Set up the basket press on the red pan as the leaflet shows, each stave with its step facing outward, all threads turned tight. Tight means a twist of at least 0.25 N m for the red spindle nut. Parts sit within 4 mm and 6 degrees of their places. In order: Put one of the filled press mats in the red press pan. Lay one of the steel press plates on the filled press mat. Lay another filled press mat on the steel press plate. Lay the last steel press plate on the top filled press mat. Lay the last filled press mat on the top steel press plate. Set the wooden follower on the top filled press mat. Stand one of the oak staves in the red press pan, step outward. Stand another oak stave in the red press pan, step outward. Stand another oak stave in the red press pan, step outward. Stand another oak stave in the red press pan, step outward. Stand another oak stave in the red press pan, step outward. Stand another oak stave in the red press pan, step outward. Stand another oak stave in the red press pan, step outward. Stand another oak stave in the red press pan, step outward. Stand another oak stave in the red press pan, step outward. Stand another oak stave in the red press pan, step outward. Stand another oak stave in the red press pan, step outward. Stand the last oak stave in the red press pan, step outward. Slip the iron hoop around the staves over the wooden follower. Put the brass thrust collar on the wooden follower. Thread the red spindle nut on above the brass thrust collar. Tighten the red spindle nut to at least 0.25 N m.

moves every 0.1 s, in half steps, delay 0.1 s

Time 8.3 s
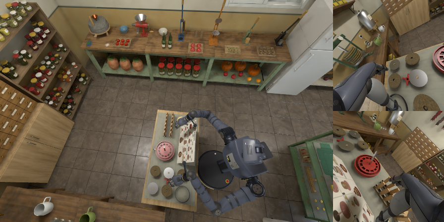C563 R522852386500600500404500472096t515488623i521606624m504606625r487607622l472604602e594859422 L505847265500600500596500529096t515512623i521394624m504394625r487393622l472396602e576829213

hold
R500494500 L500494500
R500480500e500482500 L500480500e500482500
R500464500e500464500 L500464500e500464500
R502452500e498452502 L502452500e500454500
R502450498e496454502 L502450500e500456500
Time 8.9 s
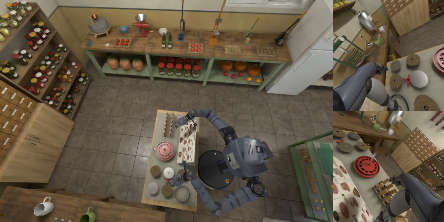C563 R522845386500600500404500472096t515488623i521606624m504606625r487607622l472604602e594853422 L505840265500600500596500529096t515512623i521394624m504394625r487393622l472396602e576822213

R500454500e498456500 L502454500e500456500
R500462500e504462498 L500464500e500460498
R500476500e506472496 L500478500e502470498
hold
hold
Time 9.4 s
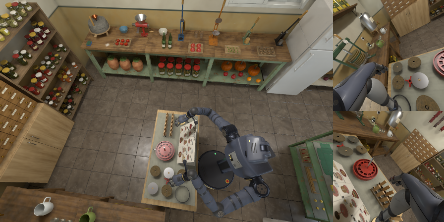C563 R522837386500600500404500472096t515488623i521606624m504606625r487607622l472604602e594844421 L505832265500600500596500529096t515512623i521394624m504394625r487393622l472396602e576813213

hold
hold
hold
B500500499
B500500496
B500500490
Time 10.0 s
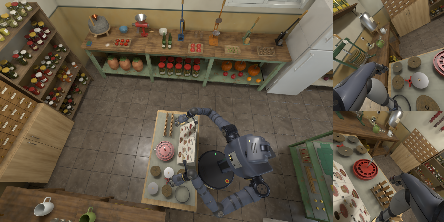C563 R522837386500600500404500472096t515488623i521606624m504606625r487607622l472604602e594844422 L505832265500600500596500529096t515512623i521394624m504394625r487393622l472396602e576814213

B500500484
B500500479
R502500502 L500498502 B500500474
R502500502 B500500468
B500500463
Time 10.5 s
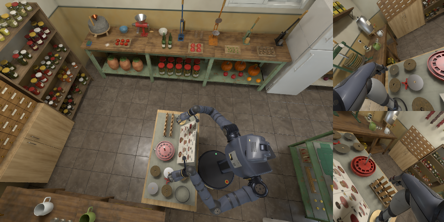C563 R528837396500600500402500479096t515488623i521606624m504606625r487607622l472604602e604844426 L502832276500600500598500522096t515512623i521394624m504394625r487393622l472396602e569813220

L500500502 B500500459
B500500454
B500500449
R502500502 B500500445
B500500441
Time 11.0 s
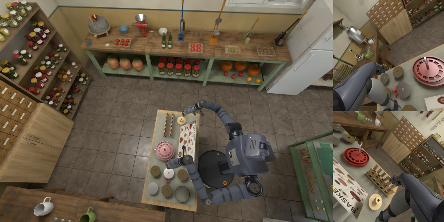C563 R545837415500600500400500496096t515488623i521606624m504606625r487607622l472604602e626845433 L499832301500600500600500505096t515512623i521394624m504394625r487393622l472396602e555813236

B500500437
B500500433
B500500430
B500500427
L502498502 B500500424
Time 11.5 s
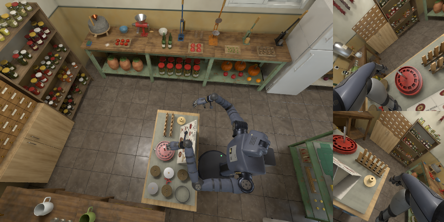C563 R575837438500600500402500520096t515488623i521606624m504606625r487607622l472604602e659845435 L503832339500600500598500480096t515512623i521394624m504394625r487393622l472396602e540813263

B500500421
R502498500 B500500418
B500500416
B500500415
R502500498 B500500414
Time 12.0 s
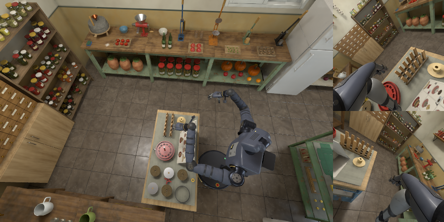C563 R618837455500600500412500548096t515488623i521606624m504606625r487607622l472604602e697845427 L519832382500600500588500452096t515512623i521394624m504394625r487393622l472396602e533813299

B500500413
B500500412
B500500412
B500500412
B500500412
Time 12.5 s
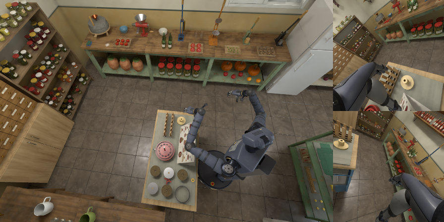C563 R667837458500600500432500574096t515488623i521606624m504606625r487607622l472604602e733845406 L550832420500600500568500427096t515512623i521394624m504394625r487393622l472396602e537813337

B500500413
B500500414
B500500415
B500500417
B500500420
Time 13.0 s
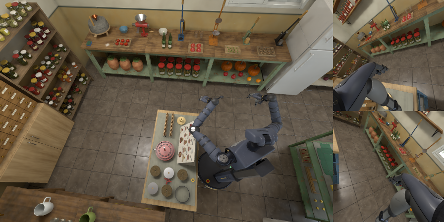C563 R714837445500600500459500591096t515488623i521606624m504606625r487607622l472604602e761845375 L592832446500600500541500409096t515512623i521394624m504394625r487393622l472396602e552813372

B500500422
B500500425
B500500428
B500500431
R498498500 L498500500 B500500434
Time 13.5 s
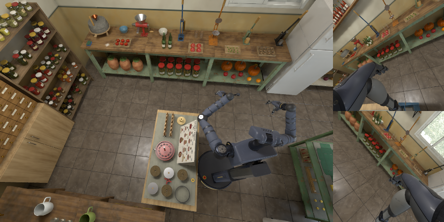C563 R751837422500600500486500599096t515488623i521606624m504606625r487607622l472604602e775845343 L633832458500600500514500401096t515512623i521394624m504394625r487393622l472396602e574813396

B500500439
B500500443
R498500500 B500500447
B500500451
L498500498 B500500457
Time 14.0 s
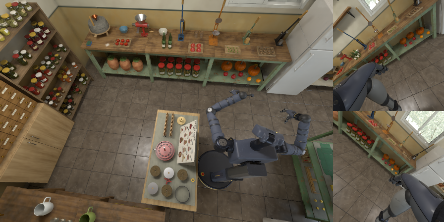C563 R773837398500600500508500600096t515488623i521606624m504606625r487607622l472604602e780845316 L666832458500600500493500400096t515512623i521394624m504394625r487393622l472396602e594813411

B500500461
R498500502 L496500500 B500500466
B500500471
B500500477
R498498500 B500500482
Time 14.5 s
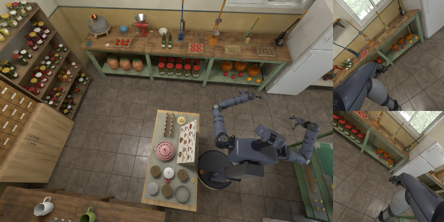C563 R784837382500600500521500598096t515488623i521606624m504606625r487607622l472604602e781845301 L685832455500600500480500402096t515512623i521394624m504394625r487393622l472396602e607814417

R498498502 L496500500 B500500487
B500500493
B501500498
B506500500
L500500502 B514500500
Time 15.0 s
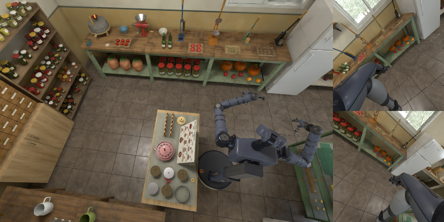C563 R787837378500600500524500597096t515488623i521606624m504606625r487607622l472604602e781844299 L690832454500600500477500403096t515512623i521394624m504394625r487393622l472396602e610814419

B523500500
B530500500
B538500500
B545500500
B552500500
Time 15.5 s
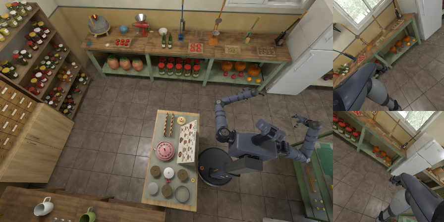C563 R790837392500600500524500597096t515488623i521606624m504606625r487607622l472604602e785844315 L694832469500600500476500403096t515512623i521394624m504394625r487393622l472396602e614814436

B557500500
B562500500
B566500500
B569500500
B571500500
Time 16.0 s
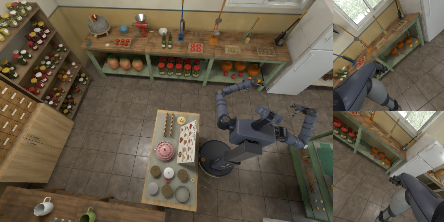C563 R798837424500600500524500597096t515488623i521606624m504606625r487607622l472604602e793844348 L702832500500600500476500403096t515512623i521394624m504394625r487393622l472396602e622814468

B572500500
B572500499
B571500499
B569500499
B567500500
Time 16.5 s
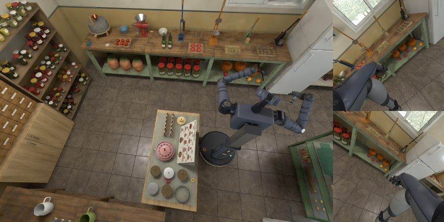C563 R807837461500600500524500597096t515488623i521606624m504606625r487607622l472604602e802844385 L711832538500600500476500403096t515512623i521394624m504394625r487393622l472396602e631814505

B563500500
B558500500
B553500500
B547500500
B540500500
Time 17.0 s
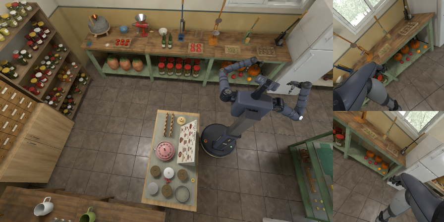C563 R815837492500600500524500597096t515488623i521606624m504606625r487607622l472604602e809844414 L719832568500600500476500403096t515512623i521394624m504394625r487393622l472396602e639814534

B532500500
B524500500
B516500500
B508500500
hold
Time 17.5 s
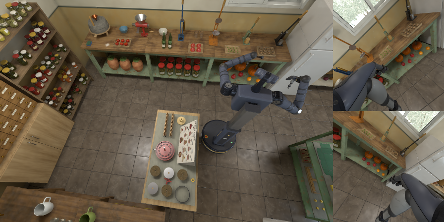C563 R818837506500600500524500597096t515488623i521606624m504606625r487607622l472604602e812844425 L722832582500600500476500403096t515512623i521394624m504394625r487393622l472396602e641814546

hold
hold
hold
hold
hold
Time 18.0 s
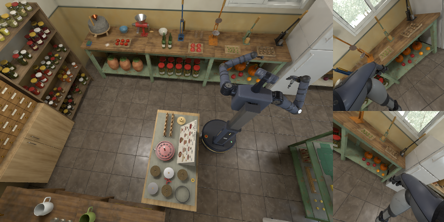C563 R818837505500600500524500597096t515488623i521606624m504606625r487607622l472604602e812844425 L722832581500600500476500403096t515512623i521394624m504394625r487393622l472396602e641814546

B503500504
B507500510
B512500518
B516500525
R498500508 B520501531
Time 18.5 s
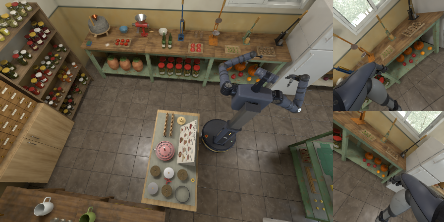C563 R817837513500600500521500598096t515488623i521606624m504606625r487607622l472604602e813844435 L718831585500600500480500402096t515512623i521394624m504394625r487393622l472396602e637814548

R498500506 L496502504 B524501537
B528501542
B532501547
R498500502 B536502554
B539502559
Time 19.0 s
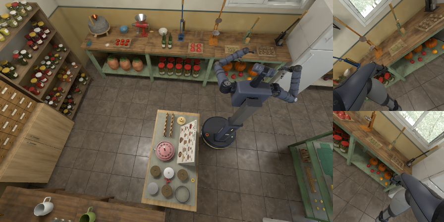C563 R805837547500600500505500600096t515488623i521606624m504606625r487607622l472604602e814844473 L696831603500600500495500400096t515512623i521394624m504394625r487393622l472396602e621814554

L496502504 B542503563
B545503567
R496498500 B548503571
B550503573
B552504578
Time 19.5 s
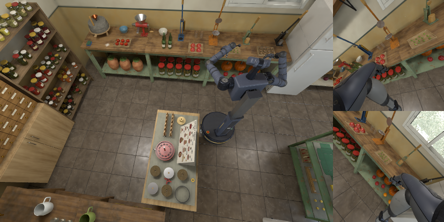C563 R776837597500600500481500598096t515488623i521606624m504606625r487607622l472604602e803844529 L656832625500600500520500402096t515512623i521394624m504394625r487393622l472396602e596814559

L496500500 B553504582
B555505583
B556505583
R496498498 B557505584
B557505584
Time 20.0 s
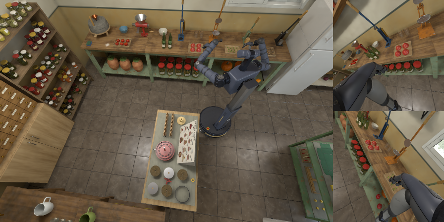C563 R724837647500600500451500587096t515488623i521606624m504606625r487607622l472604602e770844591 L601832637500600500549500413096t515512623i521394624m504394625r487393622l472396602e564814555

B557505585
B557505584
B556505583
B555505582
B554505579
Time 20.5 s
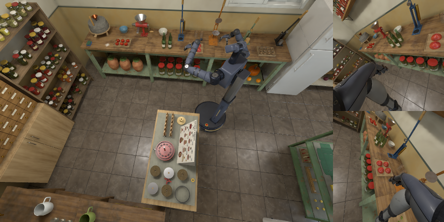C563 R657837680500600500426500568096t515488623i521606624m504606625r487607622l472604602e719844640 L544832631500600500574500433096t515512623i521394624m504394625r487393622l472396602e534814541

B553504576
B550504574
B548504572
B545504568
B542504562
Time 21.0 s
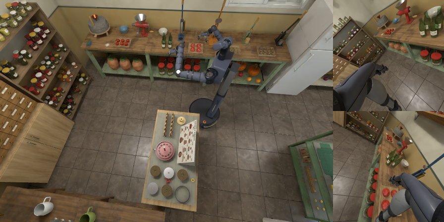C563 R591837690500600500410500544096t515488623i521606624m504606625r487607622l472604602e663844669 L496832611500600500590500456096t515512623i521394624m504394625r487393622l472396602e513814522

L502498498 B539503557
R504498498 B536503550
B533502544
R504500500 B529502539
L502498500 B524502533
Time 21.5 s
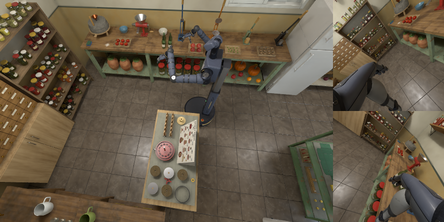C563 R542837684500600500403500524096t515488623i521606624m504606625r487607622l472604602e619844679 L466832588500600500597500476096t515512623i521394624m504394625r487393622l472396602e502814506

B520501527
R506498500 L506498500 B516501520
L506498502 B512501515
R506500502 L504500504 B508501511
hold
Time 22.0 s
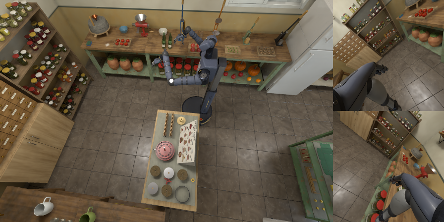C563 R522837679500600500401500515096t515488623i521606624m504606625r487607622l472604602e601844680 L454832576500600500599500485096t515512623i521394624m504394625r487393622l472396602e497814499

B504501502
B509501502
B517501501
B524501497
B532501493
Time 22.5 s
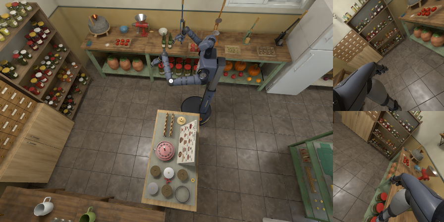C563 R515837678500600500401500513096t515488623i521606624m504606625r487607622l472604602e592844681 L450831574499600500599501487096t515512623i521394624m504394625r487393622l472396602e492814498

B540500490
L498500502 B546500489
B551499489
B557499490
B562498491
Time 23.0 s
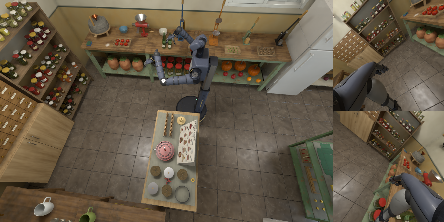C563 R491837681500600500401500513096t515488623i521606624m504606625r487607622l472604602e568844684 L426831577500600500599500487096t515512623i521394624m504394625r487393622l472396602e467814502

B566498493
B568498494
B571498496
B572498497
B573498498
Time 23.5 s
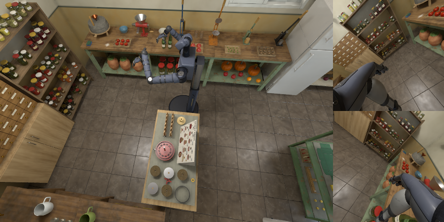C563 R457837687500600500401500515096t515488623i521606624m504606625r487607622l472604602e533844690 L390832584500600500599500486096t515512623i521394624m504394625r487393622l472396602e429814508

B572498500
B571498501
B569499502
B566499503
B562499503
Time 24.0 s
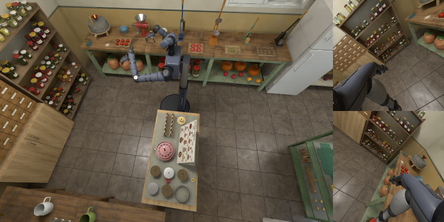C563 R420837694500600500401500515096t515488623i521606624m504606625r487607622l472604602e497844695 L352832591500600500599500485096t515512623i521394624m504394625r487393622l472396602e392814514

B557499502
B552499502
B547499502
B541499502
B533499503
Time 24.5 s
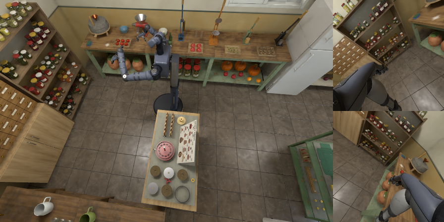C563 R392837698500600500401500515096t515488623i521606624m504606625r487607622l472604602e470844699 L324832595500600500599500485096t515512623i521394624m504394625r487393622l472396602e365814519

B526499503
B518499502
B510499502
hold
hold
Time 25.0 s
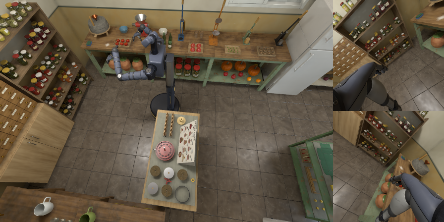C563 R380837699500600500401500515096t515488623i521606624m504606625r487607622l472604602e461844701 L313832596500600500599500486096t515512623i521394624m504394625r487393622l472396602e357814519

hold
hold
hold
hold
hold
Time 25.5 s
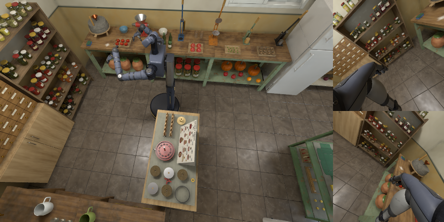C563 R381837699500600500401500515096t515488623i521606624m504606625r487607622l472604602e461844701 L314832596500600500599500486096t515512623i521394624m504394625r487393622l472396602e357814519

hold
B500500500
B501500501
B504500504
B509500508
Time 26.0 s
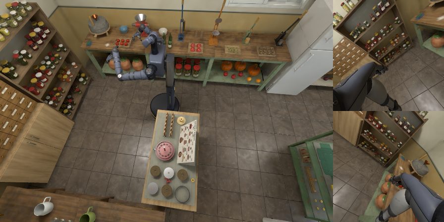C563 R381837699500600500401500515096t515488623i521606624m504606625r487607622l472604602e461844701 L314832596500600500599500486096t515512623i521394624m504394625r487393622l472396602e357814519

B513500513
B516500518
B520501522
R498500498 B524501525
R498500498 B527501527
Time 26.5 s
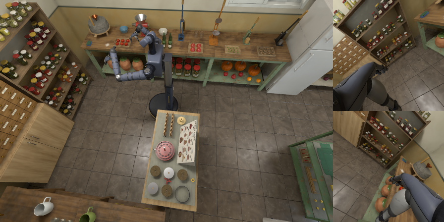C563 R367837696500600500401500510096t515488623i521606624m504606625r487607622l472604602e444844702 L305832590500600500600500490096t515512623i521394624m504394625r487393622l472396602e350814515

L498502498 B531501530
B535502535
B538502538
B541502539
L498500496 B544502540
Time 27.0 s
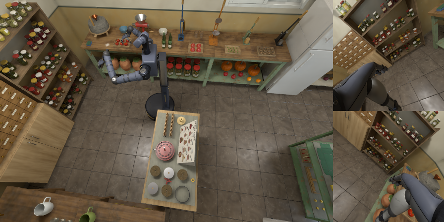C563 R336837687500600500400500499096t515488623i521606624m504606625r487607622l472604602e411844700 L286832575500600500600500501096t515512623i521394624m504394625r487393622l472396602e339814504

B548503544
R498500498 B551503546
B554503547
B556504548
B559504551
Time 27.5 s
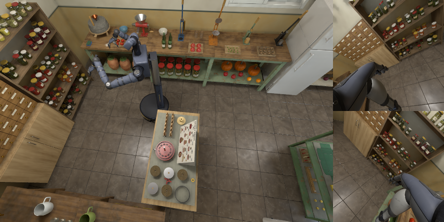C563 R292837666500600500401500483096t515488623i521606624m504606625r487607622l472604602e362844691 L261832547500600500598500517096t515512623i521394624m504394625r487393622l472396602e325814485

B561504551
B564504551
B566504554
B568504556
B569505558
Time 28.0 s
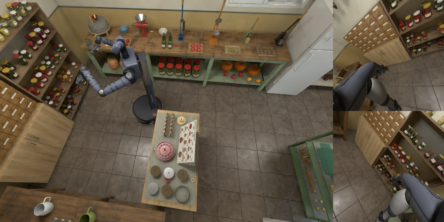C563 R243837631500600500407500463096t515488623i521606624m504606625r487607622l472604602e305844669 L237832508500600500593500537096t515512623i521394624m504394625r487393622l472396602e311814460

B571505560
B572505559
B574505560
L502500498 B575505562
B576505563
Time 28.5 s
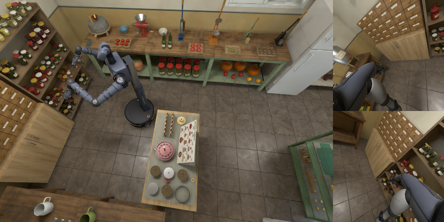C563 R196837579500600500418500443096t515488623i521606624m504606625r487607622l472604602e248844630 L219832458500600500582500558096t515512623i521394624m504394625r487393622l472396602e303814428

B576505563
B576505564
B577505564
B577506565
R502498498 B577506565
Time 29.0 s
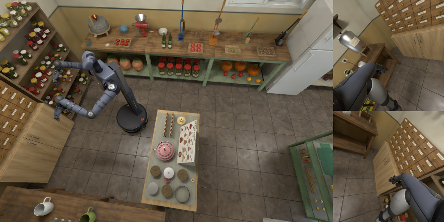C563 R162837514500600500434500424096t515488623i521606624m504606625r487607622l472604602e199844576 L213832402500600500565500576096t515512623i521394624m504394625r487393622l472396602e302814394

B576505563
B576505560
B576505561
B575505561
B573504559
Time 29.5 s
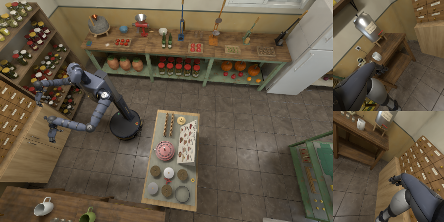C563 R144837442500600500455500411096t515488623i521606624m504606625r487607622l472604602e165844512 L221832347500600500544500590096t515512623i521394624m504394625r487393622l472396602e309814361

B572504558
B571504557
B570504556
B568503554
B565503552
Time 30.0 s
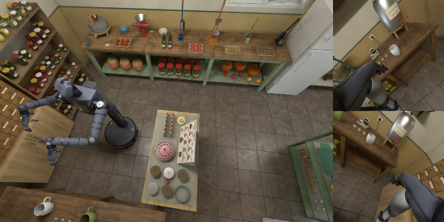C563 R144837373500600500477500403096t515488623i521606624m504606625r487607622l472604602e148844447 L241832298500600500523500597096t515512623i521394624m504394625r487393622l472396602e323814332

B563503552
B561503551
B559503548
B557502546
B554502543
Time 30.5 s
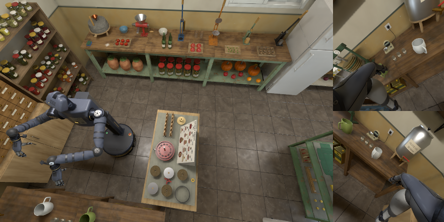C563 R156837315500600500497500400096t515488623i521606624m504606625r487607622l472604602e146844390 L267832261500600500503500600096t515512623i521394624m504394625r487393622l472396602e340814311

B551502541
R500498504 B548502540
L500498504 B545501536
B542501534
B539501532
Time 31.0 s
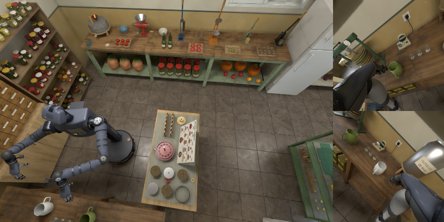C563 R174837272500600500512500401096t515488623i521606624m504606625r487607622l472604602e152844345 L291832235500600500488500599096t515512623i521394624m504394625r487393622l472396602e355814296

B535501530
B531501525
R500498504 B528501522
B525500519
L498498502 B521500516
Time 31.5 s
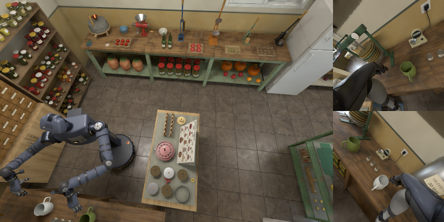C563 R190837245500600500522500403096t515488623i521606624m504606625r487607622l472604602e159844317 L310832220500600500477500597096t515512623i521394624m504394625r487393622l472396602e366814288

R498500504 B517500514
B513500513
R498498504 B510500510
B506500507
hold
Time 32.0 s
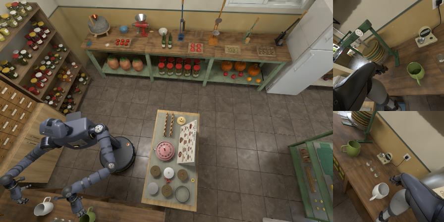C563 R196837234500600500526500404096t515488623i521606624m504606625r487607622l472604602e163844307 L318832214500600500473500596096t515512623i521394624m504394625r487393622l472396602e371814285

B501500506
B503500513
B505500522
R506500496 B507500530
B509500537
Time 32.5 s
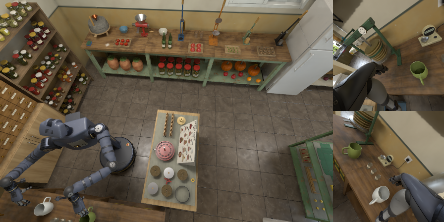C563 R202837229500600500531500405096t515488623i521606624m504606625r487607622l472604602e167844298 L324831215500600500469500595096t515512623i521394624m504394625r487393622l472396602e376814288

R504500498 B510500543
R502500500 L502500502 B512501549
B514501556
L504500502 B515501562
B516501566
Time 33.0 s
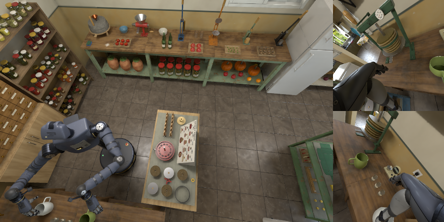C563 R231837211500600500548500412096t515488623i521606624m504606625r487607622l472604602e184844271 L353832220500600500452500588096t515512623i521394624m504394625r487393622l472396602e391814302

R504500500 B517501572
B518501576
R502498502 B519502579
R502498502 B520502581
B520502582
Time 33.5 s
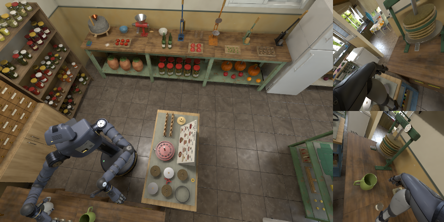C563 R279837194500600500570500429096t515488623i521606624m504606625r487607622l472604602e218844238 L394832237500600500430500571096t515512623i521394624m504394625r487393622l472396602e407814327

L502500502 B520502583
B520502584
B520502583
B520502581
B519502579
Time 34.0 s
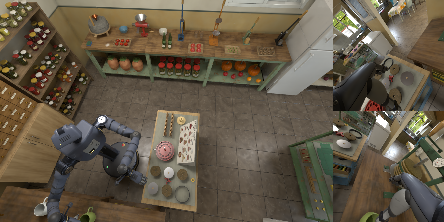C563 R335837192500600500589500454096t515488623i521606624m504606625r487607622l472604602e263844215 L432832268500600500411500546096t515512623i521394624m504394625r487393622l472396602e416814358

B518502575
B517502572
B516502567
B515501563
B514501557
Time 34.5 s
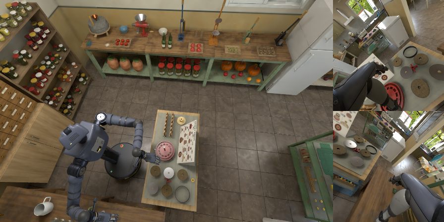C563 R383837205500600500598500479096t515488623i521606624m504606625r487607622l472604602e306844207 L455832304500600500402500520096t515512623i521394624m504394625r487393622l472396602e416814386

B512501551
R498500498 L500500498 B510501545
L498498498 B509501538
B507501530
R496500500 L498498498 B505501522
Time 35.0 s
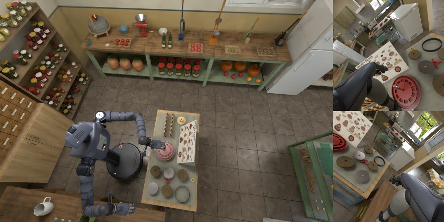C563 R410837219500600500600500496096t515488623i521606624m504606625r487607622l472604602e331844208 L465832329500600500400500504096t515512623i521394624m504394625r487393622l472396602e413814401

B503501514
R496498498 L498498496
hold
hold
R498500500 L498500500
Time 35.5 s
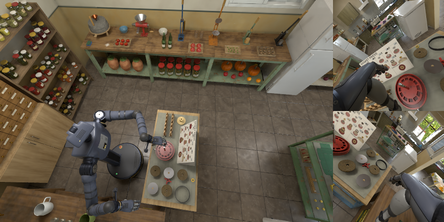C563 R414837222500600500600500499096t515488623i521606624m504606625r487607622l472604602e335844209 L466832333500600500400500501096t515512623i521394624m504394625r487393622l472396602e412814403

hold
hold
hold
hold
hold
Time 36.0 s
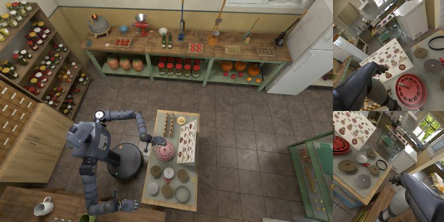C563 R414837222500600500600500499096t515488623i521606624m504606625r487607622l472604602e335844209 L466832333500600500400500500096t515512623i521394624m504394625r487393622l472396602e412814403

B504500503
B515500512
B530501522
L512506506 B543501528
R518504506 B553501531
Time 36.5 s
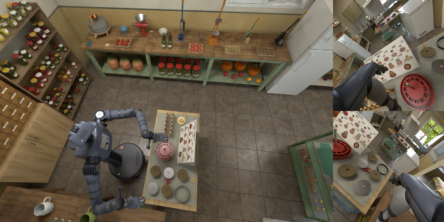C563 R432837230501600500600499507096t515488623i521606624m504606625r487607622l472604602e356845211 L475831345501600500400501493096t515512623i521394624m504394625r487393622l472396602e418814411

B557501536
B555501538
B548500534
B537500526
B522499516
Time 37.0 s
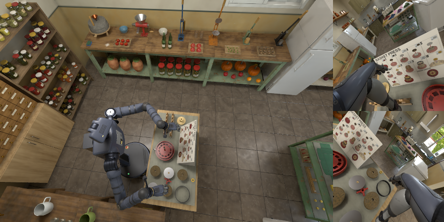C563 R475838250499600500598501520096t515488623i521606624m504606625r487607622l472604602e399844220 L502832370500600500402500479096t515512623i521394624m504394625r487393622l472396602e434814426

R490498496
hold
hold
hold
hold
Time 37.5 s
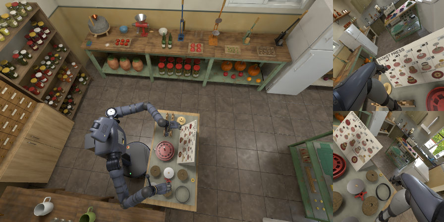C563 R475837250500600500598500521096t515488623i521606624m504606625r487607622l472604602e401844221 L501831370501600500402501479096t515512623i521394624m504394625r487393622l472396602e435814427

hold
hold
hold
hold
hold
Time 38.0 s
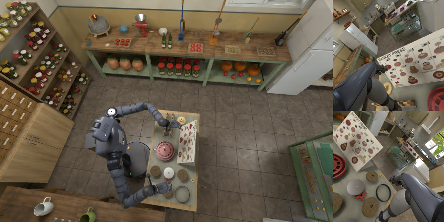C563 R476837251500600500598500521096t515488623i521606624m504606625r487607622l472604602e402844221 L502832371500600500402500478096t515512623i521394624m504394625r487393622l472396602e435814428

Rt500506501i501507497m500512497r500494501l500493504 B500500500
Ri502505498m500513497r499487503l498489505
Ri502505498m500513496r497486503l497488506
Ri501505497m500509497r496486502l497488504
Ri500505498m500507498r498486501l498488504
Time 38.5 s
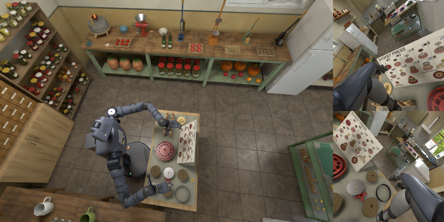C563 R476837251500600500598500521096t515494624i523610622m504622621r485591625l469591609e402844221 L502832371500600500402500478096t515512623i521394624m504394625r487393622l472396602e435814428

Ri500505497m500505498r500487500l498488503
Ri500505497m500505499r501487499l499488502
Ri501505497m500504499r501487498l500488501
Rr501487498l502488501
Rr502488497l503489500
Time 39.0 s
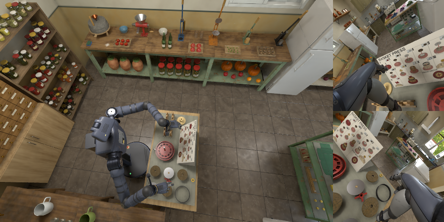C563 R476837251500600500598500521096t515494624i523613621m504629619r485570623l468571612e402844221 L502832371500600500402500478096t515512623i521394624m504394625r487393622l472396602e435814428

Ri500505497r502488496l504489499
Ri500505497r502488496l504490499
R498504502500498500500r502488495l505490498
R492520510504490504500i500505497r501489495l504490497e484506498
R482540520508478508500r501489494l504490497e470510498
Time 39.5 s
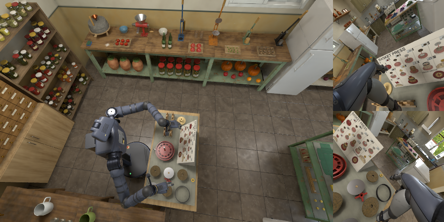C563 R476839252499600501597501524096t515494624i523614621m504629619r488551616l475554610e401845221 L502832371500600500402500478096t515512623i521394624m504394625r487393622l472396602e435814428

R470564530512466512500i501505497r501490493l504490496e464528510
R464580538516458514500i501505497r502490493l504491495e464544522
R462590542518454514500i501505497r502491492l504491495
R460592544520452516500i500505497r502491492l503493496
R460594546520450516500i500505497r501492492l503495496
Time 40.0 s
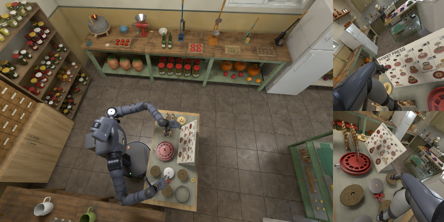C563 R466860262484598512580506559096t515494624i523615620m504629619r491535605l479539603e391855226 L502832371500600500402500478096t515512623i521394624m504394625r487393622l472396602e435814428

R460592544518450516500i500505497r501493492
R460592544518452516500i500505497r500496494l502498497
R460592546518452516500i501505497r500498495l502498497
R462592546518452514500i501505497r500499496l502498497
R464586544518454514500i501505497r500499496l503498497e512514514
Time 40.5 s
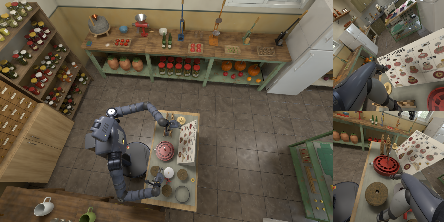C563 R454885275463591516545502589096t515494624i524617619m504629619r491529595l480535598e389861232 L502832371500600500402500478096t515512623i521394624m504394625r487393622l472396602e435814428

R470570536514464512500i500505497r500500496l503498497e516500502
R478550524510474508500i500505497r500500496l503499497e514498502
R490526512506486504500i500505497r500500496l502499497
R496508504i500505497r500500496l502499497
Ri500505497r500500496l502499497
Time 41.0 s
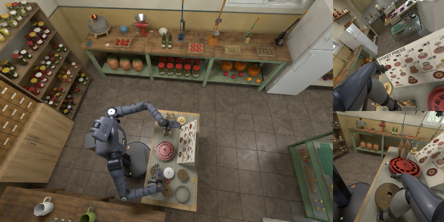C563 R449896280453587515526497597096t515494624i524623616m504629619r491528588l481533594e392862233 L502832371500600500402500478096t515512623i521394624m504394625r487393622l472396602e435814428

Ri500505497r500500496l503499497
Ri501505496r500501496l503499497
Ri501505496r500501497l503499496
Ri501505495r500501497
Ri500504497r500501496l502499497
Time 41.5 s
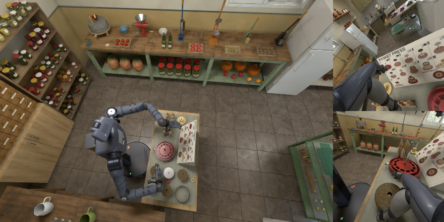C563 R449896280454587515526497597096t515494624i525630610m504629619r491529582l482531590e392862233 L502832371500600500402500478096t515512623i521394624m504394625r487393622l472396602e435814428

R500502500l502499496
R500516500r500501497
R500530500498500500500l502500497
R500534502l502500497
R500528500l502500497
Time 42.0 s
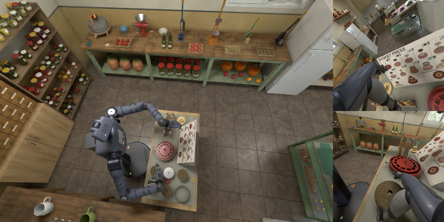C563 R449901280454587515526498597096t515494624i524633608m504629619r492530578l482530585e392863234 L502832371500600500402500478096t515512623i521394624m504394625r487393622l472396602e435814428

R500516500l502500496
Rl502500496
Rl502500496
Rl502500496
Rt500511501m500491504l502500496
Rt500525501m500487506l502500496
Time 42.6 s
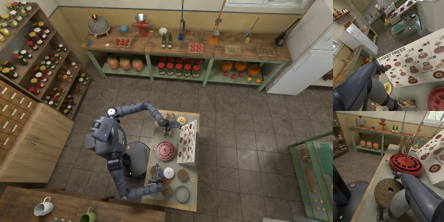C563 R449903280454587515526498597096t515496624i524633608m504628620r492530577l482529579e392863234 L502832371500600500402500478096t515512623i521394624m504394625r487393622l472396602e435814428

Rt498529501m500487505l501500496
Rt497522501m499486505l501500496
Rt494522500m498486505l501500496
Rt494526497l502501496
Rt495528497
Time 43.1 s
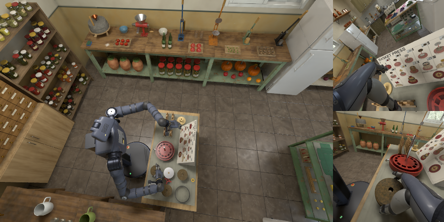C563 R449903280454587514526498597096t512511627i524633608m501626621r492530577l482529574e392863234 L502832371500600500402500478096t515512623i521394624m504394625r487393622l472396602e435814428

Rr499500500l501501497
Rm501482506l501501497
Rl501501497
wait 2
R502492504
R502480504
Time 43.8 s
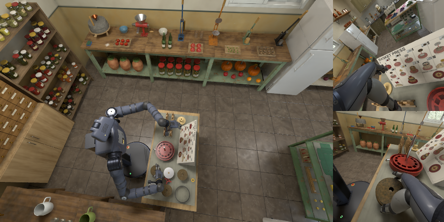C563 R449902280454587514526498597096t510512627i524633608m501627621r491530577l482531569e392863234 L502832371500600500402500478096t515512623i521394624m504394625r487393622l472396602e435814428

R502464502
R502450504
R502426504
R504404508e520462466
R512400530e538460470
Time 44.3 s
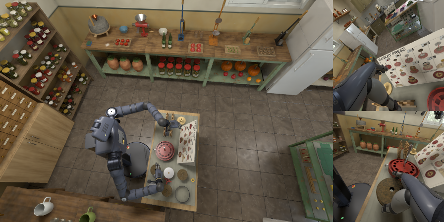C563 R450886281454588514526498597096t509514626i524633608m501628620r491530577l482531569e394858230 L502832371500600500402500478096t515512623i521394624m504394625r487393622l472396602e435814428

R523408556
R535424578
R541438592
R543450598
R543452598
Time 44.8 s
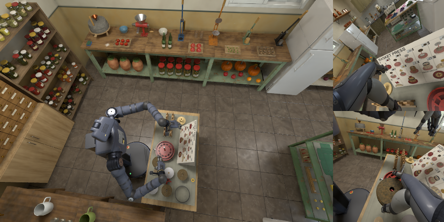C563 R459867301453587514525498597096t509514626i524633608m501628620r491530577l482531569e414856235 L502832371500600500402500478096t515512623i521394624m504394625r487393622l472396602e435814428

R543454598
R543454598
R543454598
R541462592
R529492568
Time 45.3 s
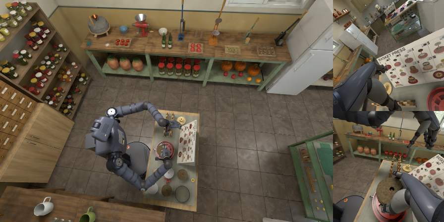C563 R470856327453587514526498597096t509514626i524633608m500628620r491530577l482531569e435855254 L502832371500600500402500478096t515512623i521394624m504394625r487393622l472396602e435814428

R514522538
R504524512
hold
R500500498
hold
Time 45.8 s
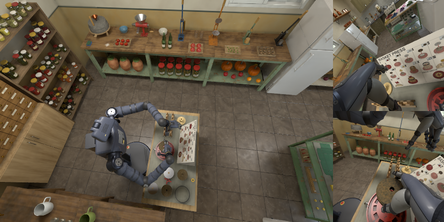C563 R472859332454587514526498597096t509514626i524633608m500628620r491530577l482531569e437856258 L502832371500600500402500478096t515512623i521394624m504394625r487393622l472396602e435814428

hold
hold
hold
hold
R500514498498500506500
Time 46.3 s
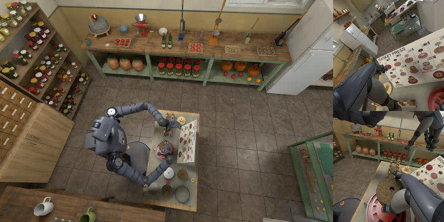C563 R472859332454587514526498597096t509514626i524633608m500628620r491530577l482531569e437856258 L502832371500600500402500478096t515512623i521394624m504394625r487393622l472396602e435814428

R502528498496500512500
R502534500
R502536500
R500548500
R500560500
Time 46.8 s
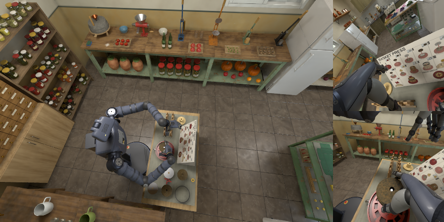C563 R473869332449585513526501597096t509514626i524633608m500628620r491530577l482531569e434858259 L502832371500600500402500478096t515512623i521394624m504394625r487393622l472396602e435814428

R500568500
R500572500
R500572500
R500572500
R498568500
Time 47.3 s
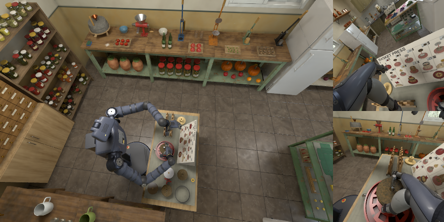C563 R473888332449585513526501597096t509514626i524633608m500628620r491530577l482531569e429863259 L502832371500600500402500478096t515512623i521394624m504394625r487393622l472396602e435814428

R500562500
R500548500
R500530500
R500514500
hold
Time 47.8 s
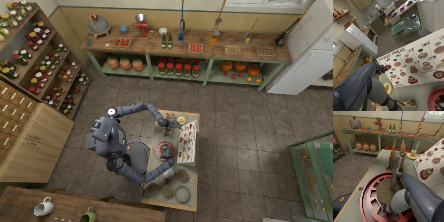C563 R473899332449585513526501597096t509514626i524633608m500628620r491530577l482531569e427865261 L502832371500600500402500478096t515512623i521394624m504394625r487393622l472396602e435814428

hold
Rt501503499m505500500r500502507l501501497
Rt503485497m508500500
Rt507475496m509498501r500502507l500501497
Rt512479498m507496502r500501505l500501497
Rt503487498m500498502r500500504l499501497
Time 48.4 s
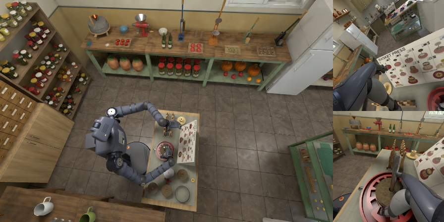C563 R473899332449585513526501597096t514496624i524633608m509629620r491532585l482532566e427865261 L502832371500600500402500478096t515512623i521394624m504394625r487393622l472396602e435814428

Rt497497499m494498501r500500504l499502498
Rt493500499m491498501r499501505l499501498
Rm491498500r499502505l500501499
Rm492499499r499503506
Rm495500499r500503506
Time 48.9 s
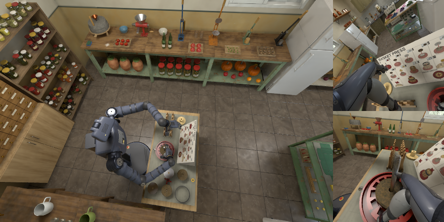C563 R473899332449585513526501597096t512490623i524633608m500628620r490532590l481534562e427865261 L502832371500600500402500478096t515512623i521394624m504394625r487393622l472396602e435814428

Rm501501499r500504506
Rm509501500r500504506
R498502502m509501501r500504506
R498480502m506500501
R500460496500502502500m500499501r500503505
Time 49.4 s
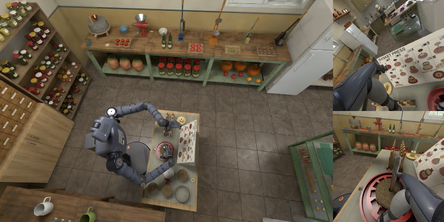C563 R473898332450585513526501597096t511490623i524633608m506629619r491534595l481534562e427865260 L502832371500600500402500478096t515512623i521394624m504394625r487393622l472396602e435814428

R506452474500514500500t501502500r500499500e490494476
R507464444500530500500t502504501m498500500r500497497
R511490408500548498500t502505501m499500500r500497496
R515512384500562496500t502505501
R517522374500568494500t501505501
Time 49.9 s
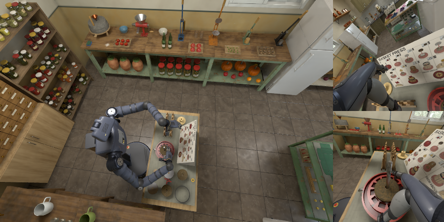C563 R475891318456586526551500586096t513495623i524633608m504629620r491533595l481534562e415864245 L502832371500600500402500478096t515512623i521394624m504394625r487393622l472396602e435814428

R517524374500568494500t501504501
R517524376500568496500e398494451
R515524382500564496500t501502500e406500471
R511520404500554496500
R509516430500540496500
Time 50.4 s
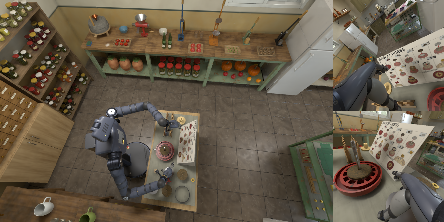C563 R481897286483587546591497541096t515500624i524633608m504629620r491533595l481534562e390862233 L502832371500600500402500478096t515512623i521394624m504394625r487393622l472396602e435814428

R506510462500522498500
hold
hold
hold
hold
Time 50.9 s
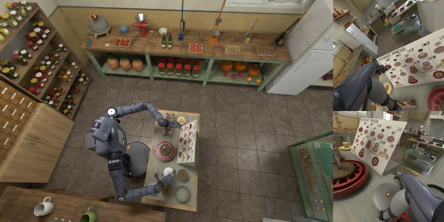C563 R482898279490587548596495528096t515500624i524633608m504629620r491533595l481534562e386863233 L502832371500600500402500478096t515512623i521394624m504394625r487393622l472396602e435814428

hold
R500516502
R500532504
R500536502
R500528502
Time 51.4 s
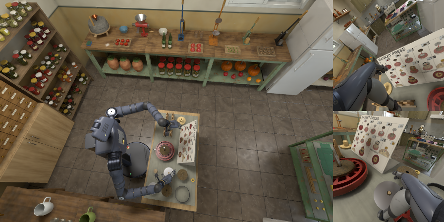C563 R482903279490587548596496528096t515500624i524633608m504629620r491533595l481534562e386864235 L502832371500600500402500478096t515512623i521394624m504394625r487393622l472396602e435814428

R500516500
R500506500
hold
hold
Rt500503501m500493503
Rt499509501m499487506r499501502
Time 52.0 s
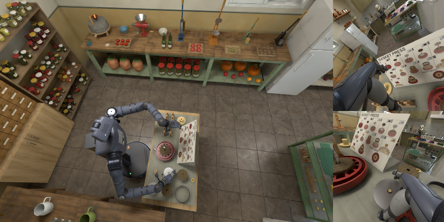C563 R482905280490587547596495528096t515500624i524633608m504628620r491532594l481534562e386865235 L502832371500600500402500478096t515512623i521394624m504394625r487393622l472396602e435814428

Rm499487505
Rm499486504
Rt498502500m498486504r500502502
Rt497500500m497486504r501502502
Rt496500499m497486504
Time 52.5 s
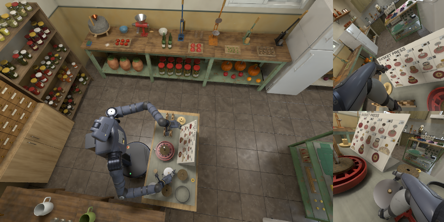C563 R482905280490588547596495528096t514503625i524633608m503618624r490533595l481534562e386865235 L502832371500600500402500478096t515512623i521394624m504394625r487393622l472396602e435814428

Rt496500499m498486504
Rt495502499r501501501
Rm500488503r500501500
hold
hold
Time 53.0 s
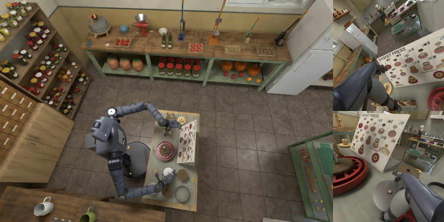C563 R483905280491587548596495528096t510500623i524633608m500615626r491534595l481534562e386865235 L502832371500600500402500478096t515512623i521394624m504394625r487393622l472396602e435814428

R496492498
R496480498
R498462498r499499499
R496444500t500502500
R494420506t501501500
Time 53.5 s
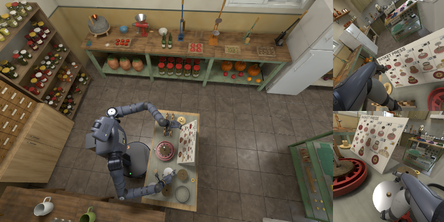C563 R482898279490587548596496528096t508502623i524633608m500609627r490533594l481534562e386863233 L503832371500600500402500478096t515512623i521394624m504394625r487393622l472396602e435814428

R494400514m500494501r500499500
R492398538
R489410566
R485428588
R481442600
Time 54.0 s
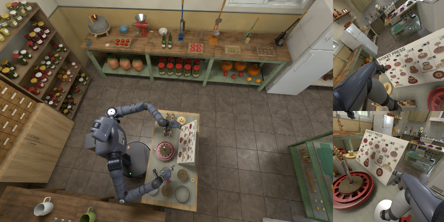C563 R480875292490588547596496528096t509503623i524633608m500603628r490532594l481534562e392858229 L502832371500600500402500478096t515512623i521394624m504394625r487393622l472396602e435814428

R477450606e548518528
R477452608e556522539
R479454606e566522549
R481454606e573522557
R479456606e577520569
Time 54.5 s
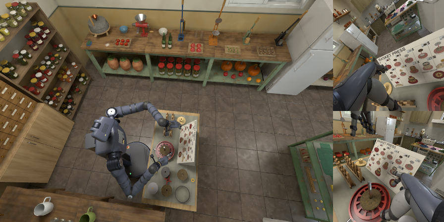C563 R474862321490588547596496528096t509503623i524633608m500603628r490532594l481534562e408863240 L502832371500600500402500478096t515512623i521394624m504394625r487393622l472396602e435814428

R479462600e571518573
R485492572e537518556
R490520542e502516530
R496524516
R498510502
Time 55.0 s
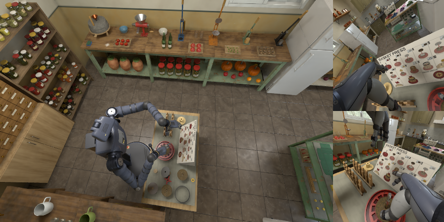C563 R470861337490587548596496528096t509503623i524633608m500603628r490532594l481534562e416867252 L502832371500600500402500478096t515512623i521394624m504394625r487393622l472396602e435814428

hold
hold
hold
hold
hold
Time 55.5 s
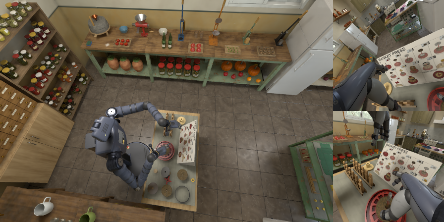C563 R470861337490587548596496528096t509503623i524633608m500603628r490532594l481534562e416867252 L502832371500600500402500478096t515512623i521394624m504394625r487393622l472396602e435814428

hold
Rt506497501m504514497
hold
Rm504514496
Rm501512495
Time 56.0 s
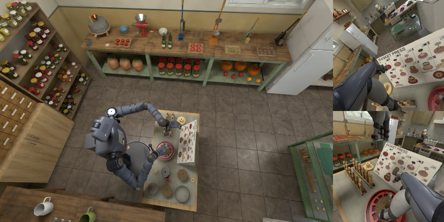C563 R470861337490587548596496528096t515500624i524633608m504617625r490532594l481534562e416867252 L502832371500600500402500478096t515512623i521394624m504394625r487393622l472396602e435814428

Rm500511495
hold
hold
hold
hold
R500514482496492496500
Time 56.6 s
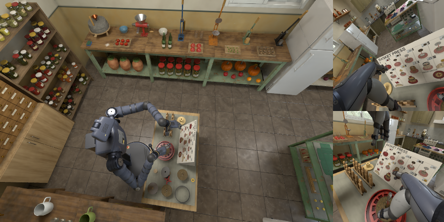C563 R470861337490587548596496528096t515500624i524633608m504628620r490532594l481534562e416867252 L502832371500600500402500478096t515512623i521394624m504394625r487393622l472396602e435814428

R502528460494484494500
R503546436490476490500
R503556420488468486500
R503562412486466486500
R505562410486466486500
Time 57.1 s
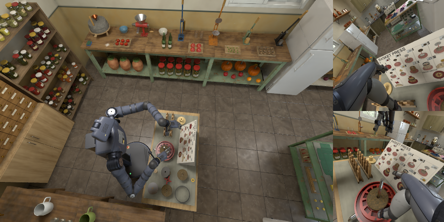C563 R471873320489592536586491550096t515500624i524633608m504628620r490532594l481534562e405859234 L502832371500600500402500478096t515512623i521394624m504394625r487393622l472396602e435814428

R505562412486464484500e459452442
R503564412486464484500e466458456
R503564412486464484500e472462464
R503564412486464486500e480468472
R503562412486464486500e486478482
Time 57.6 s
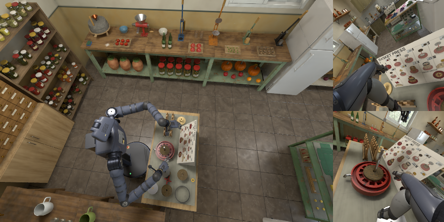C563 R472891295492597521563488576096t515500624i524633608m504628620r490532594l481534562e396848222 L502832371500600500402500478096t515512623i521394624m504394625r487393622l472396602e435814428

R503560418486466486500
R501548434488472488500
R500534452490478490500
R500518474
R500506492
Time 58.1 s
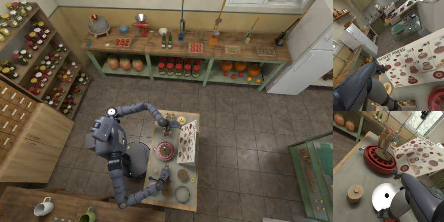C563 R473902279498599512544490589096t515500624i524633608m504628620r490532594l481534562e394846220 L502832371500600500402500478096t515512623i521394624m504394625r487393622l472396602e435814428

hold
hold
hold
R500516500498496492500
R500532500498492486500
R504534498498494488500
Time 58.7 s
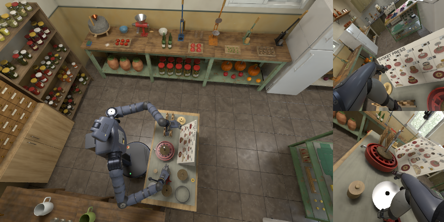C563 R473905279503599511541489591096t515500624i524633608m504628620r490532594l481534562e393848221 L502832371500600500402500478096t515512623i521394624m504394625r487393622l472396602e435814428

R508526498
R506516500500498498500
R502506500
hold
Rr500501500
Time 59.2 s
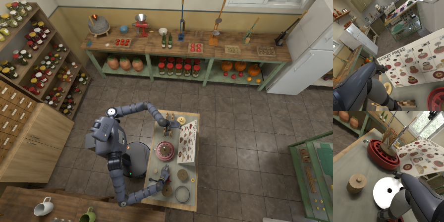C563 R475909279505599510539489591096t515500624i524633608m504628620r490532594l481534562e393850223 L502832371500600500402500478096t515512623i521394624m504394625r487393622l472396602e435814428

hold
hold
Rt500513500m500490504r500500501
Rm500487505r501500501
Rm500487505r501499501
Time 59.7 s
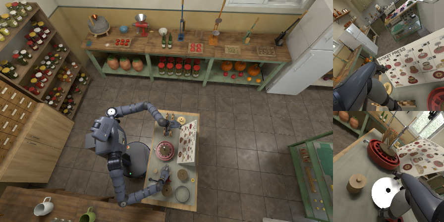C563 R475909279505599510539489591096t515506625i524633608m504621623r491533595l481534562e393850223 L502832371500600500402500478096t515512623i521394624m504394625r487393622l472396602e435814428

Rt499511500m499486504
Rt498513501m498486504
Rr499500500
Rt496512502
Rt498513501
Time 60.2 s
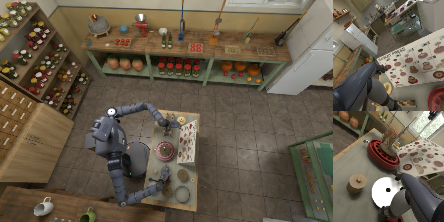C563 R475909279505599510539488591096t514506626i524633608m501619624r491532595l481534562e393850223 L502832371500600500402500478096t515512623i521394624m504394625r487393622l472396602e435814428

Rt499514501
hold
hold
Rt497514500r500503504
Rt495514500
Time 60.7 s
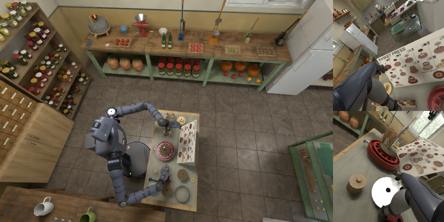C563 R475909279505599510539488591096t514506626i524633608m501619624r490533596l481534562e393850223 L502832371500600500402500478096t515512623i521394624m504394625r487393622l472396602e435814428

Rt494514500
Rt494515500r500501503
Rr500501503
Rt498515500r500501503
hold
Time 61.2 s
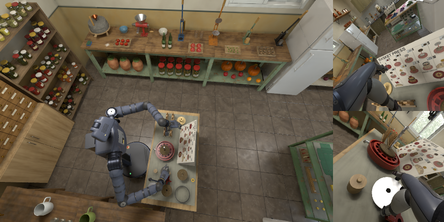C563 R474908279506599510539488591096t510506626i524633608m501619624r491534600l481534562e393850223 L502832371500600500402500478096t515512623i521394624m504394625r487393622l472396602e435814428

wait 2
R504498500500500508500
R504492500500500516500t502514501r500500498
R506488498502502518500t503514501r499500497
R506484500502502518500t504514501
R504482500502500520500t502514500r499501499
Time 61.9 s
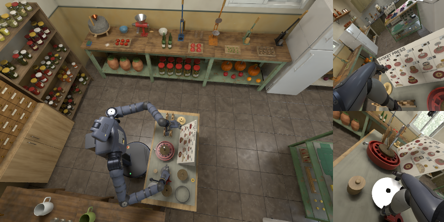C563 R475907279495599511541492591096t512506627i524633608m501619624r490534598l481534562e398849223 L502832371500600500402500478096t515512623i521394624m504394625r487393622l472396602e435814428

R502480500500500522500t499514500r500502501
R502480502500500524500t496514500m502488504r500502503
R504480500502500524500
R506482500502500524500
R504482500502500524500
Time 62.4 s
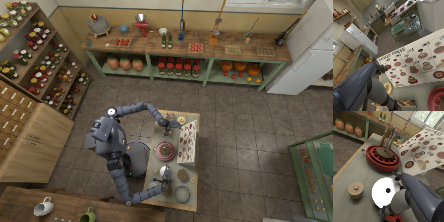C563 R475902279475596512541500591096t510506627i524633608m501620624r490536599l481534562e407849226 L502832371500600500402500478096t515512623i521394624m504394625r487393622l472396602e435814428

R504484502502498524500
R502486502502498520500
R502490502500500512500
hold
hold
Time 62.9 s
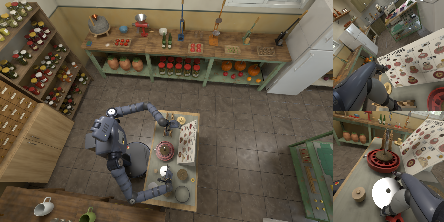C563 R475899279459590512540506591096t510506626i524633608m501620624r490536600l481534562e413849229 L502832371500600500402500478096t515512623i521394624m504394625r487393622l472396602e435814428

hold
R498476500
R500454500
R500430504
R498416510
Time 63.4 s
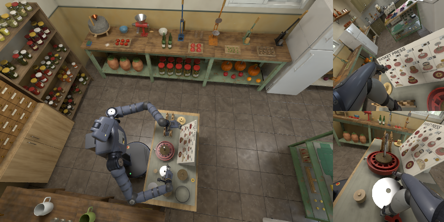C563 R475891279459590512540506591096t510506626i524633608m501620624r490536600l481534562e413846226 L502832371500600500402500478096t515512623i521394624m504394625r487393622l472396602e435814428

R500408524
R500412540502500502500
R501426560
R499440574502500502500
R499452584502500502500
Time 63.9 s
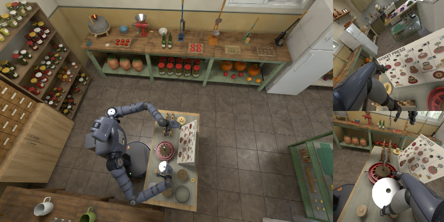C563 R475871291458590513540506591096t510506626i524633608m501620624r490536600l481534562e419843228 L502832371500600500402500478096t515512623i521394624m504394625r487393622l472396602e435814428

R499460588502500502500
R501464590502500502500
R501466592502500502500
R499466592502500502500
R499466590
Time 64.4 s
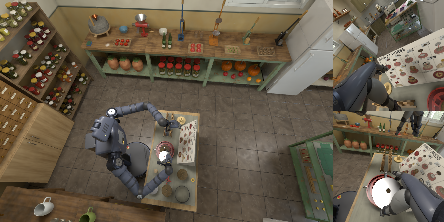C563 R475861315456589514540506591096t510506626i524633608m501620624r490536600l481534562e431846240 L502832371500600500402500478096t515512623i521394624m504394625r487393622l472396602e435814428

R499470588502500502500
R499480582
R499504556
R500524528
R500522508
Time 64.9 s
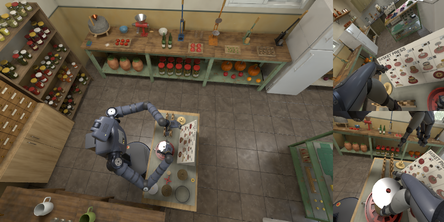C563 R475860333455588514540506592096t510506626i524633608m501620624r490536600l481534562e438849251 L502832372500600500402500478096t515512623i521394624m504394625r487393622l472396602e435814428

hold
hold
hold
hold
R500512500502500500500
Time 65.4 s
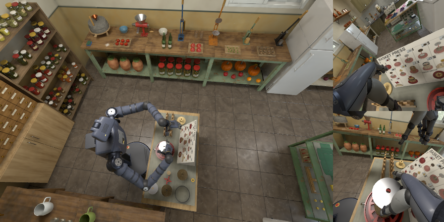C563 R475861333455588514540505592096t510506626i524633608m501620624r490536600l481534562e438849251 L502832371500600500402500478096t515512623i521394624m504394625r487393622l472396602e435814428

R500526496
R498532496
R498530498500500500500
R498538500
R500548500
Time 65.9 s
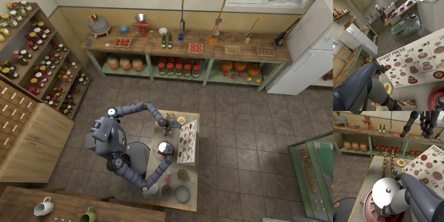C563 R475869332455588515540505592096t510506626i524633608m501620624r490536600l481534562e435852251 L502832371500600500402500478096t515512623i521394624m504394625r487393622l472396602e435814428

R500558500502500500500
R500564500504500498500
R500568500
R498566500502500498500
R498562500502500498500
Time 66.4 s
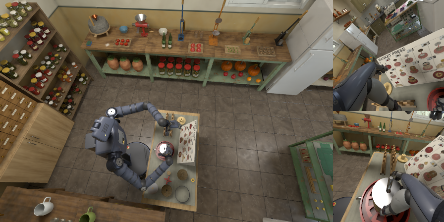C563 R475887332456588516540503592096t509506626i524633608m501620624r490536600l481534562e429858251 L502832371500600500402500478096t515512623i521394624m504394625r487393622l472396602e435814428

R500556500
R500542500
R500526500
R498510500
R498502500
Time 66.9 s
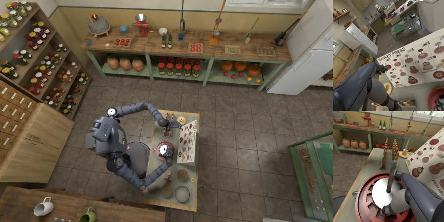C563 R475897332456588517540502592096t509506626i524633608m501620624r490536600l481534562e427861252 L502832371500600500402500478096t515512623i521394624m504394625r487393622l472396602e435814428

hold
hold
Rt511479496m500510496r502494491
Rt517476494m500513494
Rt521476493m500513494
Rt502494498m501506497
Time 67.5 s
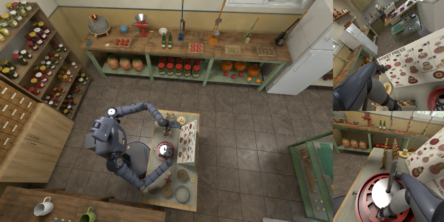C563 R475897332456588517540502592096t523488623i524633608m501630620r491531592l481534562e427861252 L502832371500600500402500478096t515512623i521394624m504394625r487393622l472396602e435814428

Rt491506502m502500500r500499500
Rt488510503m502497501
Rt493508502
hold
Rm501500500
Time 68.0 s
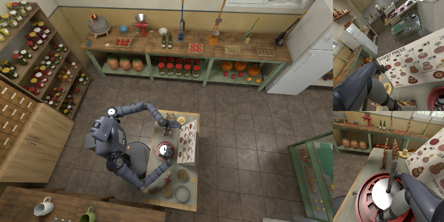C563 R475897332456588517540502592096t516493624i524633608m503630619r492529591l481534562e427861252 L502832371500600500402500478096t515512623i521394624m504394625r487393622l472396602e435814428

R500500500
hold
hold
R500478500
R500456498
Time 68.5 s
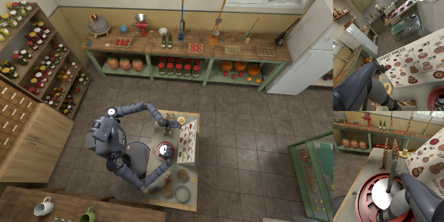C563 R475895332456588517540502592096t515494624i524633608m504630619r492529591l481534562e427860252 L502832371500600500402500478096t515512623i521394624m504394625r487393622l472396602e435814428

R504446484502506500500
R506450466502512500500
R513468430502524500500
R521486400502532500500
R527496388502538500500
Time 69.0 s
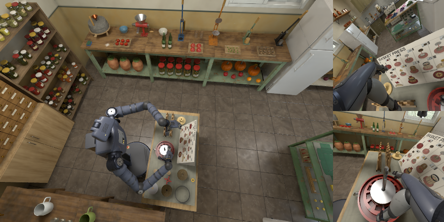C563 R478885319460588525554501584096t515494624i524633608m504630619r492529591l481534562e422855241 L502832371500600500402500478096t515512623i521394624m504394625r487393622l472396602e435814428

R531496388502540500500
R543498394502540500500
R555498401502540500500
R567498411500540498500
R577496421500540498500
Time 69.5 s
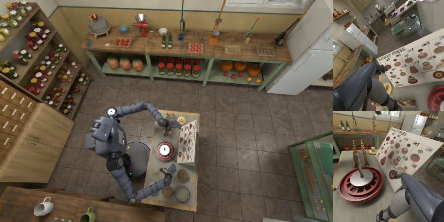C563 R491884292473588539581499559096t515494624i524633608m504630619r492529591l481534562e413849229 L502832371500600500402500478096t515512623i521394624m504394625r487393622l472396602e435814428

R587496431502540498500
R591502439502538498500
R583524447500534498500
R572546457500530498500
R544556476500518500500
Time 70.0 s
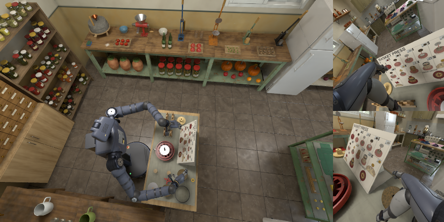C563 R514889277488587547596497529096t515494624i524633608m504630619r492529591l481534562e419850233 L502832371500600500402500478096t515512623i521394624m504394625r487393622l472396602e435814428

R518552490498508500500
R504534500
hold
hold
R498500500
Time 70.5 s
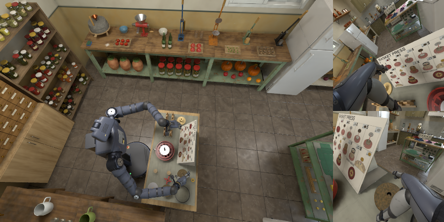C563 R517896275490588547597498526096t515494624i524633608m504630619r492529591l481534562e420853236 L502832371500600500402500478096t515512623i521394624m504394625r487393622l472396602e435814428

hold
hold
hold
R500514500
R500530500
R498536500
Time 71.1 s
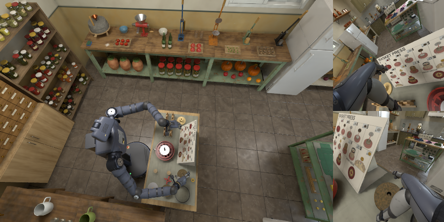C563 R517898275490588547597497526096t515494624i524633608m504630619r492529591l481534562e420854237 L502832371500600500402500478096t515512623i521394624m504394625r487393622l472396602e435814428

R498530500
R500518500
R500506500
hold
hold
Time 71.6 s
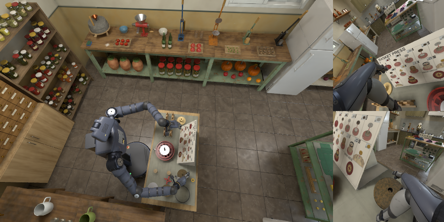C563 R516903275490588547597497526096t515494624i524633608m504630619r492528590l481534562e420855239 L502832371500600500402500478096t515512623i521394624m504394625r487393622l472396602e435814428

R500502500502500500500
hold
Rt500509500m500492503
Rt499521501m500487506
Rt498530501m499487505
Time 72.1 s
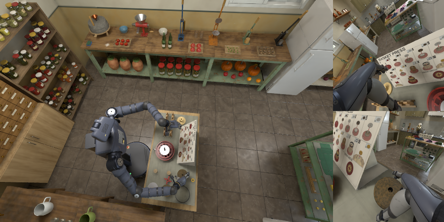C563 R516903275490587548597497526096t515499625i524633608m504626621r492529590l481534562e420855239 L502832371500600500402500478096t515512623i521394624m504394625r487393622l472396602e435814428

Rt497522501m499487505
Rt495523500m498486505
Rt493527498m498486505
hold
R502504500t495527497m501485505
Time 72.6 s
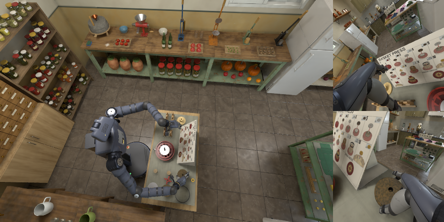C563 R516903275490587548597497526096t512511627i524633608m500625621r492529591l481534562e420855239 L502832371500600500402500478096t515512623i521394624m504394625r487393622l472396602e435814428

Rm502484505
hold
hold
R504492500
R502480500
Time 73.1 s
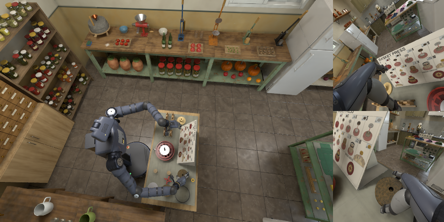C563 R516903275489587547597498526096t509512626i524633608m500626620r492529591l481534562e420855238 L502832371500600500402500478096t515512623i521394624m504394625r487393622l472396602e435814428

R500464502t501525498
R492452506500500498500
R462446522t502523498m501481507
R432444541t500522498m501479508r500500499e447476449
R417444553t499522497r501499497
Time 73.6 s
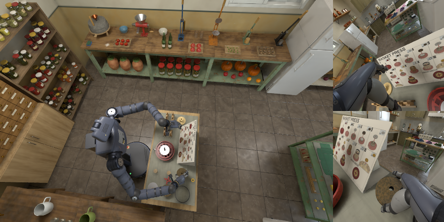C563 R509891280490588547597497526096t510514627i524633608m500628619r492529591l481534562e413851231 L502832371500600500402500478096t515512623i521394624m504394625r487393622l472396602e435814428

R413442557t497523497m502479507r501498496
R415442561
R419442567
R427442575
R435440581
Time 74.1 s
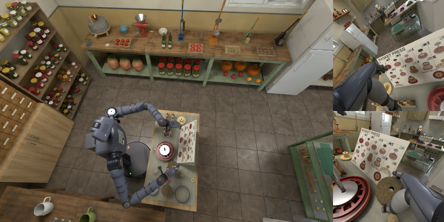C563 R487876297490588547597497526096t507514626i524633608m500628619r493527587l481534562e403844221 L502832371500600500402500478096t515512623i521394624m504394625r487393622l472396602e435814428

R445440587
R453442592
R461442596
R469444598
R471446600
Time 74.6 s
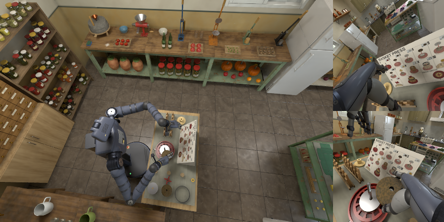C563 R474861321490588547597497526096t507514626i524633608m500628619r493527587l481534562e413850230 L502832371500600500402500478096t515512623i521394624m504394625r487393622l472396602e435814428

R473452596
R481484570
R488516540
R494522516
hold
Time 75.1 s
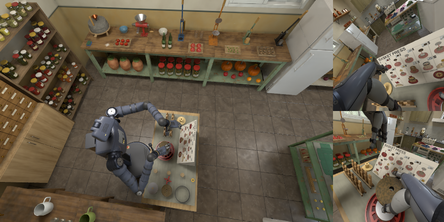C563 R470858337490587547597497526096t507514626i524633608m500628619r493527587l481534562e422857243 L502832371500600500402500478096t515512623i521394624m504394625r487393622l472396602e435814428

hold
hold
hold
R500512500492500508500
R498524498488500516500
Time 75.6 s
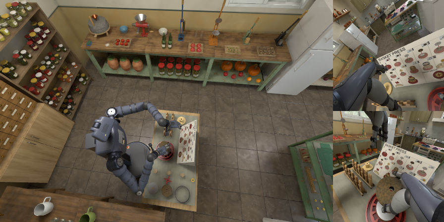C563 R470860337488588546597500526096t507514626i524633608m500628619r493527587l481534562e423857243 L502832371500600500402500478096t515512623i521394624m504394625r487393622l472396602e435814428

R500528500490500512500
R500530500
R498538500498500502500
R498546500
R500556500
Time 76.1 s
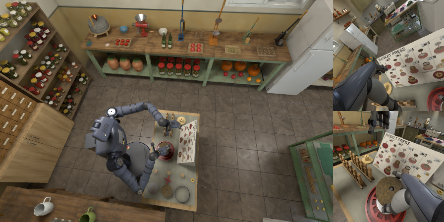C563 R470869337482589542596507526096t507514626i524633608m500628619r493527587l481534562e422859244 L502832371500600500402500478096t515512623i521394624m504394625r487393622l472396602e435814428

R500564500
R500568500
R500568500500500498500
R498564500
R498558500
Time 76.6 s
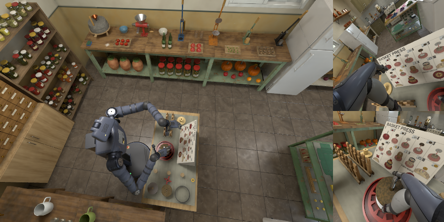C563 R470887337482589542596507526096t507514626i524633608m500628619r493527587l481534562e413863243 L502832371500600500402500478096t515512623i521394624m504394625r487393622l472396602e435814428

R500542500
R500526500
R500512498
hold
hold
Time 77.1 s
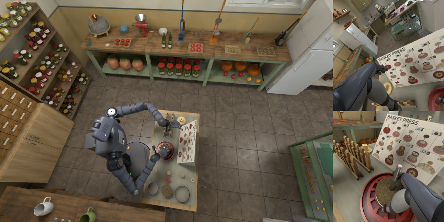C563 R470894337483589542596507526096t507514626i524633608m500628619r493527587l481534562e411864243 L502832371500600500402500478096t515512623i521394624m504394625r487393622l472396602e435814428

Rt503487498m507500502r498505507
Rt508481498m509500502
Rt513475496m509500502
R498502502t507484497m506499500r499505505
Rt498492498m500499500r499506506
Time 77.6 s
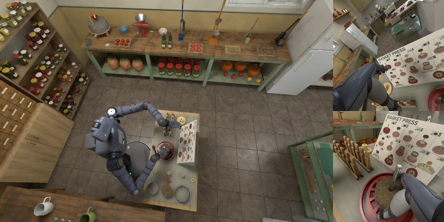C563 R470894336483589541596507526096t519490623i524633608m510630620r491531593l481534562e411864243 L502832371500600500402500478096t515512623i521394624m504394625r487393622l472396602e435814428

Rt493499499m493502497r499507507
Rm491503497r499507508
Rt497501500m491502497r500506507
Rm496498501r500504506
Rm501497502r501502504
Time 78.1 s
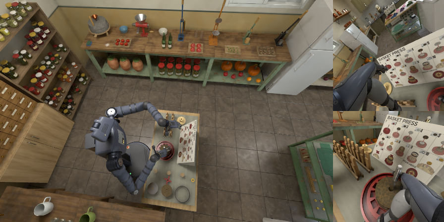C563 R469893337483590541596506526096t511490623i524633608m500632617r491534596l481534562e411864243 L502832371500600500402500478096t515512623i521394624m504394625r487393622l472396602e435814428

Rm504497503r500500502
Rr500499499
R500504498r499498497
R498484498r499498496
R496460496r499499497
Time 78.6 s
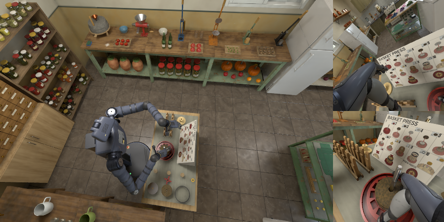C563 R470892336483589541596507526096t511490623i524633608m504629620r491532594l481534562e411864243 L502832371500600500402500478096t515512623i521394624m504394625r487393622l472396602e435814428

R488450484502498500500m500498500r499500499
R476458464502496500500t500501500r500501502
R455482434502494498500t502504501
R443504411502492498500t503505501m500501500
R437518401502490498500t503506501
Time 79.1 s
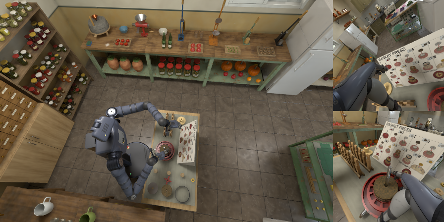C563 R461885324482589542595505530096t513493623i524633608m504628620r490532594l481534562e404853228 L502832371500600500402500478096t515512623i521394624m504394625r487393622l472396602e435814428

R439518405504492498500t502505501
R455512430502492498500t501504501
R476508458
R486508470500498500500t500502500
R488508468500498500500t500502500e506426478
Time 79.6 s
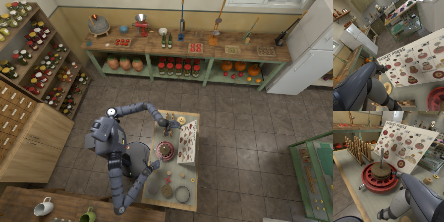C563 R451888307481589542594503535096t515499625i524633608m504628620r490532594l481534562e394827212 L502832371500600500402500478096t515512623i521394624m504394625r487393622l472396602e435814428

R488506466e520410480
R488506470502498498500e542398490
R488506472502496498500e562386501
R486506466502494500500e548398508 Le500498502
R486506458
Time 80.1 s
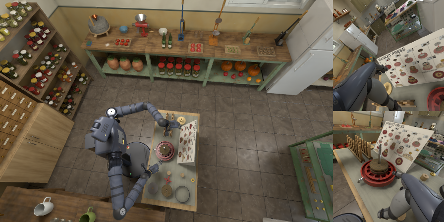C563 R448890298481588542592502538096t515500625i524633608m504628620r490532594l481534562e405801210 L502832371500600500402500478096t515512623i521394624m504394625r487393622l472396602e435813428

R488506450500498498500
R484506450500496500500
R486508450500496500500
R488510450502496500500
R490510450502496500500
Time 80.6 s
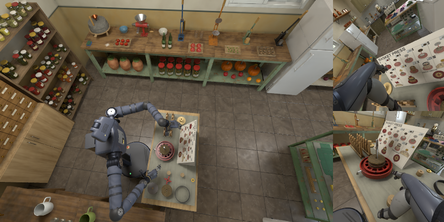C563 R445892285480588543591500541096t515500625i524633608m504628620r490532594l481534562e399794209 L502832371500600500402500478096t515512623i521394624m504394625r487393622l472396602e435813428

R490510450502496500500
R489510448500496498500e478488498
R491510434500494498500e484484500
R491514410502492498500e484484500
R495518390502490498500e482490498
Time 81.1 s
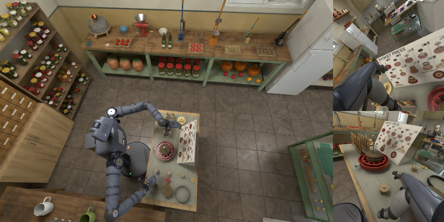C563 R443894268480588543589498546096t515500625i524633608m504628620r490532594l481534562e392791208 L502832371500600500402500478096t515512623i521394624m504394625r487393622l472396602e435813428

R497520382502490498500
R499516394502492498500
R499512418502494498500
R499508448502496500500
R500504476
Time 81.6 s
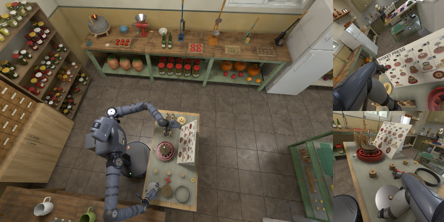C563 R442898243478587544586495551096t515500625i524633608m504628620r490532594l481534562e392792208 L502832371500600500402500478096t515512623i521394624m504394625r487393622l472396602e435813428

hold
R500500502
hold
hold
R500516502
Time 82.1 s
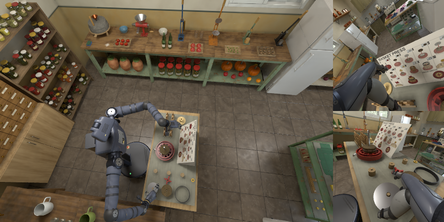C563 R442898243478587543586496552096t515500625i524633608m504628620r490532594l481534562e392792208 L502832371500600500402500478096t515512623i521394624m504394625r487393622l472396602e435813428

R500530502
R500534502
R500528502
R500518500
R498506500
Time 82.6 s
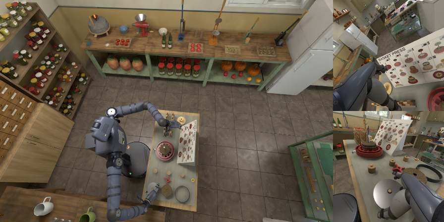C563 R443905243478587544586496552096t515500625i524633608m504628620r490532594l481534562e396798208 L502832371500600500402500478096t515512623i521394624m504394625r487393622l472396602e435813428

Rr500501501
Rr501502502
Rr501503502
Rt500513500m500492503
Rm500487506r499503502
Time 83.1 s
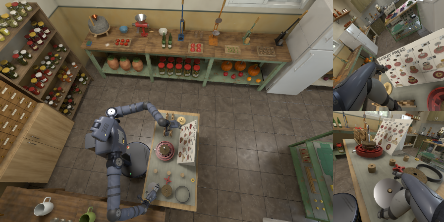C563 R442905243478587543586496552096t515503625i524633608m504627621r492533594l481534562e395797208 L502832371500600500402500478096t515512623i521394624m504394625r487393622l472396602e435813428

Rm499487505r498501502
Rt500509500m499487505r499500502
Rt499510501m498487505r499499502
Rt498511501m499487504r499499502
R500502500r500499502
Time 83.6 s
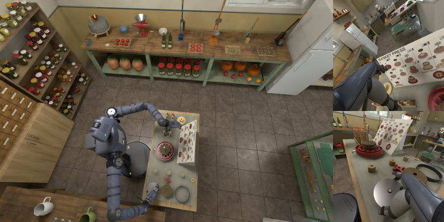C563 R442905243478588543586496552096t515507625i524633608m502622623r490532595l481534562e395797208 L502832371500600500402500478096t515512623i521394624m504394625r487393622l472396602e435813428

Rt497512501r501500501
Rt499513501r501501500
Rt500514501r501502499
hold
Rt497514501
Rt494513500r499501500
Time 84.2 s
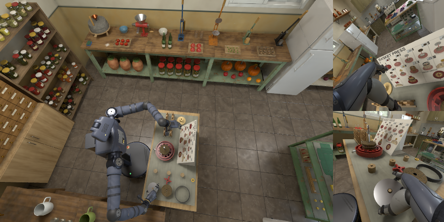C563 R442905243478587543586496552096t516507627i524633608m501622623r491533594l481534562e395797208 L502832371500600500402500478096t515512623i521394624m504394625r487393622l472396602e435813428

R500500500t492514499m501487504
R500492500t491514499r499500501
R500480500t492514499
R500468500t496515499r500499500
R504458506500498498500
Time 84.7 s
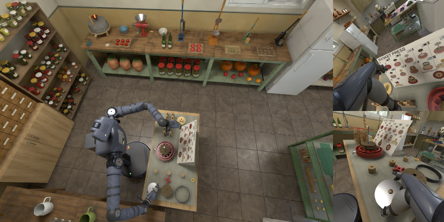C563 R442902243478587543586496552096t506507626i524633608m501622623r490533595l481534562e394795208 L502832371500600500402500478096t515512623i521394624m504394625r487393622l472396602e435813428

R512454532500490498500
R521454558500482500500
R529450576500478500500
R533450584500476500500
R531450588500474500500
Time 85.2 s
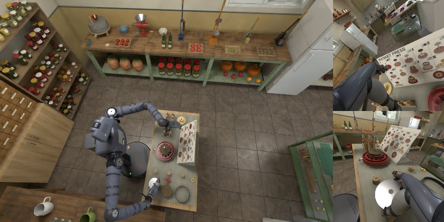C563 R448890258472588539576496564096t506507625i524633608m501622623r490532594l481534562e394791209 L502832371500600500402500478096t515512623i521394624m504394625r487393622l472396602e435813428

R531452586502474500500
R531450586502476500500
R531450588502476500500
R533452588500476498500
R533452588500476498500
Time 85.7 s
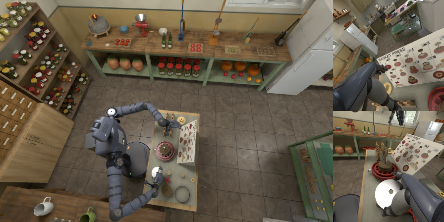C563 R456877281463588531559496581096t506507625i524633608m501622623r490532594l481534562e401800209 L502832371500600500402500478096t515512623i521394624m504394625r487393622l472396602e435813428

R533450586500476500500
R531450586502474500500e562578527
R531452588502474500500e572572537
R531452588500476500500e582564549
R531452588500476500500e587556559
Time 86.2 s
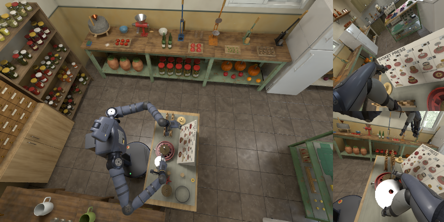C563 R464865303457587522539496592096t506507625i524633608m501622623r490532594l481534562e419820218 L502832371500600500402500478096t515512623i521394624m504394625r487393622l472396602e435814428

R531452588500476498500
R531452588502474498500
R529456586502474500500
R527480584500476500500
R525508576500480500500
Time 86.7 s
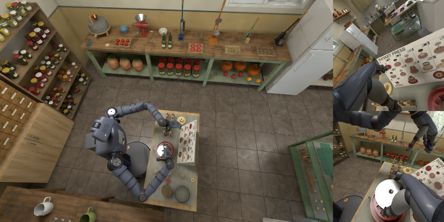C563 R472855326453587512516496599096t505507625i524633608m501622623r490532594l481534562e441829239 L502832371500600500402500478096t515512623i521394624m504394625r487393622l472396602e435814428

R516532548500486500500
R506540518
R500528500
R498508496
hold
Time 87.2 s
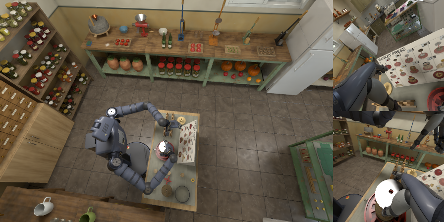C563 R474862332452587508510496599096t505507625i524633608m501622623r490532594l481534562e445832246 L502832371500600500402500478096t515512623i521394624m504394625r487393622l472396602e435814428

hold
hold
hold
R500506500500500512500
R502516502498500522500
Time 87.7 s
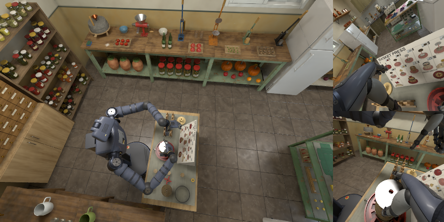C563 R474862332449586508510496599096t505507625i524633608m501622623r490532594l481534562e446833246 L502832371500600500402500478096t515512623i521394624m504394625r487393622l472396602e435814428

R502526504498500518500
R500532504500500510500
R498542500
R498552498
R500562498500500498500
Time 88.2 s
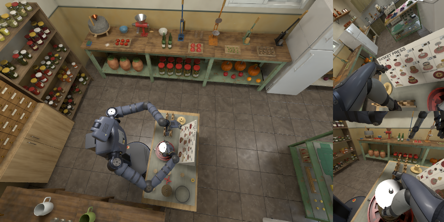C563 R474872333441581508511498599096t505507625i524633608m501622623r490532594l481534562e445837250 L502832371500600500402500478096t515512623i521394624m504394625r487393622l472396602e435814428

R500570500
R500570502
R500564502
R500548500
R500530500
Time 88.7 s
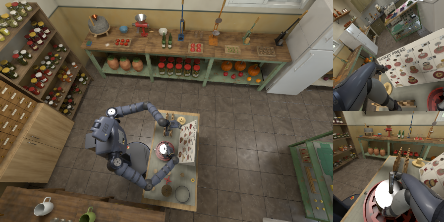C563 R474889333442581508511498599096t505507625i524633608m501622623r490532594l481534562e444843253 L502832371500600500402500478096t515512623i521394624m504394625r487393622l472396602e435814428

R498512500
hold
Rt507514501r501500500
R500500500t511513501
Rt515491500m500508497r501497493
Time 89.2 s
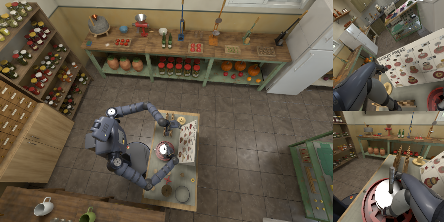C563 R474891333442581508511498599096t510507626i524633608m502622623r491532594l481534562e443844253 L502832371500600500402500478096t515512623i521394624m504394625r487393622l472396602e435814428

Rt519480496m500510495r501495491
Rt519480495m500513493
Rt502487497m501506497
Rt490500500m502499500r500499499
Rt486505502m502496502
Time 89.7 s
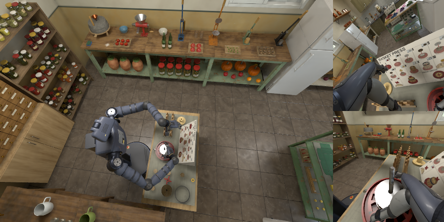C563 R474891333442581508511498599096t524488623i524633608m502634617r492527585l481534562e443844253 L502832371500600500402500478096t515512623i521394624m504394625r487393622l472396602e435814428

Rt491506502
hold
hold
hold
R500478500
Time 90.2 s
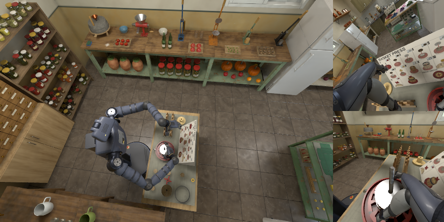C563 R474891333442581508511498599096t515493625i524633608m504631619r492527585l481534562e443844253 L502832371500600500402500478096t515512623i521394624m504394625r487393622l472396602e435814428

R500456498
R506448482500504500500
R512458460500508500500
R523482428500514498500
R533506402498520496500
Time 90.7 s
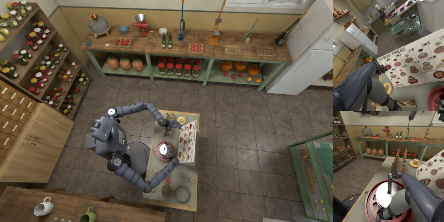C563 R477881325443582511516498599096t515493625i524633608m504631619r492527585l481534562e442839246 L502832371500600500402500478096t515512623i521394624m504394625r487393622l472396602e435814428

R537518388498524496500
R535520388500524496500
R527518388500522496500
R519518386498522496500
R511518384498524496500
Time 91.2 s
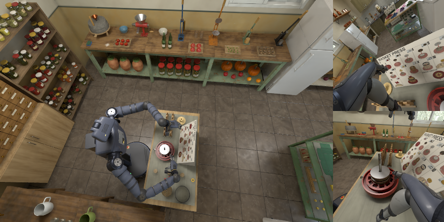C563 R485886295450584522537498593096t515493625i524633608m504631619r492527585l481534562e431834231 L502832371500600500402500478096t515512623i521394624m504394625r487393622l472396602e435814428

R501520384498524496500
R493520384498524496500
R487520384498524496500
R481518384498522496500
R477518386498522498500
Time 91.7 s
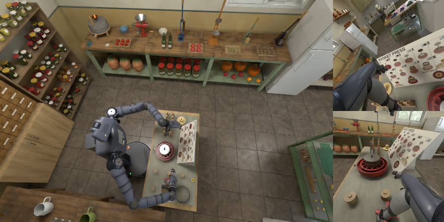C563 R484892264459586531557497582096t515493625i524633608m504631619r492527585l481534562e418827220 L502832371500600500402500478096t515512623i521394624m504394625r487393622l472396602e435814428

R473518390498522498500
R471518394496522496500
R473514412496518496500
R481510438498512498500
R490506468500506500500
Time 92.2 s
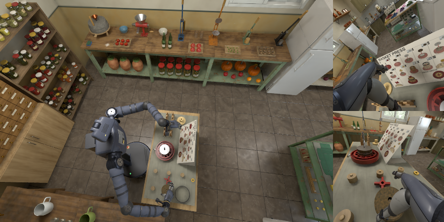C563 R478896239467588536570497571096t515493625i524633608m504631619r492527585l481534562e410821214 L502832371500600500402500478096t515512623i521394624m504394625r487393622l472396602e435814428

hold
hold
hold
hold
hold
R500516502
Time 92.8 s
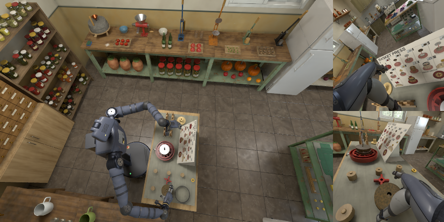C563 R477896238468587536571497571096t515493625i524633608m504631619r492527585l481534562e409820214 L502832371500600500402500478096t515512623i521394624m504394625r487393622l472396602e435814428

R500532502
R500536502
R500528500
R500516500
hold
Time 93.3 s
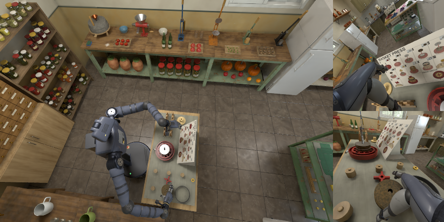C563 R477903238467587536571497571096t515493625i524633608m504631619r492527585l481534562e411826216 L502832371500600500402500478096t515512623i521394624m504394625r487393622l472396602e435814428

Rr500499499
Rr500498497
Rt500505500m500491504r500498495
Rt499512501m500487506
Rt499527502m500487506
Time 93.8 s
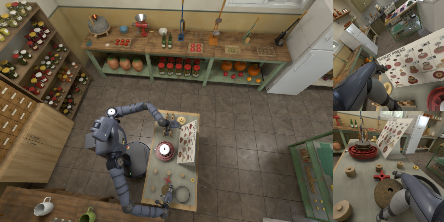C563 R477903238467587536571497571096t515497625i524633608m504626621r492525581l481534562e411826216 L502832371500600500402500478096t515512623i521394624m504394625r487393622l472396602e435814428

Rt498528501m499487505
Rt497528499m498486504
Rt494529498m498485505
Rt495529497
Rt496529497
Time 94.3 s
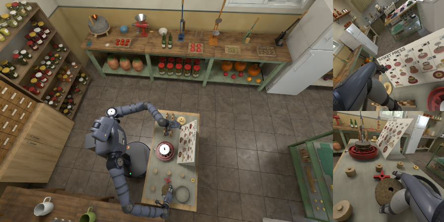C563 R477903238467587536571497571096t512512627i524633608m500625622r492525580l481534562e411825216 L502832371500600500402500478096t515512623i521394624m504394625r487393622l472396602e435814428

R502502500t497529497
hold
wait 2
R502490502
R502478502
R504464506
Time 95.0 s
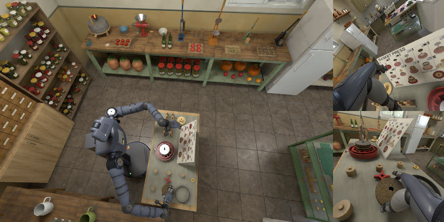C563 R477902238467587536570498571096t510513627i524633608m499627621r492525580l481534562e410824215 L502832371500600500402500478096t515512623i521394624m504394625r487393622l472396602e435814428

R502456516500498498500
R498452546500490500500
R497450580500484500500
R497448600500480500500
R497448606502480500500
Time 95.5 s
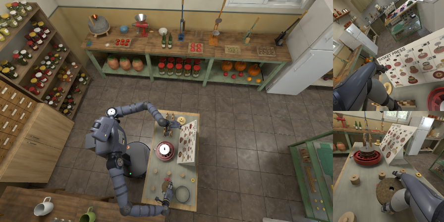C563 R477891250464588533564498577096t509515627i524633608m499628620r492525580l481534562e409818213 L502832371500600500402500478096t515512623i521394624m504394625r487393622l472396602e435814428

R497448608502478500500
R497448608500478500500
R497448608500478500500
R495450608502480500500
R495450610502480500500
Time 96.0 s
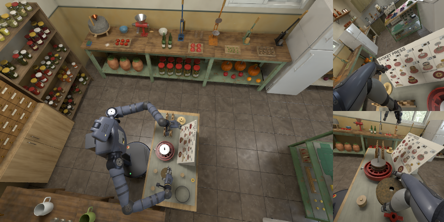C563 R476877278458588525548498588096t509515627i524633608m499629620r492525580l481534562e416821217 L502832371500600500402500478096t515512623i521394624m504394625r487393622l472396602e435814428

R495450608502478500500
R497448608502478500500
R497450608500478500500
R495450608500480498500
R495450608502480500500
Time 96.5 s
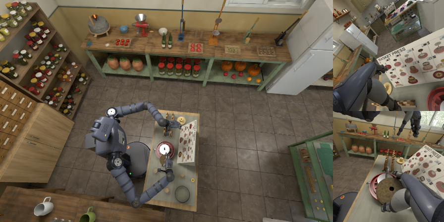C563 R474864307454587516529498596096t509515627i524633608m499629620r492525580l481534562e431829229 L502832371500600500402500478096t515512623i521394624m504394625r487393622l472396602e435814428

R495450608502478500500
R495458602500480500500
R497490574500486500500
R498520542502492500500
R498522514
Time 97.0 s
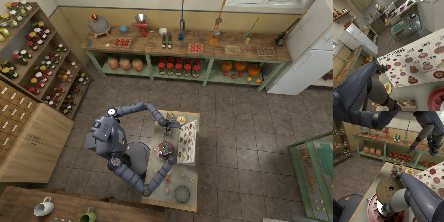C563 R473856331452587508513498599096t509515627i524633608m499629620r492525580l481534562e445832245 L502832372500600500402500478096t515512623i521394624m504394625r487393622l472396602e435814428

R498510502
hold
hold
R500498500
hold
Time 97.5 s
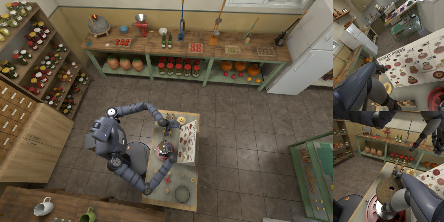C563 R473859332452587509512497599096t509515627i524633608m499629620r492525580l481534562e445833245 L502832371500600500402500478096t515512623i521394624m504394625r487393622l472396602e435814428

hold
hold
hold
R502512496498500506500
R504526494498500512500
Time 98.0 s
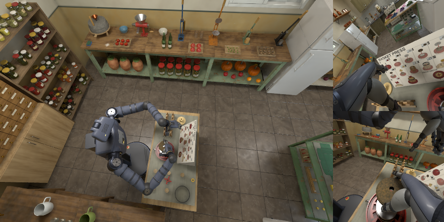C563 R473859332452587509512497599096t509515627i524633608m499629620r492525580l481534562e445833245 L502832371500600500402500478096t515512623i521394624m504394625r487393622l472396602e435814428

R504534496498500510500
R502534498
R500542498
R498552500
R500562500
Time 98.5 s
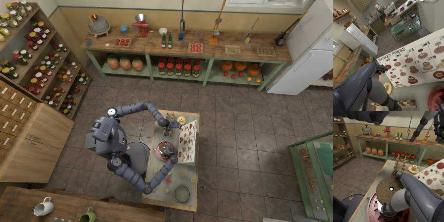C563 R473869331447584508513499599096t509515627i524633608m499629620r492525580l481534562e444837247 L502832371500600500402500478096t515512623i521394624m504394625r487393622l472396602e435814428

R500566500
R500566500
R500560500
R500546500
R500528500
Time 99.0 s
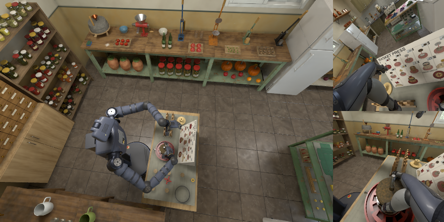C563 R474886331447584508512499599096t509515627i524633608m499629620r492525580l481534562e442843249 L502832371500600500402500478096t515512623i521394624m504394625r487393622l472396602e435814428

R498512500
R498504500
hold
hold
Rt513476497m500500501r499505501
Rt519472495
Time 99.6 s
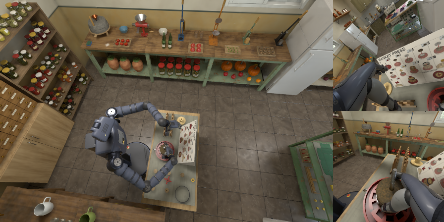C563 R473889331447584508513499599096t510515627i524633608m499629620r492525580l481534562e441843249 L502832371500600500402500478096t515512623i521394624m504394625r487393622l472396602e435814428

Rt522472494r499504500
Rt503484495m500500499r500502498
Rt491499500m500501498r500501497
Rt487506502m500502498
Rt491508502m501500499
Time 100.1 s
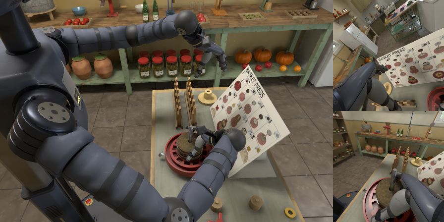C542 R517663385446584499497499600096t522487623i524633608m499630619r491530578l481534562e498618299 L539606429500600500407500463096t515512623i521394624m504394625r487393622l472396602e463588474

Rm503499500
Rm504499501
Rm504500501
Rm504500502
hold
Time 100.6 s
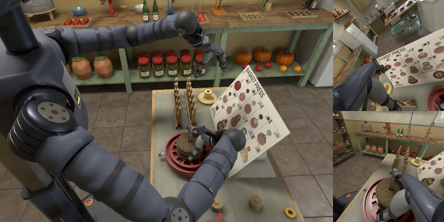C542 R517663385446584499497499600096t515493624i524633608m503630619r491530577l481534562e498618299 L539606429500600500407500463096t515512623i521394624m504394625r487393622l472396602e463588474

Rm500499500
Rm498499499 Lr500502500
Rm497501498 Li501500500m501500500r500520501l501508504
Rm497500499 Li502500500r501552487l503537506
Rm499500500 Li502500500m502500500r502562457l507561486
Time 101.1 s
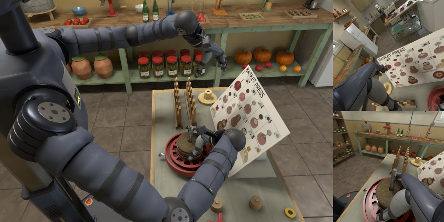C542 R517663385446584499497499600096t515493624i524633608m502631618r491530577l481534562e498618299 L539606429500600500407500463096t515512623i522395624m505394625r488418621l473409608e463588474

Rm501499501 Lr502541447l506553460
Rm502500501 Lr502514461l505526456
Lr501501487
Lr500500498
R500496500 L500502502t500496501i501507501m500504500r500500497l500500495
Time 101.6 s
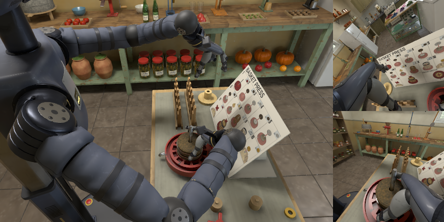C542 R517663385446584499497499600096t515493624i524633608m503630619r491530577l481534562e498618299 L539606429500600500407500463096t515512623i523394624m506394625r490460569l479461564e463588474

R500476500 L503518519500498500500t500488501i501515501m500512500
R500452500 L508540538500496500500i500514501m500512500
R500430498 L511562558500494500500t500487500i500510500m500512500
R504420486500502500500 L515576573500492500500t500495500m500505500
R517432452498508498500 L516582579500492500500t500494500m500505500
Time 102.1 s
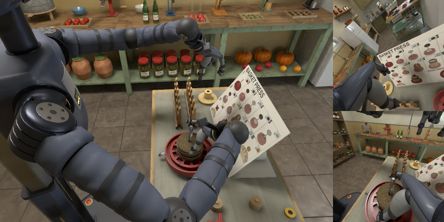C542 R517650383447585499497499600096t515493624i524633608m504630619r491530577l481534562e500613296 L541618441500600500409500459071t515497624i524412626m506409625r490460566l479461560e459595479

R533450414499514496500 L516584579500492500500t500495500m500502500
R539466391499518496500 L517584577500492500500t500490500i500503500m500504500r500499498l500499498
R540474385499518496500 L517584575500492498500t500498500i500501500m500501500r500499500l500500499e473528520
R541478387499518494500e461470435 L517584577500492498500t500502500m500501500r500500501
R543478389499518494500 L516586581500492498500i500499500l500500501
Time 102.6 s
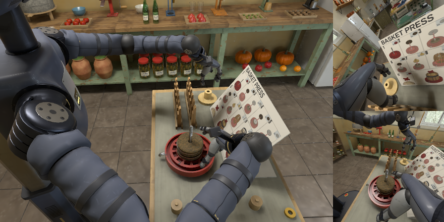C542 R528640357452587506513500599096t515493624i524633608m504630619r491530577l481534562e492603278 L546641461500600500412500453063t515491624i524414626m506412625r490459566l479461559e451603485

R541478391497518493500 L516586583500492500500i500499500
R541478389497518493500 L516584579500492500500
R539478389499516494500 L517582575500492498500
R539480393499516496500 L517578571502492498500
R531484414499514496500 L513564561
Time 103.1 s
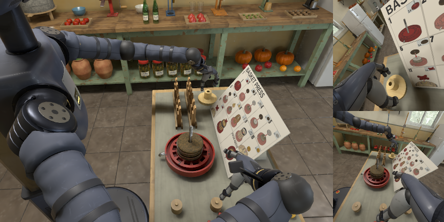C542 R539634328458590513529500596096t515493624i524633608m504630619r491530577l481534562e483594266 L550663483500600500416500446066t515493624i524413626m506412625r490460566l478461560e450610483

R524488437499510496500 L511546546500496498500
R513492468498506498500 L507524523
R503498490 L501508508500498500500
L500500500
hold
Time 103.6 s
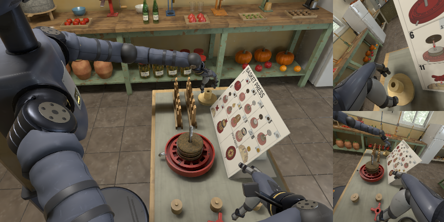C542 R542633319460591515534500594096t515493624i524633608m504630619r491530577l481534562e482592264 L551670489500600500417500445066t515493624i524413626m506412625r490460566l478461560e451611481

L500498498
hold
hold
hold
R500498500 L502518498t500494500i500504500m500505500
L505536497
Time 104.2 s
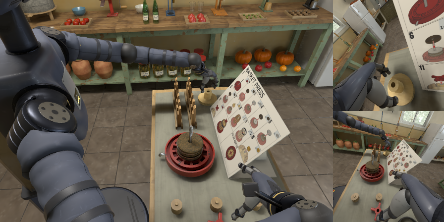C542 R542633319460591514533500594096t515493624i524633608m504630619r491530577l481534562e482592264 L552671489500600500417500445064t515492624i524414626m506413625r490460566l478461560e451612480

R500500500 L505542497i500504500m500505500
L504534501t500496500i500505500m500505500
L500520500t500496500i500505500m500505500
L498506500t500496500i500505500m500505500
Lt500496500i500505500m500505500
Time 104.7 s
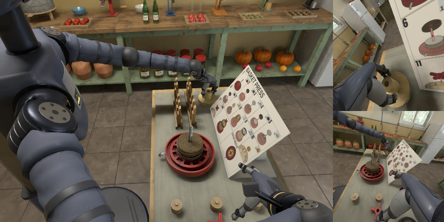C542 R542633319460591514533500594096t515493624i524633608m504630619r491530577l481534562e482592264 L552678488500600500417500445048t515485624i524421626m506422625r490460566l478461560e453614476

Lt500496500i500505500m500505500
Lt500496500i500505500m500505500
Lt500496500i500506500m500505500
Lt500496500i500506500m500505500
Lt500496500i500506500m500501500
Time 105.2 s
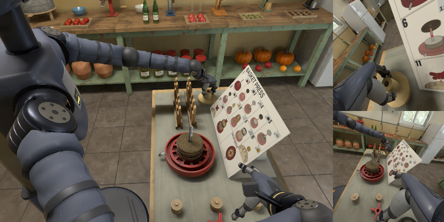C542 R542633319460591514533500594096t515493624i524633608m504630619r491530577l481534562e482592264 L552678488500600500417500445036t515480624i524430626m506429626r490460566l478461560e453614476

Lt499500500i500501500m500501500
Lt500488498i499506499m500506498r500500498l501500499
Lt502477494i498511497m500512496r500500497l501500497
L500498500t502477494
L500484500t502477494i499512497m500512496r500500497l501500497
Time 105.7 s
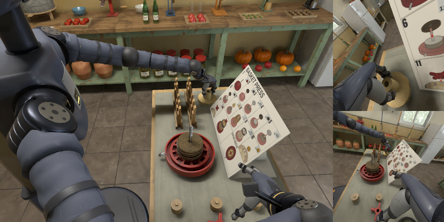C542 R542633319460591514533500594096t515493624i524633608m504630619r491530577l481534562e482592264 L552678488500600500417500445033t515478624i524432626m506430625r490460564l479461557e453614476

L500464500r500500497l501500497e495484517
L500436500r500500497e494474527
L497412495t502475494i498512497m500513496r500500497l500500498e493468533
L490400474t503472492i498514496m500514495r500500497l500500498e489468535
L481404451t503469490i497515495m499515494l500500498
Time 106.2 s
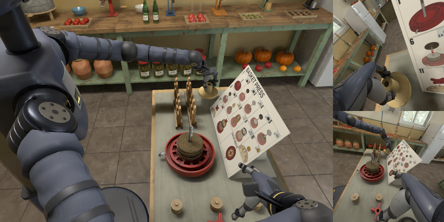C542 R542633320460591514533500594096t515493624i524633608m504630619r491530577l481534562e482592264 L552661486500600500417500445032t515478624i524432626m507430625r491460559l479461554e451608483

L473424425t503468489i497516495m499516494r500499498l500499498
L467440408
L465454398r499499499
L464460393
L462464393r499499499l500499499
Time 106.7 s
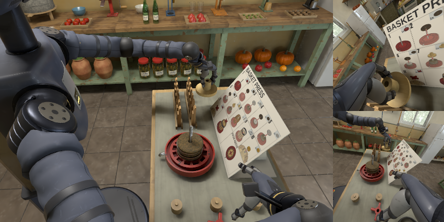C542 R542633319460591514533500594096t515493624i524633608m504630619r491530577l481534562e482592264 L543645463501600500417501445032t515478624i524432626m506430625r490459557l479460552e450606485

L462464391e519496479
L464464393
L464462393t504469489r500498499
L462462393
L464460393e536488453
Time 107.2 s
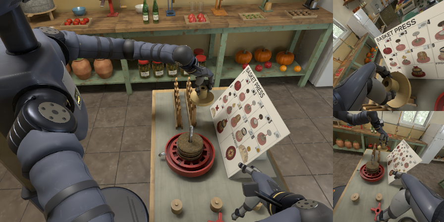C542 R542633319460591514533500594096t515493624i524633608m504630619r491530577l481534562e482592264 L533635435500600500417500445032t516478624i524432626m506430625r490457556l478459551e456606477

L464460393e539464457
L463462395e543438460
L463462395e543424456
L463462397e540422449
L461462397e538416439
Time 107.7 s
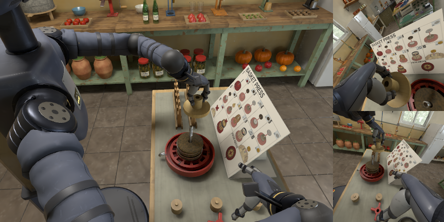C542 R542633319460591514533500594096t515493624i524633608m504630619r491530577l481534562e482592264 L524625406500600500417500445032t516478624i524432626m506430625r490457556l478459551e467590464

L464470404e530424436
L474498431e517448454
L486524461e508470475
L496526487
hold
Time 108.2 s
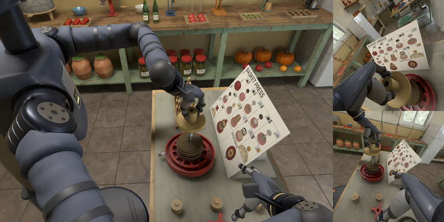C542 R542633319460591514533500594096t515493624i524633608m504630619r491530577l481534562e482592264 L518626390500600500417500445032t516478624i524432626m506430625r490457556l478459551e472578454

hold
Lt502469490l500499500
hold
L498498500
hold
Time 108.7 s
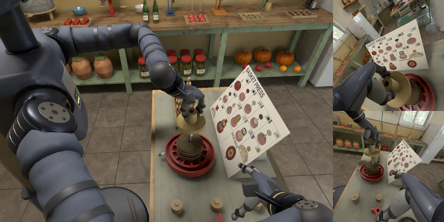C542 R542633319460591514533500594096t515493624i524633608m504630619r491530577l481534562e482592264 L518626390500600500417500445032t515478624i524432626m506430625r490457556l478458551e472579454

hold
L502512500
L504524499502500500500
L502528498
L500528498
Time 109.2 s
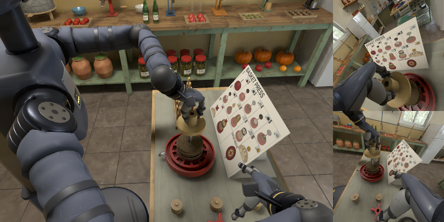C542 R542633319460591514533500594096t515493624i524633608m504630619r491530577l481534562e482592264 L519630390500600501417500445032t515478624i524432626m506430625r490457556l478458551e472581453

L500534500
L500540500
L500550502e498522500
L500558500
L500554500e494542499
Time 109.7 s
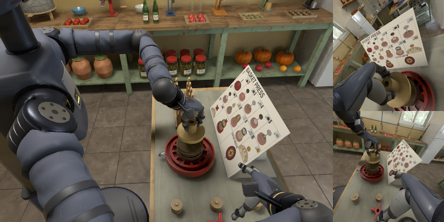C542 R542633319460591514533500594096t515493624i524633608m504630619r491530577l481534562e482592264 L519642390500600501417500445032t515478624i524432626m506430625r490457556l478458551e472587452

L498548500e492550497
L498536502e494534497
L498524502500500498500e496520499
L500510500
hold
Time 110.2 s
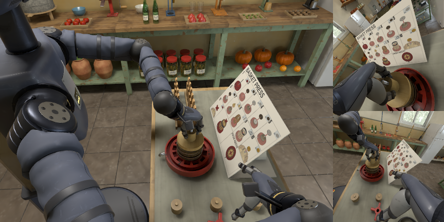C542 R542633319460591514533500594096t515493624i524633608m504630619r491530577l481534562e482592264 L519651390500600501417501445032t515478624i524432626m506430625r490457556l478458551e470595452

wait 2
L498500500t501484497i499508498m500508498
Lt499500500i500501500m500501500
Lt500501500i500498500m500499500
Lt500502500i500497500m500497500
L500498500t500503500i500496500m500496500
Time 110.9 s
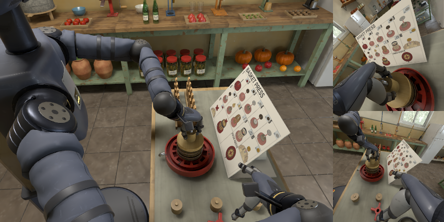C542 R542633319460591514533500594096t515493624i524633608m504630619r491530577l481534562e482592264 L519651390500600501417501445036t515480624i524430626m506429626r490457556l478458551e470595452

L500492500t500506500i500492500m500492500r500501502l500501501
L500478502t500507500i500490500m500492500r500500504l501502505
L500464502r500501505l500501503
L500458502t500502500r500503505l501502505
L500462500r500503504l500501504
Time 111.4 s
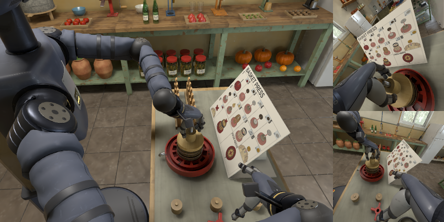C542 R542633319460591514533500594096t515493624i524633608m504630619r491530577l481534562e482592264 L519645390501600501417501445053t515488625i524419626m506419626r490458560l478459554e471592453

L500478500r500502503l501501504
L500492500r500500502
Lr500500502
Ll500500501
L500496502t500496500i500504500m501505500r500499501
L500480512502502500500t500488500i500512500m501513500
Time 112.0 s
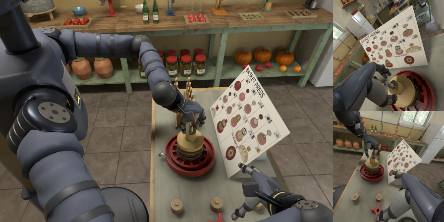C542 R542633319460591514533500594096t515493624i524633608m504630619r491530577l481534562e482592264 L519641390500600501417501445054t515488625i524419626m506419626r490460565l479461559e471591453

L502466529504506503500t500488500i500512500e498472524
L504480565506510503500t500496499i500502499m500503499e487474557
L507502598508516503500t501486497i499507498m499507497r500500498l501500498e473488585
L509518615510518503500t500500499i500502500m500502500r500500501l501500500e463490596
L510522619512518504500t501491498i499507499m500507498r500500499l500500499
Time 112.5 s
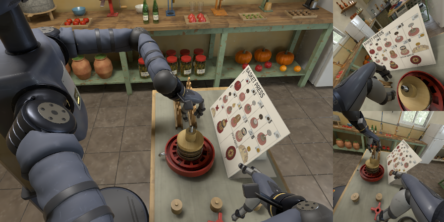C542 R542633319460591514533500594096t515493624i524633608m504630619r491530577l481534562e482592264 L520638406499600506412502453025t515472623i524431625m506433624r490460565l479461559e466586469

L509522617512518504500t500504502i500499501m500498501r500500501l500500501
L509522613512520504500t500495500i500501500m500502500r500500499l500500499
L509522613512520504500t500504502i501498501m500496502r500500501l500500501e449494571
L509524615512518504500e445490569
L509522617512518504500e444492562
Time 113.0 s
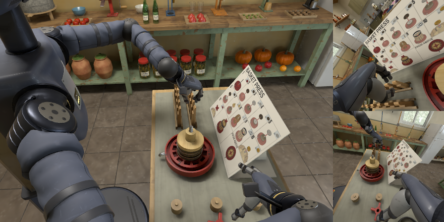C542 R542633319460591514533500594096t515493624i524633608m504630619r491530577l481534562e482592264 L523644437497598517405503469024t515472624i524433625m506433625r490460565l479461559e453584489

L509524615512520504500t500502500i500499500m500499500e447494553
L509522615512520504500e446496548
L509522613512518504500e449494543
L507522612512518502500
L508520606510518502500
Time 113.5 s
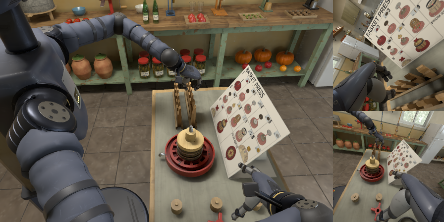C542 R542633319460591514533500594096t515493624i524633608m504630619r491530577l481534562e482592264 L525650468497596528401501487028t515475625i524432626m506431626r490460566l478461560e439583502

L507518590508514501500
L504514565506510501500
L503506533504506501500
L500500510
hold
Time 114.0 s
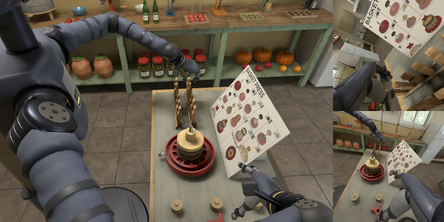C542 R542633320460591514533500594096t515493624i524633608m504630619r491530577l481534562e482592264 L526654486499594534400500497028t515475625i524432626m506431626r490460566l478461560e434584505

hold
hold
L500518500t500495500i500505500m500505500
L500534498t500494500i500506500m500506500e509510493
L500540498i500506500m500506500
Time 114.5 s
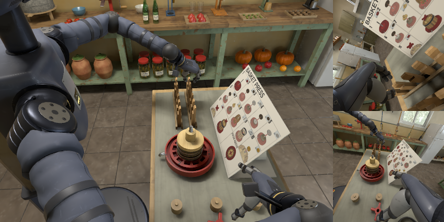C542 R542633319460591514533500594096t515493624i524633608m504630619r491530577l481534562e482592264 L526656486499594534400500497024t515473625i524434626m506434626r490460566l478461560e434585504

L502534498t500495500i500506500m500506500
L500522500t500495500i500506500m500506500
L500506500500500500500t500495500i500506500m500506500
Lt500495500i500506500m500506500
Lt499500500i500507500m500506500
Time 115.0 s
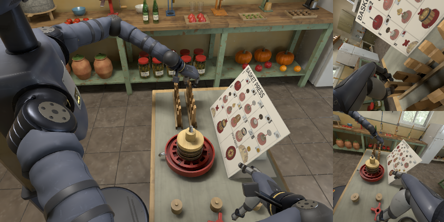C542 R542633319460591514533500594096t515493624i524633608m504630619r491530577l481534562e482592264 L526662486499594534400500497008t515466625i524443626m506443626r490460566l478461560e435587504

Lt500495498i499503498m500502498
Lt501489496i498503497m499503497r500500497l501500497
Lt501487496i499501498
Li499504499m500504498r500500497
Lr500500497l501500497
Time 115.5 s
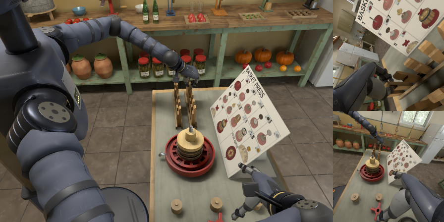C542 R542633319460591514533500594096t515493624i524633608m504630619r491530577l481534562e482592264 L526662486499594534400500497006t515464624i524443625m506444625r490460563l479461557e435587504

L500496500t501491498i499506498m500505498r500500497
L500472500
L500442500r500500497l500500498
L500412500
L498392500e490444511
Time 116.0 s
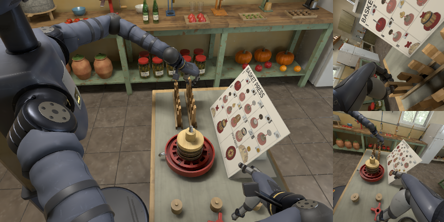C542 R542633319460591514533500594096t515493624i524633608m504630619r491530577l481534562e482592264 L527654486499594534400500497006t515465625i524444625m507444625r490460559l479461554e434582505

L499380496500504500500t501490497r500499498l500499498e491438507
L500382486500510502500
L501400464500530502500
L501428439500552500500r499499499l500499499
L503460426500566500500
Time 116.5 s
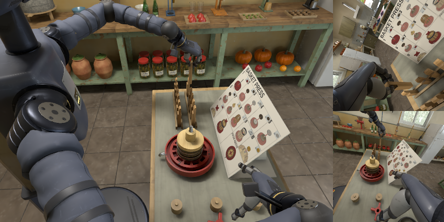C542 R542633319460591514533500594096t515493624i524633608m504630619r491530577l481534562e482592264 L527625481504594534401500512006t515465625i524444625m507444625r491459557l479460552e430570507

L504486422500568500500e502494498
L504506422500568500500r500498499l500499500e509500495
L506512422500570500500
L506514422498570500500
L505512424498570500500
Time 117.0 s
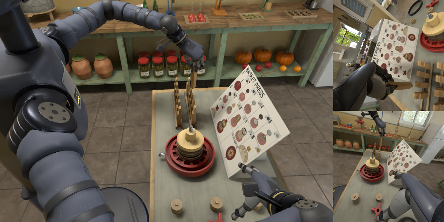C542 R542633319460591514533500594096t515493624i524633608m504630619r491530577l481534562e482592264 L529623459523594525427500569006t515465625i524444625m507444625r490457556l478458551e434571505

L505512424500570500500
L505512424500570500500
L506514422500570500500
L506514422500570500500e558532452
L508512422500570498500e557526446
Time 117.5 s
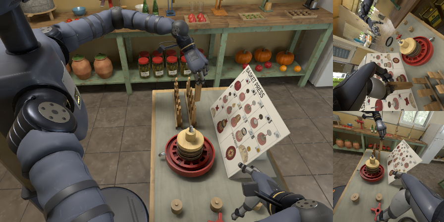C542 R542633319460591514533500594096t515493624i524633608m504630619r491530577l481534562e482592264 L531627438533594506483500598006t515465625i524444625m507444625r490457556l478458551e446580496

L507510424498568498500e565522435
L507512424500568500500
L507512424500570500500
L510516423500570500500
L509526427500564498500
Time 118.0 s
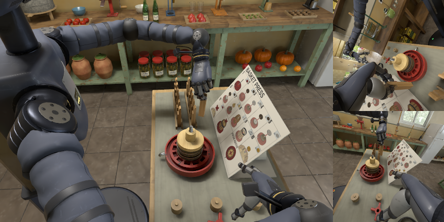C542 R542633319460591514533500594096t515493624i524633608m504630619r491530577l481534562e482592264 L533630417530594484545501589006t515465625i524444625m507444625r490457556l478458551e463586474

L501550443500544498500e539516417
L493572467502522500500
L488572484
L485558490
L491532495
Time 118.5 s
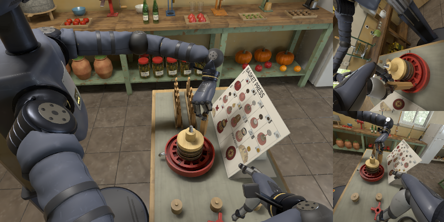C542 R542633319460591514533500594096t515493624i524633608m504630619r491530577l481534562e482592264 L532645405525594477568500573006t515465625i524444625m507444625r490457556l478458551e468593462

hold
hold
Lt502490497
hold
L498500502
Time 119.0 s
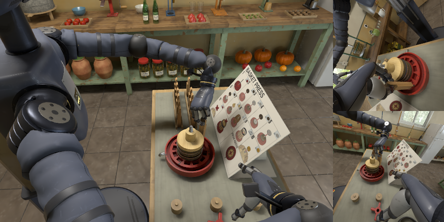C542 R542633319460591514533500594096t515493624i524633608m504630619r491530577l481534562e482592264 L531648404525594477568500574006t515465625i524444626m507444625r490457556l478458551e468594462

hold
hold
L494502497498500498500
L487504494499500496500
L483504493499500496500
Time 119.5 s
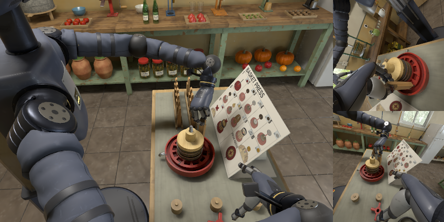C542 R542633319460591514533500594096t515493624i524633608m504630619r491530577l481534562e482592264 L530648404526594476568500574006t516465625i524444626m507444625r490457556l478458551e467595464

L483504493499500496500
L490504497
L498504498
L500506498
L500508500
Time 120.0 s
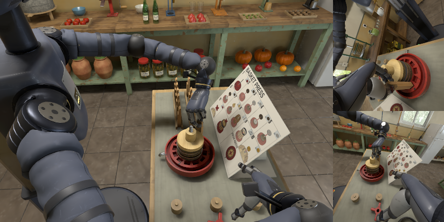C542 R542633319460591514533500594096t515493624i524633608m504630619r491530577l481534562e482592264 L528649403528593476568499574006t516465625i524444626m507444625r490457556l478458551e465596466

L500510500
L500514502498500502500
L502520502490506511500
L503524505483510518500
L502518502486508514500
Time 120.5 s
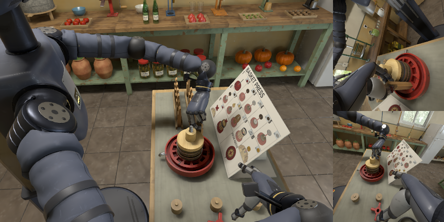C542 R542633320460591514533500594096t515493624i524633608m504630619r491530577l481534562e482592264 L528653403523593471570505572006t516465625i524444626m507444626r490457556l478458551e467599461

L500508500
hold
hold
L500502500t501495498i499502499m500502499
L502502500t500499500i500501500m500501500
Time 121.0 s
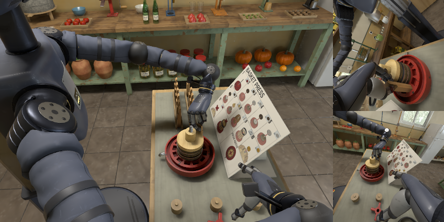C542 R542633319460591514533500594096t515493624i524633608m504630619r491530577l481534562e482592264 L528655403518592466571512570006t515465625i524444625m507444626r490457556l478458551e467600459

L502502502t500501500i500498500m500498500
Lt500503500i500497500m500497500
L502500502t500503500i500495500m500496500
L502494502t500507500i501490500m500492500r500501502l500501501
L500474500t500508500i501487500m500491500r500503503l501502505e502480510
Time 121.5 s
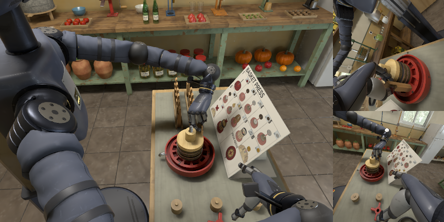C542 R542633319460591514533500594096t515493624i524633608m504630619r491530577l481534562e482592264 L528655403518592466571512570013t515468625i524441625m507440626r490457556l478458551e467600458

L500454502500498500500t500505500i500488500r500501505l500501503
L498448516500488500500i499496501r500501503l501501505
L497454534501476504500i499501501r500499504l501501504
L497476560503458507500i499503500r500500504
L496498578505444509500l500501502
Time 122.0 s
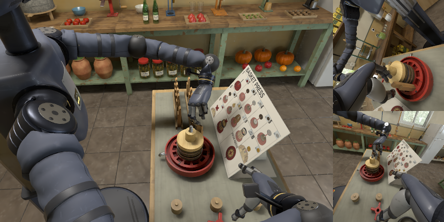C542 R542633319460591514533500594096t515493624i524633608m504630619r491530577l481534562e482592264 L528644408520593470561512578029t515475625i524431626m507432626r490459562l479461558e463595471

L495510588504436511500r500500502e441498594
L497510589504436511500r500500502l500500501e436494585
L497510587505436509500r500501501e440490576
L497510585505436509500r500501501e439486568
L499508587504436511500e443478558
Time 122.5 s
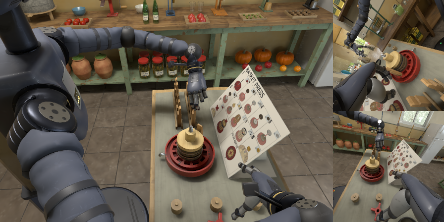C542 R542633319460591514533500594096t515493624i524633608m504630619r491530577l481534562e482592264 L527647432524596488507511599028t515475625i523432625m507432626r490459565l479461559e447593493

L499508589504436511500
L499510589502436510500
L499510587500436510500
L499510587497436510500
L499510589495436509500e459476528
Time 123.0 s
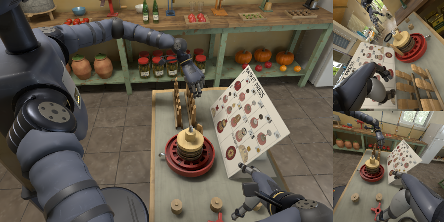C542 R542633319460591514533500594096t515493624i524633608m504630619r491530577l481534562e482592264 L527649456517598503449507586028t515475625i523432625m507432626r490460566l479461559e435588504

L500510591493436509500e466474523
L500508591493436509500
L498510591493434509500
L499510589493434507500
L499510587495436507500
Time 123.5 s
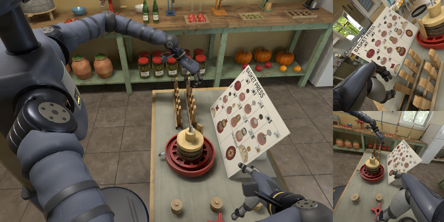C542 R542633319460591514533500594096t515493624i524633608m504630619r491530577l481534562e482592264 L526652480507600503409505542028t515475625i523432625m507432626r490460566l479461559e427583508

L499508585495440509500
L501506571495450507500
L500506553495462505500e500492500
L500504528497478504500e504494499
Le504498499
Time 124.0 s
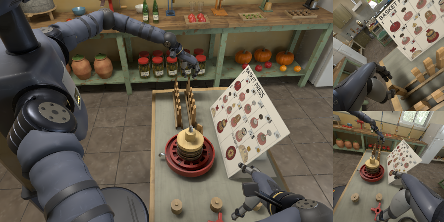C542 R542633319460591514533500594096t515493624i524633608m504630619r491530577l481534562e482592264 L526654498500600500400500498028t515475625i523432625m507432626r490460566l479461559e426581509

hold
hold
hold
hold
L500516500t500494500i500505500m500506500
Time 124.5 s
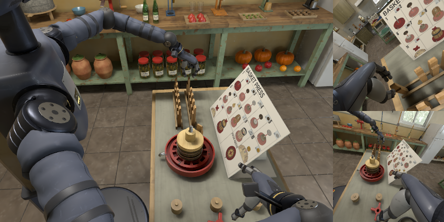C542 R542633319460591514533500594096t515493624i524633608m504630619r491530577l481534562e482592264 L526654499500600500400500496028t515475625i523432625m507432626r490460566l479461559e426581509

L500532500
L500538498t500494500i500505500m500506500
L500534500t500494500i500505500m500506500
L500522500t500495500i500505500m500506500
Lt500495500i500505500m500506500
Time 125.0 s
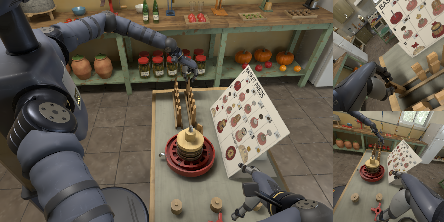C542 R542633319460591514533500594096t515493624i524633608m504630619r491530577l481534562e482592264 L526662498500600500400500497010t515466625i523440625m507441626r490460566l479461559e428585508

Lt500494500i500505500m500506500
Lt500499499i500506500m500502499
Lt500494498i500502499m499503498
Lt501489496i499502498m499505497r500500497l500500498
Lt501488496l501500497
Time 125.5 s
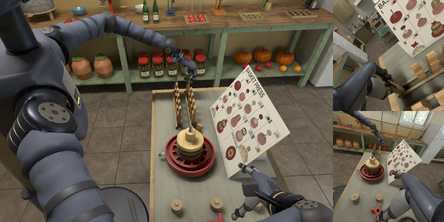C542 R542633319460591514533500594096t515493624i524633608m504630619r491530577l481534562e482592264 L526662498500600500400500497007t515465625i524443625m506444626r490460565l479461559e428585508

Li499504499r500500497
Lt501490497r500500497l501499497
L498496500r500500497
L498472500
L503448496500502500500r500500497l500500498e493474505
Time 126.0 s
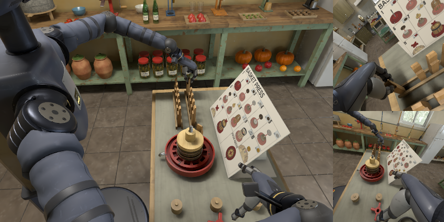C542 R542633319460591514533500594096t515493624i524633608m504630619r491530577l481534562e482592264 L526660498500600500400500497006t515464625i523443626m506444626r490460560l479460555e427584508

L518438472500516500500e513472496
L535444445500532500500e533480485
L553458419500548500500r500499498l500499498
L563472404500558500500
L566478397500562500500
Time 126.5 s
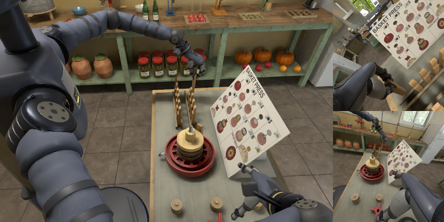C542 R542633319460591514533500594096t515493624i524633608m504630619r491530577l481534562e482592264 L536647483500600500404500529006t515464625i523442626m506444626r491459557l479459552e437582503

L560478396500562500500r499499499l500499499
L545476392500566498500
L527476389500568498500e569508430
L507474390500568498500t500490497i499505498r500498499
L490474393500568498500
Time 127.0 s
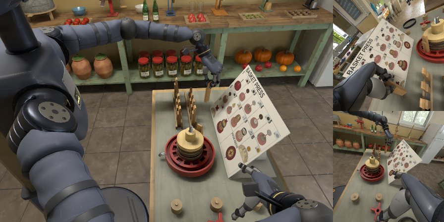C542 R542633319460591514533500594096t515493624i524633608m504630619r491530577l481534562e482592264 L546641454500600500438500578006t515464625i523443626m506444626r490458556l478458551e456586485

L468476394500566500500
L449476397500566500500
L436476401500564500500e513492482
L430478402500562500500e515486482
L428482404500560500500
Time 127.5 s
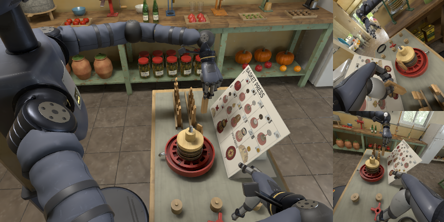C542 R542633319460591514533500594096t515493624i524633608m504630619r491530577l481534562e482592264 L533635426501600500493500600006t515464624i523443625m506444626r490457556l478458551e461584478

L431492409500556500500
L453528434500538502500
L475566462500518502500
L491574478e502536484
L494558483e504526486
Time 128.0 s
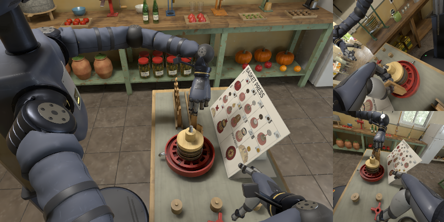C542 R542633319460591514533500594096t515493624i524633608m504630619r491530577l481534562e482592264 L523644410500600500522500597006t515464624i523443625m506444626r490457556l478458551e464590472

L498530490e503510492
Le500504498
hold
hold
hold
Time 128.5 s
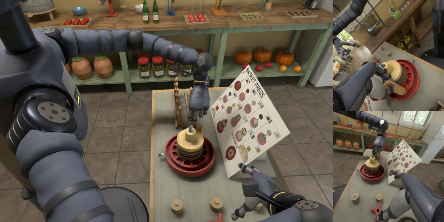C542 R542633319460591514533500594096t515493624i524633608m504630619r491530577l481534562e482592264 L522648409500600500522500598006t515464624i523443625m506444626r490457556l478458551e464592471

hold
L500500500
L497502493498504502500
L494508483493510503500
L493510481493510503500
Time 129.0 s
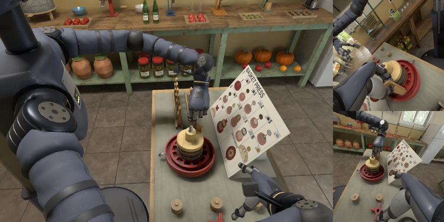C542 R542633319460591514533500594096t515493624i524633608m504630619r491530577l481534562e482592264 L522649407499600497525503597006t515464624i523443625m506444626r490457556l478458551e465593470

hold
L498504498
L500506502
L500510502
L500512500
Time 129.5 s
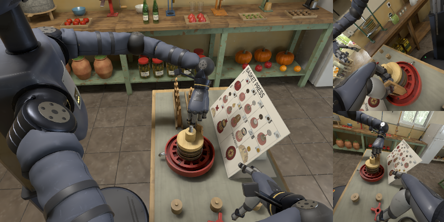C542 R542633319460591514533500594096t515493624i524633608m504630619r491530577l481534562e482592264 L521651406498600496527504596006t515464624i523443625m506444626r490457556l478458551e465594468

L500518500492500501500
L501524504479500505500
L501522508475500506500
L499512504485500504500
L500504502
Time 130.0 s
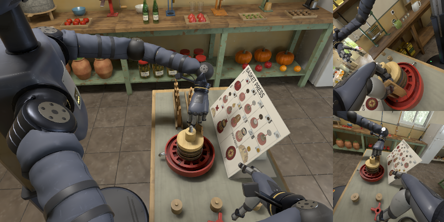C542 R542633320460591514533500594096t515493624i524633608m504630619r491530577l481534562e482592264 L522655406495598482527518595006t515464624i523443625m506443626r490457556l478458551e463601468

hold
hold
Lt501495499i500503499m500503499
L499504504t500501500i500501500m500501500
Lt500502500i500498500m500499500
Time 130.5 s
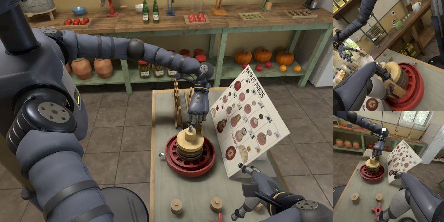C542 R542633319460591514533500594096t515493624i524633608m504630619r491530577l481534562e482592264 L522655406495598483527518595007t515465625i523442626m506443626r490457556l478458551e463601468

L499502504t500503500i500497500m500497500
Lt500503500i500496500m500496500
L502492500t500507500i500492500m500491500r500501502l500501501
L500474500t500508500i500492500m500490499r500504503l501503503
L500456502500498500500m500493499r500501505l500501504
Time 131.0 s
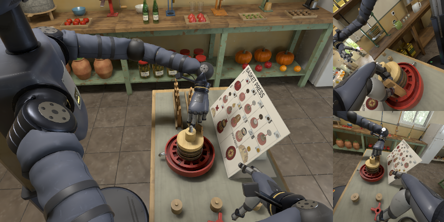C542 R542633319460591514533500594096t515493624i524633608m504630619r491530577l481534562e482592264 L522653407495598483527518595023t515472625i523434626m506434626r490458557l478460552e463600468

L500448514502490500500r500501504l500501503e493470531
L501454531502478502500r500499505l500499504e480468550
L502478553504458503500r500501505l501501504e461484571
L503500571506444501500l501501504e445494583
L504510581506436501500r500500502e439492584
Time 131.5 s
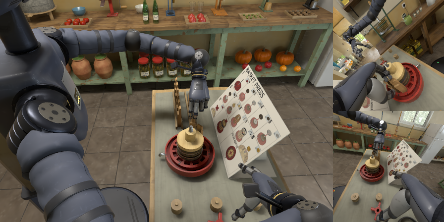C542 R542633319460591514533500594096t515493624i524633608m504630619r491530577l481534562e482592264 L522645417499599485499515599029t514475625i523432626m506431625r490460565l479461559e456595483

L504512581504436501500r500500501
L504512580506436501500
L504512578506436501500
L506510578506436501500
L506512578506436503500e458466538
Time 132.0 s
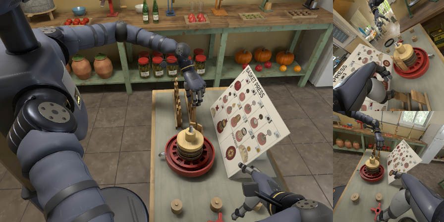C542 R542633319460591514533500594096t515493624i524633608m504630619r491530577l481534562e482592264 L524649439505600492443509582029t514475625i523432626m506431625r490460566l479461560e441591499

L506512580503436505500e465460531
L506512580503436505500
L506512578503436507500
L506510578503436507500
L506512578503436507500
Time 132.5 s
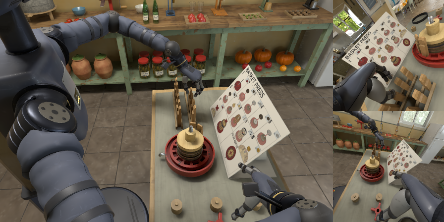C542 R542633319460591514533500594096t515493624i524633608m504630619r491530577l481534562e482592264 L526652460503600498407504537029t514475625i523432626m506431625r490460566l479461560e433582505

L507510576503438505500
L506510564501448504500
L505506545502462502500
L503504523502480502500
L501500508
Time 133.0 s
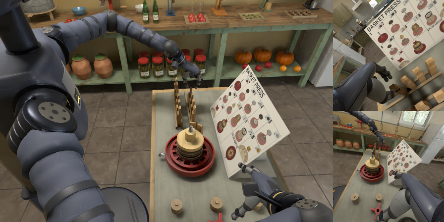C542 R542633319460591514533500594096t515493624i524633608m504630619r491530577l481534562e482592264 L527654474500600500400500497029t514475625i523432626m506431625r490460566l479461560e432583506

L500500500500498500500
hold
hold
hold
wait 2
L500516500t501494500i500506500m500505500
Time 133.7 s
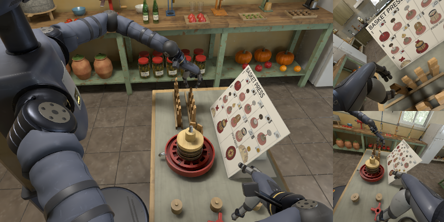C542 R542633319460591514533500594096t515493624i524633608m504630619r491530577l481534562e482592264 L527654474500600500400500496029t514475625i523432626m506431625r490460566l479461560e432583506

L500532502
L500540502500498500500t500494500i500506500m500505500
L500536502t500495500i500506500m500505500e507510495
L500522500t500495500i500506500m500505500e505502497
Lt500495500i500506500m500505500e502502498
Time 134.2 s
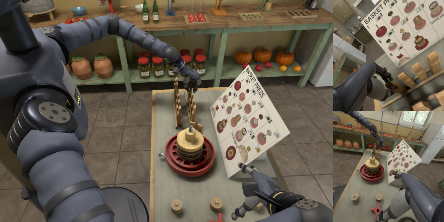C542 R542633319460591514533500594096t515493624i524633608m504630619r491530577l481534562e482592264 L527662475500600500400500495012t515467625i524441626m506439625r490460566l479461560e433586505

Lt500495500i500506500m500505500
L498500500t500499500i500503500m500505500
Lt500497499i500503499m500501499
Lt501491497i499504498m500502498r500500499l500500499
Lt501488496i499505498m500502498r500500497l501500497
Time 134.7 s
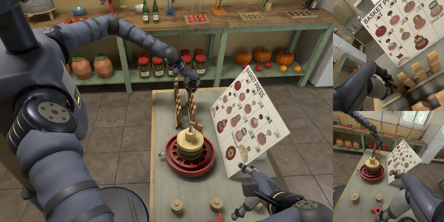C542 R542633319460591514533500594096t515493624i524633608m504630619r491530577l481534562e482592264 L527662475500600500400500496007t515465625i524444626m507442625r490460566l479461559e433586505

Lm499503498
Lm499504498r500500497l501499497
L500494500i499506498r500500497l501500497
L500470500
L500442500r500500497l500500498
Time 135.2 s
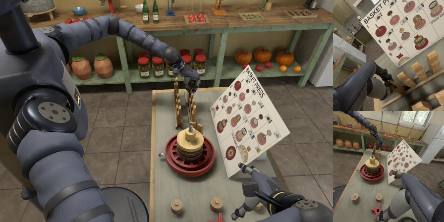C542 R542633319460591514533500594096t515493624i524633608m504630619r491530577l481534562e482592264 L527660475500600500400500496006t515464624i524444626m506442625r490460561l480461555e433585505

L500410500
L498390500r500499497l500499498e488446510
L499376494500502500500e489440506
L496380483500510502500e491444503
L489402452500530502500r499499498l500499499
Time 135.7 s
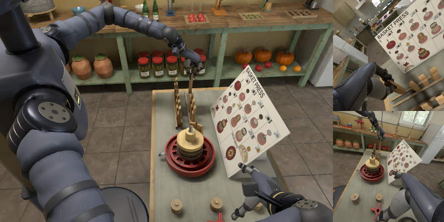C542 R542633319460591514533500594096t515493624i524633608m504630619r491530577l481534562e482592264 L526632473500600500400500498006t515464624i524444626m506442625r491459558l479460552e430572507

L480432420500548500500
L475472397500562500500
L472504389500568500500r500498499l500499499
L473522387500570502500
L473522385500570500500e542520476
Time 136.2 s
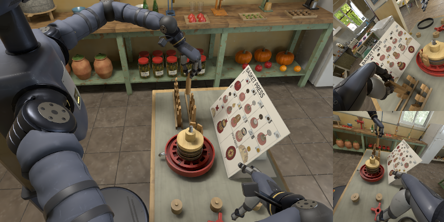C542 R542633319460591514533500594096t515493624i524633608m504630619r491530577l481534562e482592264 L520625447500600500414500551006t515464624i524444626m506442625r490457556l478458551e434572505

Re500492498 L473522385500570500500e547520469
L471524386500570500500e554528462
Re502512502 L471528386500570500500e559534456
L476530391498566500500e558536448
L485556423498546502500e545544454
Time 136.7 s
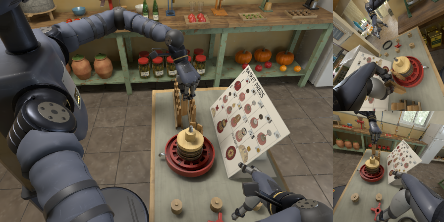C542 R542633319460591514533500594096t515493624i524633608m504630619r491530577l481534562e482592264 L513632417500600501461500592006t515464624i524444626m506442625r490457556l478458551e449579494

L496576457498522500500e525544471
L502578476
L503560482
L503532490t502490498i498507498m500504499
L501510496
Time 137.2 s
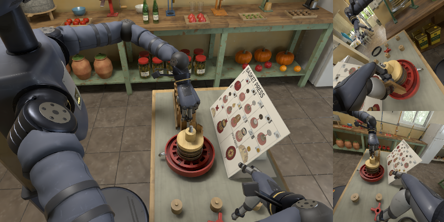C542 R542633320460591514533500594096t515493624i524633608m504630619r491530577l481534562e482592264 L513648409500600500471500596006t515464624i524444626m506442625r490457556l478458551e453589488

hold
hold
hold
hold
L500500500
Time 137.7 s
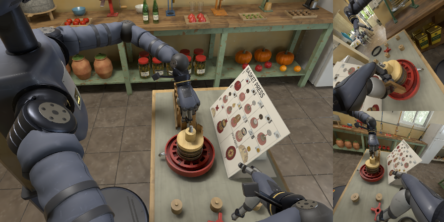C542 R542633319460591514533500594096t515493624i524633608m504630619r491530577l481534562e482592264 L513648409500600500470500595006t515464625i524445626m506442625r490457556l478458551e453589488

L501500496500498500500
L503502490500492502500
L504502486500488502500
L504502486500486500500
L502502488498490500500
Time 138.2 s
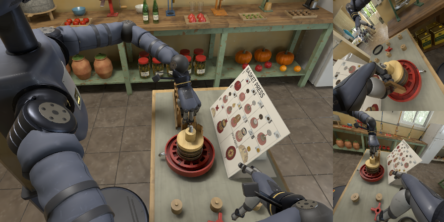C542 R542633319460591514533500594096t515493624i524633608m504630619r491530577l481534562e482592264 L514649406499600499463500593006t515464625i524445626m506442625r490457556l478458551e454588487

L501502494
L500504498
L500508500
L500510500
L500512502
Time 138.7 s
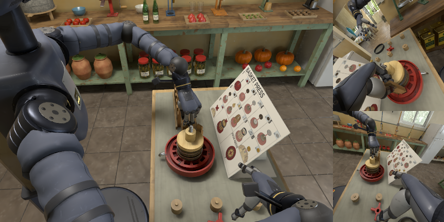C542 R542633319460591514533500594096t515493624i524633608m504630619r491530577l481534562e482592264 L514650405499600498461501592006t515464625i524445626m506442625r490457556l478458551e454589487

L498518502492500497500
L497524504479500493500
L497522506477500490500
L499512506487498494500
hold
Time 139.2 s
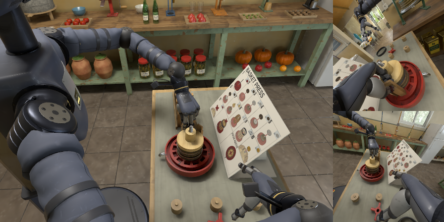C542 R542633320460591514533500594096t515493624i524633608m504630619r491530577l481534562e482592264 L514655406504599486461515591006t515464625i524444626m506442626r490457556l478458551e449597490

hold
L500502498
Lt501495498i499504498m500502499
L497502504t500501500i500501500m500501500
Lt500502500i500498500m500498500
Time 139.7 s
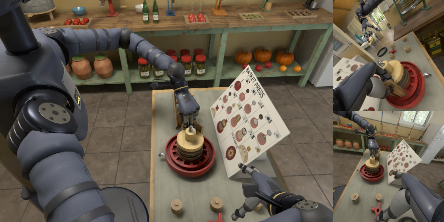C542 R542633319460591514533500594096t515493624i524633608m504630619r491530577l481534562e482592264 L514655406504599486461515591007t515465625i524444626m506442626r490457556l478458551e449597490

Lt500502500i500497500m500497500
L500500502t500503500i500496500m500496500
L500496502t500506500i500491500m500493500r500501502l500501501
L500482502t500509500i500489500m500491500r500504503l500502505e502486502
L500462500t500506499i500492499m500494499r500501505l500501504e503472505
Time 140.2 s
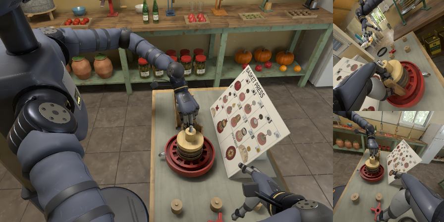C542 R542633319460591514533500594096t515493624i524633608m504630619r491530577l481534562e482592264 L514654406504599486461515591022t515472625i524435626m506434626r490458557l478459552e449596491

L502452510500494500500r500501503l501502504
L506454529502484502500r500499505l501501504
L512472556503466505500l501501504
L520496584505448505500r500499503
L523514601505438507500i500501500r500500502
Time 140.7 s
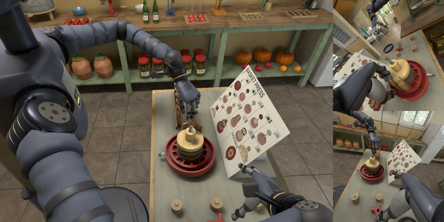C542 R542633319460591514533500594096t515493624i524633608m504630619r491530577l481534562e482592264 L517645418505599490441511580028t515475624i524431625m506431625r490459564l479461559e444587497

L524520607505434507500l500500501
L526520605505434507500e470486524
L527520603505434507500r500501501e475494518
L527520603505434507500e480502513
L526520605505434505500e487508508
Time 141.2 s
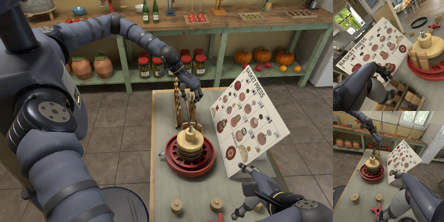C542 R542633319460591514533500594096t515493624i524633608m504630619r491530577l481534562e482592264 L523651446503600496405504532028t515475624i524432625m506431625r490460566l479461560e436585503

L524516593505442505500e493508503
L517514573505454505500e502506498
L511508546504470503500
L505504519
hold
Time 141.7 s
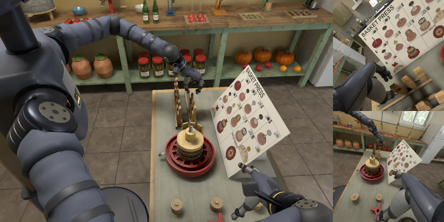C542 R542633319460591514533500594096t515493624i524633608m504630619r491530577l481534562e482592264 L527654463500600500400500497028t515475624i524432625m506431625r490460566l479461560e436586503

L500500500500500500500
L498500500
hold
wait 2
L500516500t500496500i500505500m500504500
L500532500
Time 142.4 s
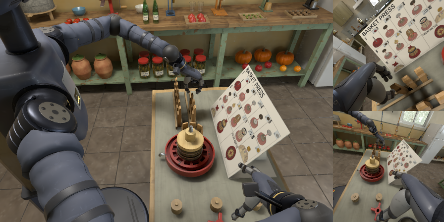C542 R542633319460591514533500594096t515493624i524633608m504630619r491530577l481534562e482592264 L527655463500600500400500497027t515474624i524433625m506432625r490460566l479461560e436587503

L500540500500498500500t500496500i500505500m500504500
L500536500t500496500i500505500m500504500
L500522500i500505500m500504500
L498508500t500497500i500505500m500504500
Lt500497500i500505500m500504500
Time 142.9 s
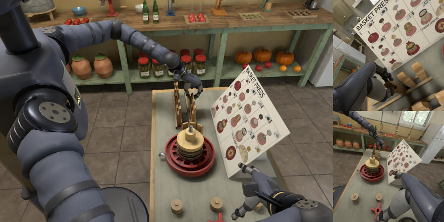C542 R542633319460591514533500594096t515493624i524633608m504630619r491530577l481534562e482592264 L527662463500600500400500496013t515468624i524441625m506439625r490460566l479461560e436591502

Lt500496500i500505500m500504500
Lt500496500i500506500m500504500
Lt500501500i499502499m500504500
Lt500499500i499502499m499500500
Lt501493498i499503498m500501499r500500499l500500499
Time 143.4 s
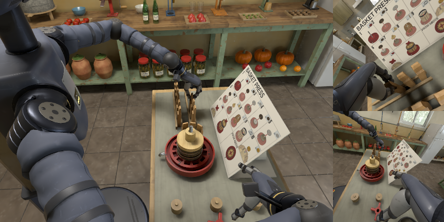C542 R542633319460591514533500594096t515493624i524633608m504630619r491530577l481534562e482592264 L527662463500600500400500496008t515468625i524446625m506443625r490460566l479461560e436591502

Lt501488497i499505499m500502499r500500497l501500497
L500496500t501490497
L500472500m500504498r500500497l501499497
L500444500r500500497l501500497
L500414500l500500498e499452508
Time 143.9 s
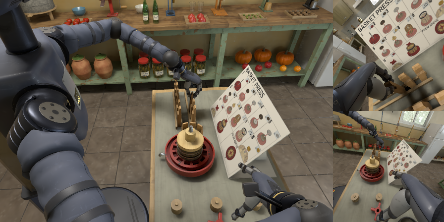C542 R542633319460591514533500594096t515493624i524633608m504630619r491530577l481534562e482592264 L527656463501600500400501496006t515465624i524446626m507443625r491460562l479461556e436588503

L498396500i499505498r500500497l500500498e495444509
L499384496e493442509
Re500504500 L494384489500504502500r500499497l500499498e495446505
L481400463500516502500e500454500
L472422433500528500500e500462498
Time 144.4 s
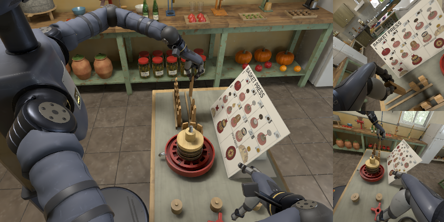C542 R542633319460591514533500594096t515493624i524633608m504630619r491530577l481534562e482592264 L526628459500600500400500501006t515465624i524446626m507443625r491459558l479460553e434574505

L459464409500536500500r499499499l500499499
L453498396500542502500
L452516390500544502500
L452524390500544500500t502491498r500499499l500499499
L452526392498544500500
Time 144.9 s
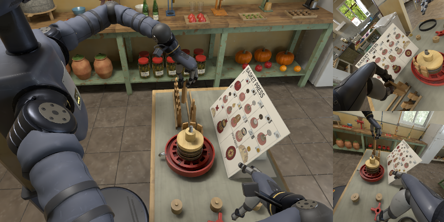C542 R542633319460591514533500594096t515493624i524633608m504630619r491530577l481534562e482593264 L514626432500600501407500537006t515465624i524446626m507443625r490458557l478459552e438574502

L452524392498544500500e536510473
L451528393500544500500e541508468
L456536402500540500500
L474558431500526502500
L497574465
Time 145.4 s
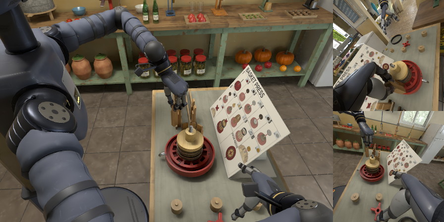C542 R542633319460591514533500594096t515493624i524633608m504630619r491530577l481534562e482592264 L503636406500600501426499567006t515465625i524446626m507443625r490458556l478458551e448579494

L510574485498502500500
L514558490
L509530493
hold
hold
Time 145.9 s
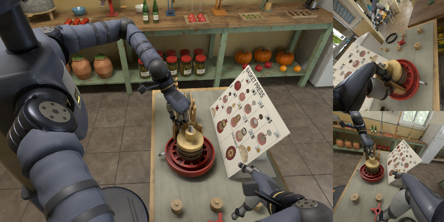C542 R542633319460591514533500594096t515493624i524633608m504630619r491530577l481534562e482592264 L505648404500600500427500568006t515465625i524446626m507443625r490458556l478458551e451587491

hold
hold
hold
L500500500
L503500496500496500500
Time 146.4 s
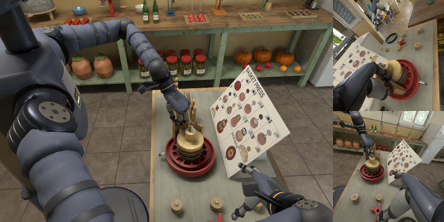C542 R542633319460591514533500594096t515493624i524633608m504630619r491530577l481534562e482592264 L505648404500600500427500568006t515465625i524446626m507443625r490458556l478458551e451587491

L507502493498490502500
L510504489496486501500
L512504490496484501500e510502489
L511502494498488502500e510500489
L505502497
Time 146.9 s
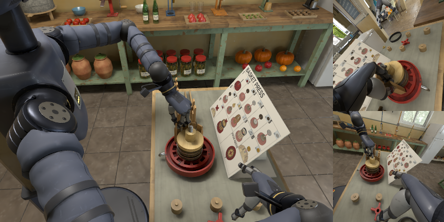C542 R542633319460591514533500594096t515493624i524633608m504630619r491530577l481534562e482592264 L508649401499600497420501559006t515465625i524446626m507443625r490458556l478458551e453588489

L500504498
L498506500
L498510502
L500512500
L500518502495498493500
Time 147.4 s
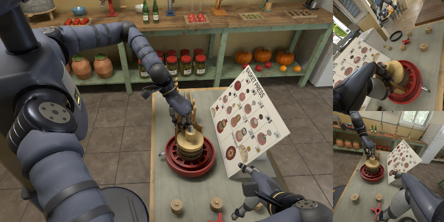C542 R542633319460591514533500594096t515493624i524633608m504630619r491530577l481534562e482592264 L508651401499600497419500559006t515465625i524446626m507443625r490458556l478458551e453589488

L496524501487498480500
L493522503485500479500
L495510503492500489500
hold
hold
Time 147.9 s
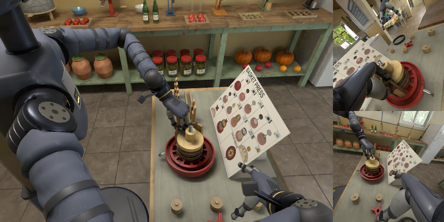C542 R542633320460591514533500594096t515493624i524633608m504630619r491530577l481534562e482592264 L507655401510599489420515558006t515465625i524445626m507443625r490458556l478458551e447597492

L502504498500500500500
hold
hold
L497502504t501495499i500502500m500501500
Lt500499500i500501500m500500501
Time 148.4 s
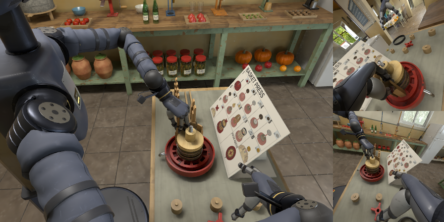C542 R542633319460591514533500594096t515493624i524633608m504630619r491530577l481534562e482592264 L507655401510599489420515558006t515465625i524445626m507443625r490458556l478458551e447597492

L498502502t500502500i500499500m500499500
Lt500503500i500497500m500498499
L498500502t500504499i500496499m500496499
L498492502t500507500i500488500m500492500r500501502l500501501
L500474502t500507500i499489500m500492501r500503503l500500503
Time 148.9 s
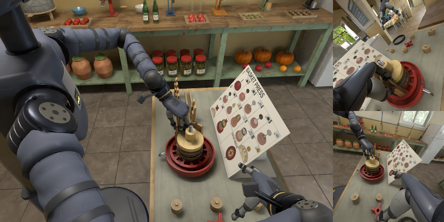C542 R542633319460591514533500594096t515493624i524633608m504630619r491530577l481534562e482592264 L507654402510599489420514558017t515470624i525440626m507438625r490458557l478458551e447597492

L499456504r500501506l500501503
L501450518500496500500i499497499r500501504l501502506
L502456539502490502500r500500503e484462524
L501478571501484504500r500500502l500500503e466468535
L503500602501478504500r500500502l500500502
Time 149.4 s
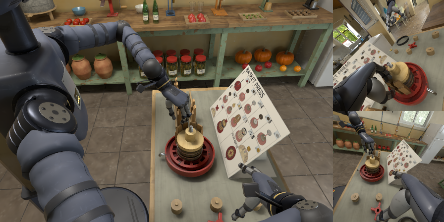C542 R542633319460591514533500594096t515493624i524633608m504630619r491530577l481534562e482592264 L507644410510599491416513552028t515475624i523431625m507432626r490460563l479461558e443589498

L503514616501474506500r500500502
L503514616503474507500r500500502
L503514614503474505500r500500502
L503514614503474505500e445486530
L503516614503474507500
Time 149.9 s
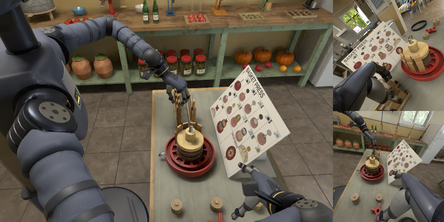C542 R542633319460591514533500594096t515493624i524633608m504630619r491530577l481534562e482592264 L508648441507600495405508531028t515475624i523431625m507432626r490460566l478461559e426587508

L505514614503474507500
L503514616505474505500
L503514616505474505500
L503514614503474505500e468488511
L504514606503476505500e474492508
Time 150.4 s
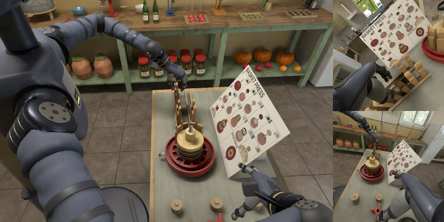C542 R542633319460591514533500594096t515493624i524633608m504630619r491530577l481534562e482592264 L508652472502600498400502508028t515475624i523431625m507432626r490460566l478461559e415585513

L505510588503480505500e483494506
L503508563501486504500
L501504535
hold
hold
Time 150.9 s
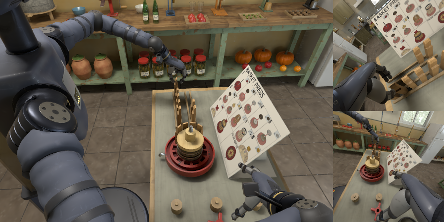C542 R542633319460591514533500594096t515493624i524633608m504630619r491530577l481534562e482592264 L509654486500600500400500497028t515475624i523431625m507432626r490460566l478461559e412585514

hold
hold
hold
L500516500500498500500t500495500i500503500m500505500
L500532500i500504500
L500540500t500495500i500504500m500506500
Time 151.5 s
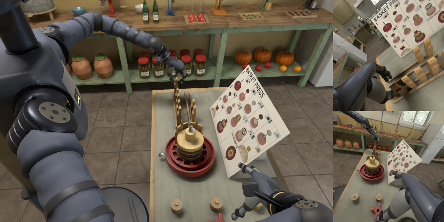C542 R542633319460591514533500594096t515493624i524633608m504630619r491530577l481534562e482592264 L509656486500600500400500496024t515473625i523433625m507435626r490460566l478461559e413586513

L500534498t500495500i500504500m499506500
L498522498t500496500i500504500m500506500
L500508500t500495500i500504500m500506500
Lt500495500i500504500m500506500
Lt500495500i500504500m500506500
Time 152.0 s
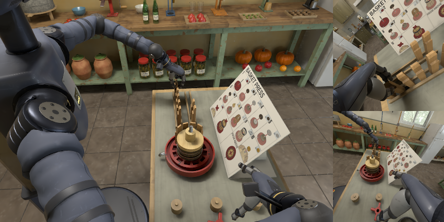C542 R542633319460591514533500594096t515493624i524633608m504630619r491530577l481534562e482592264 L509662486500600500400500496010t515466625i523439625m507443626r490460566l478461559e413588513

Lt500500499i500504500m500501499
Li500505500
Lt500500499i500505500
Lt500494499i500500499m499504499
Lt501489498i500500499m499506498r500499498l501500499
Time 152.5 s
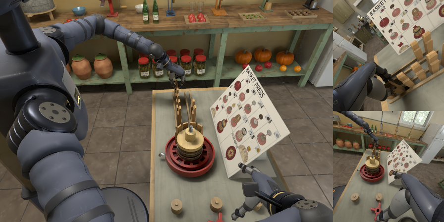C542 R542633319460591514533500594096t515493624i524633608m504630619r491530577l481534562e482592264 L509662486500600500400500496008t515467624i524445626m507444626r490460566l478461559e413588513

L498494500t501488497i499501499r500500497l501500497
L500472500i499503499m500506498
L500442500i499504498r500500497
L500412500t500491497m500506497r500500497l500500498
L498392500l500500498e489454506
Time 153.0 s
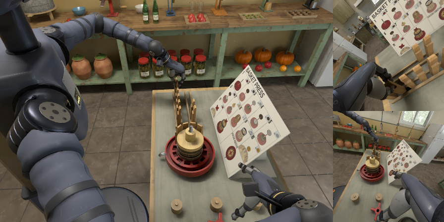C542 R542633319460591514533500594096t515493624i524633608m504630619r491530577l481534562e482592264 L509654486500600500400500496006t515465624i523443625m507445626r490460562l479461556e411584514

L499380496r500500497l500499498
L498382486
L495400455500504500500r500499497l500499498
L490424422500506500500
L485460397500508502500e529478492
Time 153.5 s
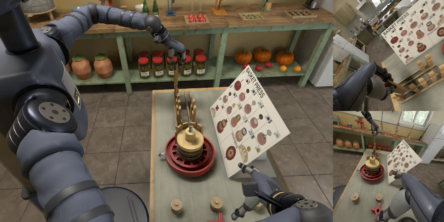C542 R542633320460591514533500594096t515493624i524633608m504630619r491530577l481534562e482592264 L508625479501600500400501498006t515465624i523443625m507445626r490459558l479459553e411574514

L485492384500510502500i499503499r499499499l500499498e545484487
L484512378500512500500
L484516378500510500500
L482518378500510500500r500499499
L482516378500510500500
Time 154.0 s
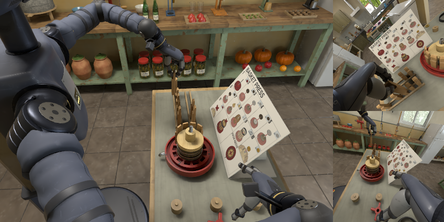C542 R542633319460591514533500594096t515493624i524633608m504630619r491530577l481534562e482592264 L504624448500600500400500507006t515465624i523443625m507445626r490458557l478458551e426573509

L482516378500510502500e579502457
Re500496500 L484516378500510500500e581502444
L484516378500512500500e584504438
L482516378498512500500
L482522380498510500500
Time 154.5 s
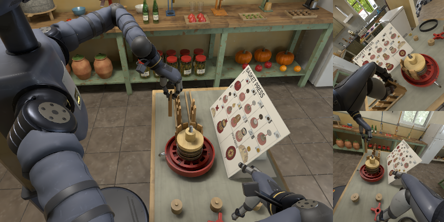C542 R542633319460591514533500594096t515493624i524633608m504630619r491530577l481534562e482593264 L499629416500600500401500517006t515465624i523443625m507445626r490458556l478458551e449575494

L485528388500510500500
L495552426
L507574467e521544469
L515574492e506542487
L518558499e503530490
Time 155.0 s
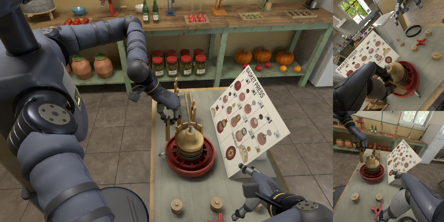C542 R542633319460591514533500594096t515493624i524633608m504630619r491530577l481534562e482592264 L499642395500600500402499522006t515465624i523443625m507445626r490458556l478458551e460584480

L512532500
L504510499
hold
hold
hold
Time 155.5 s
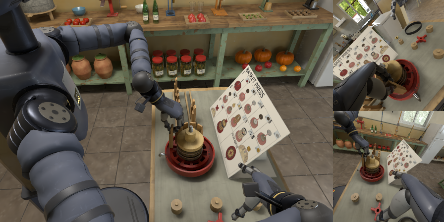C542 R542633319460591514533500594096t515493624i524633608m504630619r491530577l481534562e482592264 L501648395500600500402500522006t515465624i523443625m507445626r490458556l478458551e460587479

hold
hold
L506500499500508498500
L513502496503514496500
L515504496503516496500
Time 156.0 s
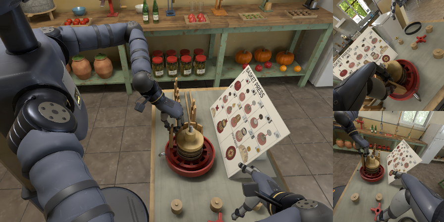C542 R542633319460591514533500594096t515493624i524633608m504630619r491530577l481534562e482592264 L502648395501600500403501526006t515465624i523443625m507445626r490458556l478458551e460586480

L515504496502516498500t499491497r500499500
L509504497500510498500
L502504498
L498506500
L500508502
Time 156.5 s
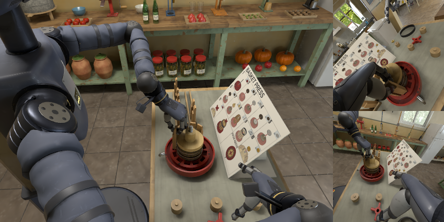C542 R542633319460591514533500594096t515493624i524633608m504630619r491530577l481534562e482592264 L504649394503600501406502534006t515465624i523443625m507445626r490457556l478458551e460587480

L500510502
L500514502500500498500
L496522501496502487500
L494526501492502474500
L494518501491500480500
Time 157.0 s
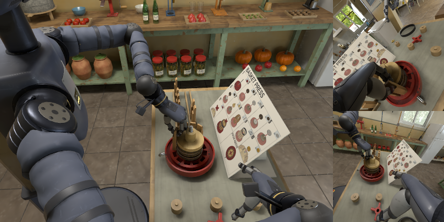C542 R542633319460591514533500594096t515493624i524633608m504630619r491530577l481534562e482592264 L504654394509600500407508535006t515465624i523443625m507445626r490457556l478458551e457593481

hold
hold
hold
Lt499494499i500503500m499505498
L498502502t500498500i500501500m500502500
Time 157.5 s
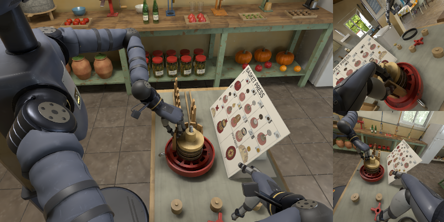C542 R542633319460591514533500594096t515493624i524633608m504630619r491530577l481534562e482592264 L504655394515599497407515534006t515464624i523442625m507445626r490457556l478458551e456595482

Lt500501500i500499500m500499500
L498502502t500502500i500498500m500498500
L498500502t500503499i500496499m500497499
L498494500t500504500i500495500m500496500
L498472500t500508500i500492500m500488499r500502503l500502504e506474499
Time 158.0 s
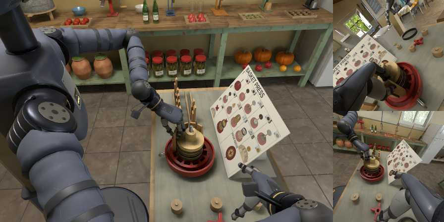C542 R542633319460591514533500594096t515493624i524633608m504630619r491530577l481534562e482592264 L503655394515599497407515534012t515467624i523439625m507442626r490457556l478458551e456595483

L499452504t500506500r500503504l500501503
L502448525500498500500m500493499r500502506l501502506
L504460553502492502500m500498500
L509484588501488504500t500501500l500500503
L509506613499484506500r500500502l500500502e437480569
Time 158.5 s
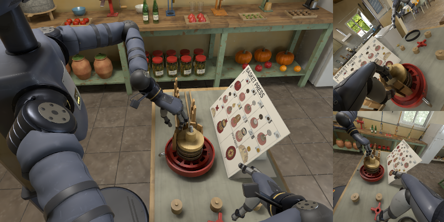C542 R542633319460591514533500594096t515493624i524633608m504630619r491530577l481534562e482592264 L504645402514599498406514531027t515474624i523432625m507431625r490460563l479461557e451586490

L509514625499482508500r500500502l500500502e429482568
L511514625501482508500r500500502e430486558
L512516623501484508500r500500502e429490552
L512516623499484506500e431490544
L511516625501482506500e435484539
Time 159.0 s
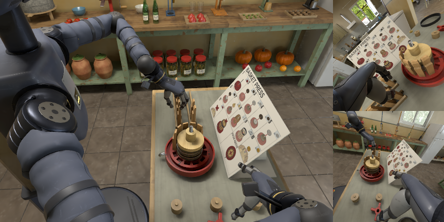C542 R542633319460591514533500594096t515493624i524633608m504630619r491530577l481534562e482592264 L506649435508600499402508516028t515475624i523432625m507431625r490460565l478461559e432583506

L509516625501482508500
L510516623501482508500
L511514617501484506500
L510512597501486504500
L507508572499490504500e478492509
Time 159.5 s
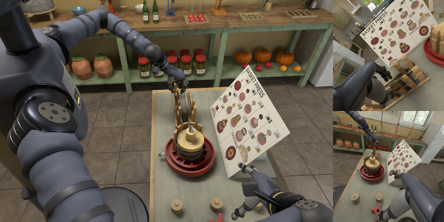C542 R542633319460591514533500594096t515493624i524633608m504630619r491530577l481534562e482592264 L509653467501600500400501500028t515475624i523432625m507431625r490460566l478461559e420581512

L502506539500494502500e489492504
hold
L500500500
hold
hold
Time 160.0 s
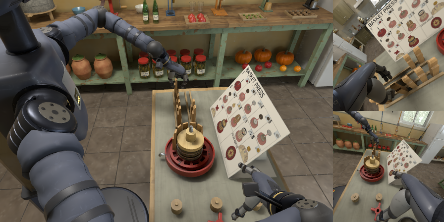C542 R542633319460591514533500594096t515493624i524633608m504630619r491530577l481534562e482592264 L509654474500600500400500496028t515475624i523432625m507431625r490460566l478461559e418580512

L500516500t500497500i500503500m500504500
L500532500t500496500i500504500m500505500
L500540500t500496500m500505500
L500536500t500496500i500504500m500505500
L500522500t500497500i500504500m500505500
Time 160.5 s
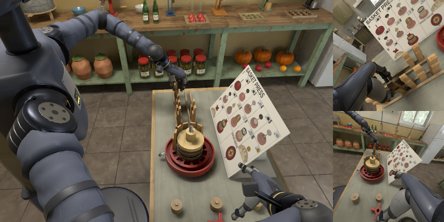C542 R542633319460591514533500594096t515493624i524633608m504630619r491530577l481534562e482592264 L509660474500600500400500496020t515471624i523436625m507436625r490460566l478461559e420583511

Lt500497500i500504500m500505500
Lt500497500i500504500m500505500
Lt500496500i500504500m500505500
Lt500496500i500504500m500505500
Lt500498500i500504500m500506500
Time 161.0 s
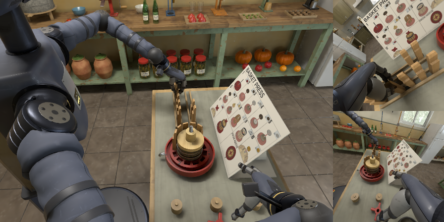C542 R542633319460591514533500594096t515493624i524633608m504630619r491530577l481534562e482592264 L509662474500600500400500496009t515466624i523442625m507444626r490460566l478461559e420584511

Lt500499500i501500500m500501499
Lt500494498i500501499m499502498r500500499
Lt501489497i499502499m499503498r500500497l501500497
L500496500t501490497i499503499m499504498
L500474500i499504499m500505498r500500497
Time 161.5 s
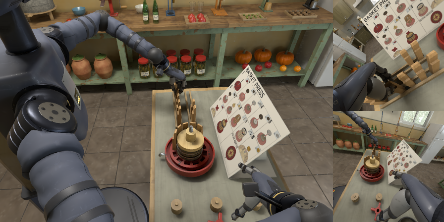C542 R542633319460591514533500594096t515493624i524633608m504630619r491530577l481534562e482592264 L509662474500600500400500496006t515465624i524443625m506444626r490460564l479461558e420584511

L500446500t500492498r500500497l501500498
L500416500l500500498e489456506
L498396498r500500497l500500498e487448504
L499386496r500500497l500500498e485448504
L496384489e486450502
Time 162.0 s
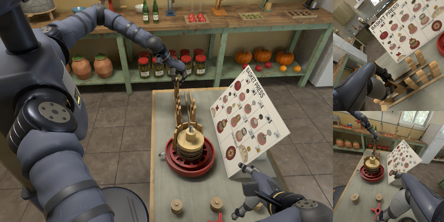C542 R542633319460591514533500594096t515493624i524633608m504630619r491530577l481534562e482592264 L509643474500600500400500496006t515465624i523443625m507445626r490460560l479461554e416573513

L485394467500496500500r500499498l500499498
L470412443500494502500
L458448417500492502500
L453478400500492500500r499499499l500499499
L452498392500492500500
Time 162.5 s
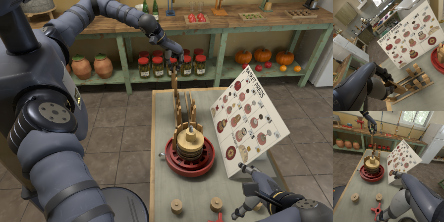C542 R542633319460591514533500594096t515493624i524633608m504630619r491530577l481534562e482592264 L502621460500600500400500492006t515465624i523443625m507445626r490459558l479460552e418565511

L454506390500490502500e567482470
L463510387500490502500r500499499l500499499e586480456
L473508385500490500500e600484440
L482508382500490500500e609490423
L492506379500490500500e611490408
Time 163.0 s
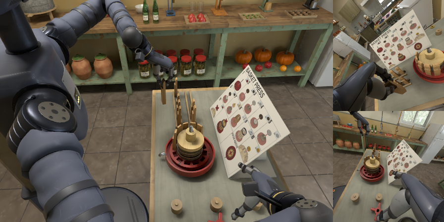C542 R542633319460591514533500594096t515493624i524633608m504630619r491530577l481534562e482592264 L492623430500600500401500483006t515465624i523443625m507445626r490458556l478458551e441561498

L504508379500490502500e607494393
L512508380500490502500e596500385
L518508381500492500500e581502381
L519514386498492500500
L517536401498492500500
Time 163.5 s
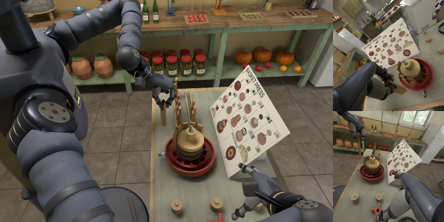C542 R542633319460591514533500594096t515493624i524633608m504630619r491530577l481534562e482592264 L495625398500600500403500474006t515465624i523443625m507445626r490458556l478458551e465561468

L514560423500494500500e541560417
L514578460e524596459
L514582490e507598493
L515574508
L517556511
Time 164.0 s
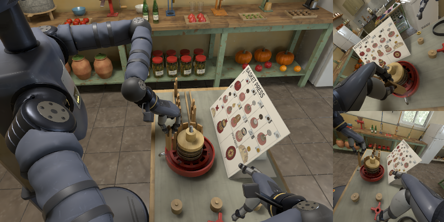C542 R542633319460591514533500594096t515493624i524633608m504630619r491530577l481534562e482592264 L499642385499600500404499471006t515465624i523443625m507445626r490458556l478458551e471581457

L511528506
L502510500
hold
hold
hold
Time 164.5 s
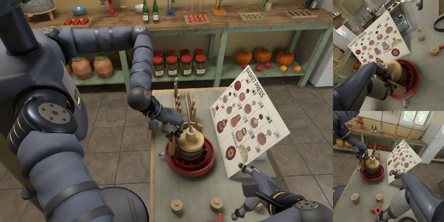C542 R542633319460591514533500594096t515493624i524633608m504630619r491530577l481534562e482592264 L501648385500600500404500471006t515465624i523443625m507445626r490458556l478458551e471583457

hold
hold
L508500501500504498500
L514502504500508498500
L515504506500510498500
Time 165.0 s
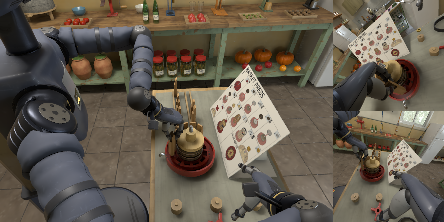C542 R542633319460591514533500594096t515493624i524633608m504630619r491530577l481534562e482592264 L502648386500600500404501473006t515465624i523443625m507445626r490458556l478458551e471583458

L513504506498510498500
L510502503
L502502500500502500500
L498506498
L498510500
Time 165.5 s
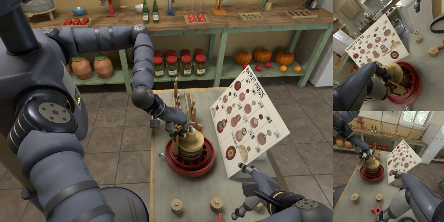C542 R542633319460591514533500594096t515493624i524633608m504630619r491530577l481534562e482592264 L504649387501600500402501478006t515465624i523443625m507445626r490458556l478458551e470583460

L500512500
L500514502500500498500
L496520501504500484500
L494524499506500473500
L494518497503500480500e500524490
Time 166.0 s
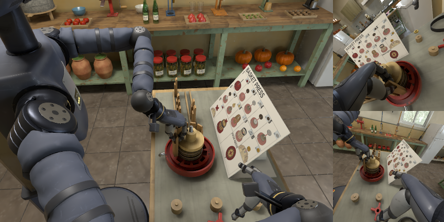C542 R542633319460591514533500594096t515493624i524633608m504630619r491530577l481534562e482592264 L504653387508600502403509478006t515465624i523443625m507445626r490458556l478458551e470587458

L498506500501500492500
hold
hold
Lt501494498m499504498r500499500
L498502498t500498500i500501500m500501500
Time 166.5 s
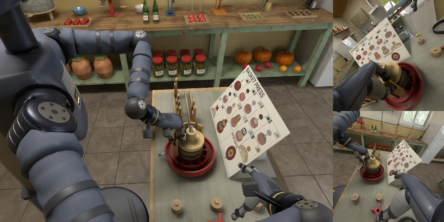C542 R542633319460591514533500594096t515493624i524633608m504630619r491530577l481534562e482592264 L504654387515599503404515478006t515465624i523443625m507445626r490458556l478458551e470588458

Lt500501500i500499500m500499500r500501500
L498500500t500502500i500498500m500498500r500501500
L498498502t500503500i500496500m500497500
L498494500t500504500i500495500m500496500
L498474500t500508500i500491500m500489500r500500503l500502504
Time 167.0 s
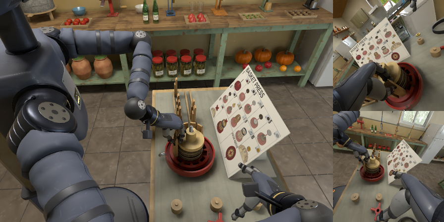C542 R542633319460591514533500594096t515493624i524633608m504630619r491530577l481534562e482592264 L504654386515599503404515478012t515468625i524440626m507442626r490458556l478458551e470588457

L500454502m500490499r500501504l500501503
L501448520498502500500t500504500r500501507l501502506
L501456545496502501500l500500503
L504478580493504503500r500501504l500500503e464476592
L506498608490506502500r500500502l500500502e442482617
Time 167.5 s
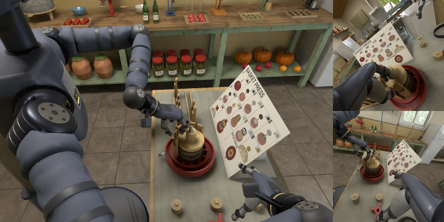C542 R542633319460591515533500594096t515493624i524633608m504630619r491530577l481534562e482591264 L504644392514599501403514479028t515475625i524432626m507431625r490459563l478460557e466582469

L506510622487506504500r500500502e424484626
L504512622489506504500m500501500e413490618
L504510620490506502500r500500501l501500501e403492609
L506510618490506502500e396492597
L506512620489506504500l500501501e397488581
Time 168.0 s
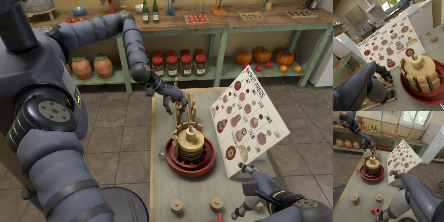C542 R542633319460591514533500594096t515493624i524633608m504630619r491530577l481534562e482592264 L505646424511599490402509484028t515475625i524432626m507432625r490460566l479460559e443579499

L506510620489506504500l500501501e399486568
L506510620488506502500e405488554
Re500500500 L506510620488506502500e415486540
Re500500500 L506510620490506502500e429480528
Re500500500 L506510618490506502500e447476518
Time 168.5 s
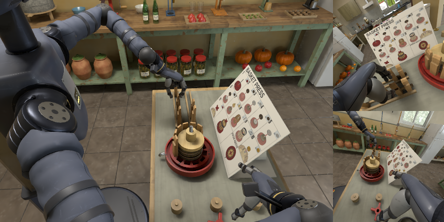C542 R542633320460591514533500594096t515493624i524633608m504630619r491530577l481534562e482592264 L506649455507598479401505489028t515475625i524432626m507432625r490460566l479461560e419575512

L505512612490506502500
L508510606491506503500e471492508
L508508604491506503500e470528510
L505508602490506502500e472548508
L502510595491506503500e483540504
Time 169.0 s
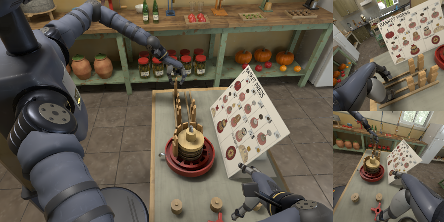C542 R542633319460591514533500594096t515493624i524633608m504630619r491530577l481534562e482592264 L508652484503595470400501494028t515475625i524432626m507432625r490460566l479461560e410577515

L500508577494504501500
L503504547496504499500
L501502518498502500500
hold
hold
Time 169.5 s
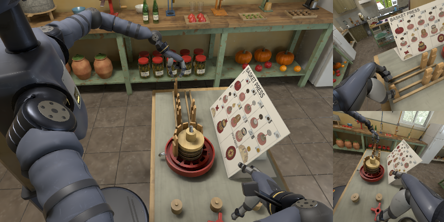C542 R542633319460591514533500594096t515493624i524633608m504630619r491530577l481534562e482591264 L508653498501594465400500497028t515475625i524432626m507432625r490460566l479461560e409582515

L500500500
hold
hold
hold
hold
L500516500t500494500i500506500m500505500
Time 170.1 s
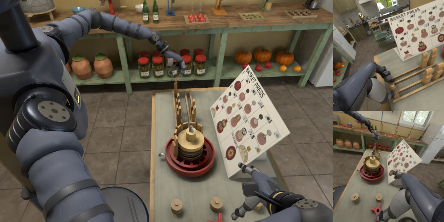C542 R542633319460591514533500594096t515493624i524633608m504630619r491530577l481534562e482591264 L508653498501594466400500496028t515475625i524432626m507432625r490460566l479461560e409582515

L500532500
L498540500t500494500i500506500m500505500
L498536502t500495500i500506500m500505500
L500522502t500495500i500506500m500505500
L500506500t500495500i500506500m500505500
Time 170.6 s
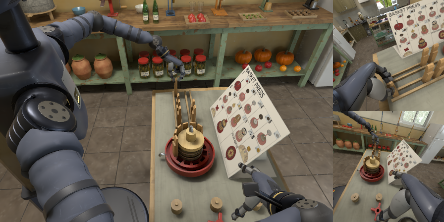C542 R542633319460591514533500594096t515493624i524633608m504630619r491530577l481534562e482591264 L508661499501594466400500497013t515467625i524440626m507439625r490460566l479461560e410586514

Lt500495500i500506500m500505500
Lt500499500i500502500m500505500
Lt501495498i499503499m500501499
L500502500t501489496i499504498m499502498r500500497l501500498
Lt501488496
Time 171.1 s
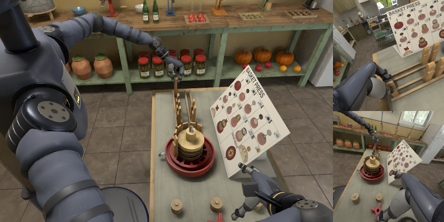C542 R542633319460591514533500594096t515493624i524633608m504630619r491530577l481534562e482591264 L508661499502594466400500496007t515465625i524444626m507443626r490460566l479461560e410586514

Li499506498m499504498r500500497l501500497
Lm500505498r500500497l501500497
L500494500r500500497
L500472500r500500497l500500498
L499446496r500500497l500500498
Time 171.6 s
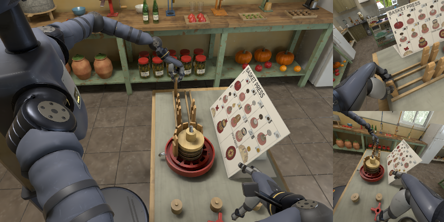C542 R542633319460591514533500594096t515493624i524633608m504630619r491530577l481534562e482591264 L508661499501594466400500496006t515464624i524444626m506442625r490460561l479461555e410585514

L489434468500494500500e478452509
L480436434500488502500r500499497l500499498
L473448411500484502500
L471462400500482500500e481472503
L468468394500480500500r499499499l500499499e486492502
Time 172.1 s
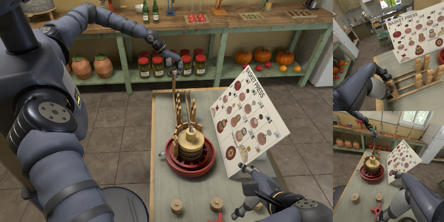C542 R542633319460591514533500594096t515493624i524633608m504630619r491530577l481534562e482592264 L504646484504594466401500488006t515464624i524444626m506442625r491459557l479460552e404574516

L466468390498480500500
L469464386498478500500
L473462383500478502500r500498499l500499499
L478464379500478502500
L484464380500478500500
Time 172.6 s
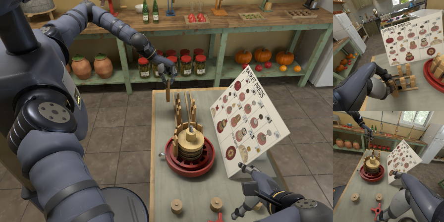C542 R542633320460591514533500594096t515493624i524633608m504630619r491530577l481534562e482592264 L496636454510594468405500469006t515464624i524444626m506442625r490457556l478459551e411574514

L490464379498478500500e614486459
L494464380498478500500e628478445
L500464381500476500500e639480422
L506464380500476502500e638480402
L512464378500478502500e629478384
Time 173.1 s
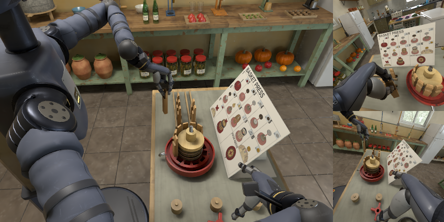C542 R542633320460591514533500594096t515493624i524633608m504630619r491530577l481534562e482592264 L495627422518594470414500450006t515464624i524444626m506442625r490457556l478458551e444570497

L516464379500478500500e612466373
L518464381500480500500e594464363
L520464382500480500500e576472360
L520478382500480500500
L520502384500480500500
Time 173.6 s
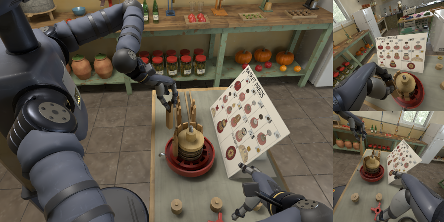C542 R542633319460591514533500594096t515493624i524633608m504630619r491530577l481534562e482592264 L500617391523594474425500434006t515464624i524444626m506442625r490457556l478458551e468563462

L516546411500484500500e535548392
L509590453e521600442
L506608489e504632486
L507604509498500498500e491632509
L509586518e482612513
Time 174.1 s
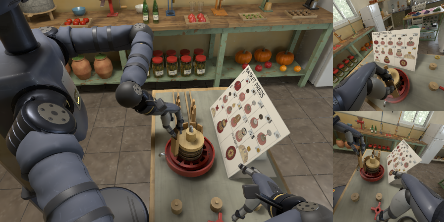C542 R542633319460591514533500594096t515493624i524633608m504630619r491530577l481534562e482592264 L504635375524594477432500427006t515464624i524444626m506442625r490457556l478458551e473588448

L510566516500500500500e478592515
L509540509e482560511
L503518505
hold
hold
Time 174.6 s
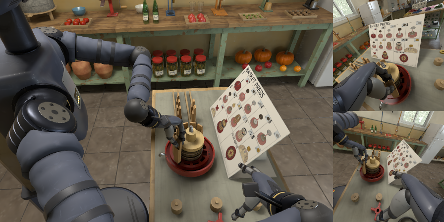C542 R542633319460591514533500594096t515493624i524633608m504630619r491530577l481534562e482592264 L506648378525594477432500427006t515464624i524444626m506442625r490457556l478458551e469601450

hold
hold
L503500505500494498500
L507502509501488496500e495518493
L508502511501486496500e493526493
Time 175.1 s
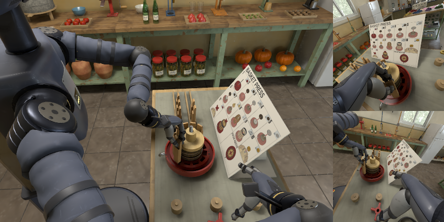C542 R542633319460591514533500594096t515493624i524633608m504630619r491530577l481534562e482592264 L506648378526594478434501425006t515464624i524444626m506442625r490457556l478458551e469603449

L506504511501488496500t502491497i498507497e493524493
L503504509502492498500e497512495
L502504502e499506496
L500504500
L500508500
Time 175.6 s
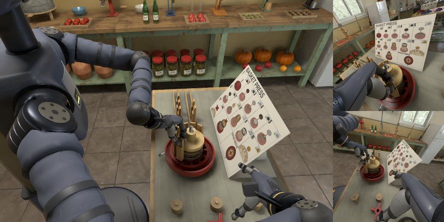C542 R542633319460591514533500594096t515493624i524633608m504630619r491530577l481534562e482592264 L508649380530594481440503420006t515465624i523445625m506443625r490457556l478458551e468606448

L500512500
L500514502500498498500i499505498
L496520499511494492500e495520477
L497524495521490485500e492530458
L497518493516494486500e495522467
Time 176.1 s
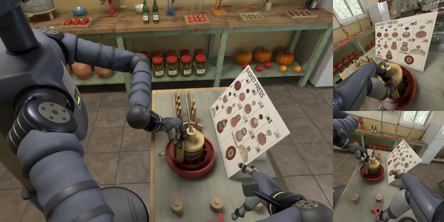C542 R542633320460591514533500594096t515493624i524633608m504630619r491530577l481534562e482592264 L508653381534593486442509419006t515464624i523444626m506443625r490457556l478458551e467610444

hold
hold
hold
L500502500t501494499m500503499
L498502498t500498500i500502500m500501500e492514497
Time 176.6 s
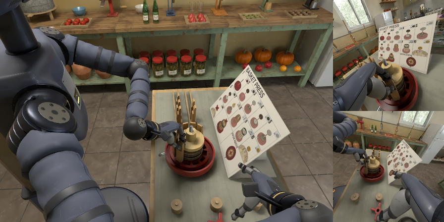C542 R542633320460591514533500594096t515493624i524633608m504630619r491530577l481534562e482592264 L508654380538592492445516418006t515464624i523444626m506443625r490457556l478458551e466611442

Lt500501500i500499500m500499500e490520498
L498502500t500502500i500498500m500498500
L498500500t500503500i500496500m500497500
L498492500t500504500i500495500m500495500e504490499
L500472500t500508500i500490500m500490500r500502504l500502504e520454499
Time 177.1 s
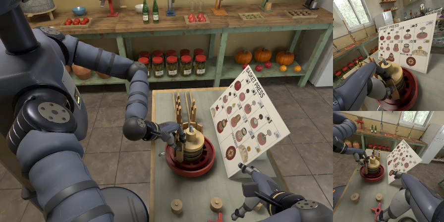C542 R542633319460591514533500594096t515493624i524633608m504630619r491530577l481534562e482592264 L507654380538592492445516418012t515467625i524441626m507440625r490457556l478458551e466613442

L499452504m500492500r500501503l500501503e532424505
L492444525502502502500m500495500r500502507l501502506e526422526
L482450550501506504500r500501504l501500503e512436554
L475468585503510507500r500500504l500500503e494454590
L467486610505514509500r500500502l500500502e477470614
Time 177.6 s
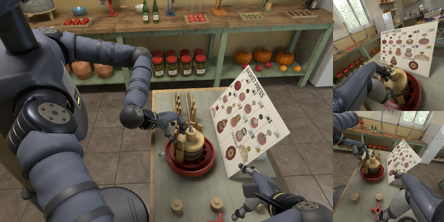C542 R542633319460591515533500594096t515493624i524633608m504630619r491530577l481534562e482592264 L505643387536593491442515420028t515474625i524432626m507431625r490459562l479460557e470596453

L463494624504514511500r500500502e460474629
L461494622505514509500r500500502e448470630
L462492620505514509500r500500502l501500501e434462626
L462494618507516509500r500501501e418460625
L464494620505516509500r500501501e399460618
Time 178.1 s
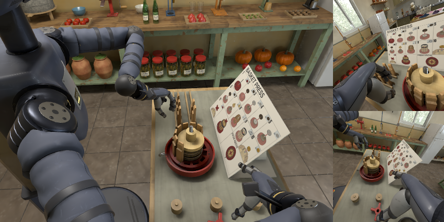C542 R542633319460591514533500594096t515493624i524633608m504630619r491530577l481534562e482592264 L495641419528596491430514429028t515475625i524431626m507431625r490459566l479461559e454587487

L463494622505514509500e382462613
L461494622505514509500e363474601
L461494622505514509500
L463494622505514509500
L464492620507514509500
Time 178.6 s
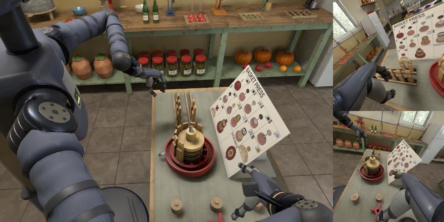C542 R542633320460591514533500594096t515493624i524633608m504630619r491530577l481534562e482592264 L484639451519598492420510441028t515475625i524431626m507431625r490460566l479460559e416580513

L462494620507516509500
L461494622505516509500
L461494622505514509500
L464494620505514509500
L464494620505514509500
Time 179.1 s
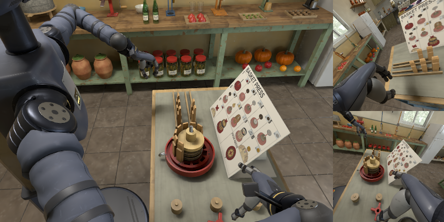C542 R542633319460591514533500594096t515493624i524633608m504630619r491530577l481534562e482592264 L474638483509599495412506453028t515475625i524431626m507431625r490460566l479460559e376578515

L464494620505516507500
L464494618507516507500
L465494612507514507500
L470496593505512507500
L477498569503510507500
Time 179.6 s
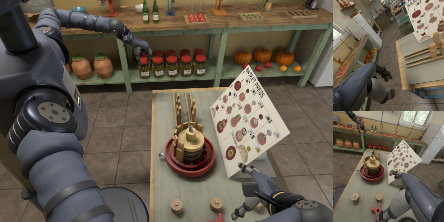C542 R542633319460591514533500594096t515493624i524633608m504630619r491530577l481534562e482592264 L464636514502600499406502465028t515475625i524431626m507431625r490460566l479460559e359578510

L488498539
hold
hold
hold
hold
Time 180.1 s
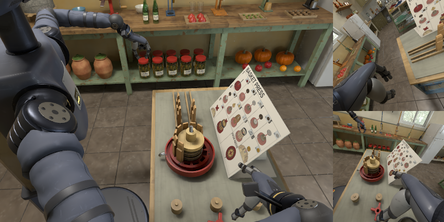C542 R542633319460591514533500594096t515493624i524633608m504630619r491530577l481534562e482592264 L461636521500600499405500468028t515475625i524431626m507431625r490460566l479460559e359578510

hold
R501498504500500498500
R504494511505500495500
R509488522512498490500
R513480532519498485500
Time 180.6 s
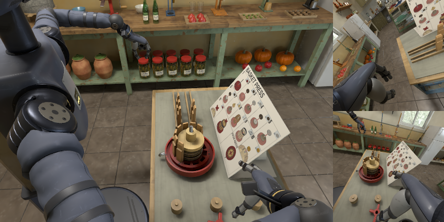C542 R543632322464592518533495594096t515493624i524633608m504630619r491530577l481534562e482592264 L461636520500600500405500468028t515475625i524431626m507431625r490460566l479460559e359578510

R517472545525500480500e498496498
R522462554530502474500e495494495
R527452559535504469500e497492495
R529442563537506467500
R531430563540510466500
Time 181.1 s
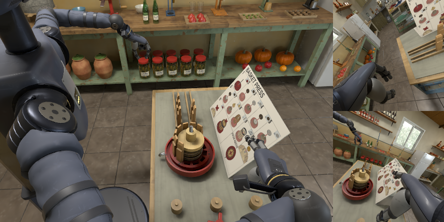C542 R551620337487589544529461587096t515493624i524633608m504630619r491530577l481534562e481591264 L461636520500600500405500468028t515475625i524431626m507431625r490460566l479460559e359578510

R533424562542516464500e495498495
R538416554544522464500e493492493
R539412546541526468500e495494495
R539416536537532471500e493496495 Le498506500
R541424522534538477500e493498495
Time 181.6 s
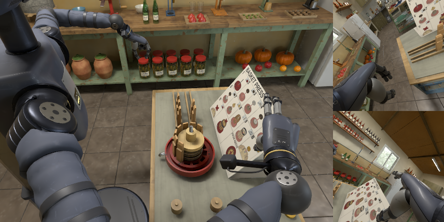C542 R562597352524566572526425560096t515493624i524633608m504630619r491530577l481534562e480590262 L461636520500600500405500468028t515475625i524431626m507431625r490460566l479460559e359578510

R541436510529542484500e493498495
R540448500522546491500e493496495
R538468492514546498500e495494495
R533488485507546505500
R523508481500544512500
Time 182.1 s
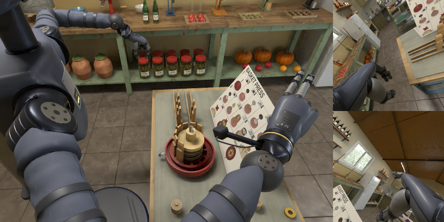C542 R573586352556552565541415533096t515493624i524633608m504630619r491530577l481534562e478589261 L461636520500600500405500468028t515475625i524431626m507431625r490460566l479460559e359579510

R513524478493540519500e493496495
R503540478486534524500e496496497
R491556482481528530500e496498497 L500500500
R480558483477522531500e496498497
R470560485475516531500e496494497
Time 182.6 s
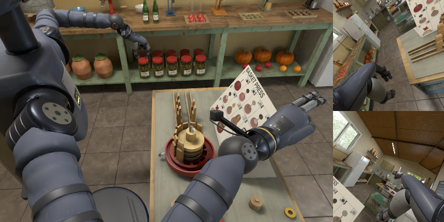C542 R573598346558572539567431528096t515493624i524633608m504630619r491530577l481534562e476588260 L462636520500600500405500468028t515475625i524431626m507431625r490460566l479460559e359579510

R463560488475512529500e496496497
R459554488478508527500e498496500
R461548490480504525500e496498497
R465538491481502521500
R469530493485500518500
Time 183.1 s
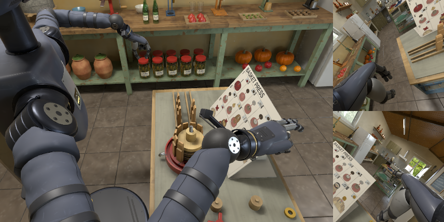C542 R562612342540589520582455534096t515493624i524633608m504630619r491530577l481534562e475587259 L462636520500600500405500468028t515475625i524431626m507431625r490460566l479460559e359578510

R477522494490498513500
R486510498495498507500
R496504499497500504500
R500500500
hold
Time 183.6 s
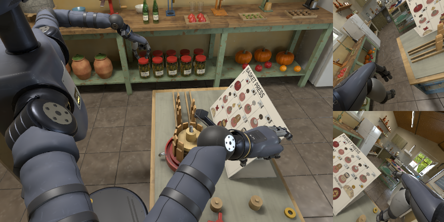C542 R559615341534593515585463537096t515493624i524633608m504630619r491530577l481534562e475587259 L461636520500600500405500468028t515475625i524431626m507431625r490460566l479460559e359578510

hold
Ri500499501
Rt500499500i500493505m501496501r500501499
Rt500497499i500483511m502488504r500503496l500501500
Rt500495499i500479513m502482505r500505493l499502499
Ri500485508m502481504r500506493l499503500
Ri499488505r499506493l498503500
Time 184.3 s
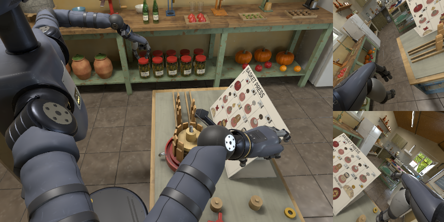C542 R559615341534593515585463537096t515489623i524614620m506615624r491534572l481535562e475587259 L462636520500600500405500468028t515475625i524431626m507431625r490460566l479460559e359578510

Ri499494503l499502500
hold
Rr500501500l500501499
Rr500501500
hold
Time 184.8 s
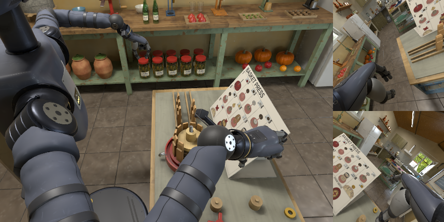C542 R559615341534593515585463537096t515488623i523606624m506607625r490540566l479539560e475587259 L462636520500600500405500468028t515475625i524431626m507431625r490460566l479460559e359578510

Rl500501499
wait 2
R491508519498484502500t500509501i500492501m500494500
R482516540496466501500t500516501i500485501m500487500
R473524561493450503500t500515501i500486501m500487501
R465530574491440505500t500512500i500488500m500487500
R464530579491434505500t500514500i500488500m500488500
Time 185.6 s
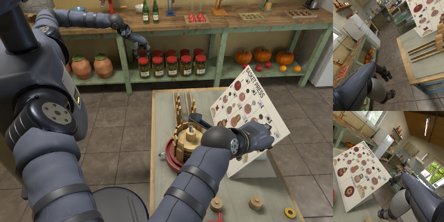C542 R553620353526594521569467565071t515505624i523589626m506592625r490540566l479539560e478590262 L461636520500600500405500468028t515475625i524431626m507431625r490460566l479460559e359578510

R463532581491434505500t500514500i500489500m500488500
R463532581491432505500t500513500i500488500m500488500
R461532581491432505500t500510500i500488500m500488500
R461532583491432505500t500508500i500493500m500488500
R461532583491432505500t500502500i500494500m500495500
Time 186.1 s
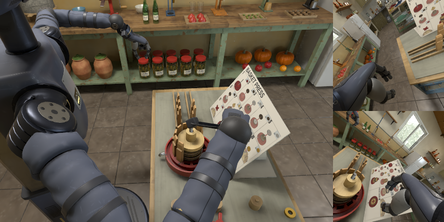C542 R542629375507597523519476595034t515523624i523571626m506573625r490540566l479539560e492603277 L462636520500600500405500468028t515475625i524431626m507431625r490460566l479460559e359578510

R461530583491432503500t500502500m500496500
R461532583491432503500t500505499i500496499m500498499r500500499l500500499
R461532583492432499500t500502500i500499500m500498500r500500499l500499500
R461532583493434495500t500504499i500498499m500498499l500500499
R461532583493434491500t500498500i500501500m500500501r500500501l501500500
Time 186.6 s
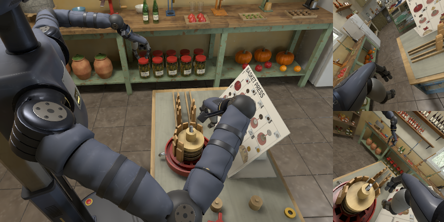C542 R531637397494599516459483590026t515527624i523567625m506568625r490540565l479539559e505610305 L462636521500600500405500468028t515475625i524431626m507431625r490460566l479460559e359578510

R459532583495434491500
R459532583495434491500
R459532583493434491500
R459532583493432491500
R459530585493432491500
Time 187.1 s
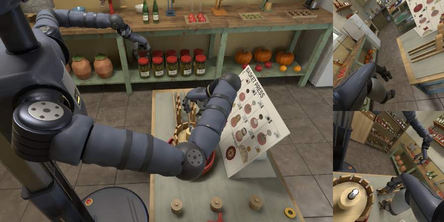C542 R520646418495600507413492549028t515525624i523568625m506569626r490540566l479539559e509609339 L462636520500600500405500468028t515475625i524431626m507431625r490460566l479460559e359578510

R459530585493434491500
R459530581495438493500e466454641
R466526566495448493500e462452620
R477518547497460493500e461460595
R488510525499478496500e474478553
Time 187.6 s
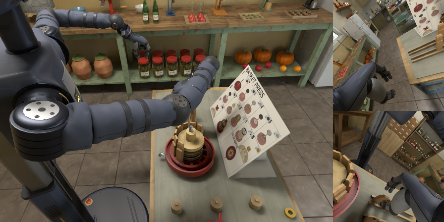C542 R511654437499600500400499500028t515525624i523568625m506569626r490540566l479539559e500599373 L461636521500600500405500468028t515475625i524431626m507431625r490460566l479460559e359579510

hold
hold
hold
hold
hold
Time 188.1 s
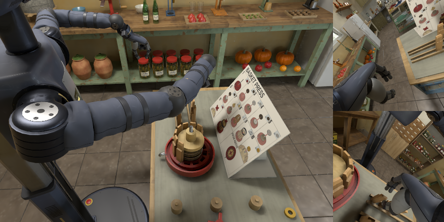C542 R511654438500600500400500497028t515525624i523568625m506569626r490540566l479539559e499597375 L462636520500600500405500468028t515475625i524431626m507431625r490460566l479460559e359579510

hold
hold
R498516500t500504500i500496500m500494499
R498532502e490504511
R498540502i500496500m500494499e488504514
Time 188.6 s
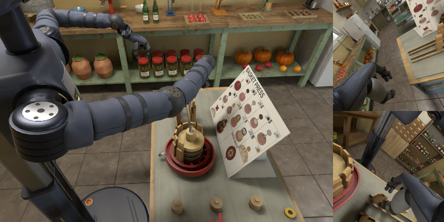C542 R510657438500600500400500497022t515528624i523565625m506564625r490540566l479539559e498598376 L462636520500600500405500468028t515475625i524431626m507431625r490460566l479460559e359579510

R498534502t500503500i500496500m500495500
R496522501t500503500i500496500
Rt500503500i500496500m500496500
Rt500503500i500496500m500496500
Rt500503500i500496500m500496500
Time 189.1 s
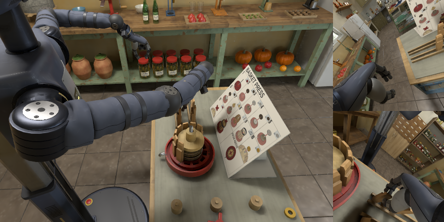C542 R510662438500600500400500497012t515532624i523560625m506558625r490540566l479539559e496599378 L461636521500600500405500468028t515475625i524431626m507431625r490460566l479460559e359578510

Rt500504500i500496500m500496500
Ri500496500m500495500
Rt500499500i500495500m499500500
Rt500504499i500499499m500499499r500500499
Rt501509497i499498499m500497498r500500497l500500498
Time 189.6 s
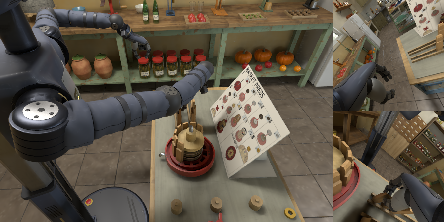C542 R510662438500600500400500497008t515532625i524555626m506555625r490540566l479539559e496599378 L461636521500600500405500468028t515475625i524431626m507431625r490460566l479460559e359578510

R500496498t501511497
R500474500i499497499m500496498r500500497l500500497
R502446500t500508498m499495498r500500497e521470485
R502418498500502500500i500496498r500500497l501500498e528456476
R503402492500510502500r500500497l501501498e532462464
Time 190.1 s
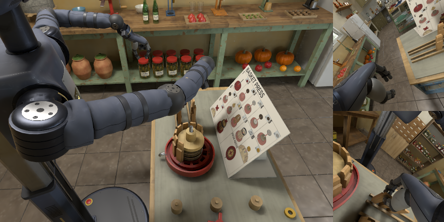C542 R510652438501600500400501497006t515534624i523556625m506555625r490540562l479539556e500594374 L462636521500600499405500468028t515475625i524431626m507431625r490460566l479460559e359579510

R511412483502532502500e542478436
R521436471500554500500m500496498r500500497l500500498e548492408
R526458463500564500500e544500395
R525470465502568502500r500501498l500500498e536502398
R523478467500568502500
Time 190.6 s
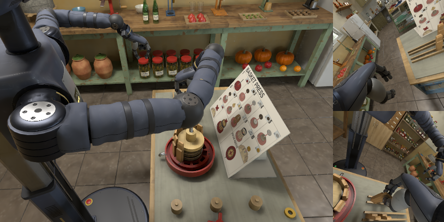C542 R515636432500600500409500542006t515534624i524556625m506555625r491540558l479540553e511591352 L462636520500600500405500468028t515475625i524431626m507431625r490460566l479460559e359579510

R521482467500566502500
R521484467500566500500r499501499l500501499
R525484467500568500500
R525484465500568500500
R524484465500566502500r500501499l500501499e502482423
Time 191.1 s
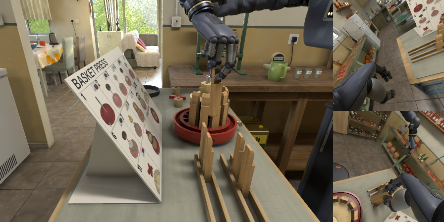C524 R529530376500600500549500413006t515534624i524556625m506555625r490541557l478541552e536490470 L589535278500600501595500532028t515475625i524431626m507431625r490460566l479460559e692477289

R477484533498566498500
R477484533500566500500
R477486533500566500500
R475484533500568500500
R477484533500568500500
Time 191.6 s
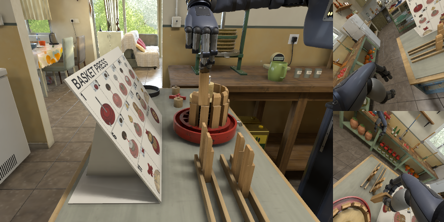C524 R523526385500600500490500401006t515534624i524556625m506555625r490542556l478542551e538485487 L589535278500600500595500532028t515475625i524431626m507431625r490460566l479460559e692477289

R477484533500568500500
R477484533500568498500
R477486533500566498500
R475488533500566500500e501480506
R475490533500568500500
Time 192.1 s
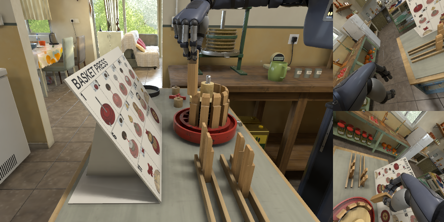C524 R516522394500600500434500425006t515534624i524556625m506555625r490542556l478542551e539480493 L589535278500600500595500532028t515475625i524431626m507431625r490460566l479460559e692477289

R477496533500568500500
R479510531500564500500
R482544526502554498500
R487576518502540498500
R498590512500522500500e503538496
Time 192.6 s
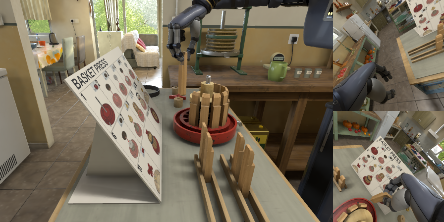C524 R511530401500600500405500468006t515534624i524556625m506555625r490542556l478542551e538483491 L589535278500600500595500532028t515475625i524431626m507431625r490460566l479460559e692477289

R511586508e504534499
R517570507
R519554505
R514530504
hold
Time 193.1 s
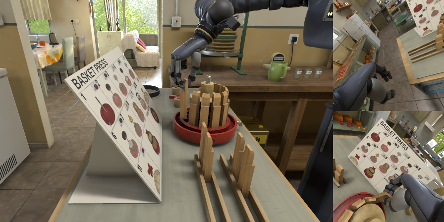C524 R514547403500600500404500471006t515534624i524556625m506555625r490542556l478542551e540491491 L589535278500600500595500532028t515475625i524431626m507431625r490460566l479460559e692478289

R500500500
hold
hold
hold
R512504502504494503500
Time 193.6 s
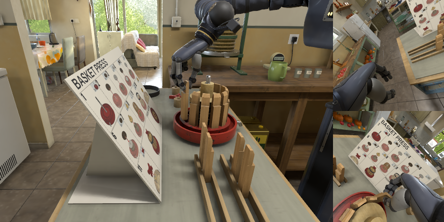C524 R514547403500600500404500471006t515534624i524556625m506555625r490542556l478542551e540491492 L589535278500600500595500532028t515475625i524431626m507431625r490460566l479460559e692478289

R522506503506490503500
R516506502
R506504501502498500500
R500506500
R500510500
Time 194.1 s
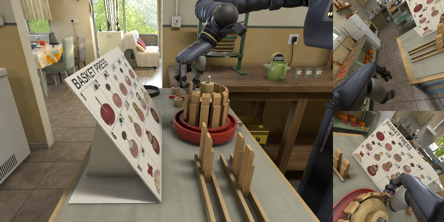C524 R517548403499600503406500466006t515534624i524556625m506555625r490542556l478542551e540491491 L589535278500600500595500532028t515475625i524431626m507431625r490460566l479460559e692478289

R500512500
R500514500
R500520500503500492500t501508498m500495498r500501500
R498524500504500486500
R498516500503500490500
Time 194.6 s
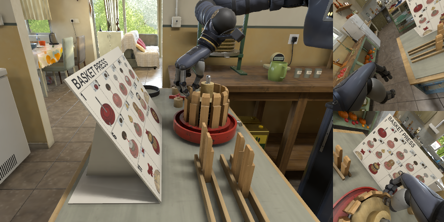C524 R517553403504600504406505466006t516534624i524556625m507555625r490543556l478542551e540493490 L589535278500600500595500532028t515475625i524431626m507431625r490460566l479460559e692478289

hold
hold
R498502500t501507498i499498499m500497498
Rt500502500i500499500m500499500
R498502500t500499500i500501500m500501500
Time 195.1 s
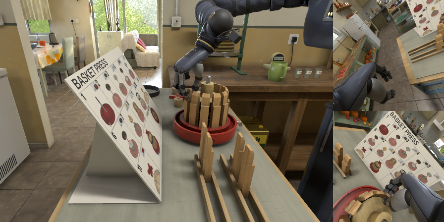C524 R517554403505600505406506466007t516534624i524556625m507555625r490543556l478542551e540493490 L589535278500600500595500532028t515475625i524431626m507431625r490460566l479460559e692478289

R498502500t500498500i500502500m500502500
R498500500t500497500i500504500m500504500
R498492500t500496500i500505500m500505500
R498472502t500493500i500509500m500511500r500499502l500498504
R500456498i500508500m500510500r500498506l500499503e494472497
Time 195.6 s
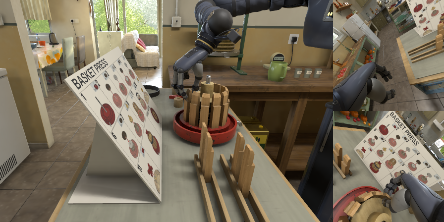C524 R516552403505600505406506466019t516528625i524562625m507561625r490542557l478541552e540493490 L589535278500600500595500532028t515475625i524431626m507431625r490460566l479460559e692478289

R509452483500504500500t500497500i500506501r500499504l501498506
R518458464500506500500
R530482434500510502500r500500502l500500503
R540506407497516504500l500500502
R548520394497518504500r500500502l500500502e496520380
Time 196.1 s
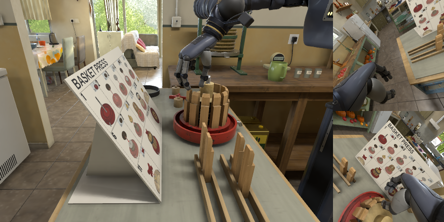C524 R522545390504600504404505474028t515525625i524568626m507568625r490541562l478540558e537491476 L589535279500600500595500532028t515475625i524431626m507431625r490460566l479460559e692477289

R548520394497518504500r500500502
R548520396497516504500r500500502
R548522398497516504500r500500502
R546520398497516504500e536518382
R545518402497516504500r500499501e543512387
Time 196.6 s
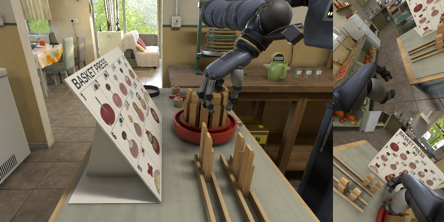C524 R535550362502600501401502489028t515525625i524568626m507568625r490541565l478539559e542497443 L589535278500600500595500532028t515475625i524431626m507431625r490460566l479460559e692477289

R538514421497514504500r500499501e542510407
R527512443498510502500e534508436
R512506472
hold
R500500502
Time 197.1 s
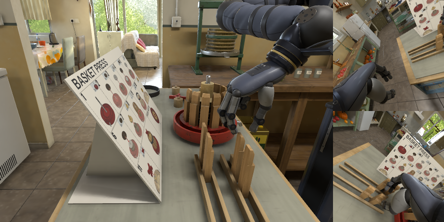C524 R541553349500600500400500496028t515525625i524568626m507568625r490540566l478539559e549498429 L589535278500600500595500532028t515475625i524431626m507431625r490460566l479460559e692477289

hold
hold
hold
R500516502t500506500i500494500m499495500
R500532502500502500500
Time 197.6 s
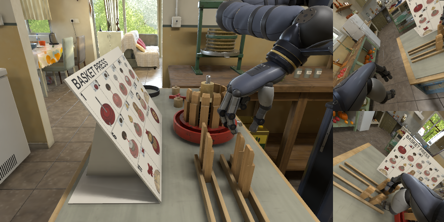C524 R541554349500600500400500496026t516526625i524567626m507568625r490540566l478539559e550499429 L589535278500600500595500532028t515475625i524431626m507431625r490460566l479460559e692477289

R499538504t499506500i500494500m500495500
R500534502t499505500i500494500m500495500
R500522502t500505500i500494500m500495500
Rt500505500i500493500m500495500
Rt500505500i500493500m500495500
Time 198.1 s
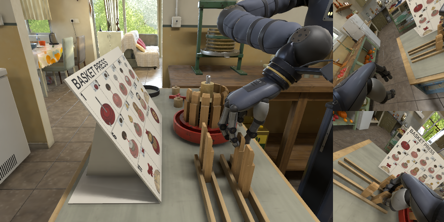C524 R541561349500600500400500497009t515535625i524557626m506559625r490540566l478539559e551503429 L589535278500600500595500532028t515475625i524431626m507431625r490460566l479460559e692477289

Rt500501499i500498499m500495500
Rt500504498i499496498m500499499
Rt501510497i499495498m500498498r500500498l501500499
Rt501513496i499495498r500500497l501500497
R500500500t502511497m500497498
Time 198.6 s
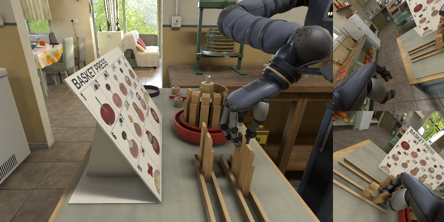C524 R541561349500600500400500497006t515536624i525555626m506558625r490540564l479539558e551503429 L589535278500600500595500532028t515475625i524431626m507431625r490460566l479460559e692477289

Ri498494498m500496498r500500497l501500497
R500494500r500500497
R500472500l500500498
R500442500r500500497l500500498
R500410500e484452500
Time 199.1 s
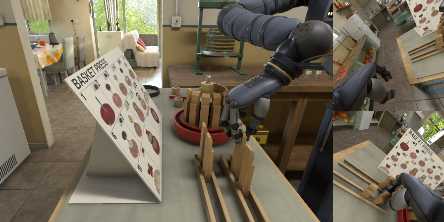C524 R541555349500600500400500497006t515536624i524555626m507558625r490540560l479539554e550500429 L589535278500600500595500532028t515475625i524431626m507431625r490460566l479460559e692477289

R499392504500496500500r500501497l500501498e479438505
R491394521500476500500
R482410538500452500500
R476434551500438500500r499501499l500501499
R473456557500432500500
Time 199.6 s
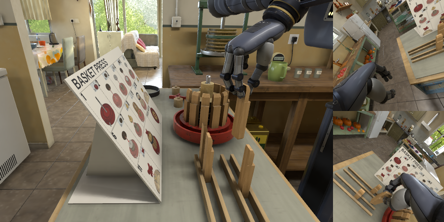C524 R538531355500600500405500468006t515536624i524555626m507558625r490541557l479541552e541487442 L589535278500600501595500532028t515475625i524431626m507431625r490460566l479460559e692477289

R473472557500430500500
R476478553500430500500r500501499l500501499e479486610
R476482553500430498500e488488607
R476484553500430498500e496492596
R474486555500430500500e501494585
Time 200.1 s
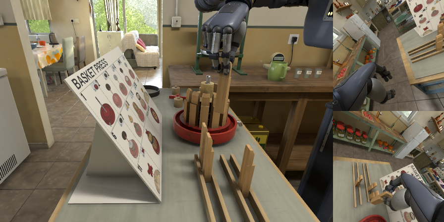C524 R531525370500600500444500417006t515536624i524555626m507558625r490542556l478542551e536484471 L589535278500600501595500532028t515475625i524431626m507431625r490460566l479460559e692477289

R474484555500430500500
R474484555500430500500
R474484555500430500500
R474484553500428500500
R476484553500428500500
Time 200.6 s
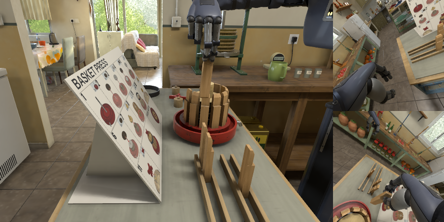C524 R524520384500600500504500400006t515536624i524555626m507558625r490542556l478542551e537484485 L589535278500600500595500532028t515475625i524431626m507431625r490460566l479460559e692477289

R476484555500428500500
R476484555500428500500
R476486553500428500500
R476486553502430500500
R476490553502430500500
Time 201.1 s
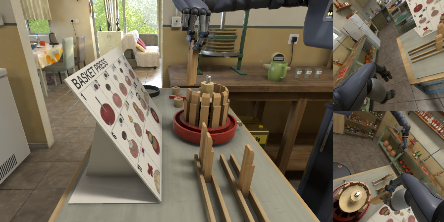C524 R517516399500600499564499423006t515536624i524555626m507558625r490542556l478542551e537485482 L589535278500600500595500532028t515475625i524431626m507431625r490460566l479460559e692477289

R476494553502428500500e493478463
R476508553502428500500
R476524551502432500500e495482465
R482566538504450501500e499502478
R489598523504470503500e502528486
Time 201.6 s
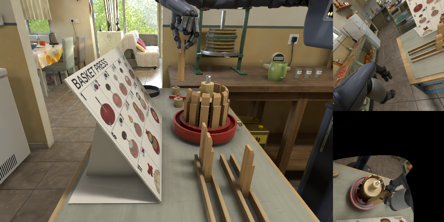C524 R511522412501600499596499471006t515536624i524555626m507558625r490542556l478542551e536482474 L589535278500600500595500532028t515475625i524431626m507431625r490460566l479460559e692478289

R500610510502486500500e505544495
R512600502
R519580497
R519558495500500502500
R512530498
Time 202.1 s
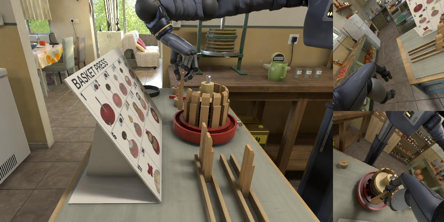C524 R514546412500600500597500477006t515536624i524555626m507558625r490542556l478542551e537493474 L589535278500600500595500532028t515475625i524431626m507431625r490460566l479460559e692477289

hold
R502500500
hold
R500500500
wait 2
R507500497502506498500
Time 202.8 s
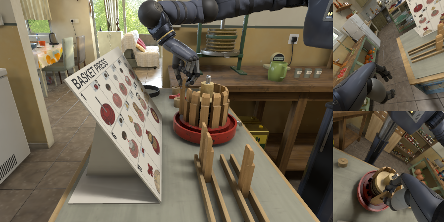C524 R514547412500600500597500477006t515536624i524555626m507558625r490542556l478542551e537493475 L589535278500600500595500532028t515475625i524431626m507431625r490460566l479460559e692477289

R511502494502512498500
R513504494502514498500
R513502496500514498500
R509502495
R504504499500504500500
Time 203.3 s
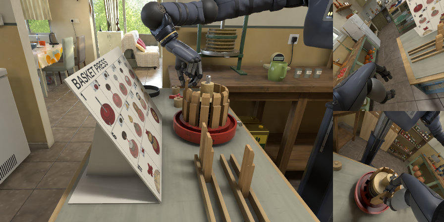C524 R517548411502600501595499467006t515536624i524555626m507558625r490542556l478542551e538495477 L589535278500600500595500532028t515475625i524431626m507431625r490460566l479460559e692477289

R500506500
R500508500t503510497m499496499r500501499
R500512500
R500514500500500498500
R498520502494500485500
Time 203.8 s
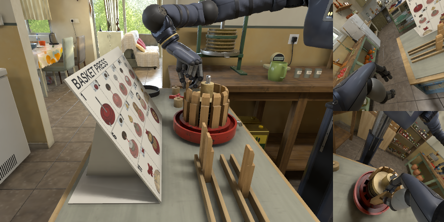C524 R517550411502600501594499466006t515536624i524555626m506557625r490543556l478542551e538496476 L589535278500600500595500532028t515475625i524431626m507431625r490460566l479460559e692477289

R496524501490500474500
R496518501493500481500
hold
hold
hold
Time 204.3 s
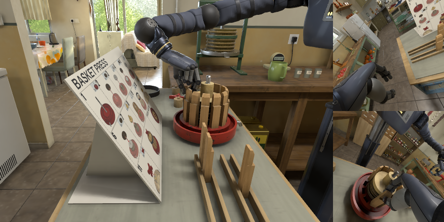C524 R517554411515599497593485467006t516536624i524556626m506558625r490543555l478542551e539499472 L589535278500600500595500532028t515475625i524431626m507431625r490460566l479460559e692477289

R498502502t501505499i499497499m500498499
Rt500501500i500499500m500499500
Rt500498500i500501500m500502500
R498500502t500497500i500503500m500503500
Rt500496500i500504500m500504500
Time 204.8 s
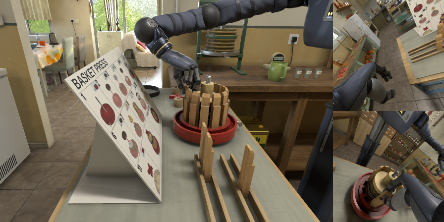C524 R517554411514599497593485467009t515534625i524557626m506559626r490543555l478542551e539499472 L589535278500600500595500532028t515475625i524431626m507431625r490460566l479460559e692477289

R498492500t500493500i500511500m500507500r500499502l500499501
R500472500t500493500i500510499m500508500r500498506l501497503e493482503
R500452498500502500500r500499504l500499504
R501448490500514500500r500499503l500499503
R503456478502530500500r500499505l500499505
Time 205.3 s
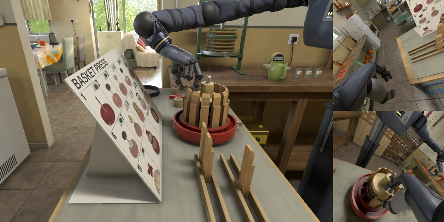C524 R517547410514599497593486465027t515526625i524568625m506568626r490541560l478540554e538496474 L589535278500600500595500532028t515475625i524431626m507431625r490460566l479460559e692477289

R506474462502548500500
R505492452502562502500r500500504l501499504
R508504449504568503500e508506544
R508504447504570503500i500499500r500500501e508502542
R508504447502570502500e507498537
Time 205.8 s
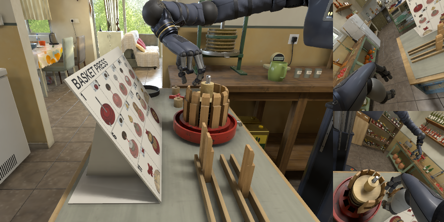C524 R518543399510599494565489425028t515526625i524569625m506569626r490540565l479539559e539496483 L589535278500600500595500532028t515475625i524431626m507431625r490460566l479460559e692477289

R506504446501570504500
R506506446503570505500
R506506446502570502500
R508504447502568502500
R508504447502566502500
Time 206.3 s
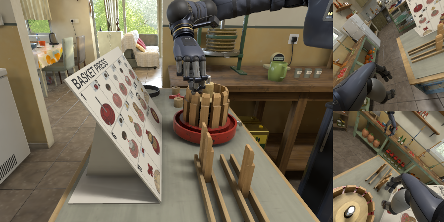C524 R519544385503600493507493401028t515526625i524568625m506569626r490540566l479539559e539493487 L589535278500600500595500532028t515475625i524431626m507431625r490460566l479460559e692477289

R508504445502568502500e491494462
R508504445502568500500
R506504444502570498500
R504502444502570498500
R504502444502570498500
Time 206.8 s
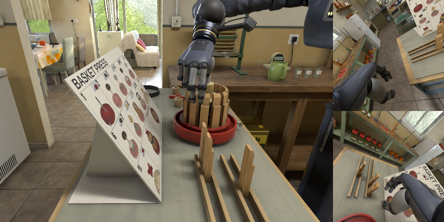C524 R521545371499600495448495415028t515526625i524568625m506569626r490540566l479539559e537494472 L589535278500600500595500532028t515475625i524431626m507431625r490460566l479460559e692477289

R506504446502572498500
R506504446504572499500e514510393
R506504444504570499500e521504386
R506508444504570499500e532506383
R506514448503566496500e539506387
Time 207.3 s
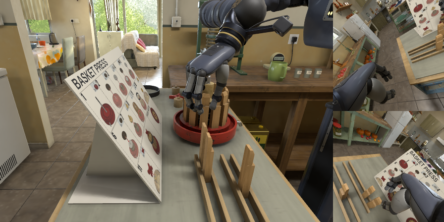C524 R523546356499600498407498463028t515526625i524568625m506569626r490540566l479539559e542497444 L589535278500600500595500532028t515475625i524431626m507431625r490460566l479460559e692477289

R506526460502552498500
R504538476502534500500
R501532490502518500500
hold
hold
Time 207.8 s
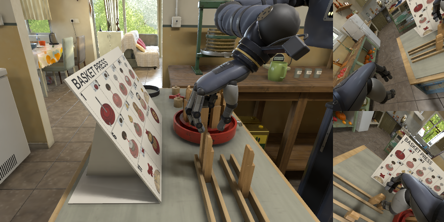C524 R524553348500600500400500497028t515526625i524568625m506569626r490540566l479539559e549500430 L589535278500600500595500532028t515475625i524431626m507431625r490460566l479460559e692477289

hold
hold
R500516500t500504500i500497500m500496500
R500532500t500506500i500495500m500494500
R500540502
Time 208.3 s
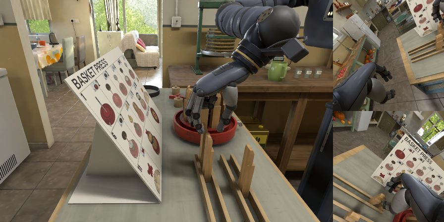C524 R524555348500600500400500497024t515527625i524566625m506567626r490540566l479539559e550502430 L589535278500600500595500532028t515475625i524431626m507431625r490460566l479460559e692477289

R500536502498502500500t500505500i500495500m500494500
R500522500t500505500i500495500m500494500
R500508500500500500500t500505500i500495500m500494500
Rt500505500i499495500m500494500
Rt500503500i499495500m500494500
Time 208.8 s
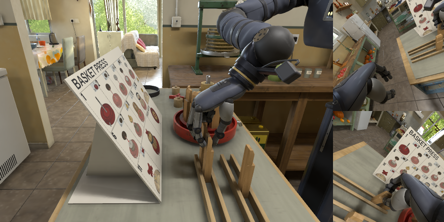C524 R523561348500600500400500498008t515535625i524559626m506558626r490540566l479539559e551504430 L589535278500600500595500532028t515475625i524431626m507431625r490460566l479460559e692477289

Rt500502499i500499500m500498499
Rt500508498i500498499m500498498r500500499l500501499
Rt501512496i499497498m500497497r500500497l501500497
Rl501500497
Ri499495499m500494498r500500497l501500497
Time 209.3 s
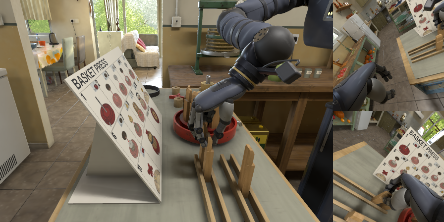C524 R523561348500600500400500497006t515536625i524558625m507557626r490540564l479539558e551504430 L589535278500600500595500532028t515475625i524431626m507431625r490460566l479460559e692477289

R502494500i499494498r500500497l501500497
R502472500
R500442500i499495498r500500497l500500498
R498412502e482452501
R500392502r500501497l500501498e475424502
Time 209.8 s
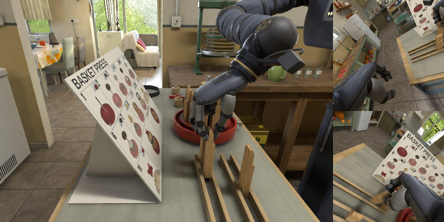C524 R524553348500600500400500497006t515536625i524557625m507556626r491540560l479539554e549499431 L589535278500600500595500532028t515475625i524431626m507431625r490460566l479460559e692477289

R499380506500496500500e473406506
R500380512500490498500e475408520
R497394536500470498500r499501499l500501499e465426557 Le502502500
R493414558500448500500
R491444573500436500500
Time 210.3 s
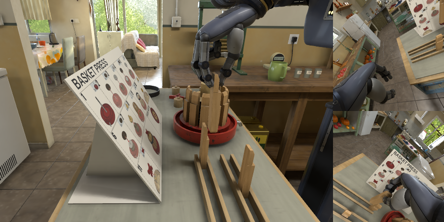C524 R523524353500600500402500482006t515536625i524557625m507556626r490541557l479540552e540479442 L589535278500600501595500532028t515475625i524431626m507431625r490460566l479460559e692478289

R490466579500432498500m499494497r500501499l500501499
R492484580500430498500
R493490576500430500500
R493494574500430500500
R493494576500430500500
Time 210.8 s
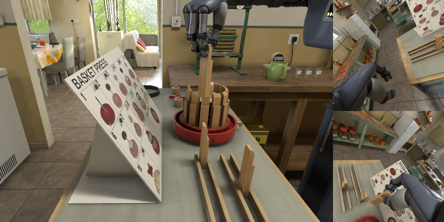C524 R521516373500600500431500427006t515536625i524557625m506556626r490542556l478542551e535480475 L589535278500600500595500532028t515475625i524431626m507431625r490460566l479460559e692478289

R492494578500432500500
R492494578500432500500
R491494575500430498500
R491494575500430498500
R493494576502430500500
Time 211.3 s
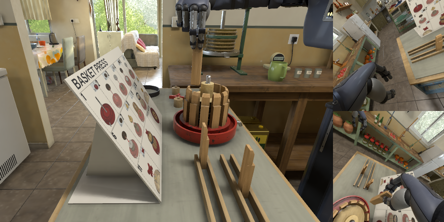C524 R519514394500600500488500401006t515536625i524557625m506556626r490542556l478542551e539483494 L589535278500600500595500532028t515475625i524431626m507431625r490460566l479460559e692478289

R493494576502428500500
R493496576500428500500
R493504576500430498500
R493520576502430498500
R493542572502434500500
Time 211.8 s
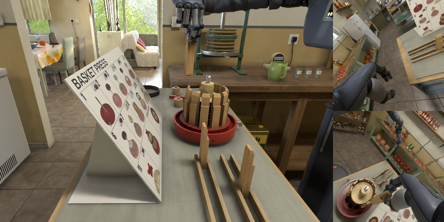C524 R517514414500600499549499413006t515536625i524557625m506556626r490542556l478542551e541486498 L589535278500600500595500532028t515475625i524431626m507431625r490460566l479460559e692478289

R495576550502452500500e504522501
R498606526502474500500e506532501
R505610505502490500500
R509598495t500510497i500496499r500501499
R514576488
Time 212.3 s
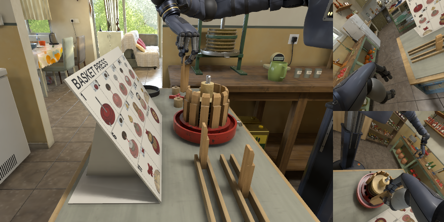C524 R516537423500600499573500431006t515536625i524557625m506556626r490542556l478542551e543495499 L589535278500600500595500532028t515475625i524431626m507431625r490460566l479460559e692478289

R514558486
R509532491
hold
R502498500500500500500
hold
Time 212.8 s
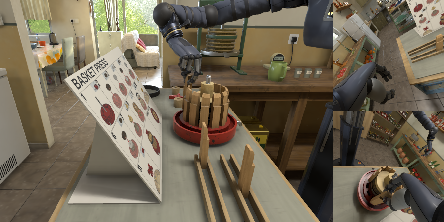C524 R519547421500600500573500431006t515536625i524557626m506556626r490543556l478542551e544499498 L589535278500600500595500532028t515475625i524431626m507431625r490460566l479460559e692478289

hold
R500500500
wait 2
R505502495500496498500
R508502489500494498500
R510504485500492498500
R510504487498492498500
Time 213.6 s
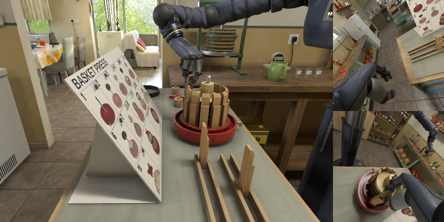C524 R520547419501600500575499433006t515536625i524557626m506556626r490543556l478542551e543499496 L589535278500600500595500532028t515475625i524431626m507431625r490460566l479460559e692478289

R507504493
R502502498
R500504500
R500508500
R500512500
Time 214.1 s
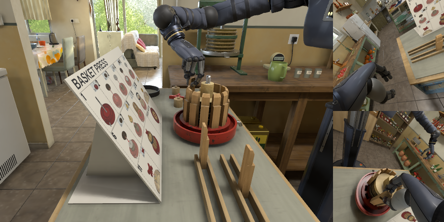C524 R521549418502600499577498436006t515536625i524557626m506556626r490543556l478542551e543500495 L589535278500600500595500532028t515475625i524431626m507431625r490460566l479460559e692478289

R500514500498500498500
R498520502490500488500
R495524503483500479500
R495518503486500484500
hold
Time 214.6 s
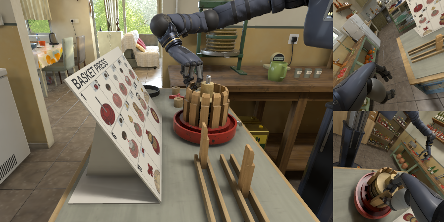C524 R521554418512599492576486436006t515536625i525557626m506556626r490543556l478542551e544505494 L589535278500600500595500532028t515475625i524431626m507431625r490460566l479460559e692478289

R502502500
R502502500e498494502
hold
hold
hold
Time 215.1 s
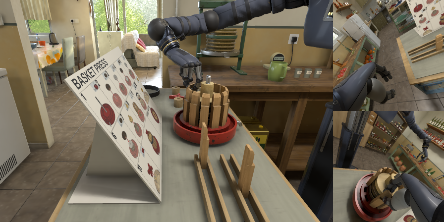C524 R521554418513599490576484437006t515536624i525557626m506556626r490543556l478542551e544504494 L589535278500600500595500532028t515475625i524431626m507431625r490460566l479460559e692478289

Rt501510497
Rt501505499i499498499m500497499
R500502502t499500500i500499500m500499500
Rt500498500i500501500m500501500
R498502502t500497500i500503500m500503500
R498500502t500497500i500504500m500504500
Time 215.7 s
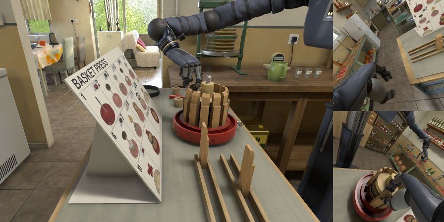C524 R521554418512599490576484437009t515534625i525558626m507557626r490543556l478542551e544504494 L589535278500600500595500532028t515475625i524431626m507431625r490460566l479460559e692478289

R498496502t500493500i500508500m500509500r500499502l500499501
R500482502t500492500i500508500m500510500r500498506l500498505
R500462500m500508499r500499504l500499504
R500438500i499503500r500499503l501498504
R500416500t500499500m500501500r500499505l501499504
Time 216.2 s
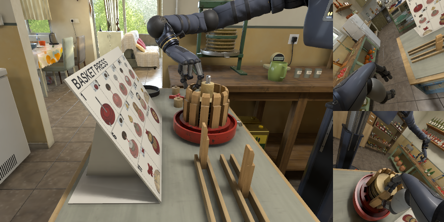C524 R520549418513599491576484437028t515525625i524568626m507569625r490541560l478540555e544501495 L589535278500600500595500532028t515475625i524431626m507431625r490460566l479460559e692478289

R505418482502514498500l501499504
R513438453504540501500m500499500r500500504e498474516
R520468432504558501500e503484521
R521494424504566501500l500500501
R522514420504570503500
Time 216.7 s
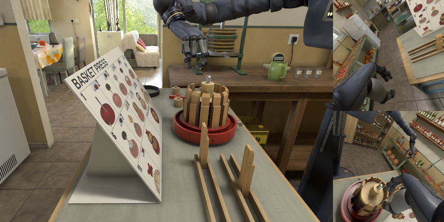C524 R523533408509599490553487416029t515525625i523568626m507568625r491540565l479539559e543496498 L589535278500600500595500532028t515475625i524431626m507431625r490460566l479460559e692478289

R522522418504570503500
R522524418504568503500
R522524420504568503500
R522524420502568502500e489512454
R522524418502568502500e488524429
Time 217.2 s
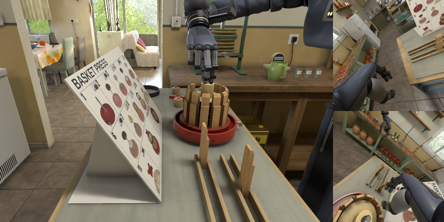C524 R528539387501600492494492401029t515525625i523568626m507568625r490540566l479539560e541497492 L589535278500600500595500532028t515475625i524431626m507431625r490460566l479460559e692478289

R523524416504568501500e491536410
R523522414502570500500e496538394
R521522414502572500500
R521524416502572498500
R520524418502570498500
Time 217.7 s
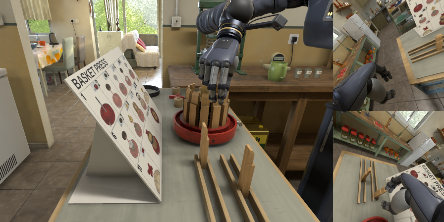C524 R534545365498600495436495423029t515525625i523568626m507568625r490540566l479539560e541506464 L589535278500600500595500532028t515475625i524431626m507431625r490460566l479460559e692478289

R520526418504570499500
R520524418505570497500e546508357
R523524416505570497500e550480358
R521522424504562499500e550462370
R517516442504550501500e548460398
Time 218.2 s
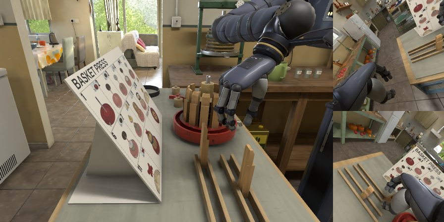C524 R540551344500600499403500476029t515525625i523568626m507568625r490540566l479539560e553505428 L589535278500600500595500532028t515475625i524431626m507431625r490460566l479460559e692478289

R510508463502534500500e539472431
R504502484500516500500
hold
hold
hold
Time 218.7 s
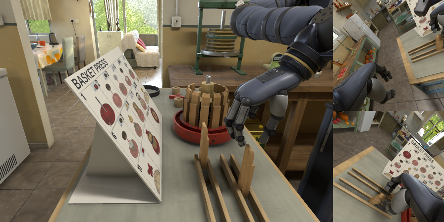C524 R541553337500600500400500497029t515525625i523568626m507568625r490540566l479539560e558502419 L589535278500600500595500532028t515475625i524431626m507431625r490460566l479460559e692477289

hold
R500516498t500505500i500496500m500497500
R500532500t500506500i500494500m500495500
R500540502500502500500t500506500i500494500m500495500
R500536502t500505500i500494500m500495500
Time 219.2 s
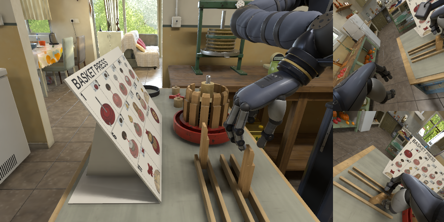C524 R541557337500600500400500497020t515529625i524564626m507565625r490540566l479539560e559504419 L589535278500600500595500532028t515475625i524431626m507431625r490460566l479460559e692477289

R500522500t500505500i500494500m500495500
R500508500t500505500i500494500m500495500
Rt500506500i500493500m500495500
Rt500506500i500493500m500495500
Rt500503499i500497499m500499500
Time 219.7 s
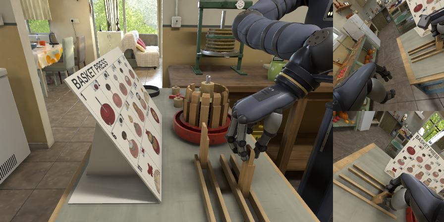C524 R542561337500600500400500497007t515535625i524557627m507558626r490540566l479539560e560506418 L589535278500600500595500532028t515475625i524431626m507431625r490460566l479460559e692477289

Rt501507497i499496497m499498498l500501499
Rt501512495i498495497m499496497r500500497l501500497
Rt501511496
Rl501500497
R500494500i499494498r499500497l500500497
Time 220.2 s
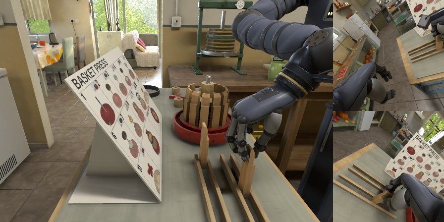C524 R541561337500600500400500497006t515536624i524556626m506558625r491540563l479539557e560506419 L589535278500600500595500532028t515475625i524431626m507431625r490460566l479460559e692477289

R500472500
R500446500
R499418504r500501497l500501498e475448502
R499402510500496500500e464426511
R493400535500478500500e441416546
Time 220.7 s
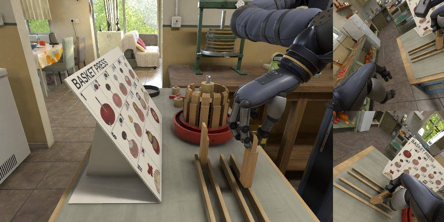C524 R541548337500600500400500497006t515536624i524556626m506558625r490541559l479540554e555496419 L589535278500600501595500532028t515475625i524431626m507431625r490460566l479460559e692478289

R488414569500462500500r500501498l500501498e426436590
R483432597500448498500e425458624
R482446608500440498500e434470646
R481452612500438498500r500501499l500501499e451490652
R483454611500436498500e468498657
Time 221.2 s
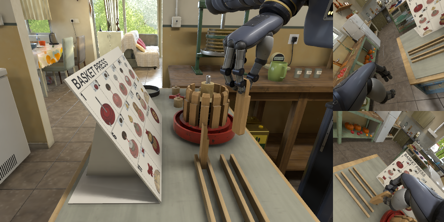C524 R538529358500600500410500457006t515536624i524556626m506558625r490542557l478541551e538485452 L589535278500600500595500532028t515475625i524431626m507431625r490460566l479460559e692478289

R484456609500436500500e484490657
R481456610500436500500e499480654
R481456610500436498500
R481456610500436498500
R481454610500438500500
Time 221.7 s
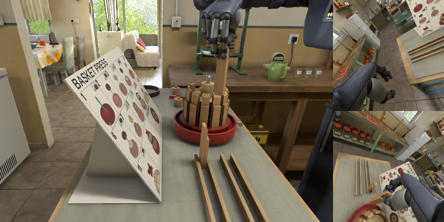C524 R533517387500600500448500414006t515536624i524556626m506558625r490542556l478542551e538481491 L589535278500600501595500532028t515475625i524431626m507431625r490460566l479460559e692478289

R481454610500438500500
R482456608500436498500
R480462608500436498500
R480484608500438498500
R481514602500442498500e533508549
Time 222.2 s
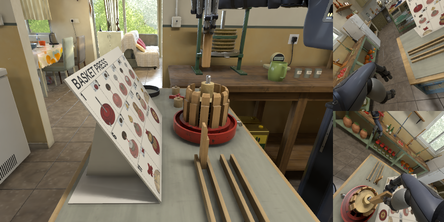C524 R528506416499600500503500400006t515536624i524556626m506558625r490542556l478542551e548481514 L589535278500600501595500532028t515475625i524431626m507431625r490460566l479460559e692478289

R487560573500458498500
R492598539502476498500
R496618514
R498618502500498500500
R501606494
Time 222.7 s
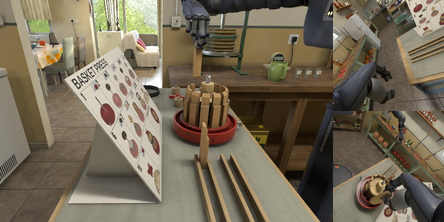C524 R526527429500600500529500404006t515536624i524556626m506558625r490542556l478542551e554489520 L589535278500600500595500532028t515475625i524431626m507431625r490460566l479460559e692477289

R504590488i498493498e501526494
R507570483
R507552483
R504530488
hold
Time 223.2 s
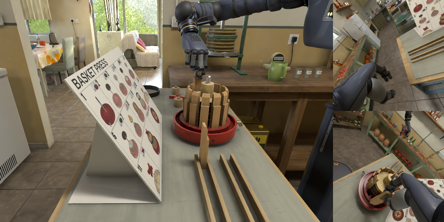C524 R527547426500600500529500404006t515536624i523556626m506558625r490542556l478542551e553495518 L589535278500600500595500532028t515475625i524431626m507431625r490460566l479460559e692478289

hold
hold
hold
hold
R501500492500504500500
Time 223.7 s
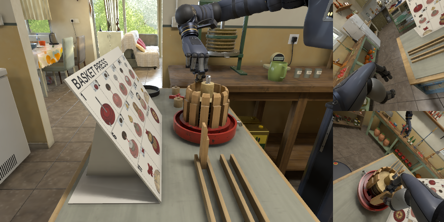C524 R527547426500600500529500404006t515536624i523556626m506558625r490542556l478542551e553495518 L589535278500600500595500532028t515475625i524431626m507431625r490460566l479460559e692478289

R502504486498508500500
R502504484496510497500
R504504486496510497500
R503504490
R503506496
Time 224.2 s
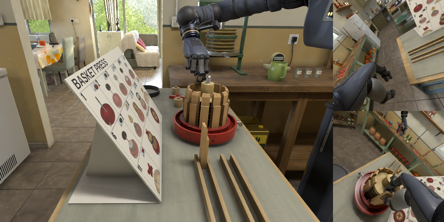C524 R528548422501600498522497402006t515536624i523556626m506558625r490542556l478542551e553496517 L589535278500600500595500532028t515475625i524431626m507431625r490460566l479460559e692478289

R500506500
R500508502
R500510500
R500514500498500500500
R500520502484500498500
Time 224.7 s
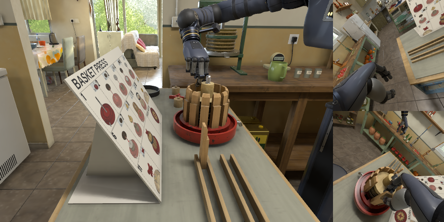C524 R528551422501600497522497403006t515536624i523556626m506558625r490542556l478542551e553497517 L589535278500600500595500532028t515475625i524431626m507431625r490460566l479460559e692478289

R499524506473500494500
R499518508479502495500t502509498i499493497
hold
R500502500
hold
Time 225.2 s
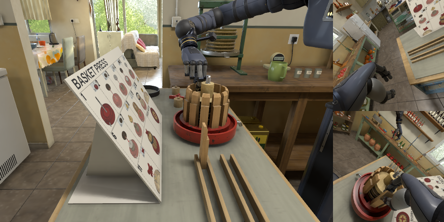C524 R527554423504599484521483404006t515536625i524556626m506558625r490542556l478542551e557500520 L589535279500600500595500532028t515475625i524431626m507431625r490460566l479460559e692478289

Rt501507498i499495498m500497499
R500502502t500502500i500498500m500499500
Rt500499500i500501500m500501500
R499502504t500498500i500502500m500502500
Rt500497500i500503500m500504500
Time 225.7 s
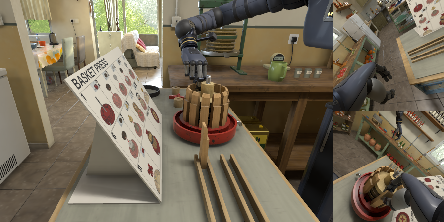C524 R527554423504599484521483404009t514534625i524557626m506559625r490542556l478542551e557500520 L589535278500600500595500532028t515475625i524431626m507431625r490460566l479460559e692478289

R500498502t500496500i500504500m500504500
R500492502t500491500i500511500m500509500r500499502l500499504
R500474502m500507500r500498506l500499503
R500454500r500500505l501498505
R498434498t501499500i500502500m500501500r500499503l500500503e493472503
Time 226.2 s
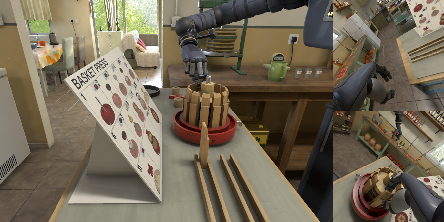C524 R527549423504599484521483404028t514525625i524568626m506568625r490541561l478540554e557498521 L589535278500600500595500532028t515475625i524431626m507431625r490460566l479460559e692478289

R495428491502506500500r500500502l500501503
R483450467504528501500r500500502l500500503
R468480441504550499500r500500502l500500502
R461502425504560499500r500500502
R459514421506562499500r500500502l501499501
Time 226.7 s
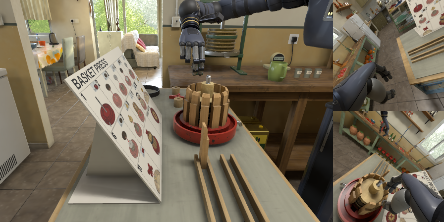C524 R521539413500599487491487401028t515525625i524569626m506568625r490541564l478540558e552494516 L589535278500600500595500532028t515475625i524431626m507431625r490460566l479460559e692477289

R465520422506564499500r500499502l501499501
R471520421506564499500
R482520420504564499500
R490520420504564499500
R500522419504564499500
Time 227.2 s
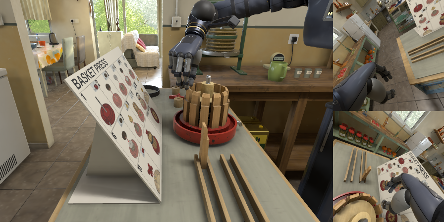C524 R515544392497600493438493422028t515525625i524569626m506568625r490540566l479539559e543500495 L589535278500600500595500532028t515475625i524431626m507431625r490460566l479460559e692477289

R508522420504566499500
R516522419505566497500e491528371
R520522418505564497500e500522365
R526522419505562497500e513520360
R530522424505560495500
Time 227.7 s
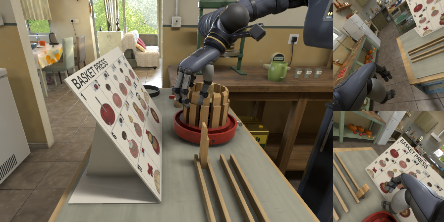C524 R519550371498600498405498469028t515525625i524569626m506568625r490540566l479539559e542508461 L589535278500600500595500532028t515475625i524431626m507431625r490460566l479460559e692477289

R526518437503550496500
R519512454502536498500
R511506477502520498500
hold
hold
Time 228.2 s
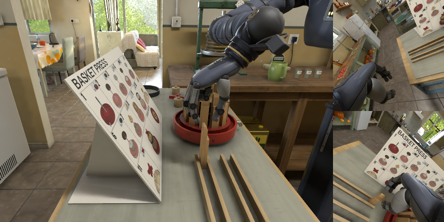C524 R523553360500600501400500497028t515525625i524569626m506568625r490540566l479539559e548510442 L589535278500600500595500532028t515475625i524431626m507431625r490460566l479460559e692477289

hold
hold
hold
R500516500t500507500i500493500m500495500
R500532502
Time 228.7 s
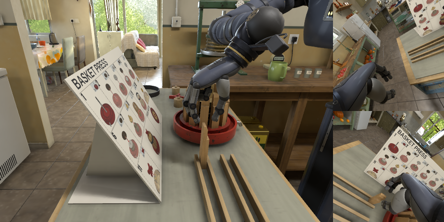C524 R523554361500600501400500497026t515527625i524567626m506567625r490540566l479539559e548510443 L589535278500600500595500532028t515475625i524431626m507431625r490460566l479460559e692477289

R500540502500502500500t500507499i500492499m500495500
R498536500t500506499i500492499m500495500
R500522500t500505500m500495500
R500506500i500495500m500495500
Rt500499500i499500500m500495500
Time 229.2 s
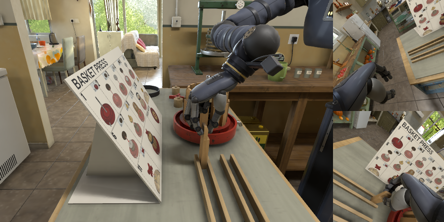C524 R523561361500600501400500497008t515535625i524557626m506559626r490540566l479539559e549513443 L589535278500600500595500532028t515475625i524431626m507431625r490460566l479460559e692477289

Rm500494500
Rt500506498i499498499m500499499
Rt501512497i500495499m500499498r500501498l500500498
Rt501513497r500500497
Rt501510497i499495498m500496498r500500497l501500497
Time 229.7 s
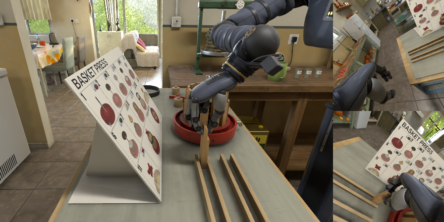C524 R523561361500600501400500497006t515537624i524557626m507558625r490540564l479539558e549513443 L589535278500600500595500532028t515475625i524431626m507431625r490460566l479460559e692477289

Ri499494498r500500497
R500496500r500500497l501501498
R500474500r500500497l500500498
R500444500e486472500
R500414500r500500497l500500498e480458499
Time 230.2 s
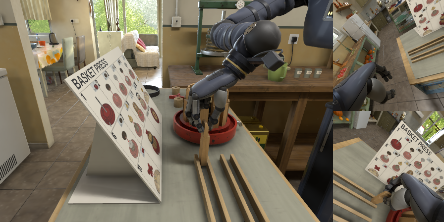C524 R523555361500600500400500498006t515536624i524556626m507558625r491540560l479540555e548511443 L589535278500600500595500532028t515475625i524431626m507431625r490460566l479460559e692477289

R503396505500498500500e478452499
R513392520500488500500i498495498r500501498l500501498e475456518
R527396538500478500500e467448546
R543416565500464500500e462448581
R556438583500452500500m499496498r499501499l500501499e468466604
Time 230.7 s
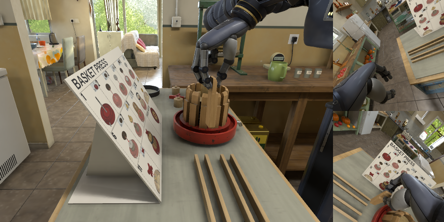C524 R528529368499600500402499482006t515536624i523556625m507558625r491541558l479541552e540498451 L589535278500600501595500532028t515475625i524431626m507431625r490460566l479460559e692477289

R560454596500444498500
R558460602500440498500
R545462606502440498500t502509497i499494498r500501499
R532462610502438498500
R515460614500438498500
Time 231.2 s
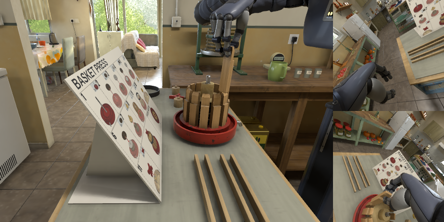C524 R541517395499600500425500434006t515536624i523556625m506558625r490542556l478541551e539494486 L589535278500600501595500532028t515475625i524431626m507431625r490460566l479460559e692478289

R503462618500438498500
R490468618500440498500
R481480614500442498500
R479518598500450498500
R482562576500462498500
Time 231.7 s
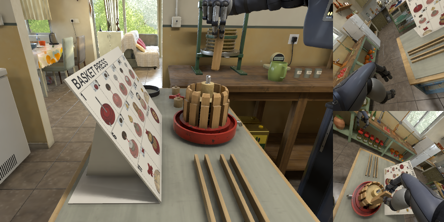C524 R539512425500600500468500405006t515536624i524556625m506558625r490542556l478541551e556489523 L589535279500600500595500532028t515475625i524431626m507431625r490460566l479460559e692478289

R490598543500478498500
R496614516
R499610496500498500500
R496594487
R495574481
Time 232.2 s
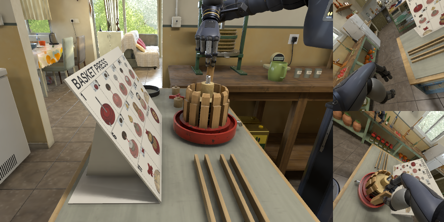C524 R537539429500600500478500403006t515536624i524556625m506558625r490542556l478541551e564495529 L589535278500600500595500532028t515475625i524431626m507431625r490460566l479460559e692478289

R497556481
R498530488
hold
hold
hold
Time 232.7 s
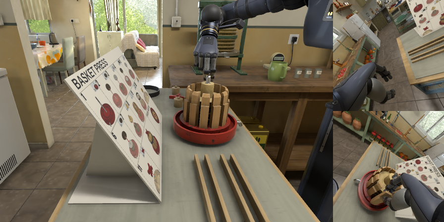C524 R537547426500600500477500403006t515536624i524556625m506558625r490542556l478541551e563499526 L589535278500600500595500532028t515475625i524431626m507431625r490460566l479460559e692478289

hold
R497502493498502500500
R494504487496506497500
R492504485497506495500
R492504485499506496500
R495504491498504498500
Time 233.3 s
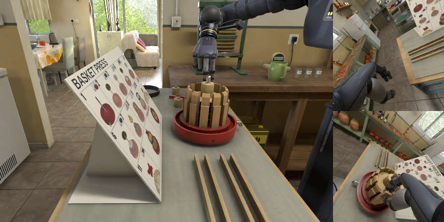C524 R535548424502600498474499403006t515536624i524556625m506558625r490542556l478541551e561501524 L589535278500600500595500532028t515475625i524431626m507431625r490460566l479460559e692478289

R499504496
R500506500
R500508500
R500510502
R500514500498500500500
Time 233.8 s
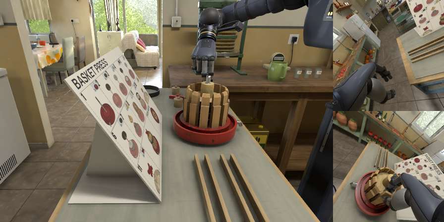C524 R535549423503600498473499404006t515536624i524556625m506558625r490542556l478541551e561502524 L589535278500600500595500532028t515475625i524431626m507431625r490460566l479460559e692478289

R500520502485500504500
R501524506474500508500
R503516507479500507500
hold
Rt502508498i499493497m500497499r500501499
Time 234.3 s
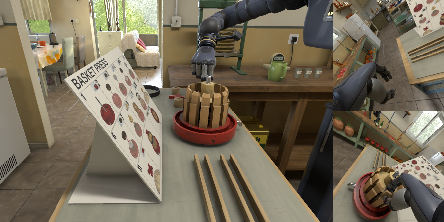C524 R535554423499599484473485405006t515536624i524557626m506558625r490542556l478541551e566502529 L589535279500600500595500532028t515475625i524431626m507431625r490460566l479460559e692478289

hold
hold
R500502502t501506498i499495498
Rt500502500i499498500m500499500
R501502504t500499500i500501500m500501500
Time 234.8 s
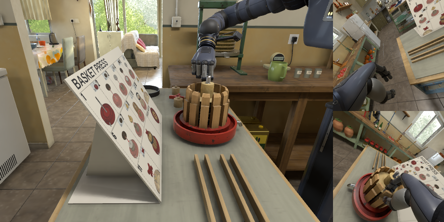C524 R535554423499599484473485405006t515536624i524556625m506558625r490543556l478541551e566502529 L589535278500600500595500532028t515475625i524431626m507431625r490460566l479460559e692478289

Rt500498500i500502500m500502500
R500500500t500497500i500504500m500504500
R500492500t500496500i500505500m500505500
R500472500t500492500i500509500m500508500r500498504l500499502
R499454504l501498505
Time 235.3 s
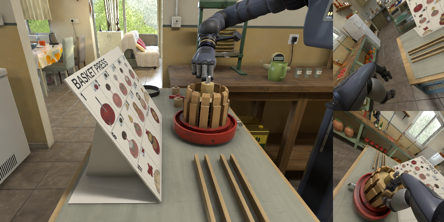C524 R535553423500599484473485405016t515532625i524562625m506563625r490543556l478541551e567501529 L589535278500600500595500532028t515475625i524431626m507431625r490460566l479460559e692478289

R489456519504492501500t500495500r500498507l500499504
R472470538508482503500i500502500
R454500562514470504500r500500504l500500502
R441528582517462507500r500500502
R434542589519458507500r500500502
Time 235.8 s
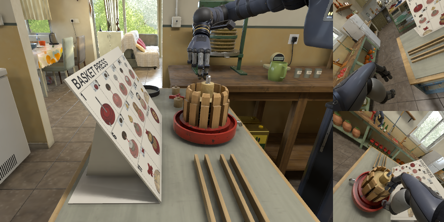C524 R528547434499600492489492401028t515526624i524568625m506568625r490540564l478540557e567496531 L589535278500600500595500532028t515475625i524431626m507431625r490460566l479460559e692478289

R434544591519456507500r500500502l500500502
R436544590519456507500
R436544590519456509500
R438544590521456509500
R436544591521458509500l501499501
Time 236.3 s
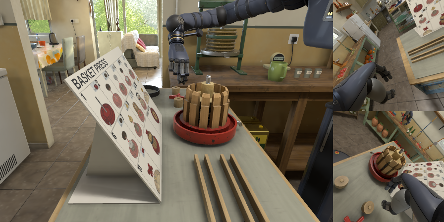C524 R510559458492599507528509404028t515525624i524568625m506568625r490540566l478540559e563499526 L589535278500600500595500532028t515475625i524431626m507431625r490460566l479460559e692478289

R436544591521458507500e469506465
R438544592521456507500
R436542590521456509500
R441542586521458509500
R451534572517466507500
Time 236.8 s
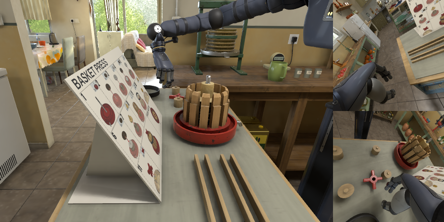C524 R493570483481596519561527425028t515525624i524568625m506568625r490540566l479539560e555502516 L589535278500600500595500532028t515475625i524431626m507431625r490460566l479460559e692477289

R464526553513476506500
R479514529507486505500
hold
hold
hold
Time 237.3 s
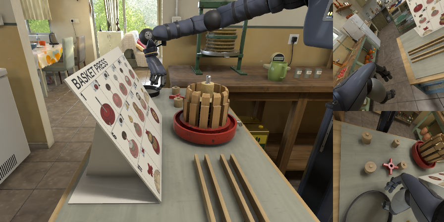C524 R486575492474594522571534438028t515525624i524568625m506568625r490540566l479539560e552502512 L589535278500600500595500532028t515475625i524431626m507431625r490460566l479460559e692477289

hold
R498522500t500505500i500496500m500496500
R498542500i500495500m500495500
R500548498t500505500i500495500m500495500
R500538498t500505500i500495500m500495500
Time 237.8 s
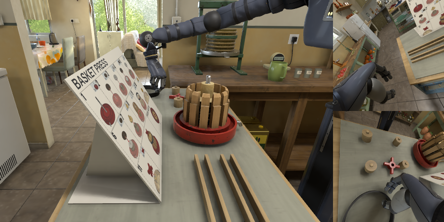C524 R486580492474594522570534438020t515529625i524564625m506564625r490540566l479539560e551505509 L589535278500600500595500532028t515475625i524431626m507431625r490460566l479460559e692477289

R500522500t500505500i500495500m500495500
R500506500t500505500i500495500m500495500
Rt500505500i500494500m500495500
Rt500505500i500494500m500495500
Rt500505500i500494500m500494500
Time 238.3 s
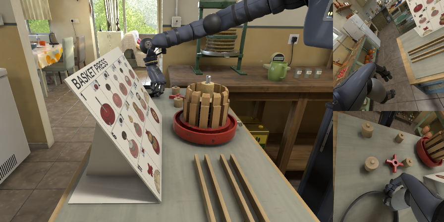C524 R486584492474594522570534438006t515537625i524557626m506557626r490540566l479539560e551507507 L589535278500600500595500532028t515475625i524431626m507431625r490460566l479460559e692477289

Rt500505500i499499500m500500499
Rt500504498i499496498m500497498
Rt501513495i498493497m499493496r500500498l500501498
Rt502520491i497488495m499489495r500500497l500500497
R500498500t503522490i497488495m499489495l501500497
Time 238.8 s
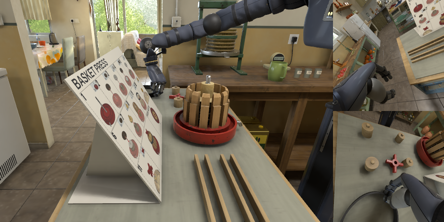C524 R486584492474594522570534438000t515540624i524554626m506555625r490540565l479539559e551507507 L589535278500600500595500532028t515475625i524431626m507431625r490460566l479460559e692477289

R500488500r500500497l501500497
R500472500r500500497
R500448500l500500498
R503426496r500500497l500500498e503466531
R508416485502502500500e507460533
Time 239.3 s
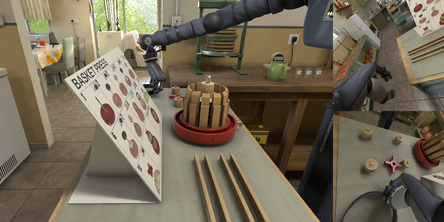C524 R486577492475594522571534438000t515539624i523553625m506554625r491540561l479539555e552502512 L589535278500600500595500532028t515475625i524431626m507431625r490460566l479460559e692478289

R517418470i498490496r500501497l500501498
R533434440500504500500
R547448416500508500500
R553456403502508500500t503523490r499501498l500501499
R555456401502508500500
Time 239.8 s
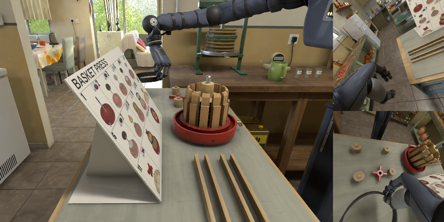C524 R494559478476594523568534435000t515539624i524553625m506554625r491541558l479540552e554498517 L589535278500600500595500532028t515475625i524431626m507431625r490460566l479460559e692478289

R555456401500508500500
R553456401500510500500
R553458401500510500500r500502499l500501499e485498480
R553456403500508502500e480494473
R555456403500508500500e477496466
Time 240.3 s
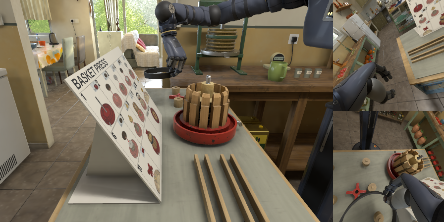C524 R509548452478594526563534430000t515539624i524553625m506554625r490543556l478542551e551497513 L589535278500600500595500532028t515475625i524431626m507431625r490460566l479460559e692477289

R555456401500508500500
R555458403500508500500
R553456403502508500500
R553456403502508500500
R553456401500508502500
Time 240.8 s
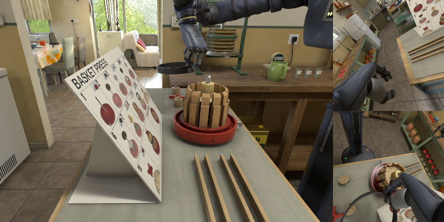C524 R523537426480594527557534426000t515539624i524553625m506554625r490543556l478542551e544497498 L589535278500600500595500532028t515475625i524431626m507431625r490460566l479460559e692478289

R555456403500508502500
R555456403500508500500
R553458403500508500500e478482416
R550466410502508500500e484482419
R536494435502506500500e493496440
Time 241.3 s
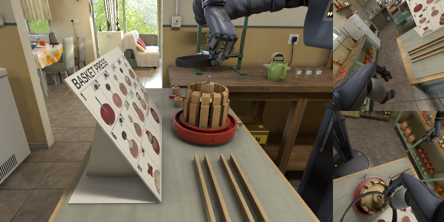C524 R538526400481594528552534421000t515539624i524553625m506554625r490543556l478542551e538494476 L589535278500600500595500532028t515475625i524431626m507431625r490460566l479460559e692478289

R522522463e501512468
R510524487500502502500e503514492
Re500502498
R500500502
R500498500
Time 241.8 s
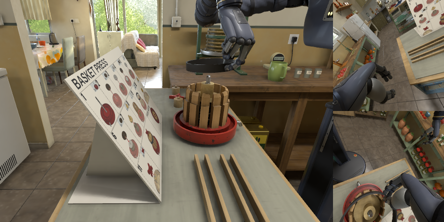C524 R542529393482594529549534420000t515539624i524553625m506554625r490543556l478542551e538496472 L589535278500600500595500532028t515475625i524431626m507431625r490460566l479460559e692478289

hold
hold
hold
R500498502502500500500
hold
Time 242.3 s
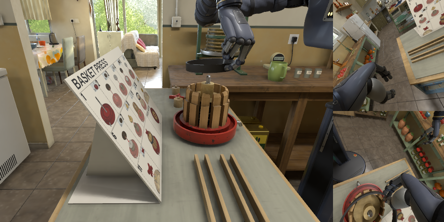C524 R542529393482594529550534420000t515539624i524553625m506554625r490543556l478542551e538496472 L589535278500600500595500532028t515475625i524431626m507431625r490460566l479460559e692478289

R502500500500500500500
R500510502492498499500
R499524504486498498500
R499540504486498498500
R500546502492500499500
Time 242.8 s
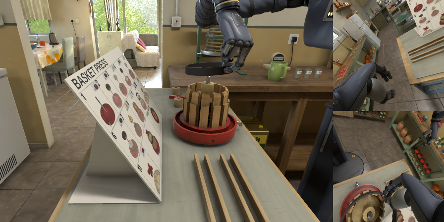C524 R542533393483596522551528418000t515539624i524553625m506554625r490543556l478542551e539501477 L589535278500600501595500532028t515475625i524431626m507431625r490460566l479460559e692478289

R500544502
R500538498500500500500
R502534498
R502532500
R500526502
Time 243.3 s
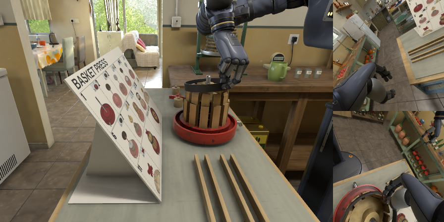C524 R542544393484597519551525418000t515539624i524553625m506554625r490543556l478542551e542506479 L589535278500600500595500532028t515475625i524431626m507431625r490460566l479460559e692478289

R500520502
R500510500
hold
hold
Rt504524489i498491496m499490495
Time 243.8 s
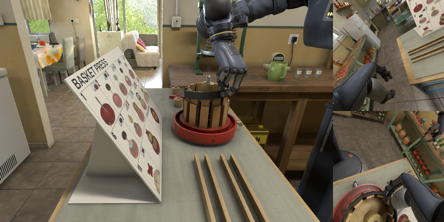C524 R541548393484597519551525418000t515539624i524553625m506554625r490543556l478542551e542508479 L589535278500600500595500532028t515475625i524431626m507431625r490460566l479460559e692478289

R502498500500500500500t503518493i498494498m499492497
R502500500t501506498i499498499m500497499
Rt500499500i500501500m500501500
Rt500498500i500502500m500502500
R500498500t500497500i500503500m500504500
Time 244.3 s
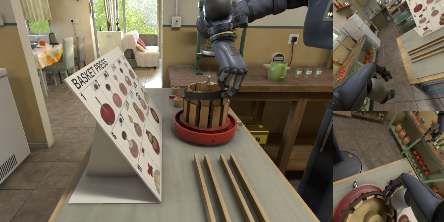C524 R542548393484597519551525418003t515537624i524555625m506555625r490543556l478542551e542508479 L589535278500600500595500532028t515475625i524431626m507431625r490460566l479460559e692478289

R500498500t500496500i500505500m500505500
R500492502t500488500i500513500m500512500r500499502l500499501
R500472502t500481500i500517500m500517500r500498506l501498505
R500448502i500517500m500516500r500498504l501497505
R498422502r500498507l501498506
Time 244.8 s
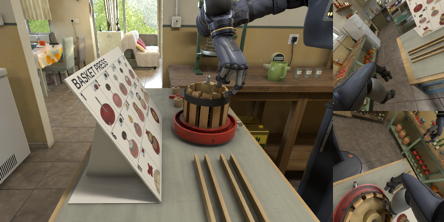C524 R542542393484597519551525418038t515520624i524573625m506573625r490541560l479540555e541505479 L589535278500600500595500532028t515475625i524431626m507431625r490460566l479460559e692478289

R492412511500506500500l500500503
R469436544496526499500r500499505l500500503
R444474579494546499500r500500502e513482591
R429508599492558497500
R426526602492560499500l500500501
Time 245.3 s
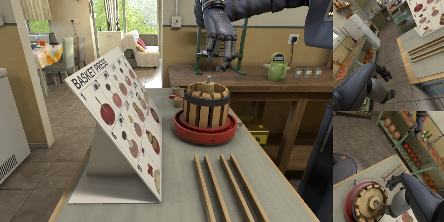C524 R531530407490598519526521406046t515516624i524577625m506577625r490540566l478539559e542499494 L589535278500600501595500532028t515475625i524431626m507431625r490460566l479460559e692477289

R426536600494558499500
R425536594494558499500
R422534589492558499500
R420536589494558501500
R414536588493560503500
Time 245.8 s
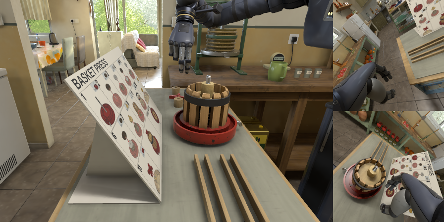C524 R511539432501599515473515405046t515516624i524577625m506577625r490540566l478539559e554500516 L589535278500600501595500532028t515475625i524431626m507431625r490460566l479460559e692477289

R411536582493560503500
R408536575493558503500
R403536568493558505500e507500509
R397534563495560505500
R396534559495560505500
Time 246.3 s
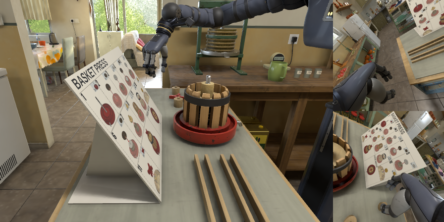C524 R486549452505600507426508433046t515516624i524577625m506577625r490540566l478539559e558500521 L589535278500600500595500532028t515475625i524431626m507431625r490460566l479460559e692478289

R395536555495558505500
R395538553497558508500
R396542549497556508500
R402554544497552508500
R420576533497542506500
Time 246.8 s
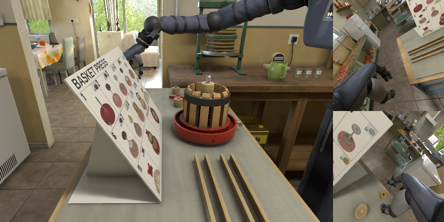C524 R458561466502600501402502478046t515516624i524577625m506577625r490540566l478539559e552506509 L589535278500600500595500532028t515475625i524431626m507431625r490460566l479460559e692478289

R442592524499532504500
R468588511499518504500
R488570502
R498538498
R501512496502500500500
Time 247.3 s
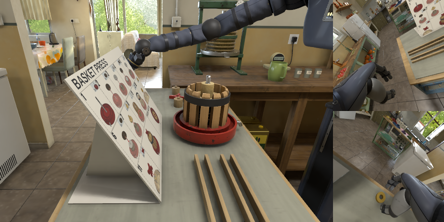C524 R450580470500600500400500494046t515516624i524577625m506577625r490540566l478539559e549513496 L589535278500600500595500532028t515475625i524431626m507431625r490460566l479460559e692478289

hold
hold
hold
hold
R500514498t500504500i499496500m500496500
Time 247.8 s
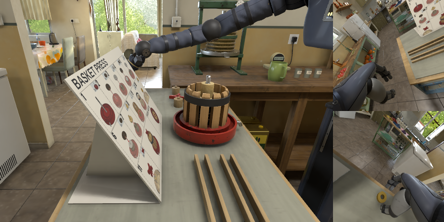C524 R450580469500600500400500494046t515516624i524577625m506577625r490540566l478539559e548512495 L589535278500600500595500532028t515475625i524431626m507431625r490460566l479460559e692478289

R501526496t500505500i499495500m500495500
R503530496t500505500i500495500m500495500
R500524498t500504500i500495500m500495500
R500514500t500504500i500495500m500495500
Rt500504500i500495500m500495500
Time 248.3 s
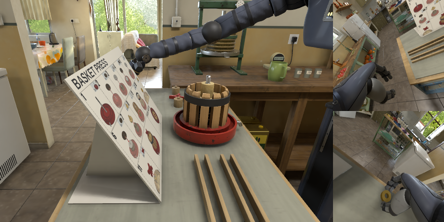C524 R450586469500600500400500494033t515522624i524570625m506569625r490540566l478539559e548514491 L589535278500600500595500532028t515475625i524431626m507431625r490460566l479460559e692478289

Rt500505500i500495500m500495500
Rt500500499i500495500m500500499
Rt500504499i500498499m500498499
Rt501512497i499496498m500495498r500500498l501500498
Rt502519496i499494498m500492498r500500497
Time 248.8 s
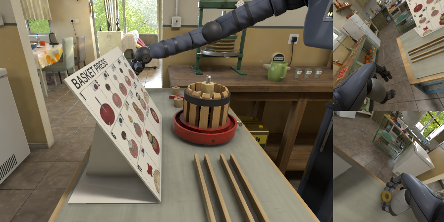C524 R450586469500600500400500494029t515523624i524567625m506567625r490540565l478539559e548515492 L589535278500600500595500532028t515475625i524431626m507431625r490460566l479460559e692478289

R500498500t501516497m500493498r500500497l501501497
R502484500r500500497
R507466497i499493498r500500497l501500498
R534456489500498500500m499492497r500500497l500500498e519486563
R564454479498496500500t501516496i499492498m499491497r500500497l500500498
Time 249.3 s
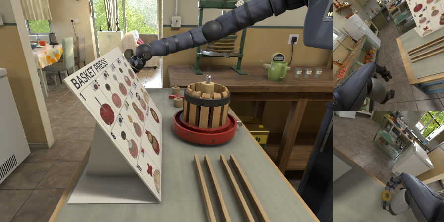C524 R453580467500600500400500493027t515525624i524567625m506567625r490540561l479540555e550513498 L589535278500600500595500532028t515475625i524431626m507431625r490460566l479460559e692478289

R589454475498494500500l500500498
R602450469500492500500r500501497l500501498
R609448462500490500500l500501498
R607448457500492498500
R604448453500492498500
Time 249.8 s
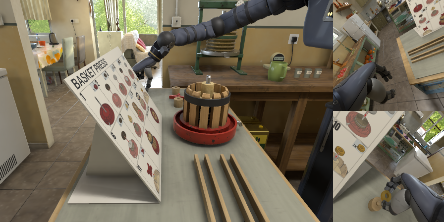C524 R479567459499600500401499486027t515525624i524566625m506567625r490541557l478541552e561509519 L589535278500600500595500532028t515475625i524431626m507431625r490460566l479460559e692478289

R601448448498490498500r499501499l500501499
R598448440498490498500e508482517
R593446433500492498500
R588446426500492498500r500502499
R583446421500490498500
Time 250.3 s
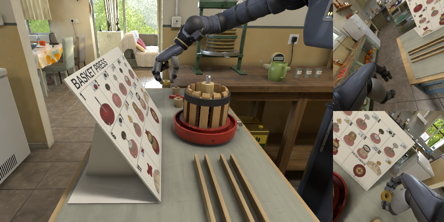C524 R504553443499600500402499479027t515525624i524566625m506567625r490542556l478542551e562506523 L589535278500600500595500532028t515475625i524431626m507431625r490460566l479460559e692478289

R579448417500490498500
R576448414500490498500
R574448414500492498500e458516431
R570448413500492498500e454512418
R560456424500492500500e461510421
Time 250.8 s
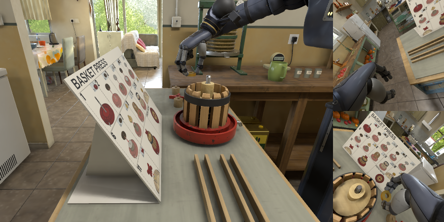C524 R524539421500600500404500471027t515525624i524566625m506567625r490543556l478542551e553510507 L589535278500600500595500532028t515475625i524431626m507431625r490460566l479460559e692477289

R545466440500494500500e471508435
R527480466
R510492487
hold
hold
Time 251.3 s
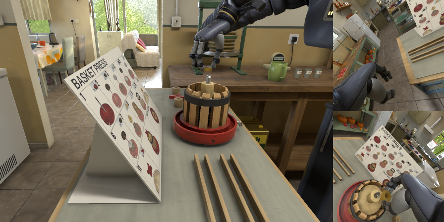C524 R531534412500600500405500469027t515525624i524566625m506567625r490543556l478542551e549511497 L589535278500600500595500532028t515475625i524431626m507431625r490460566l479460559e692477289

hold
hold
R504504488
R507510479502500500500
R508514477
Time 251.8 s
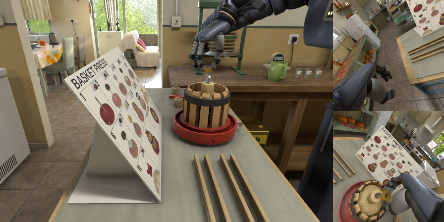C524 R531535410500600501405500469027t515525624i524566625m506567625r490543556l478542551e548512495 L589535278500600500595500532028t515475625i524431626m507431625r490460566l479460559e692477289

R505514481502500500500
R503516490
R502518498
R500518502
R500518502
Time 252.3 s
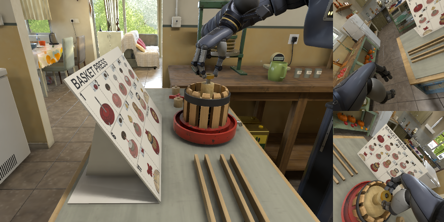C524 R532540408500600502405500469027t515525624i524566625m506567625r490543556l478542551e549515492 L589535278500600500595500532028t515475625i524431626m507431625r490460566l479460559e692477289

R500518500
R500518500
R500512500
hold
hold
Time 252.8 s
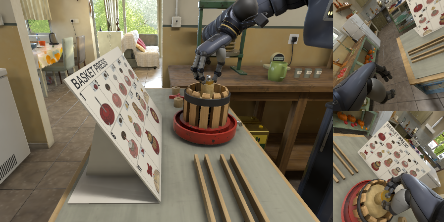C524 R532543408500600502405500469027t515525624i524566625m506567625r490543556l478542551e550516493 L589535278500600500595500532028t515475625i524431626m507431625r490460566l479460559e692477289

Rt501513497i499494499m500494498
R500502500t500504499i500498499m500498499
Rt500499500i500501500m500501500
R500500502t500498500i500502500m500502500
R500498502t500497500i500503500m500503500
R500492500t500496500i500504500m500504500
R500472500t500489500i500512500m500512500r500498504l501498502
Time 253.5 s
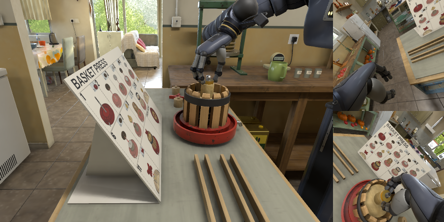C524 R532543408500600502405500469034t515521624i524570625m506571625r490543556l478542551e550516493 L589535278500600500595500532028t515475625i524431626m507431625r490460566l479460559e692477289

R500454502t500489500i500513500m500513500l500499503
R498450512500498500500r500498507l501498506
R494462529r500500504
R483502560500496500500t500499500r500500502l500500502e518480571
R475542585500494500500r500500502l500500502e542482611
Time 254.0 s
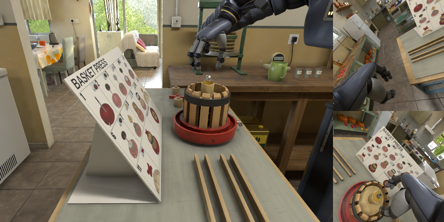C524 R530534414499600502406500467058t515510624i524583625m506583625r490541563l479540557e549511499 L589535278500600501595500532028t515475625i524431626m507431625r490460566l479460559e692477289

R473564599498494498500r500500502
R475566601498492500500l501499502
R475564599500492500500r500500502
R475564597500494500500l500500501
R473564597498494500500r500499501
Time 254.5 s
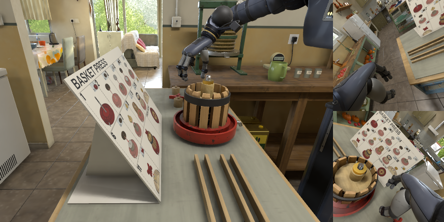C524 R523552440500600501408501461058t515510624i524583625m506583625r490541565l479539559e567503528 L589535278500600500595500532028t515475625i524431626m507431625r490460566l479460559e692477289

R471564599498492500500
R471564599500492500500
R473564599500494502500
R475564597498494500500
R476560591498494500500
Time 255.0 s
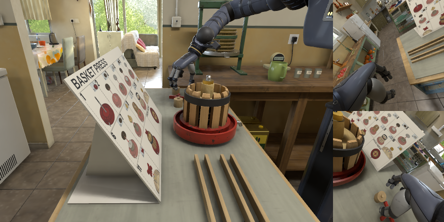C524 R516569467500600500411501455058t515510624i524583625m506583625r490540566l478539560e578490541 L589535278500600500595500532028t515475625i524431626m507431625r490460566l479460559e692477289

R479548576500494500500
R484536554500496500500
R490518529
R499508510
hold
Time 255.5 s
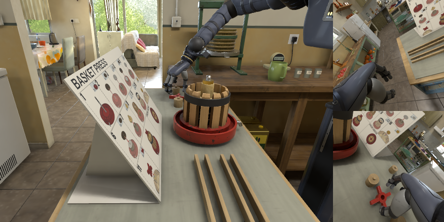C524 R512577479500600500412500452058t515510624i524583625m506583625r490540566l478539560e580488542 L589535278500600500595500532028t515475625i524431626m507431625r490460566l479460559e692477289

hold
hold
R500516498500492500500t500504500i499495500m500496500
R502532498500488500500t500505500m500495500
R502536500500490500500t500505500i500495500
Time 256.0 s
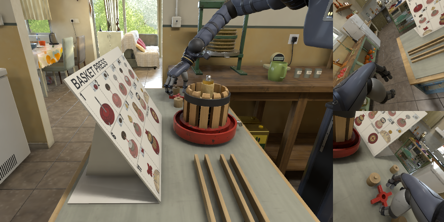C524 R513580479500600500414500448052t515513624i523579625m506580625r490540566l478539560e580490541 L589535278500600500595500532028t515475625i524431626m507431625r490460566l479460559e692478289

R500530500t500504500i500495500m500495500
R500518500t500504500i500495500m500495500
Rt500504500i500496500m500495500
Rt500504500i500496500m500495500
Rt500504500i500496500m500495500
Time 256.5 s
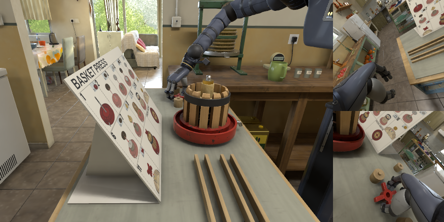C524 R513585479500600500415500447039t515519624i524573625m506573625r490540566l478539560e579492541 L589535278500600500595500532028t515475625i524431626m507431625r490460566l479460559e692477289

Rt500504500i500496500m500495500
Rt500505500i500496500m501500500
R502500500t500505500i500501500
Rt500510498i500496499m500495498r500500499l501500499
Rt502520494i499490497m499488496r500500497l501500497
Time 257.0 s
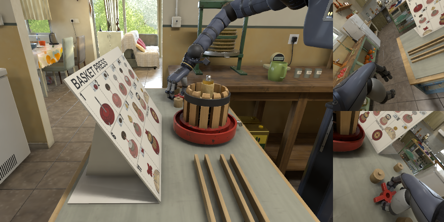C524 R513584479500600500415500447032t515524625i524570625m507572625r490540566l479539559e579492541 L589535278500600500595500532028t515475625i524431626m507431625r490460566l479460559e692477289

R500498500t502520494i499488497m499487496
R500482500t502521494i499488497m499488496r500500497l501500497
R501462496500498500500t502521494r500500497l501500498
R503436480500488502500t502524493i499488497m499488496l500500498
R508416459500474500500t502526492i499487497m499487496r500500497l500500498
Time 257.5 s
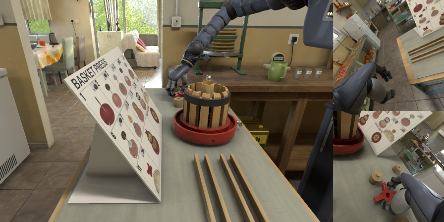C524 R513578478500600500417500444029t516525624i523568625m506569625r490540561l479539555e580488542 L589535278500600500595500532028t515475625i524431626m507431625r490460566l479460559e692478289

R514416431500458500500t502529490i499486496m499486495l500500498
R520426408500444500500i499486496r500501497l500501498
R521432398500436500500l500501498
R522432396500436500500e458528469
R524434396498436500500r499501499l500501499e449532460
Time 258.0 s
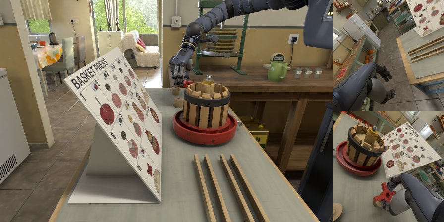C524 R518558455500600500454500411028t515525624i523568625m506568625r490541558l479540552e574490538 L589535278500600500595500532028t515475625i524431626m507431625r490460566l479460559e692477289

R523434398498436500500e441536449
R521434398500436498500e433538435
R522432396500436500500r500501499l500501499e427534420
R522434396500436500500e425526410
R523436398500436500500e424516398
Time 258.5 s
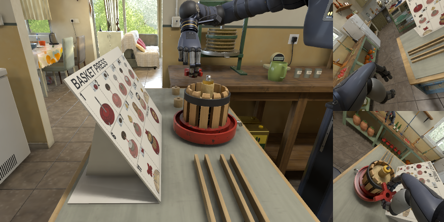C524 R524540427500600500511500401028t515525624i523568625m506568625r490542556l478542551e556499520 L589535278500600500595500532028t515475625i524431626m507431625r490460566l479460559e692477289

R523436398500438500500e428506388
R520442404500442500500e438498388
R517476428500456500500
R510512457500472500500
R504520484
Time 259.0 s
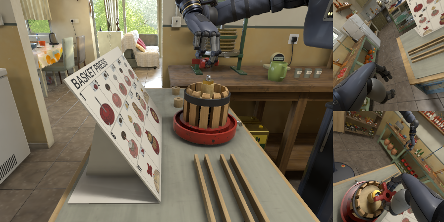C524 R529532406500600500554500416028t515525624i523568625m506568625r490542556l478542551e543500495 L589535278500600501595500532028t515475625i524431626m507431625r490460566l479460559e692478289

R500508498498498500500
hold
R502498500500500500500
hold
hold
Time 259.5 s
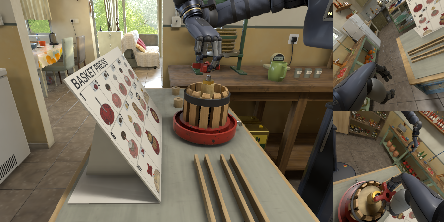C524 R529533406500600500555500417028t515525624i523568625m506568625r490542556l478542551e543501494 L589535278500600500595500532028t515475625i524431626m507431625r490460566l479460559e692478289

hold
R500498502
hold
hold
R509504505502500500500
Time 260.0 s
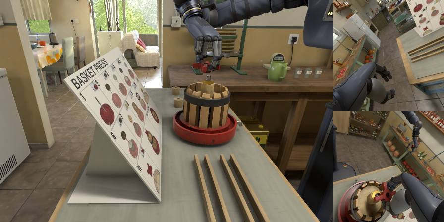C524 R529533406500600500555500417028t515525624i523568625m506568625r490542556l478542551e543501494 L589535278500600500595500532028t515475625i524431626m507431625r490460566l479460559e692478289

R517510509504500499500
R517512509504500499500
R509512505504500501500
R506512503
R502510500
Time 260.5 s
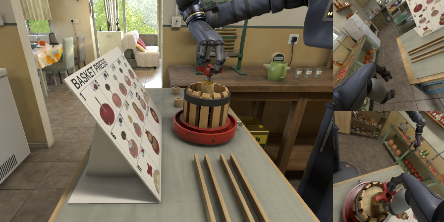C524 R532536407500600503555503417028t515525624i523568625m506568625r490542556l478542551e544502496 L589535278500600500595500532028t515475625i524431626m507431625r490460566l479460559e692478289

R500506500
R500502502500502498500
R500502502500518498500
R500502502500536500500
R498502502500560500500
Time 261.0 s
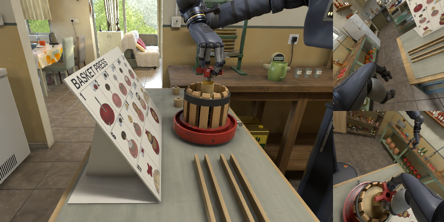C524 R532537407501600503544502410028t514526624i523568625m507569625r490542556l478542551e545502498 L589535278500600500595500532028t515475625i524431626m507431625r490460566l479460559e692478289

R497502504500578500500
R497502504500586500500
R497502504500586500500
R497502504500586500500
R497502506500588500500
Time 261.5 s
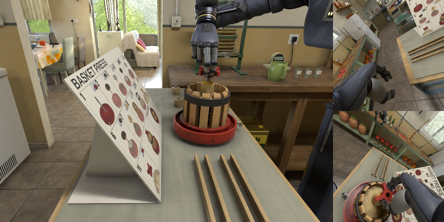C524 R532537408503600502471503404028t515526624i523568625m507569625r490542556l478542551e549502508 L589535278500600500595500532028t515475625i524431626m507431625r490460566l479460559e692478289

R497502506500588500500
R497502506500588500500
R497502506500588500500e486518457
R499502506500586500500
R499502504500570500500
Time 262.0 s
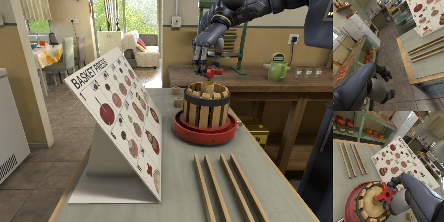C524 R532537408503600499411502454028t516526624i523568625m507569625r490542556l478542551e547507499 L589535278500600500595500532028t515475625i524431626m507431625r490460566l479460559e692478289

R497502504502550500500
R497502504502528500500
hold
hold
Rt501521493i499489497m499489496r500501500
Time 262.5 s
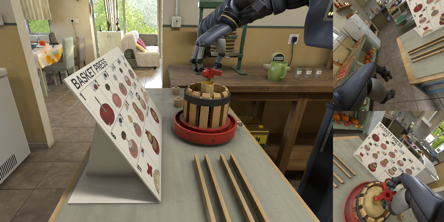C524 R532537408502600499403502477028t516525624i523568625m507569625r490543556l478542551e546509493 L589535278500600500595500532028t515475625i524431626m507431625r490460566l479460559e692478289

Rt500507498i500496499m500496499
R497500504t500499500i500501500m500501500r500499500
Rt500498500i500502500m500502500r500499500
R499498504t500498500i500504500m500504500
R500492502t499497500i500505500m500504500
R500478500t498493500i500506500m499507500r500500503l500498504
R500464500t498493500i501505500r500499503l500499503
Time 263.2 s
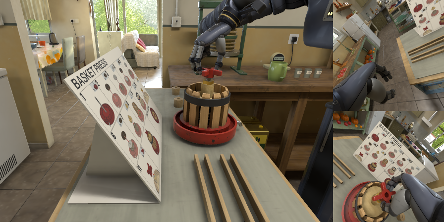C524 R532535409503600499403502477040t516519624i523574625m507575625r490541557l478541552e546508493 L589535278500600500595500532028t515475625i524431626m507431625r490460566l479460559e692478289

R500458500m499503500r500499507l501498506
R502464500t500499500l501500503
R500476500t500501500l500500503
Rr500500502l500500502
Rr500500502
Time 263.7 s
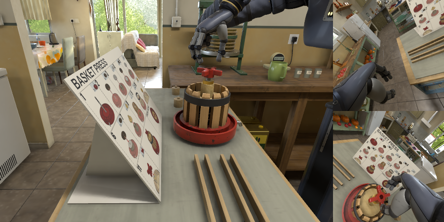C524 R532527409502600499403502476047t515516624i524577625m506578625r490540564l478540557e544505491 L589535278500600500595500532028t515475625i524431626m507431625r490460566l479460559e692478289

Rr500500502
Ri500501500l500500501
Rt516508501i501512500m500504501r500500502
Rt540527494i502533495m500521502r500498515l501498505
Rt552548478i502553482m500544498r496523547l497506528
Rt537563461i501548477m499559485r493574548l487541544
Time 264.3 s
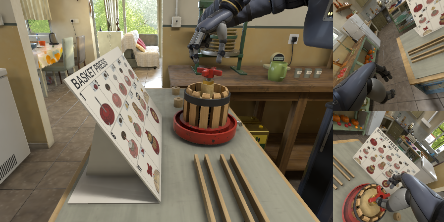C524 R531527409503600499403502476051t555540619i526610620m506601628r490540587l481539568e544505491 L589535278500600500595500532028t515475625i524431626m507431625r490460566l479460559e692478289

Rt502564454i501532478m498547480r492604512l477574525
Rt485544468r496580484l483571500
Rt489518486i500504496m499510491r500527487l496540487
Rt496501501i496490510m500499500r501502498l501513491
Rt498485511i491461526m499458518r501480512l502499501
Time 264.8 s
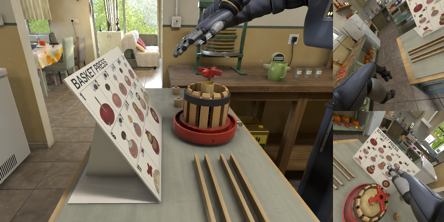C524 R531527409503600499403502476027t560601575i526639602m504648608r483637605l459616591e544505491 L589535278500600500595500532028t515475625i524431626m507431625r490460566l479460559e692478289

Rt489472514i491429527m500411503r504431511l507463513
Rt477460508i496421514m502407466r506408477l515428496
Rt468457496i499447501m503442454r506428453l516431468
Rt477472493i500477497r503471454l505461461
Rt486482496m500497490l505491473
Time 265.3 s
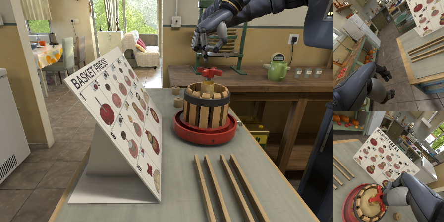C524 R531527409503600499403502476000t528551584i517553626m506544581r490540574l475539570e544505491 L589535278500600500595500532028t515475625i524431626m507431625r490460566l479460559e692478289

R500500500t493494498m500499494r500500492l503500490
R500500500498498500500t498498498i500497499m500500495l501500495
R498502500495486503500t498499498i500496499
R494504501491474507500e514494545
R490506502486462510500t499499499i500498499
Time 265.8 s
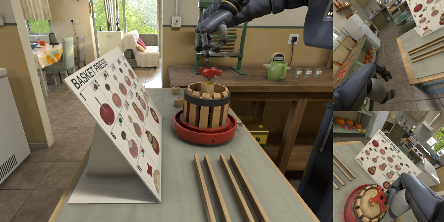C524 R531528408500600496406499467000t521545581i517549625m506543575r490540566l478538560e545505496 L589535278500600501595500532028t515475625i524431626m507431625r490460566l479460559e692478289

R489508504484452514500
R487508504482446515500
R486508502482446515500i500499500
R486510502480446515500i500498499
R488512502482448515500i500499500
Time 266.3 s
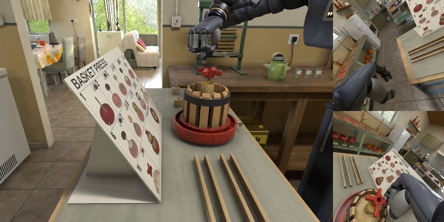C524 R527530408494597479432480430000t521544580i517547624m506543575r490540566l478538560e555503515 L589535278500600500595500532028t515475625i524431626m507431625r490460566l479460559e692477289

R488514502482452513500i500501500
R488518502484460510500
R491526503491476507500
R495532503
R500524510498498502500i500502501
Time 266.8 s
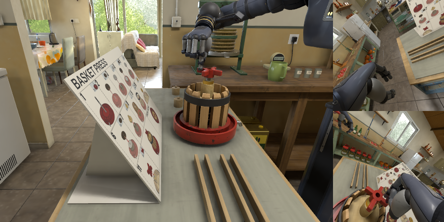C524 R525536408494594467457468416000t521544580i518546624m506543575r490540566l478538560e560502522 L589535278500600500595500532028t515475625i524431626m507431625r490460566l479460559e692477289

R503508521
R513500534500500500500
R526500540
R540500532i500498499
R548500515
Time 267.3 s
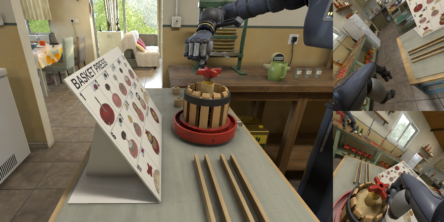C524 R529537416493594466457467416000t521544580i517549625m506543575r490540566l478538560e565498529 L589535278500600500595500532028t515475625i524431626m507431625r490460566l479460559e692477289

R552502494i500498499
R546502477
R532500460e482524475
R515500452
R498500449i499502501
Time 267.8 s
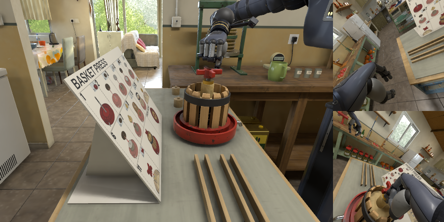C524 R539537410493594466457467416000t521544580i518545623m506543575r490540566l478538560e564502526 L589535278500600500595500532028t515475625i524431626m507431625r490460566l479460559e692478289

R479500454i499505502
R462500468
R452500483i499504501
R449502502i499504501
R453502519
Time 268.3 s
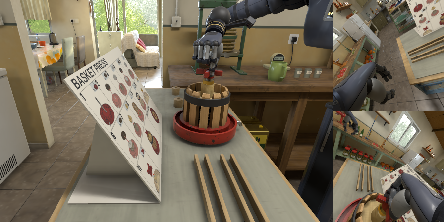C524 R530537402494594466457467416000t521544580i517547624m506543575r490540566l478538560e558505518 L589535278500600500595500532028t515475625i524431626m507431625r490460566l479460559e692478289

R464502537
R479500547
R500500553
R519500549i500498500
R535500536i500497499
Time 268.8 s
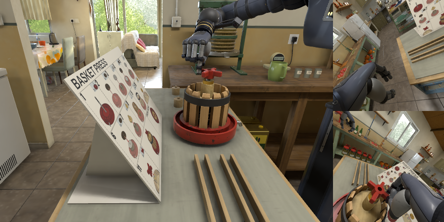C524 R526538414493594466457467416000t521544580i516552626m506543575r490540566l478538560e563499527 L589535278500600500595500532028t515475625i524431626m507431625r490460566l479460559e692478289

R545502521
R550502501
R549500485i500497499
R539500467i500497499
R525500455i500497499
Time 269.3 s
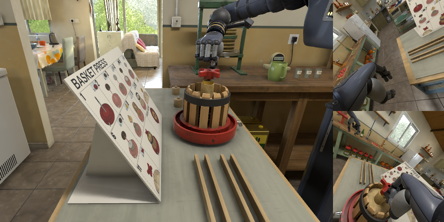C524 R538538413493594466457467416000t521544580i517548624m506543575r490540566l478538560e566500529 L589535278500600500595500532028t515475625i524431626m507431625r490460566l479460559e692478289

R506502448i499500500
R487500450i500501500
R467500461i500501500e469512461
R455500475
R448500494i499504502
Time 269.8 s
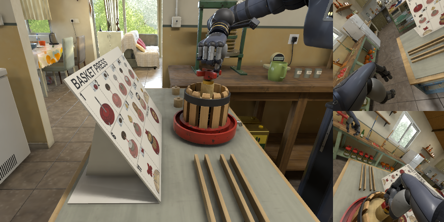C524 R534538402494594467457467416000t521544580i518544622m506543575r490540566l478538560e559506519 L589535278500600500595500532028t515475625i524431626m507431625r490460566l479460559e692478289

R452502513i499505502
R459502532i499503501
R471500544i500500499
R490500551i499501500
R510500552i500496498
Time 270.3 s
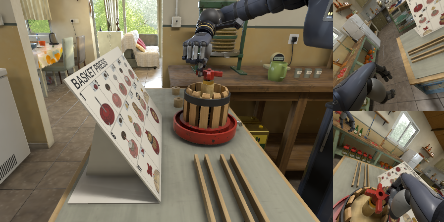C524 R525538410493594466457467416000t521544580i517550625m506543575r490540566l478538560e561501524 L589535278500600500595500532028t515475625i524431626m507431625r490460566l479460559e692478289

R530500543i501494498
R542500529i501492497
R549502509i501492497
R550502491i501494498
R542500474i500497499
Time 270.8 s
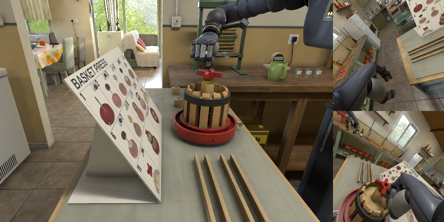C524 R535539416493594466457467416000t521544580i518543622m506543575r490540566l478538560e567498530 L589535278500600500595500532028t515475625i524431626m507431625r490460566l479460559e692478289

R530500460i501496498
R512500449
R496502449
R476502456
R460500468
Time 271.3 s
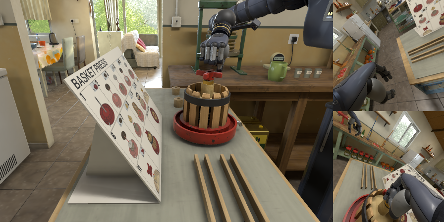C524 R537539404494594466457467416000t521544580i519537619m506543575r490540566l478538560e561507521 L589535278500600500595500532028t515475625i524431626m507431625r490460566l479460559e692478289

R449500486
R446502506
R451502527
R461502545
R482502554
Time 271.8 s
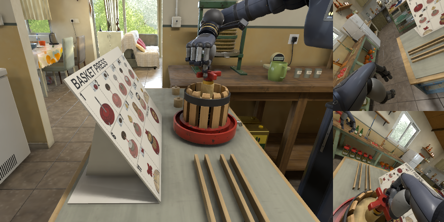C524 R526539406494594466457467416000t521544580i519542622m506543575r490540566l478538560e559504520 L589535278500600501595500532028t515475625i524431626m507431625r490460566l479460559e692478289

R502502557i500496498
R523500548
R539500534i501495498
R548500517
R550502501
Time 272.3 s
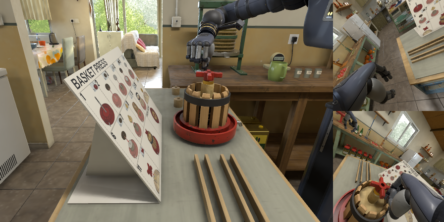C524 R532539416493594466457467416000t521544580i519539620m506543575r490540566l478538560e566498530 L589535278500600500595500532028t515475625i524431626m507431625r490460566l479460559e692478289

R545502481i500497499e497510493
R536500465i500498499
R519500452
R503500452i500500499
R499500467i499500500
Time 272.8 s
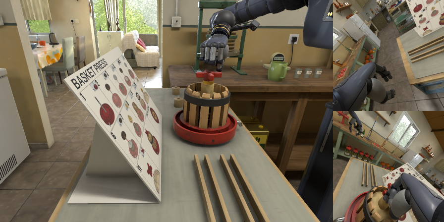C524 R539539408494594466457467416000t521544580i519536619m506543575r490540566l478538560e563504524 L589535278500600500595500532028t515475625i524431626m507431625r490460566l479460559e692478289

Ri499502501
Ri499503502
R500500502
Ri499503501
hold
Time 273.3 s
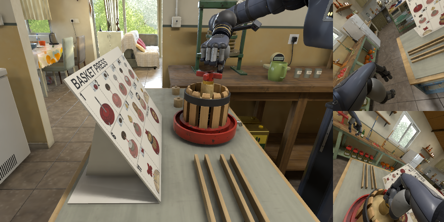C524 R539539406493594466457467416000t521544580i519538620m506543575r490540566l478538560e562505523 L589535278500600500595500532028t515475625i524431626m507431625r490460566l479460559e692478289

Ri498503501
R496502499i498504502
hold
hold
hold
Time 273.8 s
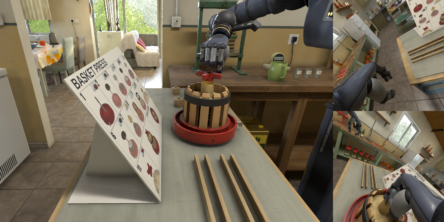C524 R539540406493594466457467416000t521544580i519540621m506543575r490540566l478538560e562505523 L589535278500600500595500532028t515475625i524431626m507431625r490460566l479460559e692478289

R486500486
R474500474
R467502475
R466502487i498503501
R472500496
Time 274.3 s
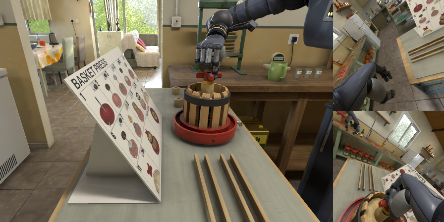C524 R533540402494594467457467416000t521544580i519540621m506543575r490540566l478538560e559507518 L589535278500600500595500532028t515475625i524431626m507431625r490460566l479460559e692478289

R479500503
R485500504
R487500504
hold
hold
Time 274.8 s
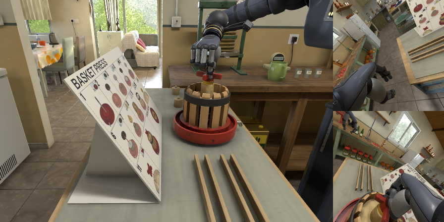C524 R531540402494594466457467416000t521544580i519540621m506543575r490540566l478538560e558507517 L589535278500600500595500532028t515475625i524431626m507431625r490460566l479460559e692478289

hold
hold
R487500506i499502501
R480500509
R478500513
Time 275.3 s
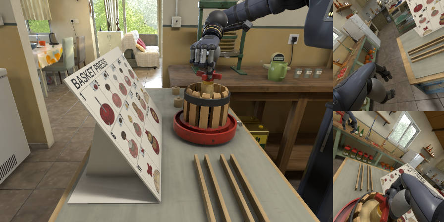C524 R530540402494594466457467416000t521544580i519540621m506543575r490540566l478538560e558506518 L589535278500600501595500532028t515475625i524431626m507431625r490460566l479460559e692478289

R478500515
R478500515
hold
R480500515
hold
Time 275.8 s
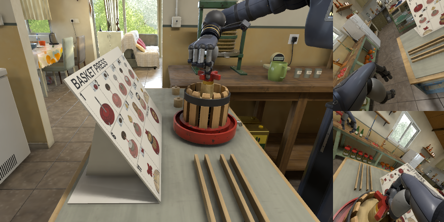C524 R529540402494594466457467416000t521544580i519541621m506543575r490540566l478538560e558506518 L590535278500600501595500532028t515475625i524431626m507431625r490460566l479460559e692478289

hold
hold
R478502515
R475502518
R475500520i499501500
R475500520
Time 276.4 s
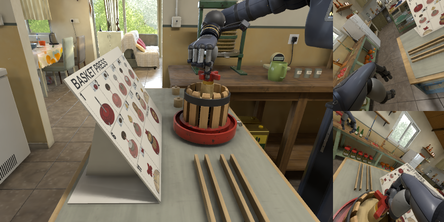C524 R529540402494594466457467416000t521544580i518541622m506543575r490540566l478538560e558505519 L590535278500600501595500532028t515475625i524431626m507431625r490460566l479460559e692478289

R473502520
Ri499499500
hold
Ri500498499
R475502518
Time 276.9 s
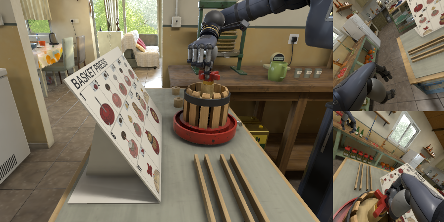C524 R529540403495594466457467416000t521544580i518542622m506543575r490540566l478538560e558505519 L590535278500600501595500532028t515475625i524431626m507431625r490460566l479460559e692478289

R482502513
R489500506
R502500502
R512496498i500498499
R516488498
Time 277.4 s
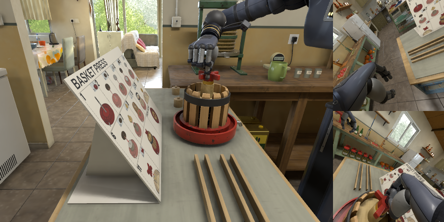C524 R530540402493594467457467416000t521544580i518542622m506543575r490540566l478538560e558507518 L589535278500600500595500532028t515475625i524431626m507431625r490460566l479460559e692478289

R514476498
R510458500i501495498 L504500499
R503444507
R489448535504506499500i499503502
R475460569507512495500i498508504
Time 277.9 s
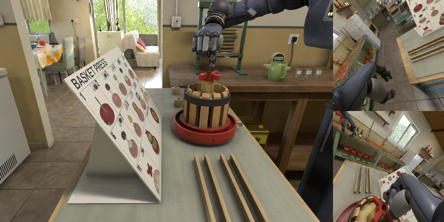C524 R531529405493594468455468416000t521544580i519540621m506543575r490540566l478538560e557502519 L589535278500600500595500532028t515475625i524431626m507431625r490460566l479460559e692478289

R469476597509518493500 L498498502
R468486608511520494500
R467492610513520494500i500502501 L502498502
R463492610511520494500
R463494610511522494500
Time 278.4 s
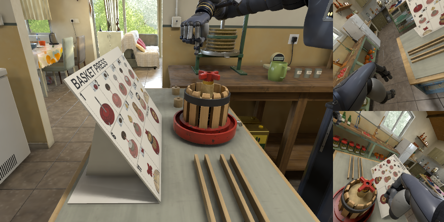C524 R522525433494597478440479423000t521544580i518547624m506543575r490540566l478538560e570488536 L589535278500600500595500532028t515475625i524431626m507431625r490460566l479460559e692478289

R463494610513522494500
R463494610513520494500
R463494610513520494500
R463494610513520494500
R463494610513520494500
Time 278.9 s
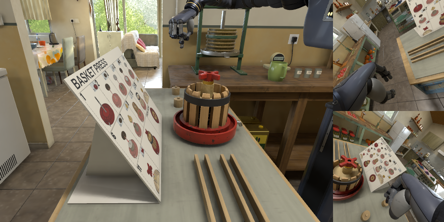C524 R512523463496599490425491435000t521544580i518548624m506543575r490540566l478538560e583476545 L589535278500600500595500532028t515475625i524431626m507431625r490460566l479460559e692478289

R464492608511520494500
R466494602511520496500
R473496585509516495500
R481496562507512497500
R489498533504506499500
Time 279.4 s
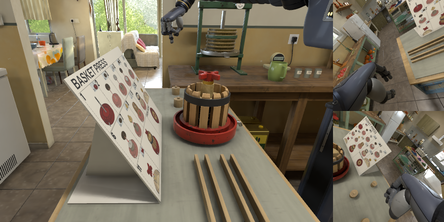C524 R504522487500600499415499447000t521544580i518548624m506543575r490540566l478538560e589471547 L589535278500600500595500532028t515475625i524431626m507431625r490460566l479460559e692478289

hold
hold
hold
hold
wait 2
R502498500
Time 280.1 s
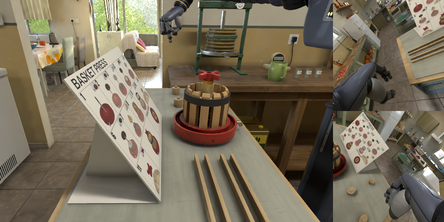C524 R504522488500600500415500447000t521544580i518548624m506543575r490540566l478538560e590470547 L589535278500600500595500532028t515475625i524431626m507431625r490460566l479460559e692478289

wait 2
R500500500
Ri500501500
Rt500500508i499509503m500500504r500500501
Rt498493528i499528505m499503520r500498513l501499505
Rt496470542i501540503m498524542r499510539l500501527
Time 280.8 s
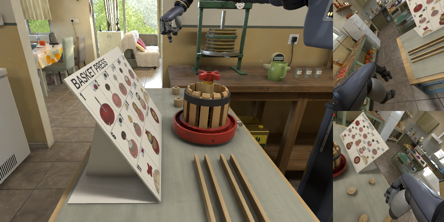C524 R504522488500600500415500448000t521544585i517553626m506543577r490540567l478538560e590470547 L589535278500600500595500532028t515475625i524431626m507431625r490460566l479460559e692478289

Rt495447533i503545497m498555544r498547553l497525546
Rt496452515i504531496m499552528r498564540l493560538
Rt499473502i503518496m500535508r499548517l494562515
Rt500490498m500517500r500522500l498536497
Rt500496499r500511498l500515493
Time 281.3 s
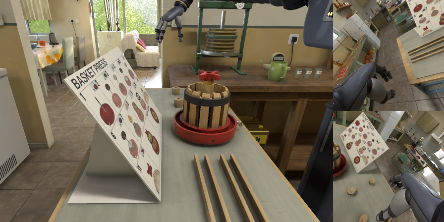C524 R504522488500600500415500447096t515490624i521605624m504599626r488598624l472596607e590470547 L589535278500600500595500532028t515475625i524431626m507431625r490460566l479460559e692478289

hold
Rl500504498
hold
hold
hold
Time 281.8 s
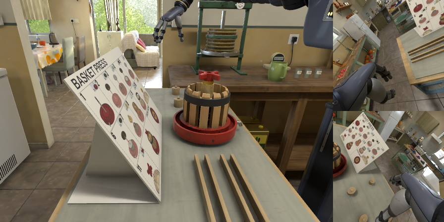C524 R504522488500600500415500447096t515488623i521606624m504606625r488607622l472604602e590470547 L589535278500600500595500532028t515475625i524431626m507431625r490460566l479460559e692478289

hold
hold
hold
hold
hold
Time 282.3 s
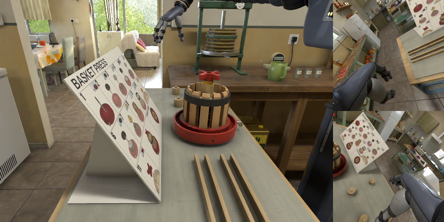C524 R504522488500600500415500447096t515488623i521606624m504606625r488607622l472604602e590470547 L589535278500600500595500532028t515475625i524431626m507431625r490460566l479460559e692478289

hold
hold
hold
hold
hold
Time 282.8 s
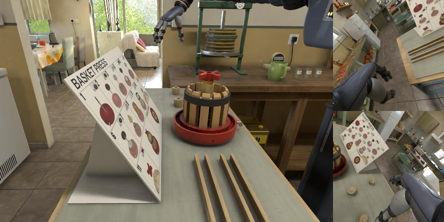C524 R504522488500600500415500447096t515488623i521606624m504606625r488607622l472604602e590470547 L589535278500600500595500532028t515475625i524431626m507431625r490460566l479460559e692478289

done
